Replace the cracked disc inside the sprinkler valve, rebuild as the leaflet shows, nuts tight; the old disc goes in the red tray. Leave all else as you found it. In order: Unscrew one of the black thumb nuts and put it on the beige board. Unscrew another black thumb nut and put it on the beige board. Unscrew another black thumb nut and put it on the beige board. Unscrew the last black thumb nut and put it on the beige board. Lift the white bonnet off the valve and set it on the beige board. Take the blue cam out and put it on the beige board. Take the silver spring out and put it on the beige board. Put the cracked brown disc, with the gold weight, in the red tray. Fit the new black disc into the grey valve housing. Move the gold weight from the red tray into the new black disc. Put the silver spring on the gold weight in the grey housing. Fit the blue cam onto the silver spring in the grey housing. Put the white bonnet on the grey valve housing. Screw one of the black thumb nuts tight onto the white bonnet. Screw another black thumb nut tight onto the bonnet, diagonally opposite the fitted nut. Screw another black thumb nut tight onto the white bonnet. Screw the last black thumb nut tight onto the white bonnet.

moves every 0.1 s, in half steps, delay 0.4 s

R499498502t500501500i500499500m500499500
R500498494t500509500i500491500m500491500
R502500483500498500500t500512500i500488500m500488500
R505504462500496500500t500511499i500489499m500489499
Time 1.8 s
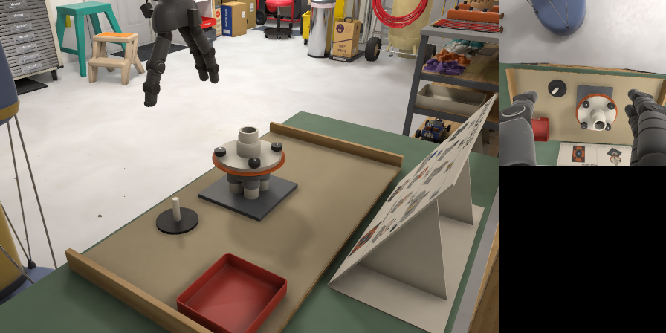C529 R465569466500600501556499583152t500408677i515590678m485590678e389457391

R506508436500494500500t500508499i500490499m500490499
R511510415500492500500t500506500i500489500m500489500
R513510404500490500500t500506500i500488500m500488500e477504452
R513512398498490500500t500506500i500488500m500488500e476502455
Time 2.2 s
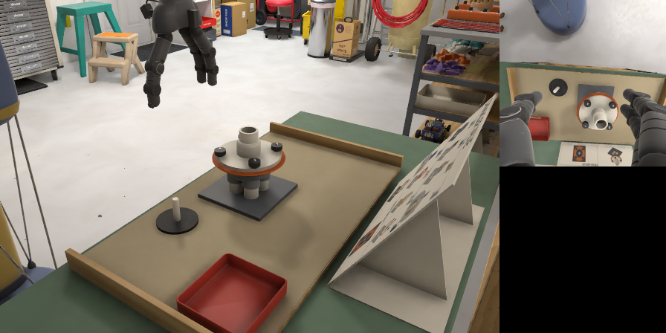C529 R465569464500600501555499583138t500419677i515579679m485579679e389457389

R513512398498490499500t500507500i500488500m500488500e478504456
R513512398498490499500t500508500i500488500m500488500e478508456
R514514400500490500500t500509500i500488500m500488500e481510459
R515514399500490500500t500509500i500488500m500488500
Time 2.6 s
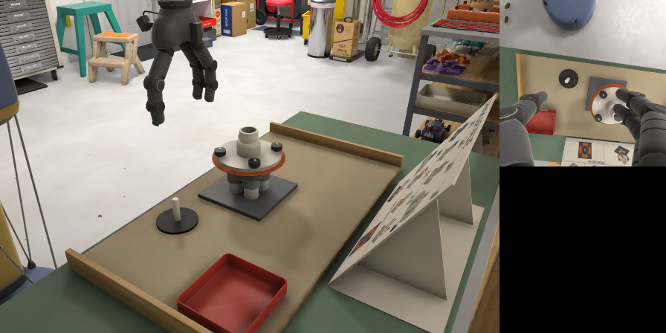C529 R468572448500600501551499586119t500426677i515568678m485568678e385458380

R515512397498490500500t500509500i500488500m500488500
R513512398498490500500t500509500i500488500m500488500
R515512397498492499500t500510500i500488500m500488500e484510471
R514512400498492499500t500511500i500489500m500489500e488510476
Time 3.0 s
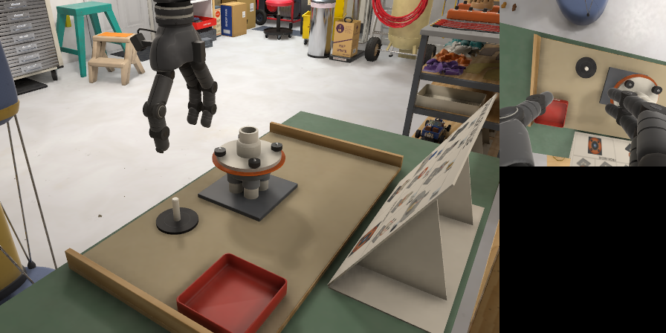C529 R471575423500600501543499590091t500437677i515551678m485551678e379458370

R513512404498490499500t500512500i500495500m500495500e491510480
R513510412498490500500t500512500i500496500m500496500
R510508427498494500500t500512500
R507504449500496498500t500503499i500496499m500496499
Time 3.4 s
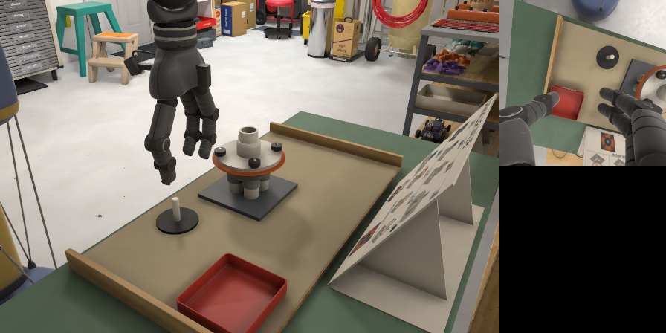C529 R474578403500600501537499593069t500447677i515538678m485538678e375460363

R504502468500496498500t500514496i500487497m500487497
R500500485t500504500i500498500m500498500
R500498498t500513497i500493498m500493498
Rt500498502i500506502m500506502
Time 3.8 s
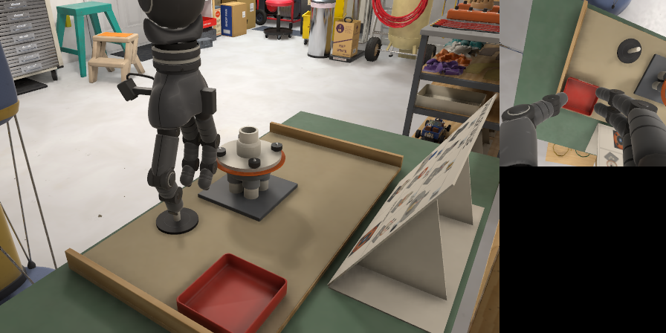C529 R477581382500600500531500595045t500463677i515531678m485531678e373462359

hold
hold
hold
Rt500499500i500501500m500501500
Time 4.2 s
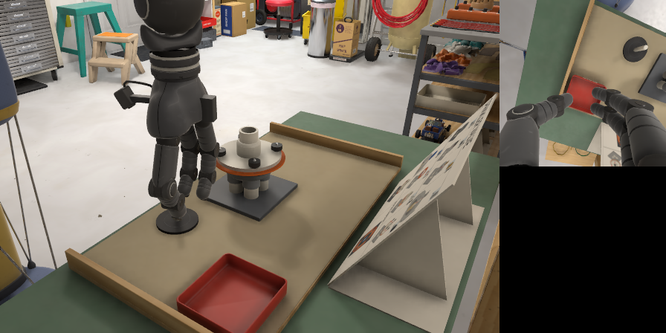C529 R477581379500600501530499596028t500473674i515524676m485524676e373463358

R499496504
hold
R499496504
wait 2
B500501502
B501504511
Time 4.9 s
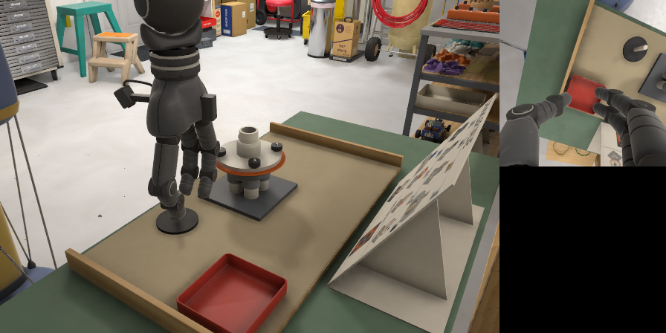C529 R477581379500600500530500596039t500468677i515530678m485530678e372462358

B502510526
B502517542
B503522555
B503526564
B503527567
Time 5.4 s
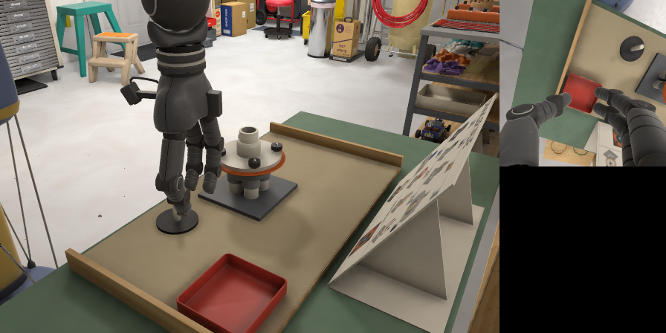C529 R479581382501600501528499596039t500468677i515530678m485530678e375462359

B503526565
B503523558
B502518544
B502511527
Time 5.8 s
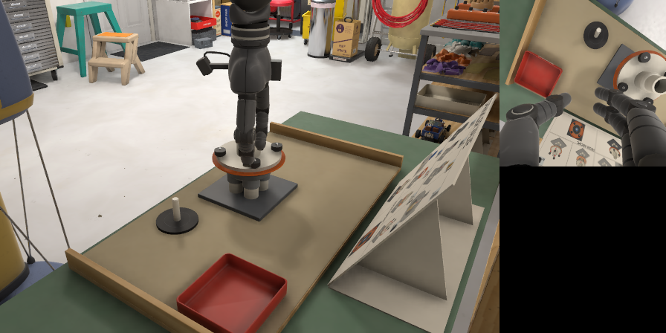C529 R500581418500600501514499599039t500468677i515530678m485530678e400462380

hold
hold
hold
R498498504500500500500
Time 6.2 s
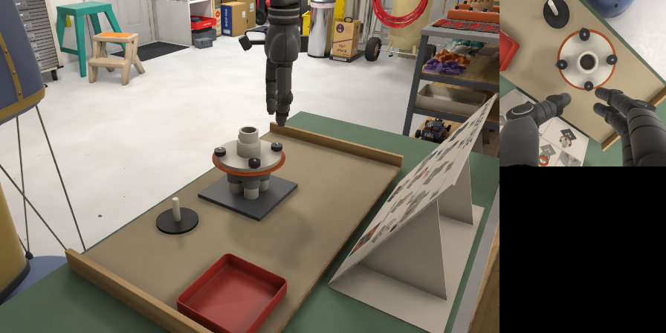C529 R517581463500600500496500600039t500468677i515530678m485530678e424462406

hold
hold
hold
hold
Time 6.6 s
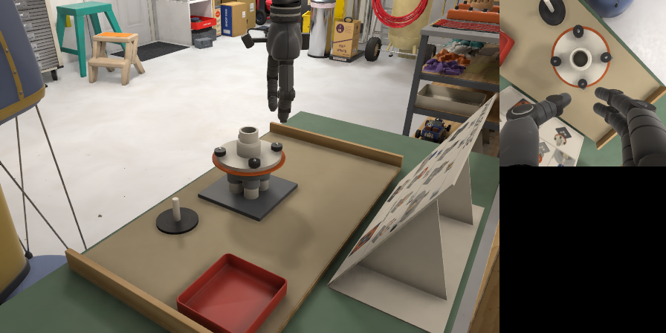C529 R518581465500600500495500600039t500468677i515530678m485530678e426462409

R500500502
R500506504
R500528504
R500548502
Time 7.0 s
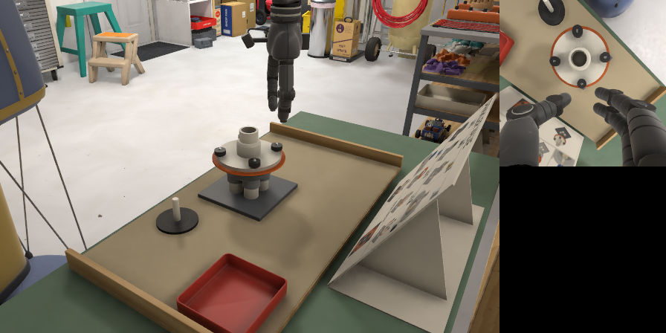C529 R518581465500600500495500600039t500468677i515530678m485530678e426462410

R500558502
R498552502
R498536502
R498520502
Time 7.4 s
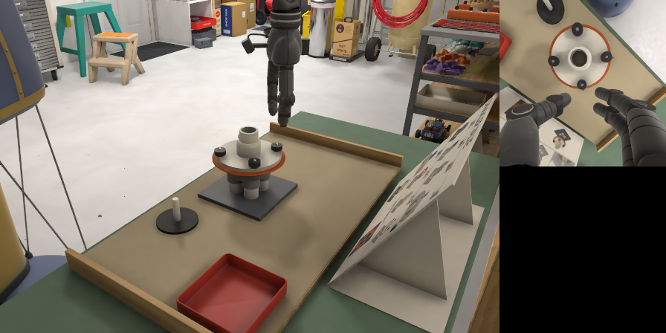C529 R518584465500600500495500600039t500468677i515530678m485530678e427464409

hold
R498500502
hold
hold
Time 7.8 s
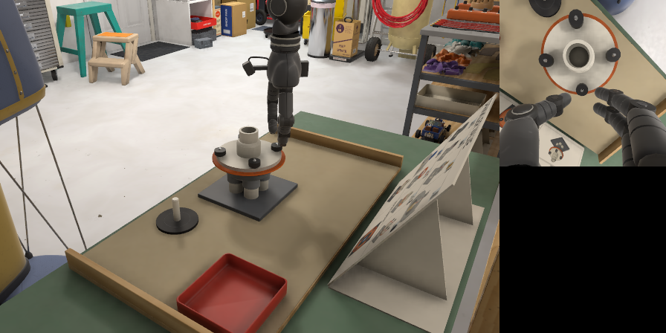C529 R518596465500600500495500600039t500468677i515530678m485530678e430471408

hold
hold
hold
R500496504
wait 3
R498500502
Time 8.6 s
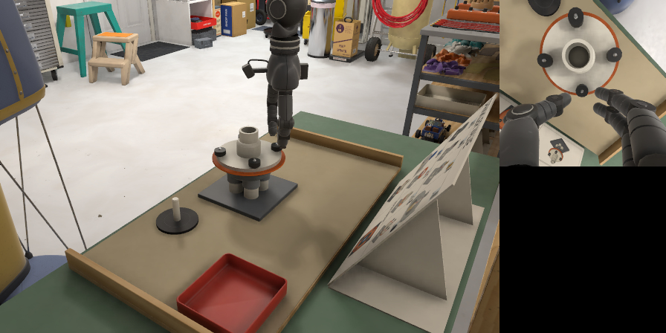C529 R518596465500600500495500600039t500468677i515530678m485530678e430472408

R496504502
R496506500e504506504
R496508500
R496508500
R496508500
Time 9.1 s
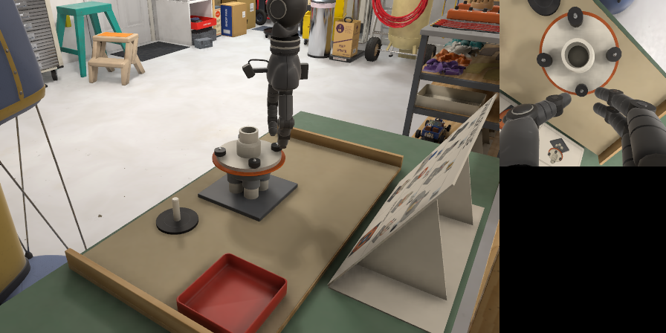C529 R518597465500600500495500600039t500468677i515530678m485530678e431472408

R496508500
R496510502
R498510502
R498510502
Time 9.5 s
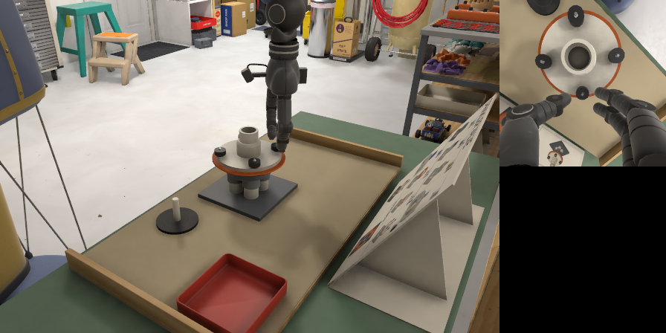C529 R517599465500600500495500600039t500468677i515530678m485530678e431472408

R498508502
R498508502
R498496502
hold
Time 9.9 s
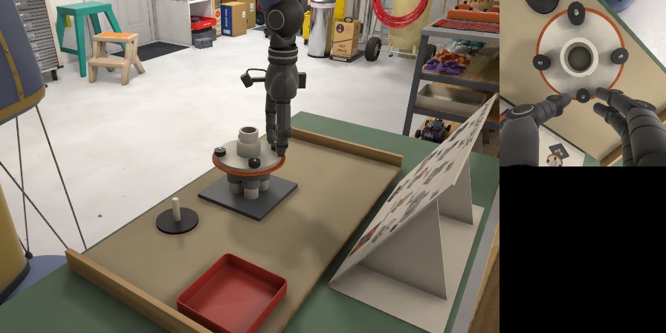C529 R517601464500600500495500600039t500468677i515530678m485530678e431474407

hold
hold
hold
hold
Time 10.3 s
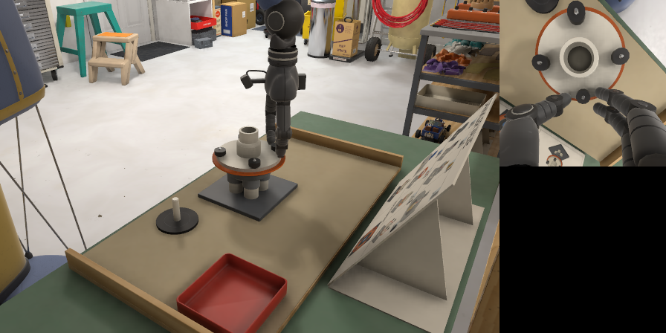C529 R517601464500600500495500600040t500468676i515530678m485530678e431474407

R485496509
R473494513
R468492515
R478492516
R500494518
R524496518
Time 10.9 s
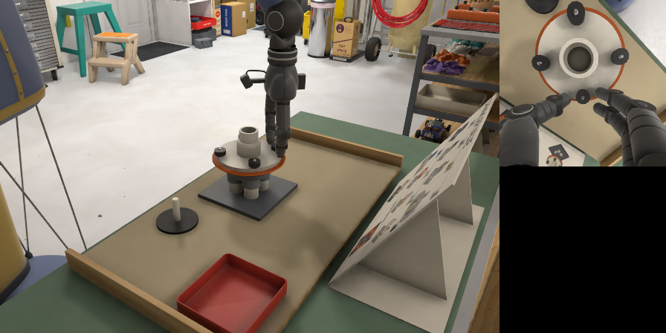C529 R516602465500600500495500600040t500468676i515530678m485530678e431474407

R534498519
R536498524
R527500533t500506499
R514502540t500508499e516510540
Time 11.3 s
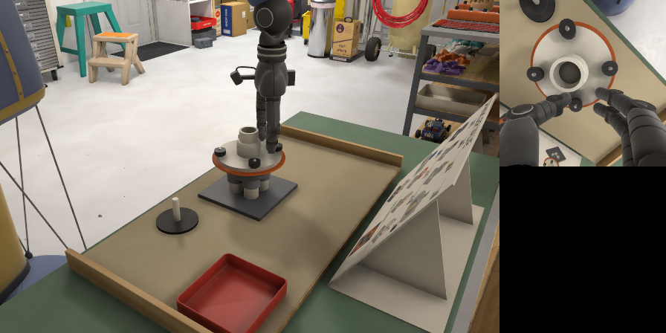C529 R512600468500600500495500600040t500468677i515530678m485530678e430473406

R498502538t500509499
R485500531t500510499
R471500513t500507499
R464498499t500502500
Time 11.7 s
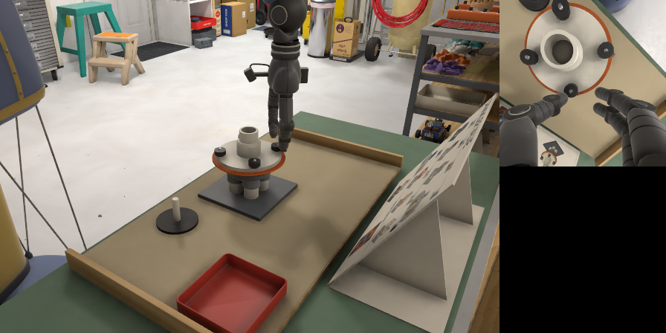C529 R519600471500600500496500600046t500462677i515530678m485530678e433475413

R463496488t500497500
R465498485t500494501
R472500475t500492501
R483500468t500490502
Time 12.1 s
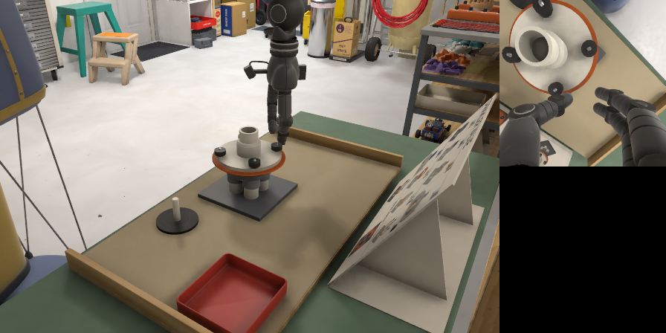C529 R518601477500600500495500600036t500472676i515530678m485530678e434474416

R497500466t500488503
R510500475
R523500490t500498501
R530498505t500503499
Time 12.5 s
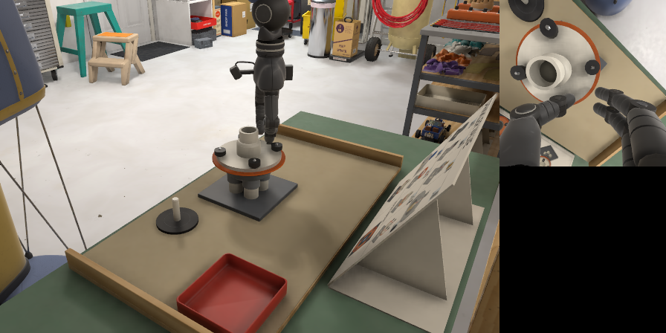C529 R511600474501600500495500600032t500475675i515530678m485530678e431473409

R533496515e518508540
R534496523t500505499
R527498533t500508499
R514500540t500510498
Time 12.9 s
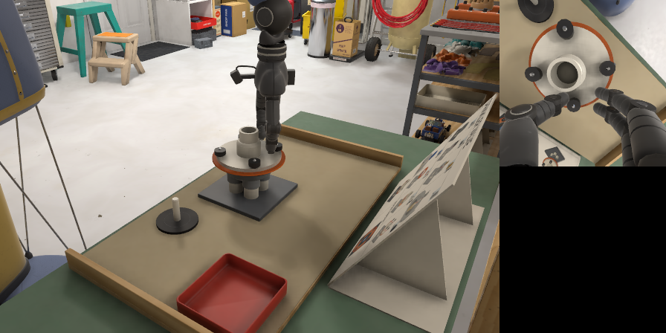C529 R512600468500600500495500600043t500464678i515530678m485530678e430474406

R498500538t500511498
R485500533t500511498
R470500515t500507499
R464496501t500501500
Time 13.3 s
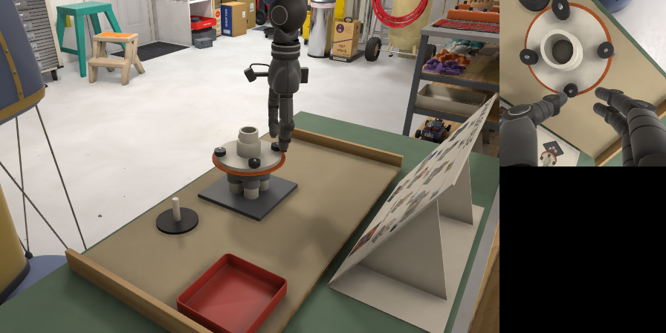C529 R519600470500600500496500600046t500461678i515530678m485530678e433474413

R463496488t500496501
R465498485t500494501
R474500475t500492502
R483500468t500490502e490496477
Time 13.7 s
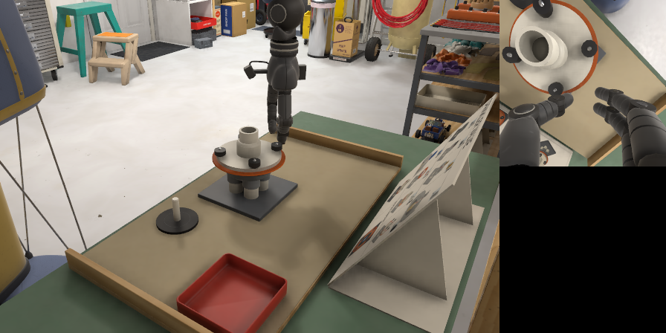C529 R519600477500600500495500600036t500472676i515530678m485530678e434475415

R497500466t500488503e494500483
R510500475t500489503
R523500492t500496501
R530496505t500502500
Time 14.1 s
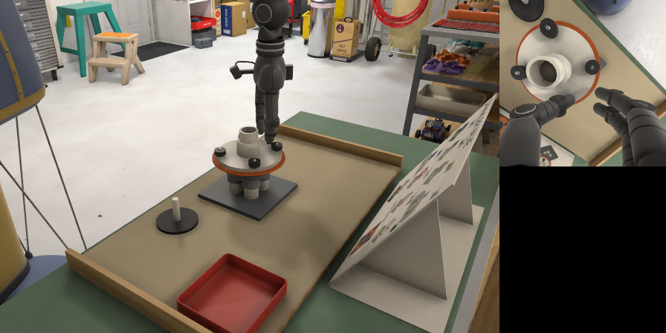C529 R511600474500600500495500600032t500475675i515530678m485530678e431473408

R533496515t500504499
R534496521t500506499
R529498535t500508498
R520500542t500510498
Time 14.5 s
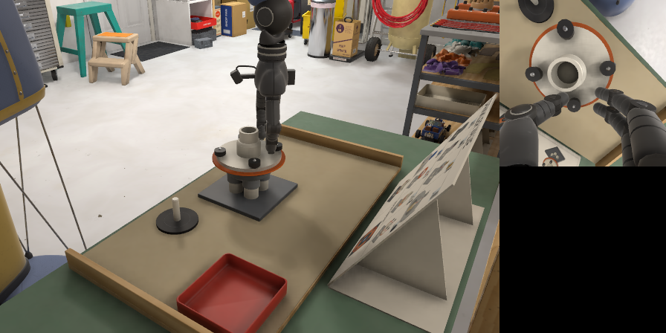C529 R512600468500600500495500600044t500464678i515530678m485530678e430473406

R509500533t500511498
Rt500509498
Rt500501500
Rt500497501
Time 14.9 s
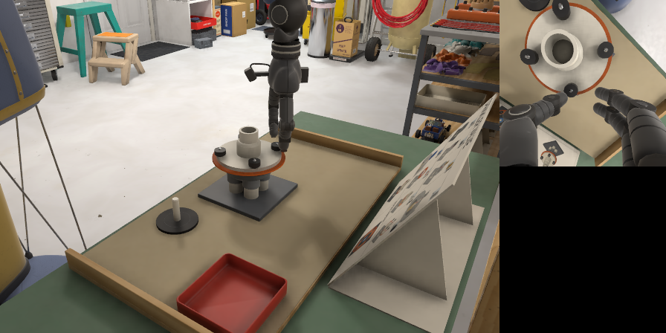C529 R519600470500600500496500600046t500461678i515530678m485530678e433475413

Rt500496501
hold
R500498502
Rt500499500
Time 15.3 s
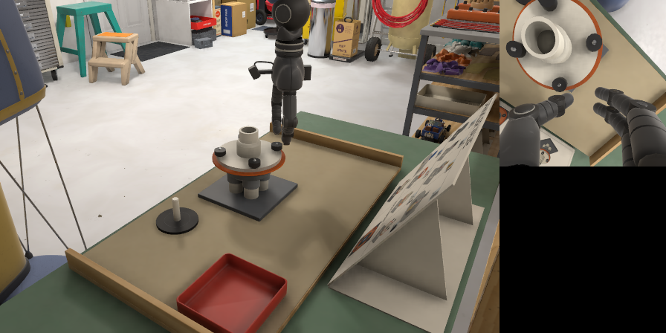C529 R521600475500600500495500600035t500472676i515530678m485530678e435476416

hold
hold
R490498515
R481498526
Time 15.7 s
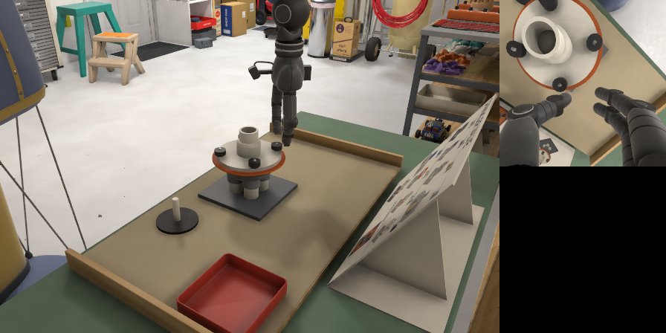C529 R521600475500600500495500600039t500469677i515530678m485530678e435476416

R470498515e496494496
R463496492
R460496480
R462500476
R473502471t500494502
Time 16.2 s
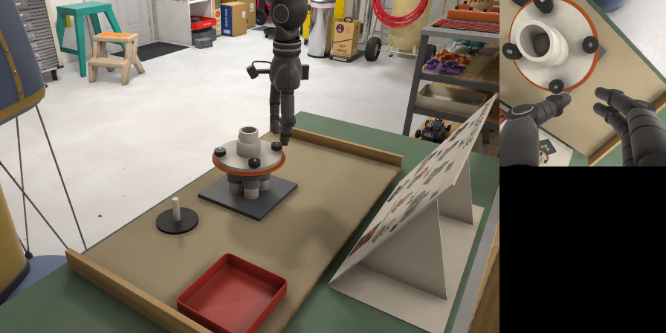C529 R519600478500600500495500600040t500468677i515530678m485530678e435476417

R483502466t500491503
R497502468t500489503
R510502475t500490502
R523500492t500496501
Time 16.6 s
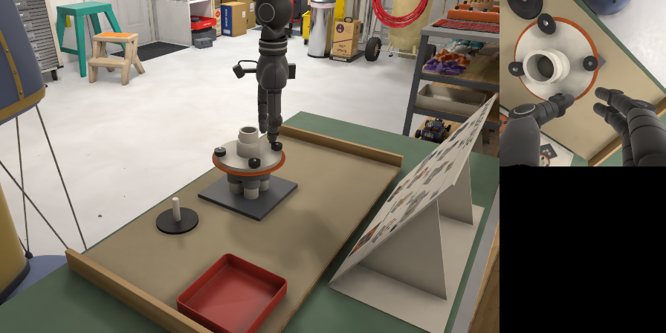C529 R512600475501600500495500600033t500475675i515530678m485530678e432473410

R530496505t500502500
R533496515t500504499
R534498521
R525498531t500508498e518510542
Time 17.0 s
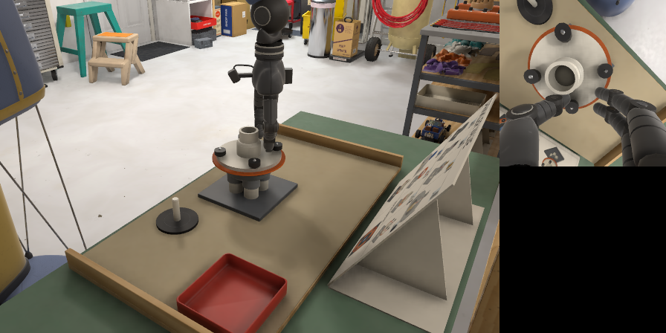C529 R511600468500600500495500600042t500465677i515530678m485530678e430473405

R514498540t500510498
R498498540t500511498
R485500533t500511498
R470498515t500508498
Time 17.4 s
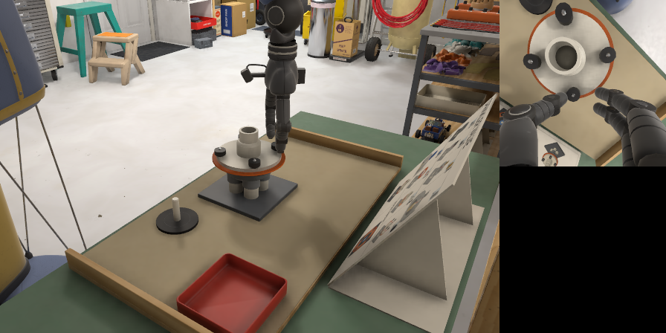C529 R518600469500600500496500600046t500461678i515530678m485530678e433475411

R464496499t500503499
R463496488t500497501
R465500485t500494502
R472500477t500491503
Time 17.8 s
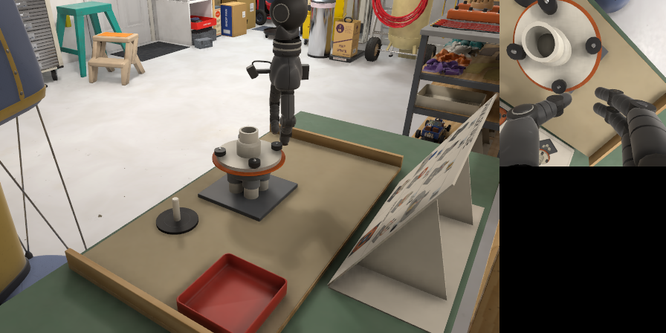C529 R519600476500600500495500600037t500471676i515530678m485530678e434475416

R481500468t500489503
R496502459t500488503e492500479
R508502463t500489502
R520498484t500497501
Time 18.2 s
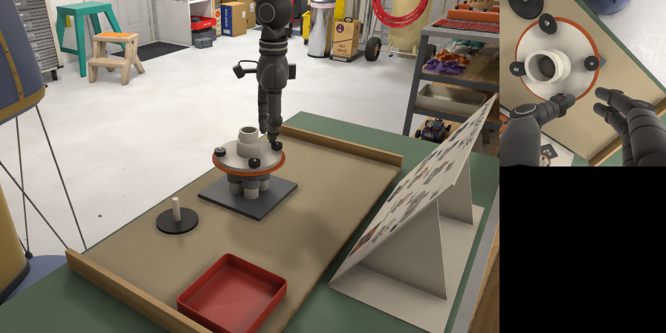C529 R512600475501600500495500600031t500476674i515530678m485530678e432473410

R529496507t500502500
R534496519t500504499
R534498525
R529498535t500504499
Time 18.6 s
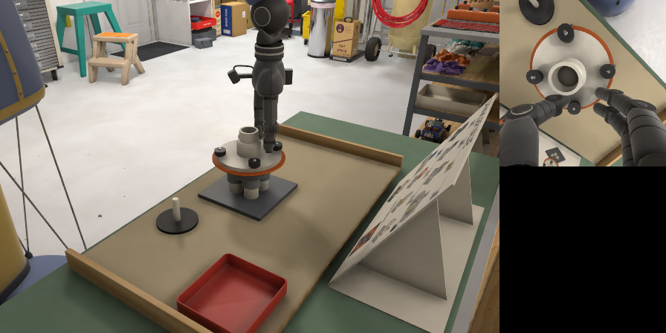C529 R510600468500600500495500600042t500466677i515530678m485530678e429472405

R522498544t500507499
R503498549t500509498
R486498545t500509498
R472496521
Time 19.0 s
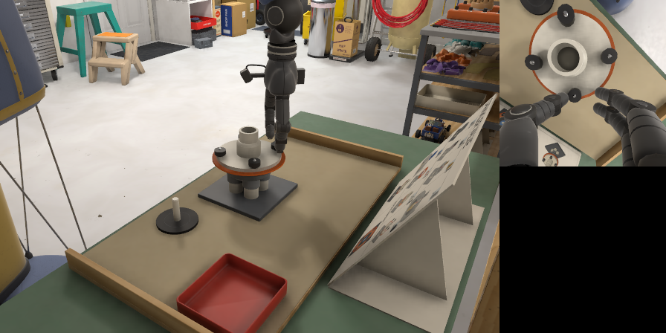C529 R517600468500600500496500600044t500463678i515530678m485530678e432474410

R466496499t500499500e492494481
R461498484
R462498480t500497501
R469500467
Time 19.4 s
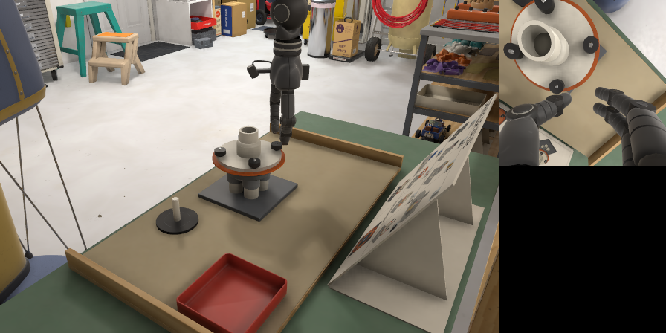C529 R520600478500600500495500600038t500470676i515530678m485530678e435476417

R476502457t500493502
R487502467t500491503
R495500487t500493502
Rt500499500
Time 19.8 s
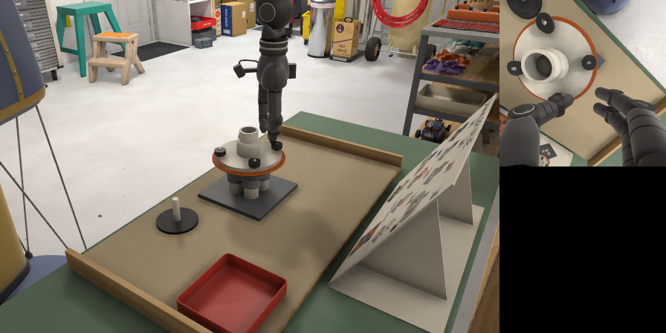C529 R512599476501600500495500600034t500474675i515530678m485530678e432473411

Rt500502499
hold
hold
R498498500
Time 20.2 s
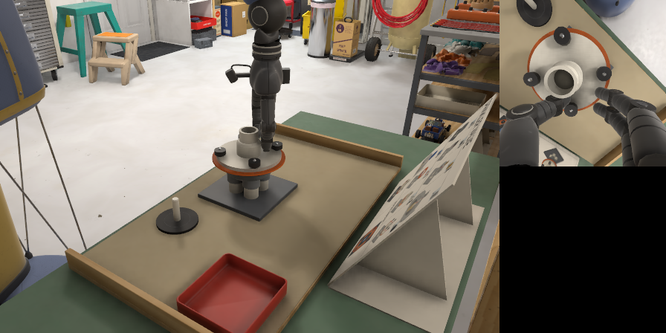C529 R509600469500600500495500600041t500467677i515530678m485530678e429473405

R498496500
hold
hold
hold
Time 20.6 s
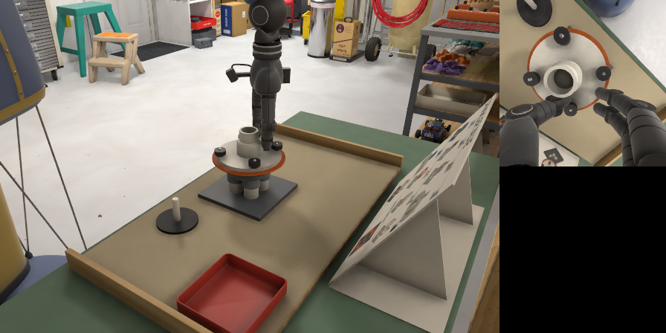C529 R509600470500600500495500600040t500467677i515530678m485530678e429473405

R511500493498540500500t500505500i500495500m500494500e508520499
R524502484498580500500e513536493
R526504480500596500500t500505500i500495500m500494500e513546487
R522502480500586500500t500505500i500495500m500494500e511544487
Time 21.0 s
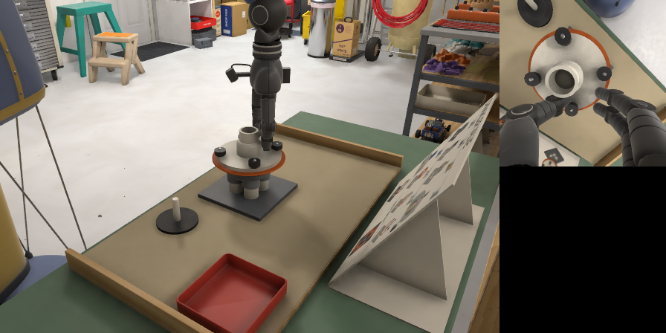C529 R509600469500600500495500600040t500467677i515530678m485530678e429473405

R513500487500554498500t500505500i500495500m500494500e507528493
R505498494t500505500i500495500m500494500e504512498
R498496500498502500500t500505500i500495500m500494500e504508502
Rt500505500i500495500m500494500e505506507
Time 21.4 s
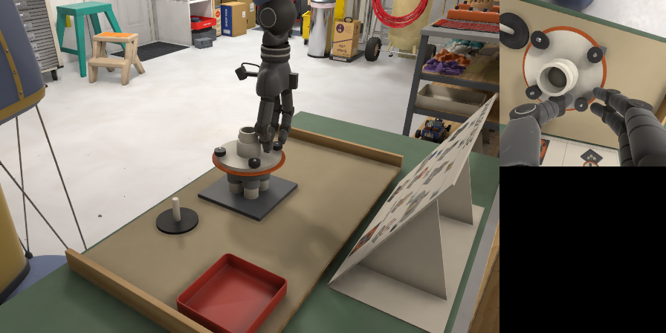C529 R514601466500600500547500588029t500473677i515525678m485524678e431478403

Rt500505500i500494500m500500499
Rt500502499i500498499m500497498
Rt500506497i500496498m500493497
R498498502500494500500t500508496i500494497m500490497
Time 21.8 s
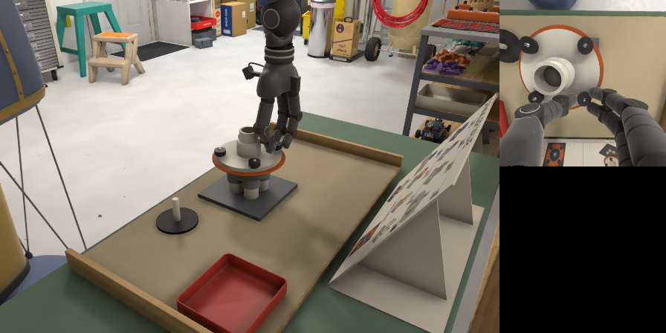C529 R515601464500600500561500579018t500479677i515520678m485518679e431481401

R498498502500464500500t500508497
R500498502500432500500m500492498
R500496502500414500500i500494498m500491497e498474520
R498496502500412500500t500509497i500493498m500490497
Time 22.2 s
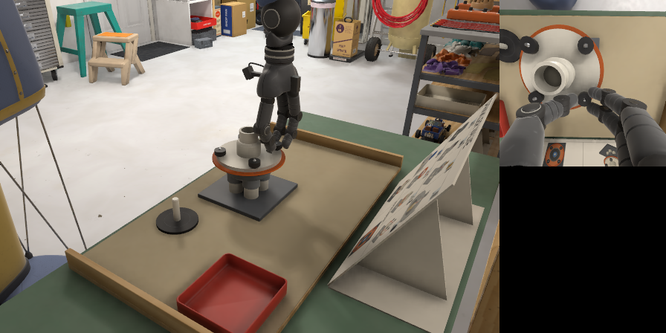C529 R515601464500600500561500580016t500480676i515519678m485518678e431481402

R498496502500412500500t500510496i500492497e498472524
R500498502500412500500t500511496m500489496
R498498502500412500500e497472526
R498496502500418500500
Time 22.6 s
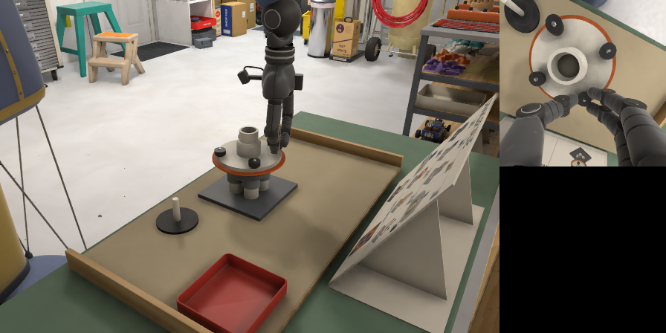C529 R515601464500600500515500599014t500481676i515518678m485517678e431477404

R498494502500448500500
R498492502e502508498
hold
hold
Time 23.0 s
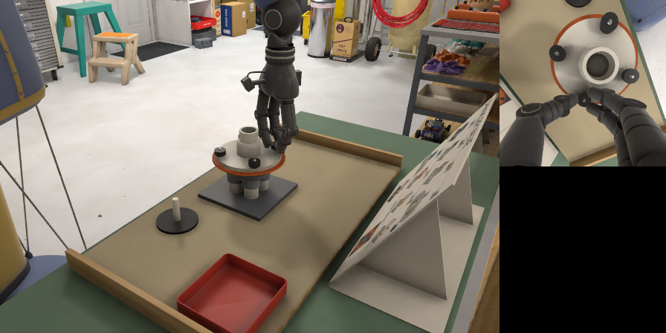C529 R516601464500600500453500588014t500480676i515517677m485517678e430470408

hold
R496484502
R498472502
R498458500
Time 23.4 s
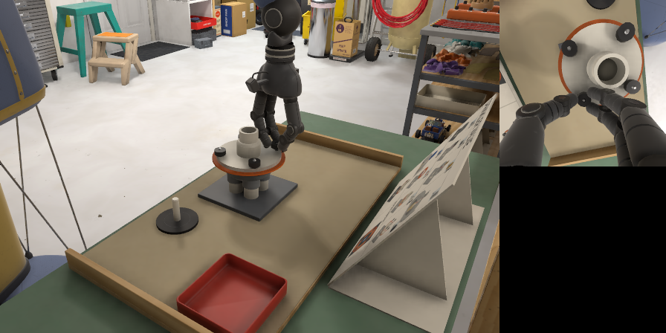C529 R516600464500600500440500580014t500480676i515517677m485517678e429468409

R501452494t500509497i500495499m500491497
R510464479t500508497i500497499m500492497e499504490
R522488462e508530481
R530520443i500495498
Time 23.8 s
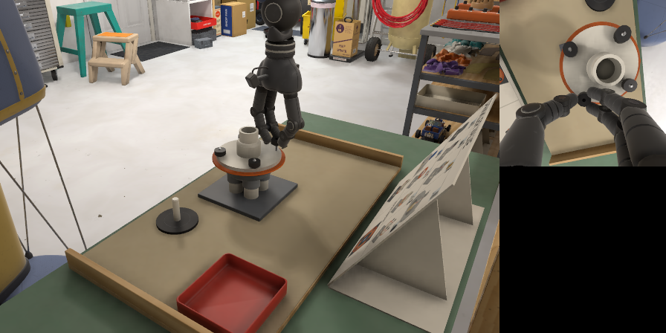C529 R516598464500600500440500580014t500480676i515517677m485517678e428467409

R535544433e518562476
R537556429i500496498e521576472
R537564427i500496499
R535566429t500509497i500495499m500491497e520576482
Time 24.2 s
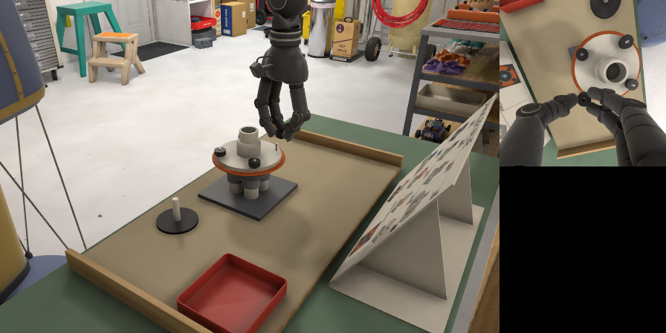C529 R518591459501600500440500580014t500480676i515517678m485517678e427466406

R533568433t500511496i500494498m500490496e520582482
R528572442i500493498
R523574454
R514562475
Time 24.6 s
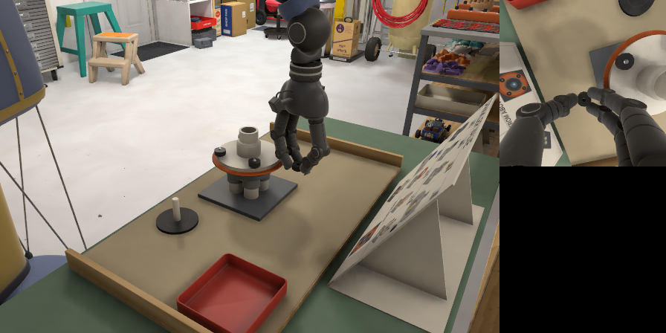C529 R526603444500600500440500580014t500480676i515517677m485517678e430479401

R507550491e512556499
R500532498e509550495
R498520500t500507498i500496499m500492498e506538497
R498508502
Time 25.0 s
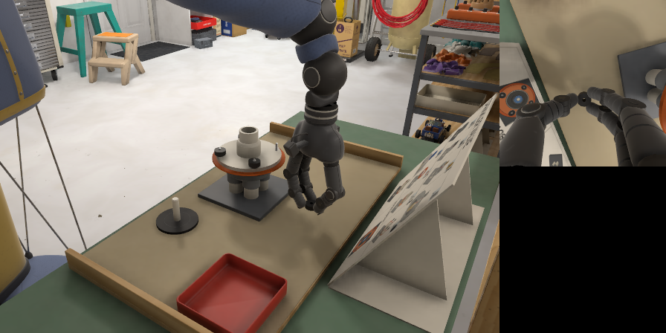C529 R533621430500600500440500580014t500481676i515517678m485517678e434493398

Rt500508497
Rm500492497
hold
Rt500506498i500497499m500494498
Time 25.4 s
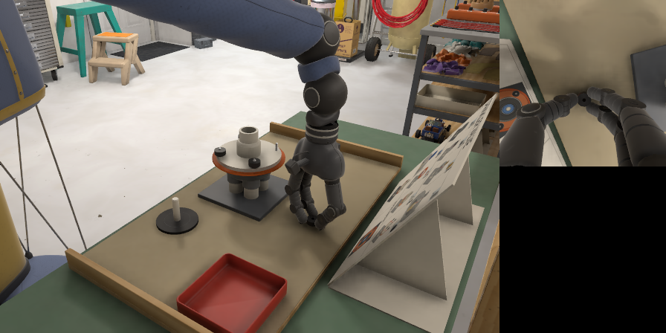C529 R534627429500600500440500580014t500480676i515517678m485517678e435502396

Rt500502499i500499499m500498499
R498494502t500499500i500501500m500501500
R498490502t500498500i500502500m500502500
R500484502t500497500i500503500m500503500
R500476504t500496500i500505500m500504500
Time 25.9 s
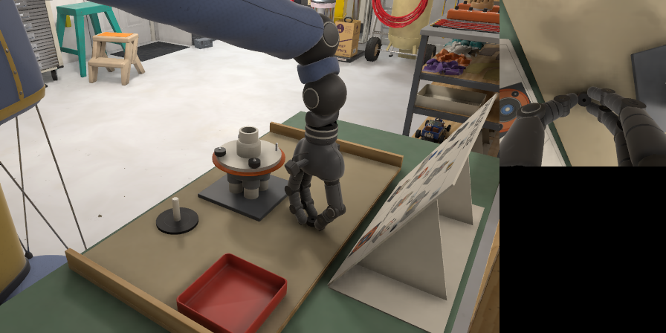C529 R533628429500600500440500580014t500480676i515517678m485517679e435502396

R498466504500502500500t500489500i500511500m500512499
R498446502500504500500t500492500m500510499
R498424502500506500500
R498404504500508500500
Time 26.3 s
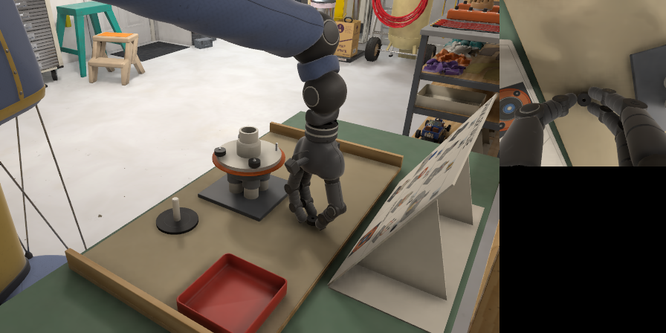C529 R534626429500600500440500580019t500478676i515519678m485520679e435501396

R493394505500508502500t500499500
R479396512500510502500e485446505
R461404524500510502500e478444494
R440420534500510500500e472448479
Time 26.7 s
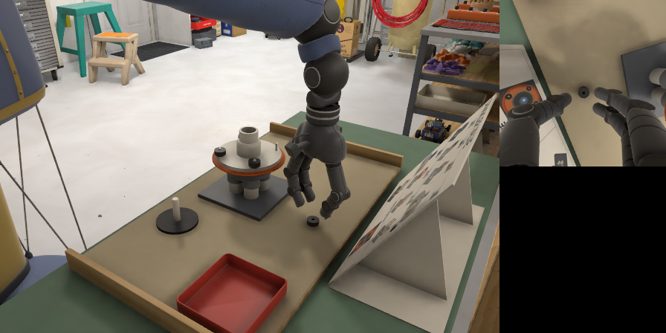C529 R534618429501600500442501581037t500469677i515529678m485529678e433495395

R425438545500510500500e468440481
R415458550500510502500e468448481
R410468556500510502500e472466477
R406476555500510502500e475484469
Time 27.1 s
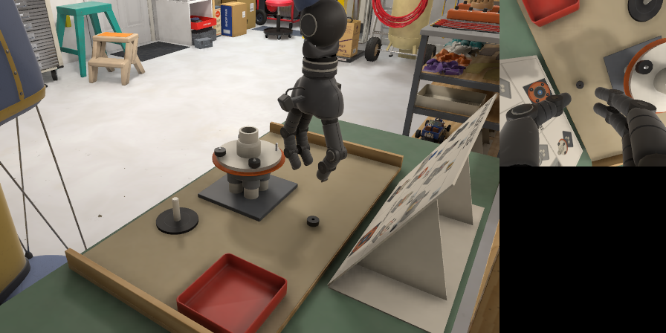C529 R529595431501600500448500586040t500468677i515530678m485531678e428483393

R406476555502508502500e476482474
R408482553502508502500e475462490
R410490556502510502500e478464496
R421514549502510504500e491494493
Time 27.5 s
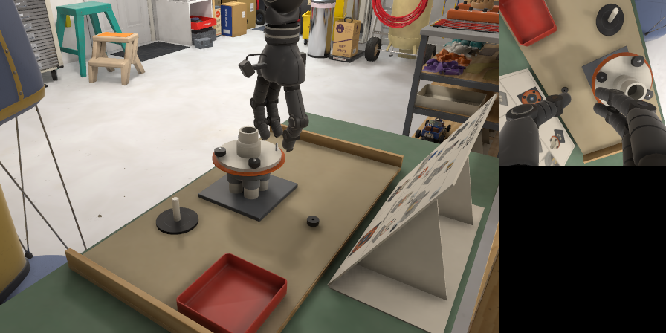C529 R515586440501600499454501589040t500468677i515530678m485531678e420471387

R436538540502510502500
R459556524502508502500
R477556514500506502500
R489542507500504502500
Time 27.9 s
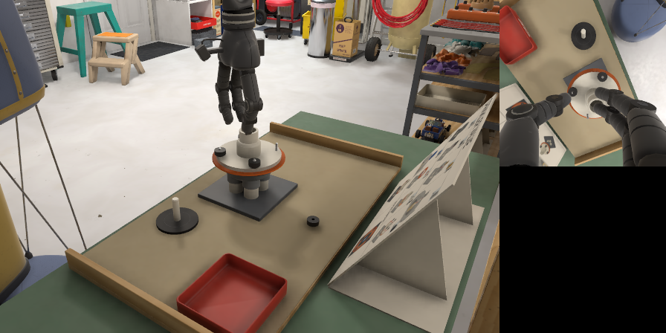C529 R494582452502600499461501592040t500468677i515530678m485531678e414463383

R493526505
R498510504500502500500
hold
hold
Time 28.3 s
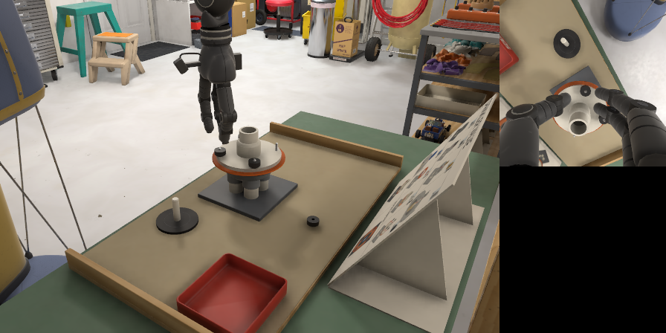C529 R485590457501600500466500594040t500468677i515530678m485531678e415469381

hold
hold
hold
hold
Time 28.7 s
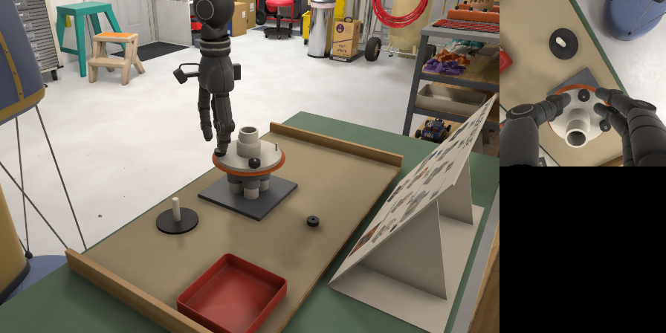C529 R484595458500600499468500595040t500468677i515530678m485531678e417471381

hold
R500498504
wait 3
R483504506
R469512511
R473520513
R487522515e508514501
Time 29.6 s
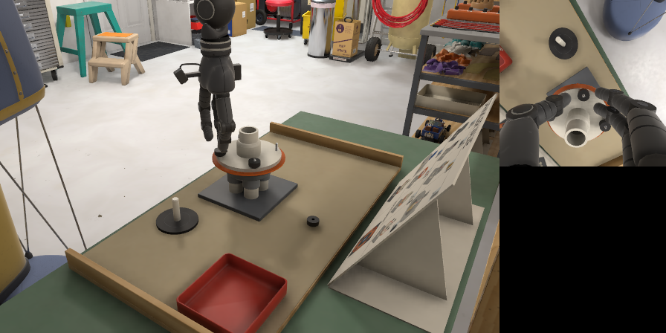C529 R484596458500600499468500595040t500468677i515530678m485531678e417471382

R506516519502500500500e513510511
R522504522e518508522
R530498527
R529498533
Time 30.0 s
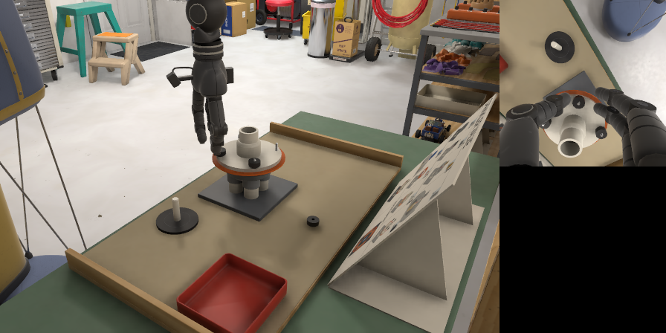C529 R480598459500600499468501595040t500468677i515530678m485531678e417473380

R518500540t500507499
R504500543t500509499
R488500537t500510498
R478500524t500510498
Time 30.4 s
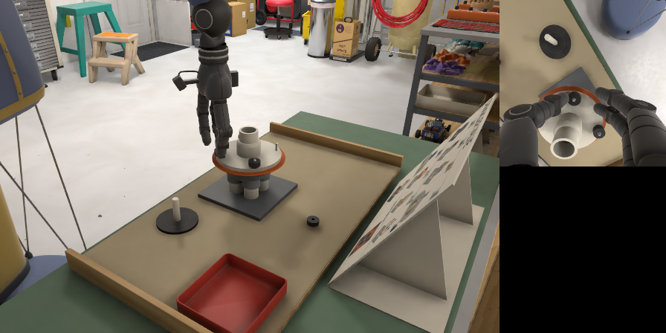C529 R483600463500600500469500595045t500463677i515530678m485531678e420474384

R469500505
R467498491500500500500t500501500
R468496481t500497501
R470498477t500494502
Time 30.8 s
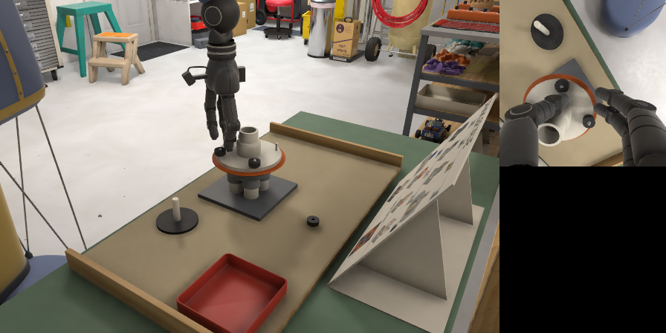C529 R486600469500600500468500595043t500465677i515530678m485531678e423474390

R481500468t500492502e481500470
R492500463t500491502e482498474
R507500469t500488503
R518500482
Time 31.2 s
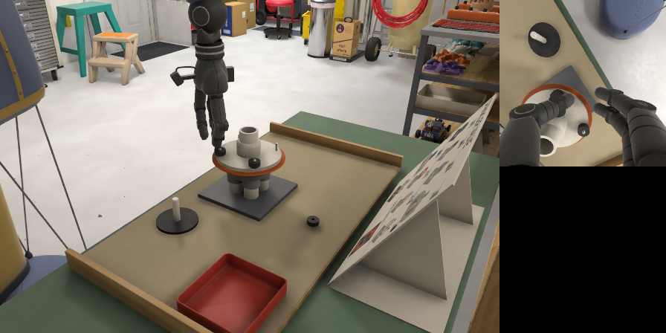C529 R479600469501600500468500595033t500474675i515530678m485531678e421474386

R526498499t500499500
R529496513t500502499
R528496523t500504499
R527498531
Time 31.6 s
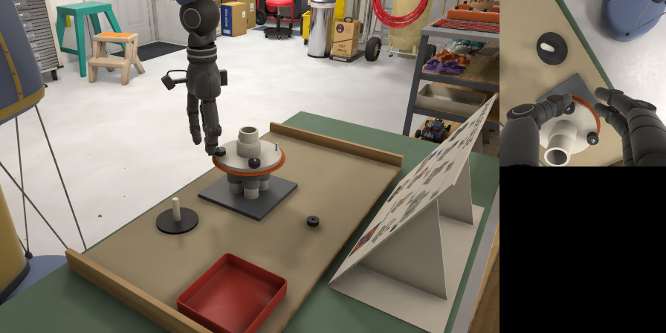C529 R477600463500600500468500595038t500470676i515530678m485531678e418473381

R518498540t500508499
R504500543t500510499
R488500537t500511498
R477500526t500510498e504502504
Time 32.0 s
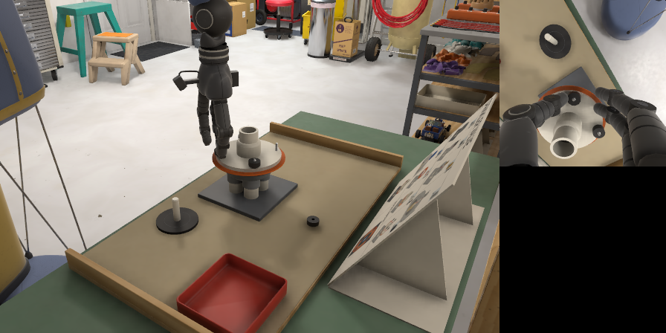C529 R483600463500600500468500595046t500462677i515530678m485531678e420474384

R469500507e495500489
R467498491t500499500
R468498481t500496501
R470498475t500494502
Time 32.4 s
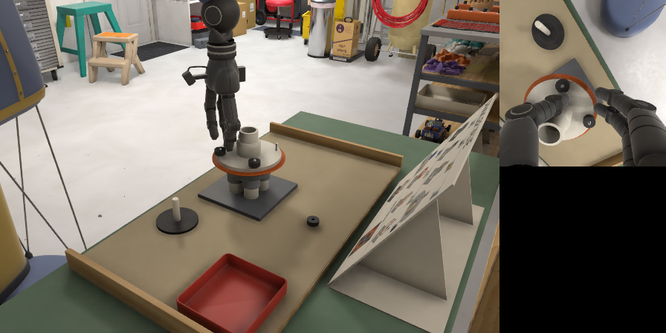C529 R486600470500600499467501595040t500468677i515530678m485531678e423474390

R481498470t500492502
R494500463t500490503
R507500469t500488503
R518500480t500490502
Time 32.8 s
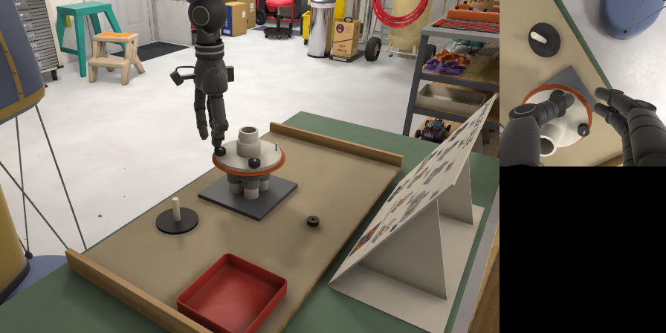C529 R479600469500600500468500595033t500475675i515530678m485531678e421474386

R526498499
R529496513t500502499e514500521
R528496525t500504499e517498530
R527496531t500506499
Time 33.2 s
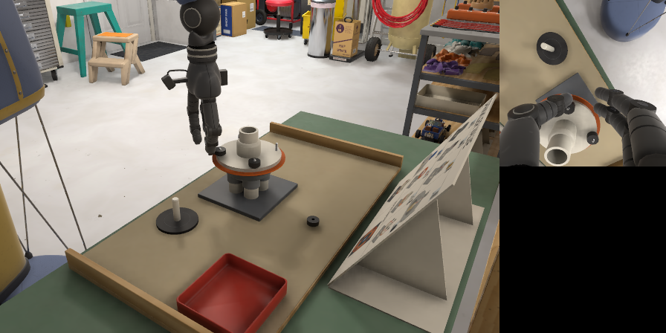C529 R477600462500600500468500595040t500468677i515530678m485531678e418474381

R518498540t500508499
R510500545t500510498
R501500534t500511498
R499500514t500509499
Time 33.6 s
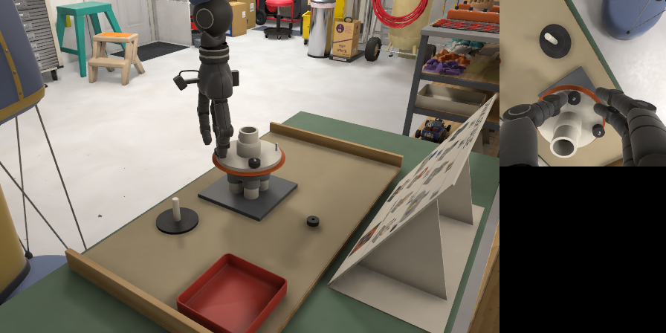C529 R483600462500600500468500595046t500462677i515530678m485531678e420474384

Rt500500501
Rt500497501
R495498506t500496500
R487498515
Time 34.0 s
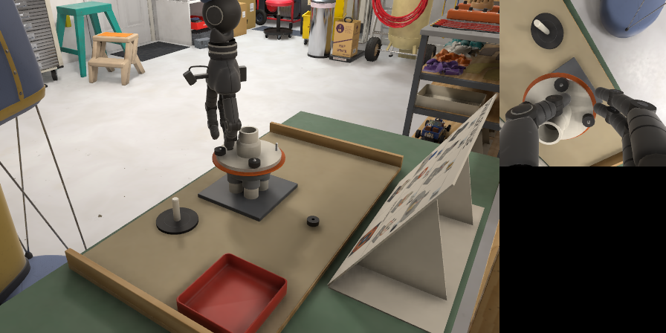C529 R487600470500600500468500595040t500468676i515530678m485531678e424474391

R476498520t500499500
R469496505
R468496483
R469496471
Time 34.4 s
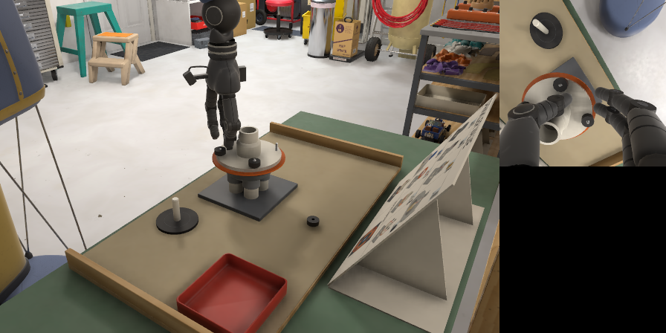C529 R486600470500600500468500595039t500469677i515530678m485531678e424474391

R471500469t500497501e481498468
R481502466
R494502463t500491502
R507502469t500489503
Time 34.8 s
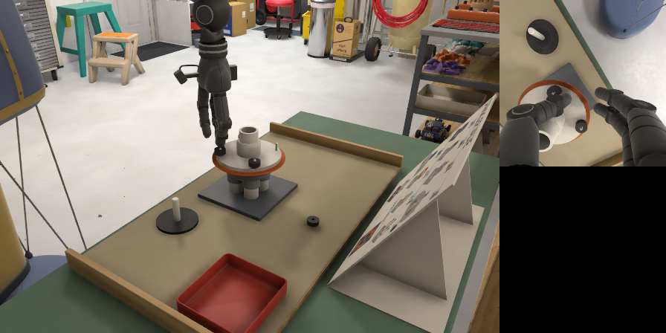C529 R481600471500600500468500595037t500470676i515530678m485531678e422474388

R518500480t500491502
R526498499
R529496515t500501499
R528496525t500503499
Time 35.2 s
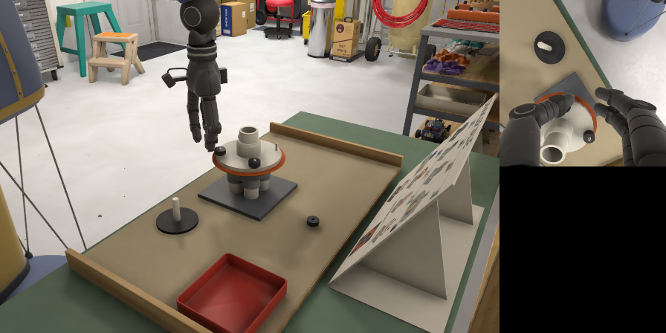C529 R477600464500600500468500595035t500473675i515530678m485531678e418473382

R527496531t500506499
R516498538t500509499e519502532
R504500541t500510499
R488500537t500511498
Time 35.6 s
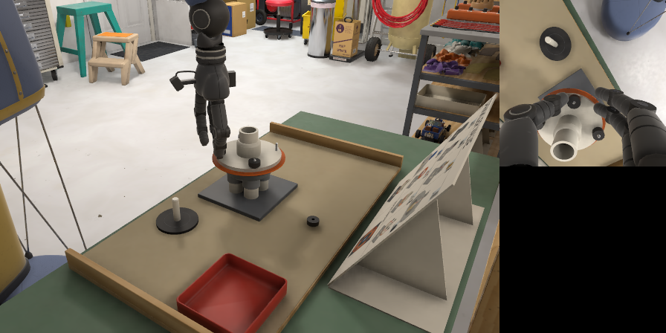C529 R482600462500600500468500595046t500462677i515530678m485531678e419474383

R477500526t500511498
R469500507
R467498491t500499500
R468498481t500496501
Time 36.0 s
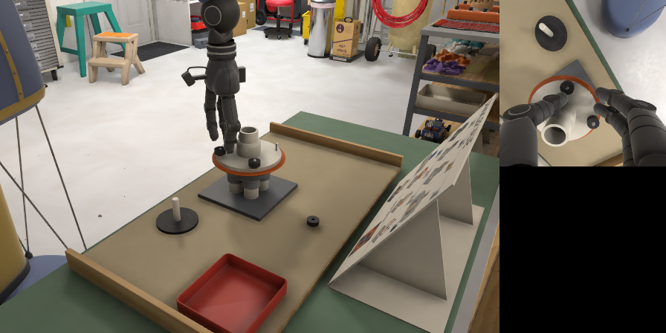C529 R486600468500600499468501595045t500463677i515530678m485531678e423474389

R472498475t500494501
R481500468t500492502
R492500463t500490502e483500472
R508500461t500488503
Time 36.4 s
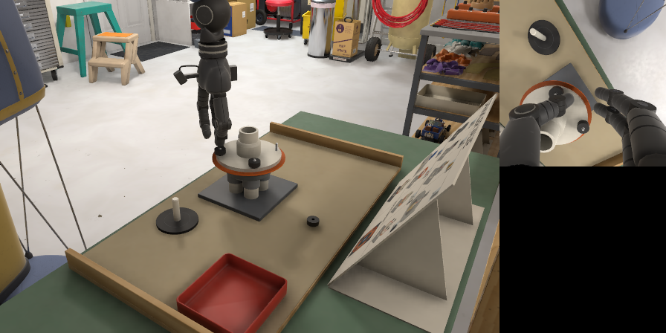C529 R481600470500600500468500595034t500474675i515530678m485531678e422474388

R519500468t500491502
R525498490t500499500
R527496515t500503500
R527496529
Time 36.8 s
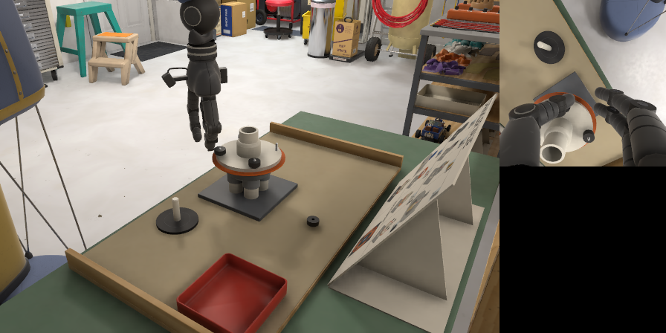C529 R477600464500600500468500595036t500472675i515530678m485531678e418473382

R527496533
R520498542t500504499
R509500549t500506498e523504536
R491500549t500508498
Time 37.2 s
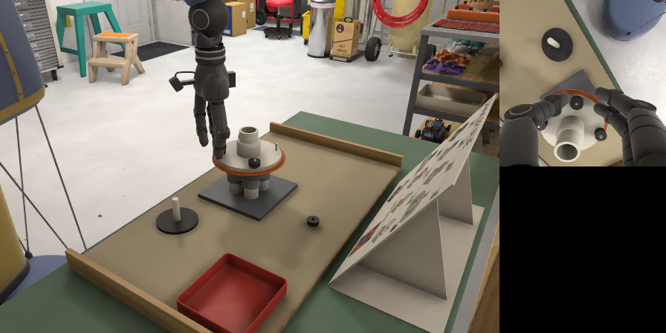C529 R482600461500600500468500595042t500466677i515530678m485531678e419474382

R474500538t500508498
R469498513t500502500
R467498491t500499501
R468498477t500497501
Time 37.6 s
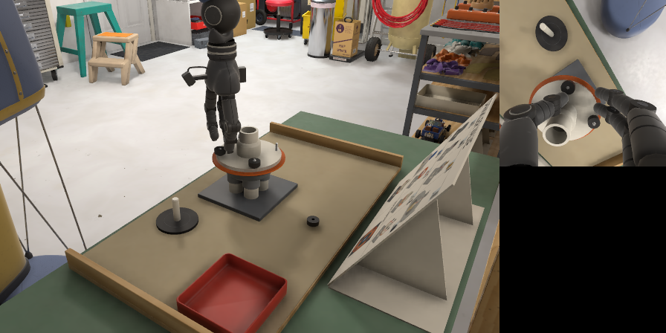C529 R487600468500600500468500595044t500464677i515530678m485531678e423474389

R471498471
R480498460
R491500451t500494502e477500464
R498500464t500490502
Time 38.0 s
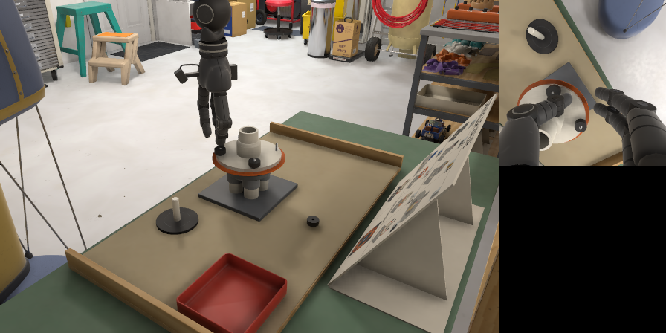C529 R481600472500600500468500595038t500470676i515530678m485531678e423474389

Rt500492502
Rt500499500
hold
Rt500502500
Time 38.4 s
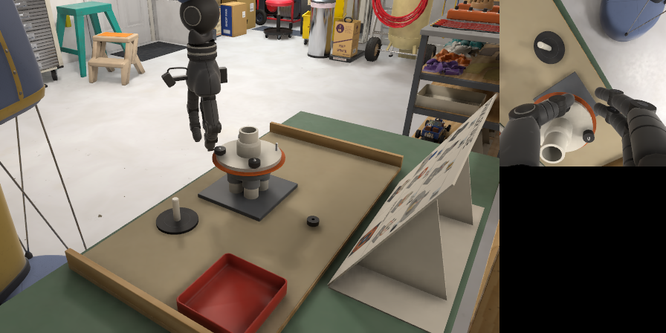C529 R477600464500600500468500595035t500473675i515530678m485531678e418474381

hold
R506498499500518500500t500505500i500495500m500495500
R521500494500548500500t500506500
R529502491500570500500t500506500i500495500e509528495
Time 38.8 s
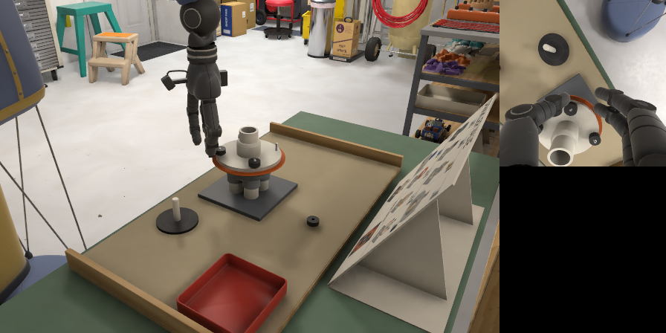C529 R477600462500600500468500595041t500466677i515530678m485531678e417473380

R529504489500574500500t500506500i500495500m500496500e509526495
R523502490498558498500t500506500i500495500m500496500
R513498493498528498500t500506500i500495500m500496500
R502498498t500500499i500495500m500496500
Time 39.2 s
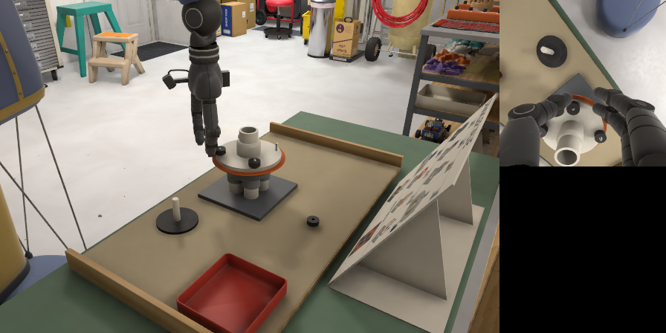C529 R479600461500600500483500599034t500471677i515527678m485528678e418475380

R500498500500500500500t500499499i500495500m500496500
Rt500498500i500495500m500496500
Ri500495500m500496500
Ri500499500m500495500
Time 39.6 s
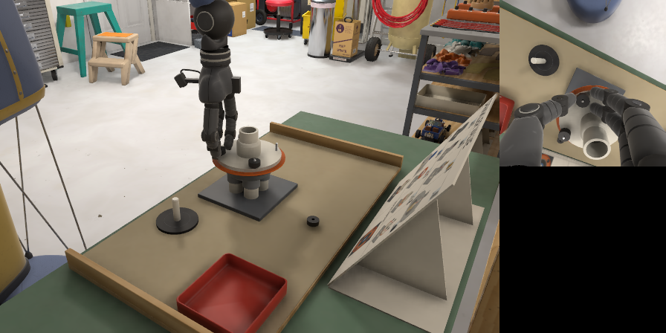C529 R484601459500600500523500597022t500478677i515521678m485523678e419479379

Rm500495500
R498498502500480500500t500504499i500497499m500499499
R498498502500446500500t500508498i500494498m500496498
R500498502500422500500t500511496i500491497m500493497e499480512
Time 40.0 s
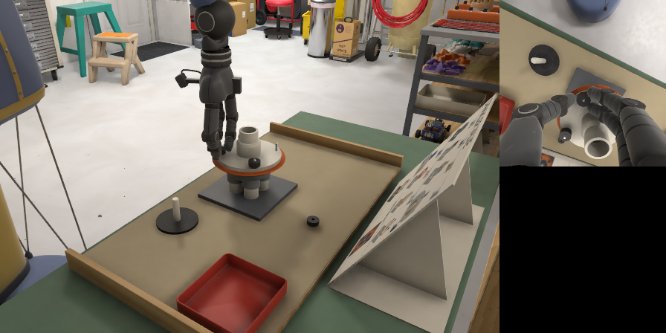C529 R484601458500600500523500597019t500476677i515516678m485518678e419479379

R500496502500414500500t500511496i500491497m500492497
R500496504500412500500t500511496i500490497m500491497
R500498502500412500500e499478514
R500496502500412500500i500491497
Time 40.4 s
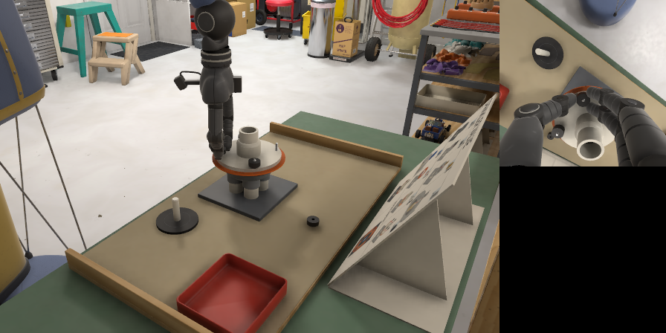C529 R484601458500600500498500600015t500478676i515515678m485517678e419478379

R498496502500412500500
R498496504500432500500
R500494504500466500500e499488508
R500492504
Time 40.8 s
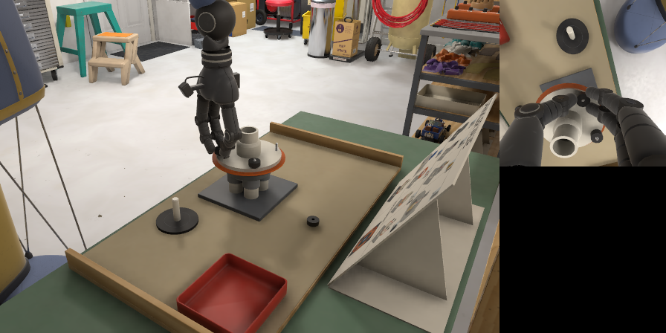C529 R484601458500600500438500579014t500479676i515514678m485516678e418472382

Rt500509497i500493497m500494498
R498496502500500500500t500510497i500492497m500493498
Rt500511496m500492497
Rt500507497i500494497m500495498
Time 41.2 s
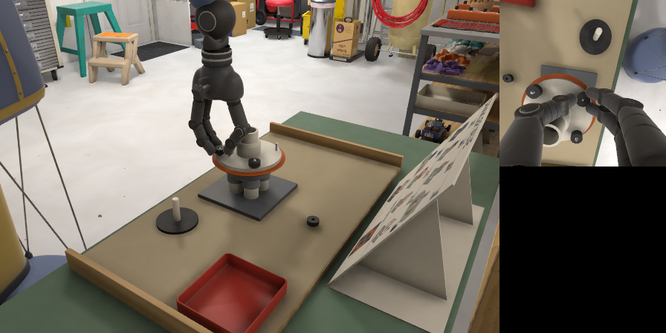C529 R484600459500600500413500549014t500479676i515514678m485516677e417468385

R498492502
R498480502
R498468500i500494498
R498462496
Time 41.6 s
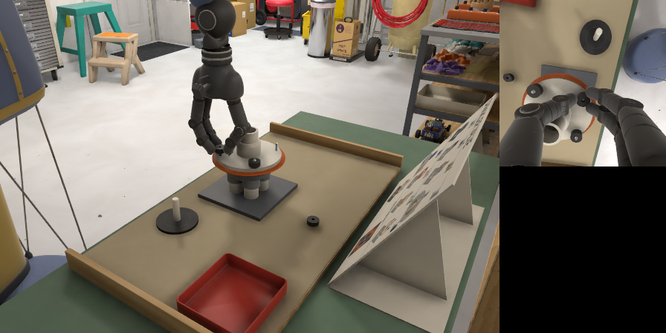C529 R484600458500600500413500549014t500479676i515514678m485516678e417467385

R500470478500498500500
R501492452500494500500
R501518428500494500500e480512460
R502538414500494500500e480524454
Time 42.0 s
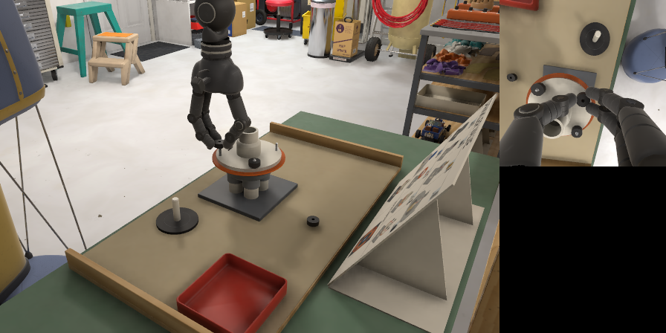C529 R484596458500600500413500549014t500478676i515514678m485517678e416466385

R503548408e481530452
R501552408498496500500e482554440
R501552410498494500500e482568434
R499556409500494500500t500508498m500494498e482566440
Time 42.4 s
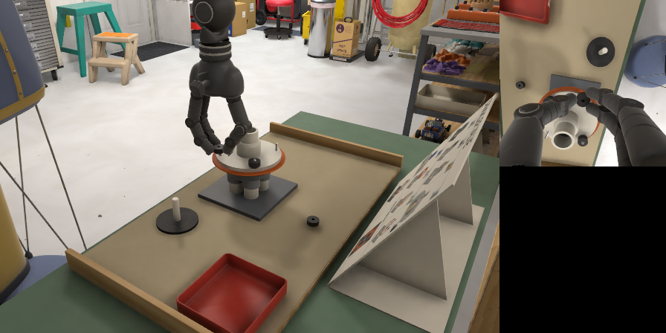C529 R485596446500600500411500546014t500478676i515514678m485517678e412465379

R500560418500494500500e484576442
R501566432498494498500m500495498e490574455
R500566454t500509497i500493497m500494498e497558472
R500556476498496500500t500510496i500492497m500493497
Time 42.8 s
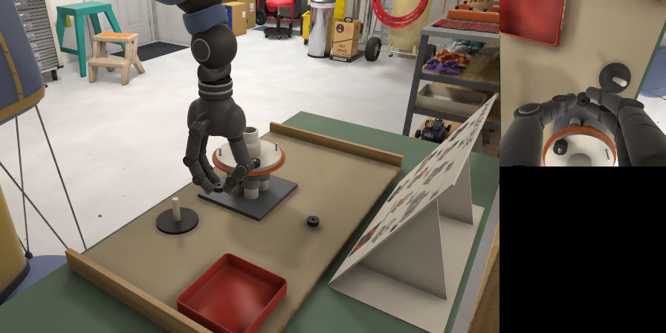C529 R485608427500600501409499542014t500478676i515514678m485517678e407474367

R499540492t500511496i500491497m500492497
R498526500t500509497i500492498m500493498
R498512500500500498500t500507498i500494498m500495499
R498504502
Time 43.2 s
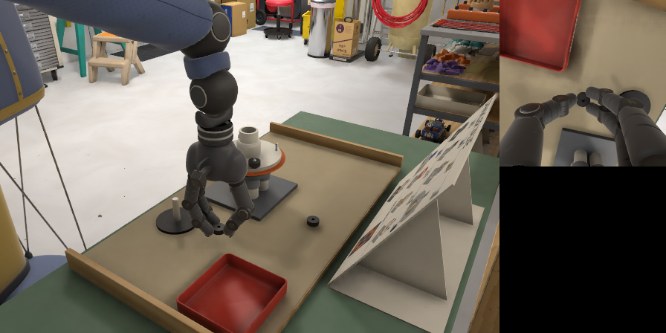C529 R486622413500600501408500539014t500479676i515514678m485517678e405487357

Rm500494498
hold
hold
R500496502t500504499i500497499m500497499
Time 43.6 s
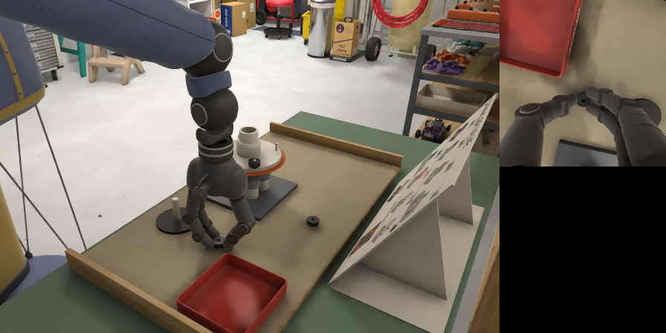C529 R486628412500600500407500538014t500479676i515514678m485517678e406491357

R500494502t500501500i500500501m500500501
R498490502t500499500i500502500m500502500
R498484502t500497500i500503500m500503500
R500476502t500496499i500503499m500504499
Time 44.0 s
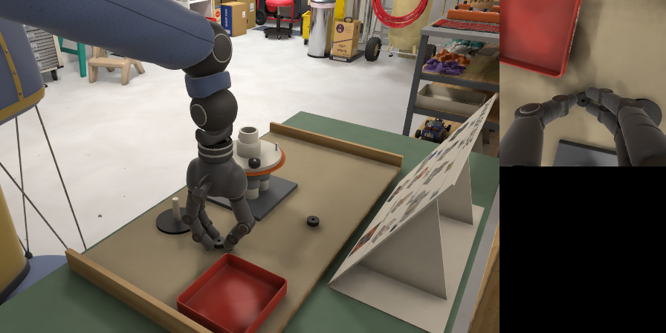C529 R486628412500600500407500538014t500478676i515514678m485517678e406492357

R500464502500496500500t500492500i500512500m500509500
R500442502500494500500t500492500i500514500m500511500
R498418504500492500500t500495500i500511500e484454502
R497400506498490500500
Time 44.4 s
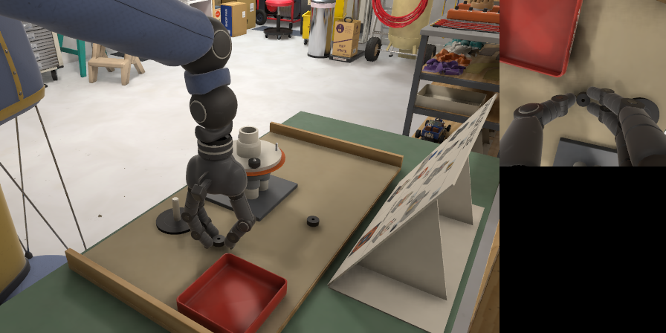C529 R486626412500600500407500538020t500476677i515517678m485519678e405491357

R501390512498488500500
R505396531500486502500
R509408553500484502500e510450537
R514432580500486502500e527458553
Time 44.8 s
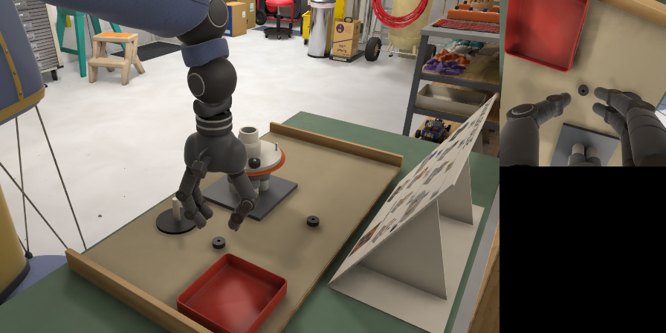C529 R486615412500600501406500534038t500468677i515529678m485529678e402484356

R517452598500486502500e540472560
R518472606500486500500e548486565
R518480608500488500500e548488567
R515482610500488500500
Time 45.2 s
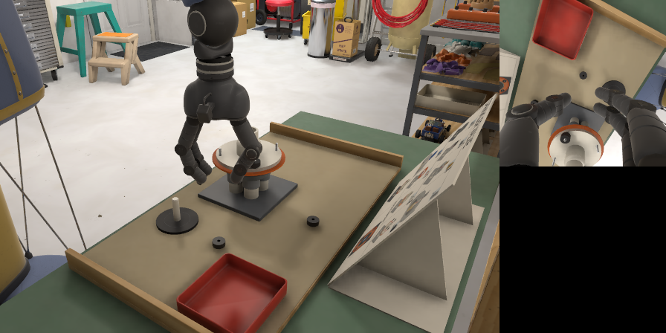C529 R487592420501600500403501523040t500468676i515531678m485531678e400472361

R516482610500488500500
R516484610500488500500
R518488610500488500500
R518500604500486500500e543504574
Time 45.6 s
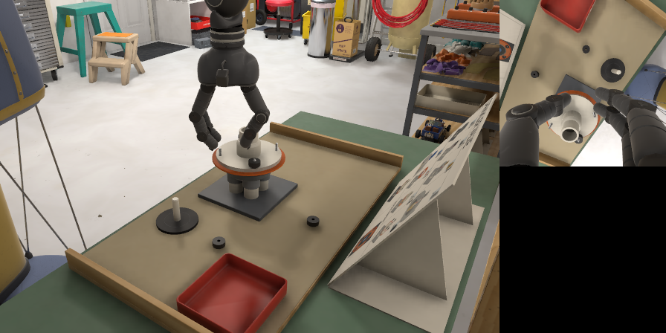C529 R491587439500600500401500515040t500468676i515531678m485531678e409466374

R515518592502486498500e540512566
R510538567502488498500
R504550541502490500500
R500542518500492500500
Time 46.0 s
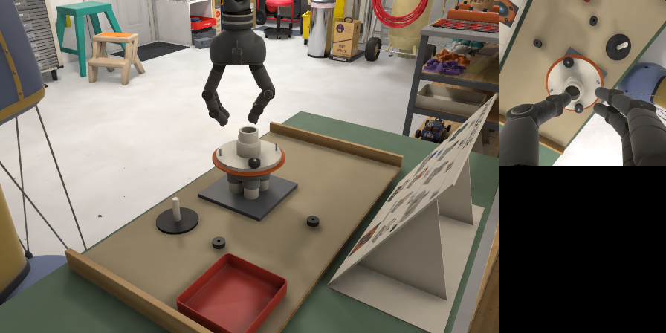C529 R495584465500600500400500505040t500468676i515531678m485531678e419465390

R499526506
R498512504
R498502502
hold
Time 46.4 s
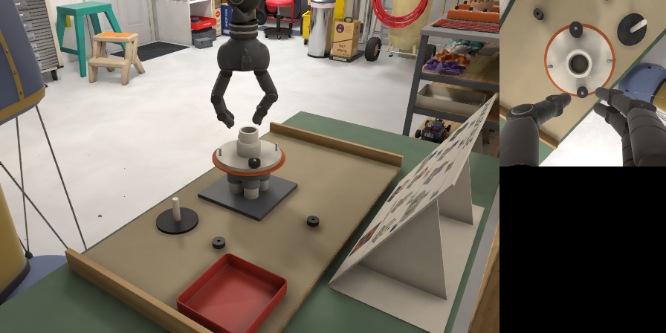C529 R497593477499600500400499496040t500468676i515531678m485531678e426469401

hold
hold
R491504487
R482512474
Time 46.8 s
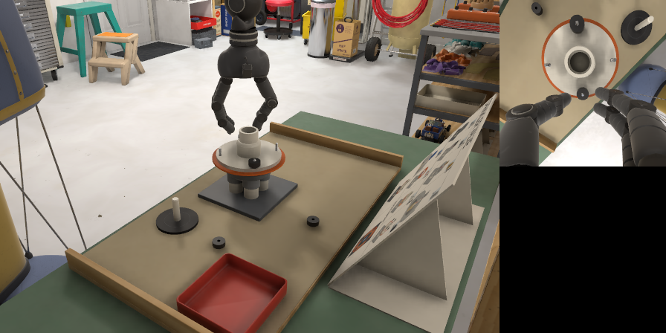C529 R497595478500600500400500495040t500468676i515531678m485531678e428471402

R480520476
R483524490
R487516513
R487504533
R482498540
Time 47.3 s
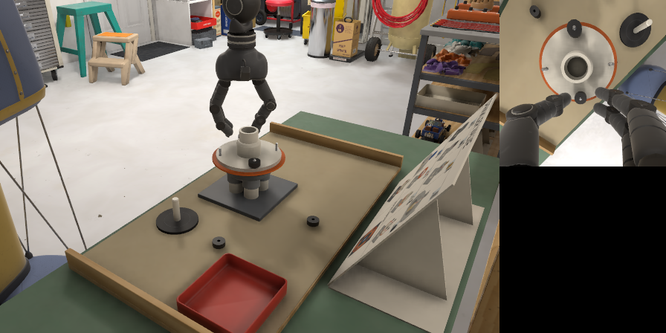C529 R496596475500600500400500495040t500468676i515531678m485531678e426471399

R476500540
R467502531t500506499
R462502520t500509499e500500498
R464502503t500510499e495500489
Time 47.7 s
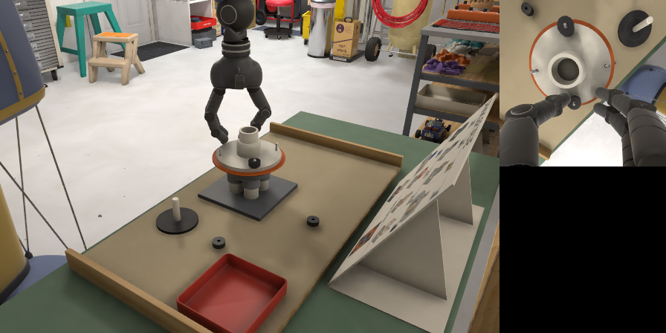C529 R493600475500600500400500496043t500465677i515531678m485531678e427473398

R471502489t500509499e492502481
R486502477e492504479
R501498468t500501500
R509496467t500497500
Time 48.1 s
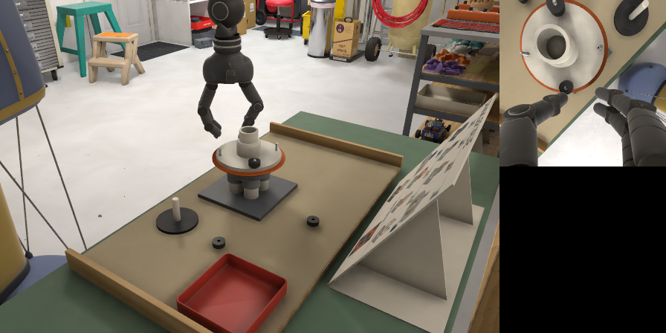C529 R488600482501600500400501495044t500464677i515531678m485531678e427473400

R515498469500500500500t500494501
R524498476t500492501
R534500485t500490502
R534500499t500489503
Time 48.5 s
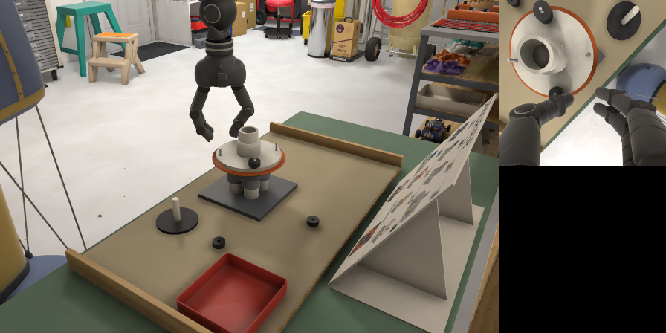C529 R485600477500600500400500495034t500474676i515531678m485531678e425472396

R525500514t500492502
R509498527t500498501
R497496536t500502500
R486496537t500504499
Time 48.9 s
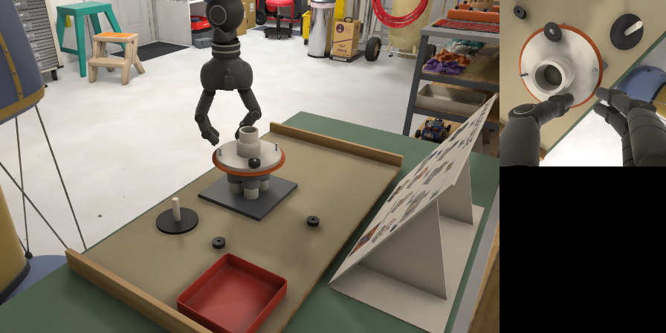C529 R488600472500600501400500495035t500473675i515531678m485531678e425473393

R478498538
R467500531t500509498
R462502520t500511498e500500500
R464502503t500512498
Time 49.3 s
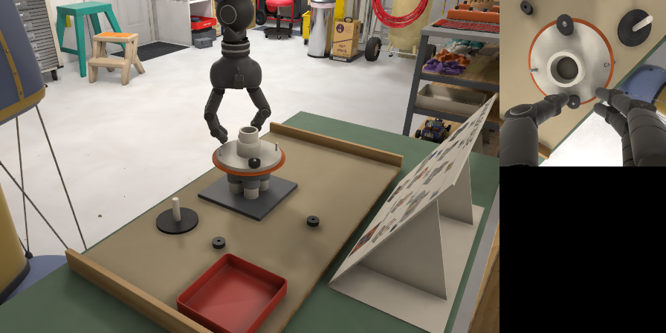C529 R493600476500600500400500495045t500463678i515531678m485531678e427474398

R471502487t500510498
R486500477t500504499
R499498470t500498501
R509496469t500495501
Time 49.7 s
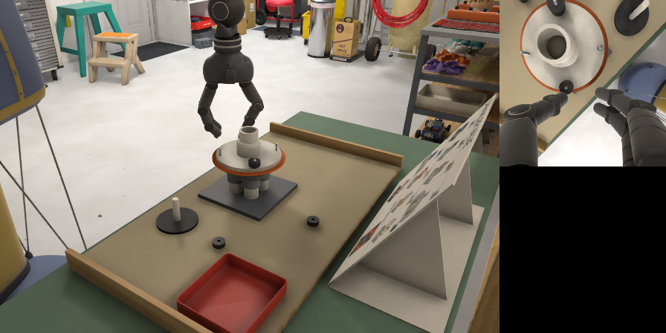C529 R488600482501600500400501495044t500464677i515531678m485531678e427473400

R515496469
R527498474t500493502
R534500483t500491502
R534500499t500489503
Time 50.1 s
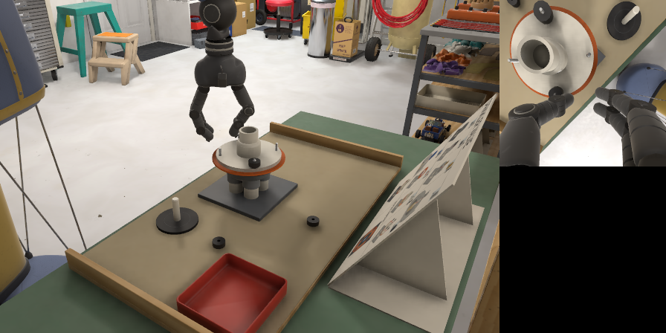C529 R485600477500600500400500495034t500474675i515531678m485531678e425473395

R525500514t500491502
R509498527t500498501e513500527
R497496536t500502500
R486496539t500504499
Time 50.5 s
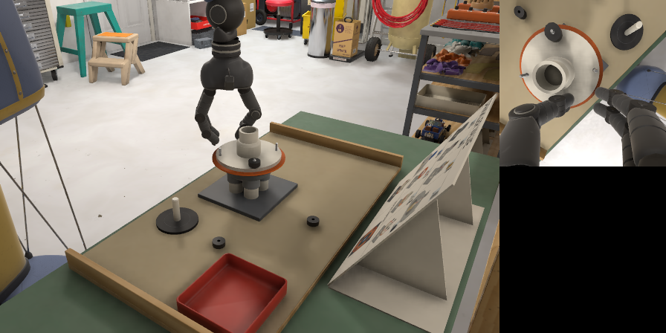C529 R489600472500600501400500495036t500472676i515531678m485531678e425473393

R478498538t500506498
R467500533t500509498
R459500524t500511498
R469500513t500512498
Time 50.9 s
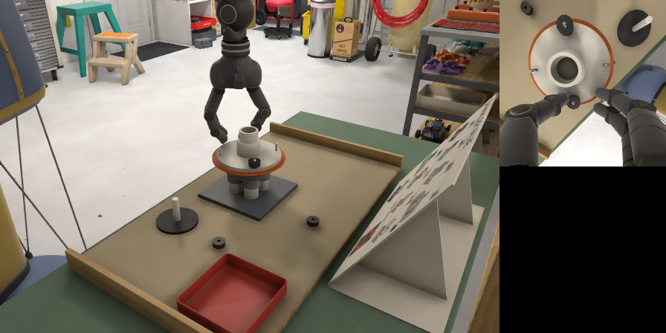C529 R493600475500600500400500495045t500463678i515531678m485531678e427473398

Rt500508498
Rt500499500
Rt500496501
R496498502
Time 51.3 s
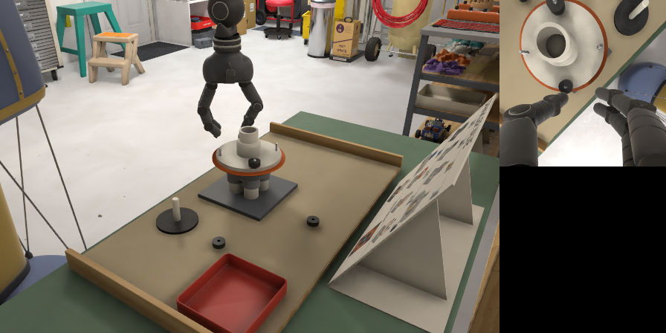C529 R488600482501600500400501495043t500466677i515531678m485531678e428473400

R482498494
R475498486
R488498475
R509498467
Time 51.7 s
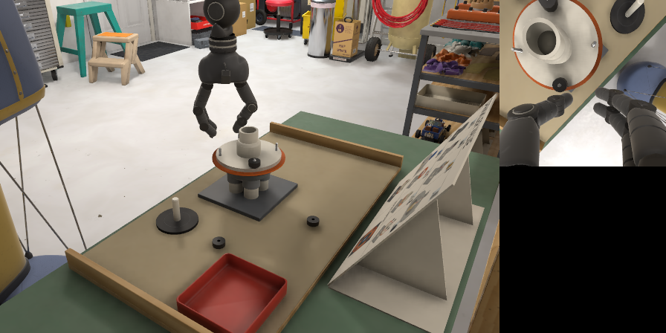C529 R486600483500600500400500495038t500470676i515531678m485531678e428473400

R519498466
R521498468t500497501
R527498474t500494502e498500498
R534500485t500491503
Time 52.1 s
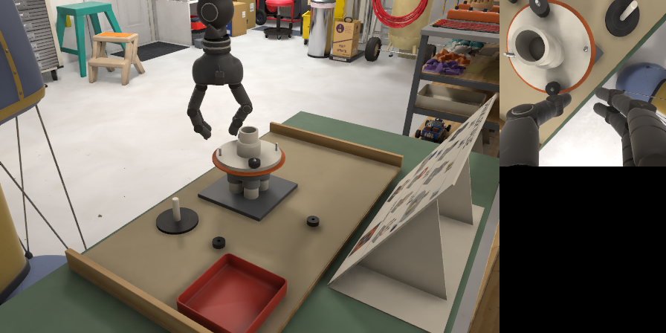C529 R483600479500600500400500495040t500469676i515531678m485531678e426473396

R534500501t500489503
R527498515
R509498527
R497496536t500500499
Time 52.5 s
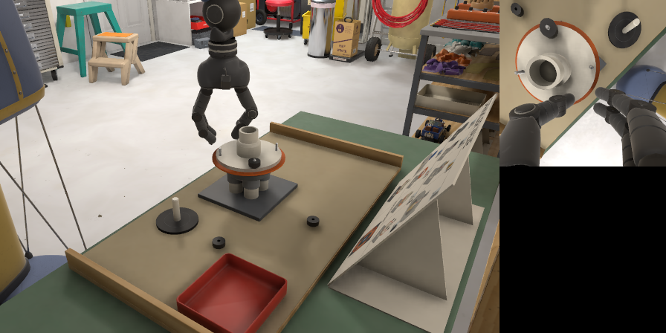C529 R487600473500600501400500495033t500475675i515531678m485531678e424473393

R486496539t500503499
R478498538t500506499
R469500531t500509499
R462500520t500512498
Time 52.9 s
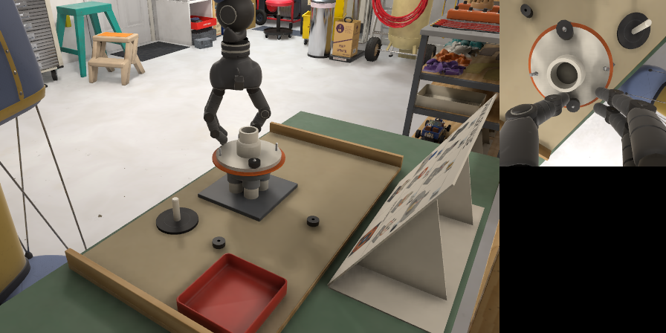C529 R493600474500600500400500495044t500464678i515531678m485531678e426473397

R464500503t500513498
R471500487t500511498
R486500477t500503499
R499498470t500498500e490500479
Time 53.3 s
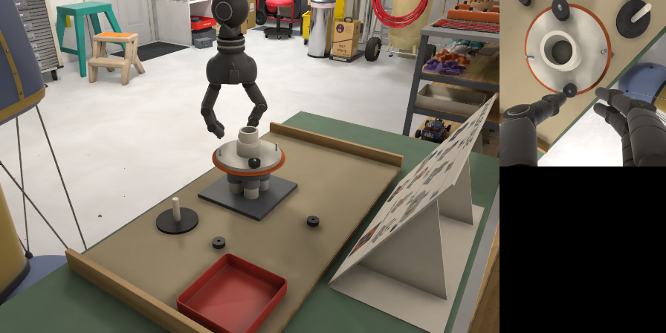C529 R491600480501600500400501495049t500460678i515531678m485531678e428473400

R509498467t500496501e492498483
R517498469t500494502
R526498476t500493502
R536500483t500491502
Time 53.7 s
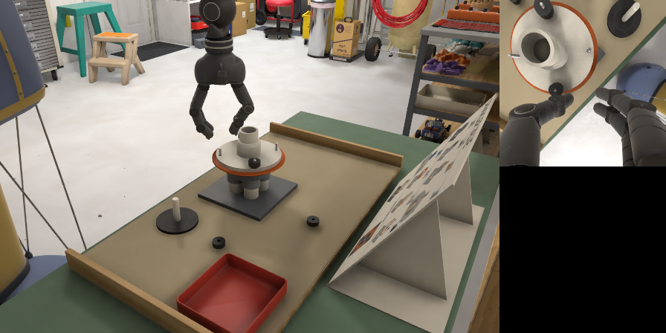C529 R484600480501600500400501495036t500473676i515531678m485531678e426473396

R540500498t500488503
R537500514t500490502
R516498526t500498500
R495496534t500503499
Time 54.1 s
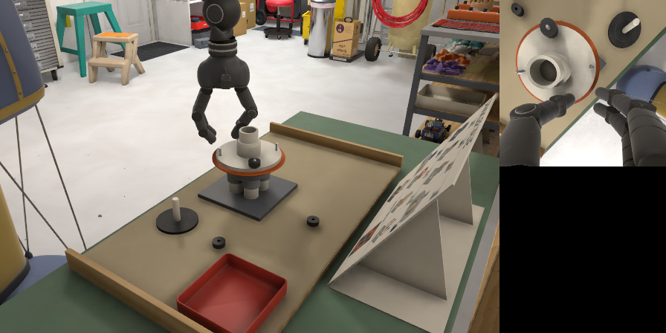C529 R487600473500600500400500495033t500475675i515531678m485531678e424472393

R482494536
R476496536
R466498535t500505499
R455500528t500508499e500498502
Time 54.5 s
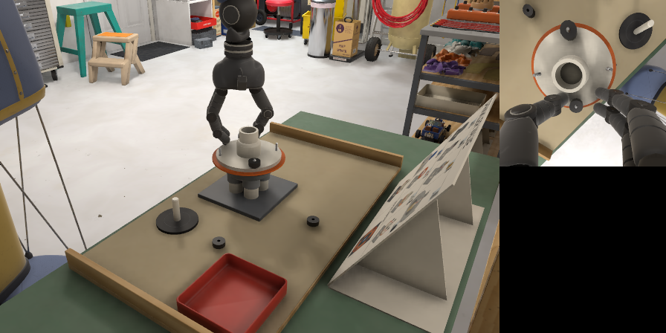C529 R494600473499600500400500495044t500464678i515531678m485531678e427474397

R453502508t500510499
R459500488t500509499
R480498476t500501500
R499498470t500498500
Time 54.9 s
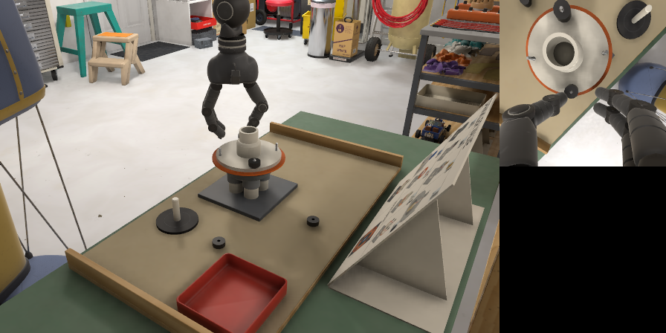C529 R490599481501600500400501495047t500461677i515531678m485531678e428473400

R513498467t500497500
R521498470
R535496473t500497501
R544498480t500493502
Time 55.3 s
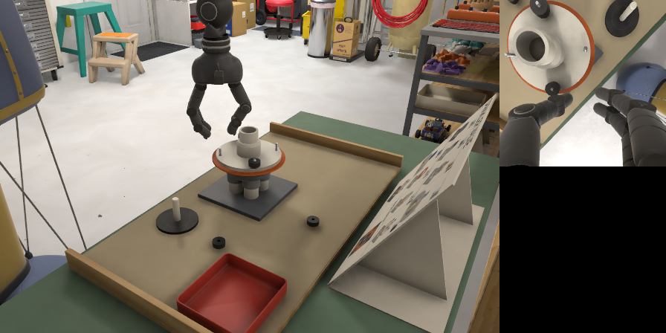C529 R483600479501600500400501495037t500471676i515531678m485531678e425472396

R535500491t500490503
R512500499t500494501
Rt500499500
Rt500502499
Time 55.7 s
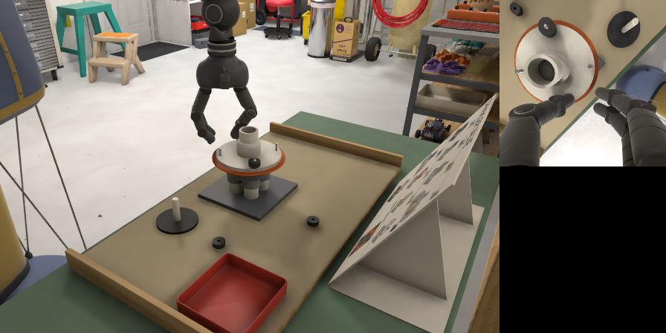C529 R486600473500600500400500495034t500474675i515531678m485531678e424473393

hold
R500498502
R505500509500522500500t500505500i500495500m500495500e507508507
R512500521500560500500e517524514
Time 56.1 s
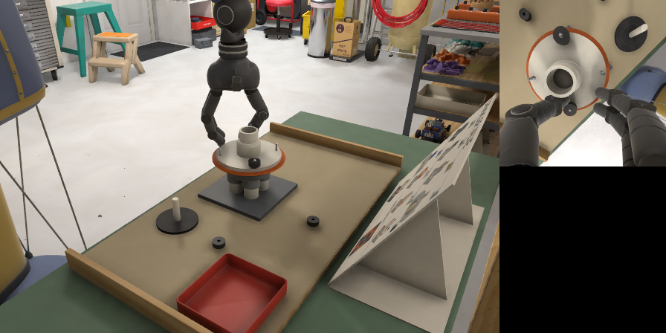C529 R492600471500600500400500495043t500466677i515531678m485531678e425474394

R517502530498588500500t500505500i500495500m500495500e523536516
R521502530498594498500t500505500i500495500m500495500e525544516
R520500522500572498500t500505500i500495500m500495500e519532514
R511500511500536500500t500505500i500495500m500495500
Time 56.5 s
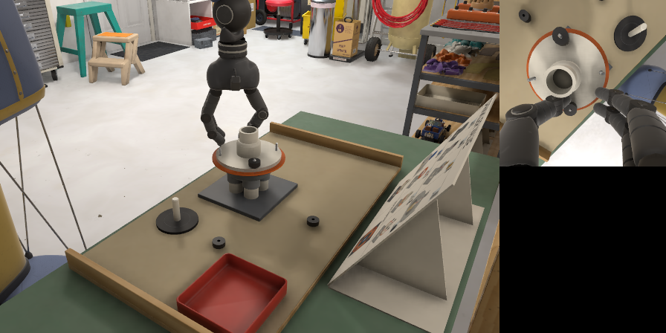C529 R492600471500600500400500501039t500469676i515530678m485530678e425474394

Rt500505500i500495500m500495500
Rt500505500i500495500m500495500
Rt500499500i500494500m500495500
Ri500494500m500500499
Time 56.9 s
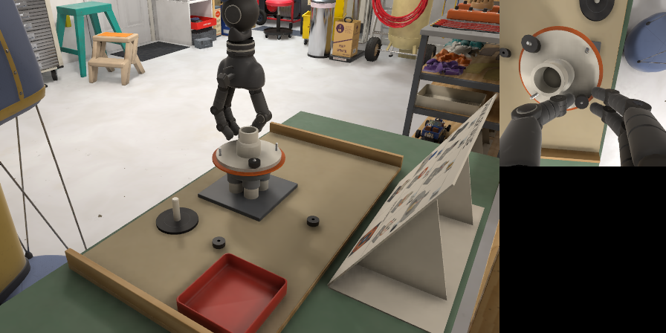C529 R496601476500600500418500557025t500475676i515523678m485523678e429480397

Ri500494500
Ri500494500
R500498502500480500500t500504499i500498499m500497500
R500498502500446500500t500507498i500497498m500494499
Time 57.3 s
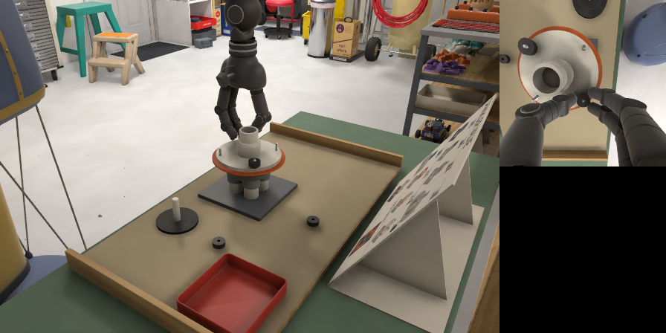C529 R497601477500600500421500561018t500478677i515518678m485520679e430481398

R500498504500420500500t500507498i500496497m500494499
R500496504500412500500t500507497i500494497m500494498e496474516
R500496504500412500500t500508497m500494498
R498496504500412500500t500509497i500494498m500493498
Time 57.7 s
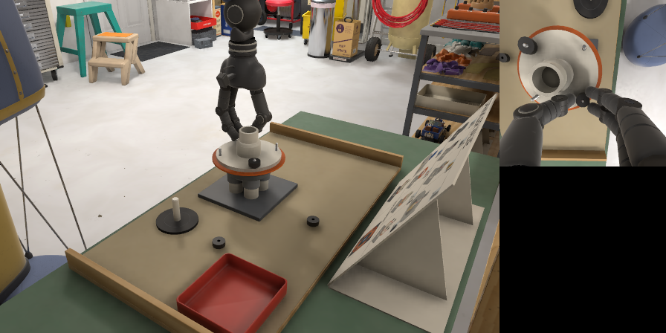C529 R497601477500600500420500560018t500476677i515514679m485520678e430480398

R498496504500412500500t500511496i500493497m500492497e494468520
R495496506500412500500
R496494504500432500500
R496494504500466500500i500494498
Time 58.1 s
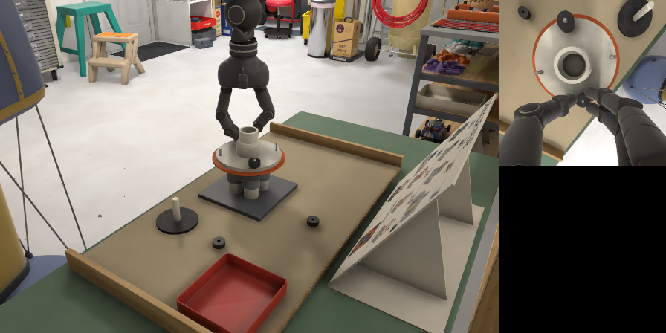C529 R497601477500600500400500499014t500478676i515513678m485517678e429475401

hold
R496494502
hold
hold
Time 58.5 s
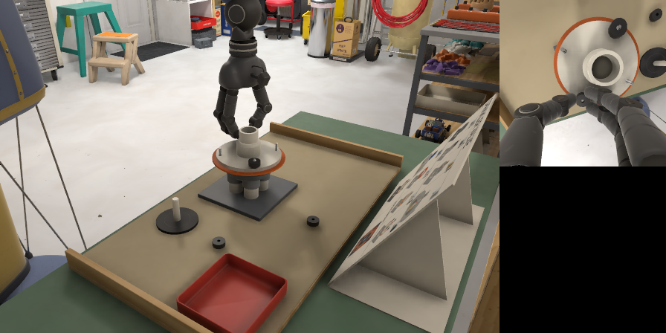C529 R497601477500600500417500444013t500478676i515512677m485517678e428468405

hold
R496486504
R498472504
R498454504
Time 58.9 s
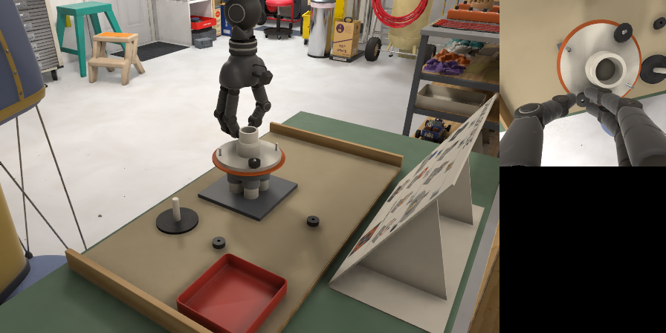C529 R497600477500600500420500440013t500478676i515512677m485517677e427467405

R504446504t500509497i500496499m500493498
R520450504t500507497i500498499m500494498
R538466506
R559496510t500507498i500497499
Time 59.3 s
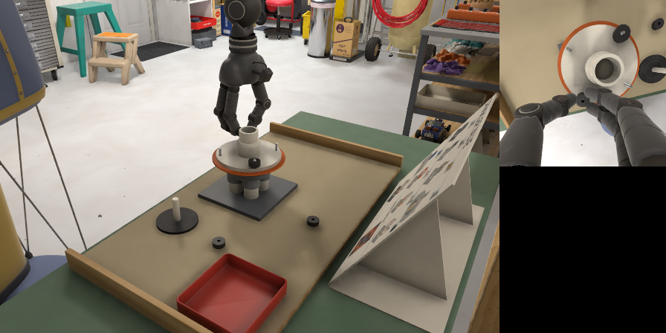C529 R497598477500600500420500440013t500478676i515512677m485517678e427466405

R575528513e537536556
R585552514500500500500i500496499e546552565
R587560514t500509497i500495498m500492497
R585562514t500510497i500494498m500491497
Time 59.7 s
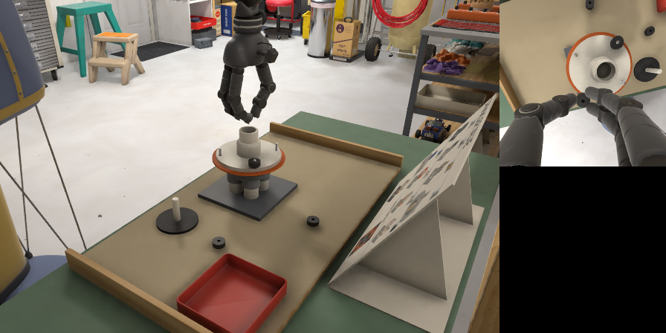C529 R501588478500600500420500440014t500479676i515513678m485517678e425462407

R585564514t500511496m500490496
R585564514t500510496
R585566514e541602572
R577566511e537610570
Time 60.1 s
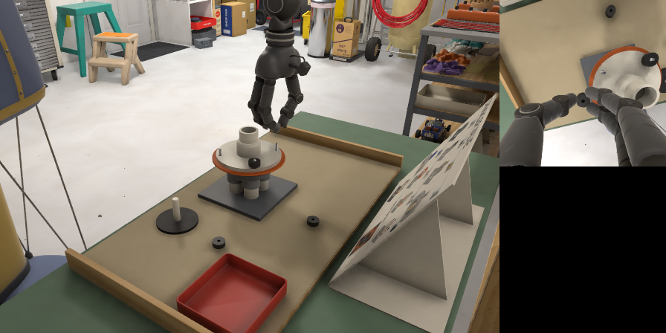C529 R516596480499600500420499440014t500479676i515513678m485518678e434471420

R565568510e530614563
R543560508e521592552
R524550504e513568535
R508532503
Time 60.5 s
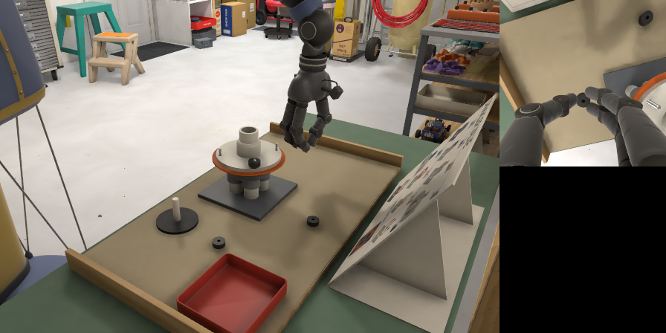C529 R537611483499600501420499440013t500479676i515513678m485517678e443488435

R500522500t500508497i500496499m500491497
R500508500t500507497i500497499m500492497
Rt500507498m500493497
R498498502
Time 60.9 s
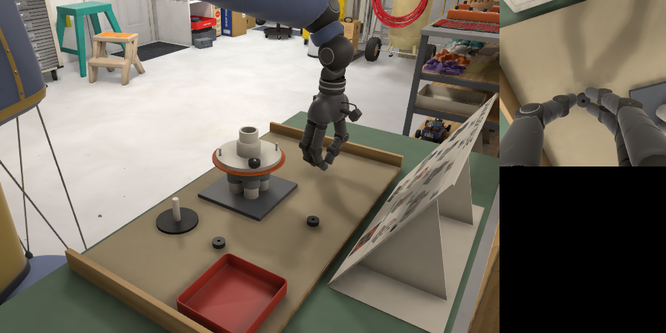C529 R547624484499600501420500440013t500479676i515513678m485517678e447505446

hold
hold
hold
hold
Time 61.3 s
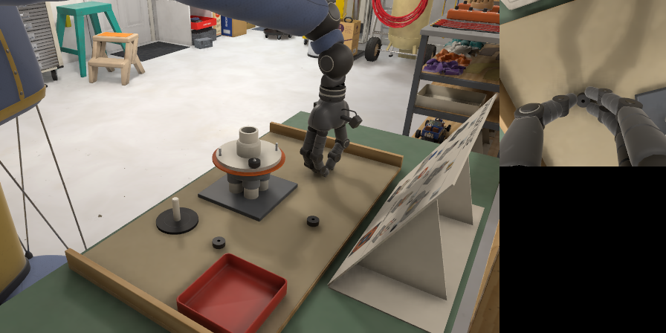C529 R548627484500600500420500440014t500479676i515513678m485517678e447508446

R496498500
hold
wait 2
Rt500504499i500499500m500496499
R498496502t500501500i500499500m500499500
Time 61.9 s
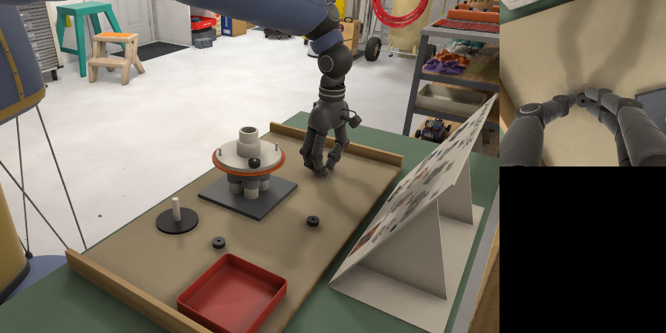C529 R548627484500600500420500440014t500479676i515513678m485517677e447508446

R498490502t500499500i500502500m500502500
R498484502t500497500i500503500m500503500
R498476502t500496500i500504500m500504500
R496466502500502500500t500492500i500512500m500508500
R494442497500506500500t500492500i500515500m500509500
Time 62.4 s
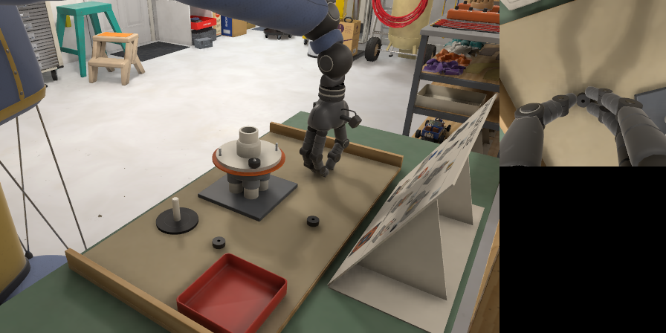C529 R548627484500600500420500440015t500478677i515513678m485518678e447507446

R489420493500508500500t500495500i500512500
R474406481500510500500m500504500
R459406468500510500500
R444418452500510502500
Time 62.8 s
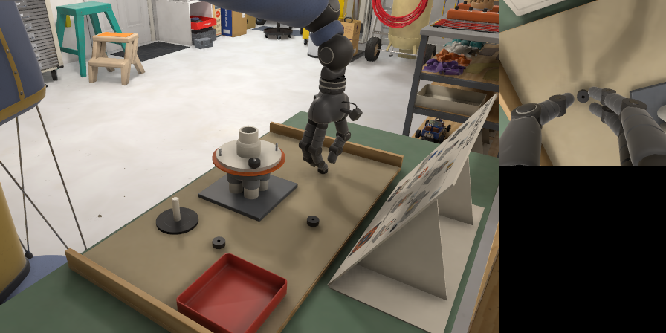C529 R548623484500600500420500441025t500473677i515519678m485523678e447504445

R431432443500510502500m500501500
R424446438500510502500
R422450434500510502500
R420452434500510504500
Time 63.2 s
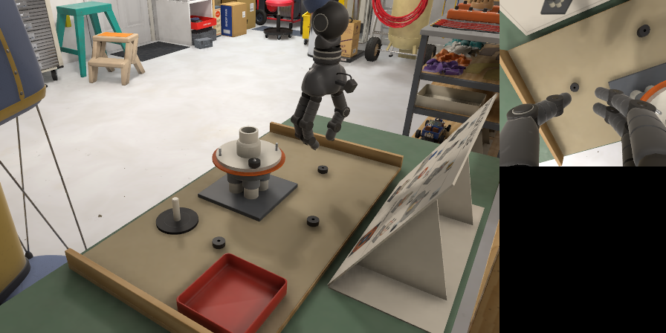C529 R543605480501600500416501446039t500468677i515530678m485530678e443491435

R420452436502510504500
R420458436500510504500e450468415
R422464436500512502500e450472419
R431488445500512502500
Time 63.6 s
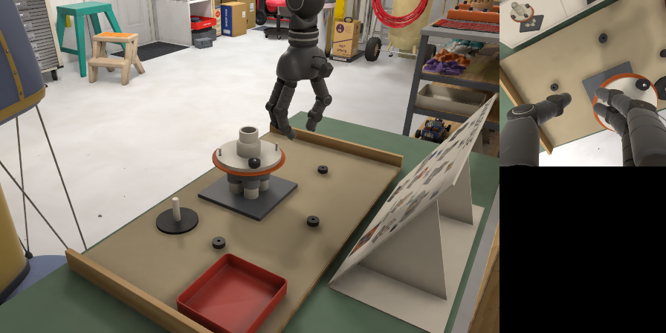C529 R526592465502600500412501453040t500468677i515531678m485531678e435479412

R444516454500512504500
R463544470500510504500
R477556484500508502500
R488546495
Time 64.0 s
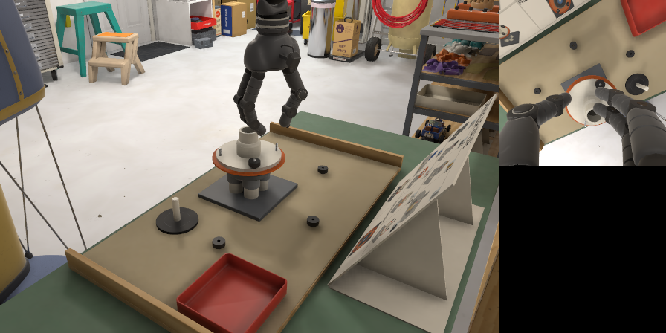C529 R510583452502600500408502461040t500468677i515531678m485531678e423471392

R494528499500504500500
R498510502
hold
hold
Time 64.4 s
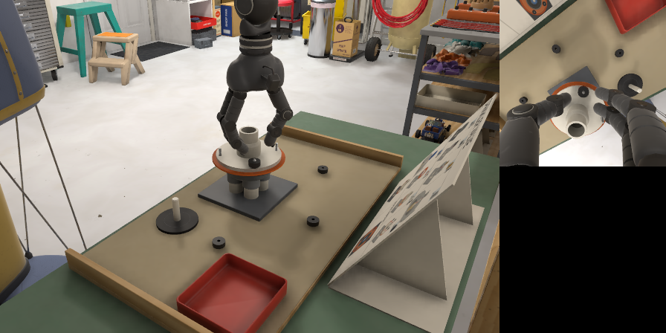C529 R503593445500600500406500467040t500468677i515531678m485531678e419475382

hold
R498498502
hold
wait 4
R500496504
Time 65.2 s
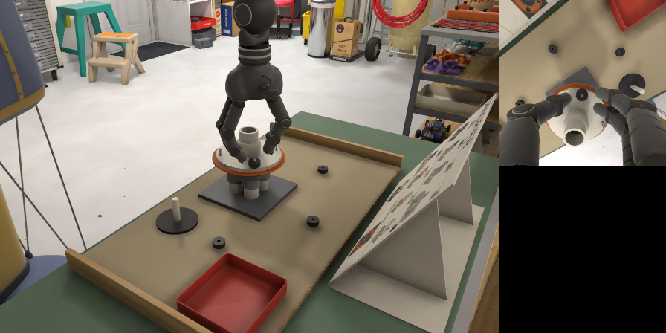C529 R503596445500600500405501468040t500468677i515531678m485531678e419477381

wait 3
R495504487
R493512473
R490520475500498502500
R487522491
R483516512500500500500e504508500
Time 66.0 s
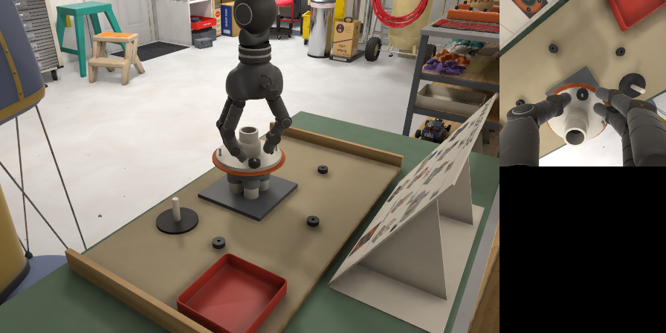C529 R503595446500600500405501468040t500468677i515531678m485531678e420477381

R477504528
R472496536
R467500533
R462502520t500507499
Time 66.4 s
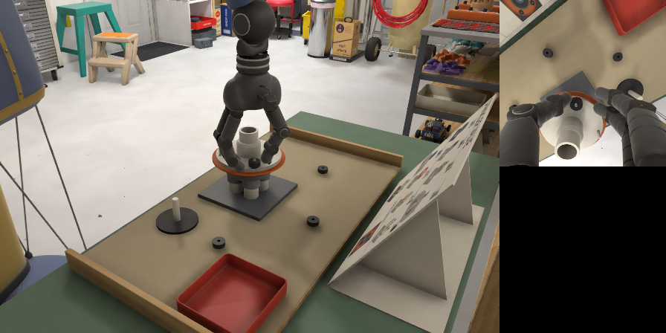C529 R502599441500600500405500467040t500468677i515531678m485531678e418479378

R459502506t500508498
R467500493t500508498
R478500482t500507498
R494498475t500502500
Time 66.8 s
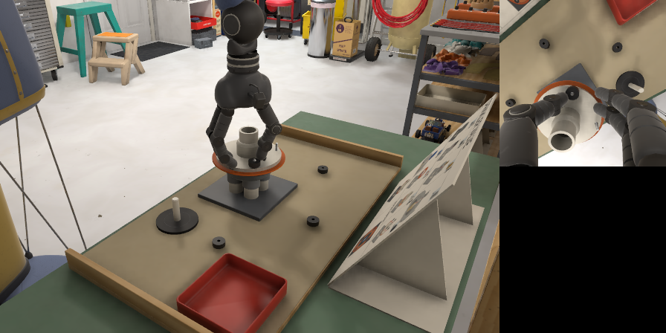C529 R497600447501600500405501468045t500463678i515531678m485531678e418479378

R507498471
R519498470t500499501
R525498474t500497501
R534498483t500494501
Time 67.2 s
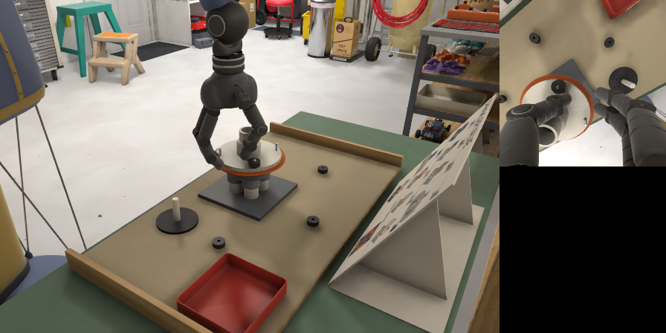C529 R490600446501600501406501467038t500469676i515531678m485531678e415479374

R537500495t500492502
R533500511t500490503
R520498522t500491502e519500528
R503498530t500494501
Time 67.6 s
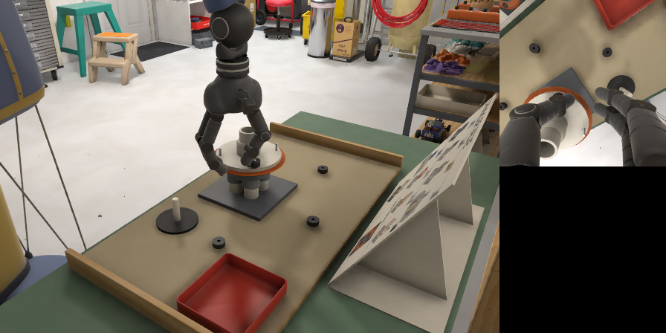C529 R493600440500600501405500467033t500475675i515531678m485531678e414479373

R489496535
R477496534
R469498533t500503500
R462500522t500506499
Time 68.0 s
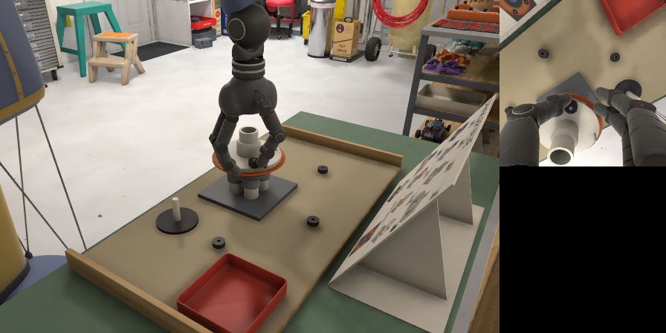C529 R500600440500600501405500468040t500468677i515531678m485531678e418479377

R459500508t500508499
R465498493t500509499
R476500482t500509499
R495500473t500507499
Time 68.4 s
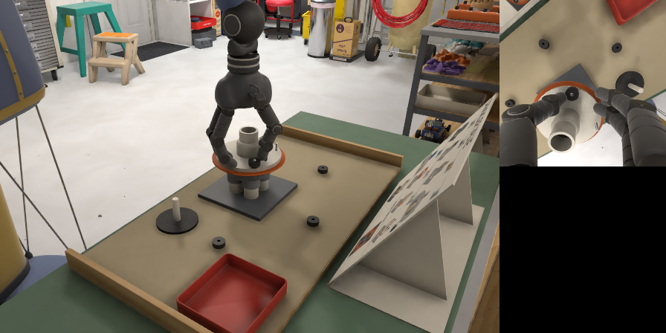C529 R497600447501600500405501468048t500460678i515531678m485531678e418479378

R509498469
R521498468
R525496474t500497500
R532498485t500494501
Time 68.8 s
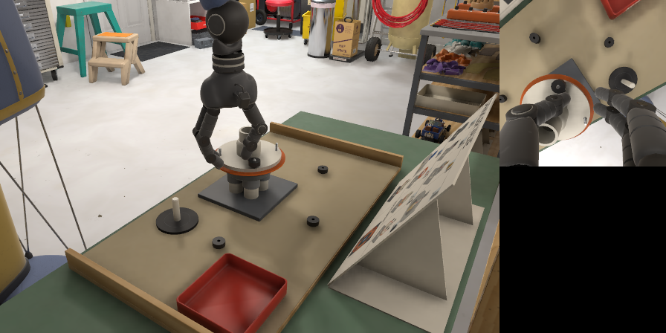C529 R491600447501600501405501467041t500467677i515531678m485531678e415479374

R534498497t500492502
R531498511t500490503e520502526
R520498522t500490502
R503498530t500491502
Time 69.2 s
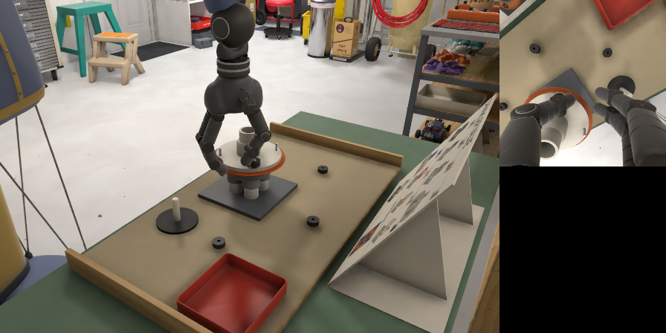C529 R494600439500600501405500467032t500476675i515531678m485531678e414479373

R489498533
R477498534
R469500533t500501500
R459500524t500505499
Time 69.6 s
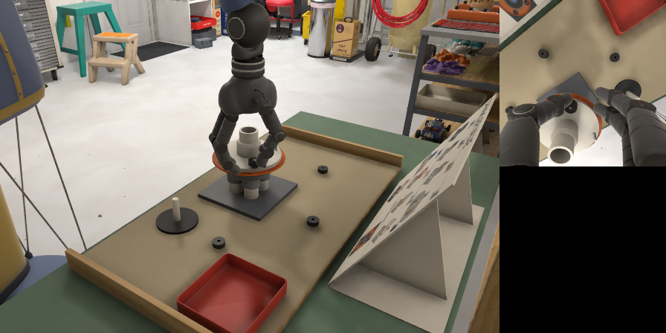C529 R500600440500600501405500468039t500469677i515531678m485531678e417479377

R456500514t500507499
R469500505t500509499
Rt500508499
R498498504t500503499
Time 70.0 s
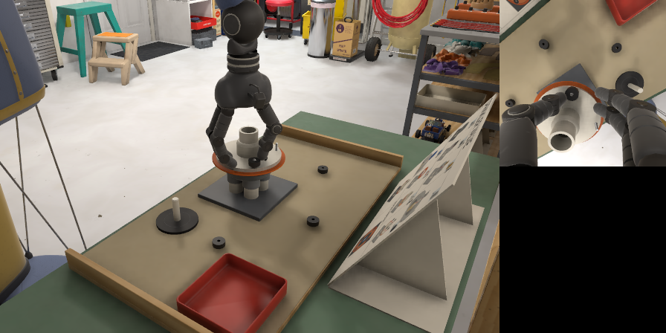C529 R497600446501600500405501468048t500460678i515531678m485531678e418479378

hold
R496496502t500499500
R487496491
R480496480
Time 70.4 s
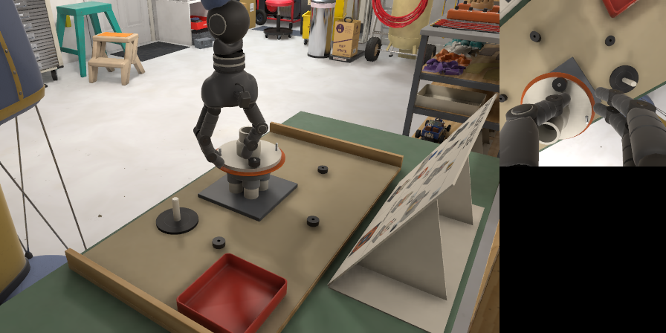C529 R491600448500600500405500468040t500468677i515531678m485531678e417479376

R495496473
R519496472e498500498
R529498473
R531498475
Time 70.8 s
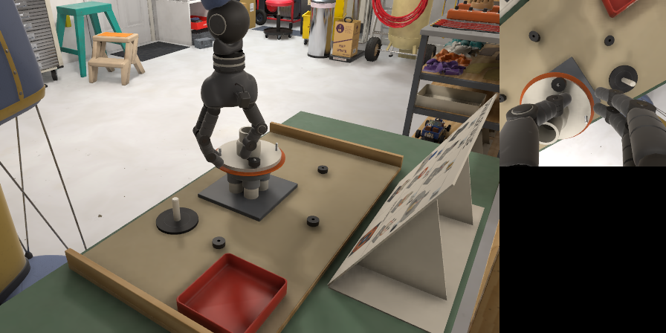C529 R490600447500600500405500468040t500468676i515531678m485531678e416479375

R534500483t500494502
R537500495t500491503
R531500511t500489503
R522500522t500489502
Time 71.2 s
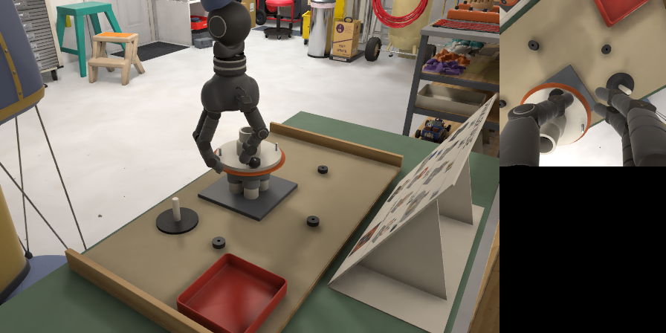C529 R491600442500600501405500467036t500472675i515531678m485531678e414478373

R503498530t500493501
R487496533
R477496532t500502500
R471498529t500506499
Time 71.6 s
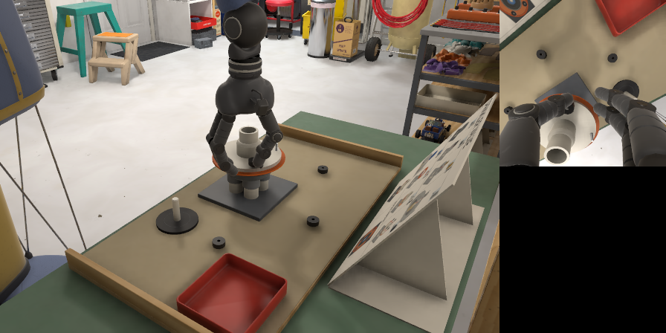C529 R498600438500600501405500468036t500472676i515531678m485531678e417479376

R464498521t500509498
R459500508t500510498
R465500493t500511498e487496485
R475500484t500509499e487498485
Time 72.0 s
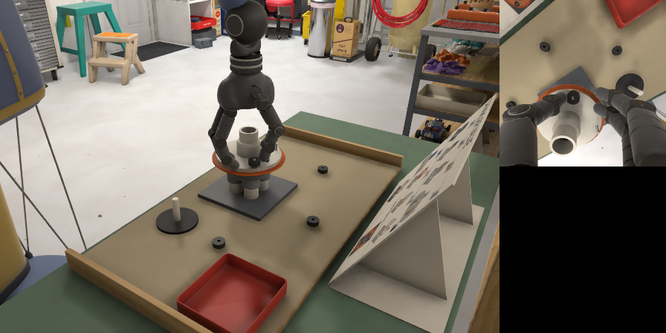C529 R499600444500600500405500468047t500461678i515531678m485531678e418479378

R494498475
R509498471t500499500
R521496470t500496501
R525498474t500494501
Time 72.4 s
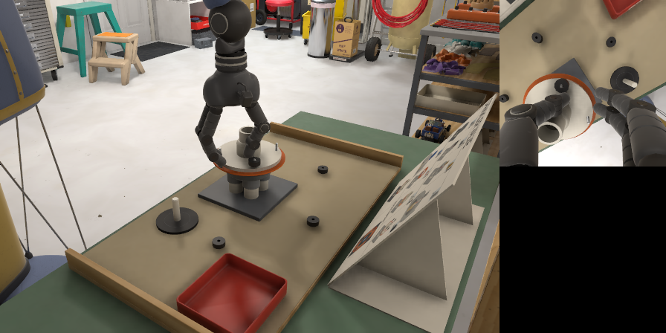C529 R491600447501600500405501467040t500468676i515531678m485531678e416478375

R532498485t500492502
R536500497t500490502
R539500512t500489502
R534500523t500491502
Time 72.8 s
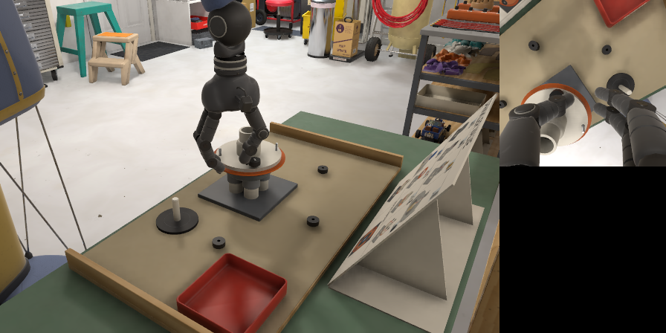C529 R492600442500600501405500468034t500474675i515531678m485531678e414478373

R511498531t500498501
R487496533t500502500
R471496531t500504499
R467496529
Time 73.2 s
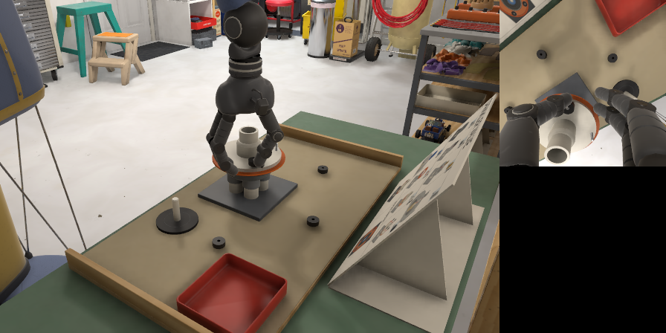C529 R499600439500600501405500468041t500467676i515531678m485531678e417479376

R460498522t500505499
R453500512t500507499e489494487
R454500496t500508499e484496478
R464498480t500507499
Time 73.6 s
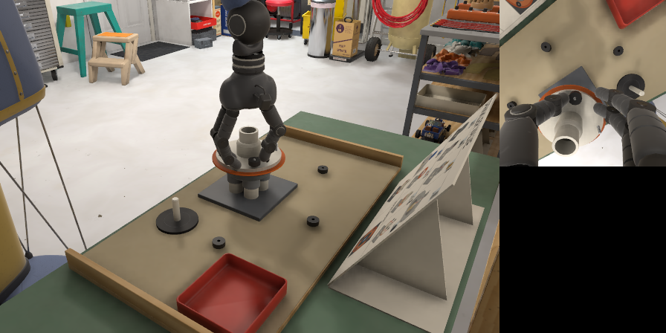C529 R499599445500600500405500468044t500464677i515531678m485531678e419479379

R487498473t500501500
R511498471t500498500
R525498472
R531498475
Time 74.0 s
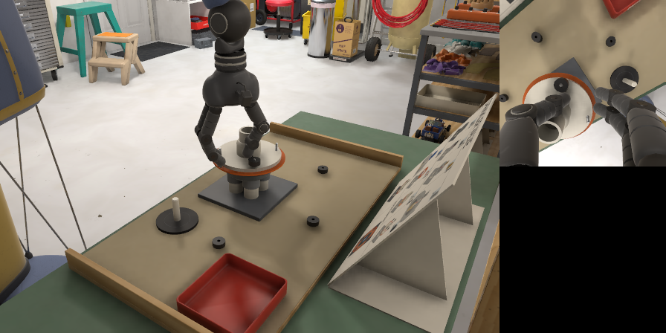C529 R491600447501600500405501468040t500468677i515531678m485531678e416478376

R540498484t500496501
R547498494t500493502
R536500503t500490503
hold
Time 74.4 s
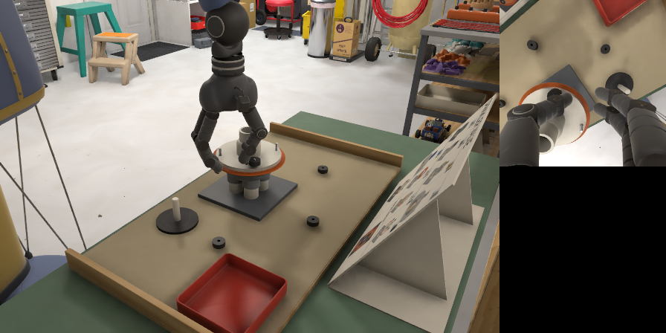C529 R491600441500600501405500467036t500472675i515531678m485531678e414479372

Rt500499500
Rt500502499
hold
hold
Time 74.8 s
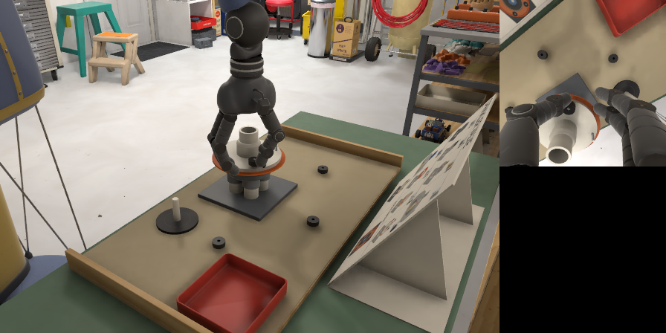C529 R499599438500600501405500468039t500469676i515531678m485531678e417480376

R504500517498532500500t500504500i500494500m500495500
R511500529498564500500e521524516
R513502535500576500500t500504500i500494499e522522520
R511500531500570500500t500504500i500494499m500495500e517498528
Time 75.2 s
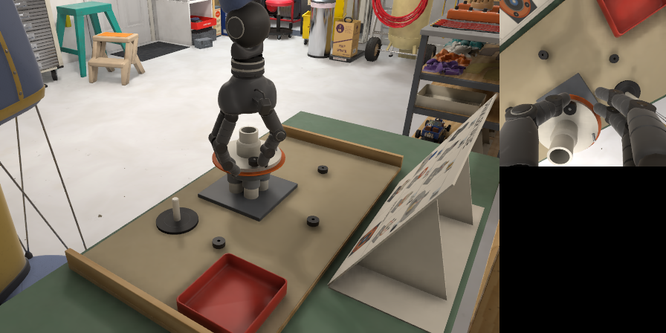C529 R499600438500600501405500468041t500467677i515531678m485531678e417480375

R508500521500542500500t500504500i500495500e512490525
R505496511498516498500t500504500i500496500m500495500
R502498502t500504500i500496500m500495500
Rt500504500i500495500m500495500
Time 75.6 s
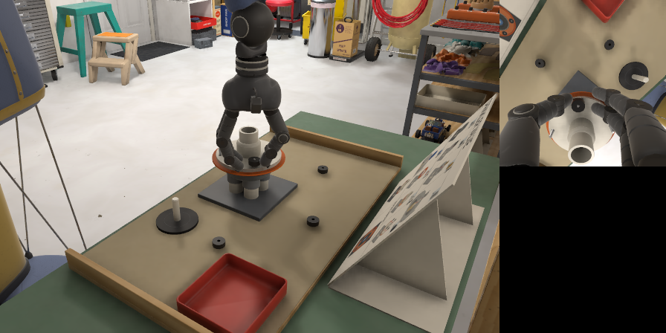C529 R501600442500600500400500497033t500471676i515526678m485527678e420482378

Rt500504500m500495500
Rt500499500i500496500m500495500
Ri500495500m500501500
R498496502500494500500i500495500m500501500
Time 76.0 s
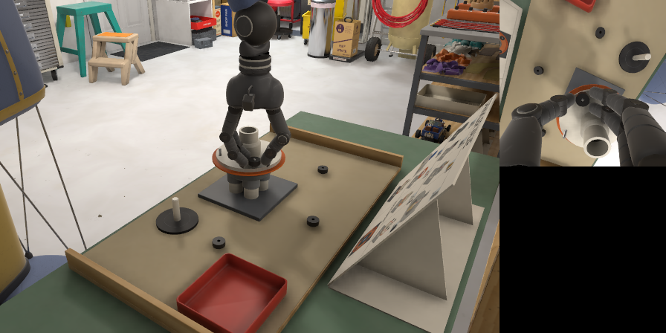C529 R503600446500600500403500523022t500476676i515520678m485521678e421480382

R498498504500464500500t500502499i500499499m500498499
R500498504500432500500t500506498i500497498m500494498
R500496504500414502500t500508498i500496498m500493498
R498496504500412502500t500508498i500495498m500493498e503490510
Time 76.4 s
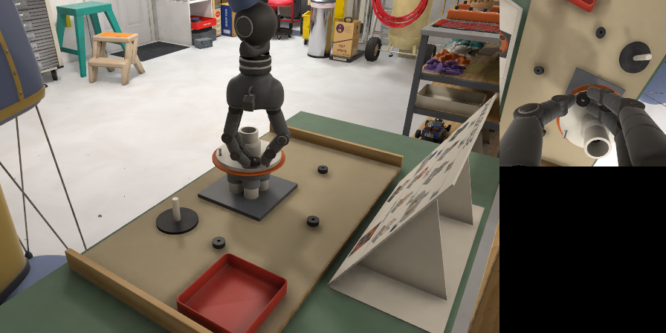C529 R503601445500600500403500523017t500477677i515516678m485518678e421480382

R498496504500412500500t500508498i500494498m500493498
R498498504502412500500t500509497i500493497m500492497
R496496504502412500500t500510496i500492497m500491497e498474518
R496496504500418500500i500493497
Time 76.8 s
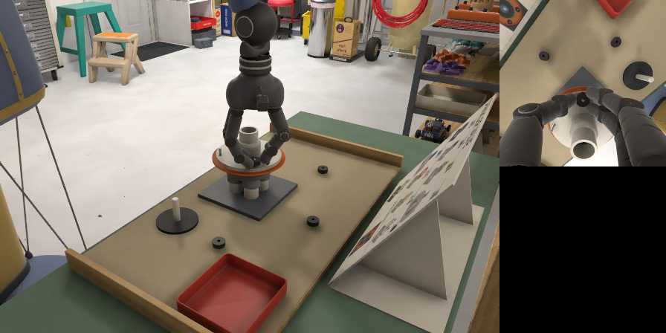C529 R503601446500600500402500482015t500478676i515514678m485517678e421477383

R496494504500448500500
R496494504
hold
hold
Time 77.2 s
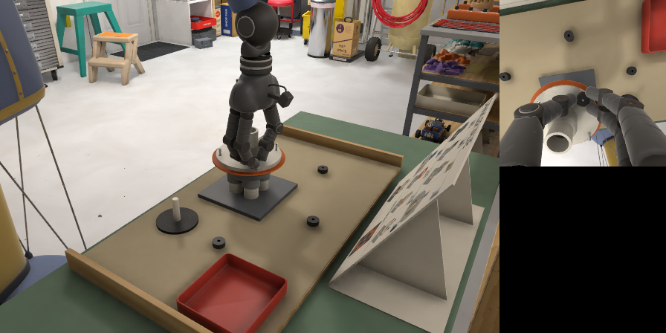C529 R503601446500600500433500426014t500478676i515513677m485516678e420473386

R498484504
R498474504
R498466502500504500500
R498470496500508500500t500507498i500497499m500494498
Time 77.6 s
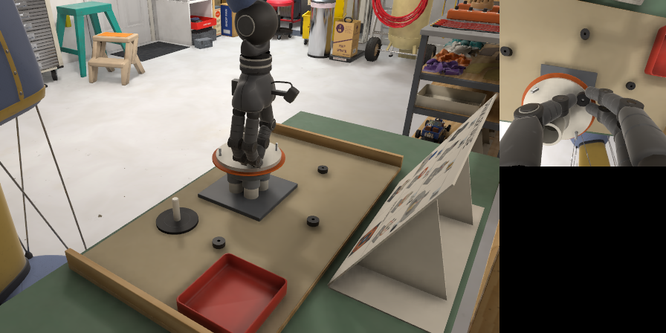C529 R503600446500600500452500412013t500478676i515513677m485516678e420470387

R506480482500516500500
R511492467498524500500
R517506449498532500500
R522514438500536500500
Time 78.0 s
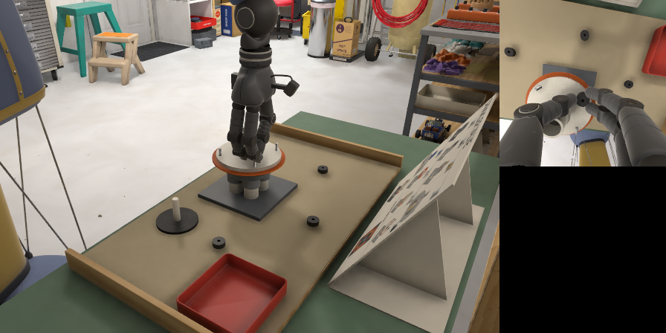C529 R503597446500600500451500413013t500478676i515513677m485516678e419468387

R525520430500538500500
R527522428500538500500
R525528432498540500500
R522530436498538500500
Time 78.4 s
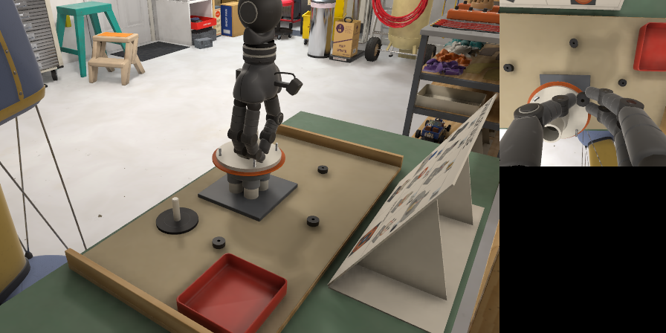C529 R505594439500600500438500422014t500478676i515513677m485516678e418469384

R519536446498538498500e508540485
R517544453498538498500i500497499e509544487
R512552463498538498500t500508497i500496499m500493497e511550489
R509560473498538500500t500510497i500495499m500492497
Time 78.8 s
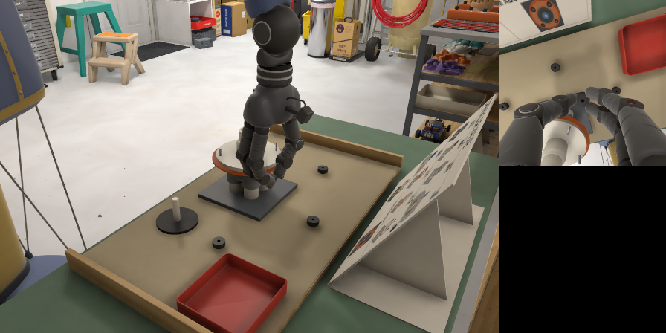C529 R510599425499600501420500439014t500478676i515513677m485516678e417476379

R506562482498536498500t500511496i500494498m500491496
R503560492498532498500
R498550498500526498500
R498538502500518500500
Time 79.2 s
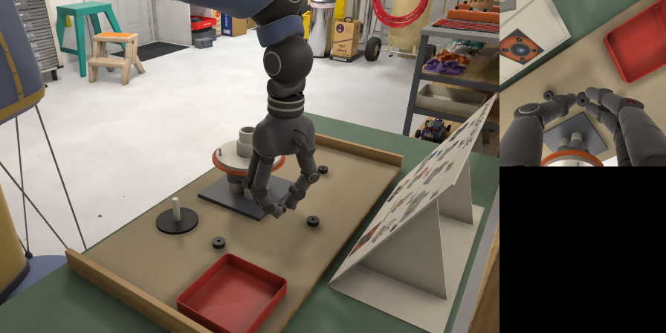C529 R515608414499600500407500464014t500478676i515514677m485516678e419485376

R498528502500510500500t500507498i500497499m500494498
R500518504
R498508502
Rt500507497
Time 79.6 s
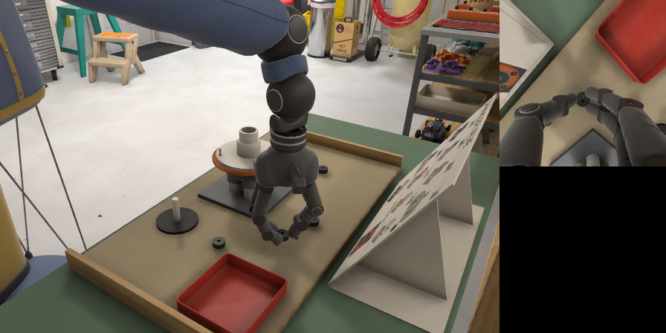C529 R516621410500600500401500489013t500479676i515513677m485516678e421495374

Rt500508497m500493498
Rt500507497
Rt500505498i500498499m500495498
Rt500501500i500499500m500498500
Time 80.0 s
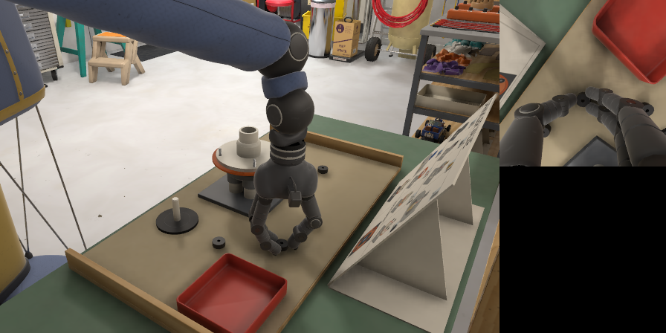C529 R516627410499600500400500495014t500478676i515514678m485516678e421499373

R500494502t500499500i500501500m500501500
R500490502t500498500i500502500m500502500
R500484502t500497500i500503500m500503500
R498476502500504500500t500496500i500504500m500504500
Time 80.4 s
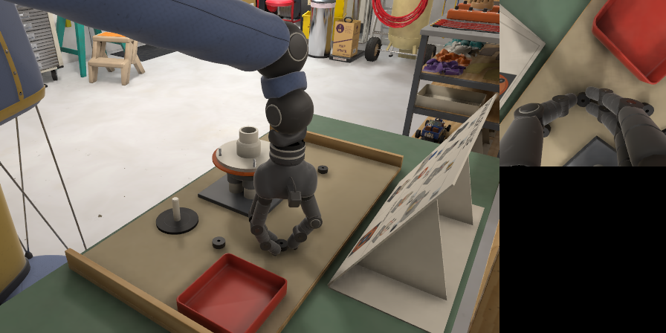C529 R516628410500600500400500495014t500479676i515514678m485517678e421499373

R498466504500506500500t500488500i500516500m500513500
R498444504498512500500t500481500i500523500m500520500
R497418508498516500500t500486500m500518500e492462503
R492402519500522500500t500493500e489452505
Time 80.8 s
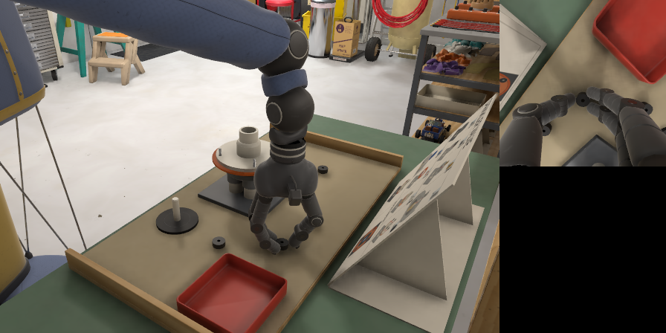C529 R516626410500600500400500495019t500476676i515516678m485519678e421498373

R486400537500526500500
R482410559500526500500i500502500
R479424574500524502500e504468522
R473440588500524502500e508452539
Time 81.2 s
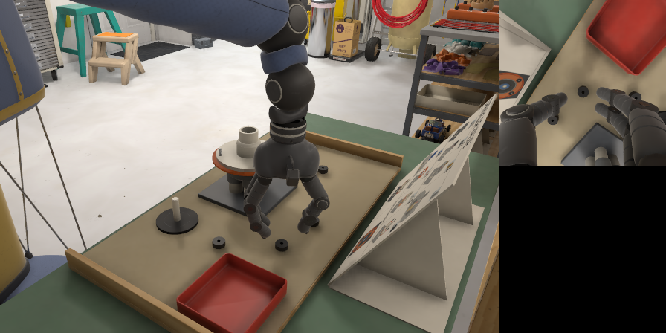C529 R516615411500600500400500503054t500459676i515536678m485537678e419492373

R471448596500524502500e508452541
R468452601500524500500e510464539
R468454599500522500500e510458545
R468458597500522502500e510460547
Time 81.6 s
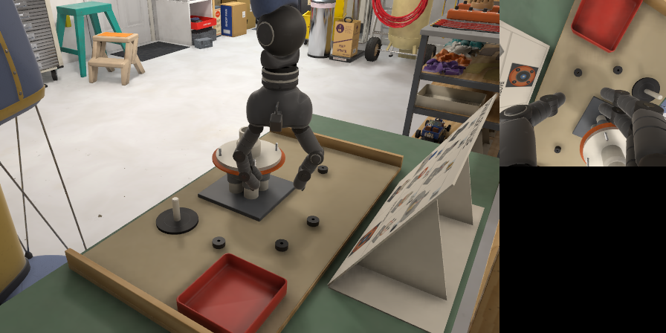C529 R512597421501600500402501521060t500458676i515540678m485541678e417482374

R469462593502522502500e512474541
R474478584502522500500e515498530
R480492566500520500500
R486508541500514502500
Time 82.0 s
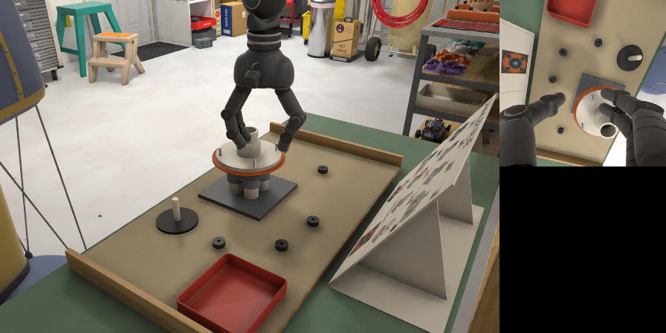C529 R506587442501600500408501538060t500458676i515541678m485541678e418471383

R494514520502508500500
R497510506502504500500
hold
hold
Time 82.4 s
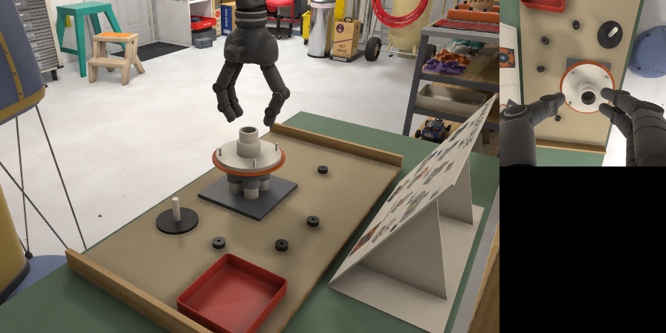C529 R501582457501600500414501551060t500458676i515541678m485541678e420468390

R498498504
hold
hold
hold
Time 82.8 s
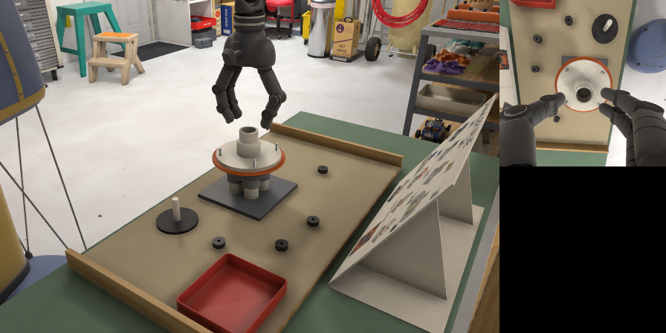C529 R500584461500600500417500556060t500458676i515541678m485541678e421470390

R498508504t500505500i500495500m500495500
R498518504
R498530504500502500500t500505500i500495500m500495500
R498536502t500505500i500495500m500494500
R498530502t500505500i500495500m500494500
R498518502t500505500i500495500m500494500
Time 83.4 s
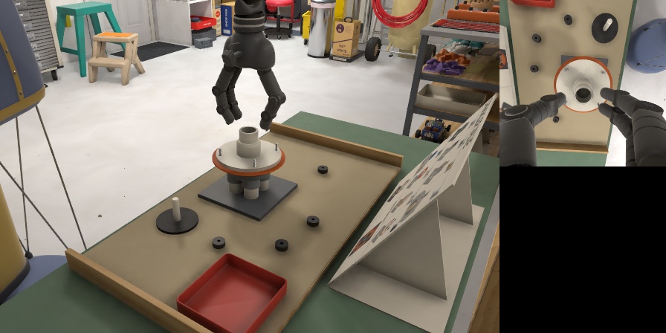C529 R500586461500600500417500556056t500460676i515539678m485539678e421470390

R498506504t500505500i500495500m500494500
Rt500505500i500495500m500494500
Rt500505500i500495500m500494500
Rt500499500i500495500m500494500
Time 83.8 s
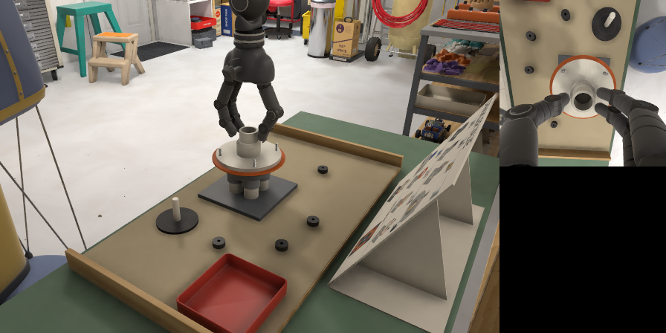C529 R500593461500600501417500556043t500466676i515533678m485532678e423475390

R498498502i500495500m500499500
Ri500495500
Rt500506498i500498499m500495498
Rt500514497i500494498m500490497
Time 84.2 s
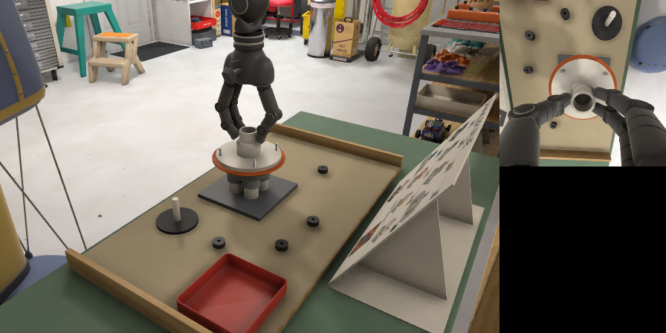C529 R500593461500600501418500557034t500470677i515527678m485526679e423475389

Rt500516495i500491496m500488496
Ri500491497
Rt500514496m500487496
Ri500491497
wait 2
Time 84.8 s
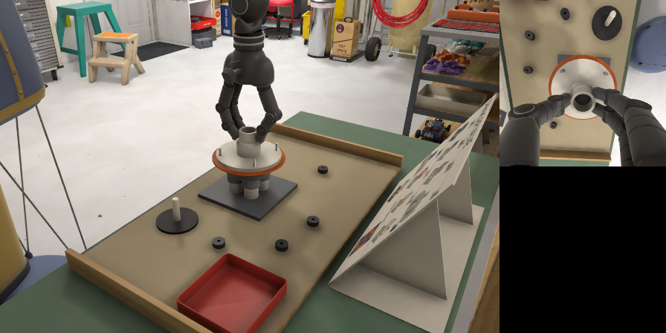C529 R500594461500600501417500557031t500471676i515524678m485525678e423475389

R498486502
R498472502
R498460502t500515495i500490497e495478508
R499454506
R504456517t500516495i500488497m500485496
R513462531t500518494i500487496m500484495e506468543
R527474557t500519493i500486495m500483494e519464574
R536480582498500500500e531480591
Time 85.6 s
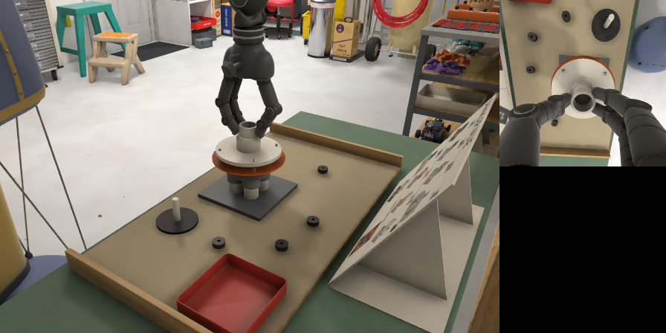C529 R500589461500600501417500557031t500471676i515524678m485525678e422473390

R543490595e541506592
R545496599e543516595
R545500597e541520596
R543508597e539526598
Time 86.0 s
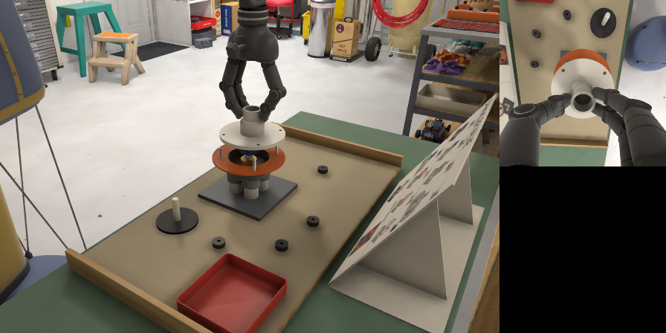C529 R503582467500600501417500557030t500471676i515524678m485525678e423465398

R536530584e536540584
R530556569e534552568
R518582544e532564541
R508594521e528568519
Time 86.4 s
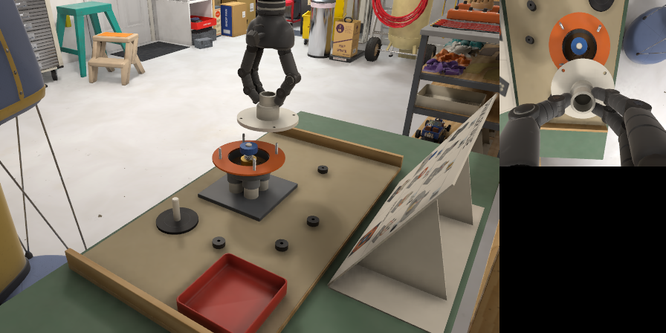C529 R513582487499600500418499557030t500471676i515524678m485525678e431467418

R501598508e526578500
R498590502e523576494
R496570500
R498550500
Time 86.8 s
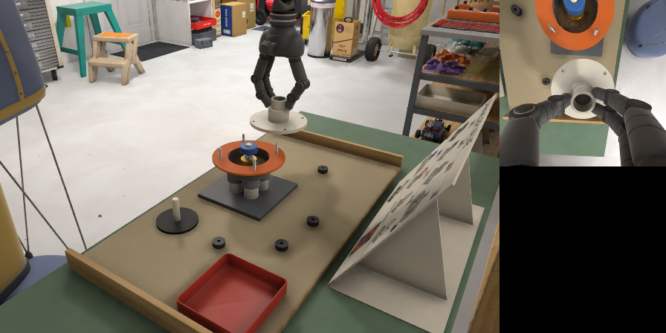C529 R519590501499600500417499556030t500471676i515524678m485525678e438476433

R498532502
R498520502
R498508502
hold
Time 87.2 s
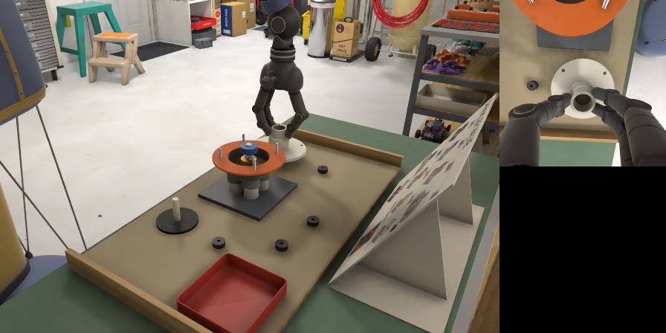C529 R520612502499600500418500557030t500471676i515524678m485525678e443489433

hold
Rt500510497i500493498m500492498
R498496502t500501500i500499500m500499500
Rt500499500i500501500m500501500
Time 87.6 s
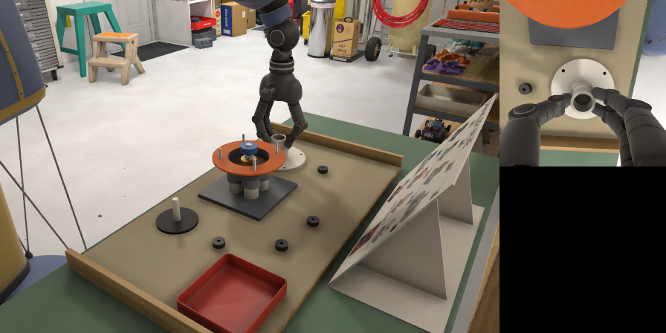C529 R520618502500600500418500557030t500471676i515524678m485524678e443493433

R500494502t500498500i500503500m500503500
R500490502t500497500i500504500m500504500
R498486502t500492500i500510500m500510500
R498478502t500490500i500513500m500512500
R496468498t500494500i500510500
R491446487i500505500
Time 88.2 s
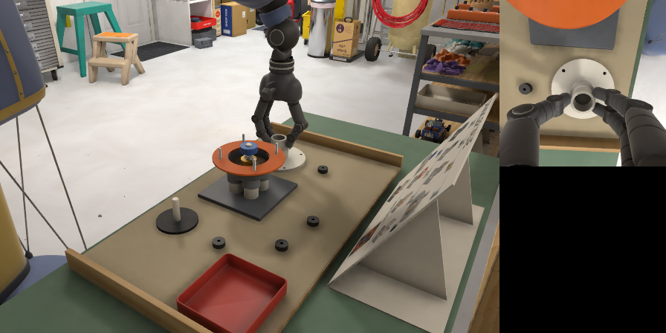C529 R520617502500600500418500557036t500469677i515526678m485527678e443493433

R483430470m500501500
R471426445e475450445
R461436426e469452427
R454450413t500499500e464462414
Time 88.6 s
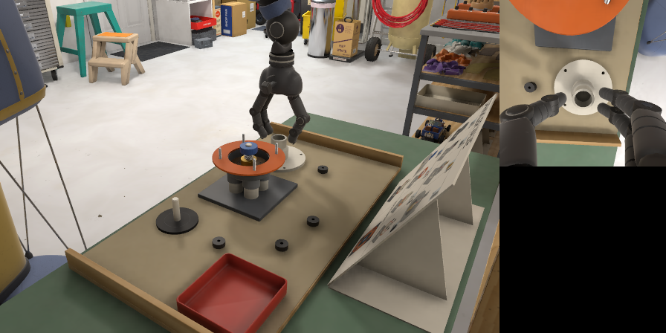C529 R520613502500600500418500557055t500460677i515538678m485538679e443490432

R453464407e462472410
R453468407e460476412
R454472411e460480418
R459480424e465488430
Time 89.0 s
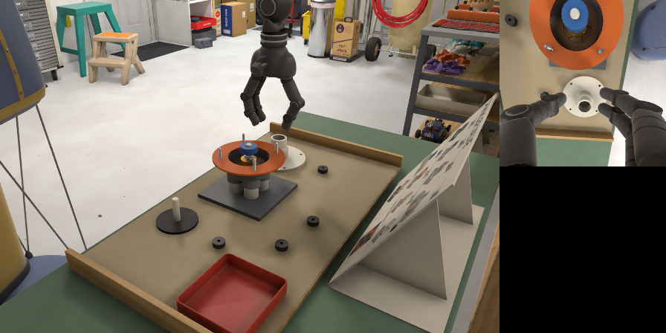C529 R514599491501600500418501557057t500460677i515539678m485539679e437479420

R466490436e471494445
R478500460
R488506481
R495506493
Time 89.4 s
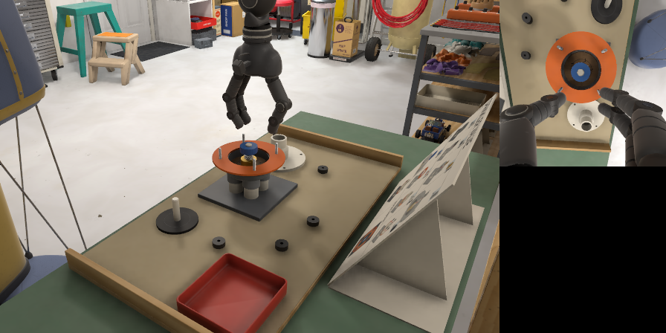C529 R504592469501600500418501557057t500459677i515539678m485539679e428473400

hold
hold
hold
hold
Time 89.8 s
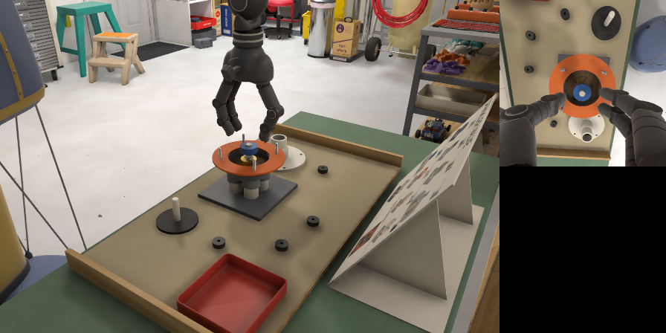C529 R500593462500600500418500557057t500459677i515539678m485539679e423472391

R500506502t500505500i500495500m500494500
R500516502
R498526502t500505500i500495500m500494500
R498530502t500505500i500495500m500494500
R498524502t500505500i500495500m500494500
R498514502t500505500i500495500m500494500
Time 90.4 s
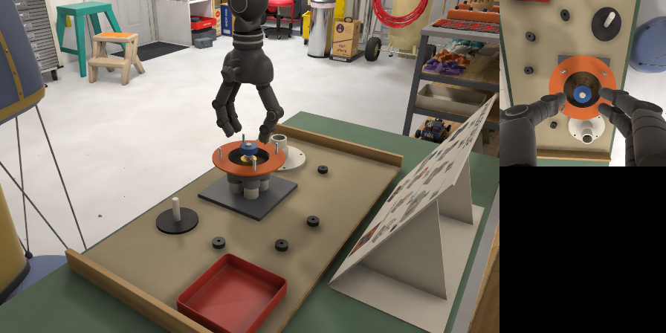C529 R500593461500600500418500557057t500459677i515539678m485539679e423472391

R498504502t500505500i500495500m500494500
Rt500505500i500495500m500494500
Rt500505500i500495500m500494500
Rt500500499i500495500m500499499
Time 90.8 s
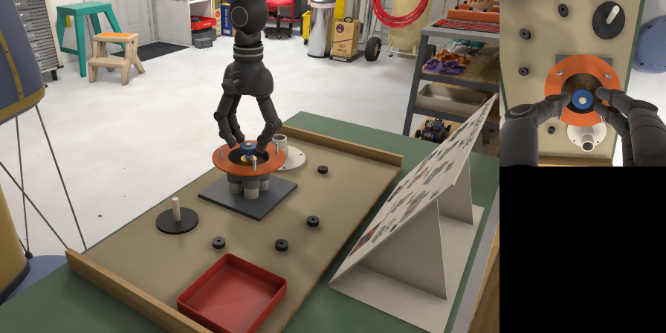C529 R500599461500600500418500557041t500467677i515531678m485530679e425476391

Rt500499500i500495500
Ri500495500
Ri500495500
Rt500505498i500498499m500496499
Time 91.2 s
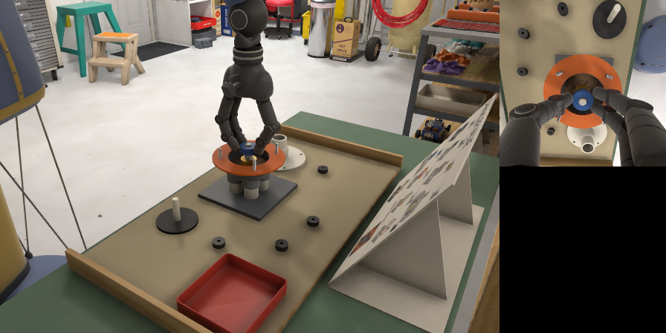C529 R500600461500600500418500557032t500471677i515526678m485525679e425477390

Rt500510497i500495498m500493498
hold
hold
R500486504i500494498
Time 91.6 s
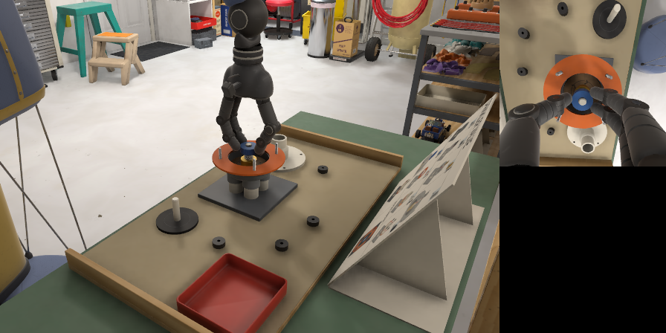C529 R500600461500600500418500557031t500469677i515521678m485525678e425477390

R498476502
R498468498500498500500
R497468492
R495474469500496500500
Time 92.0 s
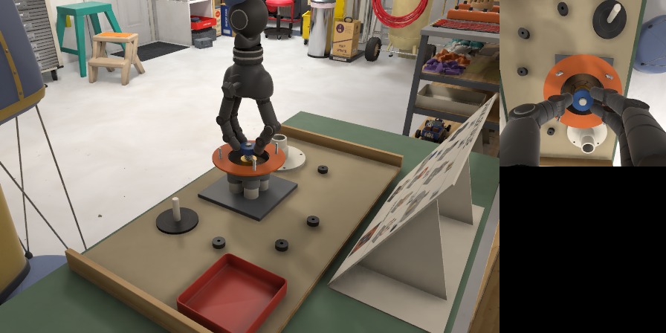C529 R500600461500600500418500557029t500472676i515521678m485524678e425477390

R489484445500494500500e475488467
R486488420500492500500
R485488408500490500500
R484496400500488500500
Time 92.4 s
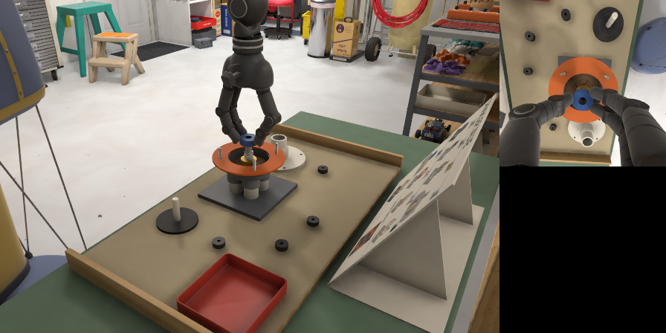C529 R500595460500600500417500556029t500472676i515521678m485524678e423474390

R483510404500488502500t500509498m500493498e465504446
R486534420498488502500
R489558443498486500500t500510497i500492497m500492498
R493582467498486500500t500511497m500491498
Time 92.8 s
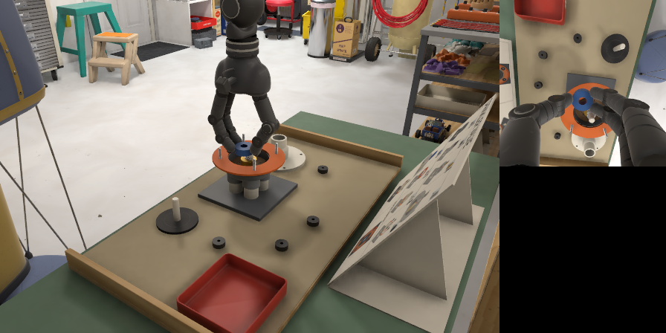C529 R497592442500600500413500550029t500472676i515521678m485524678e415471380

R496592483500488500500
R496592496500490500500e520554498
R496582502500492498500t500511496m500491497e520546502
R498564504498494498500
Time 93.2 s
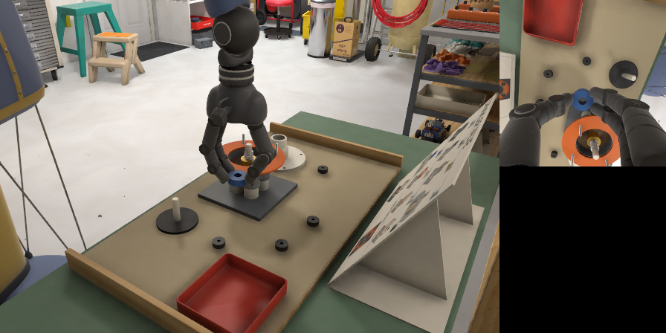C529 R494600427500600500409500542028t500472677i515521678m485524678e410474370

R498544502498496498500
R498530502t500510497i500493498m500493498
R498518502t500508498i500495498m500494498
R500508502
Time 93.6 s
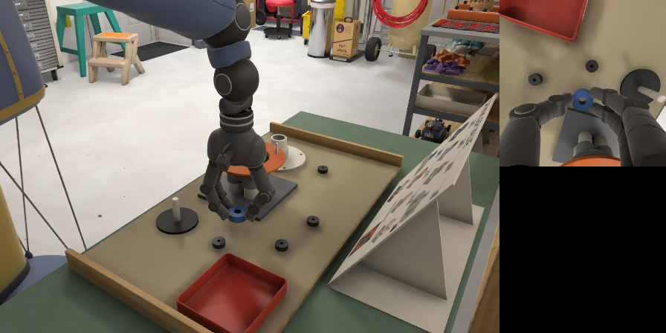C529 R494621425499600500406499535028t500472676i515521678m485524678e414484369

R500500502500498500500
hold
R498498502500500500500
Rt500506499i500496499m500495499
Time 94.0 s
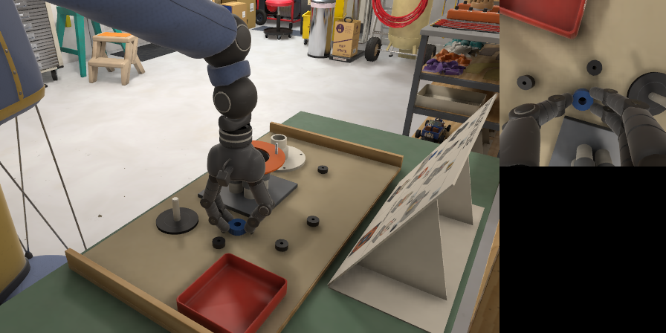C529 R494627425500600500406500534028t500472676i515521678m485524678e415489369

R498496502t500502500i500499500m500498500
R500494502t500499500i500501500m500501500
R500490502t500498500i500502500m500502500
R500484504t500497500i500503500m500503500
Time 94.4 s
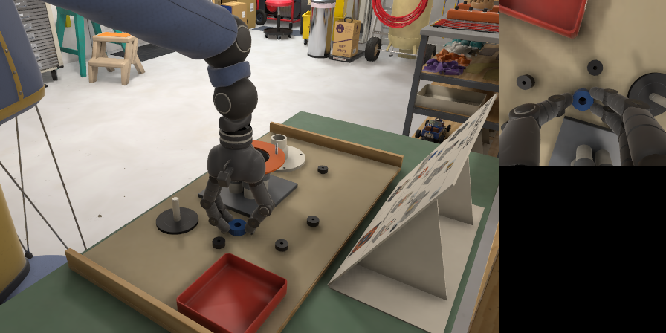C529 R494628425500600500406500533028t500472676i515521678m485524678e416489369

R498476504500502500500
R498464502500504500500t500500499i500505500m500503500
R500440502500506500500t500501500
R499416508500510500500e486458503
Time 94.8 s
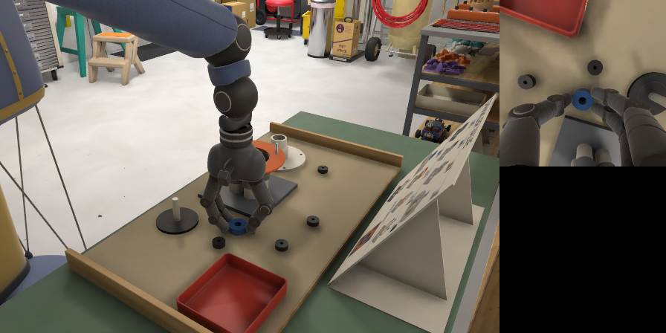C529 R494627425500600500406500533033t500469677i515523678m485526678e415489369

R501402526500512500500i500502500e490450515
R508402547500514500500e501454528
R513416570498514502500
R516436588498514502500
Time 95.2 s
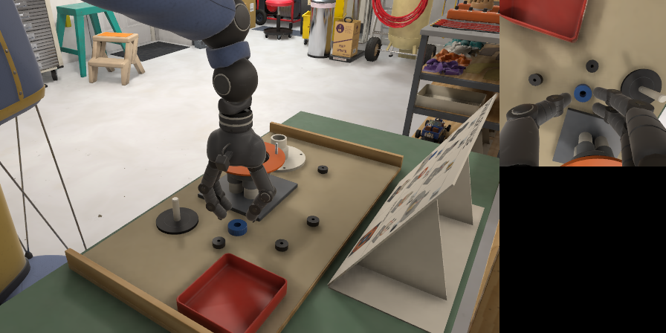C529 R494617425500600500407500536037t500469677i515528678m485529678e413485368

R516454602500514500500
R514468602500514500500e538494562
R513478592500512500500e536496562
R511486577500510500500
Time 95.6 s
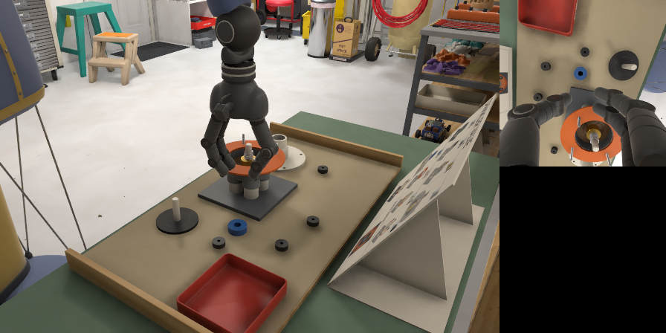C529 R496598436500600500411500545037t500469677i515529678m485529678e413474373

R507500551500508500500
R503508528
R501506510
hold
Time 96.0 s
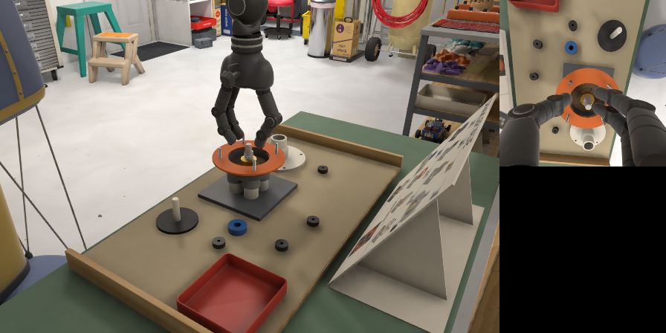C529 R499593454500600500415500553037t500469677i515529678m485529678e420471386

hold
hold
hold
R498510502500502500500t500505500i500496500m500495500
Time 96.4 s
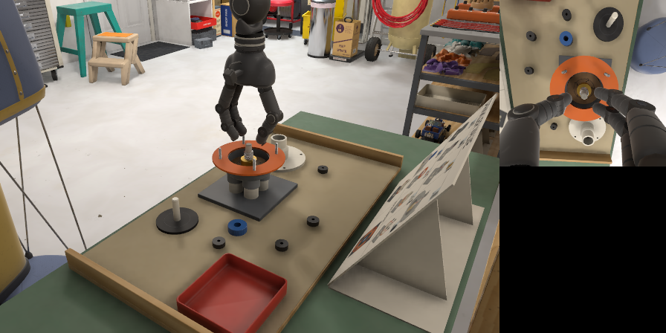C529 R500594461500600500417500556037t500469677i515529678m485529678e423473391

R498524504t500506500i500495500
R498538504t500506500i500495500m500495500
R500544504t500506500i500495500m500494500
R500536502t500506500i500495500m500495500
R498522502t500506500i500495500m500494500
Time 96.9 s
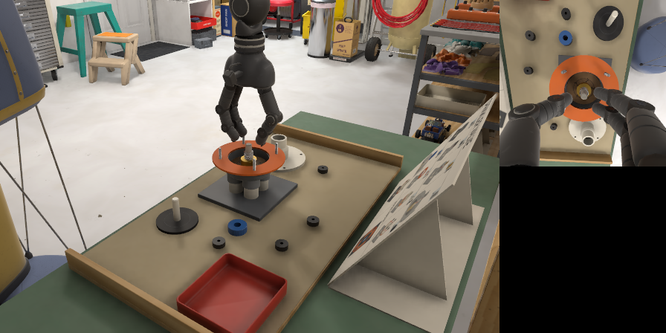C529 R500595461500600500417500556036t500470677i515528678m485528678e423473391

Rt500506500i500495500m500494500
Rt500506500i500495500m500494500
Rt500501500i500495500m500498500
Ri500495500m500500499
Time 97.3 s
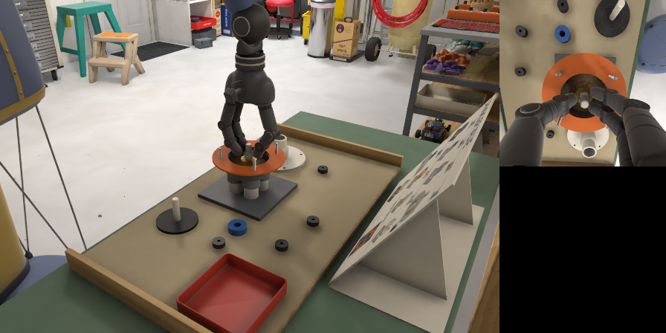C529 R500604461500600500418500557019t500479677i515521678m485521678e426479391

Ri500495500
Ri500495500
Rt500502499i500499500m500499500
Rt500506498i500499499m500496499
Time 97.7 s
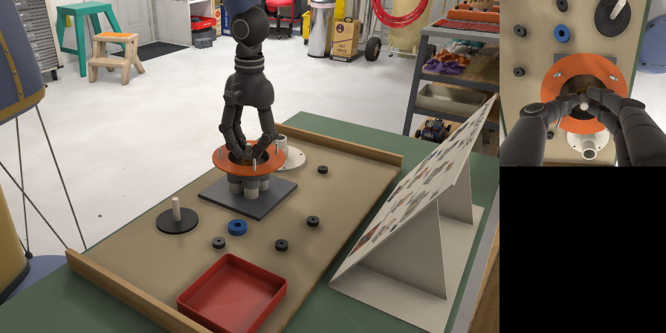C529 R500605461500600500418500557012t500482678i515515678m485517679e426480391

Rt500508497i500497498m500494498
Rm500495498
hold
R498498504
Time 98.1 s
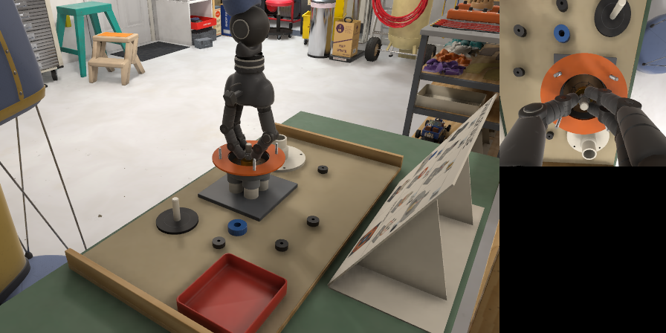C529 R500605461500600500418500557011t500482677i515512679m485518678e426480391

Rt500506498
hold
R500496502
R500486502
R498476502e496486502
R498464502
R498458502
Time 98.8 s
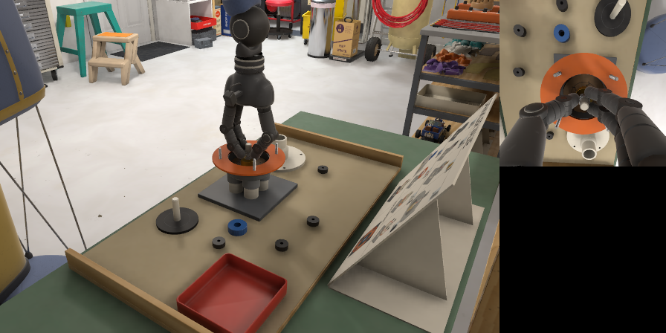C529 R500605461500600500418500557008t500483677i515512678m485517678e426480391

R500454500
R505454494
R516466475
R529482453
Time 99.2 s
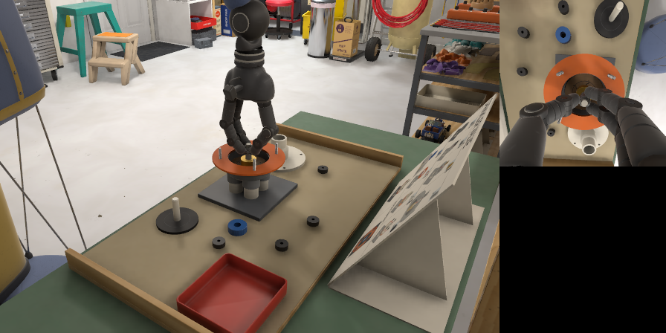C529 R500602461500600500418500557008t500484677i515512678m485517678e425477391

R543500432e497508490
R552512421e501516490
R552520415e507524493
R552524415i500496498m500494498e509528493
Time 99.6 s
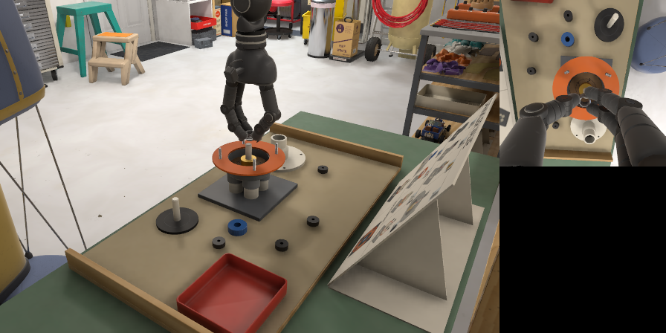C529 R502592459500600500418500557008t500484677i515512678m485517678e423472390

R550534418t500507497i500495498m500493498e512534497
R547546426t500508497
R540564440
R529580455
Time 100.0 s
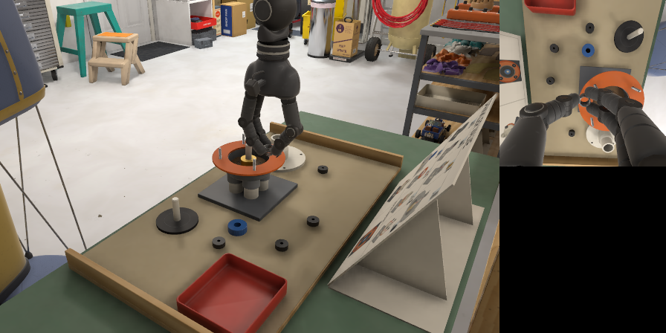C529 R511594445500600500418499557008t500484677i515512678m485517678e422475388

R517586473
R505582490
R498568500
R498550502
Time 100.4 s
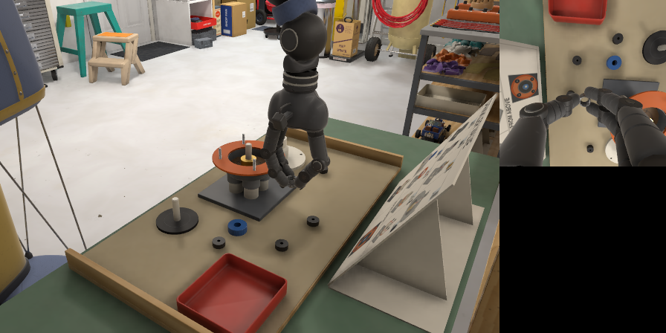C529 R522604426499600500418499557008t500484676i515512677m485517678e425482388

R498534502
R498520504
R498508504
hold
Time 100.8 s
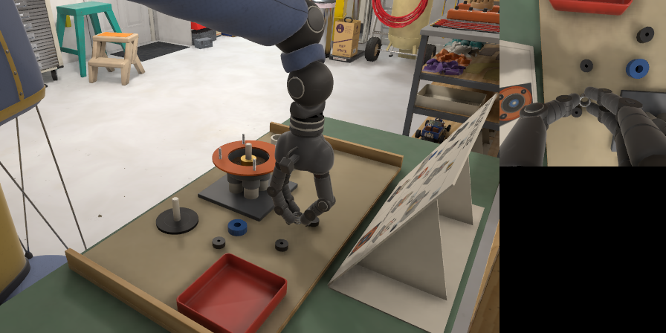C529 R525622422499600500418499557008t500484676i515512677m485517678e429494387

hold
Rt500505498i500496499m500494498
R500494502t500502499i500499499m500498499
R498490502t500499500i500501500m500501500
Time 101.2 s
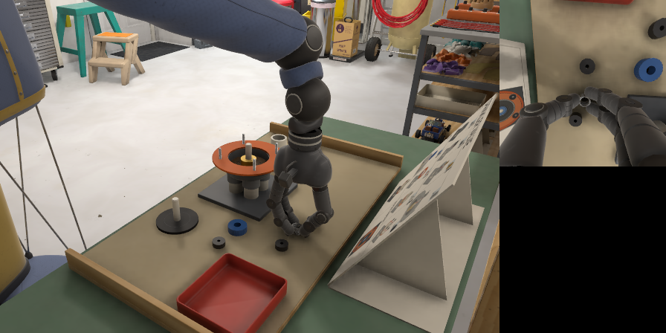C529 R525627422500600500418500557008t500484676i515512677m485517678e429497387

R498484502t500498500i500502500m500502500
R498476502t500497500i500503500m500503500
R500464502t500496500i500504500m500504500
R498442504t500492500i500510500m500508500
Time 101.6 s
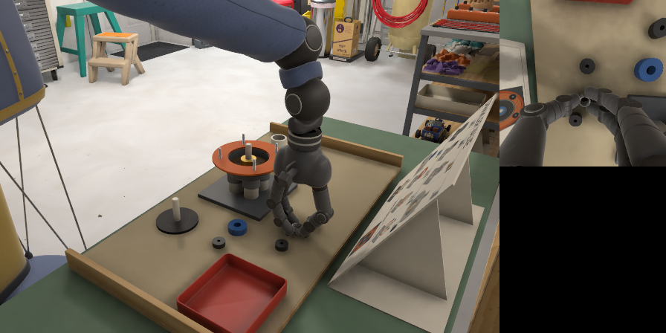C529 R525627422500600500418500557009t500484677i515512678m485517678e429497387

R495418508m500504500
R488402521
R476402538
R464414559
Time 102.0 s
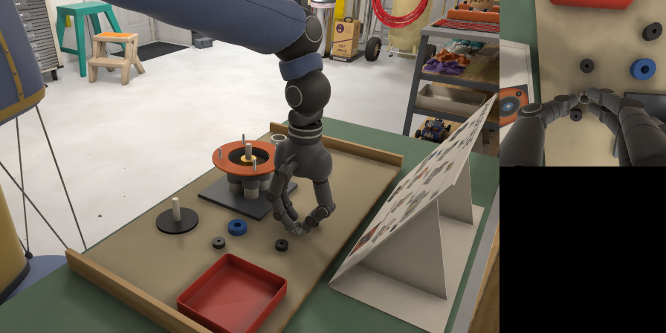C529 R525623422500600500418500557015t500480677i515515678m485521678e428495386

R452434576
R446452585
R443462591e499476514
R443468593e500476518
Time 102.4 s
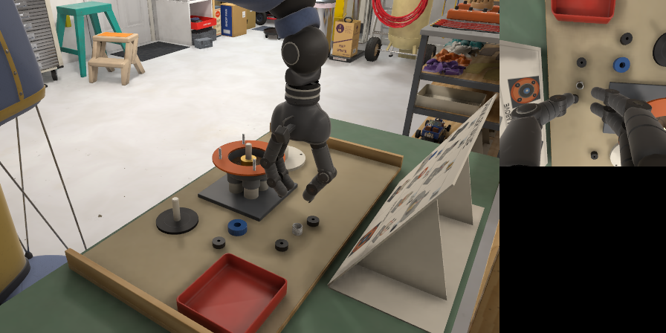C529 R523607425501600500418501557028t500474677i515524678m485525678e425484386

R445474591
R450488580
R462502563
R476514538
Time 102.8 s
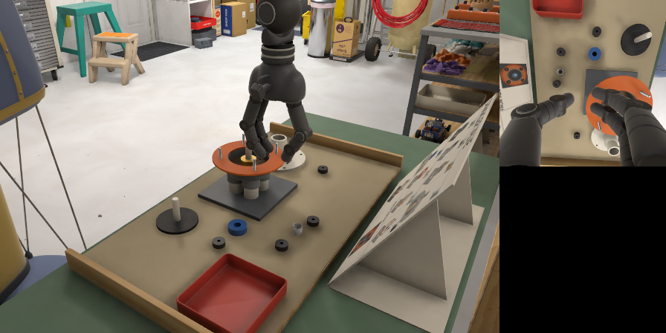C529 R513594440501600500418501557028t500474677i515524678m485525678e422476386

R488516519
R495510506
R498502504
hold
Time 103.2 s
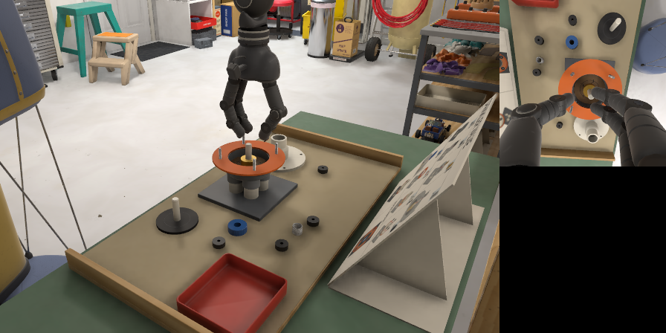C529 R502591459501600499418501557028t500474677i515524678m485525678e423473390

hold
hold
R498508502t500505500i500497501m500495500
R498520502i500496501
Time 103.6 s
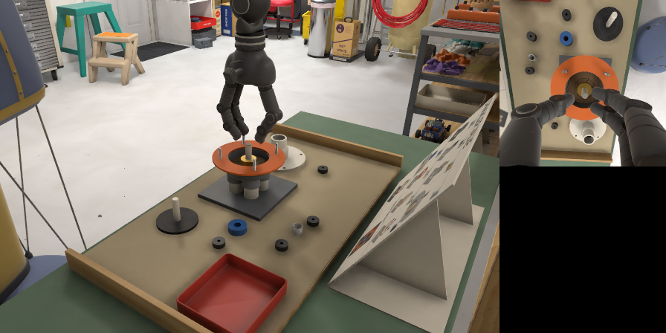C529 R501593461500600500418500557028t500474677i515524678m485525678e424475390

R498532502t500505500i500495500m500495500
R500536502t500505500i500494500m500495500
R498530504t500505500i500494500m500495500
R498518504t500505500i500495500m500495500
Rt500505500i500494500m500494500
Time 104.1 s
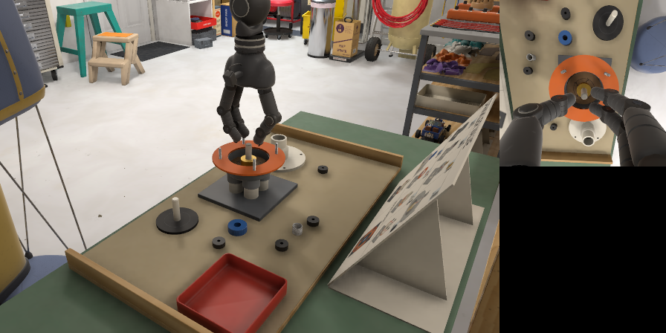C529 R500596461500600500418500557022t500477677i515522678m485522678e424476390

Rt500505500i500494500m500494500
R500498502t500505500i500494500m500494500
Rt500500499i500494500m500497500
R498498502t500504498i500498498m500497498
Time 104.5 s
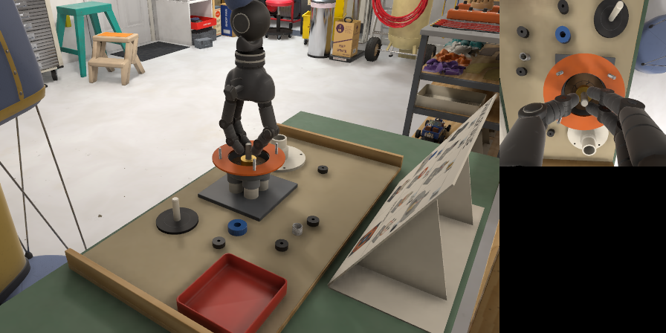C529 R500602461500600500418500557010t500483677i515516678m485516678e426480390

Rt500507497i500496497m500494497
Rt500510496i500495497m500492496
Rm500493497
Rt500509496m500492497
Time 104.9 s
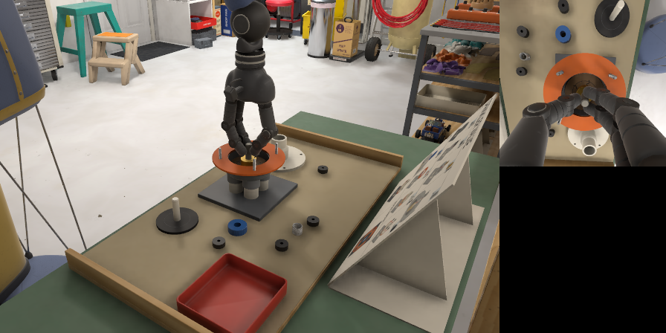C529 R501602461500600500418500557001t500486677i515509679m485512679e426481390

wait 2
R498484504
R498472502m500493497e496484504
R500458502
R498448502t500505498i500499500m500495498
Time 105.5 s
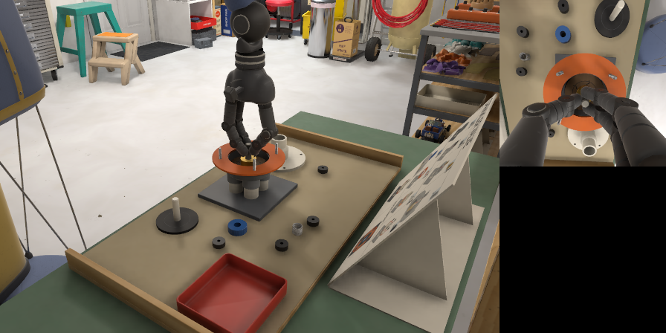C529 R501603461500600500418500557000t500488676i515506676m485510678e426481390

R498436498t500506498m500494498
R499426488t500507497i500498499
R495430465t500508497i500497498m500492497
R493446443e464454478
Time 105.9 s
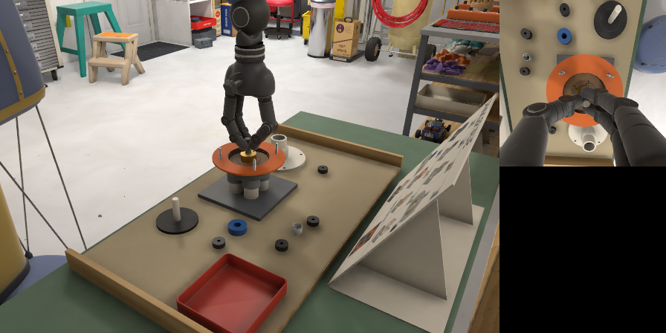C529 R501598461500600500418500557000t500489676i515506676m485510678e425477390

R492478417t500508497i500496499e459456470
R491502401e462482454
R488522392e466510440
R488528392e468526437
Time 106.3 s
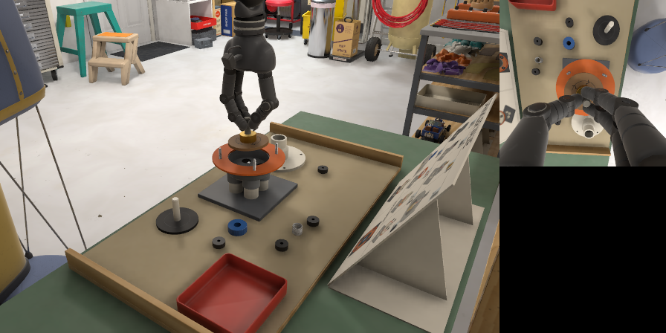C529 R500586459500600500418500557000t500489676i515506677m485511678e420470388

R488530392e470538433
R490528395e470536437
R488528394e469530445
R488528394e469526451
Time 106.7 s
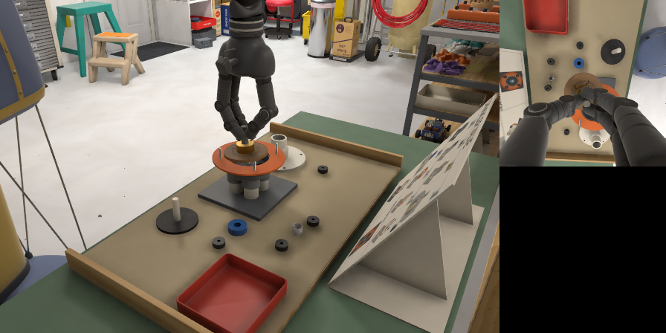C529 R499584437500600500418500557000t500490676i515506677m485511678e411465378

R488528392e468522455
R490528393
R490530397
R490534401
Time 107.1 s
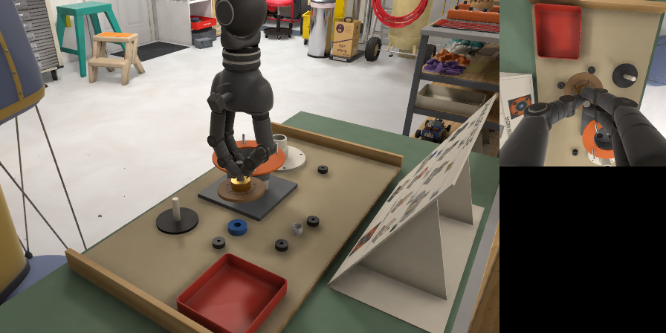C529 R497591414500600500418500557000t500490676i515505677m485511678e404471365

R492538419
R494538441
R495530469
R495522487
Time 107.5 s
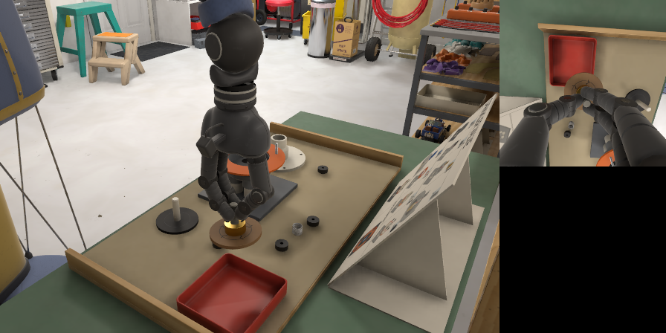C529 R495598391500600500418500557000t500490676i515505677m485511678e397476355

R498508498
hold
hold
hold
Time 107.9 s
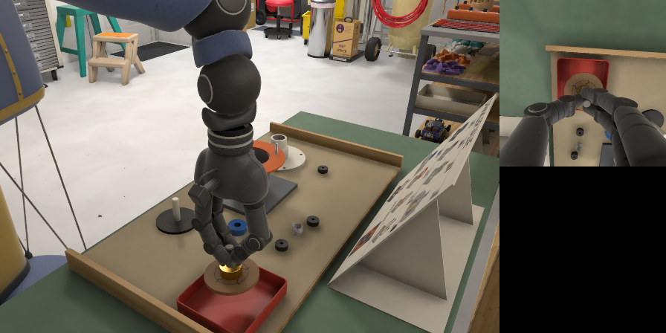C529 R493607377500600500418500557000t500490676i515505677m485511678e394481350

hold
R502500500502500504500
R506506499505500507500
R508520497505500509500
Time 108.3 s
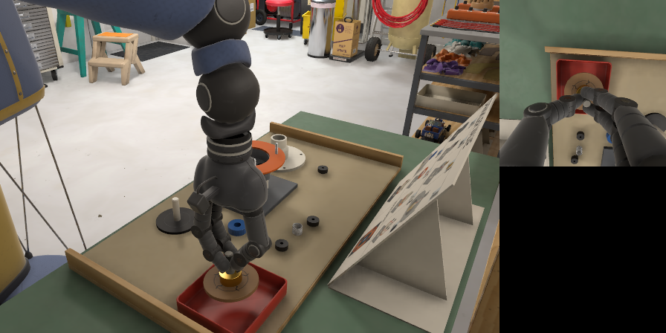C529 R493608376500600500418500557000t500490676i515505677m485511678e394482350

R507530495505500509500
R502534498503500506500
R500530500
R498524502
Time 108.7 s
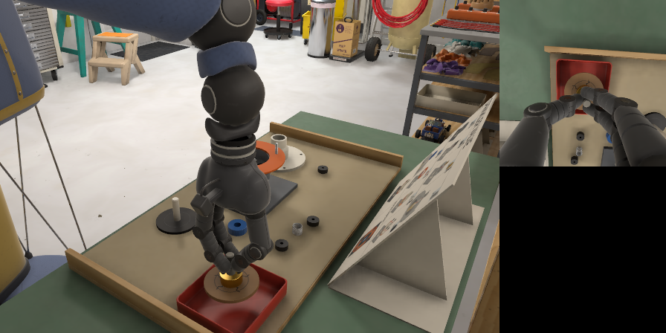C529 R494609376498600502418497557000t500490676i515505677m485511678e396483351

R498514502
hold
hold
R498504504
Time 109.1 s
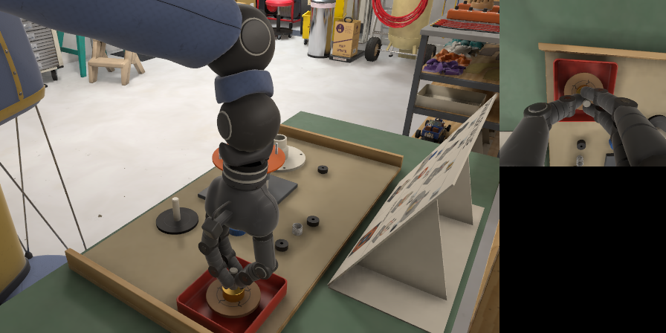C529 R495617375493600504418492556000t500490676i515505677m485511678e400488353

R500506502t500502498i500502499m500497498
R500508502t500492500i500512501m500507500e506522499
R498510504t500485501i500518502m500513500e505528494
R498510504t500484502i500519503m500514501e505530494
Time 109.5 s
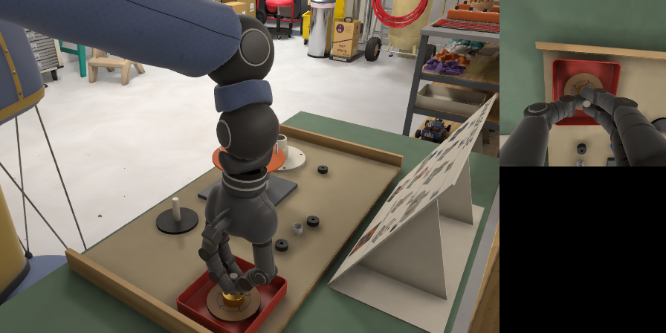C529 R495619375493600504418492556000t500490676i515505677m485511678e401490352

R498504504t500491501i500516502m500512501e503526494
R498500502i500506500m500504500e502520496
R498494502i500501500
R498484504i500498500
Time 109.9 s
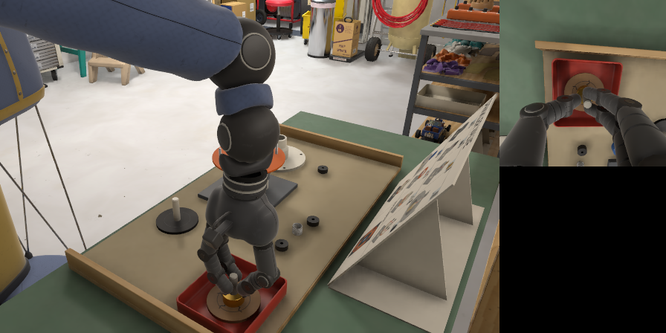C529 R495620375493600504418492556009t500483676i515513677m485516677e401492352

R495472508
R490452517498500498500
R483440531
R471442553498500498500
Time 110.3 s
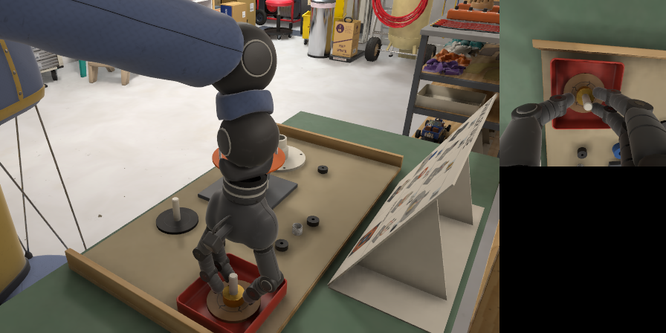C529 R495621375493600504418492557029t500474677i515526678m485525678e400495351

R459456572498500498500e484462500
R450476586498498498500e490470503
R447488591e494484501
R447496593500500498500
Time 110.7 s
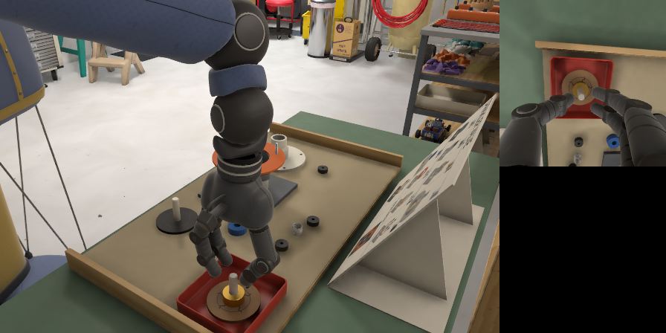C529 R494615377494600504418493557028t500474677i515525678m485525678e397490349

R447496593
R445496595500500498500
R445496595
R449498592498500500500e517494516
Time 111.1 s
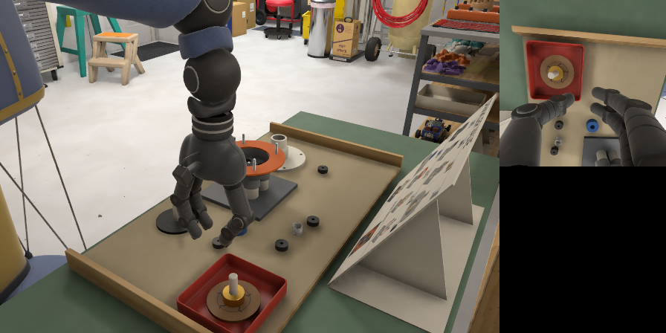C529 R485607393497600502417496556028t500474677i515525678m485525678e394484349

R452500586498500500500
R459504574500500498500
R466510559
R479514534
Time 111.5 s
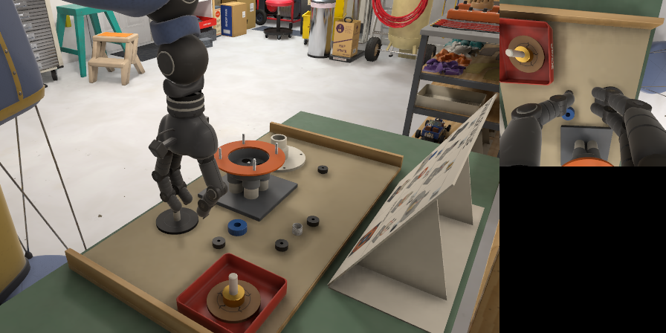C529 R474607412499600501417498556028t500474677i515525678m485525678e394483350

R488512519500500500500
R495506508
hold
hold
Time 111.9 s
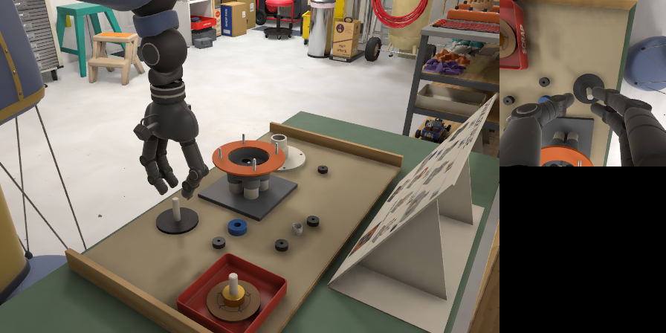C529 R464608430500600500417500556028t500474677i515525678m485525678e398483353

hold
hold
R500508504t500505500i500494500m500495500
R500520504
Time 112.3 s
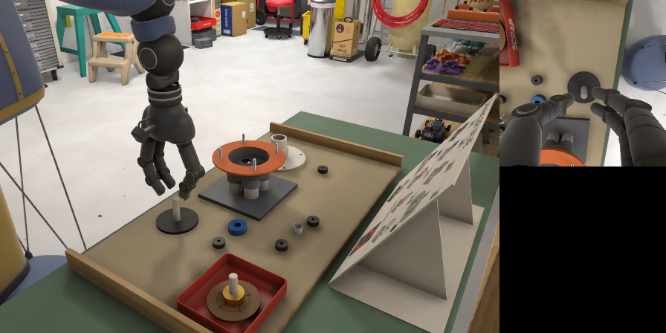C529 R463610432500600500417500556028t500474677i515525678m485525678e400484354

R500532502t500505500i500494500m500495500
R500536502t500505500i500494500m500495500e510522501
R500530502t500505500i500494500m500495500e508518501
R500518502t500505500i500494500m500495500e504514498
R498506502t500505500i500494500m500495500
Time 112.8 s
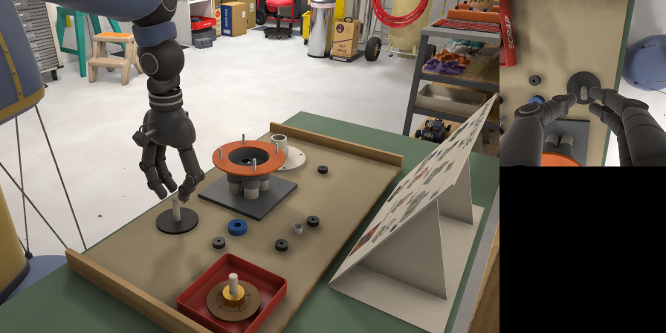C529 R463614432500600500417500556020t500478677i515520678m485521678e400485354

Rt500505500i500494500m500495500
Rt500505500i500494500m500495500
Rt500501500i500499500m500499500
Rt500503498i500498498m500498498
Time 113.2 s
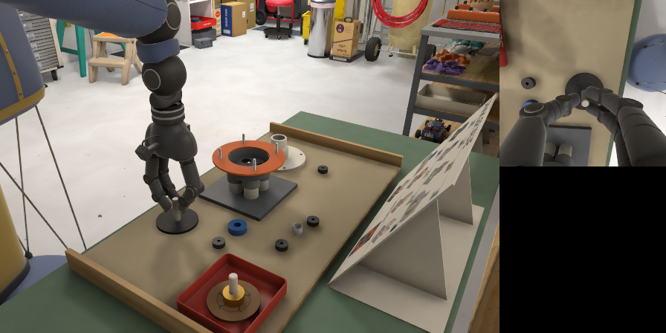C529 R463620432500600500417500556008t500484677i515513679m485516678e402489355

Rt500506497i500497498m500496498
Rt500508496i500495497m500494497
hold
Ri500497499m500493498
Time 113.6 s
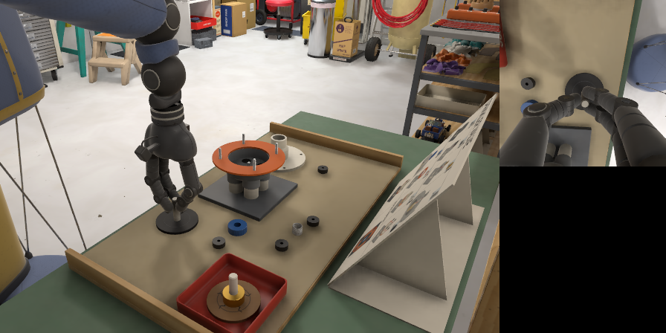C529 R463620432500600500417500556002t500487677i515508679m485513679e402489354

Ri500499500
Ri500498500m500494498
hold
hold
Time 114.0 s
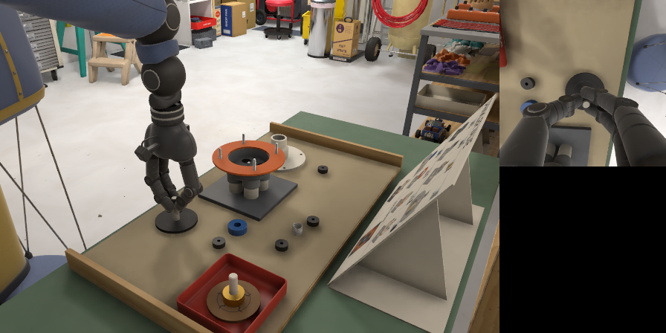C529 R463620432500600500417500556000t500489676i515505676m485513678e402489354

R500486502
R500472502
R500446504t500505498i500500499
R498422504t500504499i500501500m500495499
R500402502e476446500
R503396506m500495498e477440506
R518398518t500505498i500499499m500494497e492446519
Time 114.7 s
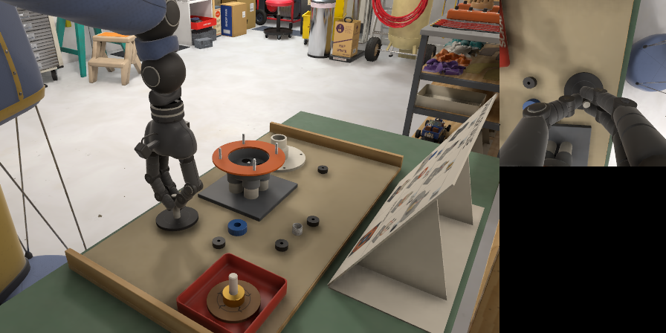C529 R463617432500600500417500556000t500489676i515504676m485513678e401487354

R535408530i500498499m500493497e509456533
R556430546t500506497e530446561
R571452557e544442583
R580468566t500503498i500500501m500495498e556462588
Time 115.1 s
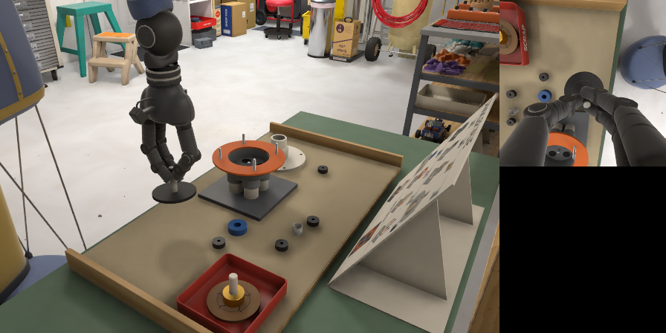C529 R463599432501600500417501556000t500489676i515505676m485513679e397477354

R582480564t500503499e559490578
R580490564i500499500m500494498e559506574
R578498562e559512574
R565512554t500505498e552520563
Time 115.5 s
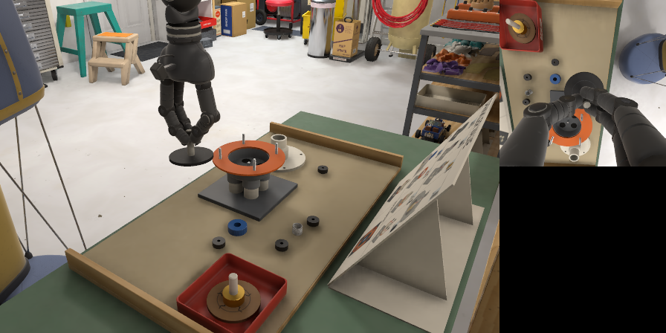C529 R474584441500600500417500556000t500490676i515505676m485513678e402465367

R550526545e546528549
R533540529t500506497i500498499m500493497e535534532
R520546518e527536517
R507538509e518530506
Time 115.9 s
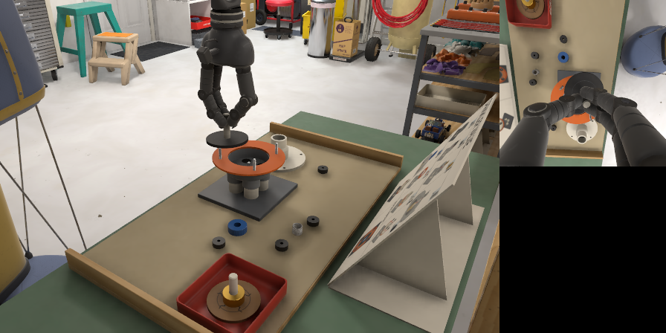C529 R492582454499600500417499556000t500489676i515504677m485513678e414463384

R502522504t500506498m500493498
R498510504
Rt500504499i500500501m500495498
hold
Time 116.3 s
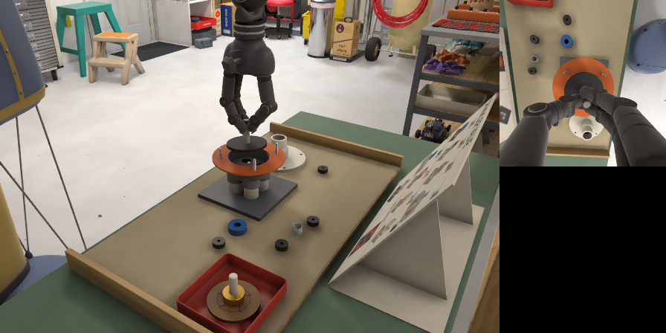C529 R500590461499600500417499556000t500490676i515504676m485513678e422469392

hold
Ri500500499
hold
hold
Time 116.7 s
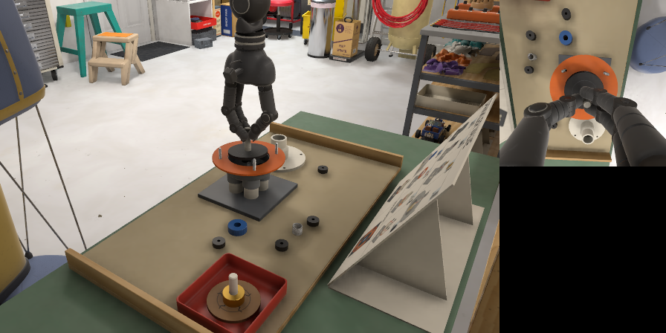C529 R500593461500600500417500556000t500490676i515504677m485513678e423471392

R500498500504500502500
R503500494512500505500
R505504492513500507500
R502504496
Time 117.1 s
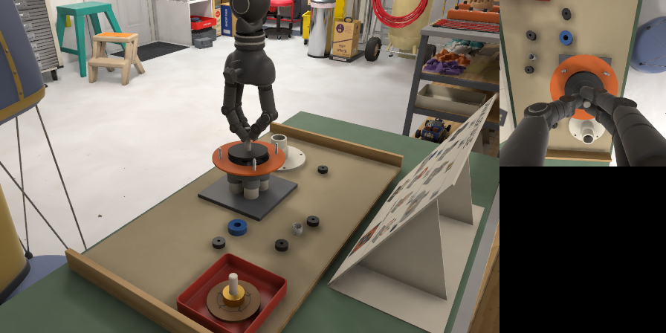C529 R500593461500600500417500556000t500490676i515505677m485513678e423471392

R500504504
R497502506
R498504504
R498506502
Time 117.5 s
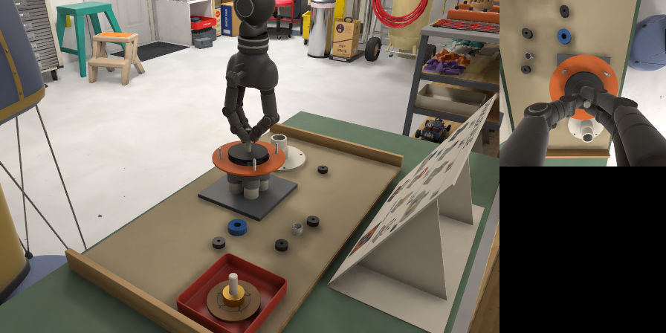C529 R501594460497600506417494556000t500490676i515505676m485514678e422474389

R498508500
R498508502
R500508502
R500508504
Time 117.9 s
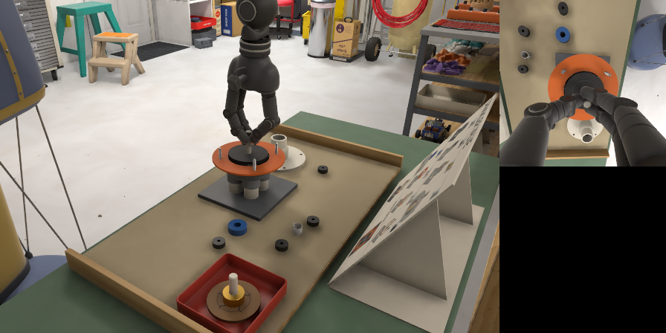C529 R501595460496600507417493556000t500490676i515505676m485514678e423475388

R498510502t500505498i500499500m500494498
R498494500t500506497i500498499m500493498
R496492500
hold
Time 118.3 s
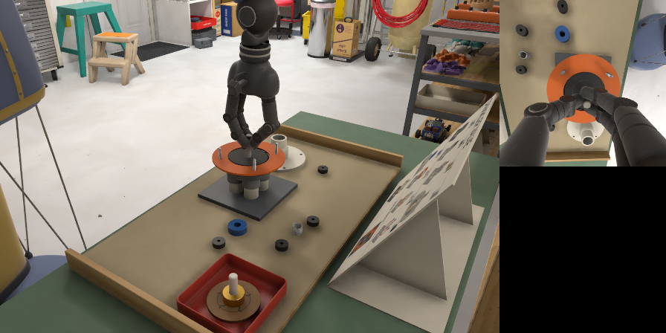C529 R501598460496600507417493556000t500490676i515505676m485514678e423476388

hold
hold
hold
R498492502
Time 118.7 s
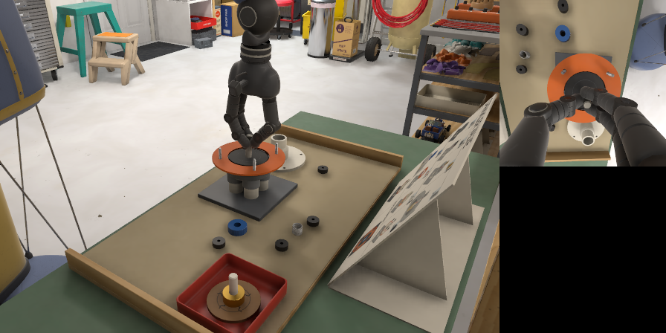C529 R501598460496600507417493556000t500491676i515504676m485514678e423476388

R498486502
R498480502t500504498i500499500
R498480502t500502500i500501501m500495499
R498482502500502500500
R498488502t500503499m500495498
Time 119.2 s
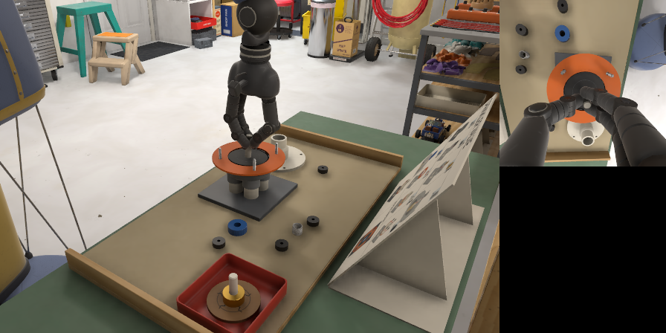C529 R501597460496600507417493556000t500490676i515504676m485514678e423476388

Ri500499500m500495498
hold
Rt500504498i500498499m500494497
Rm500494498
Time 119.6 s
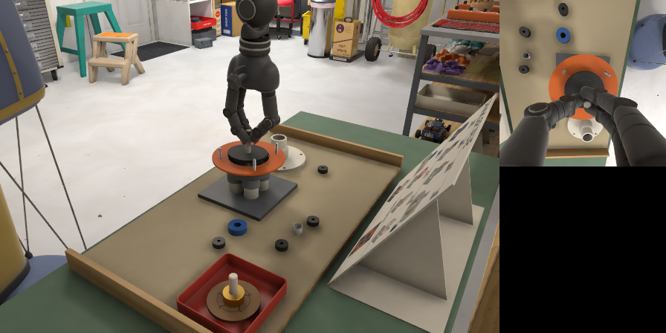C529 R501594460496600507418493556000t500490676i515505677m485513679e422475388

hold
hold
hold
R498498504502500498500
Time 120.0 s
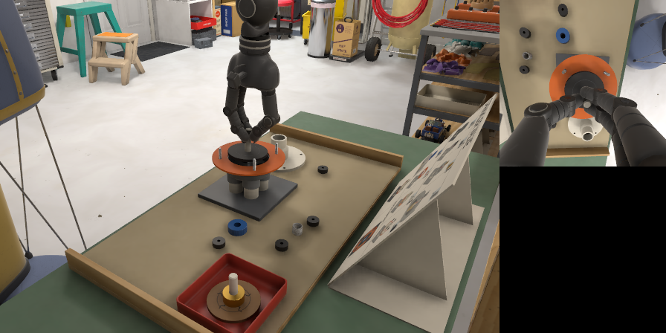C529 R501594460496600507418493557000t500490676i515505677m485513679e422474388

R498500502507500495500
R498502502507500493500
R496502502504500496500
R498502502
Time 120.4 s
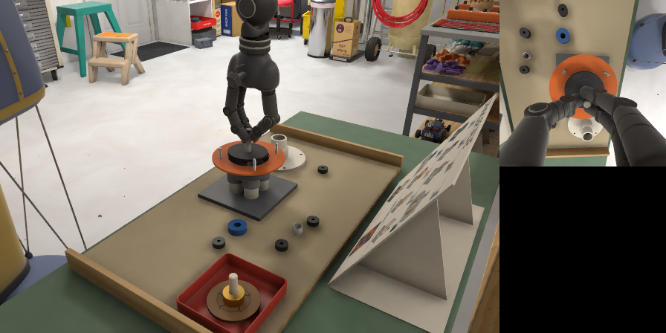C529 R501594460496600507418493557000t500490676i515504677m485513679e422474388

R500502504
R500504504
R498506502
R498508502
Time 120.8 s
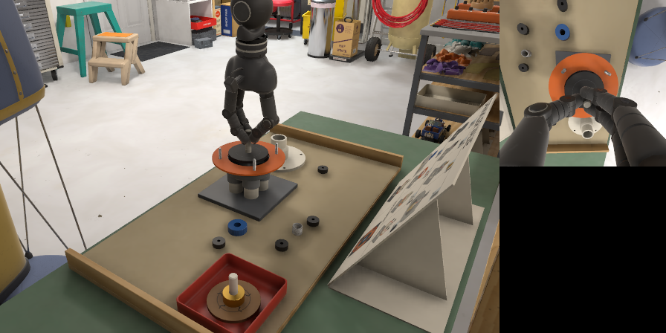C529 R501594460500599511418493556000t500490676i515504677m485513679e420476383

R498508502
R500508504
R498510502
R498496502t500506498i500498500m500493498
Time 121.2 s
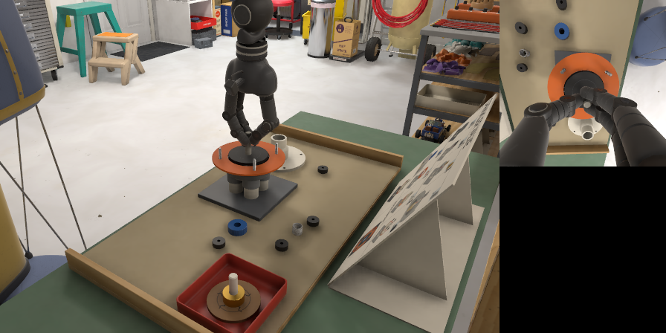C529 R501596460499599511418493556000t500490676i515504677m485513679e421477383

Rm500493497
Ri500498499
Ri500497499
hold
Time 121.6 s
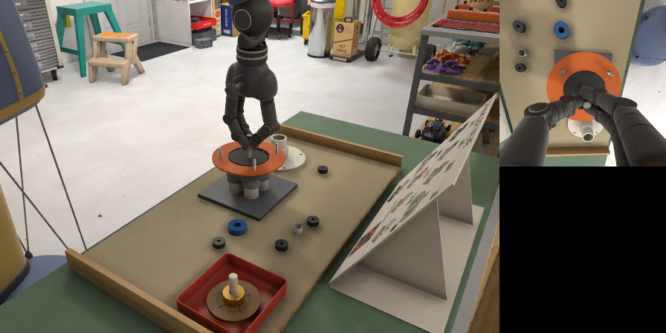C529 R501598460500599511418493556000t500490676i515504676m485513679e421479383

hold
R498488502t500504498i500499499m500494498
R498480502
R498476504
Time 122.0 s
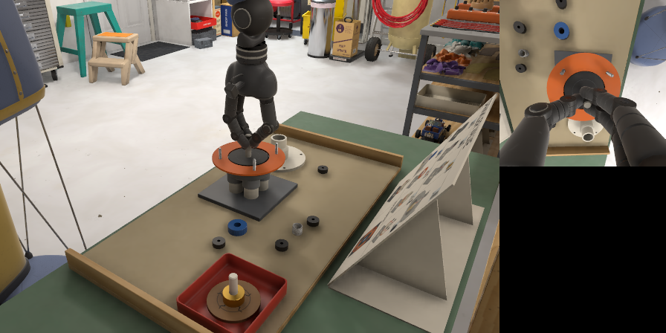C529 R501597460499599511418493556000t500491676i515504677m485513678e421478383

R498480504
hold
R500494502
hold
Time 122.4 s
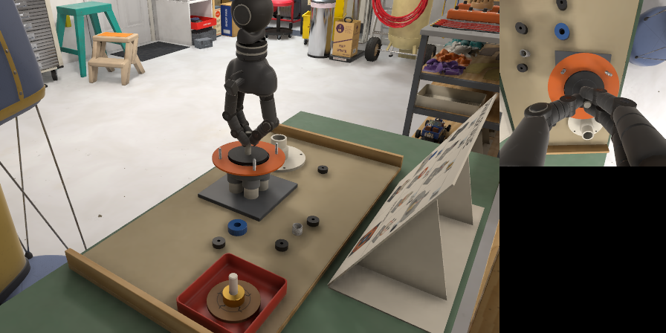C529 R501595460499599511418493556000t500491676i515504677m485513679e421477383

hold
hold
hold
hold
R498500502502498498500
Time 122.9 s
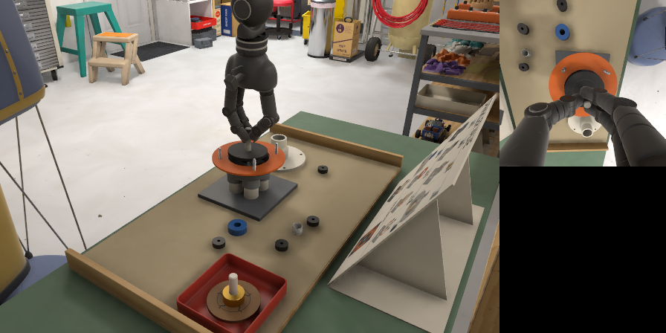C529 R501593460499599511418493556000t500491676i515504677m485513679e420476383

R498502500509500495500
R498502498511500495500
R498502498
R498502502
R500504504
R498504504
R498508502
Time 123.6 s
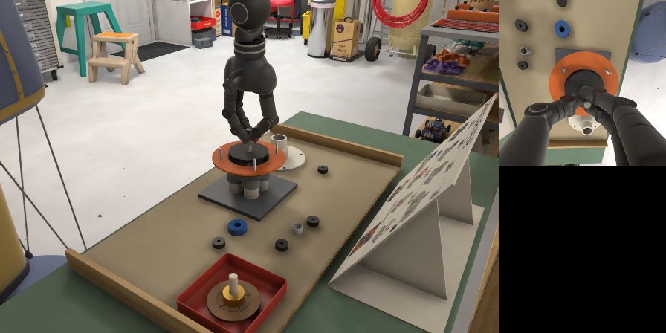C529 R501594460502599515418493556000t500491676i515504677m485513679e418478379

R498508502
R500510502
R500508502
R498508502
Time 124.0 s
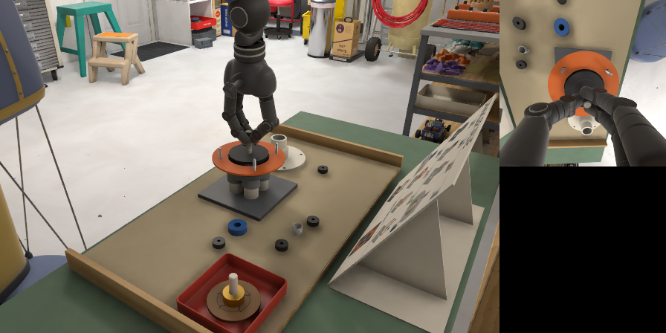C529 R501595460502599516417492556000t500491676i515504677m485513679e418479378

R498508502
R498508502
R498508502
R498508502
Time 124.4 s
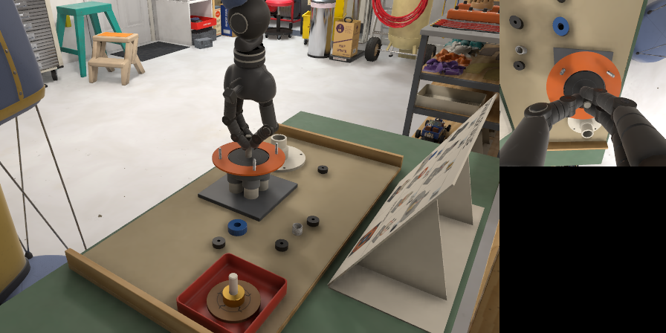C529 R501598460502599516417492556000t500491676i515504677m485513679e419481378

R498510502
R500510502
R500508502
hold
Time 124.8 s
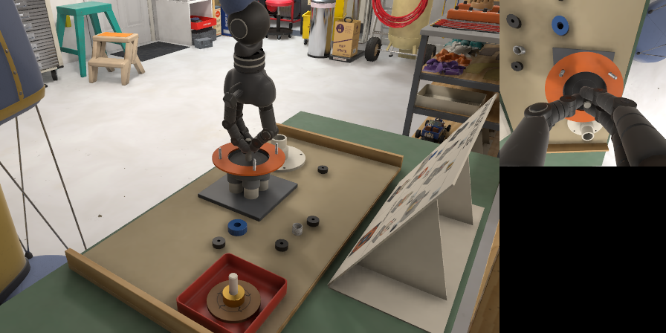C529 R501600459502599516417492556000t500491676i515504677m485513679e419482378

hold
R498500502
R498504502t500499500i500504501m500499499
R498506502t500484501i500519502m500512500
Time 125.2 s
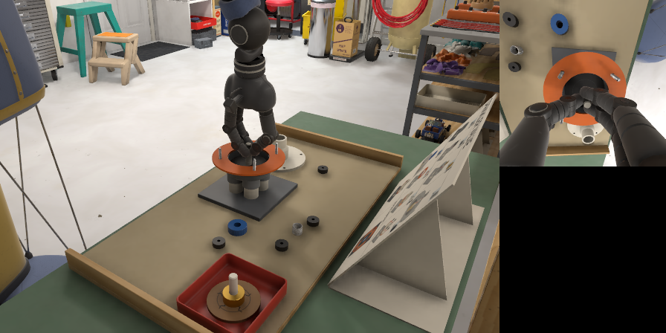C529 R501603459502599516417492556000t500491676i515504677m485513679e420484378

R498508502t500471501i500525502m500521500e504506502
R498508502t500472501i500530501m500523500e504506502
R498502504i500522500m500519500e504506502
Rt500490500m500510500e502504500
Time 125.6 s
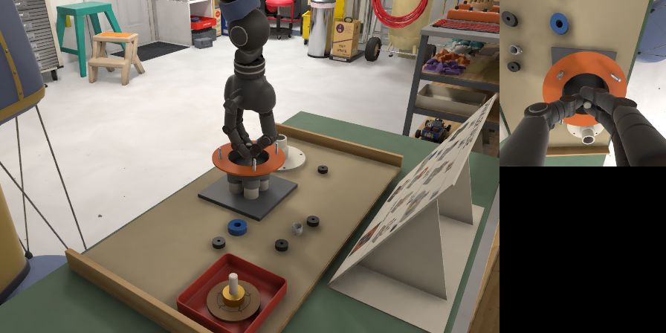C529 R501603460502599516417492556000t500491676i515504677m485513679e420484378

Rt500490501
R502486500500504500500t500489501
R502472498500508500500t500488501
R501450488498514502500t500488501
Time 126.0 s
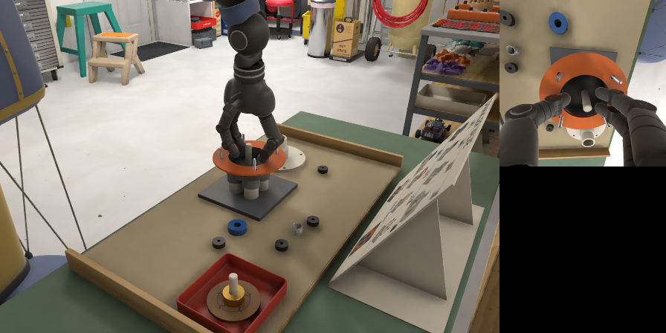C529 R501605460502599516417492556046t500466676i515535678m485536678e420485378

R498434476496520504500
R494438457494526503500t500502500
R492456437493530505500t500505500e476478480
R490484417495528506500t500505500e473492469
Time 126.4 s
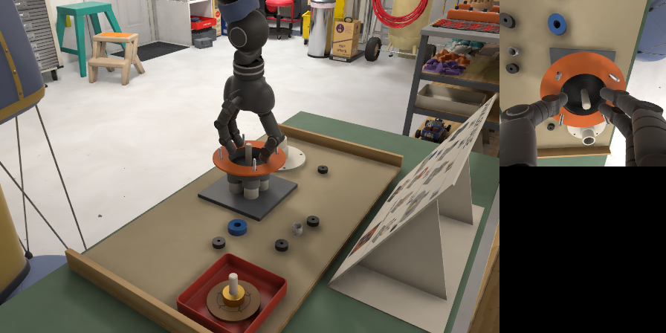C529 R501603460502599516419492558058t500460676i515540678m485540679e420484377

R491504403495526506500
R490518397494526503500
R488520398494526503500
R487520402494524503500e474516461
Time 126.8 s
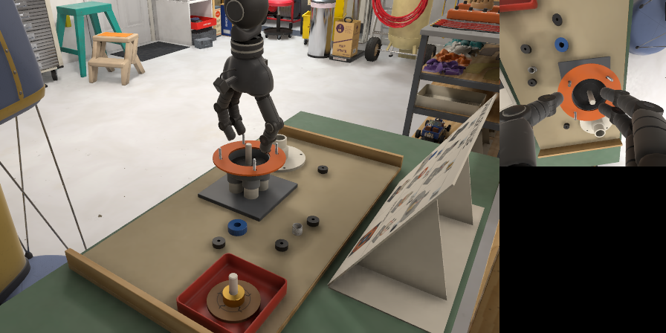C529 R500592450502599513431492572062t500456677i515540678m485540679e415478374

R488520400494524503500e473514463
R490518399494526501500e473518463
R490520399494526501500e473518465
R490520401494524501500
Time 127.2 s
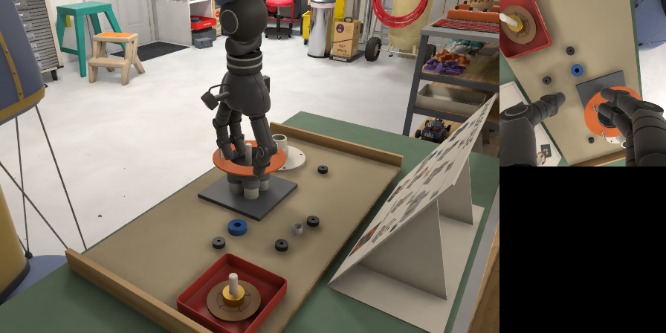C529 R499594431501600510444493582060t500458677i515540678m485540679e408480364

R490520401494524501500
R489522403494524501500
R489522408494524501500
R489524423494522501500e488518483
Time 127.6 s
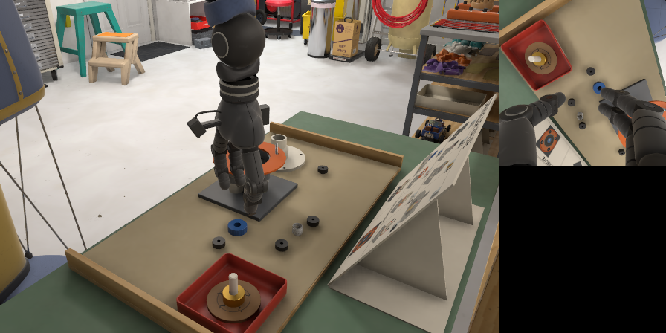C529 R496599407501600506462495593060t500458677i515540678m485540679e401483356

R492524441494518499500
R495518465496512500500
R498514484496508500500
R498506496498504500500
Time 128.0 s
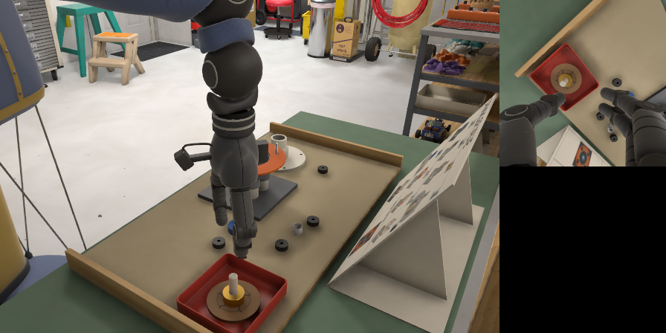C529 R494604385500600503479497598060t500458677i515540678m485540679e395487349

hold
hold
hold
hold
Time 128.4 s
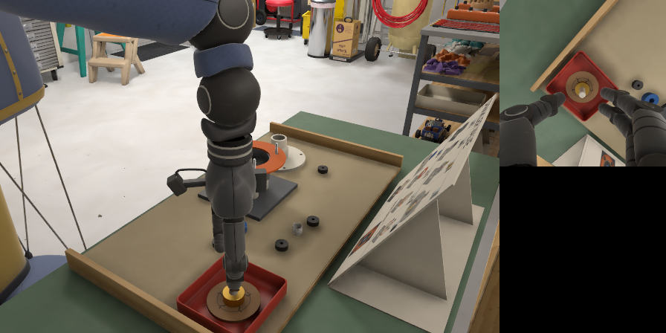C529 R493609376500600500489500599060t500458677i515540678m485540679e394489347

R500506502t500506500i500495500m500494500
R500518502
R498536504t500506500i500495500m500494500
R498548504t500506500i500495500m500494500
R498548504t500506500i500495500m500494500
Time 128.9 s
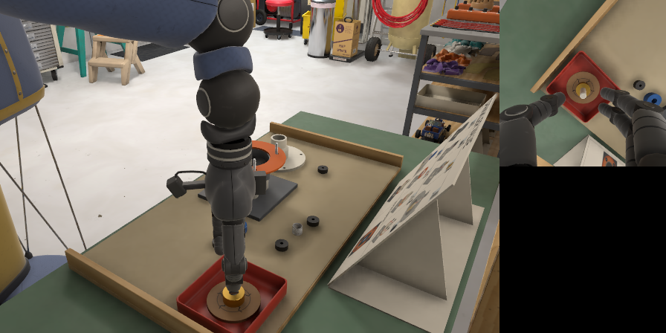C529 R493610376500600500490500599060t500458677i515540678m485540679e394490346

R500540502t500506500i500495500m500494500e512524503
R498526502t500506500i500495500m500494500
R500514504t500506500i500495500m500494500
Rt500506500i500495500m500494500
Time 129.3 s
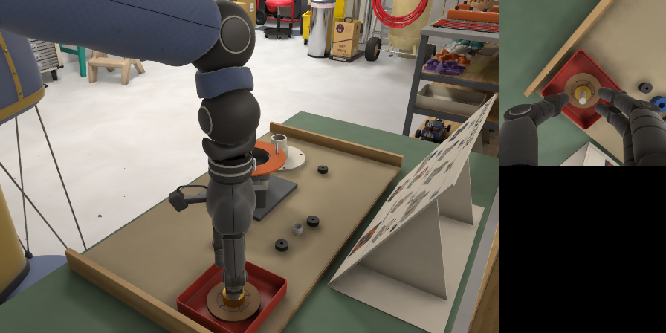C529 R493617376499600500490500599046t500465677i515535678m485533679e395494346

R498500502t500501500i500495500m500494500
Ri500495500m500499499
Rt500500499i500495500m500499499
Ri500495500
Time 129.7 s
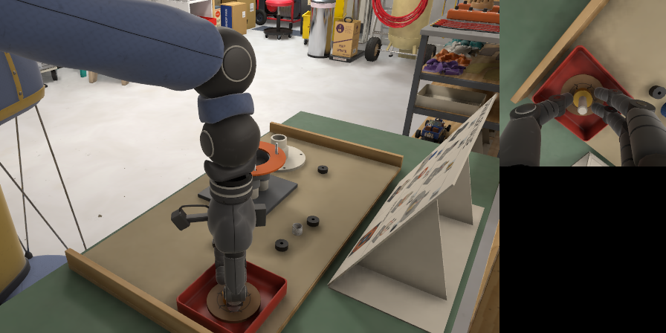C529 R493624376500600500490500599032t500472677i515528678m485526679e396497347

Rt500503499i500499499
Rt500507498i500497498m500495498
Rt500511497i500494498m500492498
Rt500511497i500493498m500491498
Ri500493498
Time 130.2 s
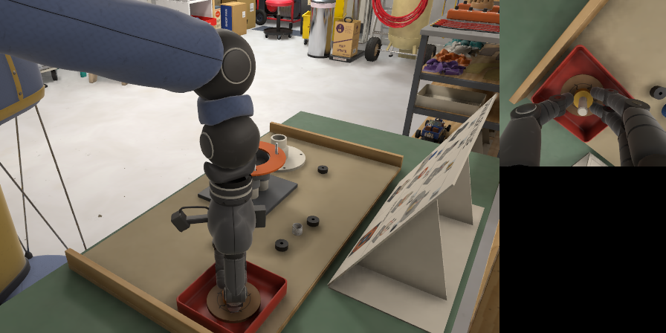C529 R493624376500600500490500599028t500472677i515522678m485524678e396497347

Ri500493498
Rt500511497i500492498m500491497
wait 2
R498486502t500512496i500492497m500490497
R498472502
R500460502
R500452504
R500450504
R500452504
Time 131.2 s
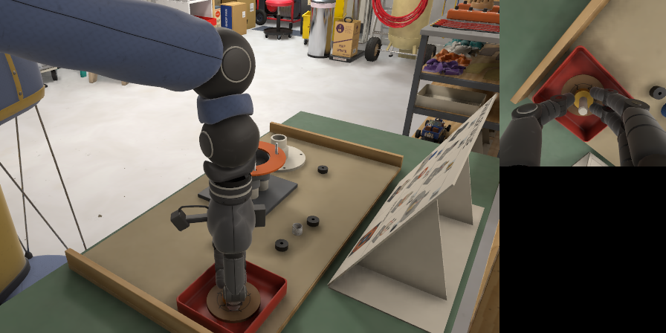C529 R493623376500600500490500599025t500475677i515521678m485523678e396497346

R501460512500496500500
R501464526500492500500e509482513
R501468552500484500500e518478522
R504468579498478500500e527478531
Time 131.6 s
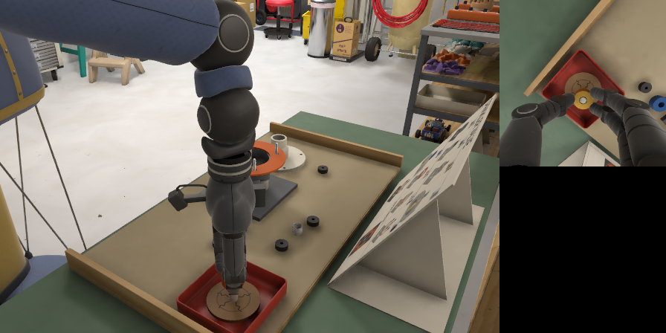C529 R493614376500600500490500599025t500474677i515521678m485523678e394493346

R505468597498474500500e535482538
R506470605500472502500e538482542
R506470607502472502500e540482546
R508470607500472500500e540482548
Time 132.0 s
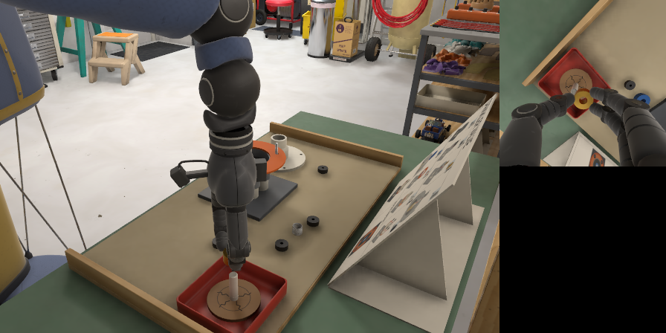C529 R494608382500600500484500599025t500474677i515521678m485523678e395488348

R506470607500470500500e538482548
R506468607502472500500e539482552
R506468607502472500500e539482554
R506470607500472500500e539484556
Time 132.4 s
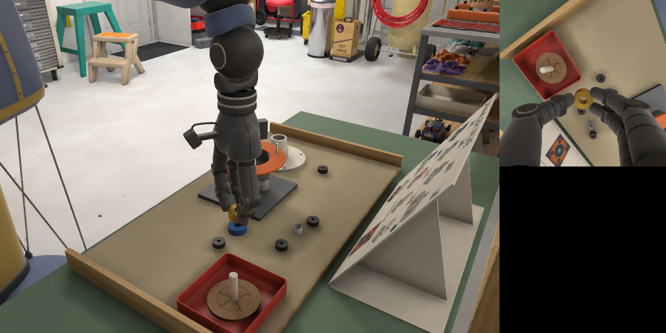C529 R495602403500600500465500594025t500475677i515521678m485523678e402483357

R506470607500472500500e538482560
R506472607502470500500e538484564
R506474605502470500500e536486564
R507480599500472500500e536490564
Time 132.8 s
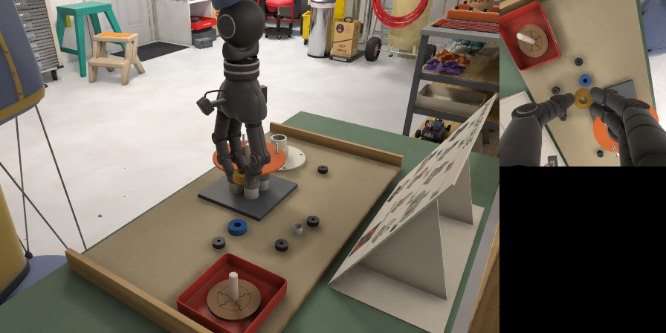C529 R497597425500600500446500584025t500475677i515521678m485523678e410478368

R504494583500474500500e533498553
R502506562502478500500e526506541
R501514536502484500500
R500514516500490500500
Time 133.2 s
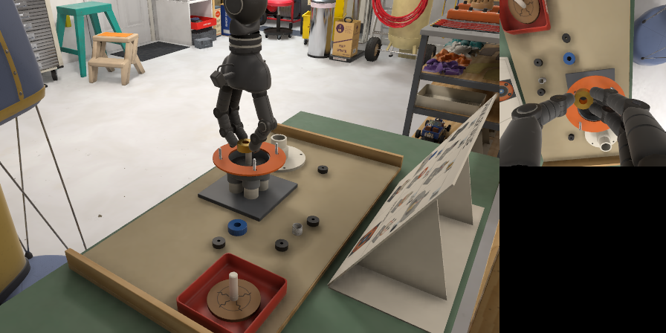C529 R499591450500600500427500569025t500475677i515521678m485523678e417473381

hold
R498500502
R498498502500500498500
hold
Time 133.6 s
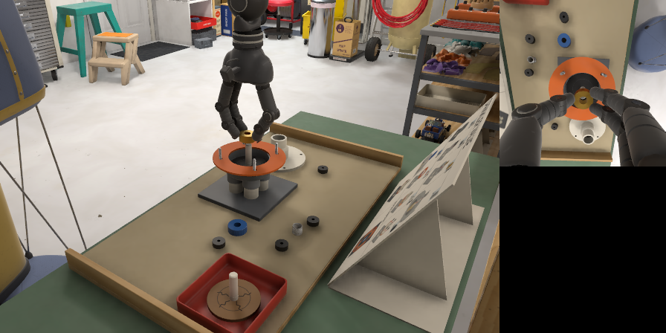C529 R499593461500600500418500557025t500475677i515521678m485523678e423472390

hold
hold
hold
hold
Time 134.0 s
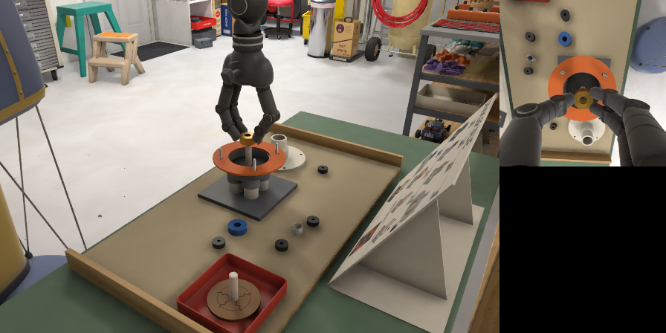C529 R499594461500600500417500556025t500475677i515521678m485523678e423473391

R500502504502500498500
R502506504
R502506502
R500502502
R498502504
R498504502
R498506502
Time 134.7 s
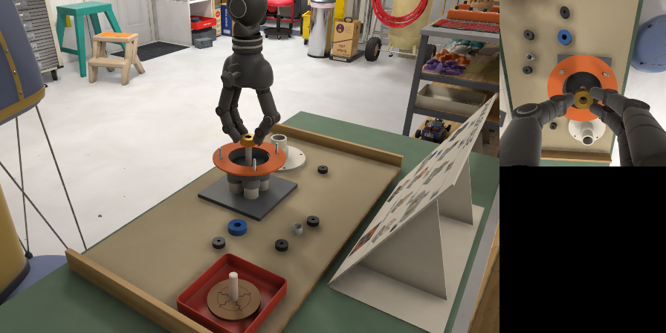C529 R500595461501600501418500557025t500475677i515521678m485523678e423474390

R498508502
R498508502
R500508502
R500508502
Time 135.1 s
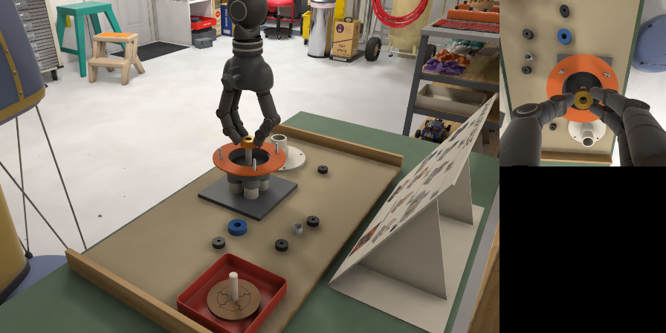C529 R500597461501600501418500557025t500474677i515521678m485523678e423475390

R498508504
R498508504
R498510502
R498510502
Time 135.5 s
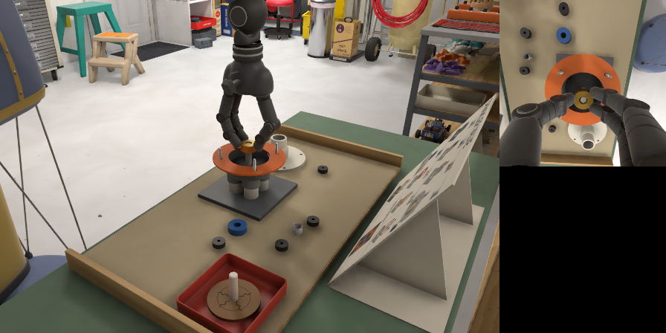C529 R500599461501600501418500557025t500474677i515521678m485523678e424476389

R498508502
R498508502
R498508502
R500508502
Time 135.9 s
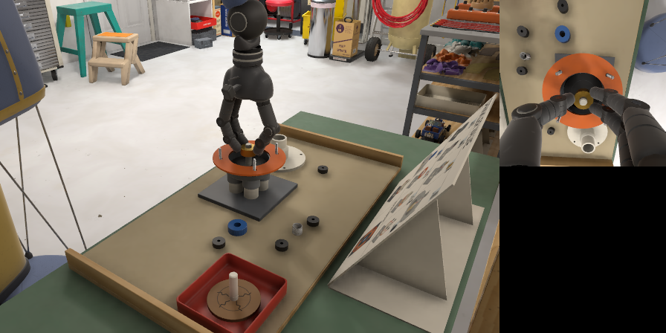C529 R500601461501600501418500557025t500475677i515521678m485523678e425478389

R500508502
R498508504
R498508504
R498508502
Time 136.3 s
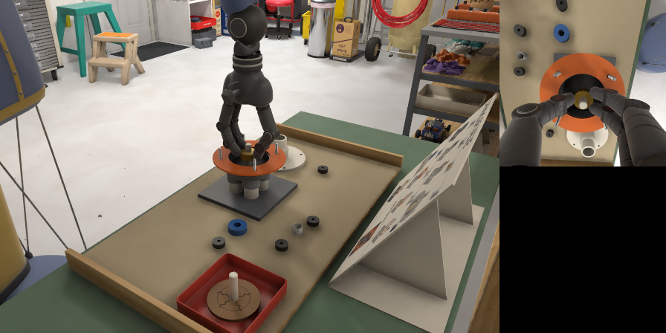C529 R500604461501600501418500557025t500475677i515521678m485523678e425480389

R498508502
hold
R500500504
hold
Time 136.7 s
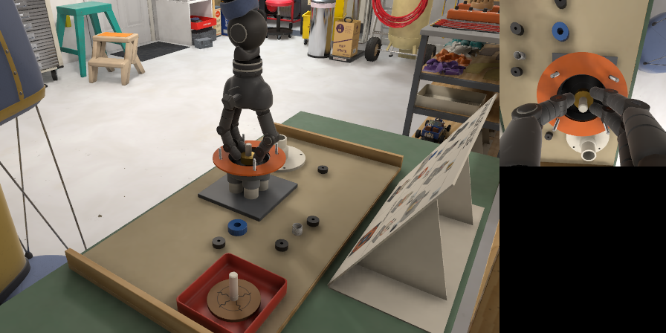C529 R500607461501600501418500557025t500475677i515521678m485523678e426481389

hold
R498496502t500509497i500494498m500492497
R498494502t500504499i500498499m500497499
R498490502t500499500i500501500m500501500
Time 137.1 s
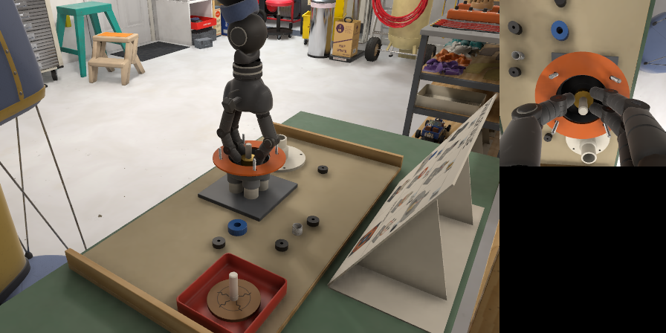C529 R500608461501600501418500557025t500474677i515521678m485523678e426482389

R498486502t500498500i500502500m500502500
R500478502t500497500i500503500m500503500
R500468502t500496500i500506500m500505500e496482504
R502446498e491468505
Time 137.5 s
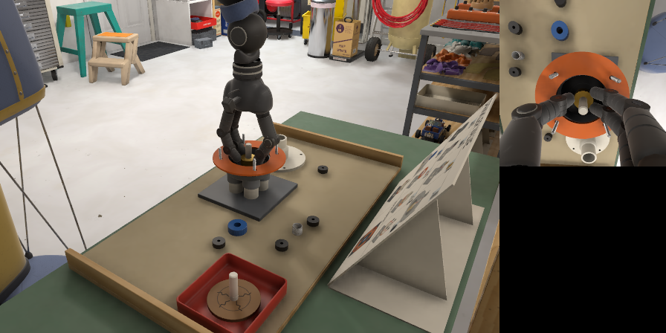C529 R500608461501600501418500557026t500474677i515522678m485523678e426482389

R505428490
R514430475
R526448458
R540480438500500502500
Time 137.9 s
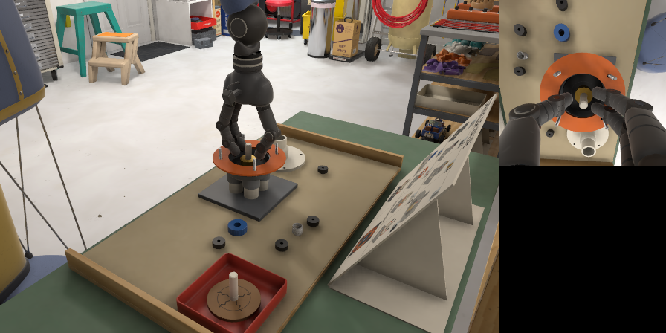C529 R500604461501600501418500557032t500471677i515525678m485526678e425479389

R550506422
R554524417e508522499
R552530419498500500500
R550538420
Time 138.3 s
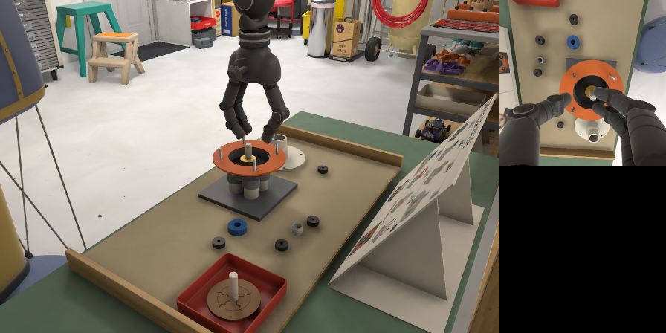C529 R504590454501600501417500556037t500469677i515529678m485529678e421472388

R547548426
R540564438
R531576453
R519574470
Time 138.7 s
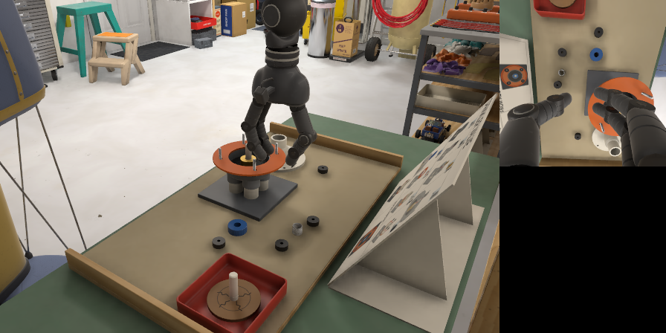C529 R516596436500600501417499556037t500469677i515529678m485529678e422476387

R510564485
R502542498
R500526502e511518509
R498510504e509506511
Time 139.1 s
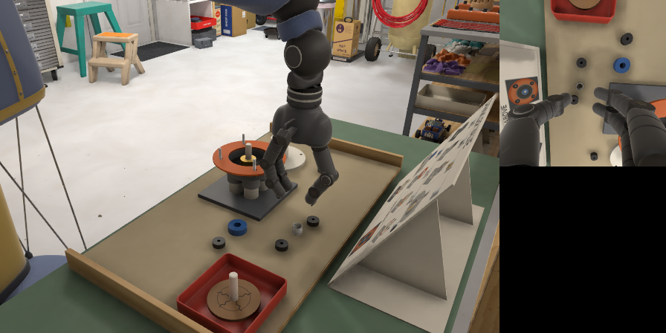C529 R524610423499600501417499556037t500469677i515529678m485529678e426485387

R498502502498500500500e505508507
hold
hold
hold
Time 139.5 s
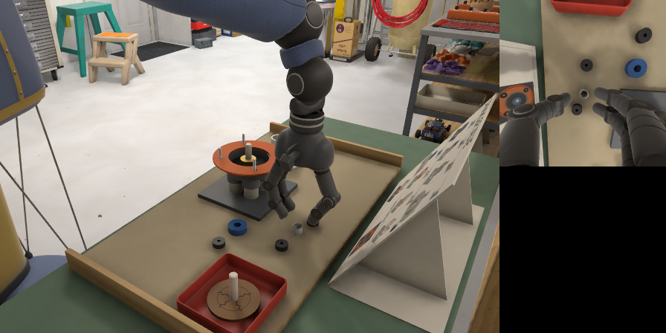C529 R525619422500600501417500556037t500469677i515529678m485529678e428492387

hold
R498506504t500505500i500497501m500495500
R498516504t500506500i500496501
R500528502t500506500i500495500m500495500
R500530502t500506500i500494500m500495500
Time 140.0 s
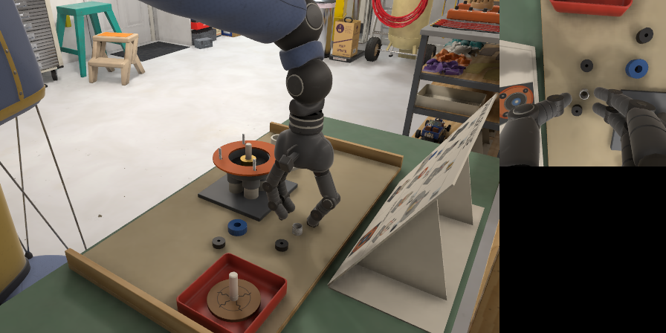C529 R525619422500600500417500556037t500469677i515529678m485529678e428492387

R498524504t500506500i500494500m500495500
R498514504t500506500i500494500m500495500
R498506502t500506500i500494500m500494500
Rt500506500i500494500m500495500
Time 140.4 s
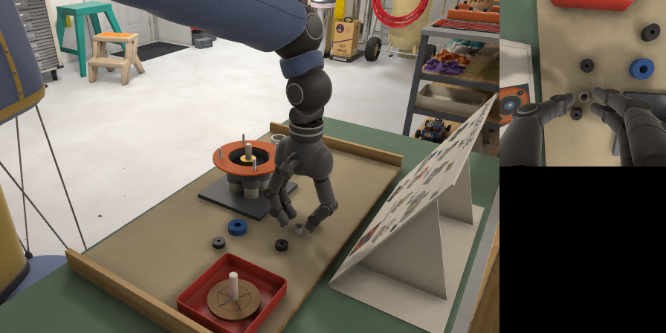C529 R525624422500600500417500557026t500475677i515524678m485524678e429494387

Rt500506500i500494500m500494500
Rt500500499i500494499m500500499
Rt500503499i500498499m500497499
Rt500506497i500497498m500495498
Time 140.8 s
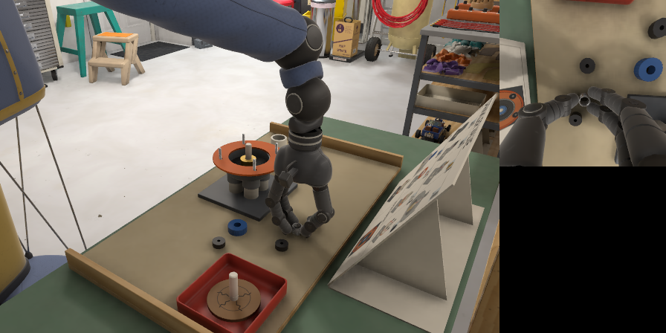C529 R525627422500600500417500556013t500482677i515517679m485518678e429497387

Rt500510497i500496498m500493498
Rt500508497
hold
hold
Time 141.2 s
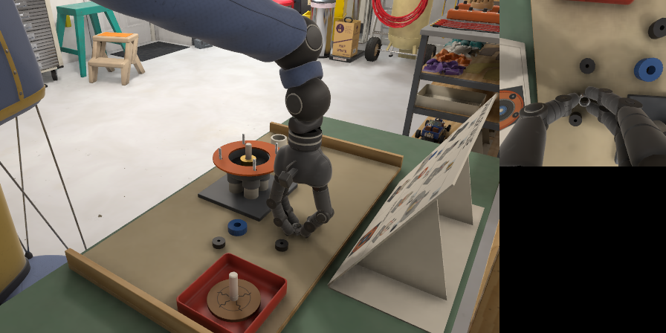C529 R525627422500600500417500556010t500483677i515514678m485517678e429497387

hold
R500484502
R500466504
R498438504
R493418507
R486402519e487444507
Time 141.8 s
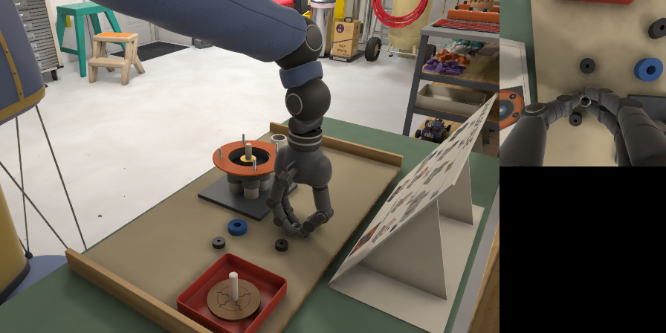C529 R525627422500600500417500556008t500485677i515514678m485517679e429497387

R476400538m500492497
R462412559t500508497i500495498
R452432576t500509497m500491497
R446450585
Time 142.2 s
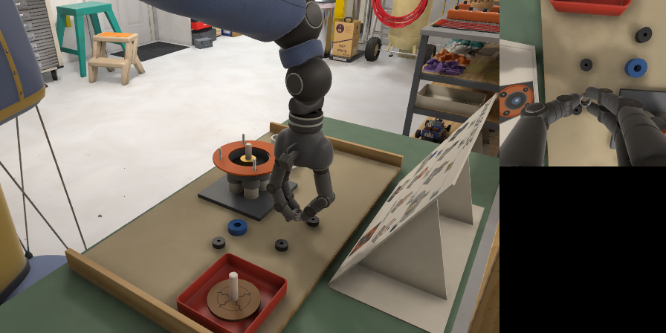C529 R525616423500600500417500556008t500485677i515514678m485517679e427490386

R441460591
R441468593e498478516
R443474589e502482518
R450486578e506494517
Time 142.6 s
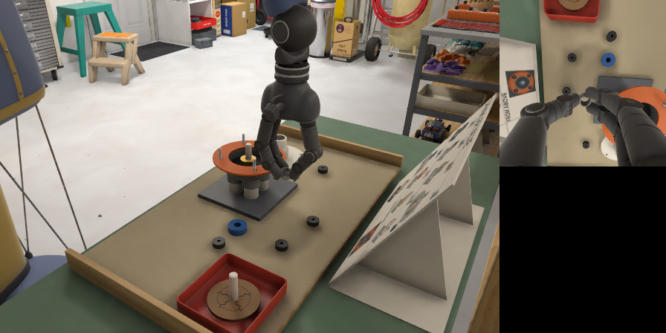C529 R518599433501600500418501557008t500485677i515513678m485517678e423478386

R462500559e509504513
R476512538
R488516519
R495510506
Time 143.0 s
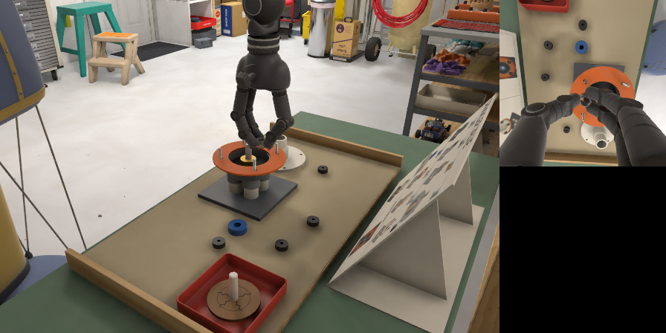C529 R506592452501600499417501556008t500485677i515513678m485517678e422472389

hold
R498498502
R498498504
hold
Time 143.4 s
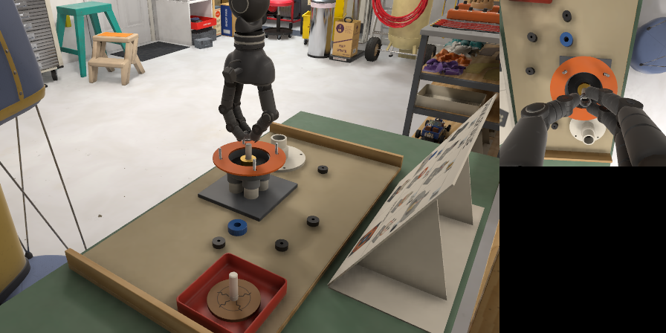C529 R500594460500600500418500557008t500485677i515513678m485517678e423473391

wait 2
R500500502502500498500
R500504502506500497500
R500506500508500497500
R500504500
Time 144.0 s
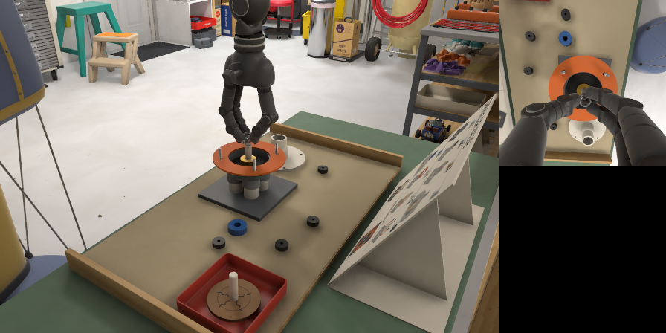C529 R500594461500600500417500556008t500485677i515513678m485517678e423473391

R500502504
R499502506
R498504504
R498506502
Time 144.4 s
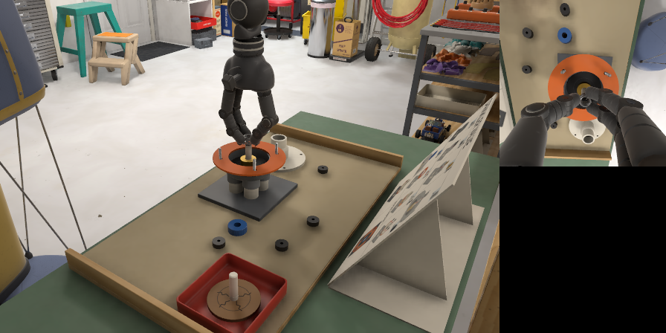C529 R500596460501600504418499557008t500485677i515513678m485517678e422475387

R498510502
R498510502t500506497i500497499m500493497
R498510502
R498508502
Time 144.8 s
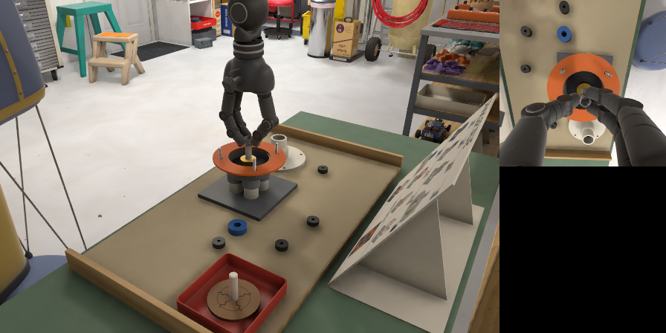C529 R500597461501600504417499556008t500485677i515513678m485517679e422476387

R500508504m500493498
R500510504
R498510502
R498510502
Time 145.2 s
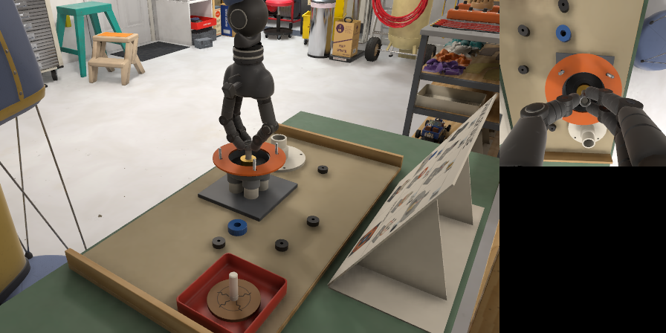C529 R500599460501600504417499556008t500485677i515513678m485517678e423478387

R498508502
R498508502
R500508502
R500508502
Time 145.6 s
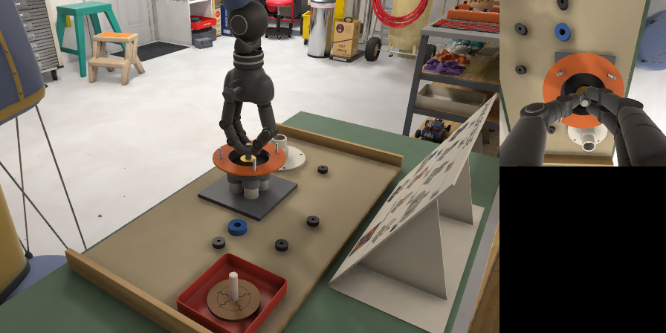C529 R500602461501600504417499556008t500485677i515514678m485517678e424480387

R498506502
hold
hold
hold
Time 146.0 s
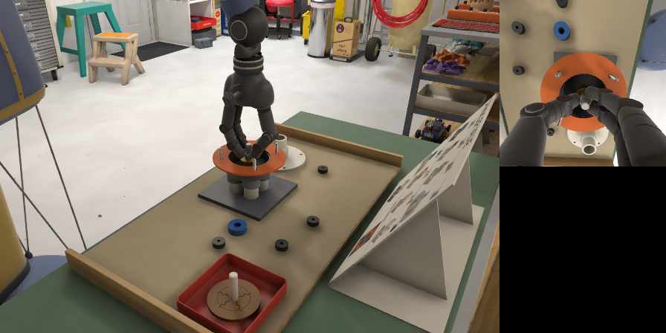C529 R500604461501600504417499556008t500485677i515514678m485517678e424481386

hold
hold
R500496504t500504499i500498500m500496499
Rt500501500i500499500m500499500
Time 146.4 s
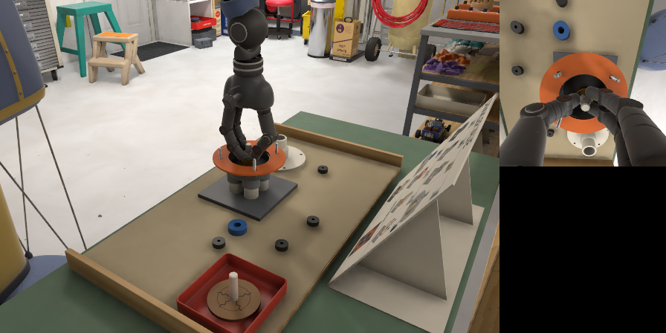C529 R500605460502600504417499556008t500485677i515513678m485517678e424482386

R498490502t500499500i500501500m500501500
R498484502t500497500i500503500m500503500
R498474502500498500500t500496499i500504499m500504499
R498466498500496500500t500492500i500508500m500507500e494480503
R496456482498492500500t500486500i500515500m500514500
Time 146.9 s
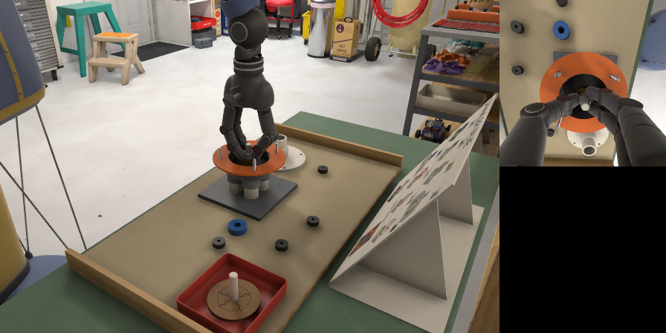C529 R501605461501600504417499556009t500484677i515514678m485518679e424482387

R492452463498488500500t500480500i500521500m500519500
R486470432498486500500m500513500
R483498408498486502500
R482524400498486502500m500502499e469506449
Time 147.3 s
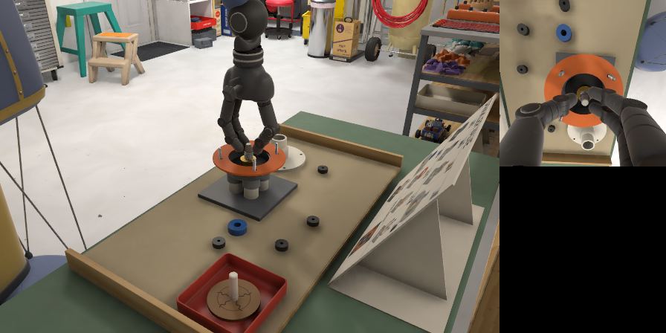C529 R500599460502600504416499555022t500477677i515520678m485524679e423479386

R481540402496486502500
R482560418496486500500
R484574434496488500500
R490578455498488500500
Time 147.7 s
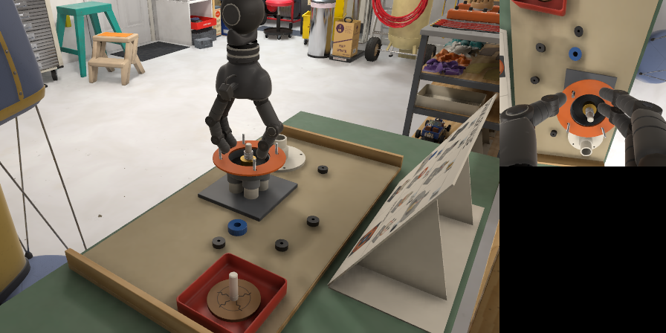C529 R498595447501600503412500547056t500460677i515538678m485539679e416474379

R494570477498490500500e513538495
R497548494498494500500
R498528502498496500500
R498510502
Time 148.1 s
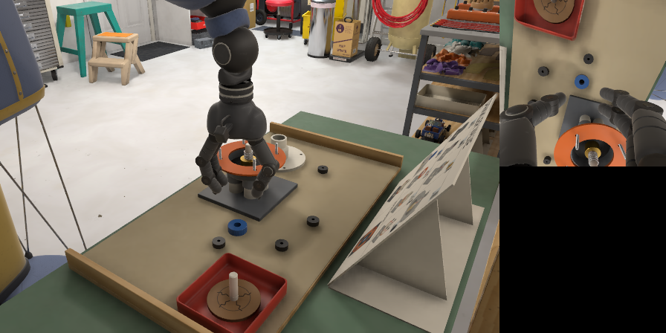C529 R494610427500600501407500537057t500459677i515539678m485539678e412479369

hold
R498498500
hold
hold
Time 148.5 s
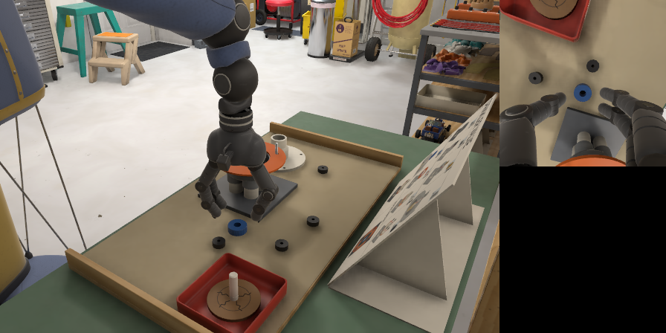C529 R494620425500600500405500533057t500459677i515539678m485539678e414484369

hold
R498506502t500505500i500495500m500496500
R498514502
R498524502t500505500m500496500
R500530502t500505500i500496500m500496500
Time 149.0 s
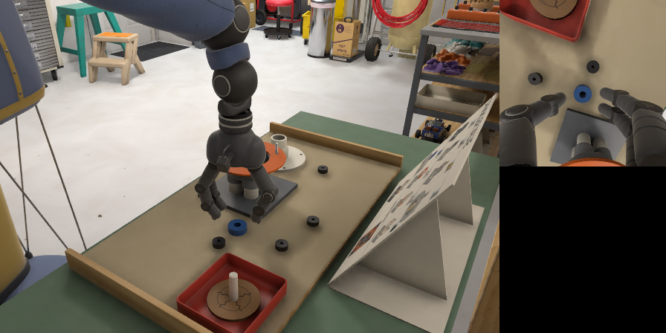C529 R494620425500600500405500533057t500459677i515539678m485539678e414485368

R498524502t500505500i500496500m500496500
R498514504t500505500i500496500m500496500
Rt500505500i500496500m500496500
Rt500505500i500496500m500496500
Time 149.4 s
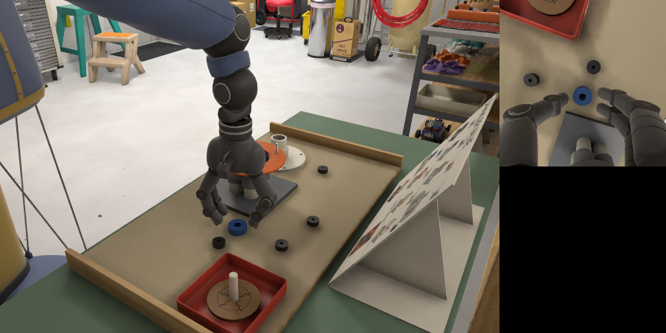C529 R494624425500600500405500533048t500464677i515535678m485536678e414487368

Rt500505500i500496500m500496500
Rt500505500i500496500m500496500
Rt500505500i500496500m500496500
Rt500500499i500496500m500501500
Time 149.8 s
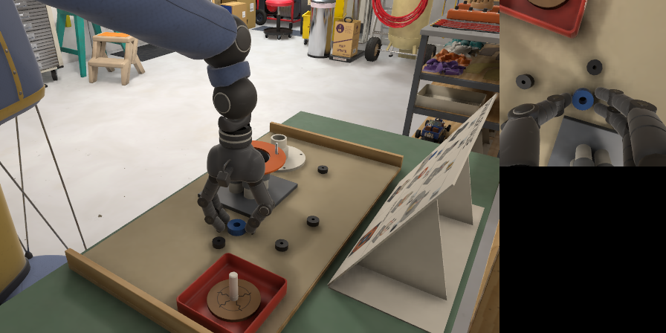C529 R494627425500600500405500533037t500471677i515530678m485531678e415490369

Rt500504498i500498499m500498499
Rt500509497i500495498m500494498
hold
hold
Rm500494499
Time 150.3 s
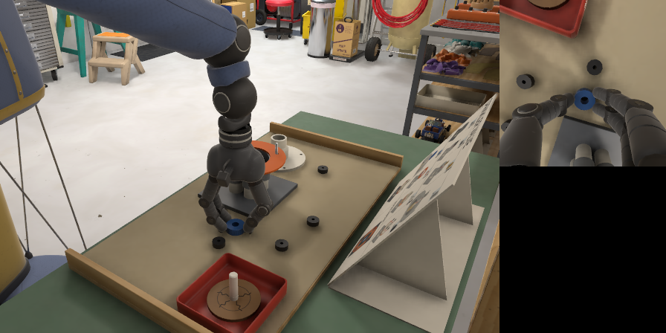C529 R494627425500600500405500533030t500474677i515526678m485528678e415490368

Ri500494499
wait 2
R500486502500502500500
R500472502500504500500
R500446502500506500500
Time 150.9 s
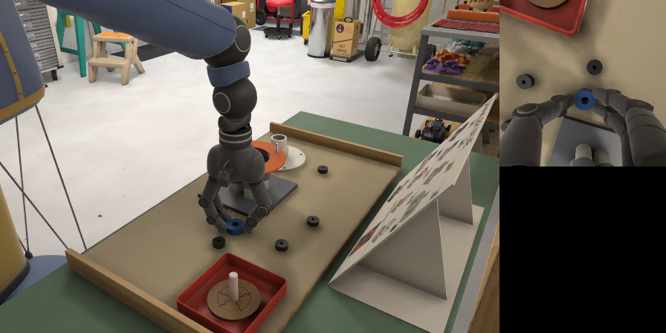C529 R494627425500600500405500533029t500476676i515526678m485528678e415490368

R498422502500508500500e486460501
R499402510498510500500t500508497i500493498m500493498e485448507
R502398522498510500500t500509497e489450513
R506404543500512500500m500492498e499456526
R510416563500514502500t500510497i500492498m500491498
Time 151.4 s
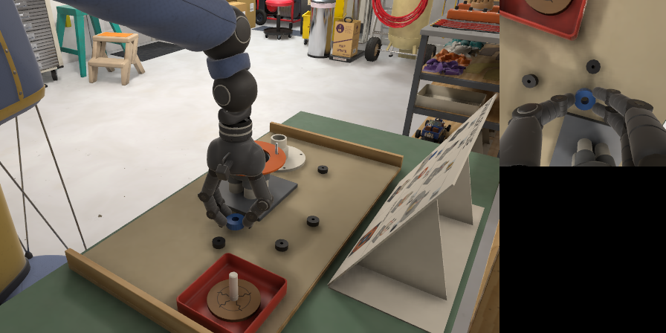C529 R494622425500600500406500535029t500476676i515526678m485528678e414487368

R512436582500514502500
R513456594500512502500t500511496i500491497
R512470600500510500500
R513480598500510500500e540496564
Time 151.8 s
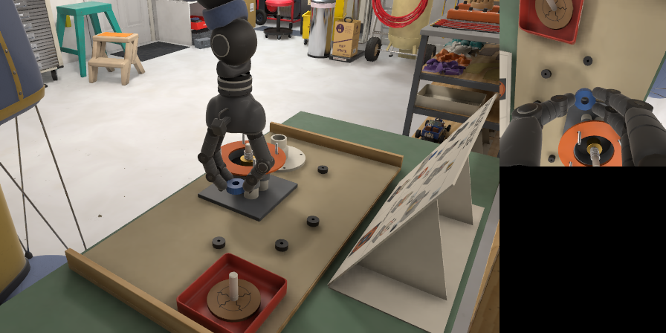C529 R495602429501600500409501542028t500476676i515526678m485528678e411476370

R510494581500510500500
R508506563500508500500
R503516536500506500500
R500516516500504500500
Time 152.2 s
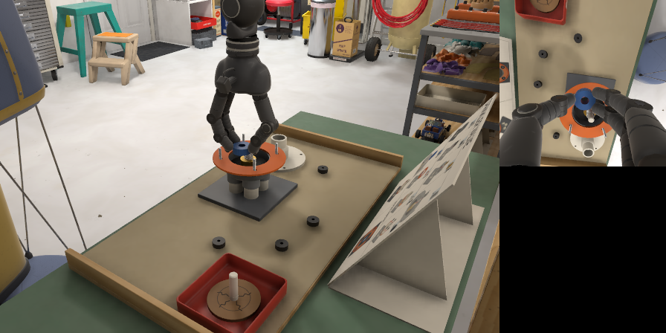C529 R498592447500600500414500550028t500476676i515525678m485527678e417472381

R499508506
hold
hold
hold
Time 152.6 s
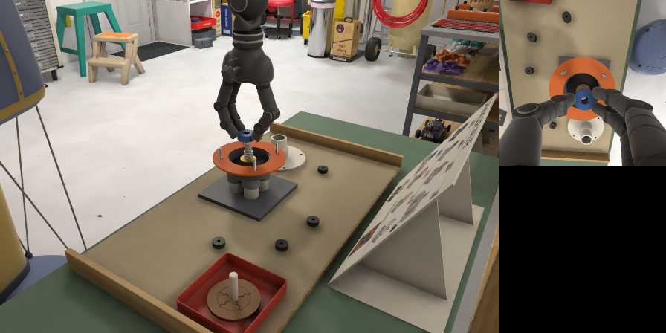C529 R499593461500600500417500556028t500476676i515525678m485527678e423473390

R498498502
hold
hold
hold
R500498502500500498500
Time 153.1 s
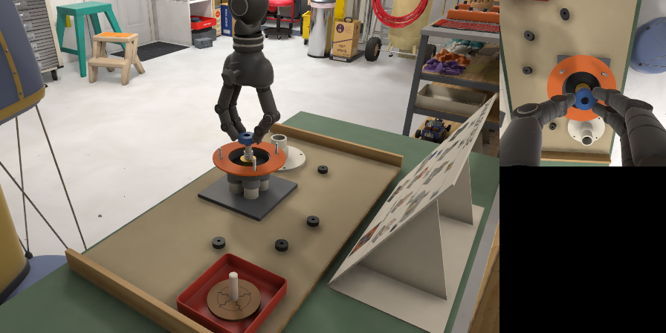C529 R500594461500600500417500556028t500476676i515525678m485527678e424473391

R502502500502500498500
R504504498504500498500
R504504498
R502504500
R498504502
R498504502
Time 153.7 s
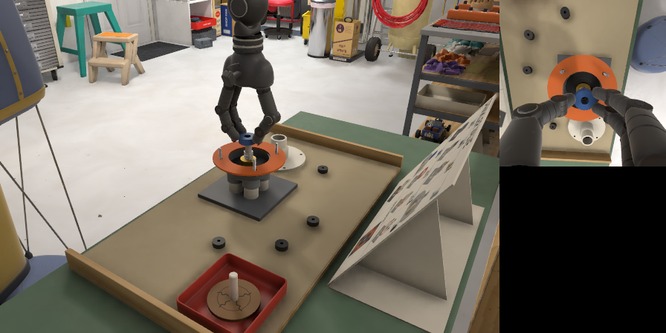C529 R500595461500600501417500556028t500476676i515525678m485527678e423474390

R498504502
R500506502
R500508502
R498510502
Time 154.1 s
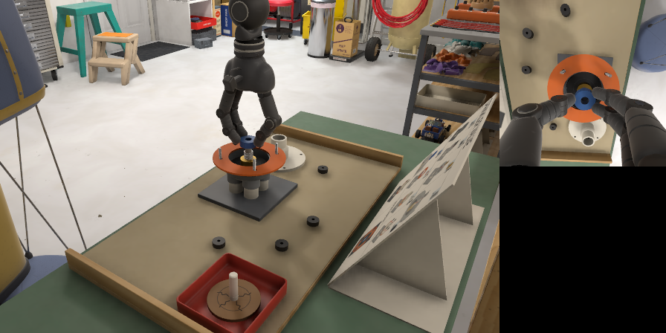C529 R500597461501600502417499556028t500476676i515525678m485527678e423475389

R498510502
R498510502
R498506504
hold
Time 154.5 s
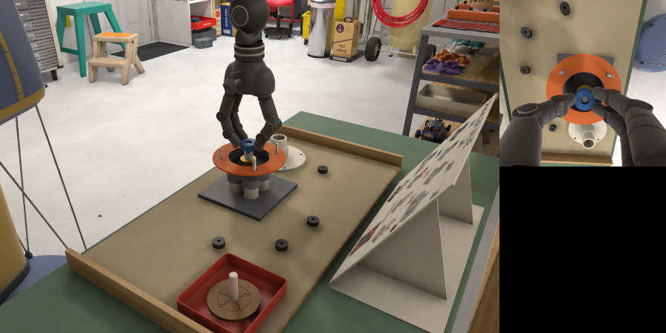C529 R501598461501600502417499556028t500476676i515525678m485527678e424477389

R498500502
hold
hold
hold
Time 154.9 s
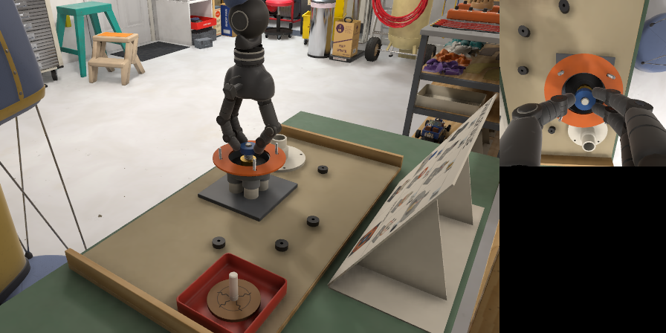C529 R500600461501600502417500556028t500476676i515525678m485527678e424478388

Rt500505499i500496499m500495499
R498496502t500501500i500499500m500499500
R498492502t500499500i500501500m500502500
R500486502t500498500i500503500m500503500
R500478504t500497500i500504500m500504500
R501470510t500490500i500508500m500508500
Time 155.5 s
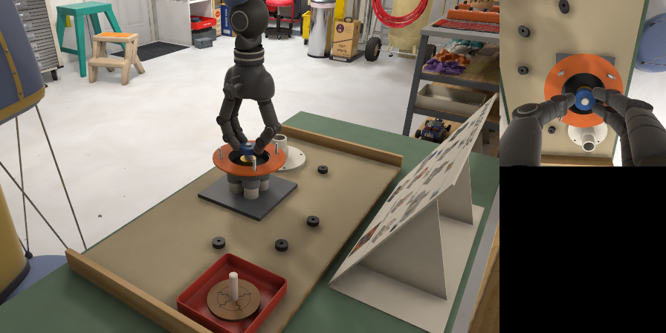C529 R500600461501600502417500556028t500476676i515526678m485527678e424478388

R509464529498500500500t500485500i500512500m500512500e509482531
R521466550m500508500e521484554
R533484576e535500574
R539508592e546518587
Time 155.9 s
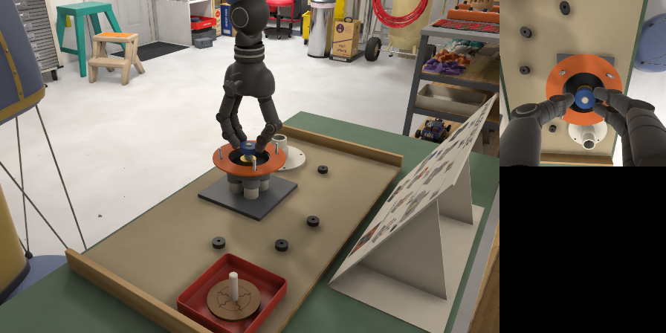C529 R501598461501600502417500556034t500473677i515528678m485530678e424477388

R544522601498500500500
R545526599
R541530596
R538534590
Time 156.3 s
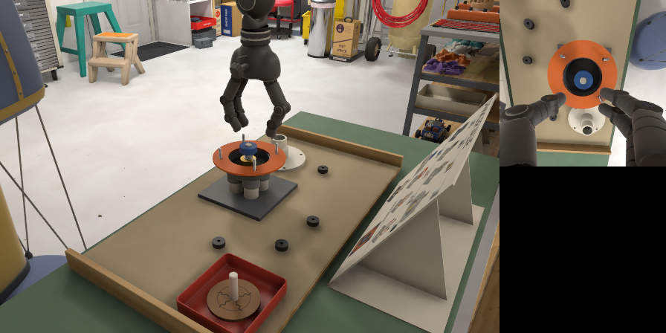C529 R505593470501600501417500556059t500459677i515540678m485540678e427474398

R531538575
R523540554e524536565
R511532529498500498500
R503522514
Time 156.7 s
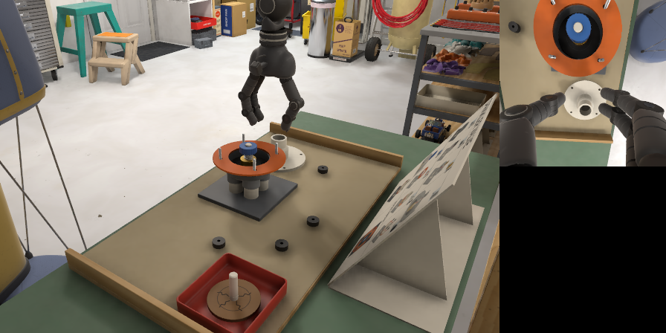C529 R514599490500600500417500556060t500458677i515540678m485540678e437480419

R500510504
hold
hold
R498498502
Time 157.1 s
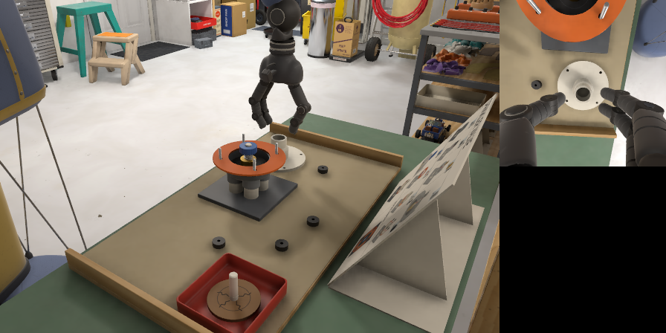C529 R520607502500600500417500556060t500458677i515540678m485540678e442486432

hold
hold
hold
R498508502t500504500i500496500m500496500
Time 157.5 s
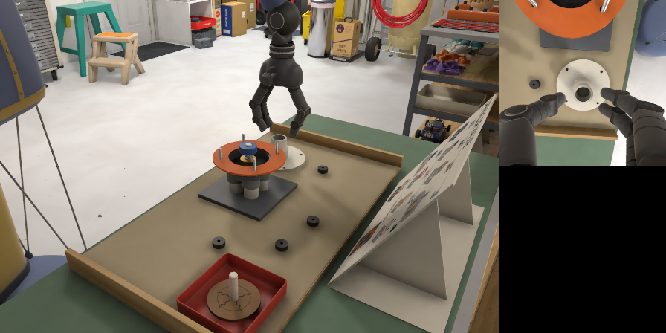C529 R520608502500600500417500556060t500458677i515540678m485540678e442487433

R498520502t500505500i500495500m500495500
R498534502t500505500m500495500
R500538502t500505500i500495500m500495500
R498532502t500505500i500495500m500495500
R500518502500500500500t500505500i500495500m500495500
Rt500505500i500495500m500495500
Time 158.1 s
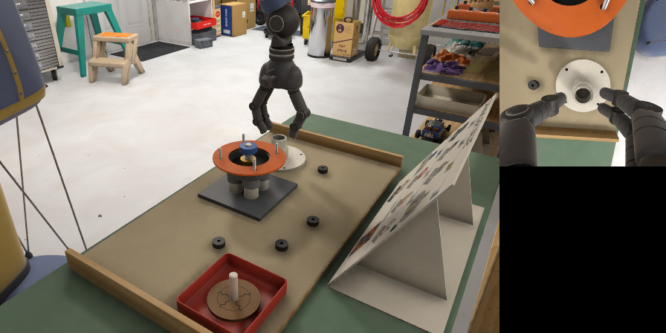C529 R520611502500600500417501556054t500461677i515538678m485538678e442489432

R498500504t500505500i500495500m500495500
Rt500505500i500495500m500495500
Rt500501500i500496500m500495500
Ri500496500m500495500
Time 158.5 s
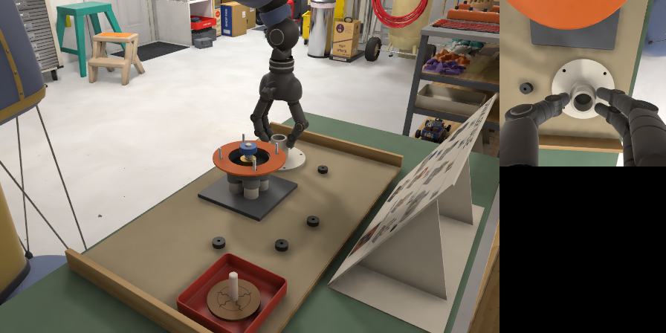C529 R520617502500600500417500556042t500467677i515532678m485532678e443493433

Ri500495500m500500499
Rt500509497i500496499m500495498
Rt500517495i500492497m500490497
Rt500519493i500489496m500487496
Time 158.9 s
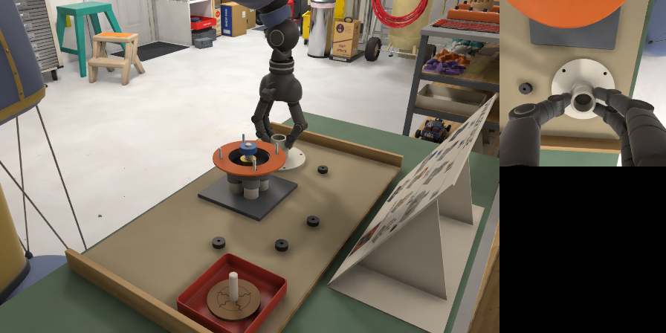C529 R520618502500600500417500556034t500470677i515526678m485526679e444493433

Rt500515495i500491497m500490497
hold
Rt500514496m500489497
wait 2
R498484502
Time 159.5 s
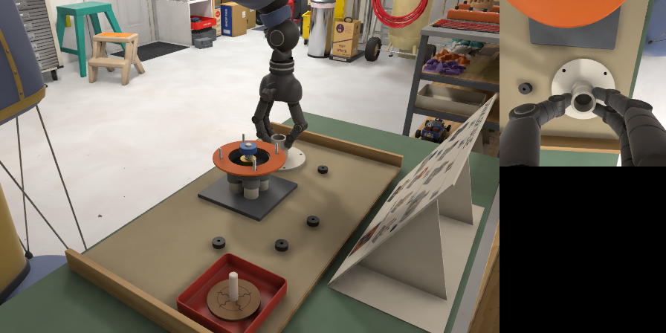C529 R520618502500600500417500556031t500472676i515525678m485526678e444493433

R498468502
R500442502t500515495i500490497
R498418500
R498398498t500517494i500488496m500487496e485444505
R494392495t500518494i500487496m500485496e482438502
R486398479t500519493i500486495m500485495e477442486
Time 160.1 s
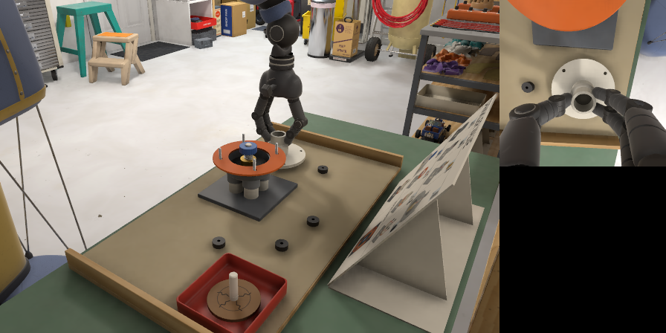C529 R520614502500600500417500556031t500472676i515525678m485526678e443492432

R478412458e473448463
R466434432e470458437
R458454416e468468419
R453476405e465482408
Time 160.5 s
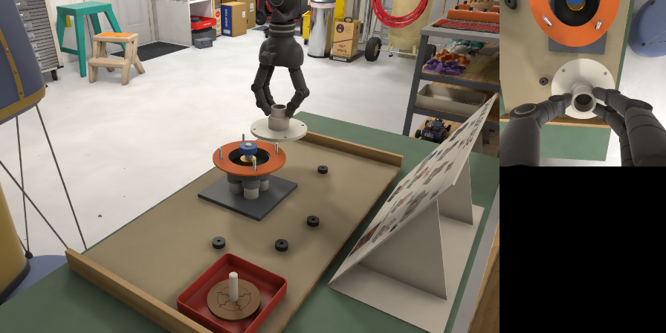C529 R519593501501600500417501556030t500472676i515525678m485526678e439480431

R453484405e463488408
R451494407e464494412
R456496415e466496420
R462508432e474504437
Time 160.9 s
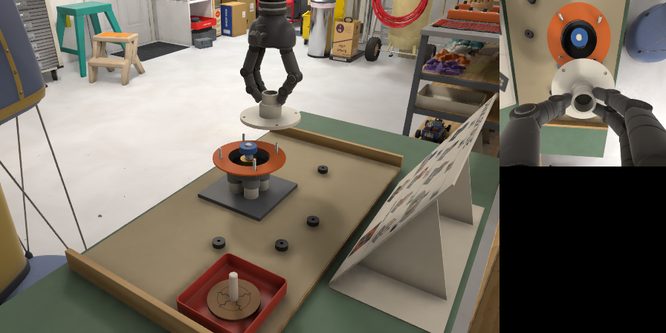C529 R513582489501600500417501556030t500472676i515525678m485526678e432469417

R471516449e482512454
R483520470e495518473
R493516487e501516488
R498508498e504508498
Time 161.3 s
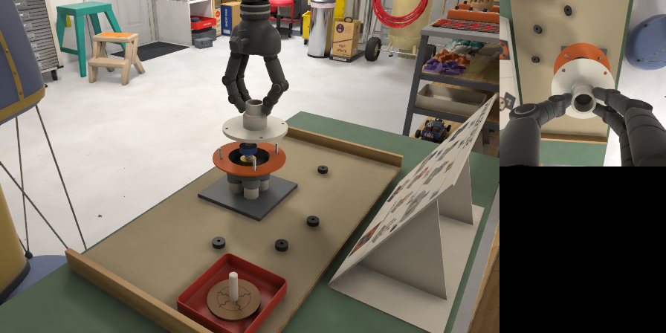C529 R503581467501600500417501556030t500472676i515525678m485526678e424467398

R498500502
hold
hold
hold
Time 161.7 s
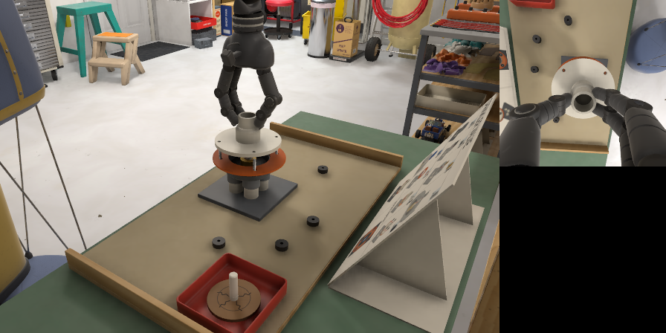C529 R500585461500600500417500556030t500472676i515525678m485526678e421469391

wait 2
R500498504502500500500
R500502504
R500504502502500500500
R500504502502500500500
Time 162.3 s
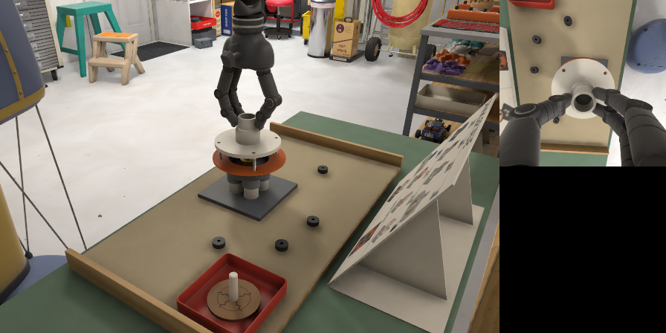C529 R500586461500600500417500556030t500472676i515525678m485526678e421469391

R500502504
R500502504
R498504504
R498506502
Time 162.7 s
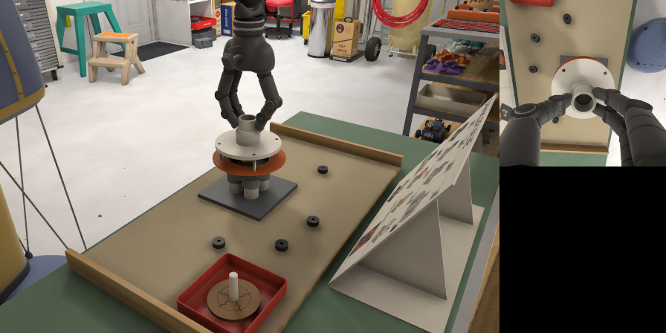C529 R500587461500600501417499556030t500472676i515525678m485526678e421470390

R498506502
R500506502
R498508502
R498508502
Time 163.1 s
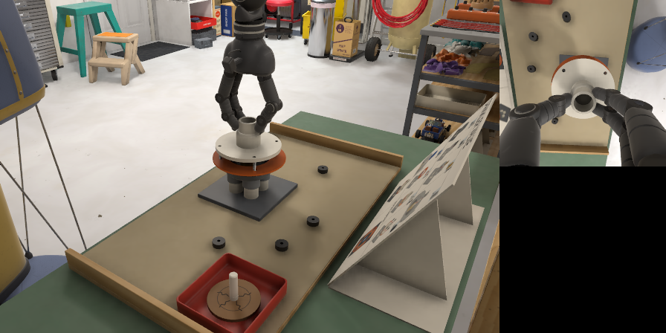C529 R500588461500600502417499556030t500472676i515525678m485526678e422471390

R498508502
R500506502
R498508502
R498508504
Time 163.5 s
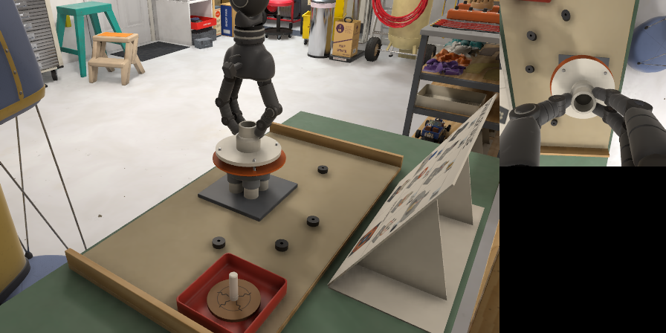C529 R500590461500600502417499556030t500472676i515525678m485526678e422472389

R498506504
hold
R498498502
hold
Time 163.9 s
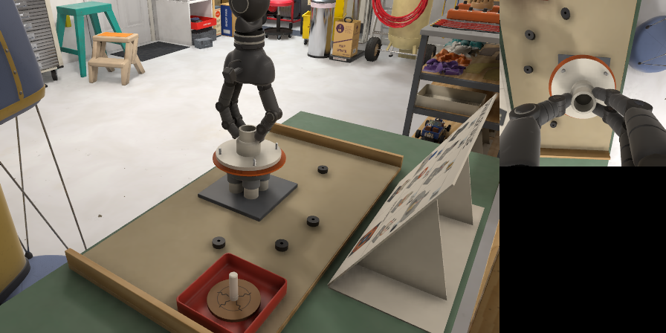C529 R500593461500600502417499556030t500472676i515525678m485526678e423474389

hold
Rt500509497i500493498m500492498
Rt500501500i500499500m500499500
R498496502t500499500i500501500m500501500
Rt500498500i500503500m500503500
R500492502t500497500i500504500m500504500
R500486502t500497500
R500478502500496500500
R500474504500490500500i500502500m500502500
R507464507500482500500t500499500i500502500e496476516
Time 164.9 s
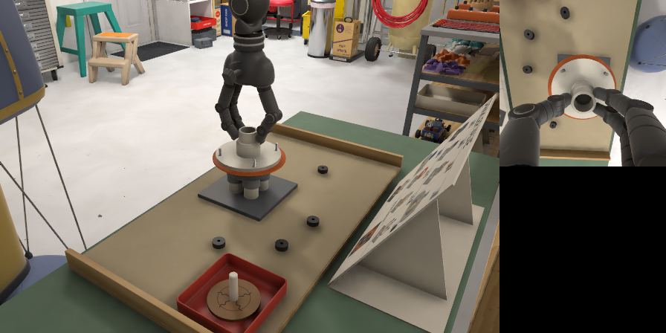C529 R500594461500600502417499556034t500470677i515527678m485527678e423474389

R515456511500474500500i500502500
R530460519498468500500
R544476524498464500500
R559496532498462498500
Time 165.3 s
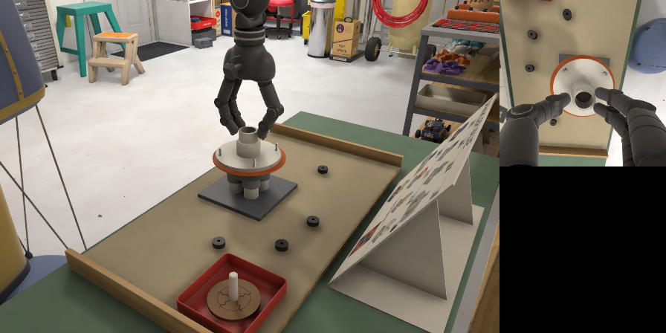C529 R500590461500600502415499553041t500467677i515530678m485531678e422472389

R569512537500460498500
R575526539500462498500
R580530542500462498500
R582532544498462498500e544532605
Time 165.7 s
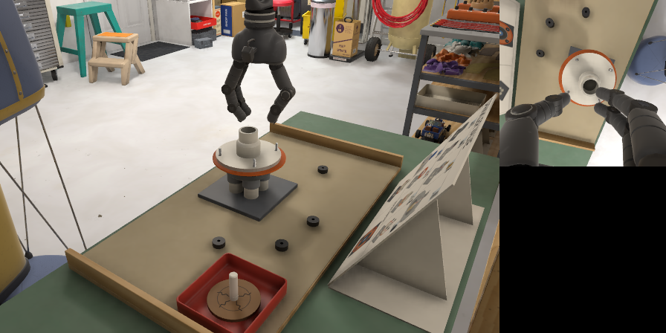C529 R505583464500600501407499537043t500467677i515532678m485532678e424467398

R580534544498462498500e542536609
R576536542498462498500
R571542537500462496500e538564590
R561550532500462496500e535582572
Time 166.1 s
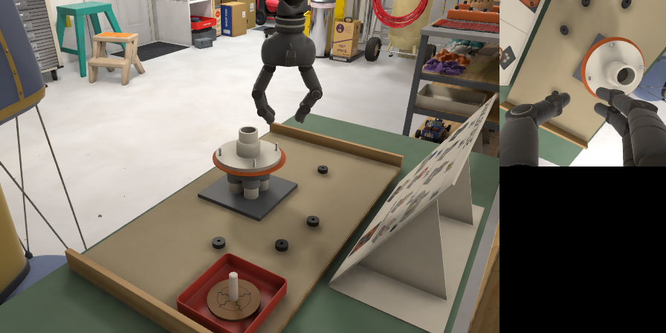C529 R522588472499600502400499505043t500467677i515532678m485532678e432471414

R548560525498462496500e534594560
R534568519498464498500e525586549
R521574514498466498500e521582536
R509568509500470498500e516570522
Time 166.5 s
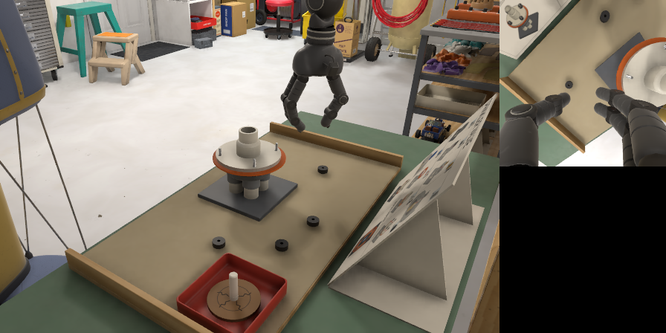C529 R537595479498600501402499481043t500467677i515532678m485532678e440479436

R502558504500476498500e511556509
R500538502500484498500e508544505
R498524502498490498500e505534507
Re503524506
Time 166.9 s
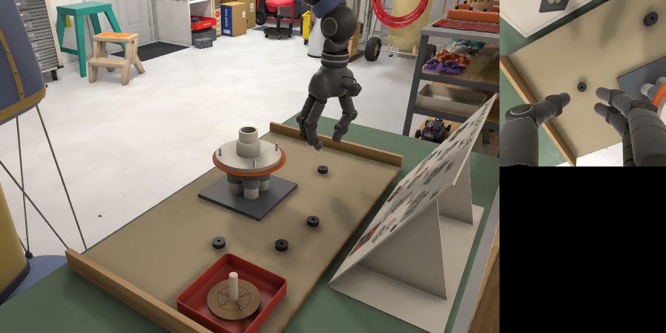C529 R547610484499600500412499452043t500467677i515532678m485532678e445495446

R498500502500498500500
hold
hold
hold
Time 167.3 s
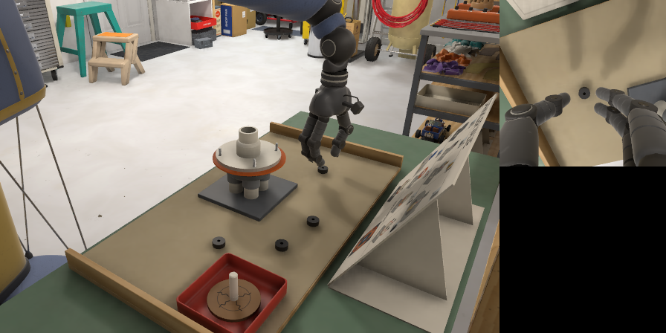C529 R548619484499600501419500441043t500467677i515532678m485532678e447503447

hold
hold
R496498500
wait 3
R496506502t500505500i500495500m500495500
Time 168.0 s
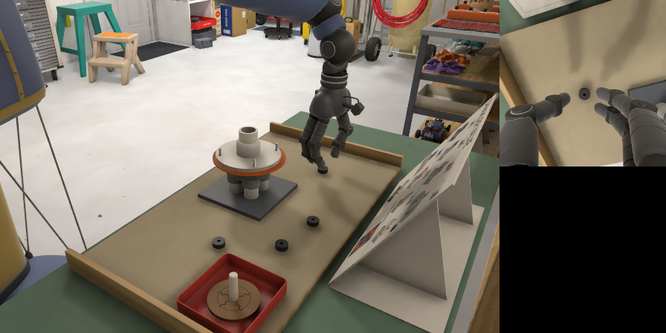C529 R548620484500600500420500440043t500467677i515532678m485532678e447504447

R494516501
R494526501t500505500i500495500m500495500
R494530499t500505500i500495500m500495500
R496524500t500505500i500495500m500495500
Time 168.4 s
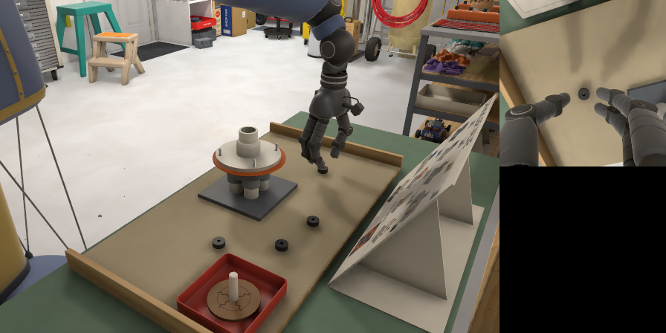C529 R548620484500600500420500440043t500467677i515532678m485532678e447504446

R496514500t500505500i500495500m500495500
Rt500505500i500495500m500495500
Rt500505500i500495500m500495500
R498498502t500505500i500495500m500495500
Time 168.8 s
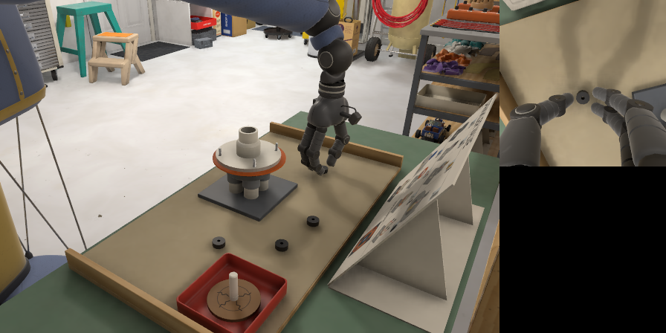C529 R547626484499600500420500440029t500474677i515525678m485525678e447507446

Rt500501500i500495500m500494500
Rt500499500i500495500m500500499
Rt500504498i500498499m500497498
Rt500510497i500497498m500494498
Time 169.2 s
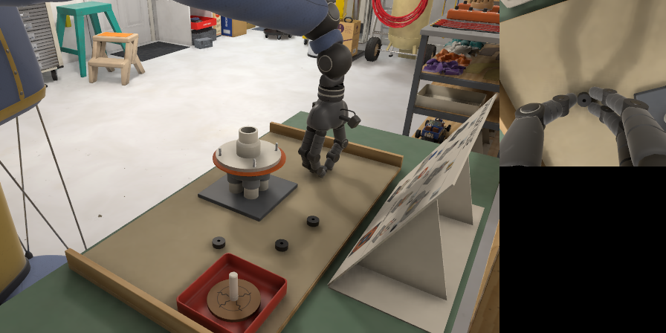C529 R547627484500600500420500440019t500479677i515520678m485520678e447508445

Rt500513495i500495497m500492497
Rt500511496i500494497
Ri500493498m500491497
Rm500490497
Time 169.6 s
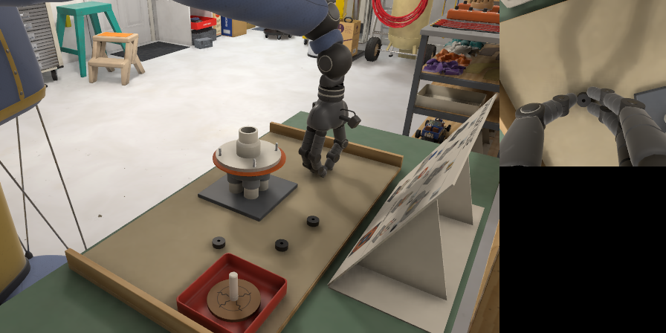C529 R547628484500600500420500440016t500479677i515517678m485519678e447508445

hold
hold
R498486502t500511496i500493497
R498470502
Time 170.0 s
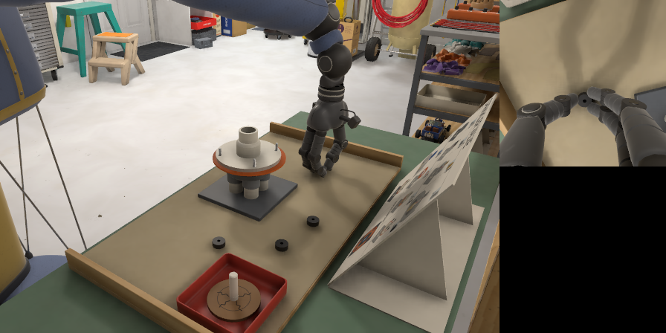C529 R547628484500600500420500440014t500481676i515517677m485519678e447508445

R496444502
R492422501
R480408500
R462406498
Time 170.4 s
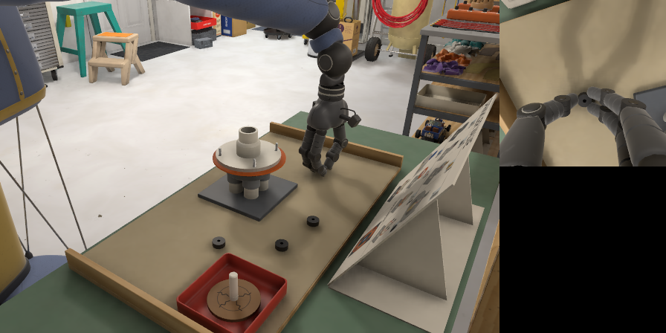C529 R547626484500600500420500440014t500481676i515517678m485519678e447508445

R438416494
R420432492500500500500
R406450493
R398464492
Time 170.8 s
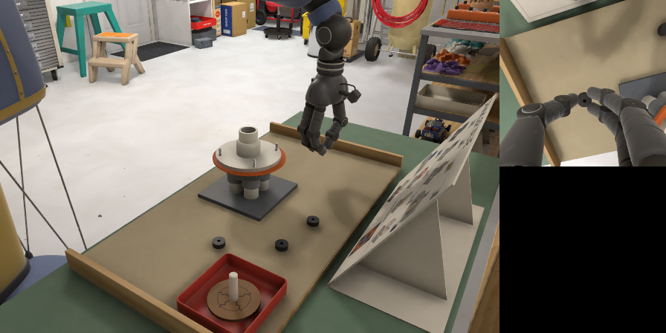C529 R544610484500600500420500440014t500482676i515517677m485519678e445497442

R394470494
R394472494
R398474494e470472439
R402480495
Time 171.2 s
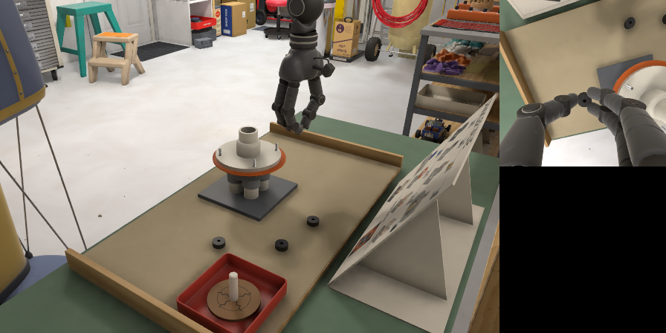C529 R530598483501600500420501440014t500482676i515517677m485519678e439482425

R418494496
R436508496
R462518498
R482518500
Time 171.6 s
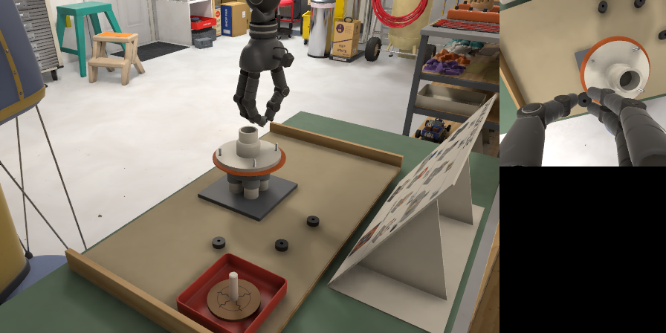C529 R506592480502600500420501440013t500482676i515517677m485519678e431475408

R494510503
R496502504
hold
hold
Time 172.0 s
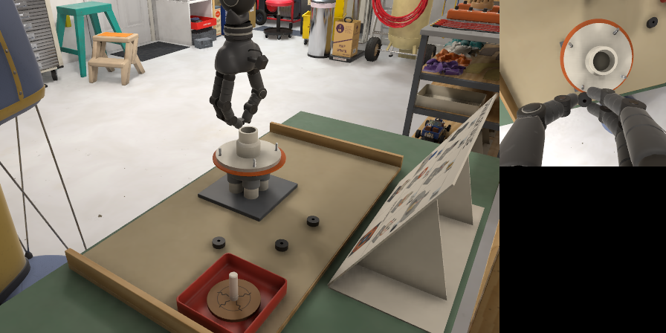C529 R495593479501600500420501440013t500482676i515517677m485519678e428473399

hold
R500498502
hold
Rm500489496
hold
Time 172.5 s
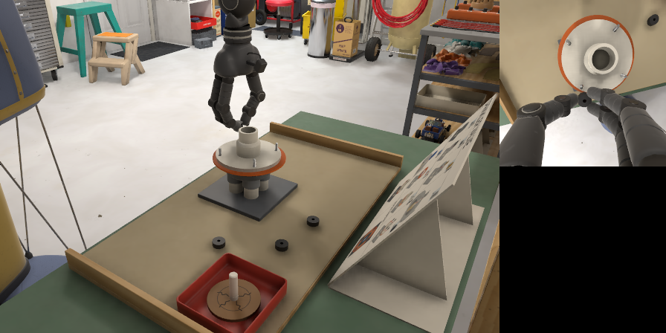C529 R494594479500600500420500440013t500482676i515517677m485519678e428474399

hold
R500498502
R504502500
R506504499
R508504497
R508502497
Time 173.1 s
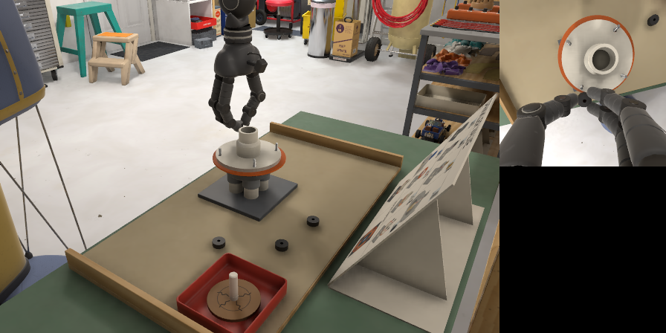C529 R494595479500600500420500440013t500482676i515517677m485519678e428474399

R506502497
R506504497
R504504498
R502504502
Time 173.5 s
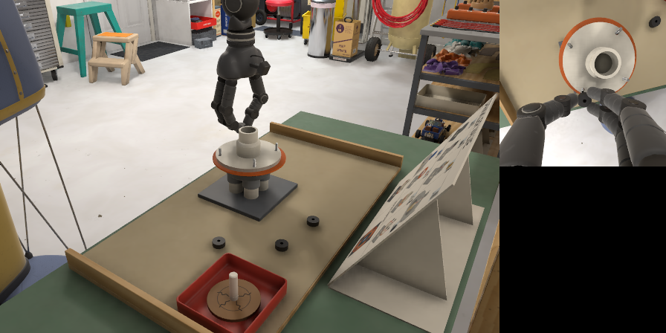C529 R496596479500600500420500440013t500482676i515517677m485519678e428475400

R500504502
R498504502
R498504502
R498506504
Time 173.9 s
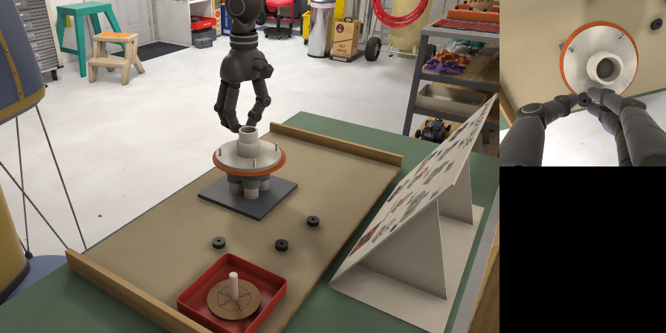C529 R497597478500600500420500440013t500482676i515517677m485519678e429476400

R498508504
R498510502
R498510502
R498508502500504500500
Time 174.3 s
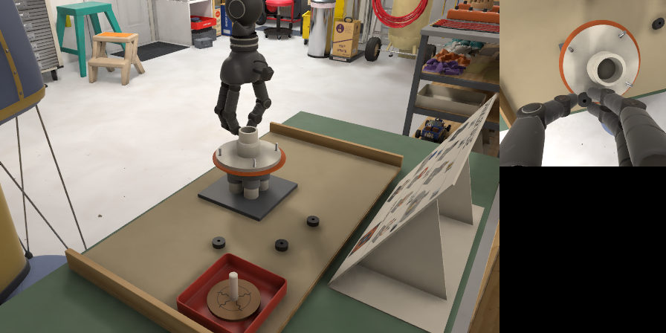C529 R498598478500600500420500440013t500482676i515517677m485519678e429477400

R500504502500528500500
R500500502500554500500e506520497
R498500500498566500500
R500500500498568498500e502506500
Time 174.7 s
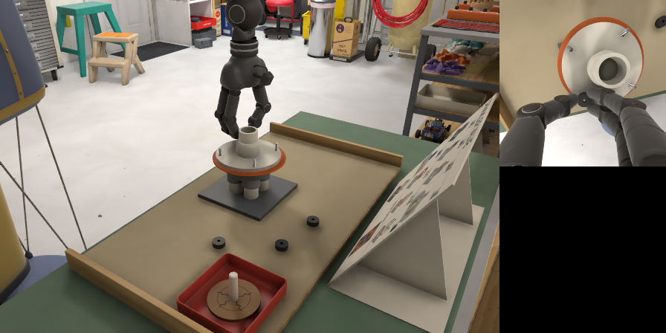C529 R498601478500600500420500440013t500481676i515516677m485518678e430479400

R500500500500568498500e500494504
R498498500500568500500
R498500500500568500500
R500500498500564500500e502510498
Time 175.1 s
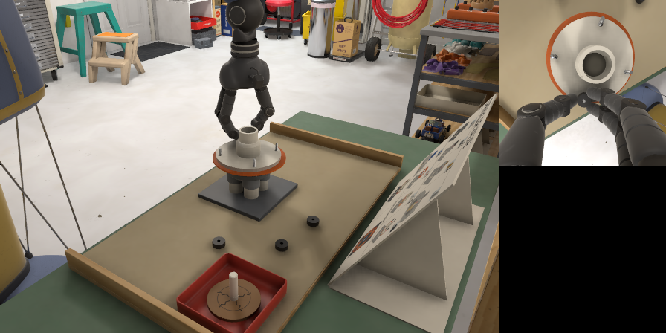C529 R498601477500600500403500474013t500481676i515516677m485518678e431481399

R498498500500540500500
R498498500498514500500
hold
hold
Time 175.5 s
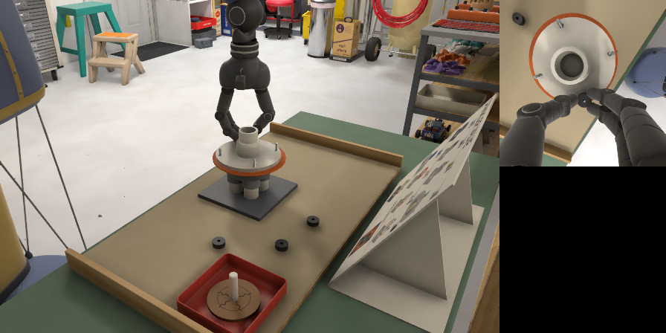C529 R498601477500600500403500523013t500481676i515516677m485518678e430482398

R494494503500486500500t500506498i500497499m500495498
R488490503500470500500t500499500i500499500m500499500
R484490500500462500500t500499500i500502500m500502500
R480490494500462500500t500499499i500504500m500504500
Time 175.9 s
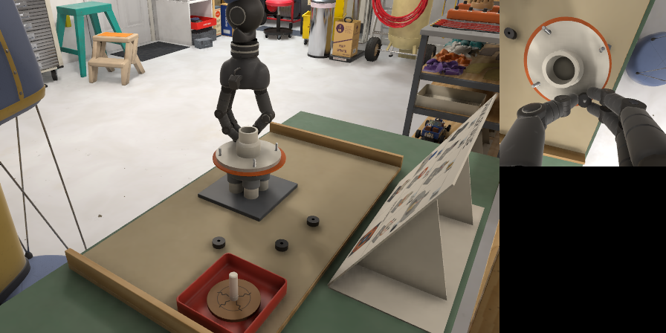C529 R498601477500600500406500535013t500482676i515516677m485519678e430481398

R474492481500462500500t500500498i500505500m500505500e485480485
R465494470500466500500t500498498i500509500m500508500
R455494472500478500500t500497498i500511501m500509501
R449496483500490500500t500498498
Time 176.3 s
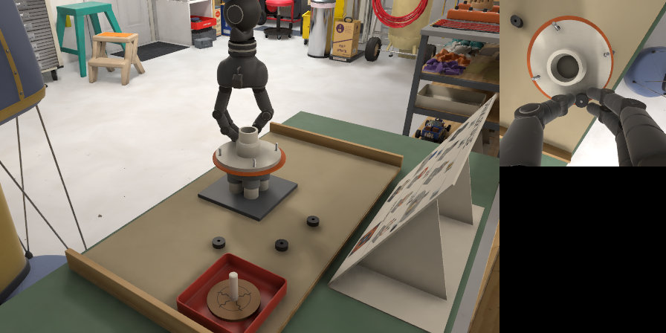C529 R496600476500600500401500515021t500475678i515517677m485519678e429479398

R458496500m500504500
R470498515t500499500
R485498527t500500501
R497498536i500501500
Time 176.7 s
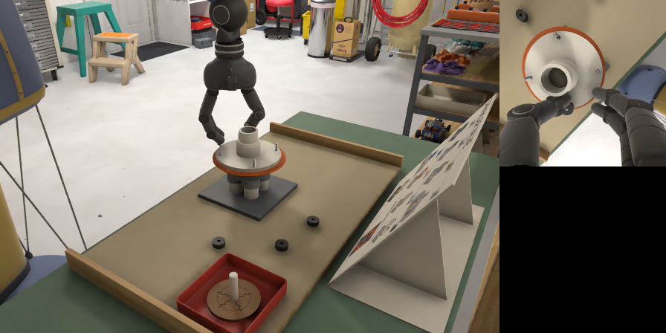C529 R489600471500600500400500496036t500469677i515527677m485528678e425475392

R508498539
R516498540
R529498537
R537500530t500493501
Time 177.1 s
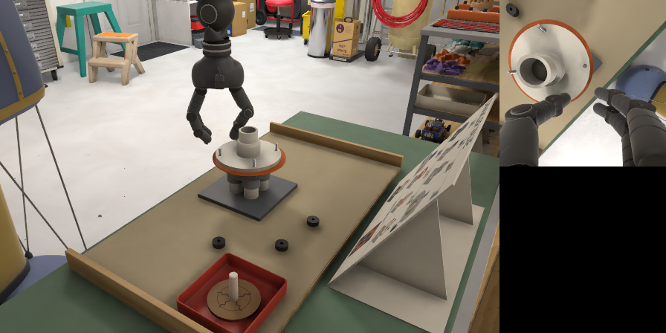C529 R484600473500600500400500496040t500467676i515530678m485530678e424475391

R537502510t500490502e512502525
R527502489t500491502e503502506
R512498475t500494502
R499496466
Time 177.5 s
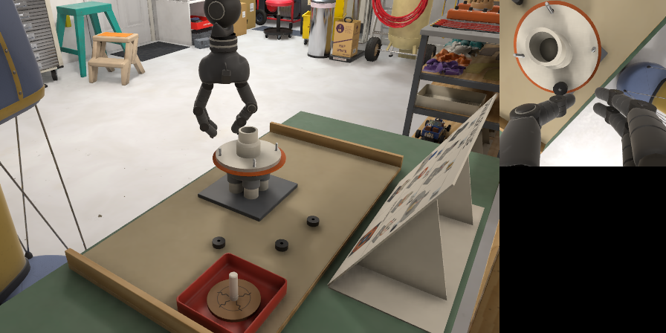C529 R487599482500600500400500496032t500475675i515530678m485530678e428476397

R490498461
R482500462t500503499
R473500469t500506499
R466500483t500509499
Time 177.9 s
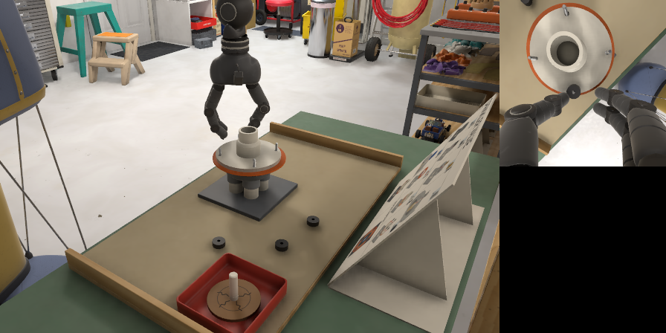C529 R493600479500600500400500495044t500463677i515530678m485530678e429476400

R458500496t500510498
R459498508t500509498
R478498522t500504499
R497498532t500500501
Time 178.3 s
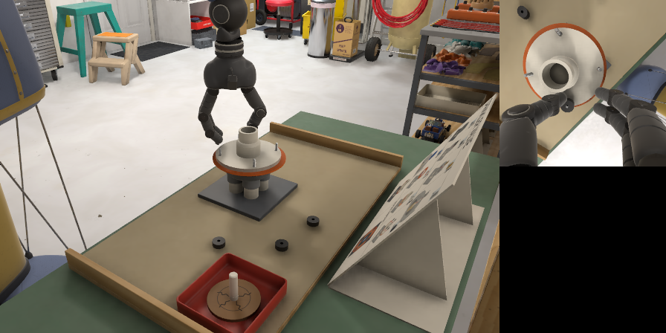C529 R489600472501600500400501496047t500461678i515530678m485530678e425476393

R510498539e519500536
R518498540t500498500
R529498537
R536498528t500492501
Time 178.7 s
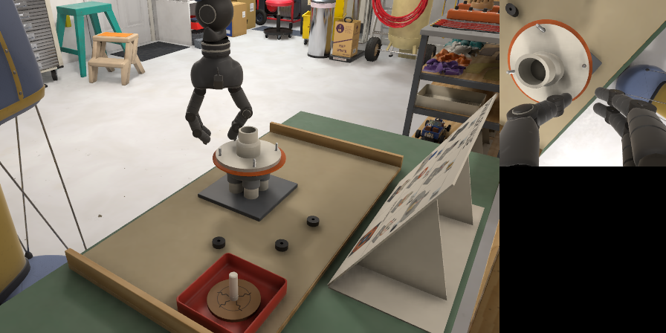C529 R483600474500600500400500496038t500470676i515530678m485530678e424475390

R537496508t500489503
R529498489t500490502
R512500475t500494501
R499498468t500496501
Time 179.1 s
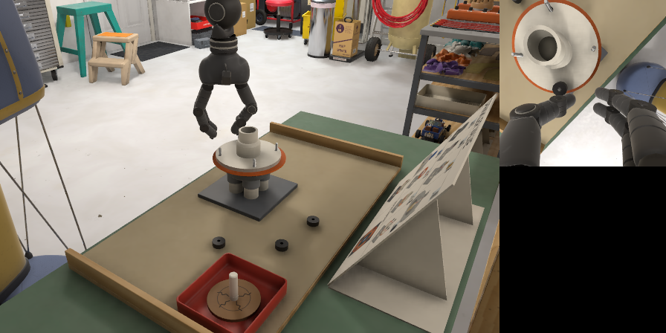C529 R486600481499600500400499496032t500476674i515530678m485530678e428476398

R490498463t500499501
R483500464t500503500
R473500471t500506499
R464500482t500508499
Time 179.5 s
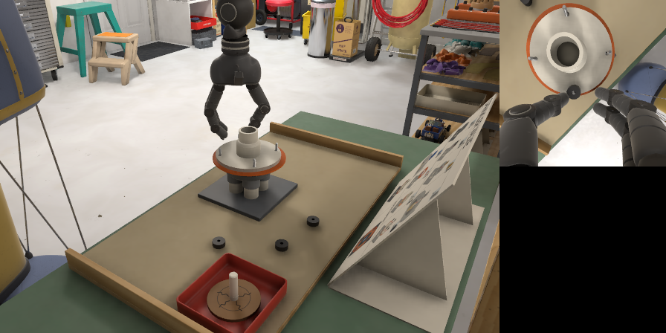C529 R493600479500600500400500495045t500463677i515530678m485530678e429476399

R456500496t500509499e490496483
R459498508t500509499
R478496522
R499498532t500500499
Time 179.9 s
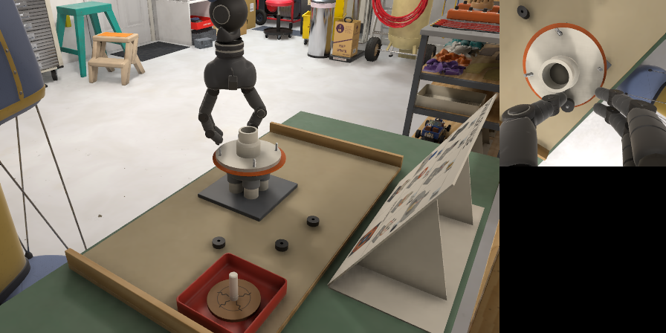C529 R490600473501600500400501496048t500460678i515530678m485530678e426476393

R512500539
R516498540t500498500
R527498537
R537498532t500493502
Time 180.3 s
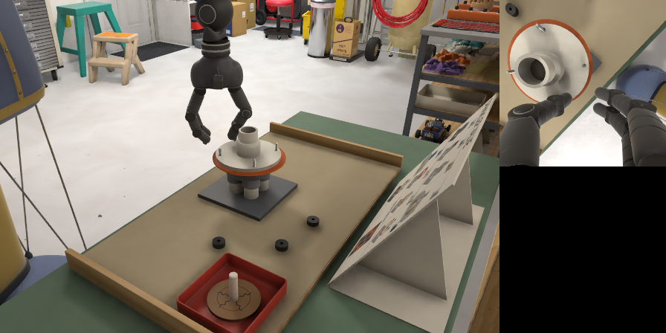C529 R483600473500600500400500496038t500470677i515530678m485530678e424475390

R528500519t500490503
Rt500491502
Rt500498500
Rt500501500
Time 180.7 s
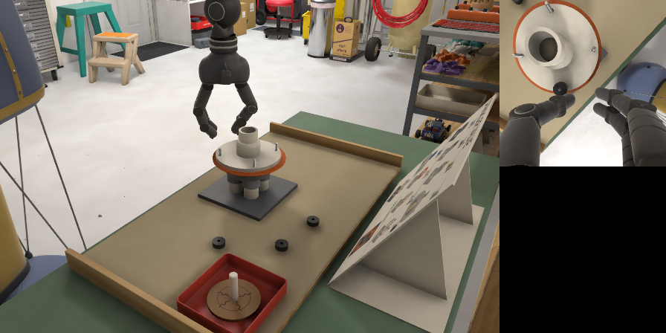C529 R487600482500600500400500496032t500475674i515530678m485530678e428476398

Rt500503500
R500498504t500502500
R502500504
R502500504
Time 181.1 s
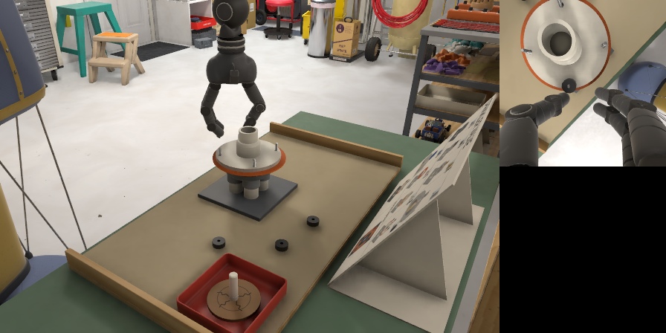C529 R490600483500600500400500496042t500466677i515530678m485530678e429476400

R500498504
hold
hold
R509498495
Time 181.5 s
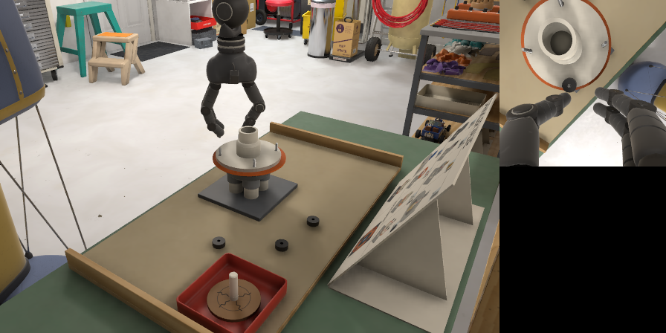C529 R491600483500600500400500496040t500468677i515530678m485530678e430476401

R516498483
R510498475
R499498468e490498481
R490498463
R482500462t500504499
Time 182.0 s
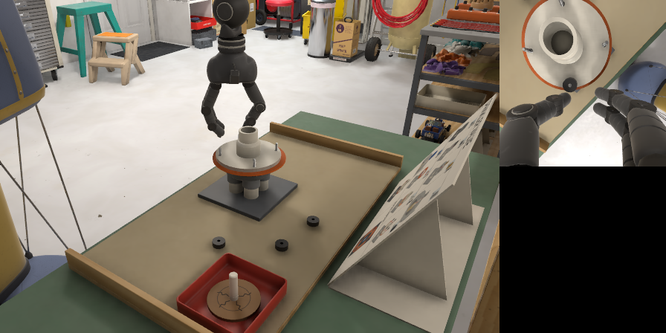C529 R491600483500600500400500496040t500468677i515530678m485530678e430477401

R471500469t500507498
R464500480t500509498
R456500496t500510498
R459500510t500508499
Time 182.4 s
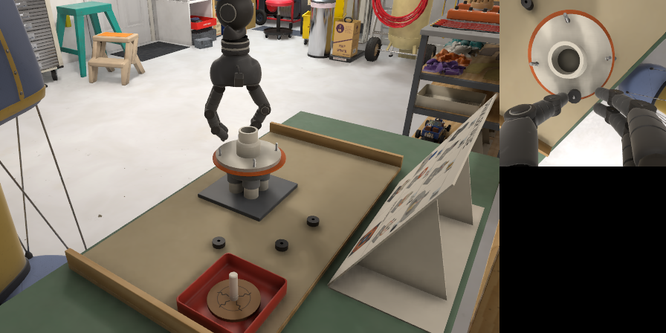C529 R493600477500600500400500495046t500462678i515530678m485530678e427476397

R478498524t500501500
R499498532t500497501
R512498539
R516498540
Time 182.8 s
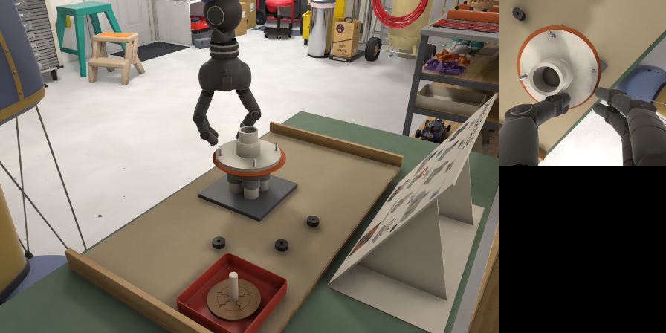C529 R488600471501600500400501496041t500467676i515530678m485530678e424475390

R527498537t500495501e520502540
R537498530t500492502
R545500512t500489503
R539502494t500491502
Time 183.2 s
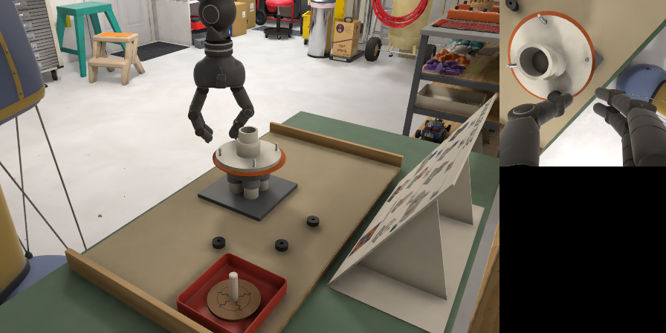C529 R484600477500600500400500496035t500473675i515530678m485530678e426476394

R518498478t500499500
R497496470t500502499
R485496464
R479498464t500502500
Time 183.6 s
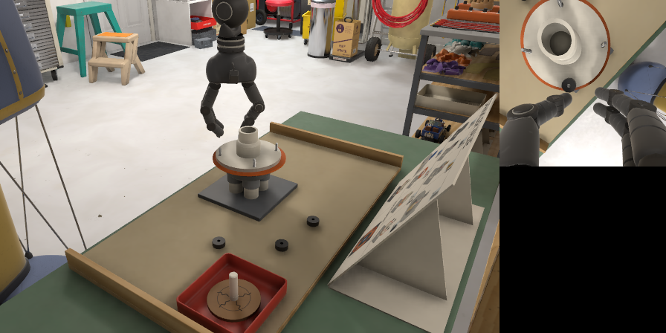C529 R492600483500600500400500496040t500468677i515530678m485530678e430476402

R469500467t500504500
R460500476t500507499
R454500494t500508499
R459498512t500507499
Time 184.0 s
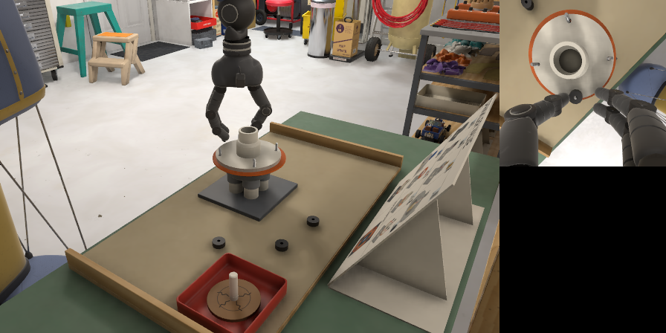C529 R493600477500600500400500495043t500464677i515530678m485530678e428476397

R477498526t500501500e505496513
R499498534t500499500
R512498539t500498500
R516498540
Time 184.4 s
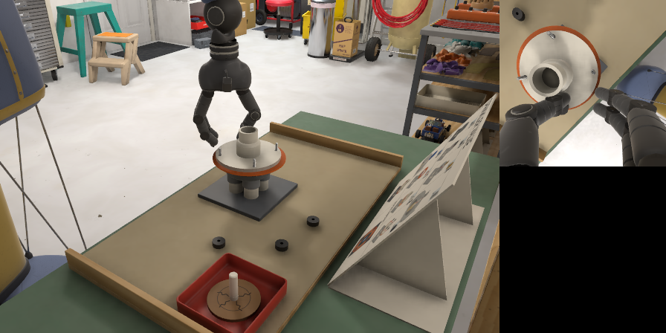C529 R486600471500600500400500496039t500468677i515530678m485530678e424476390

R527498537t500495501
R539498530t500492502
R545498512t500488503
R539498492t500490502
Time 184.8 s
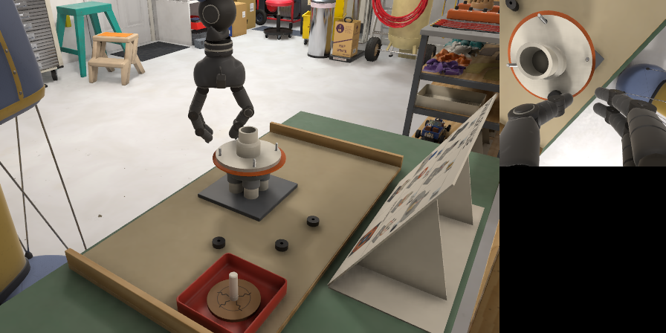C529 R484600476500600500400500496036t500472676i515530678m485530678e426475394

R518498478t500498500
R499496470t500502500
R485496466t500503500
R479498464
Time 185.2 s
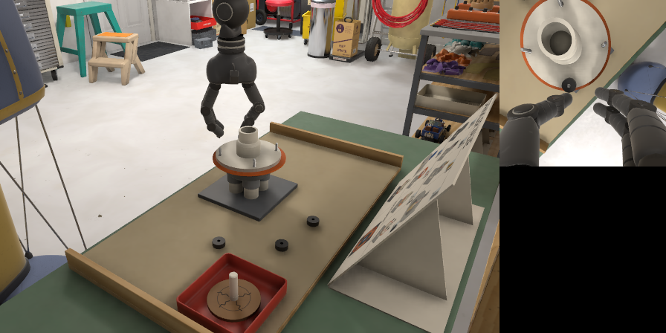C529 R490600483499600500400499496037t500471676i515530678m485530678e430476401

R469500467t500505499e483496468
R458500476
R454500494t500508498
R459498510t500507498
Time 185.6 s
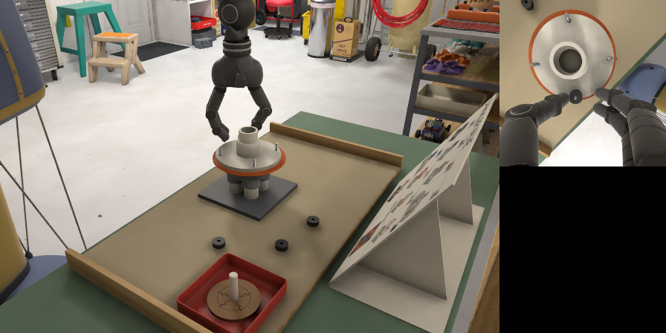C529 R493600477500600500400500495044t500464677i515530678m485530678e428477397

R479498526t500501500
R499498534
R510498539t500498501
R516498540
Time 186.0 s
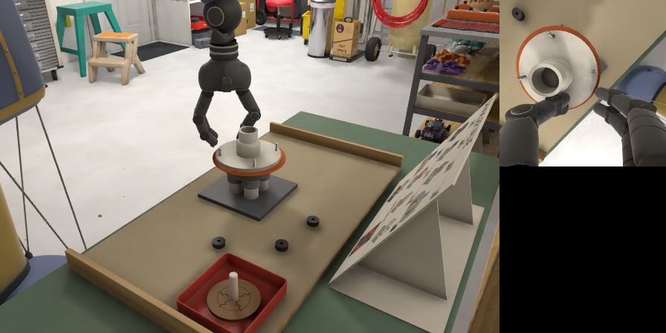C529 R486601471500600500400501496040t500468677i515530678m485530678e424475390

R533498537t500495501
R543500530t500492502
R534500517t500488503
Rt500490502
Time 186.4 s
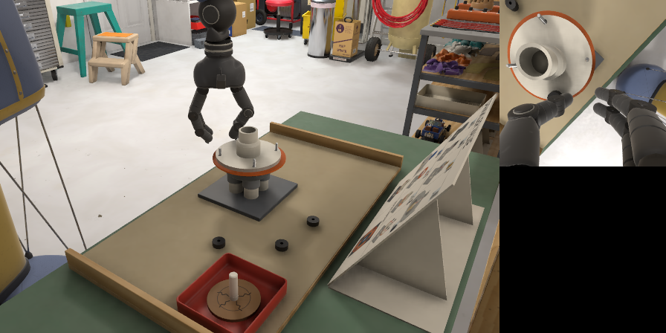C529 R484601477500600500400500496035t500472676i515530678m485530678e426476394

Rt500497500
Rt500501500
Rt500503500
hold
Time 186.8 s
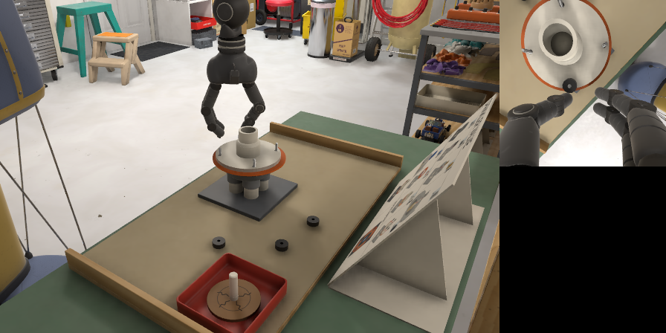C529 R491601483499600500400499496039t500468677i515530678m485530678e430477401

R504500498500480500500t500505500i500496500m500495500e499494506
R513502485500446500500t500506500
R520500478500422500500t500506500i500496500
R522498478500416500500t500505500i500496500m500495500
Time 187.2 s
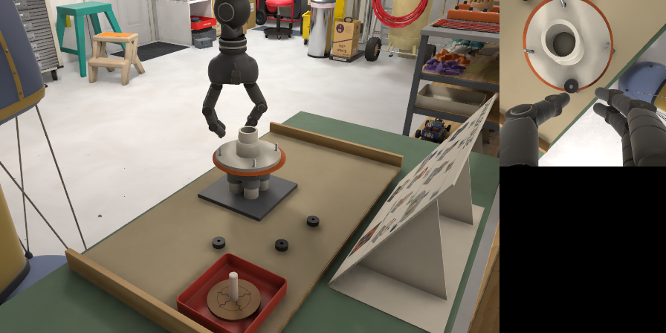C529 R491600483500600500400500496041t500467677i515530678m485530678e430477401

R520500484500434500500t500505500i500496500e498480516
R511500493500468500500t500500499i500496500m500495500e501490510
R504498500t500499500i500496500m500495500
Ri500496500m500495500
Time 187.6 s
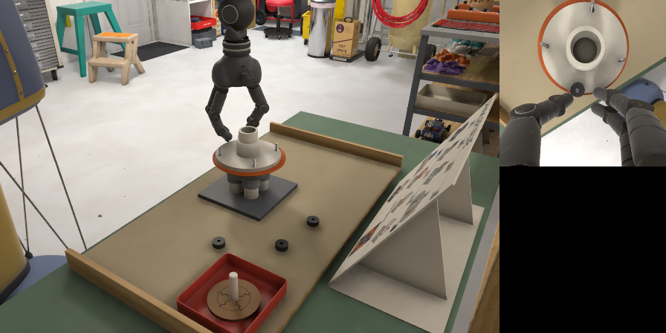C529 R494601480500600500407500463031t500473677i515527678m485526678e429474402

Ri500496500m500495500
Ri500496500m500495500
Ri500496500m500495500
Ri500496500m500500499
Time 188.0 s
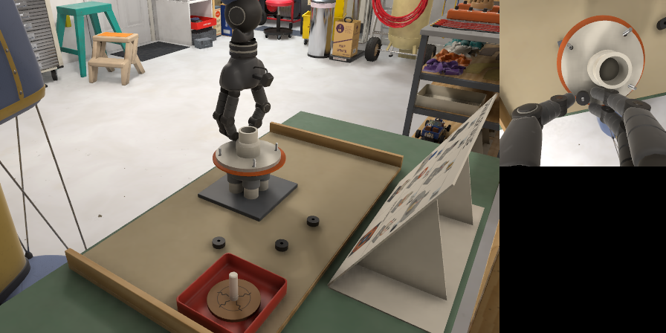C529 R497601478500600500422500437024t500475676i515523678m485521678e428471404

Ri500495500m500501500
Rt500503499i500499499m500497499
Rt500510497i500494498m500491498
Rt500517494i500489495m500486495
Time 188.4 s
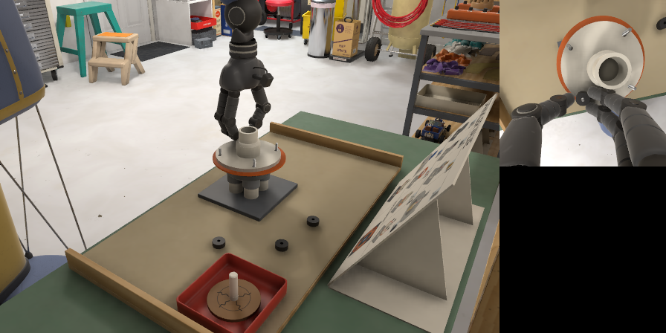C529 R497601477500600500422500438020t500474677i515517678m485516678e428471404

Rt500520492i500484493m500483493
R500496502500512498500t500518492
R500496502500532498500t500518492m500483493
R500496502500548500500i500484494
R500496504498554500500t500518493
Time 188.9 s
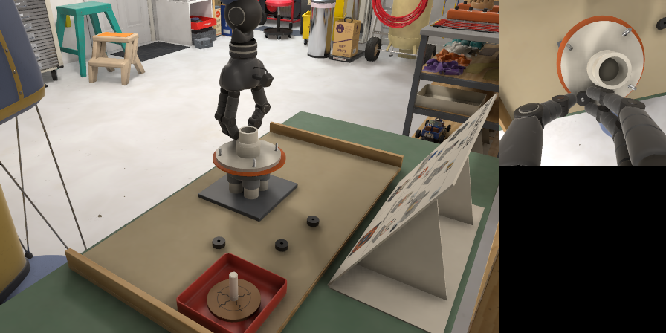C529 R497602477500600500422500438014t500478676i515516678m485514678e428471404

R500496504498556500500
R500496504500556500500
R500496502500546500500
R500496502500532500500
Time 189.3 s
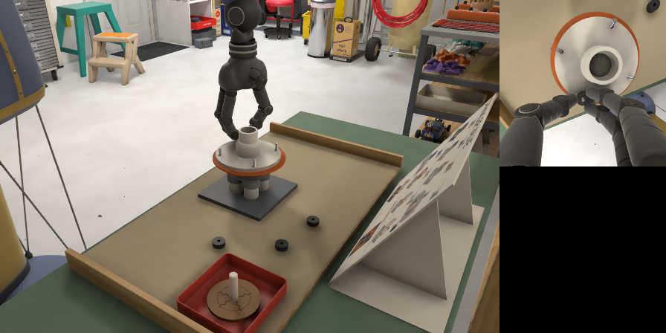C529 R497601478500600500409500459012t500479675i515515677m485513678e429473402

R500498504500524500500
R498498502500494500500
hold
hold
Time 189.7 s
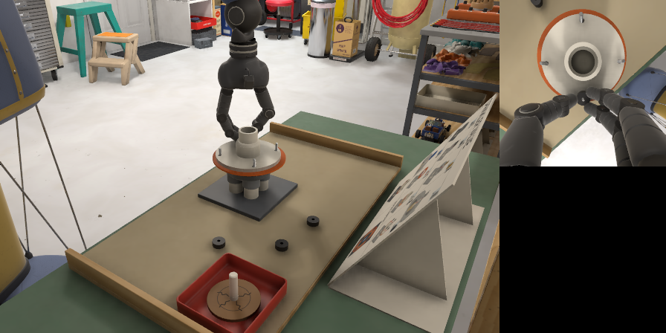C529 R497601478500600500400500493012t500480675i515515678m485513678e430477400

hold
hold
hold
hold
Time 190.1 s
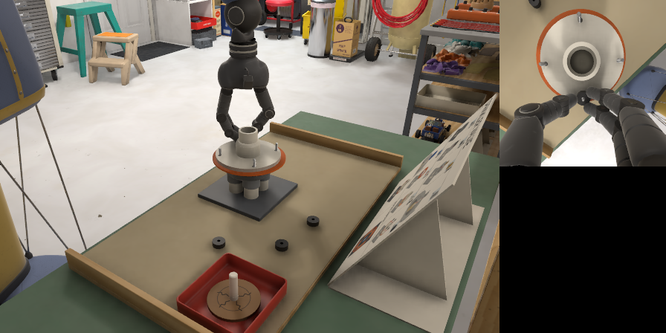C529 R497601478500600500400500492012t500480676i515515678m485513677e430478400

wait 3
R500496502t500509497i500492497m500492497
Rt500501500i500499500m500499500
R500494502t500499500i500501500m500501500
Rt500497500i500502500m500502500
R498490502t500496499i500503499m500503499
R498484502t500492500i500510499m500512499
R498476502t500489500i500515499m500519499
R498468502t500493501i500512501m500515501
R500444498i500506501m500507501
R503422486
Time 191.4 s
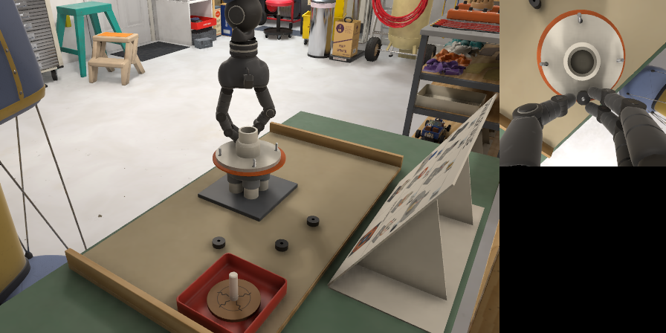C529 R497601478500600500400500493019t500476676i515518678m485516678e430477400

R509424465e475458488
R516444441
R524476418
R530502402500502500500
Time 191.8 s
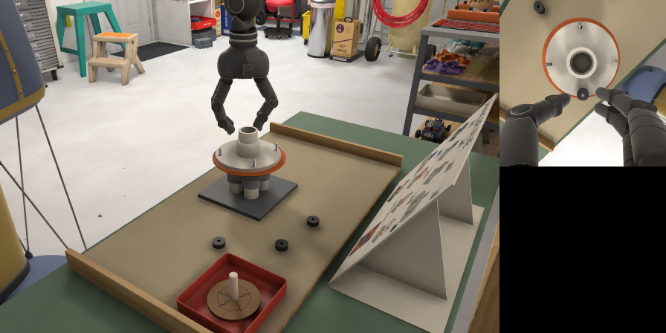C529 R497596477500600500400500492042t500467676i515531678m485532678e428474399

R528520394
R528522394498502500500e488518463
R528522396e489516469
R528522398e491520469
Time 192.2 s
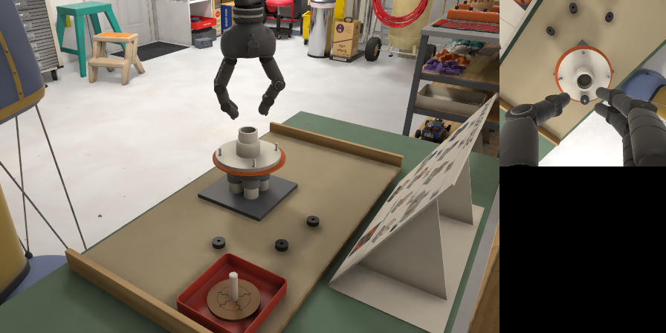C529 R501582465500600500400500492043t500467677i515532678m485532678e422467394

R528524398e493524469
R528528398e497528474
R526540402498502500500e500536476
R522556414e506546478
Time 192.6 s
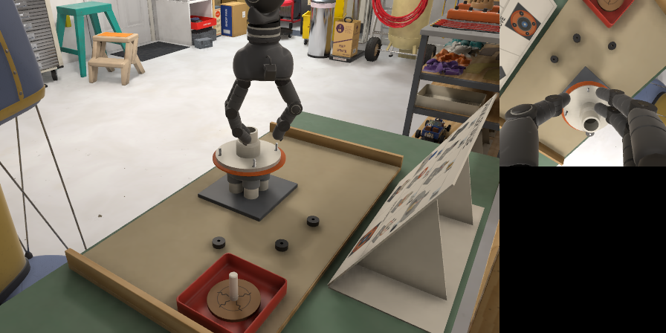C529 R507587442500600500400500494043t500467677i515532678m485532678e419470385

R518576439e513554485
R510592461e517562490
R504588482e517560494
R500572496500502498500e514548497
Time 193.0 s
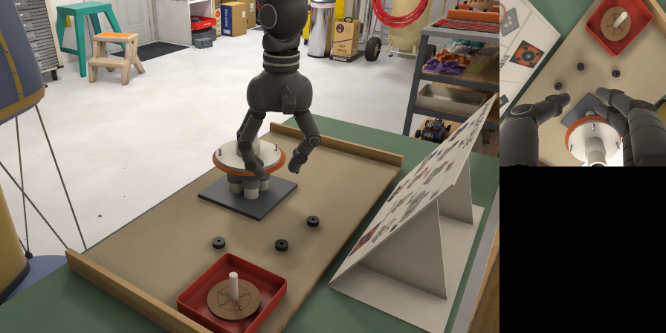C529 R513594420499600500400499494043t500467677i515532678m485532678e417475379

R498548502e512536499
R498528504
R498512504
hold
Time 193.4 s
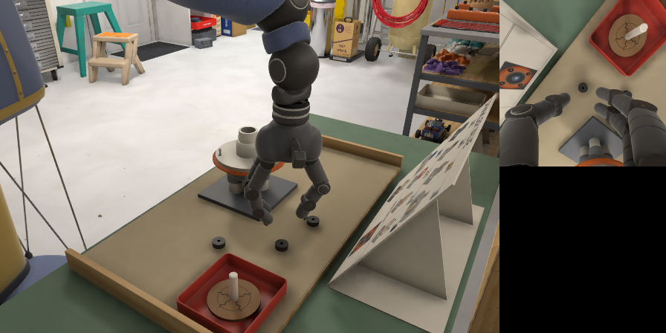C529 R516612410499600500400499494043t500467677i515532678m485532678e420486376

hold
R498496502
hold
hold
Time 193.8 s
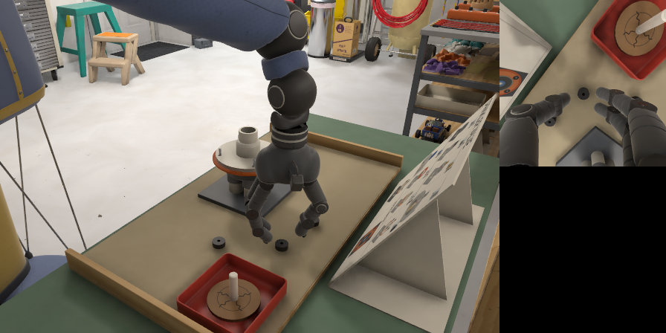C529 R516620410499600500400499495043t500467677i515532678m485532678e421490376

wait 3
R498496502
hold
hold
R498504502t500505500i500494500m500495500
R498514502
R498526502t500505500i500494500m500494500e507538495
R498530502t500505500i500494500m500494500e507552491
R496526502t500505500i500494500m500495500e505542492
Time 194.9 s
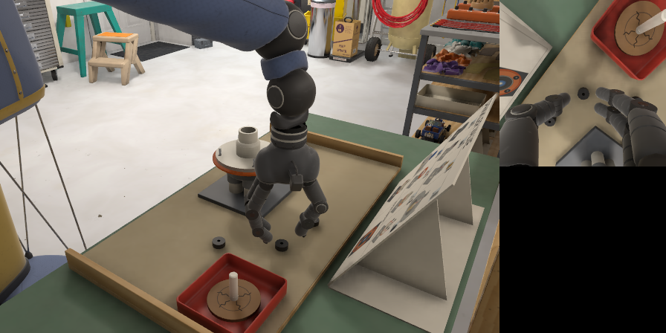C529 R516620410500600500400500495043t500467677i515532678m485532678e421490375

R498514504t500505500i500494500m500494500e506524501
Rt500505500i500494500m500494500e506516503
Rt500505500i500494500m500494500
Rt500505500i500494500m500494500
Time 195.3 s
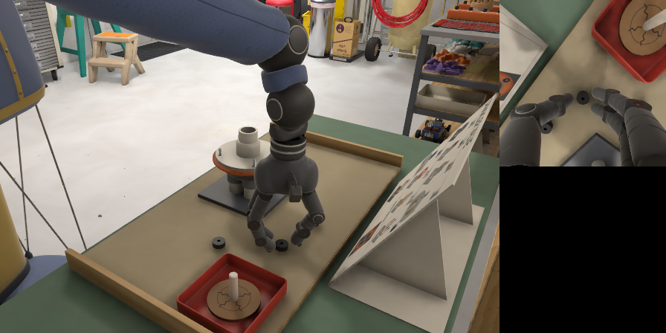C529 R516626410500600500400500495028t500474677i515524678m485525678e421496374

Rt500499500i500494500m500499500
Rt500503499i500498499m500497499
Rt500508496i500496497m500494497
Rt500513496i500494497m500492497
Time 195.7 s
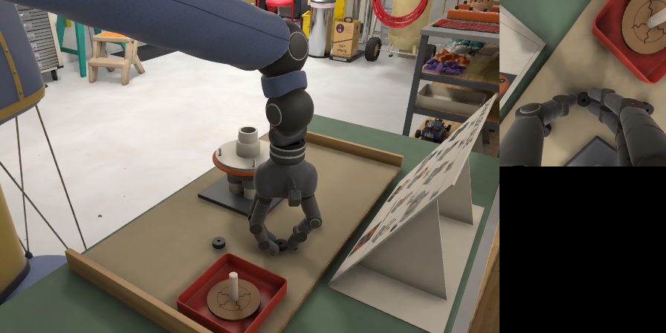C529 R516627410500600500400500495017t500479677i515517679m485519679e421499373

Rt500509497i500495498m500494498
Rm500493497
Rt500508497
Ri500494498m500492497
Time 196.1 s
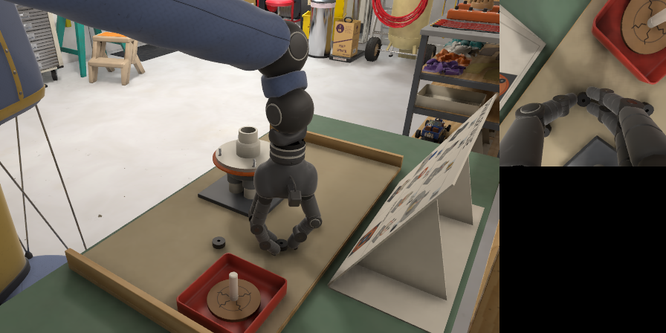C529 R516627410500600500400500495014t500480676i515515678m485518678e421499373

Rt500509497
hold
hold
R498486502500496500500
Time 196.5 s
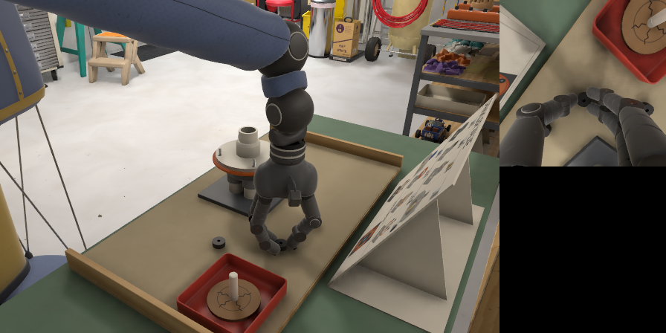C529 R516627410500600500400500495014t500480676i515515678m485518678e421499373

R498472502500490500500t500510496
R498450504498480500500i500493497m500491497
R495434508498470500500
R492424517500464500500
R489426527500462500500t500511496m500490497e492446515
R484432539500460500500
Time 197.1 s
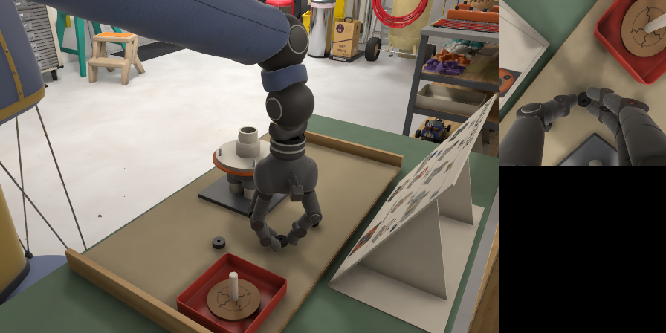C529 R516624410500600500400500490014t500480676i515515678m485518678e421497373

R479438550500460502500
R472446562500462502500
R469454569500462502500
R467460575502460500500
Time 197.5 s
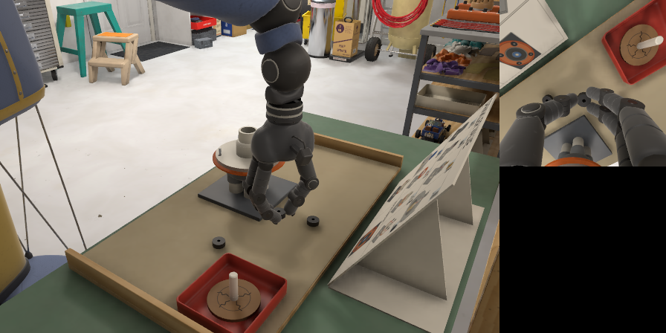C529 R515611413501600500405500468013t500481676i515515678m485518678e418486375

R466464579502460500500
R466468577500462502500
R469474571500464502500
R474482560500468502500e506478525
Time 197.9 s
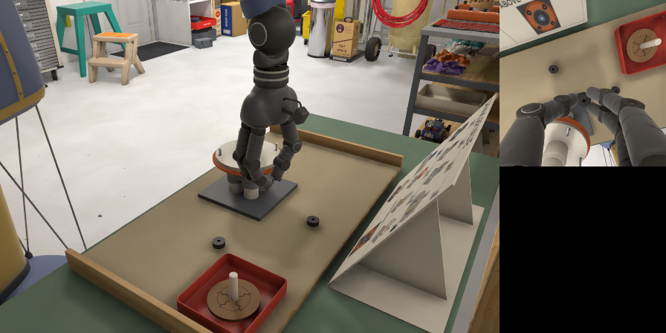C529 R509600425500600499418500442013t500481676i515515678m485518678e417476378

R480492544502474500500e506486521
R487500527502480500500e507498513
R493506513500488500500
hold
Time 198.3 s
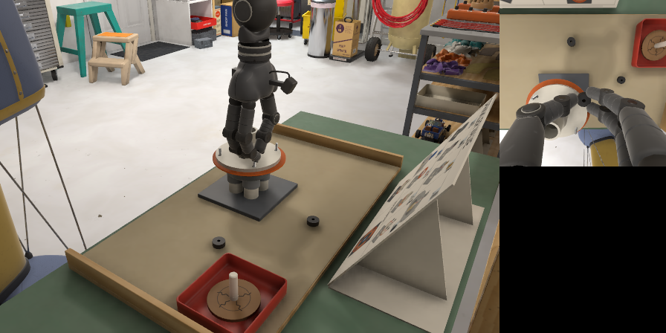C529 R503593441501600499438500422013t500481676i515515678m485518678e417469383

hold
hold
hold
hold
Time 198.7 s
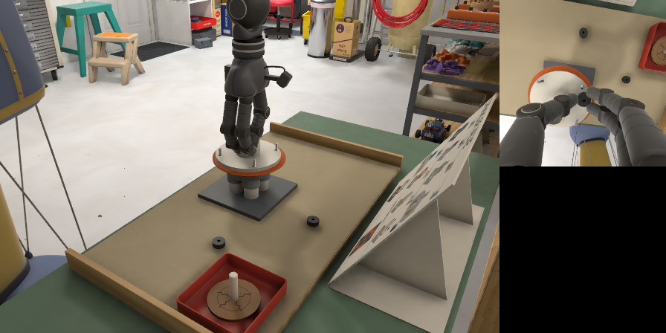C529 R500593447501600500451500413013t500481676i515515678m485518678e417466386

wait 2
R500500502
R504500500
R508502499
R510502499
R508504501
R508502501
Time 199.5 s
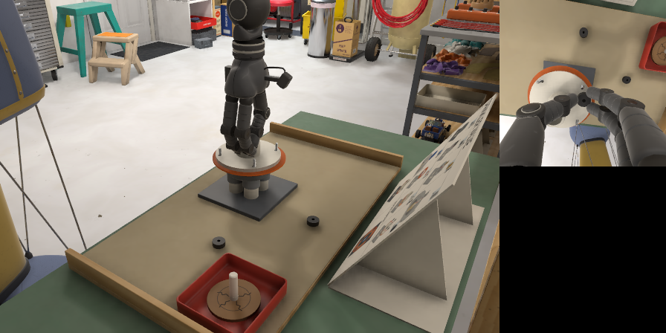C529 R500594447500600500451500413013t500481676i515515678m485518678e417466386

R508502499500500500500
R506502501
R500504502
R498504502
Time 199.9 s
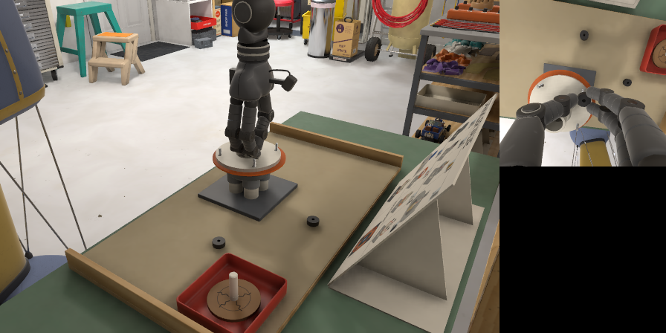C529 R502595446500600500451500413013t500481676i515515678m485518678e418467387

R498502502
R500504504
R500506504
R498510502
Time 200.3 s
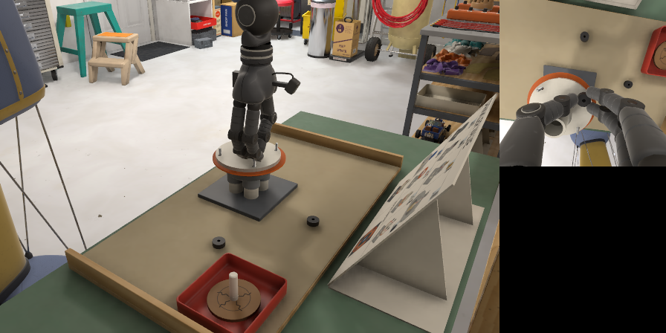C529 R503596446500600500451500413013t500481676i515515678m485518678e419468388

R498508502
R498508502
R500508502500510500500
R500504502500540500500
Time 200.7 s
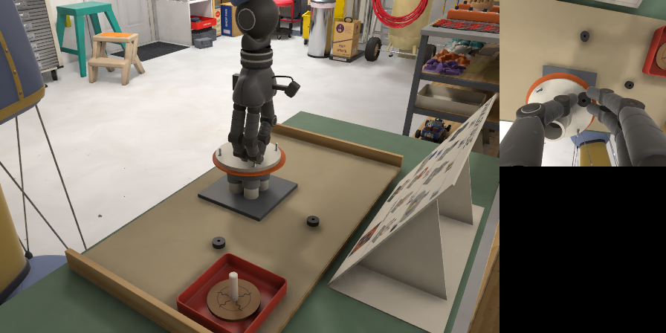C529 R504598446500600500451500413013t500481676i515515678m485518678e420469388

R500500500500566500500
R500498498500576500500
R500496498500576500500e505526488
R500496500498578500500
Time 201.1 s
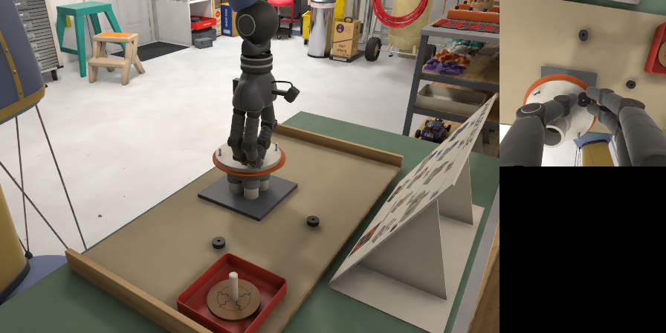C529 R504600446500600500445500416013t500481676i515515677m485518678e420471387

R500496500498578498500
R500498500498576498500i500494499m500489496
R498498498500564500500
R500498500500536500500
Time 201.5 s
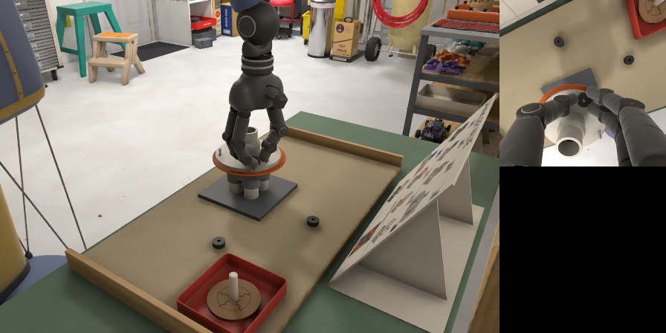C529 R504600446500600501413500451013t500481676i515515677m485518678e421477384

hold
hold
R494496501498484500500t500509496m500490496
R488496501500468500500t500504499i500497499m500496499
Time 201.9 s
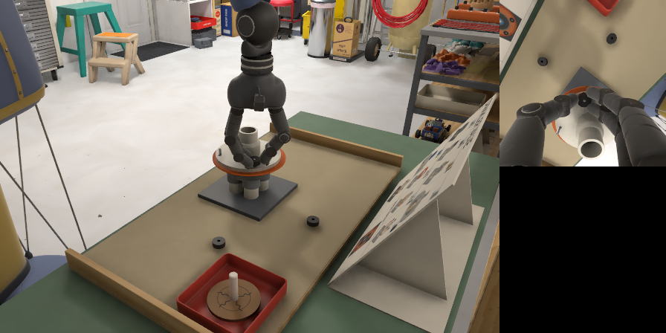C529 R504600445500600500400500506013t500481676i515515678m485519678e421482381

R486496497500462500500t500499500i500501500m500501500e494486499
R485494489500462500500t500499499i500503500m500503500
R480494474500462500500t500500499i500505500m500505500
R475496463500466502500t500500499i500506500m500505500
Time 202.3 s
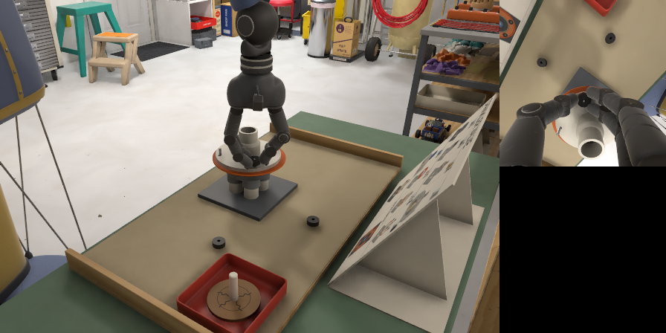C529 R503600445500600500400500504013t500481676i515515679m485518678e421482381

R465496465500478502500t500495499i500513500m500510500
R456496474500490500500t500492499i500512500m500509500
R459496490t500493500
R467498507t500498500
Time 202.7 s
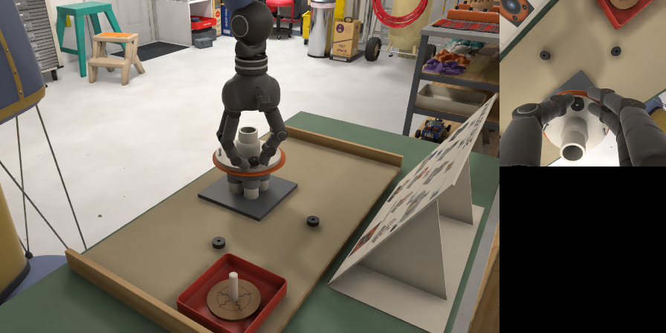C529 R501600441500600500403500475023t500473677i515518678m485521678e418478379

R480500524
R489500533
R496498538
R504498543e521500530
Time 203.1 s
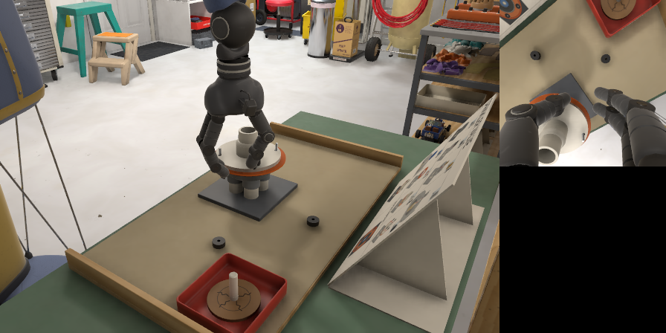C529 R494599436501600500405501468040t500467676i515529678m485530678e413477371

R518498546
R528498541t500493502
R534500523t500489503
R532500499t500489503
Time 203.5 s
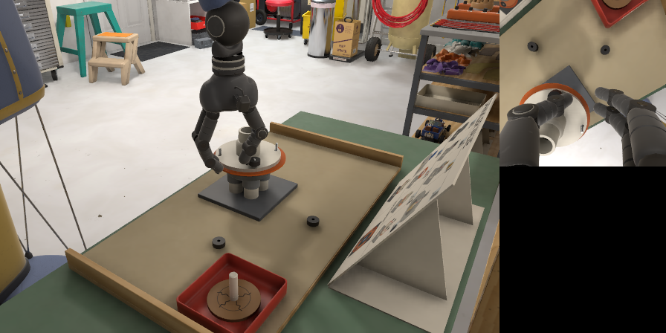C529 R491600442500600500405500468036t500472675i515531678m485531678e414477373

R520498478t500493502
R509496467
R502496462
R494498461t500504499
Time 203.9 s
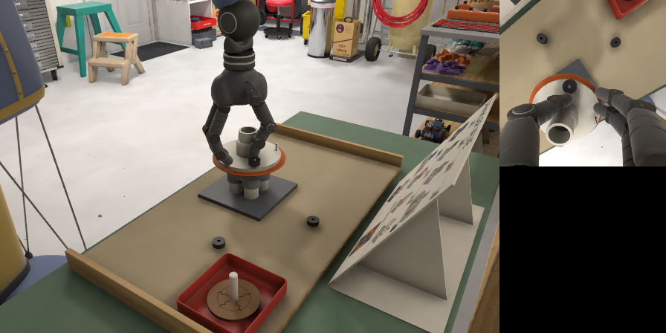C529 R495600449500600500405500468038t500470676i515531678m485531678e419477380

R483500466t500506499
R472498473t500508499
R461498484t500509498
R458498498t500508498e486496483
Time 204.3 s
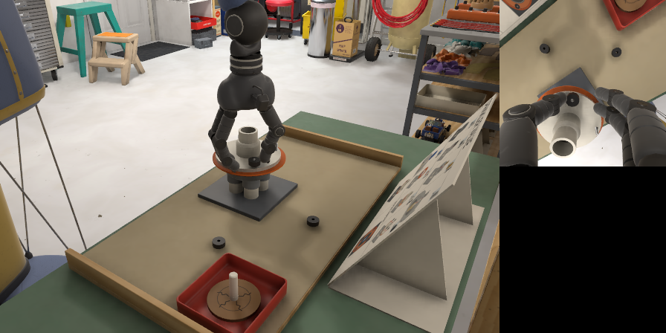C529 R499600442500600501405500468048t500460678i515531678m485531678e418478378

R474498516t500503499
R491498531t500499500
R500498542
R506498545
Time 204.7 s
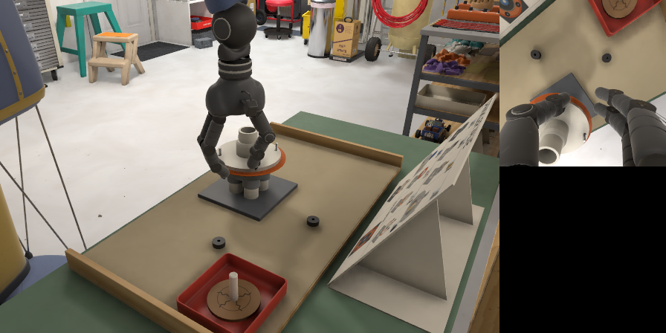C529 R493600437501600500405501468040t500468677i515531678m485531678e413477372

R516498544
R526498539t500493502
R534500521t500490503
R532500499t500490503
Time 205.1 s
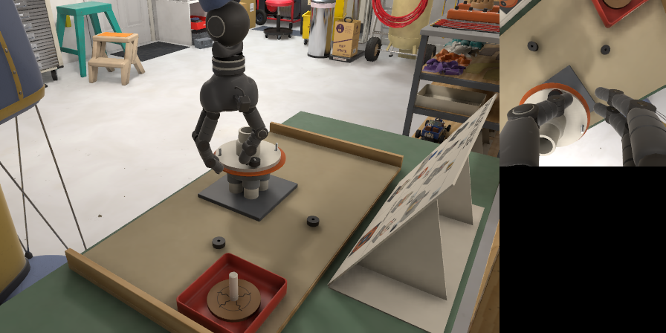C529 R491600443500600500405500468036t500472675i515531678m485531678e414477373

R520498480
R509496467t500496501
R502498460
R494500459t500502500e488500483
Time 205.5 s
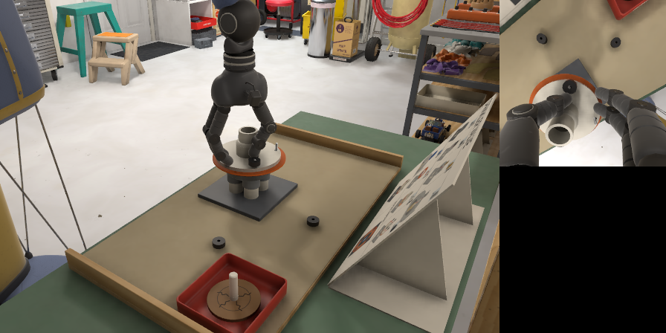C529 R495600449500600500405500468038t500470676i515531678m485531678e419477380

R481500464t500505499
R470498473t500507499
R463498484t500509499
R460498498t500508499
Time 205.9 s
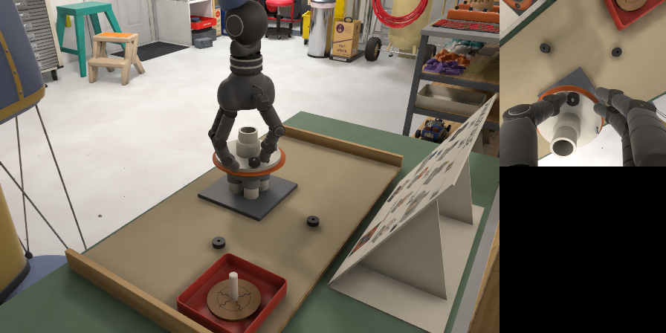C529 R499600443500600501405500468047t500461678i515531678m485531678e418478378

R472496515t500504499
R489496531t500500499
R500498542t500499500
R506500545
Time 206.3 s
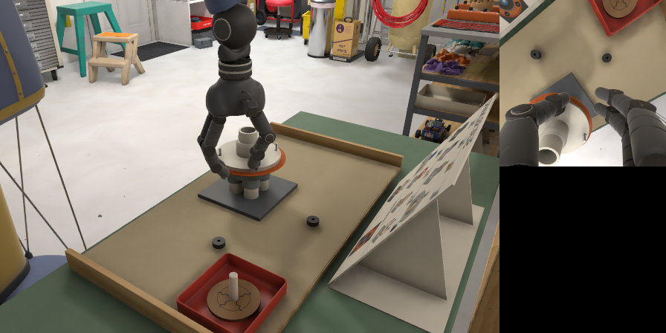C529 R493600437501600500405501468041t500467677i515531678m485531678e413477372

R518498544t500496501
R526498539t500493502
R524500526t500490503
Rt500492502
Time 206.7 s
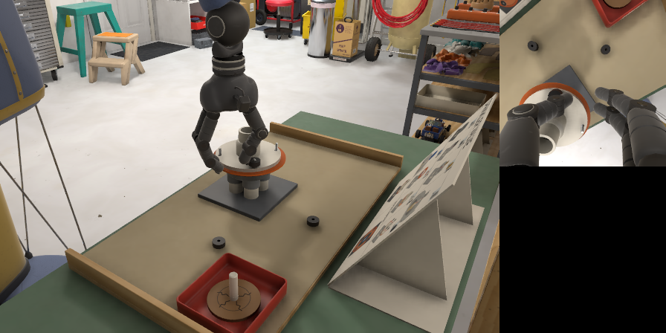C529 R491600443500600500405500468036t500472675i515531678m485531678e414477373

Rt500498500
Rt500501500
hold
hold
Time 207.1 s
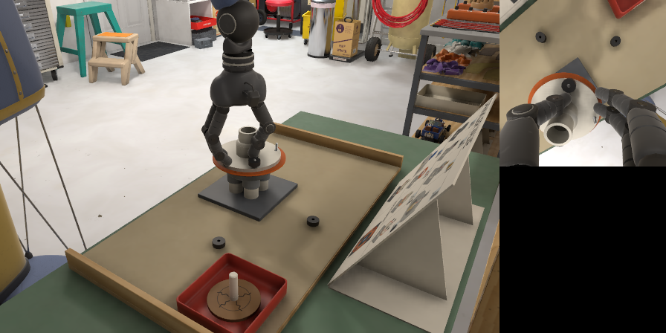C529 R495600449500600500405500468041t500467677i515531678m485531678e419478380

R510498497
R519496490e507500511
R518496480
R509498469t500501499
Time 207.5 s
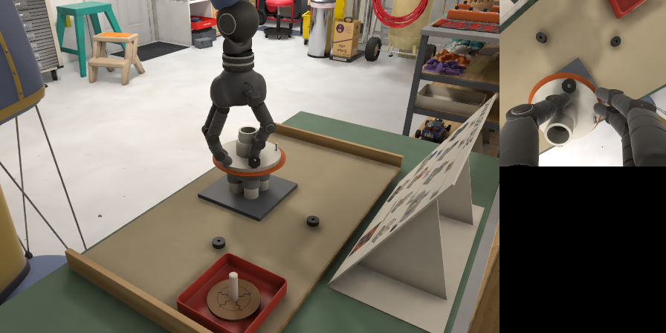C529 R495600449500600500405500468041t500467677i515531678m485531678e419478380

R502500460
R494500459t500504499
R481502466t500506499
R468502473t500507499
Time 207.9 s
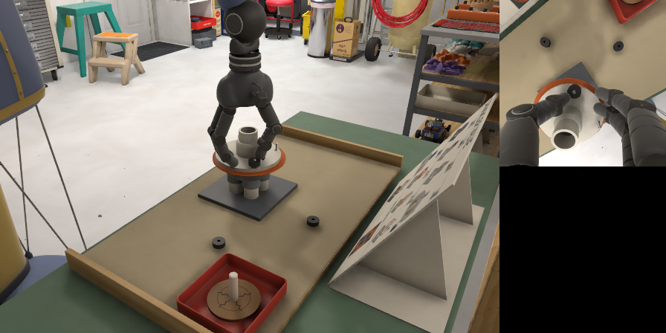C529 R499600446500600500405500468042t500466677i515531678m485531678e419477381

R461500484t500507499
R460498498t500505499
R474496516t500499500
R489498531
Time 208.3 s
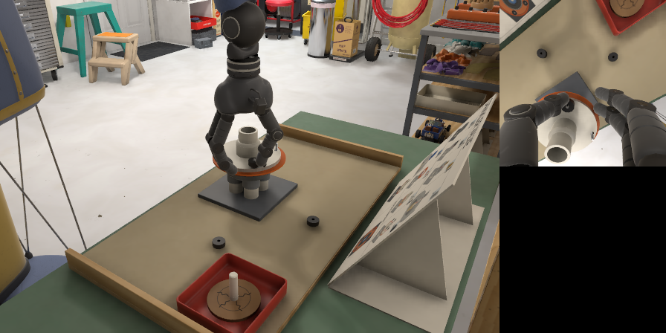C529 R497600438501600501405501468043t500465677i515531678m485531678e416477375

R500498542
R506498545e525500533
R516498544t500496501
R526498539
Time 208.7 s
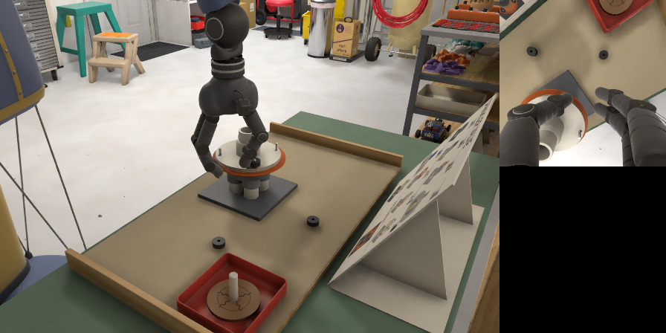C529 R491600439501600500405501468038t500470676i515531678m485531678e412477371

R534500521t500490503
R532500499
R520498480t500495502
R509496467
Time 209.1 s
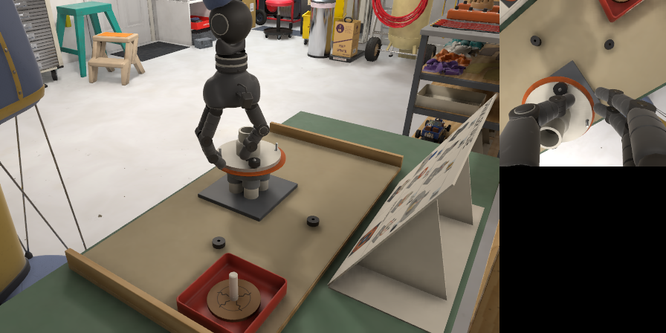C529 R492600446500600500405500468033t500475674i515531678m485531678e416476377

R500496462
R494500461t500503499
R481500466t500506499
R471500471t500508498
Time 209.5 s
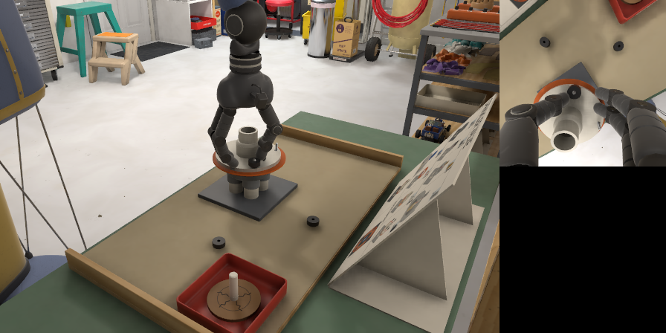C529 R499600446500600500405500468044t500464678i515531678m485531678e419477380

R461498484t500509498
R460498498t500508498e485496485
R474498516t500502500
R489498531t500499500
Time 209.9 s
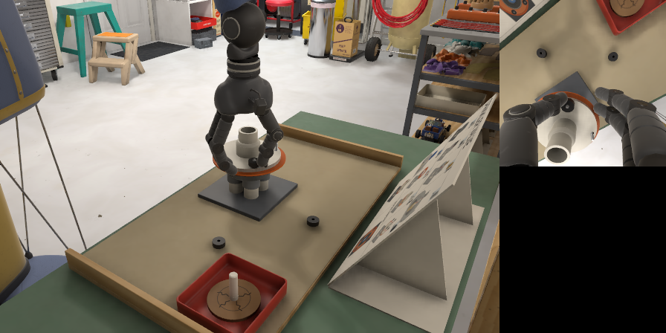C529 R497600438501600501405501468046t500462678i515531678m485531678e416478375

R500498542
R506498545
R516498544t500496501
R528500539
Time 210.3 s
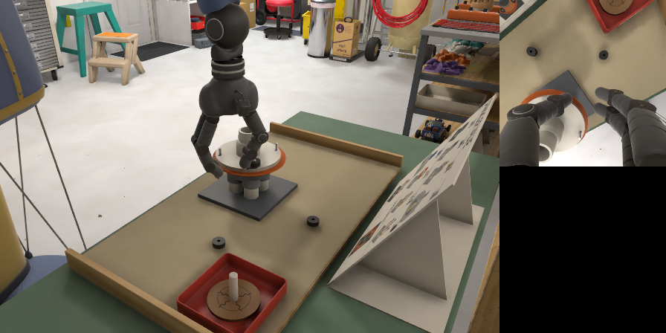C529 R491600438501600500405501468038t500470676i515531678m485531678e412476371

R540500524t500490503
R542500504t500491503
R526498484t500494502
R507496471t500499500
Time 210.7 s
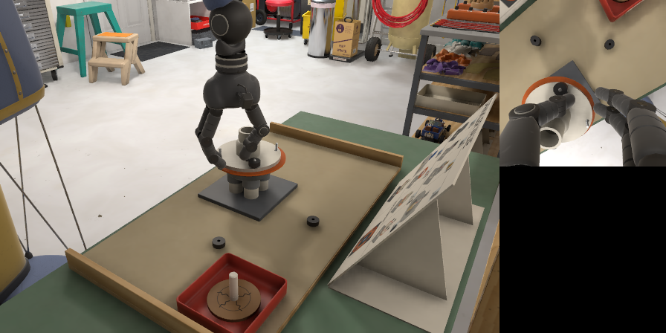C529 R493600447500600500405500468033t500475674i515531678m485531678e416477377

R493494463t500502499e488498481
R490496461t500503499
R480498462t500506499
R469500467t500507499
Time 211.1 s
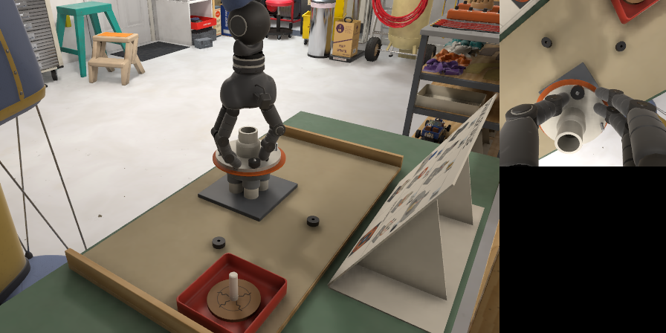C529 R500601447500600500405500468043t500465678i515531678m485531678e420478381

R460500480
R458498498t500504499
R472496519t500500499
R489498535t500499500
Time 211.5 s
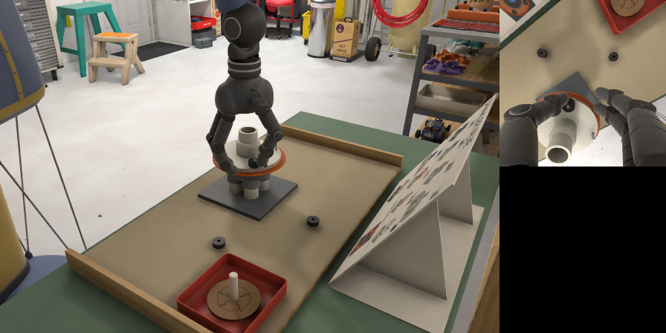C529 R498600439500600500405501468045t500463677i515531678m485531678e416477376

R502500542
R508498543t500499501
R520498542t500496501e528502539
R532498539t500493502
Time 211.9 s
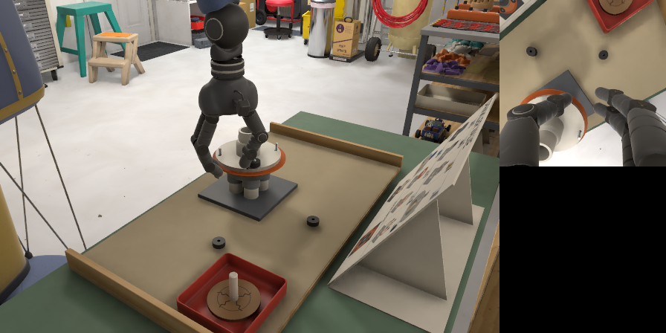C529 R491600439501600500405501468038t500470676i515531678m485531678e412477371

R527498529t500488503
R515500509t500487503
R502498500t500496501
Rt500501500
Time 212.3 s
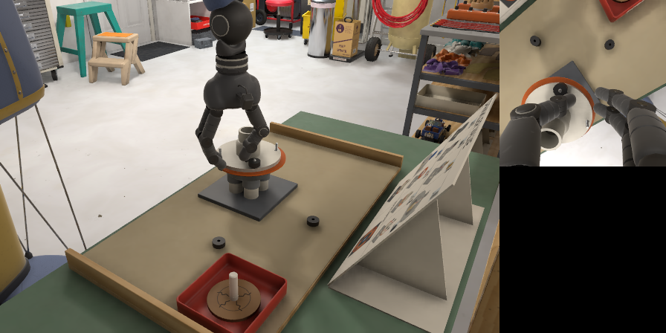C529 R493600447500600500405500468031t500477674i515531678m485531678e416477377

Rt500503500
Rt500503499
R504498498500478500500t500507499i500494500m500495500
R515500491500442500500
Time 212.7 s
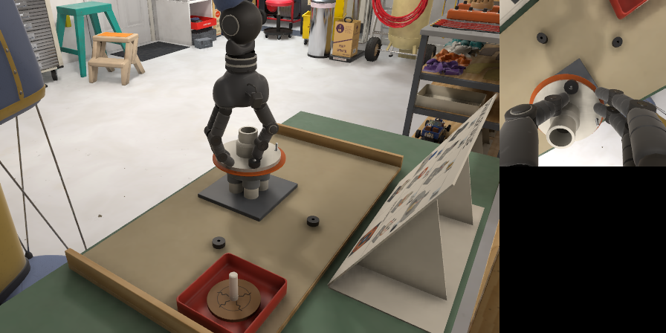C529 R496601449500600500405500468043t500465677i515531678m485531678e419477381

R523500486500416500500t500505500m500495500
R525500486500406500500t500505500i500494500m500495500e507476529
R525500490500412500500t500499500i500494500m500495500
R516498498500446500500i500494500m500495500
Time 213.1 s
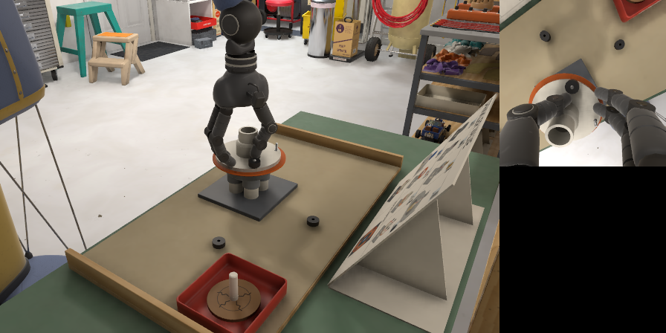C529 R497600448500600500410500457035t500470676i515528678m485529678e419477381

R508498499i500494500m500495500
R502498502i500494500m500495500
Ri500494500m500495500
Ri500494500m500495500
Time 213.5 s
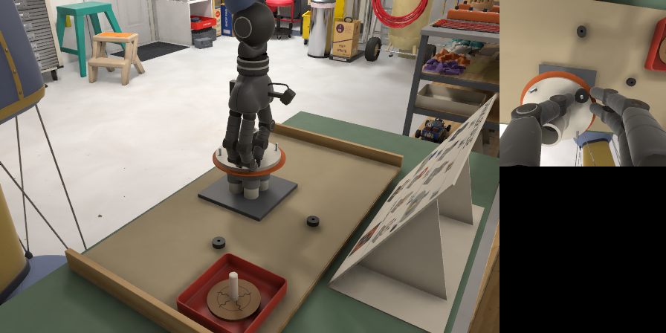C529 R502601446500600500452500412026t500474676i515521678m485523678e420471386

Ri500494500m500495500
Ri500499499m500498500
Rt500505499i500495497m500496498
Rt500513496i500489495m500491496
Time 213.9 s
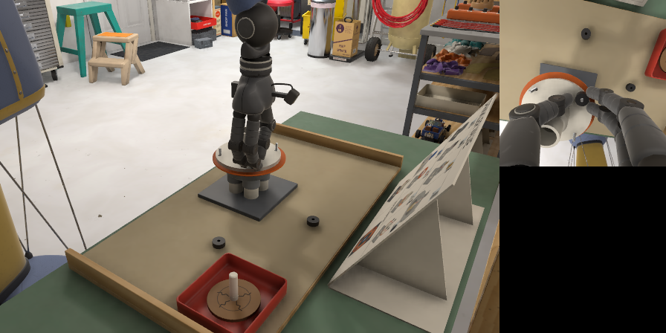C529 R503601445500600500454500411022t500472676i515515678m485518678e420471387

Rt500519493i500484493m500485493
Rt500517493i500483493m500485493
Rt500517494i500483493m500484494
R498498504500504500500m500484494
R498498504498524500500
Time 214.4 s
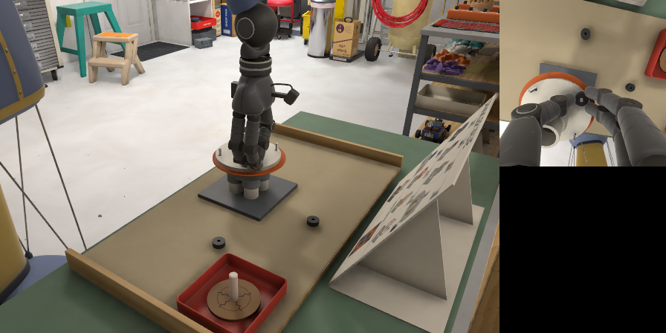C529 R503601445500600500454500411015t500476676i515513678m485514678e420471387

R497498506498544500500i500483493
R497498506500554500500
R497498506500556498500
R497498506500556498500
R497498506500556500500
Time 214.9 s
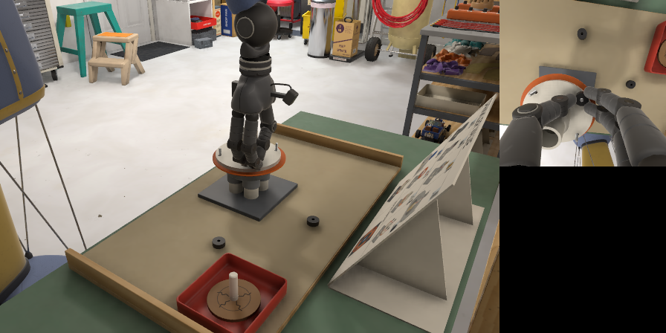C529 R503601445500600500445500417012t500478675i515511678m485513678e420472386

R497498506500556500500e506518499
R497498506500556500500
R497498508500554500500
R499498508500554500500
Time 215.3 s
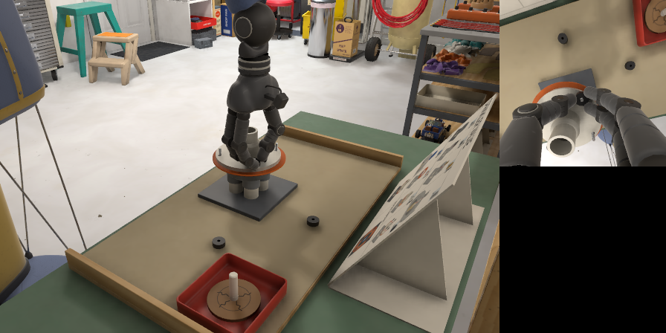C529 R503601445501600500420500441011t500478675i515511678m485513678e420476383

R499500506500556500500
R499500506500556500500
R499500506500556500500
R499500506500550500500e506506505
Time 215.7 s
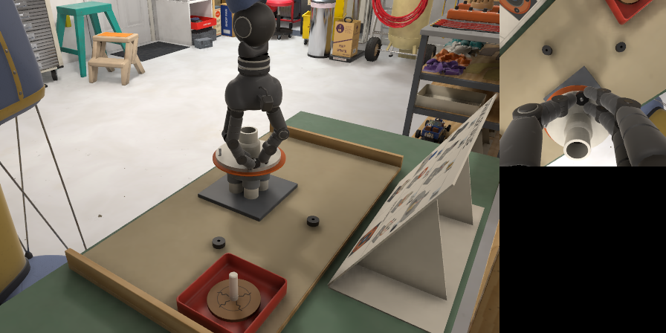C529 R503601446500600500403500476011t500478675i515511678m485512677e421479382

R499500506500532500500t500512495i500486494m500491496
Rt500508497i500489495m500494497
Rt500505499i500492497m500498500
Rt500501500i500495498m500502501
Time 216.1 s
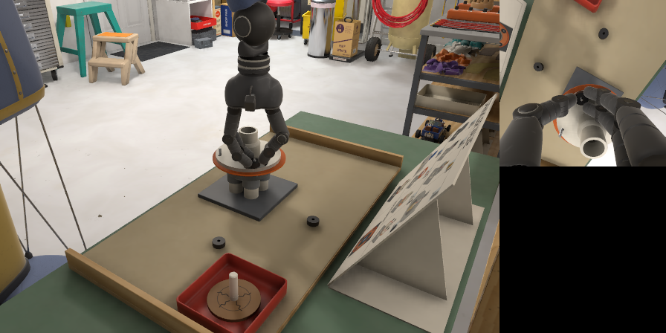C529 R502601446500600500401500516010t500478675i515511678m485511677e421483380

Rt500501500i500497499
Ri500499499m500499499
Rt500500499i500500499m500499499
R500498504t500499500i500501500m500501500
R500498504500498500500t500497500i500503500m500503500
R500498504500488500500t500496500i500505500m500506500
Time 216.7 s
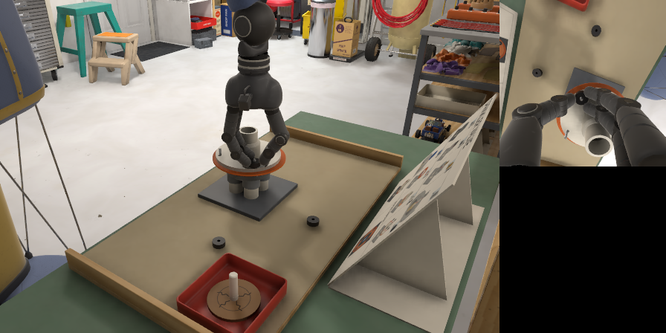C529 R502601446500600500404500529013t500476676i515511678m485512677e421482381

R500500502500474500500t500493500i500513499m500511500
R500498500500452500500t500496501i500513500m500510501e501486510
R498496500500430500500t500500501i500509500
R500496500500412500500t500504501i500502501
R498498500500406500500i500499500
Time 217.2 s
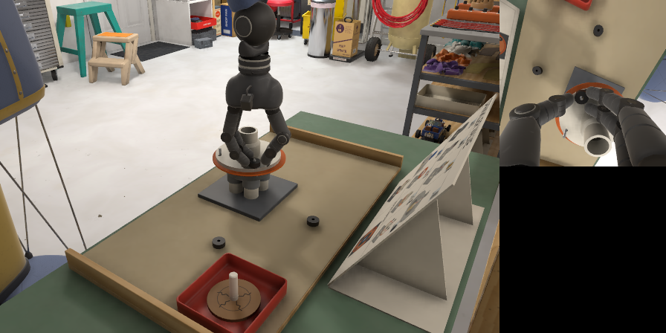C529 R503601446500600500403500523021t500473676i515516678m485515677e421482381

R500498500500404500500t500503500i500498500e500472520
R500496500500408500500
R498498502500420500500
R498498502500436500500
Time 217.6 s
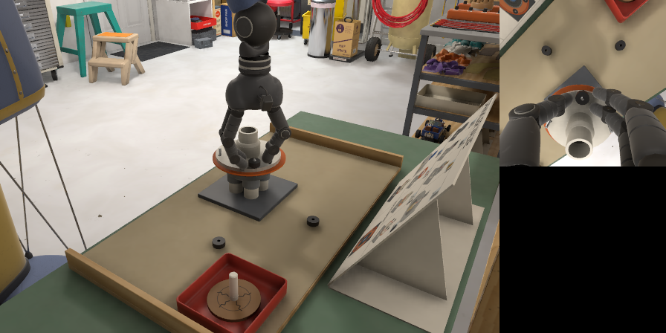C529 R503601446500600500405500470030t500472677i515526678m485524678e421477383

R498498502500458500500
R500496502500474500500
hold
hold
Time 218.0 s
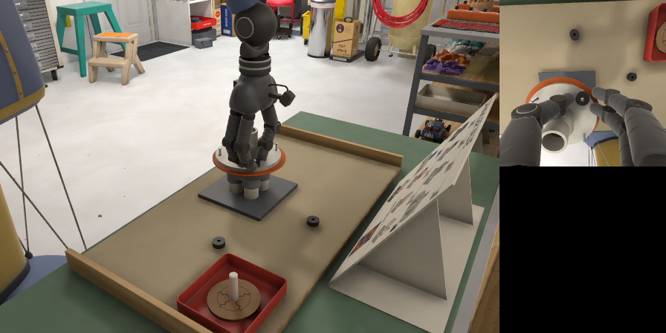C529 R503601446500600500440500420028t500474677i515525678m485524678e420471387

R498498502500500500500t500501500i500499500
Rt500505500i500495500m500496500
Rt500505500
Rt500501500i500495500m500496500
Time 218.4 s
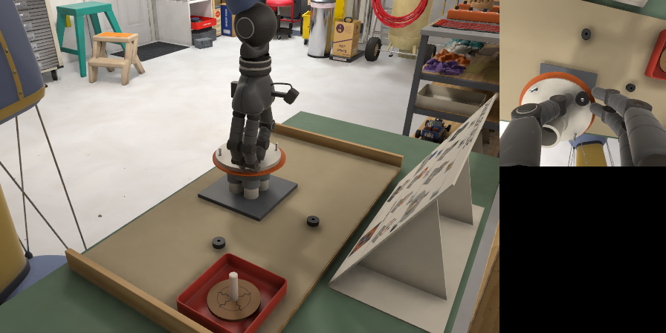C529 R503601446500600500454500411028t500474677i515525678m485524678e420469388

Ri500495500m500496500
Ri500495500m500496500
Ri500495500m500496501
Ri500495500m500496501
Ri500495500m500495500
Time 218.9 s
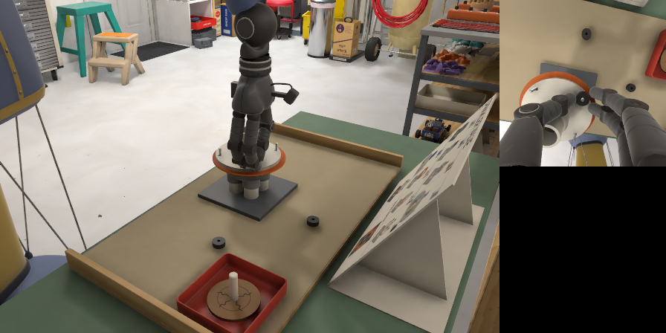C529 R503601446500600500455500411022t500477677i515521678m485521678e420469388

Ri500500499m500494500
Rt500507498i500496498m500495498
Rt500515495i500490496m500490496
Rt500517493i500488495m500489494
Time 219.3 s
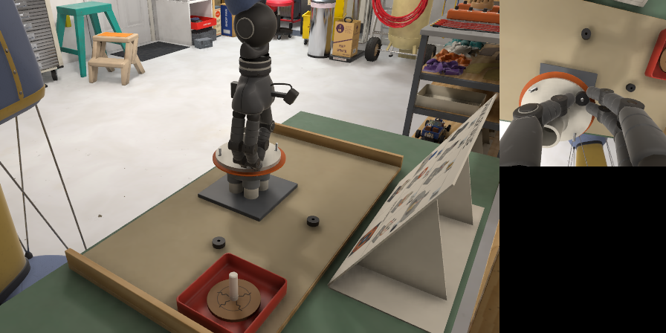C529 R503601446500600500454500411017t500475677i515515679m485516679e420469388

Rt500515494
Rt500515495i500488496m500488495
R498496502t500515495
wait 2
R498496502500514500500
R498498502500536500500e504514496
R498498502500550500500
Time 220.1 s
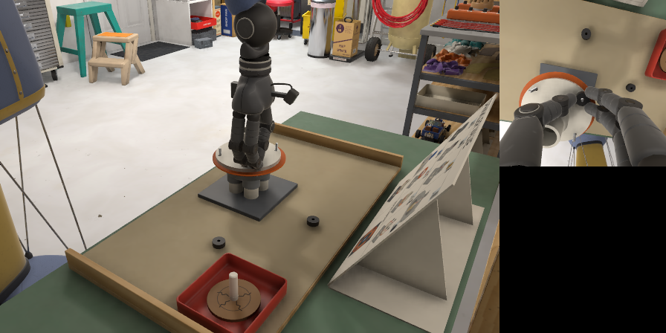C529 R503601446500600500454500411013t500478676i515513678m485514678e420469388

R498496504500554500500t500517493i500488495m500486494
R498498504500554500500t500519492i500487494m500484493
R498498504498554500500t500521491i500486493m500482492
R498498504498546500500
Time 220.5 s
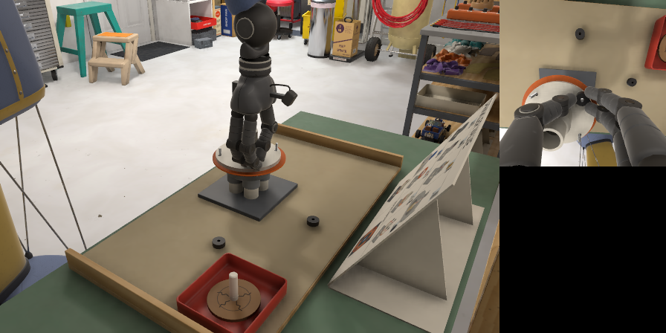C529 R503601446500600500440500420013t500478677i515512678m485514678e420470387

R498498504500532500500i500486494
R498498502500496500500
hold
hold
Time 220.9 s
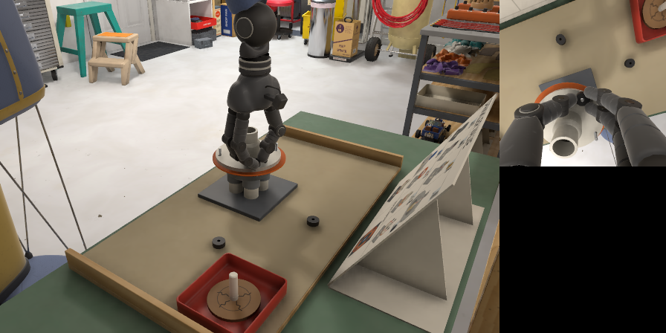C529 R503601446500600500414500448011t500479676i515511677m485514678e420474385

hold
hold
R498496504t500517493i500488495m500484493
Rt500507497i500495498m500493497
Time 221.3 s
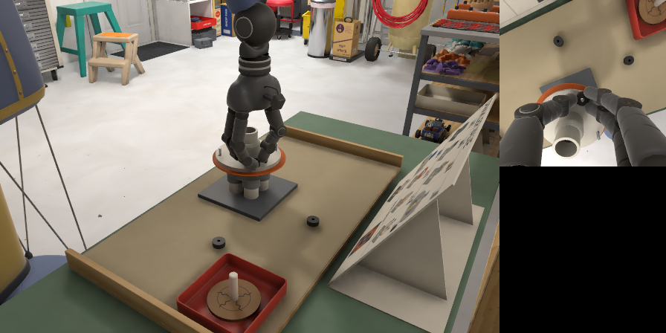C529 R503601446501600500414500450011t500479676i515511677m485514678e420475384

Rt500499500i500501500m500501500
R498494502t500498500i500502500m500502500
R500490502t500498500i500503500m500503500
R500484504500502500500t500497500i500504500m500503500
R500480504500508500500t500490500i500515500m500513500
R500478500500514500500t500489500i500517500m500515499
R509472495500526500500t500493500
R521470490500540500500t500498500m500506500
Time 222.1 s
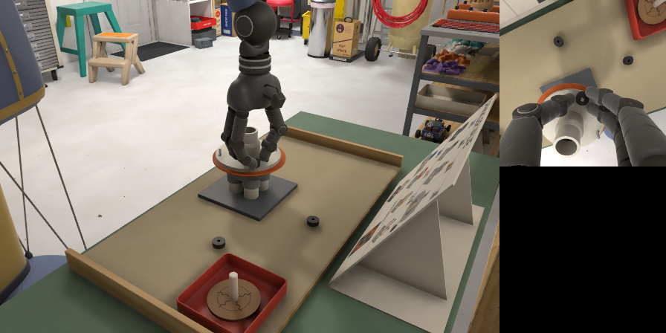C529 R503600446500600500414500450017t500476676i515514678m485517679e420475384

R536478483498550500500
R548492479498556500500
R559506472500558500500e528534523
R566518466500558500500e530540525
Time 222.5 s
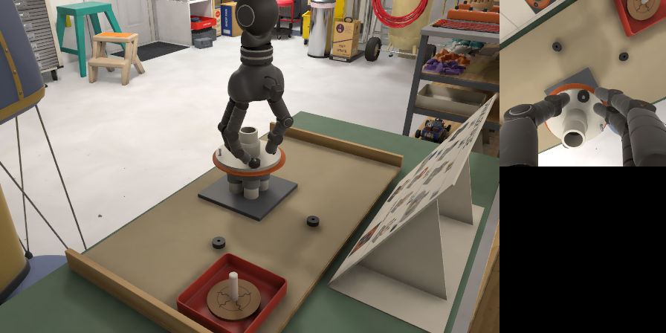C529 R504595445500600500407500463043t500466676i515531678m485531678e420474384

R566528466498558500500
R563536468498560498500
R557542473498560498500
R546550476498558498500
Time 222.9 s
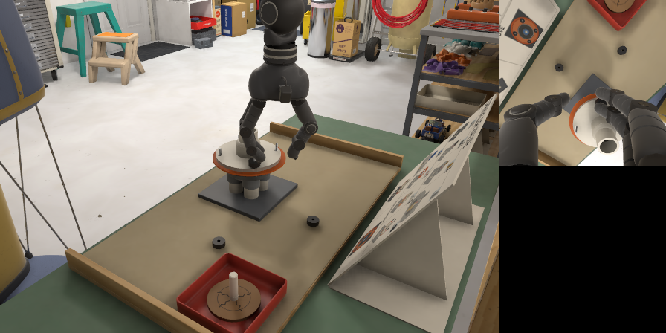C529 R516595439500600500400499503044t500466676i515532678m485533678e423478386

R534558483498556498500
R525560488498554498500
R515556495498546498500
R506548499498536498500
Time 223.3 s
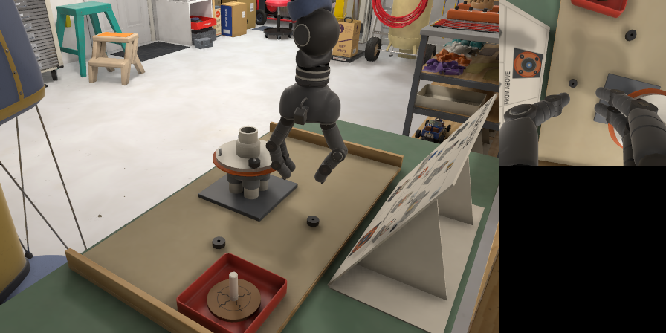C529 R528603432499600501411499545044t500466676i515532678m485533678e429488392

R502532500498524498500
R500520502500516498500
hold
hold
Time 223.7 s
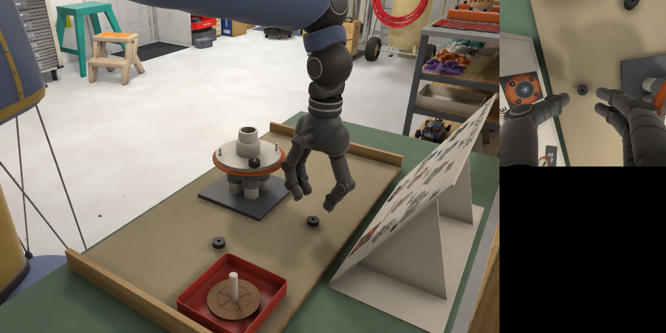C529 R533615430499600500431499572044t500466676i515532678m485533678e434501394

R498496502
R498498502
hold
hold
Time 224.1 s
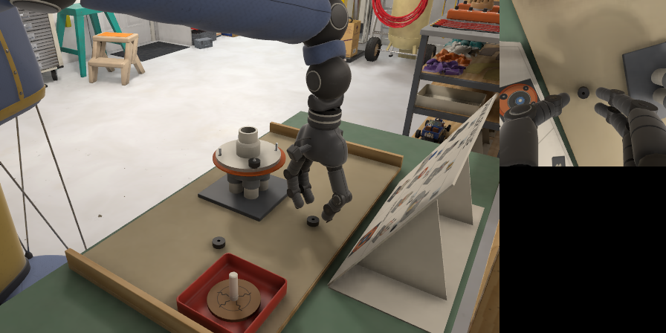C529 R534620429500600501441499581044t500466676i515532678m485533678e434506394

R498506502t500504500i500496500m500494500
R496514500
R496524500t500504500i500496500m500494499
R496530502t500504500i500496500m500494499
R496526502t500504500i500496500m500495500e509516513
R498514502t500504500i500496500m500496500e507512511
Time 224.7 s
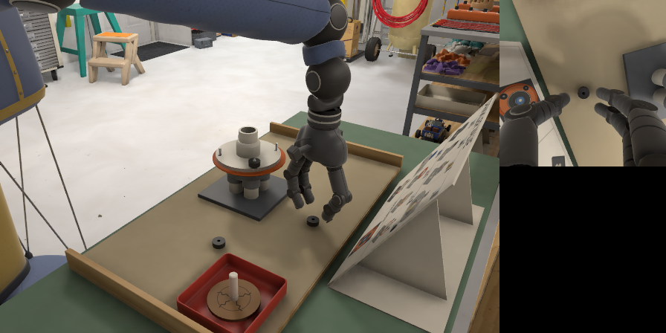C529 R534621429500600501441499580042t500467676i515531678m485531678e434506393

Rt500504500i500496500m500496500
Rt500504500i500496500m500495500
Rt500504500i500496500
Rt500504500i500496500m500496500
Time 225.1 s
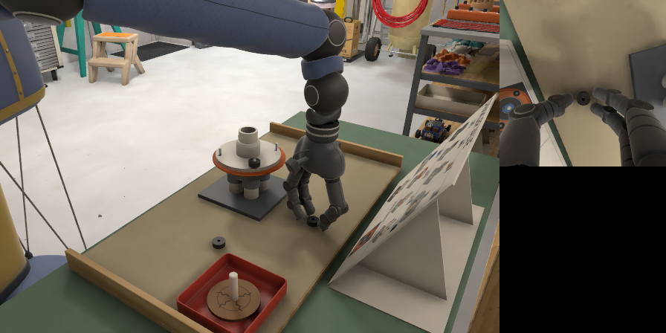C529 R533627429499600500441499580030t500472676i515526678m485524678e435509393

R498498502t500504500i500496500m500495500
Rt500499500i500496500m500501500
Ri500496500m500501500
Ri500496500
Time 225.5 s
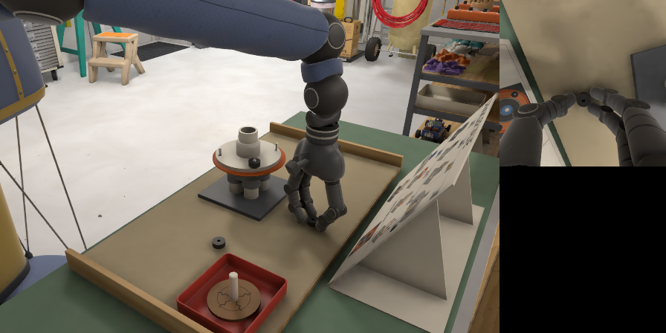C529 R533628429500600500441499580020t500477676i515521678m485519678e435509393

Ri500499500
Rt500504499i500499499m500497499
Rt500506498i500497498m500495498
Ri500497499
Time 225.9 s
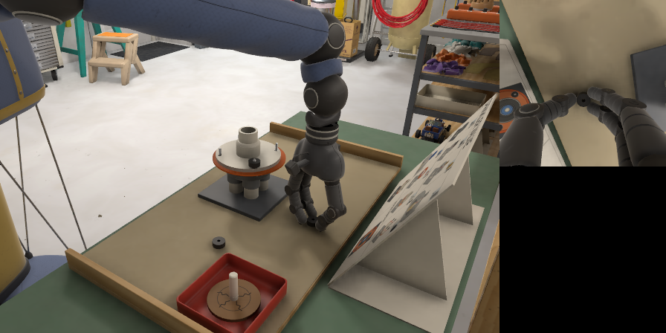C529 R533628429500600500441500580018t500477677i515517678m485519678e435509393

Rt500505499i500496499m500495499
Rt500506498i500496499m500494498
R498494502t500507498
R498484504i500496499m500493498
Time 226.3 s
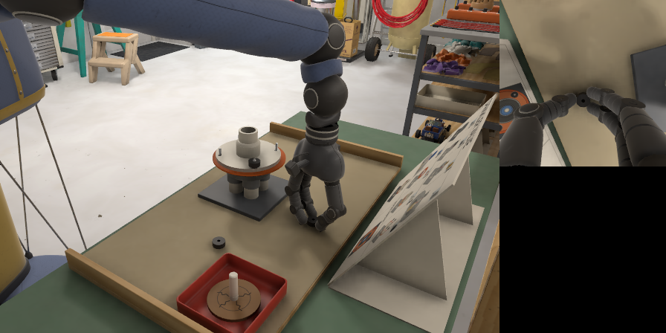C529 R533628429500600500441499580016t500478676i515516677m485518678e435509393

R497468506
R495442512
R490420521e500438520
R482410540e498426524
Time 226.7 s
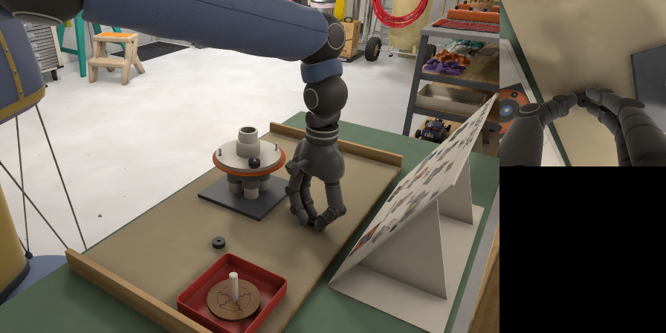C529 R533628429500600500441499580014t500479676i515515677m485518678e435509393

R476410562t500508497i500496498m500492497e497434526
R468424577t500506498i500497499e497436530
R464438585t500507498i500497499e501446534
R461446593t500509497i500496499m500491497e503460532
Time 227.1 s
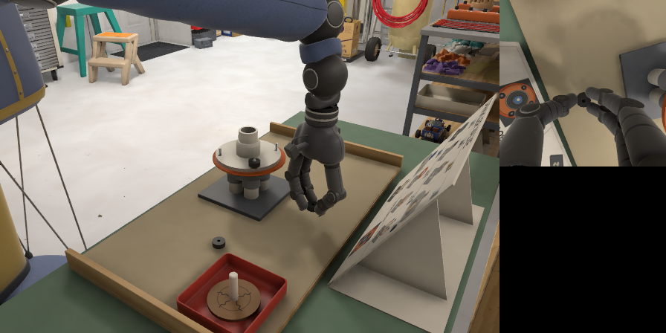C529 R533617431500600501441500580014t500480676i515514677m485518678e433501393

R461452591500500502500t500510496i500495498m500490496e505472533
R466462581e504464541
R471474568m500489496e502466538
R481490546
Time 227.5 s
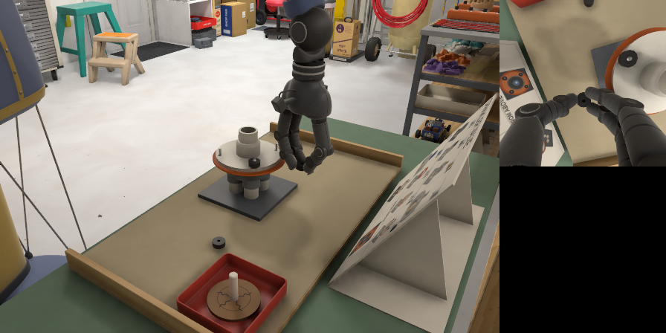C529 R527601446500600500441500580013t500480676i515513677m485518678e432486398

R490502525t500506498i500499500m500491497
R495506510
hold
Ri500498499
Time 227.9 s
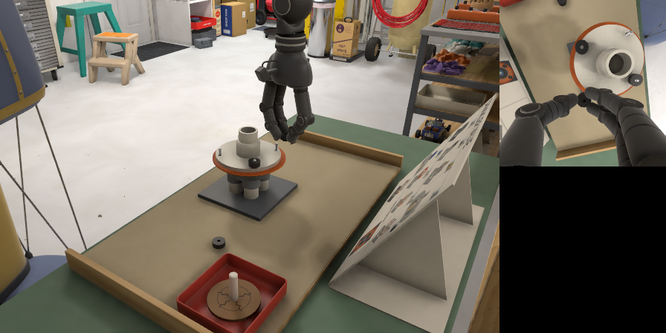C529 R520594461500600500441500580012t500481676i515512677m485518678e431477404

hold
hold
hold
hold
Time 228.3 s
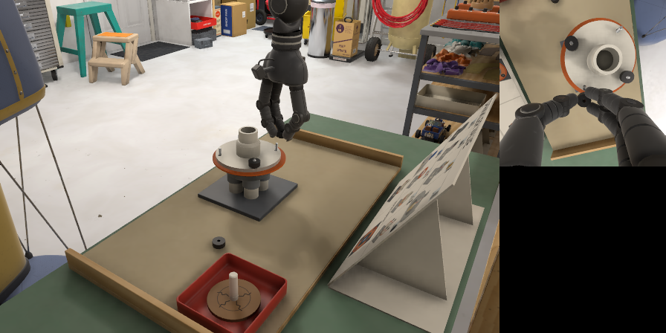C529 R518594466499600500441500580012t500480676i515513677m485518678e432477405

hold
hold
R496500502
R492504499
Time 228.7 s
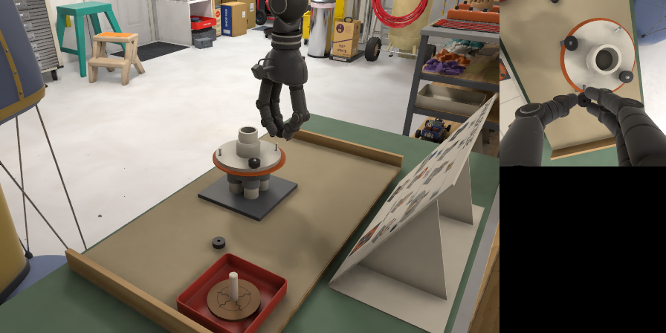C529 R518594466499600500440499580012t500480676i515512677m485518678e432477405

R490504497
R490504495
R490504495
R490504497i500499500
R494504499
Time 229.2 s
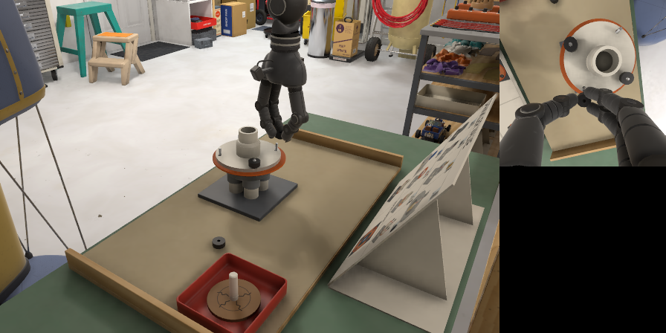C529 R518595465499600500440500580012t500480676i515512677m485518678e432478405

R496504502
R498504502
R498502502
R498504502
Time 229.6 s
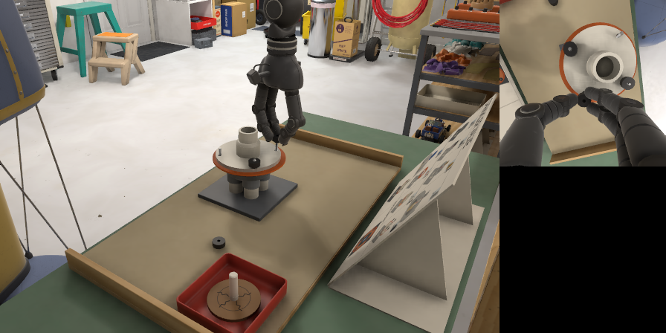C529 R516597464499600500441499580012t500480676i515512677m485518678e431478402

R498506502
R500508502
R500510502
R498510504
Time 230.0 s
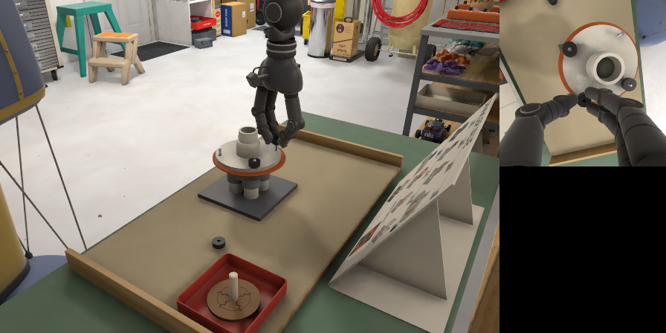C529 R516598464499600500440499580012t500480676i515512677m485518678e431479402

R498508504500506498500
R498504502500530498500
R498500502500554500500t500507498i500499500m500490497e506522497
R498500502498566500500t500509497i500498500m500489496
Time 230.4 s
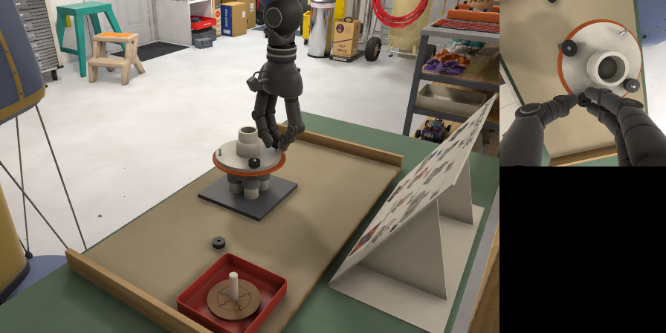C529 R516600464499600500441499580012t500480676i515512677m485518678e432480402

R498500502498568500500t500510497i500497499e504508502
R498500502500570500500i500496499m500488496e502500504
R498498502500570500500
R498500500500568500500t500511496m500489496e504518496
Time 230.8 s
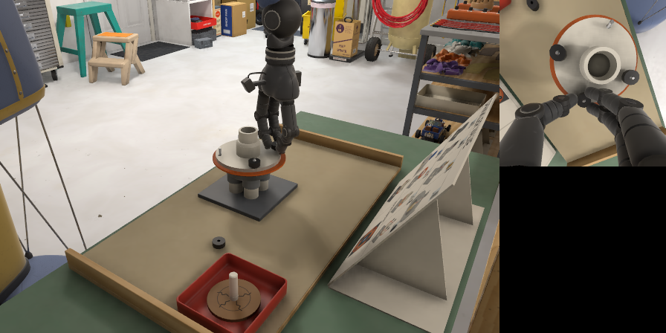C529 R516601464500600501458499591013t500480676i515513677m485518678e432483401

R498500500500562500500e502500504
R498500500498538500500
hold
R500500500500504500500
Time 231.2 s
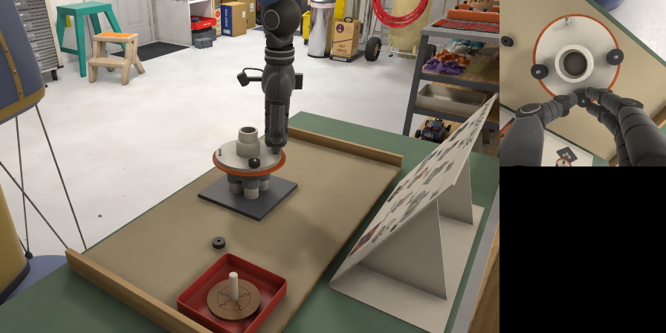C529 R515601464500600500512500599013t500480676i515513677m485517678e432484400

hold
hold
R500496504498484500500t500507497i500497499m500492497
R499492508498470500500t500502499i500499499m500498499
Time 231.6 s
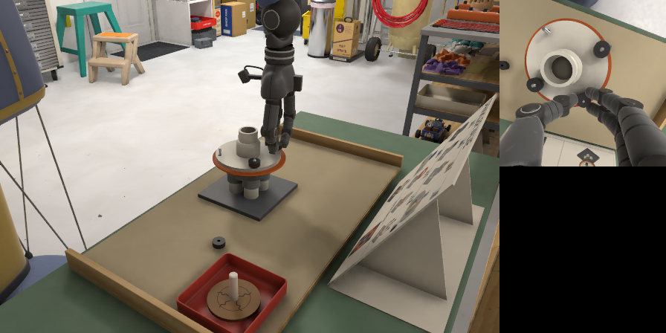C529 R515601464500600500534500594013t500480676i515513678m485517678e432483401

R497490512500464500500t500499500i500501500m500501500e501484514
R488492517500464500500t500499500i500503500m500503500e499482512
R475492526500464500500t500498499i500504500m500504500e497482510
R466492535500466500500t500499499i500506500m500505500
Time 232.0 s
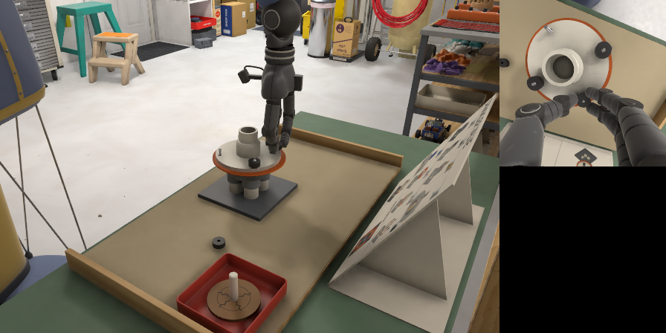C529 R515601464499600500528500596014t500479676i515513678m485517678e432483401

R470494545500476500500t500493499i500514500m500511500
R479498550t500493499
R498500544i500510500
R511498531t500499500
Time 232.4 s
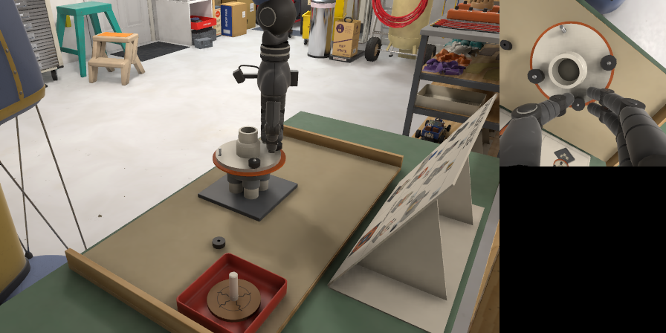C529 R512600467500600500503500600024t500472677i515516677m485520678e431478403

R523498516t500502500
R530498505
R535496493
R538496484500500498500
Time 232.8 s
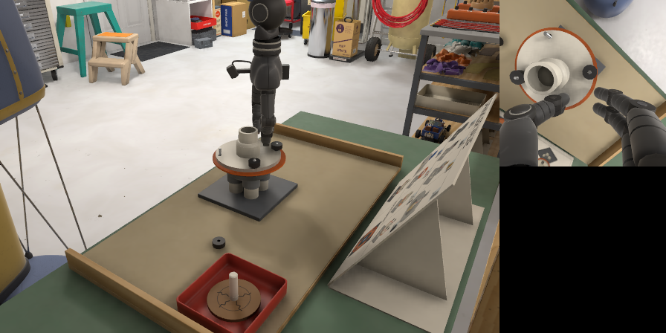C529 R510600476500600500495500600042t500465676i515530678m485530678e432477407

R535498471
R526500462t500493502e502506498
R508500461t500490503e495498487
R487500469t500490503e492500477
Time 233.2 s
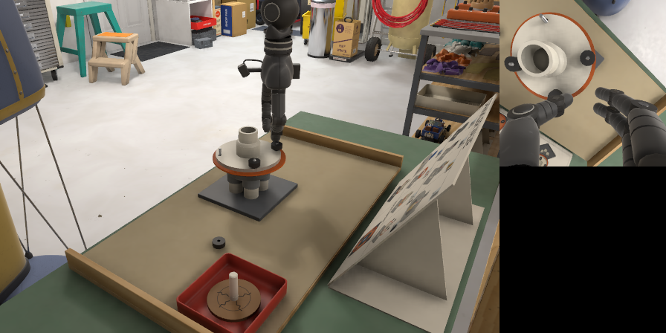C529 R516600477499600500496500600036t500472675i515531678m485530678e434479412

R471498485
R464496501t500497501
R461496510
R462498518t500502500
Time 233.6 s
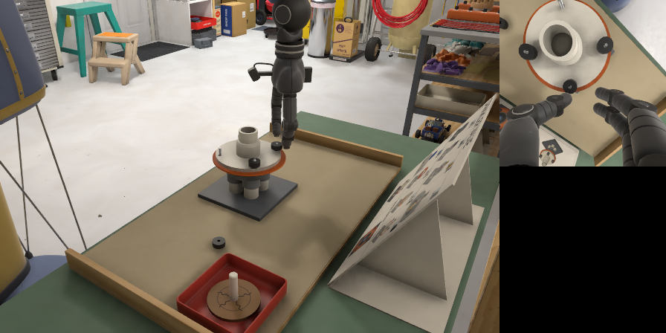C529 R520600470500600500496500600040t500468677i515531678m485530678e434479411

R469500527t500505499
R479500534t500507499
R492500541t500508498
R506500541t500508498
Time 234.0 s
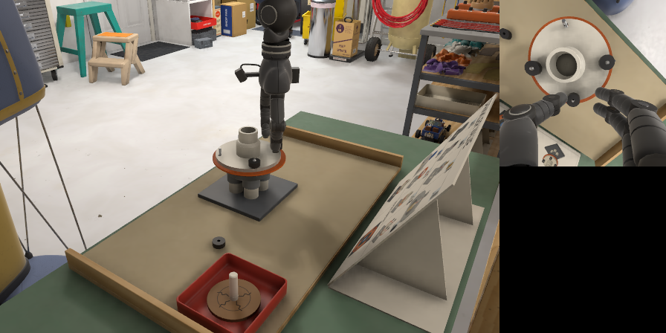C529 R513600469500600500495500600047t500461678i515531678m485530678e432478405

R520500524t500504499
R528498503t500501500e512506525
R533496489t500499500
R536496483
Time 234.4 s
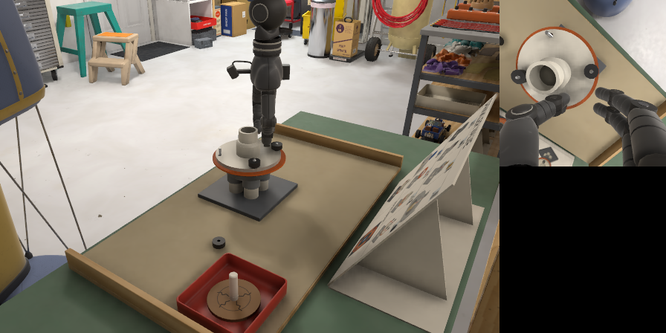C529 R510600475500600500496500600042t500466677i515531678m485530678e432478406

R533498473t500495501
R526500462t500492502
R508502461t500489503
R487500469t500490503
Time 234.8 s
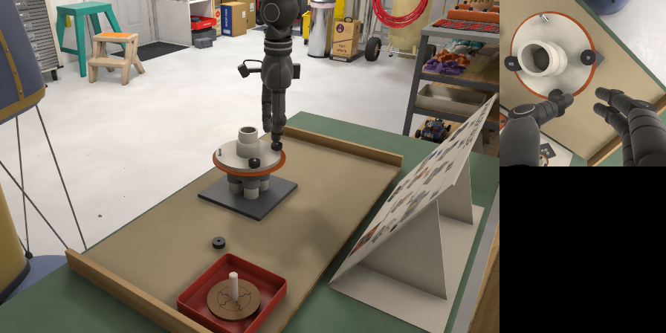C529 R516600477500600500496500600035t500473675i515531678m485530678e434478411

R471498487t500494501
R464496503t500498500
R461496512t500503499e493494487
R462498518
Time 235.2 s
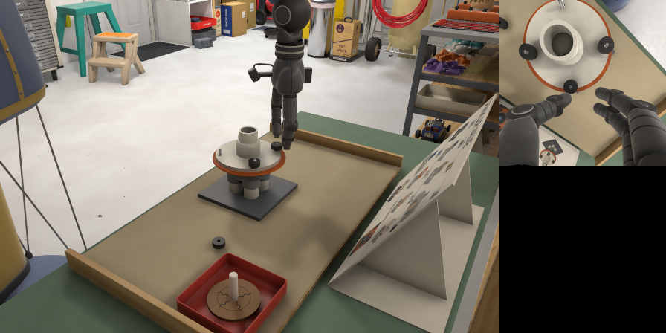C529 R521600470500600500496500600039t500469676i515531678m485530678e434479411

R469498527t500508499
R479500534t500509499
R492500541t500509499
R504502541
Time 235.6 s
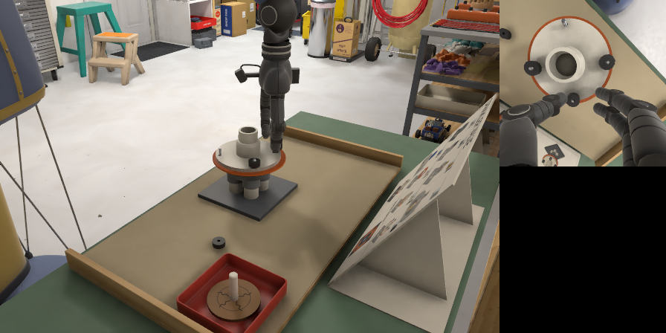C529 R513600469500600500496500600047t500461677i515531678m485530678e432478405

R520500524t500501500
R530498503t500498500
R535496489t500497500
R534496483e508508517
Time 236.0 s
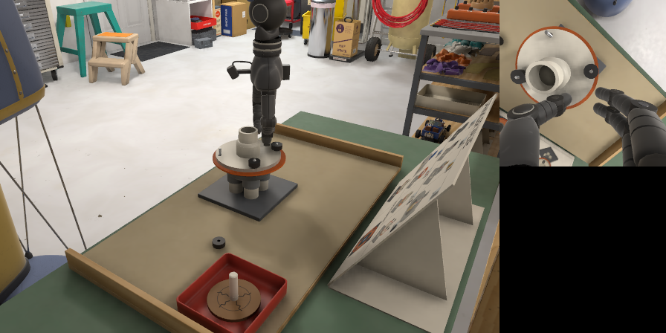C529 R510600476500600500496500600038t500470676i515531678m485530678e432477406

R533498471t500495501e505506511
R528500462t500492502
R517502469t500489503
R503500486
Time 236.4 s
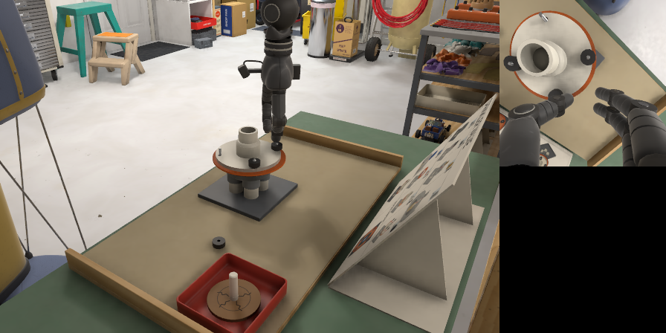C529 R516600477499600500496500600035t500473675i515531678m485530678e434479411

Rt500498500
Rt500502499
hold
Rt500502500
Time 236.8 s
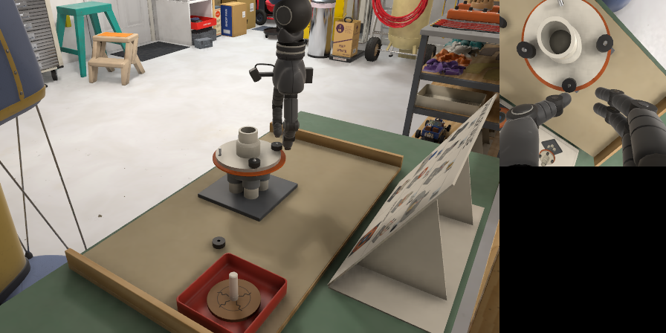C529 R521600471499600500495500600040t500468676i515531678m485530678e435479412

hold
R500500502
hold
R498498504
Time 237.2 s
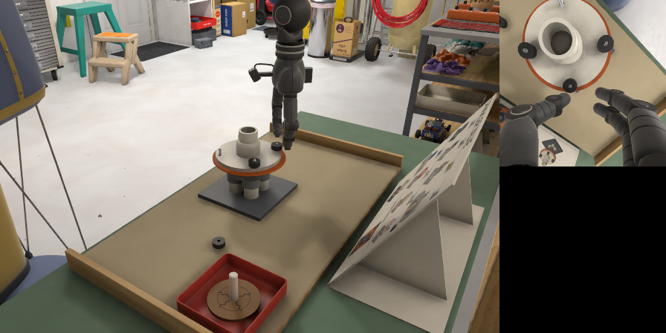C529 R521600471500600500496500600040t500468676i515531678m485530678e434479411

hold
hold
R491496493
R481498484
R471498489
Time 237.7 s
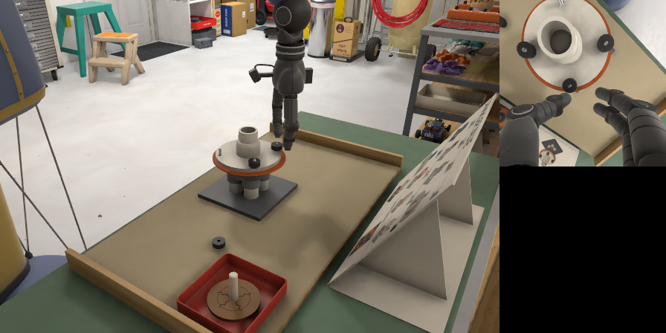C529 R521600471500600500496500600040t500468676i515531678m485530678e435480412

R464498501
R459498512
R460500520
R467500531t500506499
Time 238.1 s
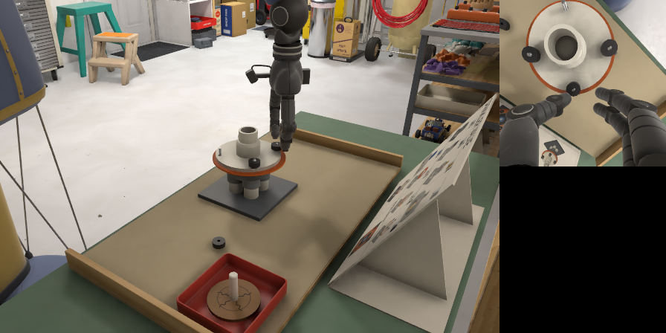C529 R519600469500600500495500600040t500468676i515531678m485530678e434479409

R478502538t500507499e507502513
R492502543t500508498
R504500541t500507499
R518500524t500502500
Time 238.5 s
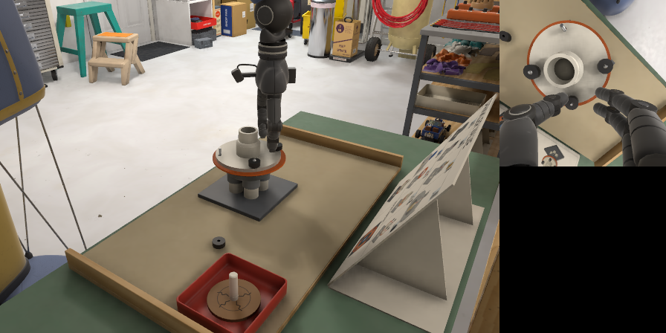C529 R512600470501600500496500600045t500463677i515531678m485530678e431478404

R528496505t500498500
R535496489
R536498483t500498500
R533500473t500495501
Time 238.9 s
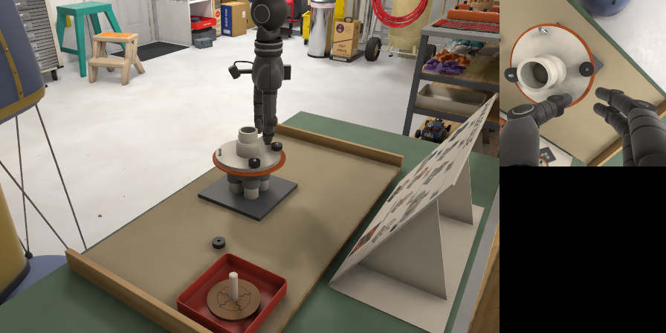C529 R510601477500600500496500600038t500470676i515531678m485530678e433478408

R526500462t500493502
R508502455t500490503
R490500459t500491503e491500473
R474498481t500498501e490496477
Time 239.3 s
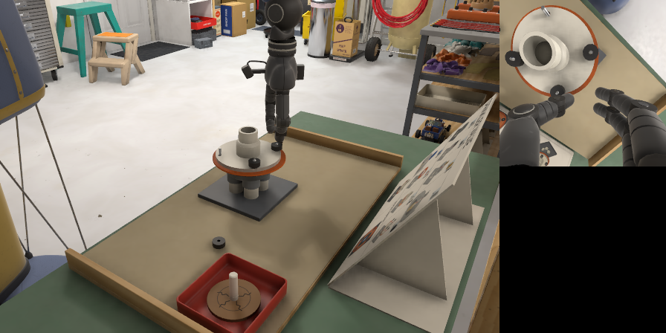C529 R518600476500600500496500600034t500474674i515531678m485530678e435479412

R466494503t500501500e492496483
R460496516t500503499e495498487
R462498520
R465500531
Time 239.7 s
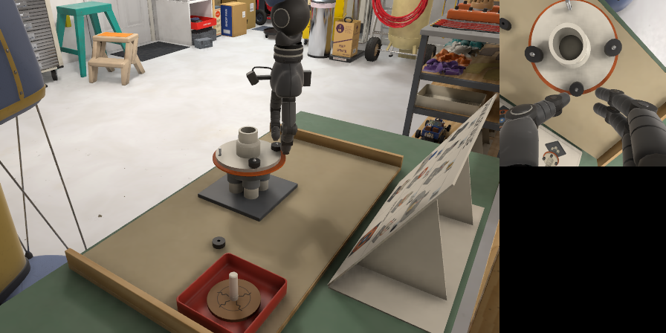C529 R519601467500600500496500600043t500465677i515531678m485530678e434479408

R472500541t500505499
R489500547t500506499
R508500543
R522498524t500501500
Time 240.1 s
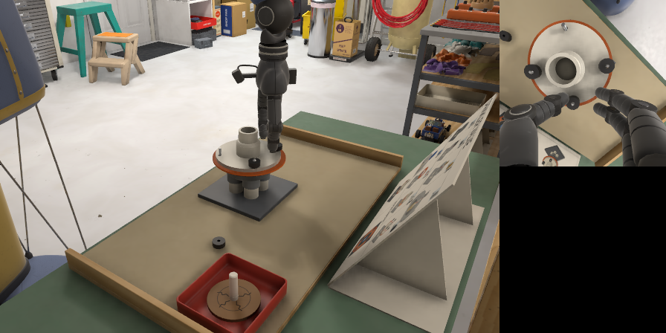C529 R512600469500600500496500600044t500464677i515531678m485530678e431477404

R530498503t500499500
R533496487
R534498483e508508519
R535498473t500495501e505504513
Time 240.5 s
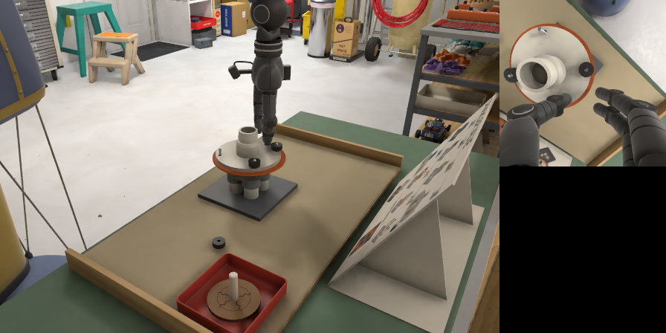C529 R510601477500600500496500600039t500469676i515531678m485530678e433478408

R528500462t500492502
R508500455t500489503
R488502459t500491503
R474498479
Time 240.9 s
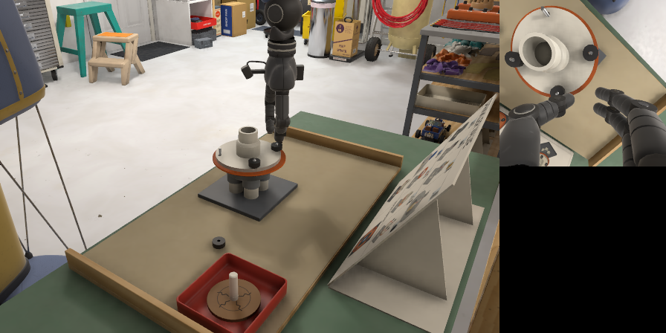C529 R518600476500600500496500600033t500475674i515531678m485530678e435479412

R468496501t500501500
R462496516t500503499
R462498522
R465498531t500505499
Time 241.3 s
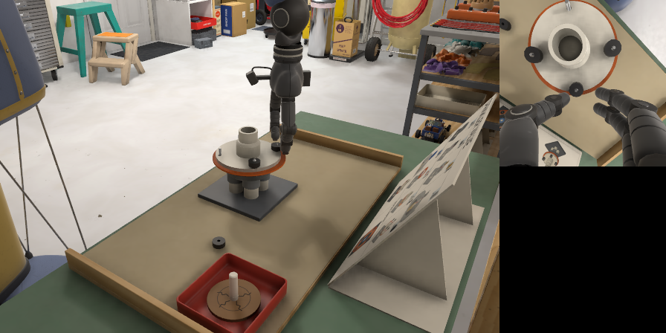C529 R519601467500600500496500600043t500465677i515531678m485530678e433479408

R472498541
R487498547t500508498e511504527
R506500543e516506538
R522498524t500501500
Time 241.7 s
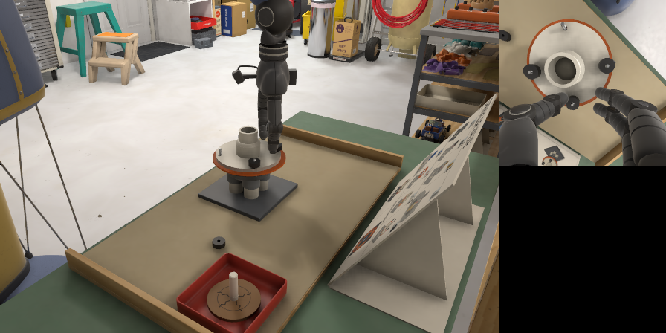C529 R512601470500600500496500600045t500463677i515531678m485530678e431478404

R530498503t500498500
R535498487t500498501
R536498483
R533498469t500495501
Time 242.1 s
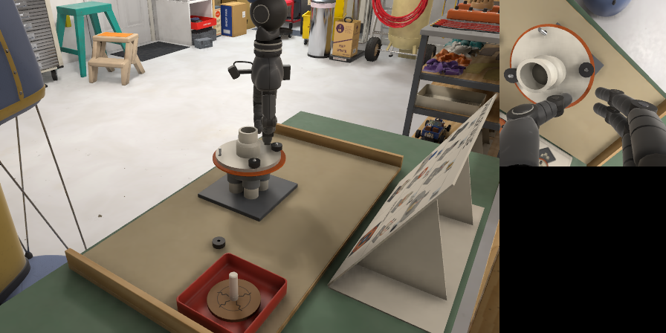C529 R511601478500600500496500600038t500470676i515531678m485530678e433478408

R524498456t500492502
R512498463t500488503
R500498484t500488503
Rt500496501
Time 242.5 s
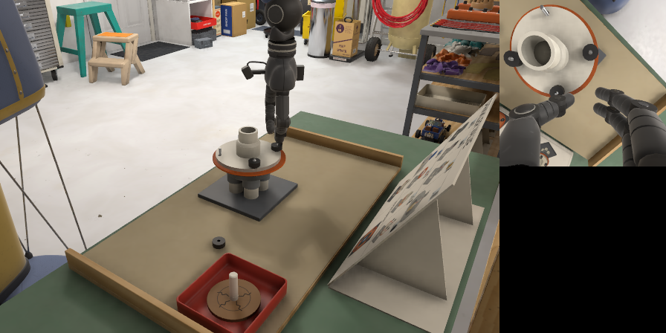C529 R517601476500600500496500600034t500474675i515531678m485530678e435479412

Rt500502499
Rt500503499
hold
R492498495500480500500t500505500i500496500m500495500
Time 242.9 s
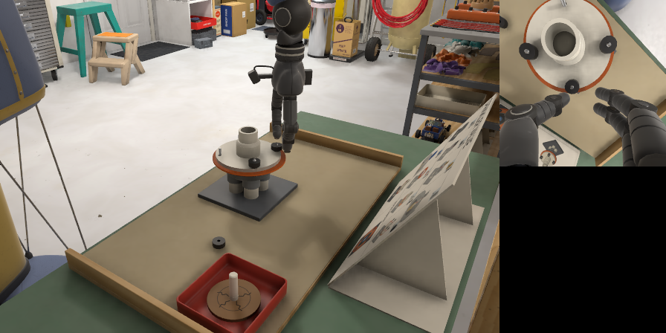C529 R521601470500600500496500600042t500466677i515531678m485530678e434480410

R483500486500446500500e492478499
R476500480500422500500t500504500e486466497
R474498477500416500500t500505500i500496500m500496500e484466494
R480498482500434500500m500496500
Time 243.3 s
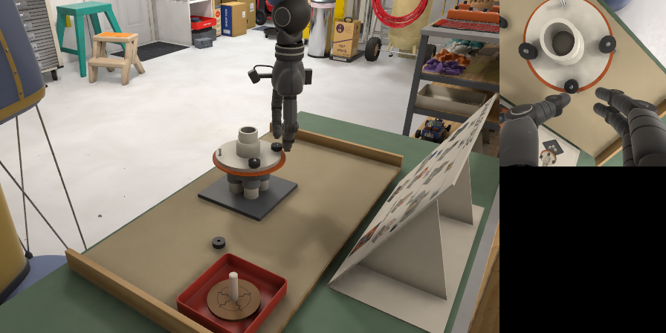C529 R521601470500600500496500600041t500467676i515531678m485530678e434480410

R489498489500468500500t500504500i500496500m500496500
R496498496t500504500i500496500m500496500
Rt500504500m500496500
Rt500504500i500496500m500496500
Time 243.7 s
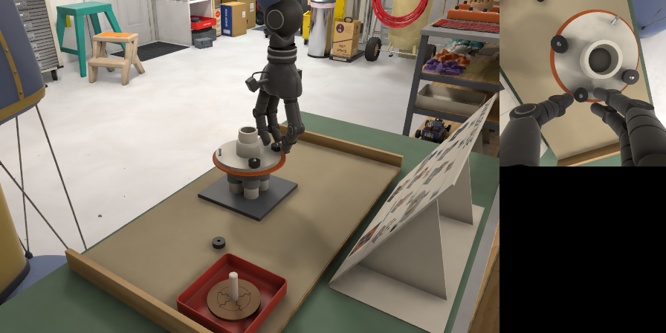C529 R516601466500600500444500583029t500474676i515526678m485525678e431473409

R498498502t500499500i500496500m500496500
Rm500496500
Ri500496501m500501500
Ri500496501m500501500
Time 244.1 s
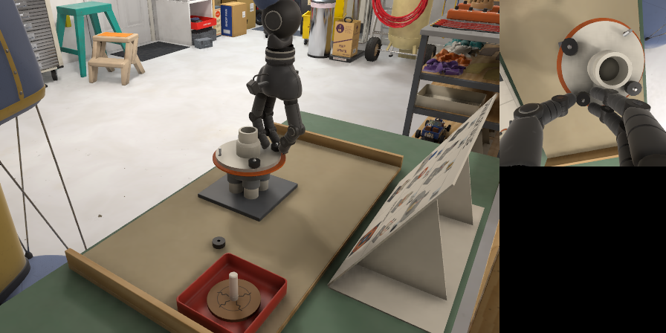C529 R516601464500600500437500578021t500477677i515522678m485520678e430471408

Ri500496500
Ri500494500
Rt500507498i500494498m500495498
Rt500512496i500491496m500491497
Rt500509497i500493497m500493498
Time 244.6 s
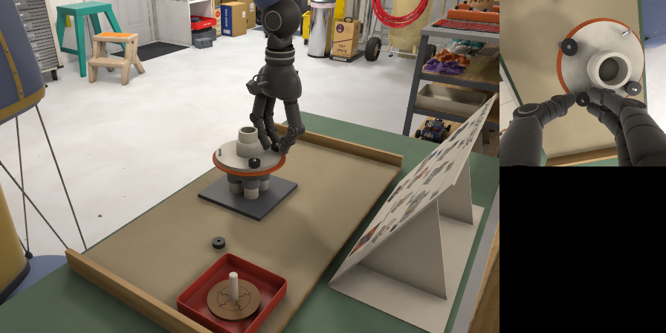C529 R516601464500600500438500578019t500476677i515517678m485518678e430471408

Rt500510496i500491496m500492497
R500496502500512500500t500513495i500489495m500490496
R500496502500532500500
R500496502500548500500t500513495i500488495m500489496
R498496502500554500500t500515494i500487495m500488496
R498496502500556500500t500517493i500485494m500486495
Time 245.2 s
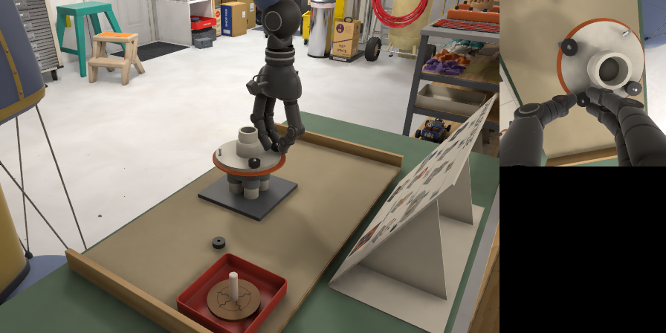C529 R516602464500600500438500578015t500479676i515515678m485517677e430471408

R500496502498554500500t500519492i500483493m500485494e507522495
R500496502498554500500
R500496504500554500500
R500496502500554500500
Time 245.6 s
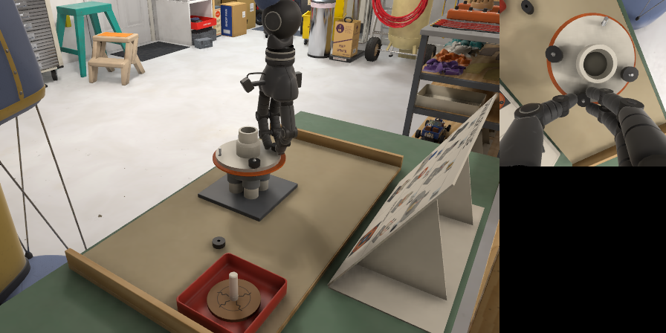C529 R516602464500600500464500593014t500479676i515515678m485517677e431475405

R500496502500554500500e504518496
R500496502500554500500
R500496502498554498500
R500496502498554498500
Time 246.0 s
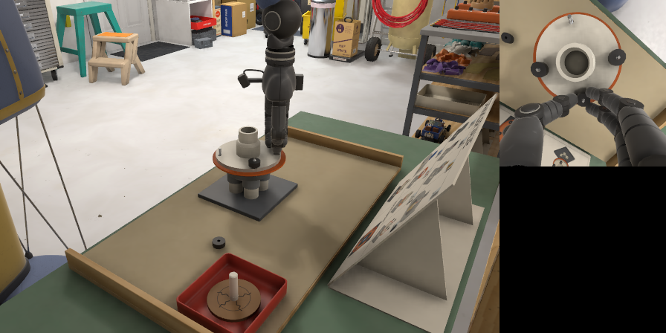C529 R516602464500600500508500600013t500480676i515514678m485516677e432480403

R500496502500556500500e504518496
R500496500500542500500e504506504
R500496500500520500500
R500496500500506500500
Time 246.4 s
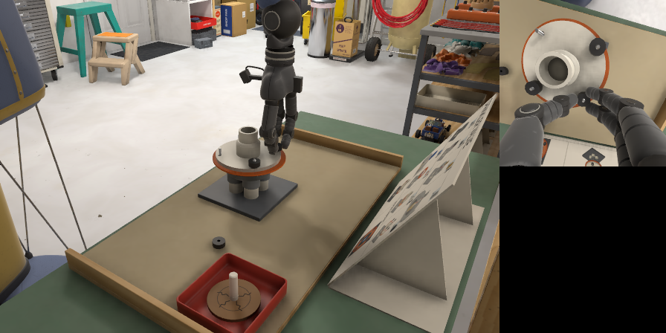C529 R515602464500600500541500591013t500480676i515514678m485516677e432483401

hold
hold
Rt500510497i500492497m500493498
R500494500t500499500i500499500m500499500
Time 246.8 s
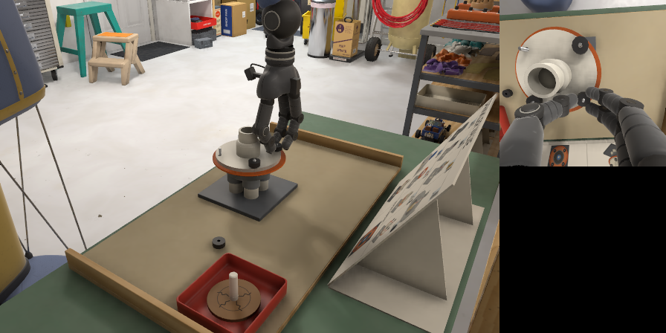C529 R515602464500600500566500575013t500480676i515514678m485516677e432484400

Rt500499500i500501500m500501500
R500496500500498500500t500498500i500502500m500502500
R500496502500488500500t500497499i500503499m500504499
R498496502500474500500t500497499i500503499
R498498502500452500500t500498500m500503500e501484514
R498498502500430500500t500501500
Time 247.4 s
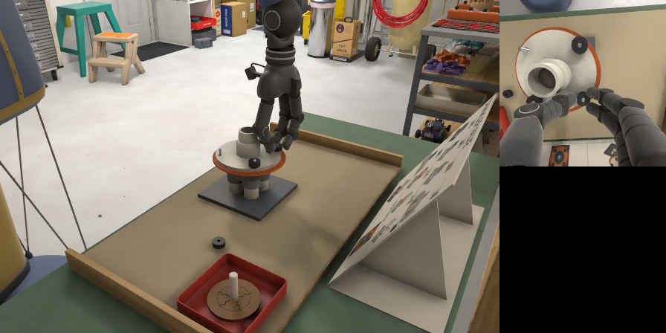C529 R516601464499600500566500575016t500478676i515516679m485517678e432484400

R498496504500414498500
R498498504500406500500e498472522
R500498502500404500500t500500501i500504500m500502500
R500498502500408500500t500499500m500503500
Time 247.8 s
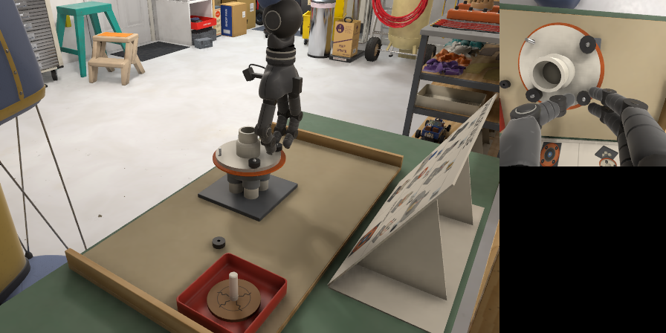C529 R516601464499600500551500586023t500475676i515520678m485521677e432482401

R498498502500420500500t500498500e498474522
R498496502500434500500t500499500i500502500
R498496504500454500500t500499501m500501501
R498498502500472500500e502508500
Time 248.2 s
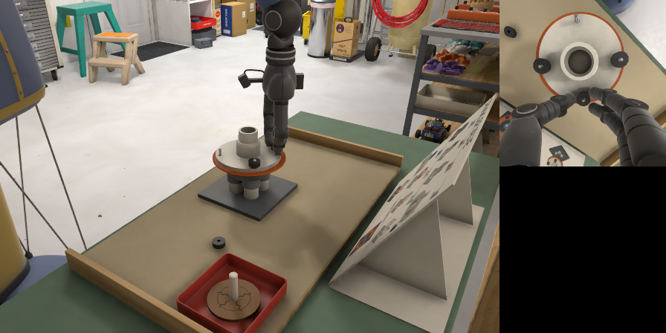C529 R516601464500600500487500599023t500476676i515521678m485522677e431475405

hold
hold
R500496502500500500500
hold
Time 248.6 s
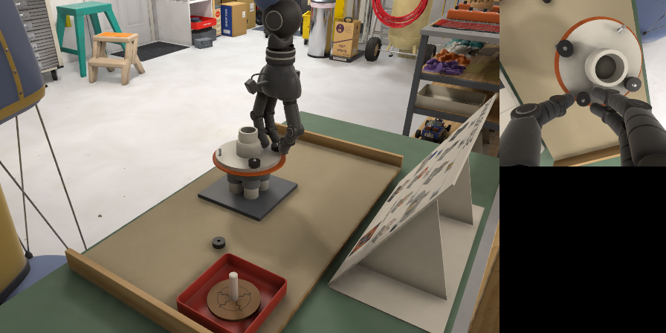C529 R516601464500600500444500583027t500474676i515524678m485524677e430470409

R498496504
hold
hold
hold
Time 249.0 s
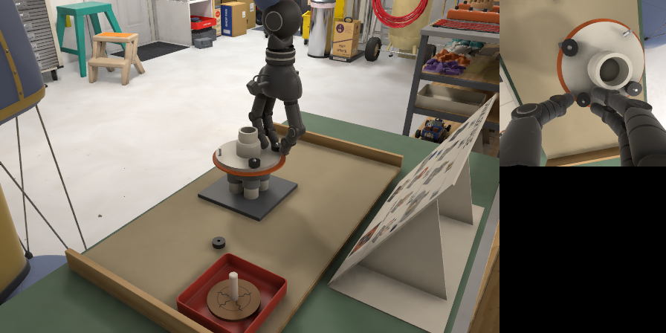C529 R516602464500600500438500578028t500474677i515525678m485525678e430471408

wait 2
Rt500505500i500496500m500494500
hold
Rt500506500i500496500m500494500
Rt500500499i500495500m500494499
Rt500500499m500494499
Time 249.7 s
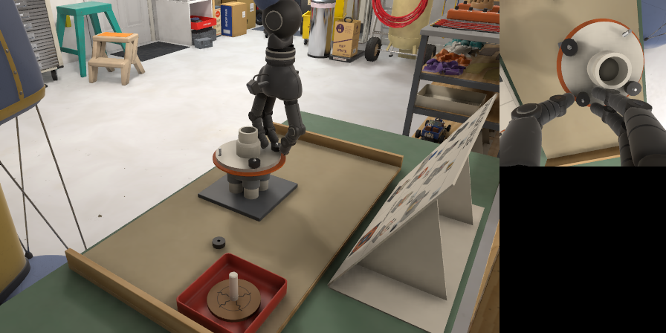C529 R516601464500600500438500578028t500474677i515525678m485525678e430471408

Ri500495500m500499499
Ri500495500
Ri500495500
Ri500500499
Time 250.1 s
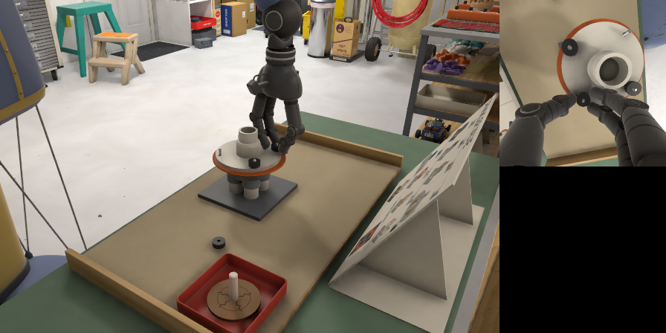C529 R516601464500600500438500578019t500478677i515521678m485519678e430471408

Rt500508497i500495497m500494498
Rt500515494i500490495m500488496
R498496502t500518493i500487495m500486495
hold
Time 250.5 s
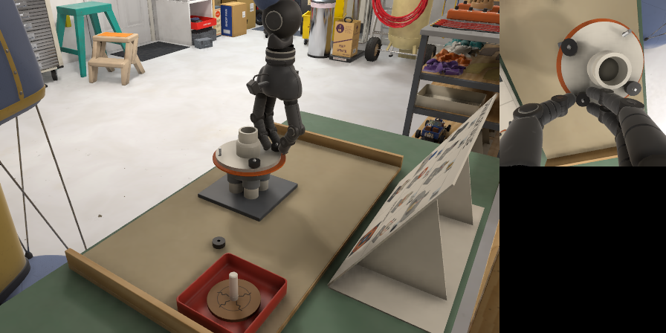C529 R516601464500600500438500578017t500477677i515515678m485518678e430471408

hold
R498496502500522500500
R498496502500544500500m500487495
R498496502498554500500
R498496502498554500500t500518493i500487495m500485494
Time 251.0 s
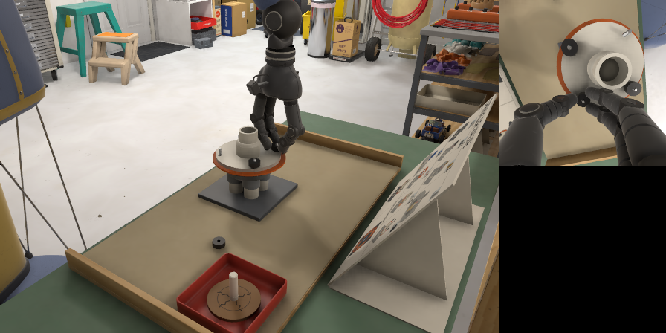C529 R516602464500600500438500578013t500479676i515514677m485516677e430471408

R498496502500554498500m500484494
R500496502500554498500i500486495
R500496502500554500500t500518492e507522495
R500496502500554500500
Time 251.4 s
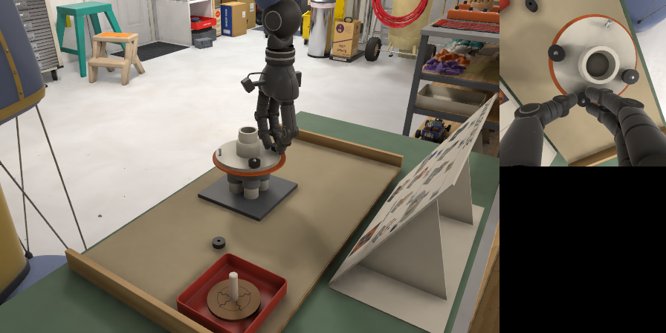C529 R515601464500600500464500593013t500480676i515513677m485516677e431474406

R500496502498554500500
R500496502498554500500
R502498502500554500500t500517493i500487494m500482493
R502498502500552500500e505522494
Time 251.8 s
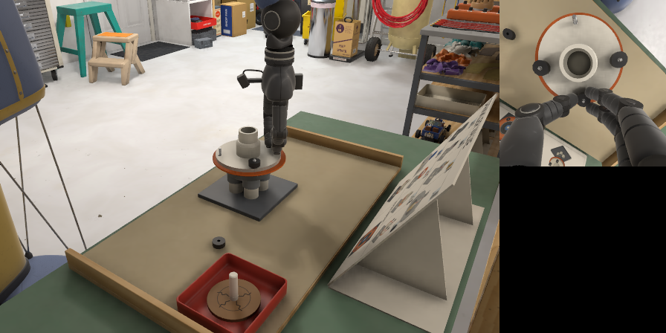C529 R515601464500600500498500600012t500480676i515513677m485517678e431478403

R500498500500542500500
R500498502500498500500
hold
hold
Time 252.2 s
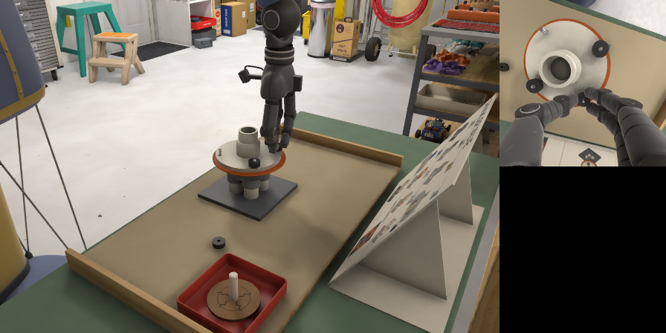C529 R515601464500600500541500591011t500481675i515512677m485517678e432483401

hold
hold
Rt500515494i500489495m500484493
R498496502t500507498i500495498m500493497
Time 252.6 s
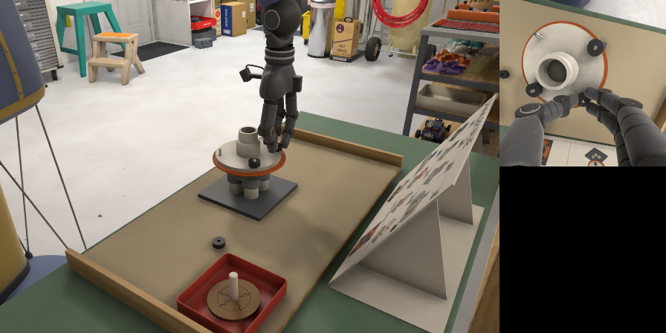C529 R515601464499600500544500590011t500481675i515512677m485517678e432483401

Rt500499500i500501500m500501500
R500494502t500498500i500502500m500502500
R500490502t500497500i500502500m500502500
R500484502t500497500i500503500m500503500
R498478502500494500500t500490500i500515500m500510500
R496468500500486500500t500489501i500517500m500512500
R493452493500474500500t500492501
R487438485500464500500
R479438468500456500500e472450481
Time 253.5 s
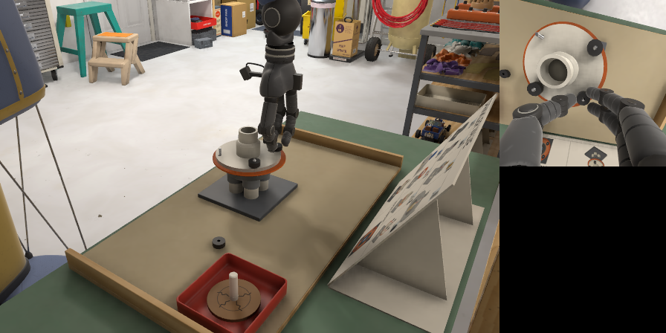C529 R515600464499600500544500590018t500477676i515515678m485520678e432482401

R471452451500452500500e465454468
R460474432500450500500e459466448
R452492417500450500500e456480435
R449504409500450502500e453488429
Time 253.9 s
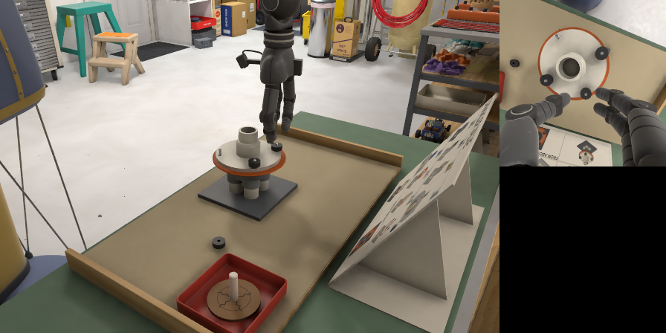C529 R514591462500600500528500596042t500467676i515531678m485531678e429476399

R447510408500452502500e450490431
R445512408500452502500e446490431
R445512408500452500500e446492433
R448522413500450500500e452506435
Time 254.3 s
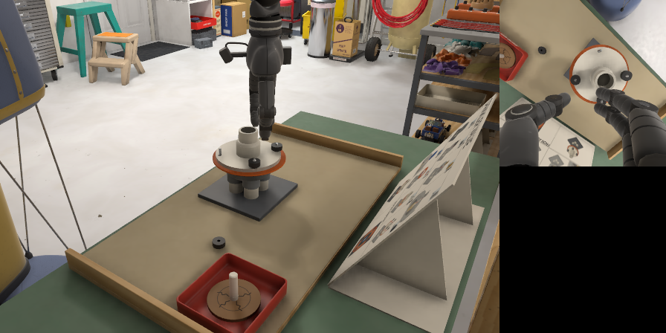C529 R506585448501600500492500600042t500467677i515532678m485532678e419467388

R453532421500450500500e460534432
R462550436500450502500e476548441
R472566453500450502500e490560453
R482582474498450500500e505570466
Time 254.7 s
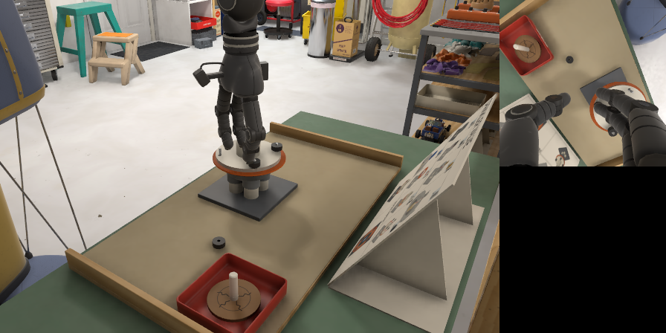C529 R497587431500600500461500592042t500467677i515532678m485532678e407464373

R489592487498452500500
R494582497500460500500e519556492
R498566502500468500500e515564485
R498546504500478498500e510556485
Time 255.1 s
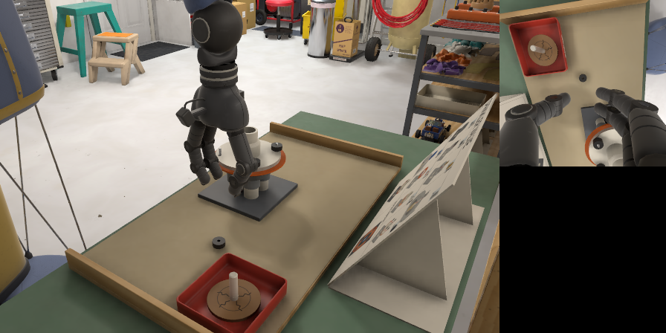C529 R488598414500600501427499568042t500467677i515532678m485532678e400472360

R498528502500486498500
R498510502
hold
hold
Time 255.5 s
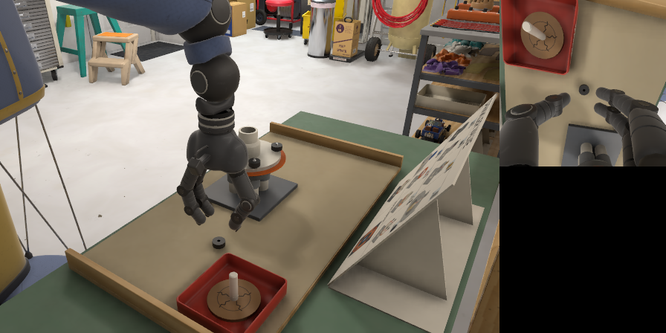C529 R486616412499600501410499543043t500467677i515532678m485532678e403484357

hold
hold
R498506502t500505500i500496501m500494500
R498516502
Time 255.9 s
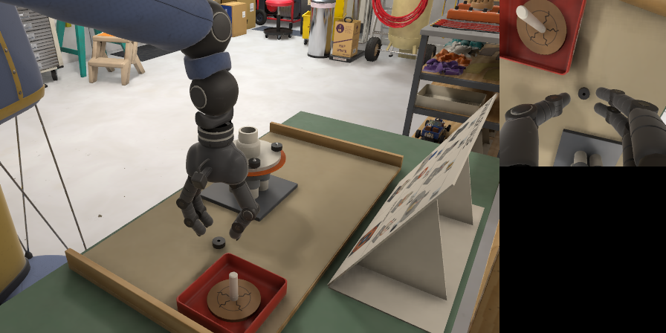C529 R486620412500600501407500538043t500467677i515532678m485532678e404488356

R496526502t500505500i500495500m500494500
R498528502t500505500i500494500m500494500
R498522502t500505500i500494500m500494500
R498514502t500505500i500495500m500494500
Rt500505500i500494500m500494500
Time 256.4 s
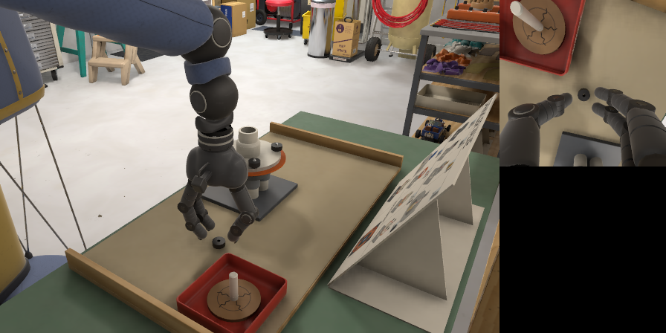C529 R486623412500600501407500538034t500471676i515529678m485527678e404489356

Rt500505500i500494500m500494500
R500496504t500500501i500494500m500498500
Rt500499500i500494500m500499499
Ri500494500
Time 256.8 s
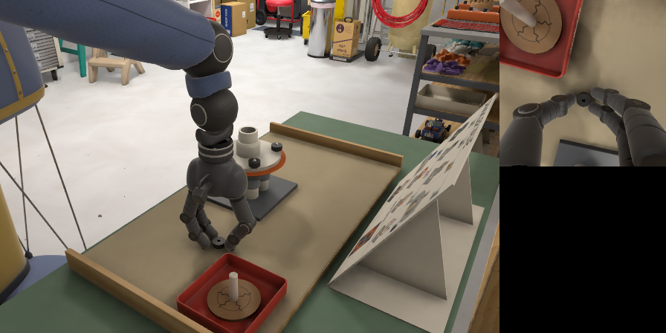C529 R486628412500600501407500538022t500477676i515523678m485520678e405493356

Rt500503499i500499499m500498499
Rt500508497i500498498m500495498
Rt500511497i500495498m500492498
Ri500494498
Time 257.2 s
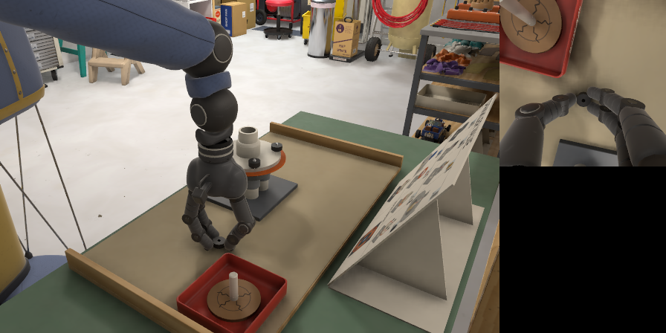C529 R486628412500600501407500538018t500477677i515516679m485519679e405493356

R498498502498500500500
Rt500508497i500493497m500491497
hold
Rt500509497
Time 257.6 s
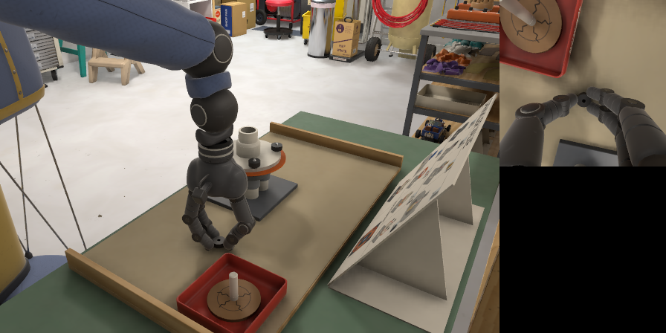C529 R486628412500600501407500538015t500480676i515516678m485518678e405493356

Rm500491497
R500494502m500490497
R500484502t500510496m500490496
R498470502500502500500
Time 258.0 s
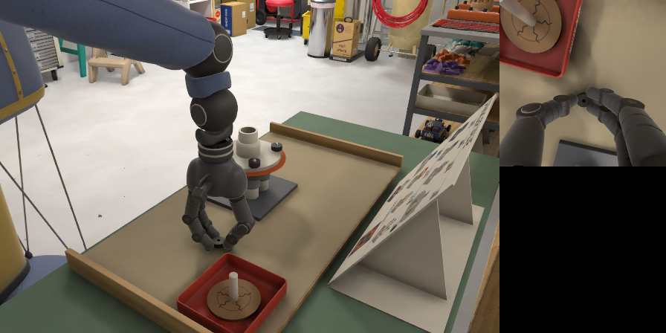C529 R486628412500600500407500538014t500480677i515515678m485518678e406493356

R497444506t500511496i500493498
R498420516500504500500e489460505
R501408536500506500500i500492497m500489496e496452516
R498410558500506500500e505452527
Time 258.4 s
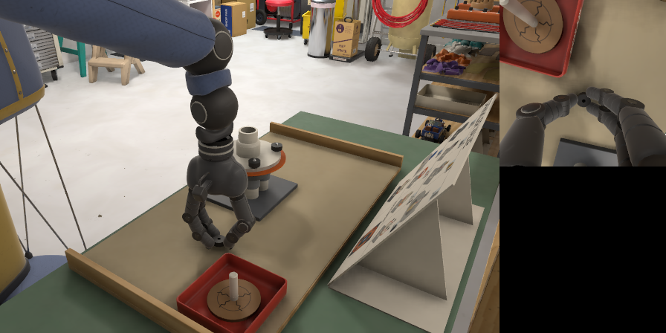C529 R486626412500600500407500538014t500480677i515515678m485517678e406492356

R500424578500506500500
R499442592
R498456602500504502500
R498462606500506502500
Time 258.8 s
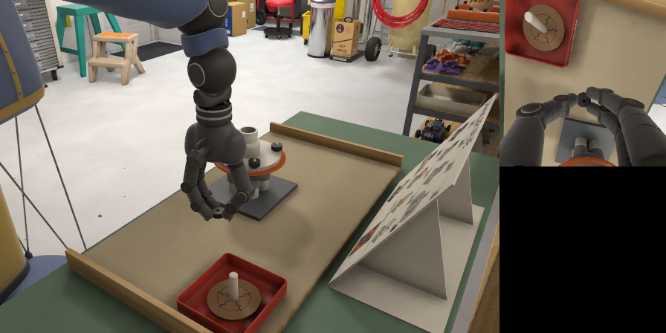C529 R486610417501600500409500541013t500480677i515515678m485517678e403484357

R498466604500506502500e540484560
R498468602500504500500e538484560
R499476590500504500500e533492551
R499486574500504500500e528500541
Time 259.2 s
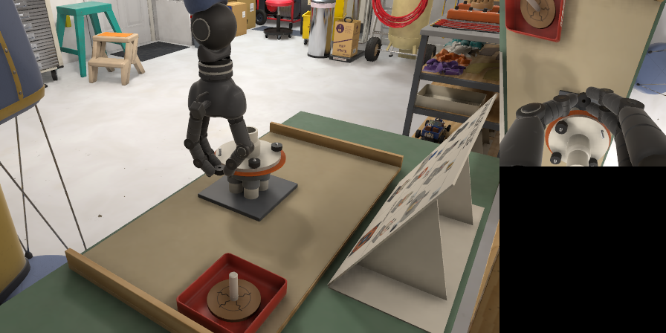C529 R486599436500600500410500544013t500480677i515515678m485517678e408477366

R499500548
R500506526
R499506510502502500500
R498500504
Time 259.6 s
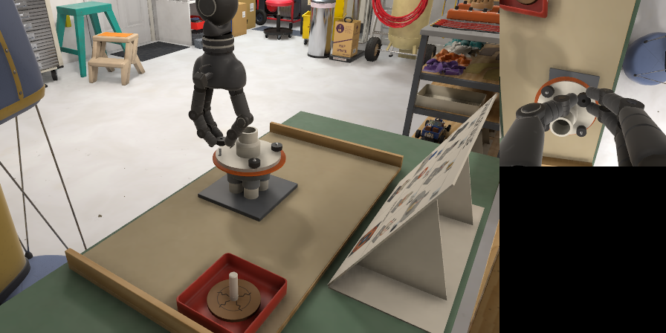C529 R486593456500600500412500548013t500480677i515515678m485517678e416473378

hold
hold
hold
hold
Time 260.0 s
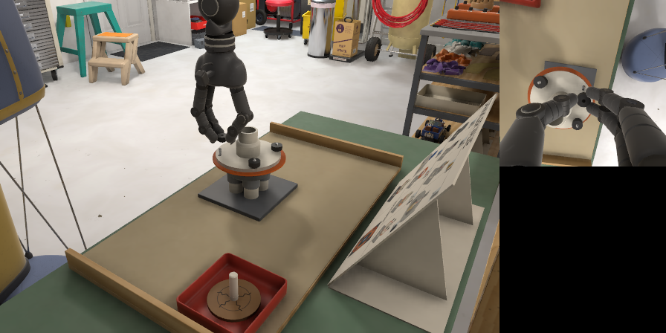C529 R486594461500600500413500549013t500480677i515515678m485517678e419474382

hold
R498500500
R496502498
R494504495
R495504493
R495504493
R495504493
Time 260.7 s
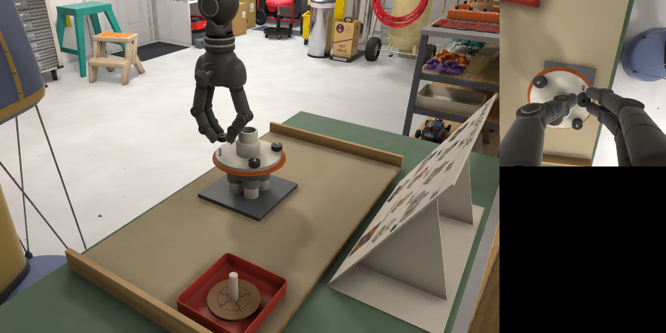C529 R486594461500600501413500549013t500480677i515515678m485517678e419474382

R494504495
R496504500
R498504502i500493498
R500502504
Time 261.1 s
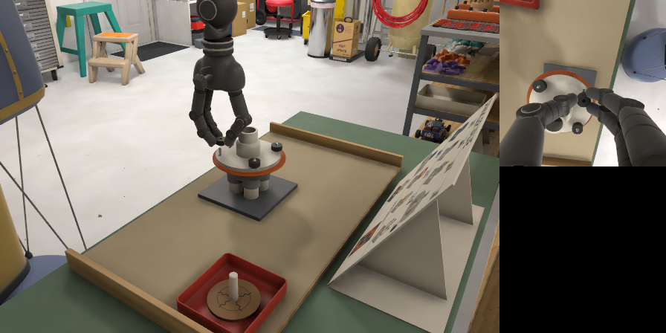C529 R485596459500600501413500549013t500480677i515515678m485517678e418475380

R500504504
R500506502
R498508502
R498508502
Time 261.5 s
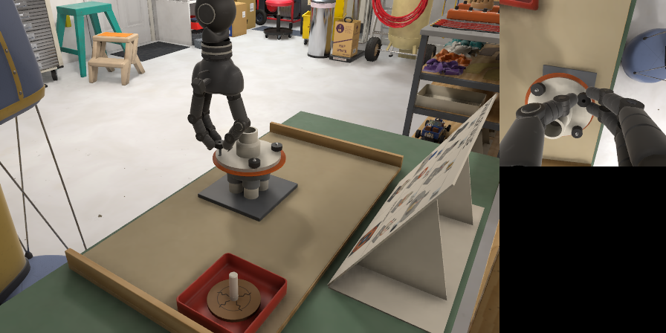C529 R484597458500600501413500549013t500480677i515515678m485517678e418476379

R498510502
R498508502498504500500
R498504502498530500500
R498500502500560498500e503518492
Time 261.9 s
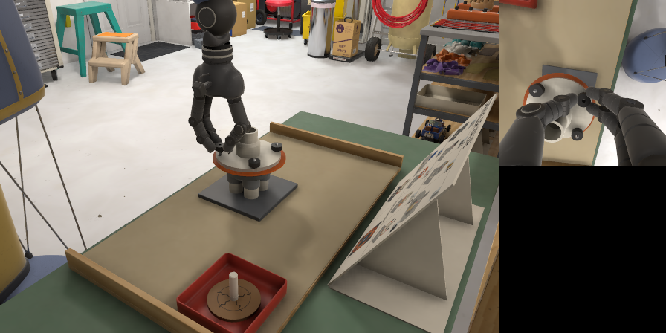C529 R485599458500600501413500549013t500480677i515515678m485517678e418477379

R498500502500576498500
R498498502500578500500e502504500
R498498500500578500500e499490506
R498498502498578500500
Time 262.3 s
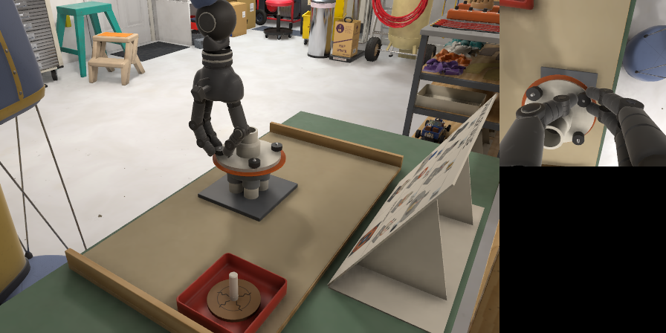C529 R484601458500600500417500556013t500480677i515515678m485517678e419479379

R498498502500576500500e503518494
R498500500500572500500e500508496
R498498500500546500500
hold
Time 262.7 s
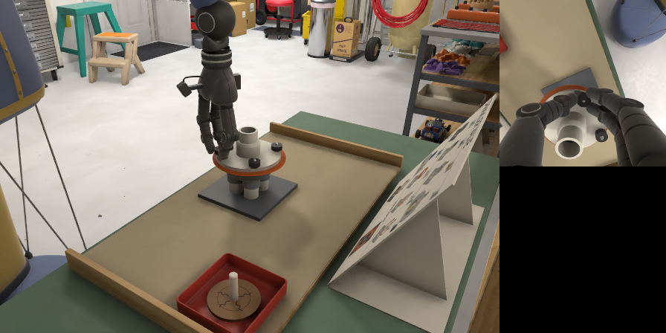C529 R484601458500600500460500592013t500480677i515515678m485517678e419479379

R500498500498502500500
hold
Rm500488495
R498498500500498500500t500508497i500495498m500491497
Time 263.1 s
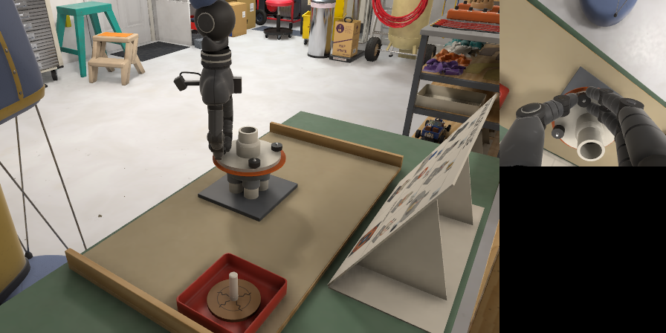C529 R484601458500600500506500600013t500480677i515515678m485517678e419480378

R498496504500486500500t500503499i500498499m500497499e500492504
R497492508500472500500t500499500i500501500m500501500
R491492511500464500500t500498500i500502500m500502500
R485492515500462500500t500498500i500503500m500503500
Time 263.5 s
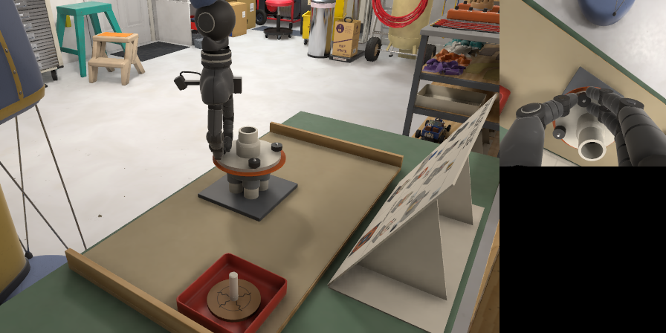C529 R484601458500600500507500600013t500480677i515515678m485517678e419480379

R472492517500462500500t500498499i500505500m500504500
R459494524500466500500t500491499i500514500m500511500
R459496534500478500500t500492498e500492504
R466496543500490500500t500493499e507494515
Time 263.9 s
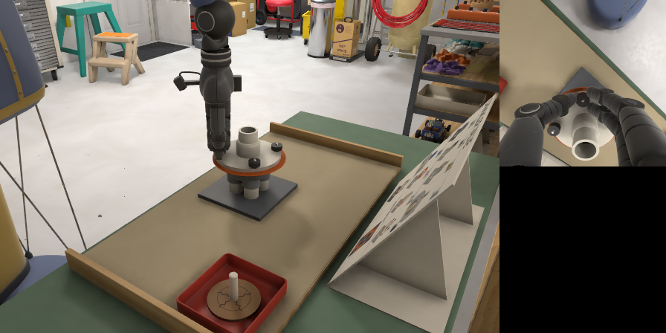C529 R484601458500600500494500600017t500477677i515516678m485518678e419478380

R486498541t500499500
R505498535t500503500
R520498522
R527498513t500502500
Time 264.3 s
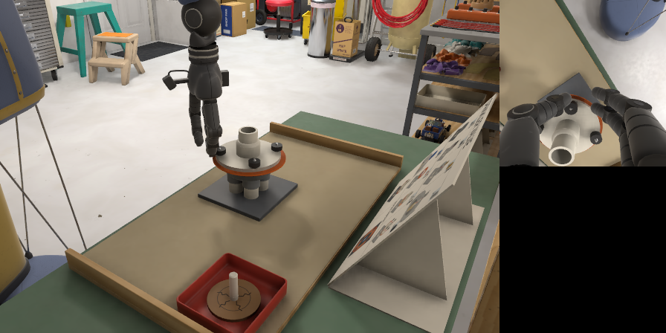C529 R477600463500600500469500595037t500467677i515527678m485528678e418475380

R536498503
R541498496t500498501
R542500482t500495502
R535500471t500492503e498502496
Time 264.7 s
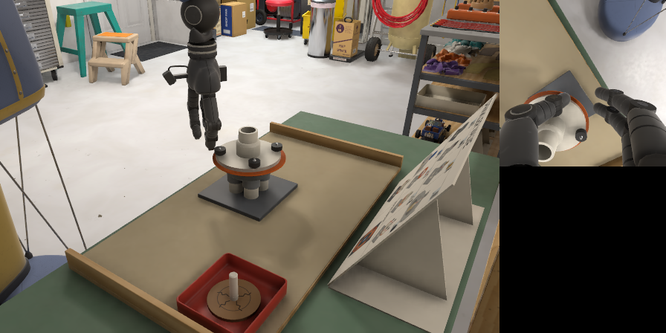C529 R477600470500600500468500595040t500468676i515531678m485530678e421475385

R515500465t500489503
R493500467t500490502
R476498480t500494501
R467496491
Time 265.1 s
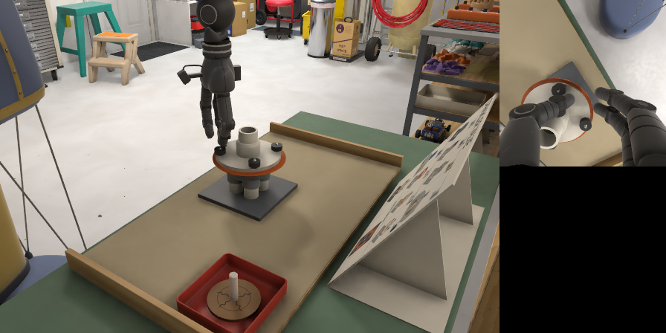C529 R485600470500600500468500595032t500476675i515531678m485530678e423476388

R462498500
R461498506t500503499
R464500517t500505499
R469500527t500507499
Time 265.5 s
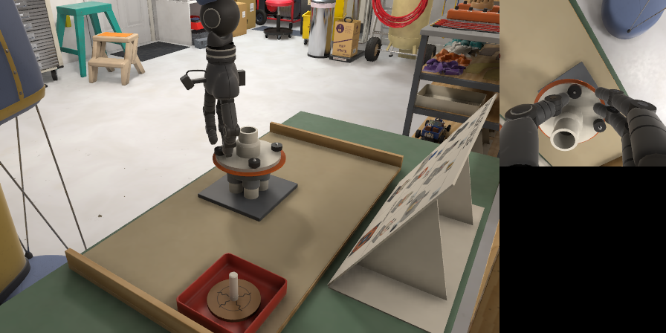C529 R486600463500600500468500595043t500465677i515531678m485530678e421476384

R482498538t500508499e512500519
R494498542t500508499e516498526
R513498529t500505499
R527498513t500501500
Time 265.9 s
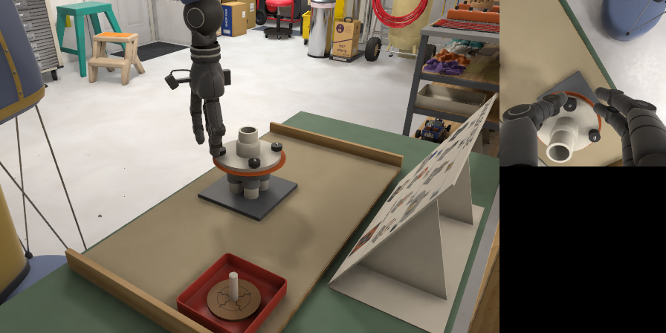C529 R478600463500600500468500595047t500461678i515531678m485530678e419476381

R536498499t500499500
R539498494t500498500
R540498484t500494501
R537498471t500490502
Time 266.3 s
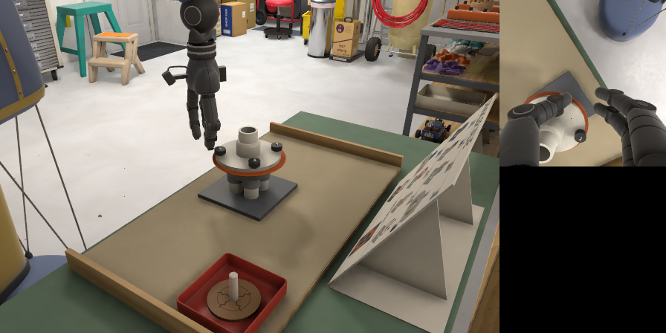C529 R476600470500600500468500595039t500469677i515531678m485530678e421475386

R517500466t500487503
R495500467t500489503
R476498480t500494501e486496479
R467496491
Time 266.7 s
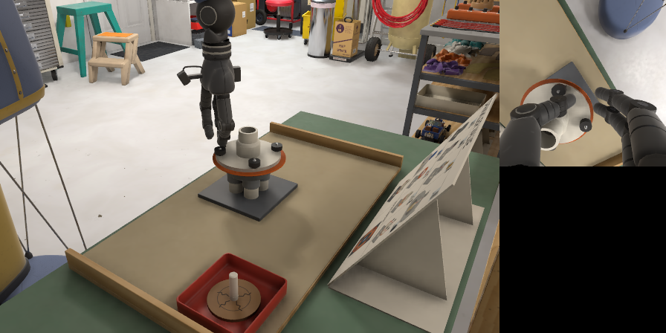C529 R485600470500600500468500595031t500477674i515531678m485530678e423476388

R462496502t500499500
R461498508t500502500
R464500517t500505500
R471500527t500507499
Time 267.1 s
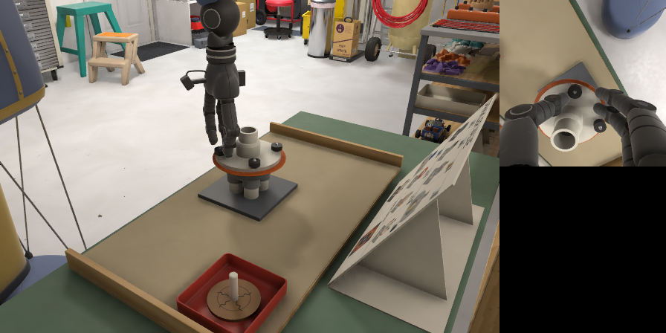C529 R485600463500600500468500595044t500464677i515531678m485530678e421476384

R482498538t500508499
R494498542t500508498
R511498529t500506499
R527498513t500501500e512502519
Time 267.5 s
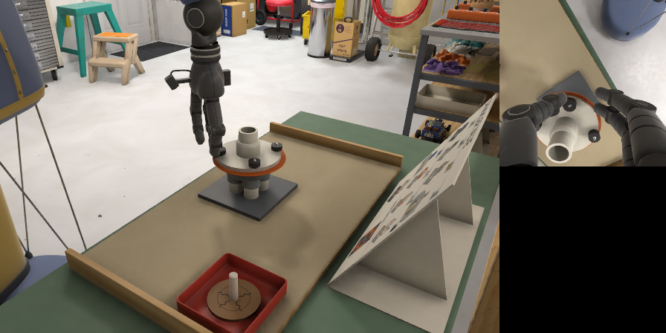C529 R478600463500600500468500595047t500461678i515531678m485530678e419475381

R538498500t500499500e509502515
R539498494
R540498482t500494501
R539500474t500491503
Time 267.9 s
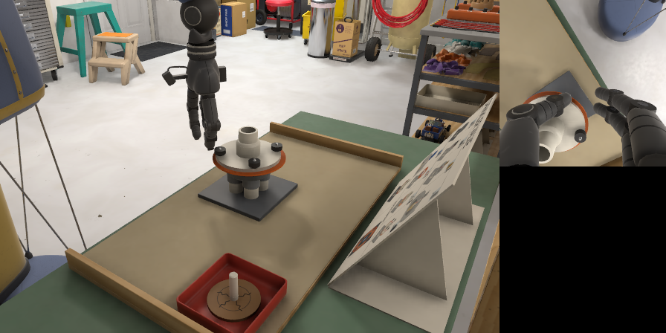C529 R476600470500600500468500595039t500469676i515531678m485530678e422476385

R524502476t500488504
Rt500490503
Rt500498500
Rt500502499
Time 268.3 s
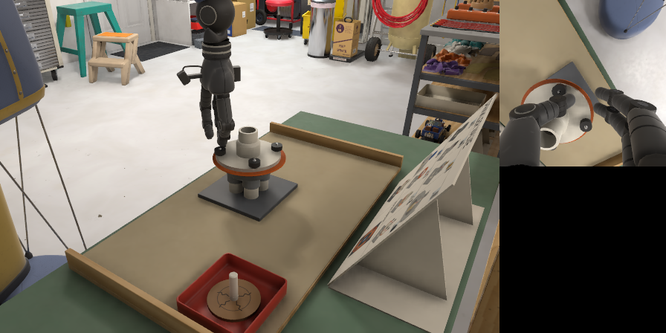C529 R484600469500600500468500595031t500477674i515531678m485530678e423476388

hold
hold
hold
R500498504
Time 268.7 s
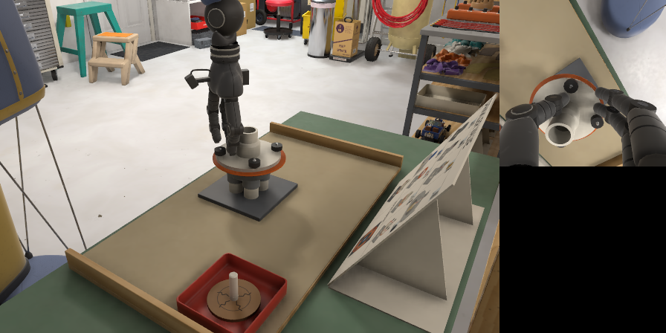C529 R488600466500600500468500595043t500465678i515531678m485530678e423476387

hold
hold
hold
R493498491
R486498481
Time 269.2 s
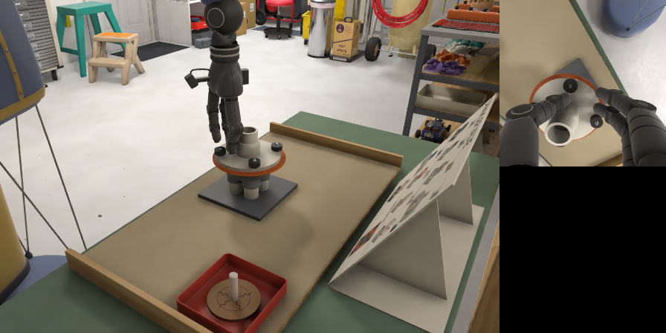C529 R488600466500600500468500595041t500467677i515531678m485530678e423476387

R476498482
R467498491
R458498500t500502500e488498481
R455500508e491498487
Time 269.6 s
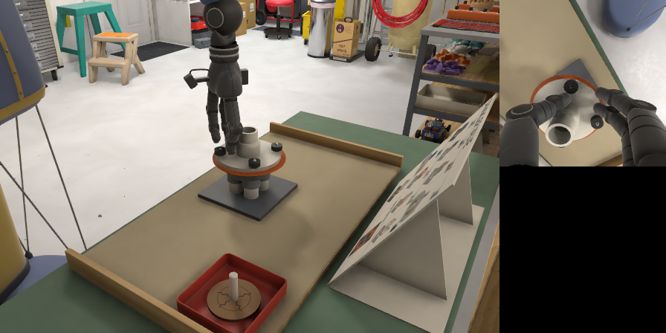C529 R487600465500600500468500595040t500467677i515531678m485530678e423476387

R462500520t500507499e498502496
R471502531t500508499e506506505
R482500540t500509498
R494500542
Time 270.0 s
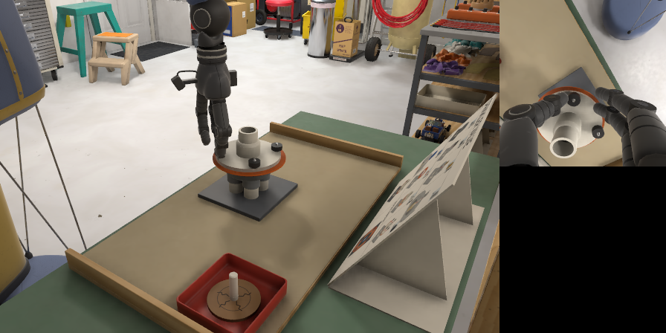C529 R481600462501600500467501595045t500463678i515531678m485530678e419476382

R511500529t500502500
R527498513t500498501
R536496499t500497501
R539496494
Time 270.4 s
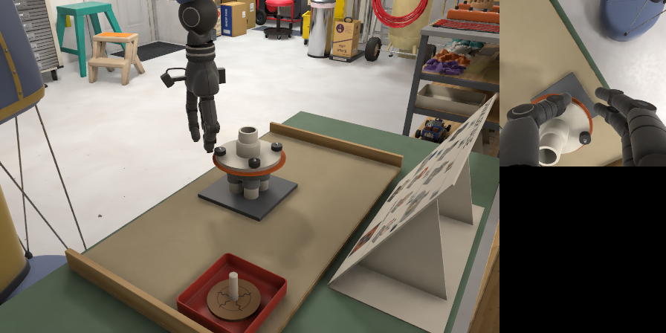C529 R476600467500600500468500595039t500469677i515531678m485530678e420475383

R540498484t500495501
R537500473t500491502e500502498
R517502466t500488503
R495500467
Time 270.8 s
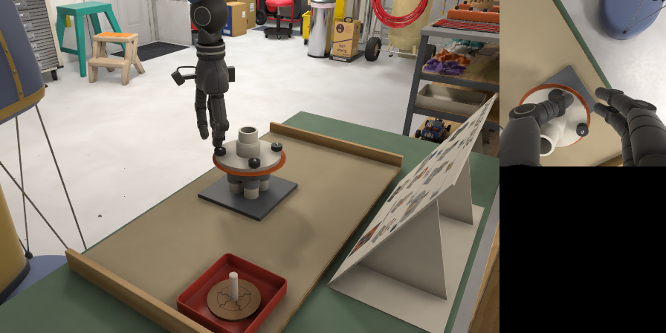C529 R481600470500600500468500595034t500474676i515531678m485530678e423476387

R476498480t500494501
R467496493
R462498502t500500499
R461498508t500503499
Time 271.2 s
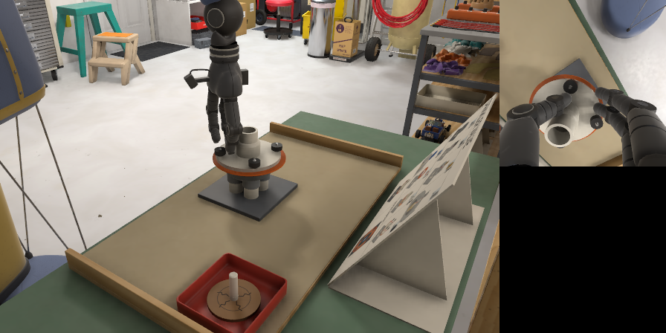C529 R487600466500600500468500595039t500469677i515531678m485530678e423476387

R464498517t500506499
R471498527t500508499e503500506
R480500538t500509499e510500517
R494498544t500509499
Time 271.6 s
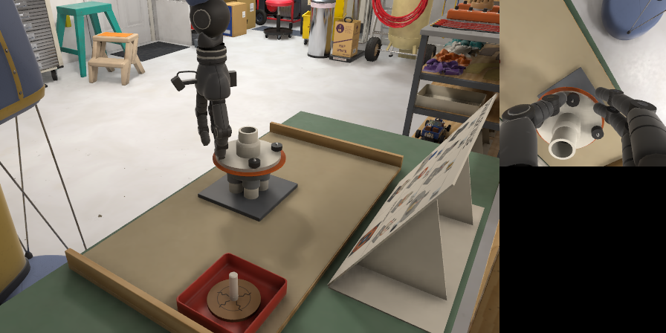C529 R481601463500600500468500595048t500460678i515531678m485530678e420476382

R513500531t500507499
R529498513t500501500
R536498499t500498500
R539498494
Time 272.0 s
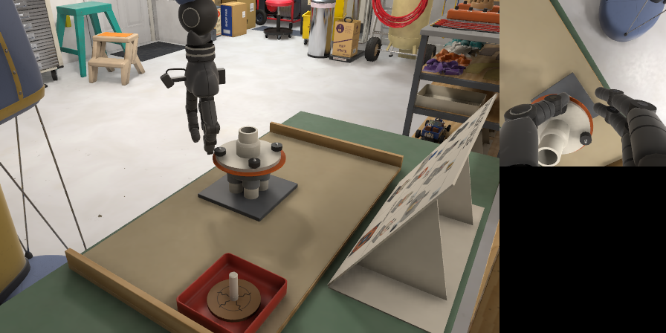C529 R475600468500600500468500595041t500467677i515531678m485530678e420475383

R540498484t500494501
R537498471t500491502e498502496
R520498460t500488503e491498485
R500498458t500489503
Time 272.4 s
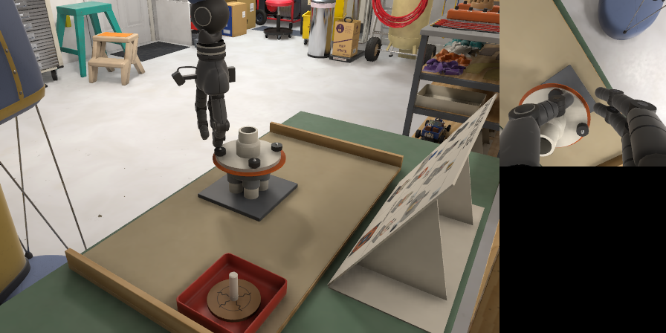C529 R481601470500600500468500595034t500474675i515531678m485530678e423476387

R480498474t500498501
R469496493t500502500
R461496506
R459498512t500502499
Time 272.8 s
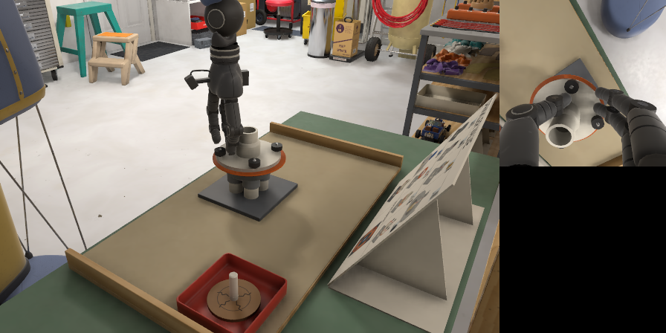C529 R488601464500600500468500595041t500467677i515531678m485530678e422476387

R458500520t500505499
R461500532
R478498542t500508498e510500517
R496498544t500506498e517500528
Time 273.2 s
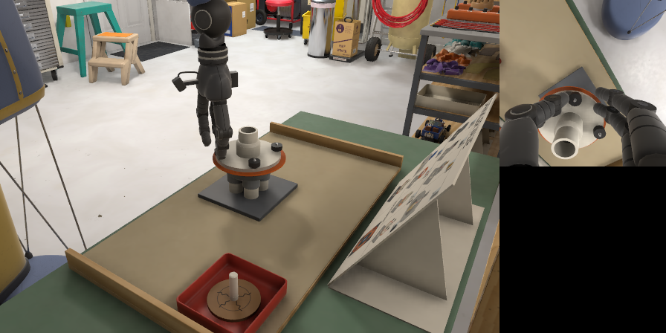C529 R482601462500600500468500595044t500464678i515531678m485530678e419476382

R515498530t500501500e516504524
R529500513t500498501e513508515
R536498499e509508511
R539496494e509506511
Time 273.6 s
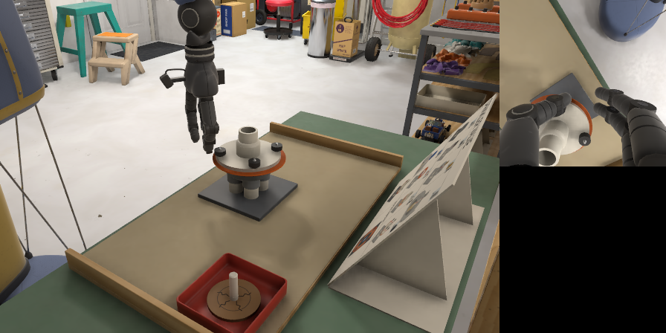C529 R475601468500600500468500595039t500469676i515531678m485530678e420475383

R540498478t500495501
R537500465t500491502
R523498470t500487503
R506498484t500487503
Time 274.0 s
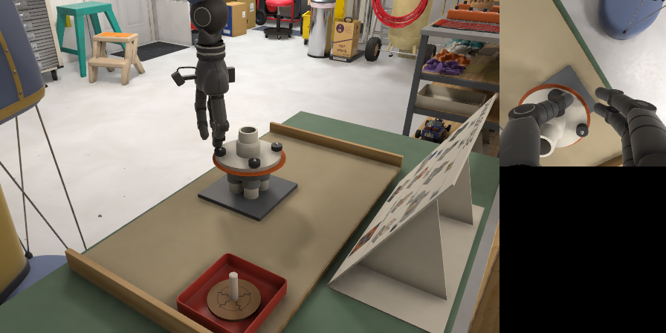C529 R480601471500600500468500595036t500472676i515531678m485530678e423476387

Rt500497501
Rt500502500
Rt500504499
hold
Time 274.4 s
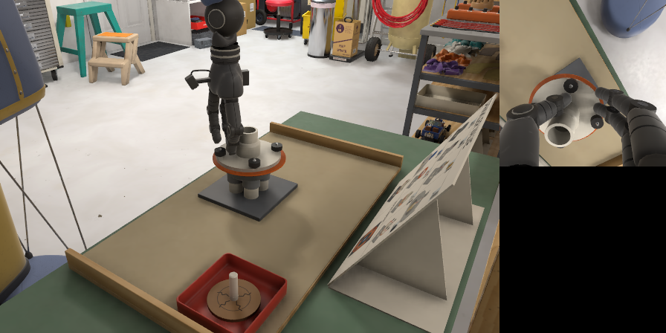C529 R488601465500600500468500595041t500467677i515531678m485530678e423476387

R494498495500478500500t500506500i500495500m500495500
R487500487500440500500t500505500e489484493
R482500478500412500500t500505500i500495500m500495500e483474490
R481498472500402500500t500506500i500495500m500495500e481472488
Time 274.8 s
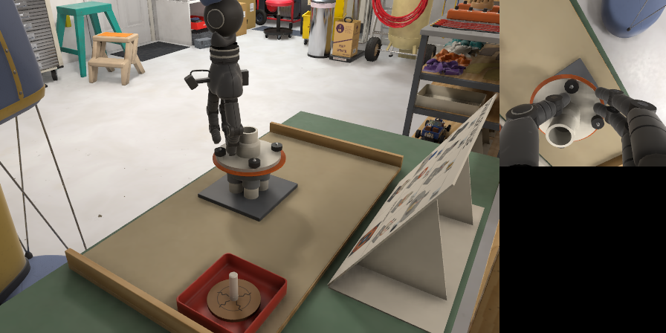C529 R488601465500600500468500595041t500467677i515531678m485530678e423476387

R484498474500416500500t500506500i500495500m500495500e483478488
R494500483500452500500t500501500i500495500m500495500
Ri500495500m500495500
Ri500495500m500495500
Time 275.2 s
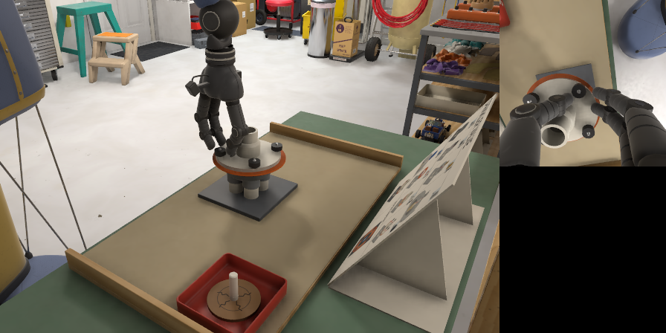C529 R485601462500600500429500570030t500473677i515526678m485525678e420473386

Ri500495500m500495500
Ri500495500m500495500
Ri500495500m500498500
Ri500498500m500500499
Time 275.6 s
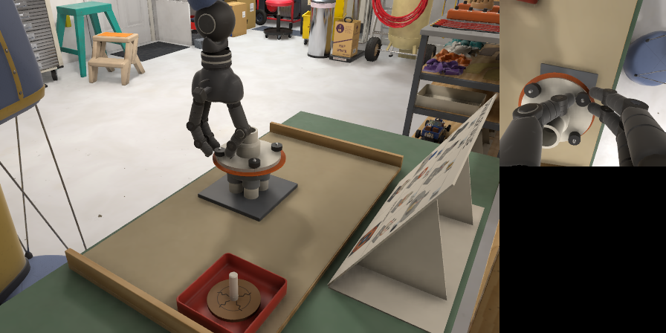C529 R484602458500600500411500546022t500475677i515520678m485519678e418469384

Rt500505498i500496498m500496498
Rt500512496i500491496m500490496
Rt500519493i500486494m500485495
Rt500519493i500485494m500484494
Rt500513496i500489496m500488496
Rt500512495
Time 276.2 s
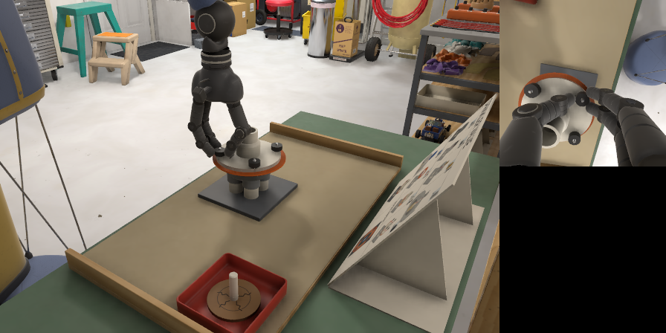C529 R484602459500600500411500546016t500477676i515515678m485516678e418469384

hold
R498496502500504500500
R500496502500522500500
R500496502500542500500
R500496502500552500500
R500496502500554500500t500515494i500488494m500487494e505518494
R500496502498554500500t500517493i500486494m500485493
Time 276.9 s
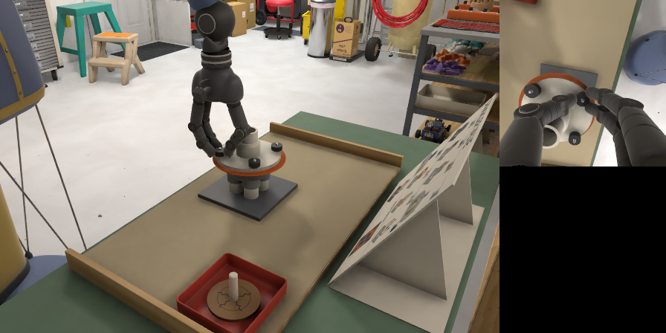C529 R484602459500600500412500547014t500478676i515514678m485515678e418470384

R500496502498556500500t500519492i500485493m500483493
R500496502500556500500m500484493
R500496502500554498500t500516493i500487494m500485494e503518492
R500496500500554498500t500518492i500485493m500484493
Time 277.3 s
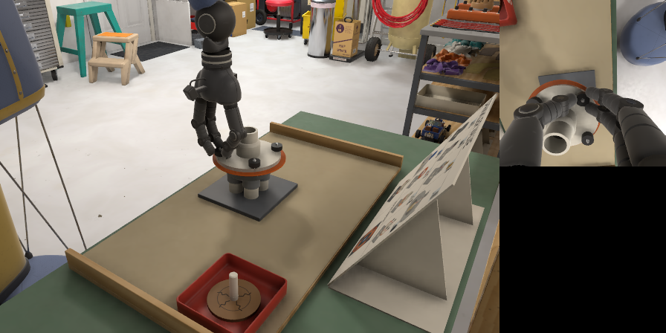C529 R484602459500600500432500574013t500478676i515514678m485515678e418473382

R500496502498554500500
R500496500500554500500
R500496502500554500500i500485494e503516494
R500496500500556500500
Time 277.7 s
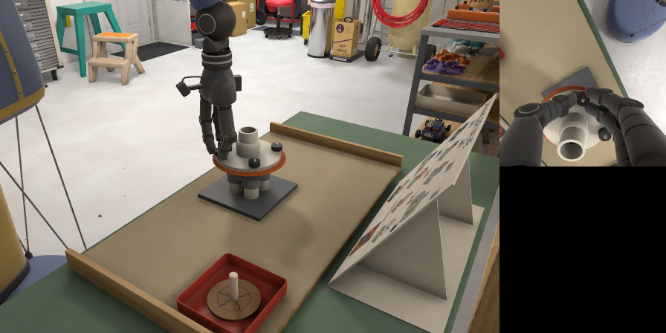C529 R484602459500600500466500594013t500479676i515514678m485514678e419476381

R500496502498552500500
R500496502500532500500
R498498502500490500500
hold
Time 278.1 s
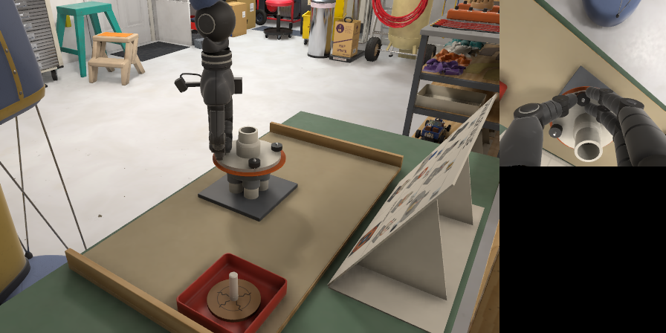C529 R484602458500600500505500600012t500479675i515514678m485514677e419480379

hold
hold
hold
R498496502t500513496i500489496m500489496
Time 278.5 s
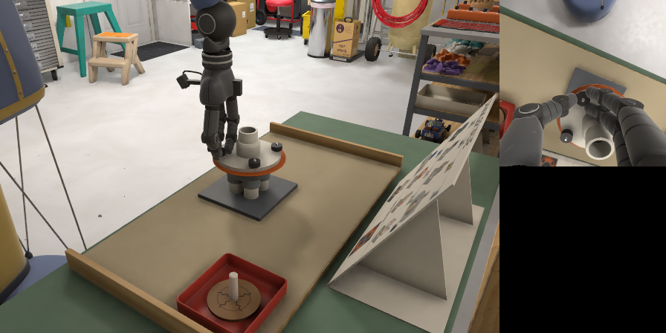C529 R484602458500600500524500597012t500479675i515514678m485514677e419481378

Rt500504499i500497499m500497499
R500494502t500499500i500501500m500501500
Rt500498500i500502500m500502500
R498490502t500497500i500503500m500503500
R498484502t500496500i500505500m500505500
R498476502t500487500i500518499m500518499
R498466502t500479501i500524500m500525500
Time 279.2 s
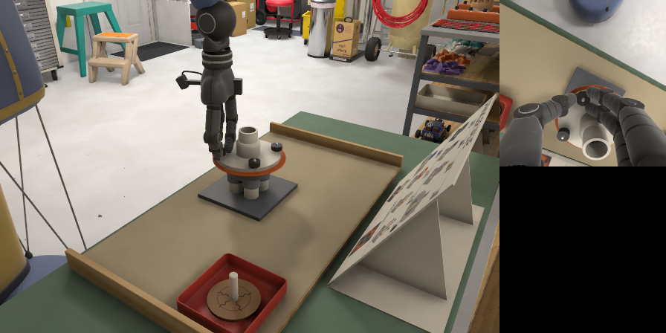C529 R484601458500600500520500598016t500477676i515516678m485515678e419481379

R498440502t500479500i500523499m500523500e486466501
R494416497t500489500i500514500e476452498
R483402484i500506500e463448484
R473404469e454446475
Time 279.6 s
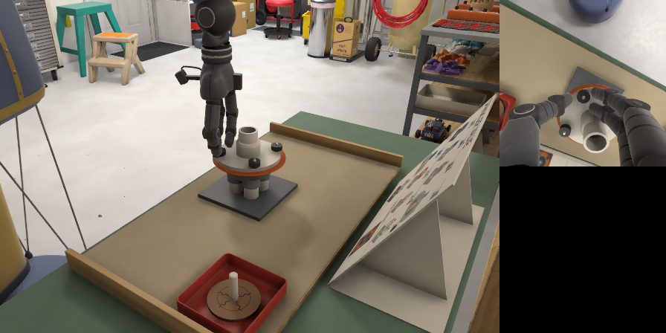C529 R484598458500600500520500598036t500468676i515527678m485527678e419480378

R469418465e448432481
R471436467e448422495
R478458478e460438502
R487472487e474462501
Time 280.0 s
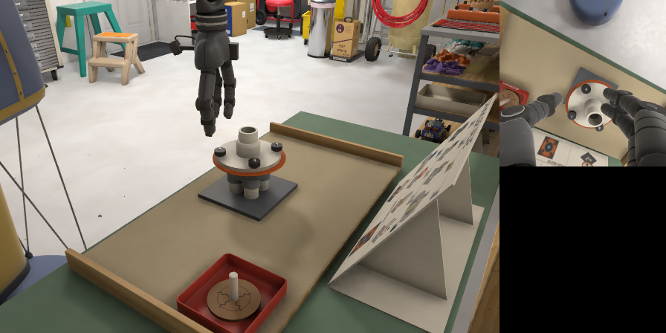C529 R482581456500600500520500598069t500453676i515545678m485544678e413470377

R494488495e490484501
R498494500
R498498502
hold
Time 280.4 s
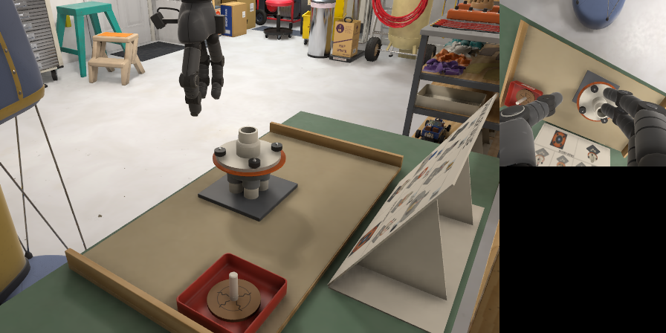C529 R477569449500600500520500598069t500453676i515545678m485545678e402455375

hold
hold
hold
hold
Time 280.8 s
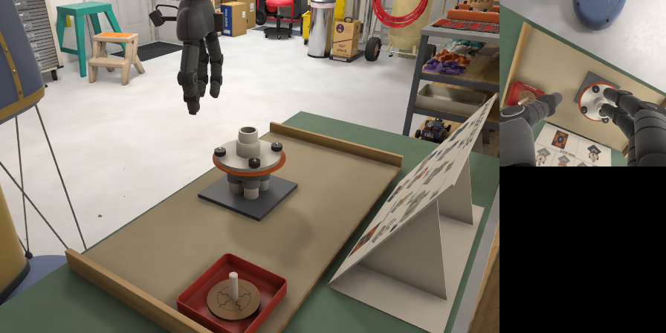C529 R477569449500600500520500598069t500453676i515545678m485545678e401453375

hold
hold
hold
hold
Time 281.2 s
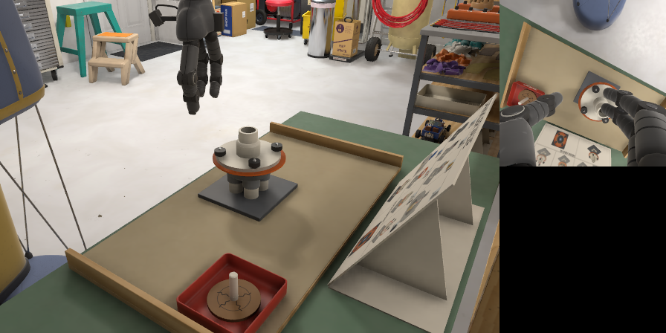C529 R476568449500600500520500598069t500453676i515545678m485545678e401453375

hold
hold
hold
hold
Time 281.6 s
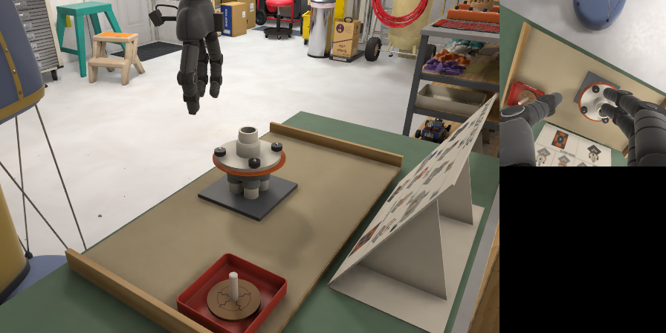C529 R476568449500600500520500598069t500453676i515545678m485545678e401453375

done
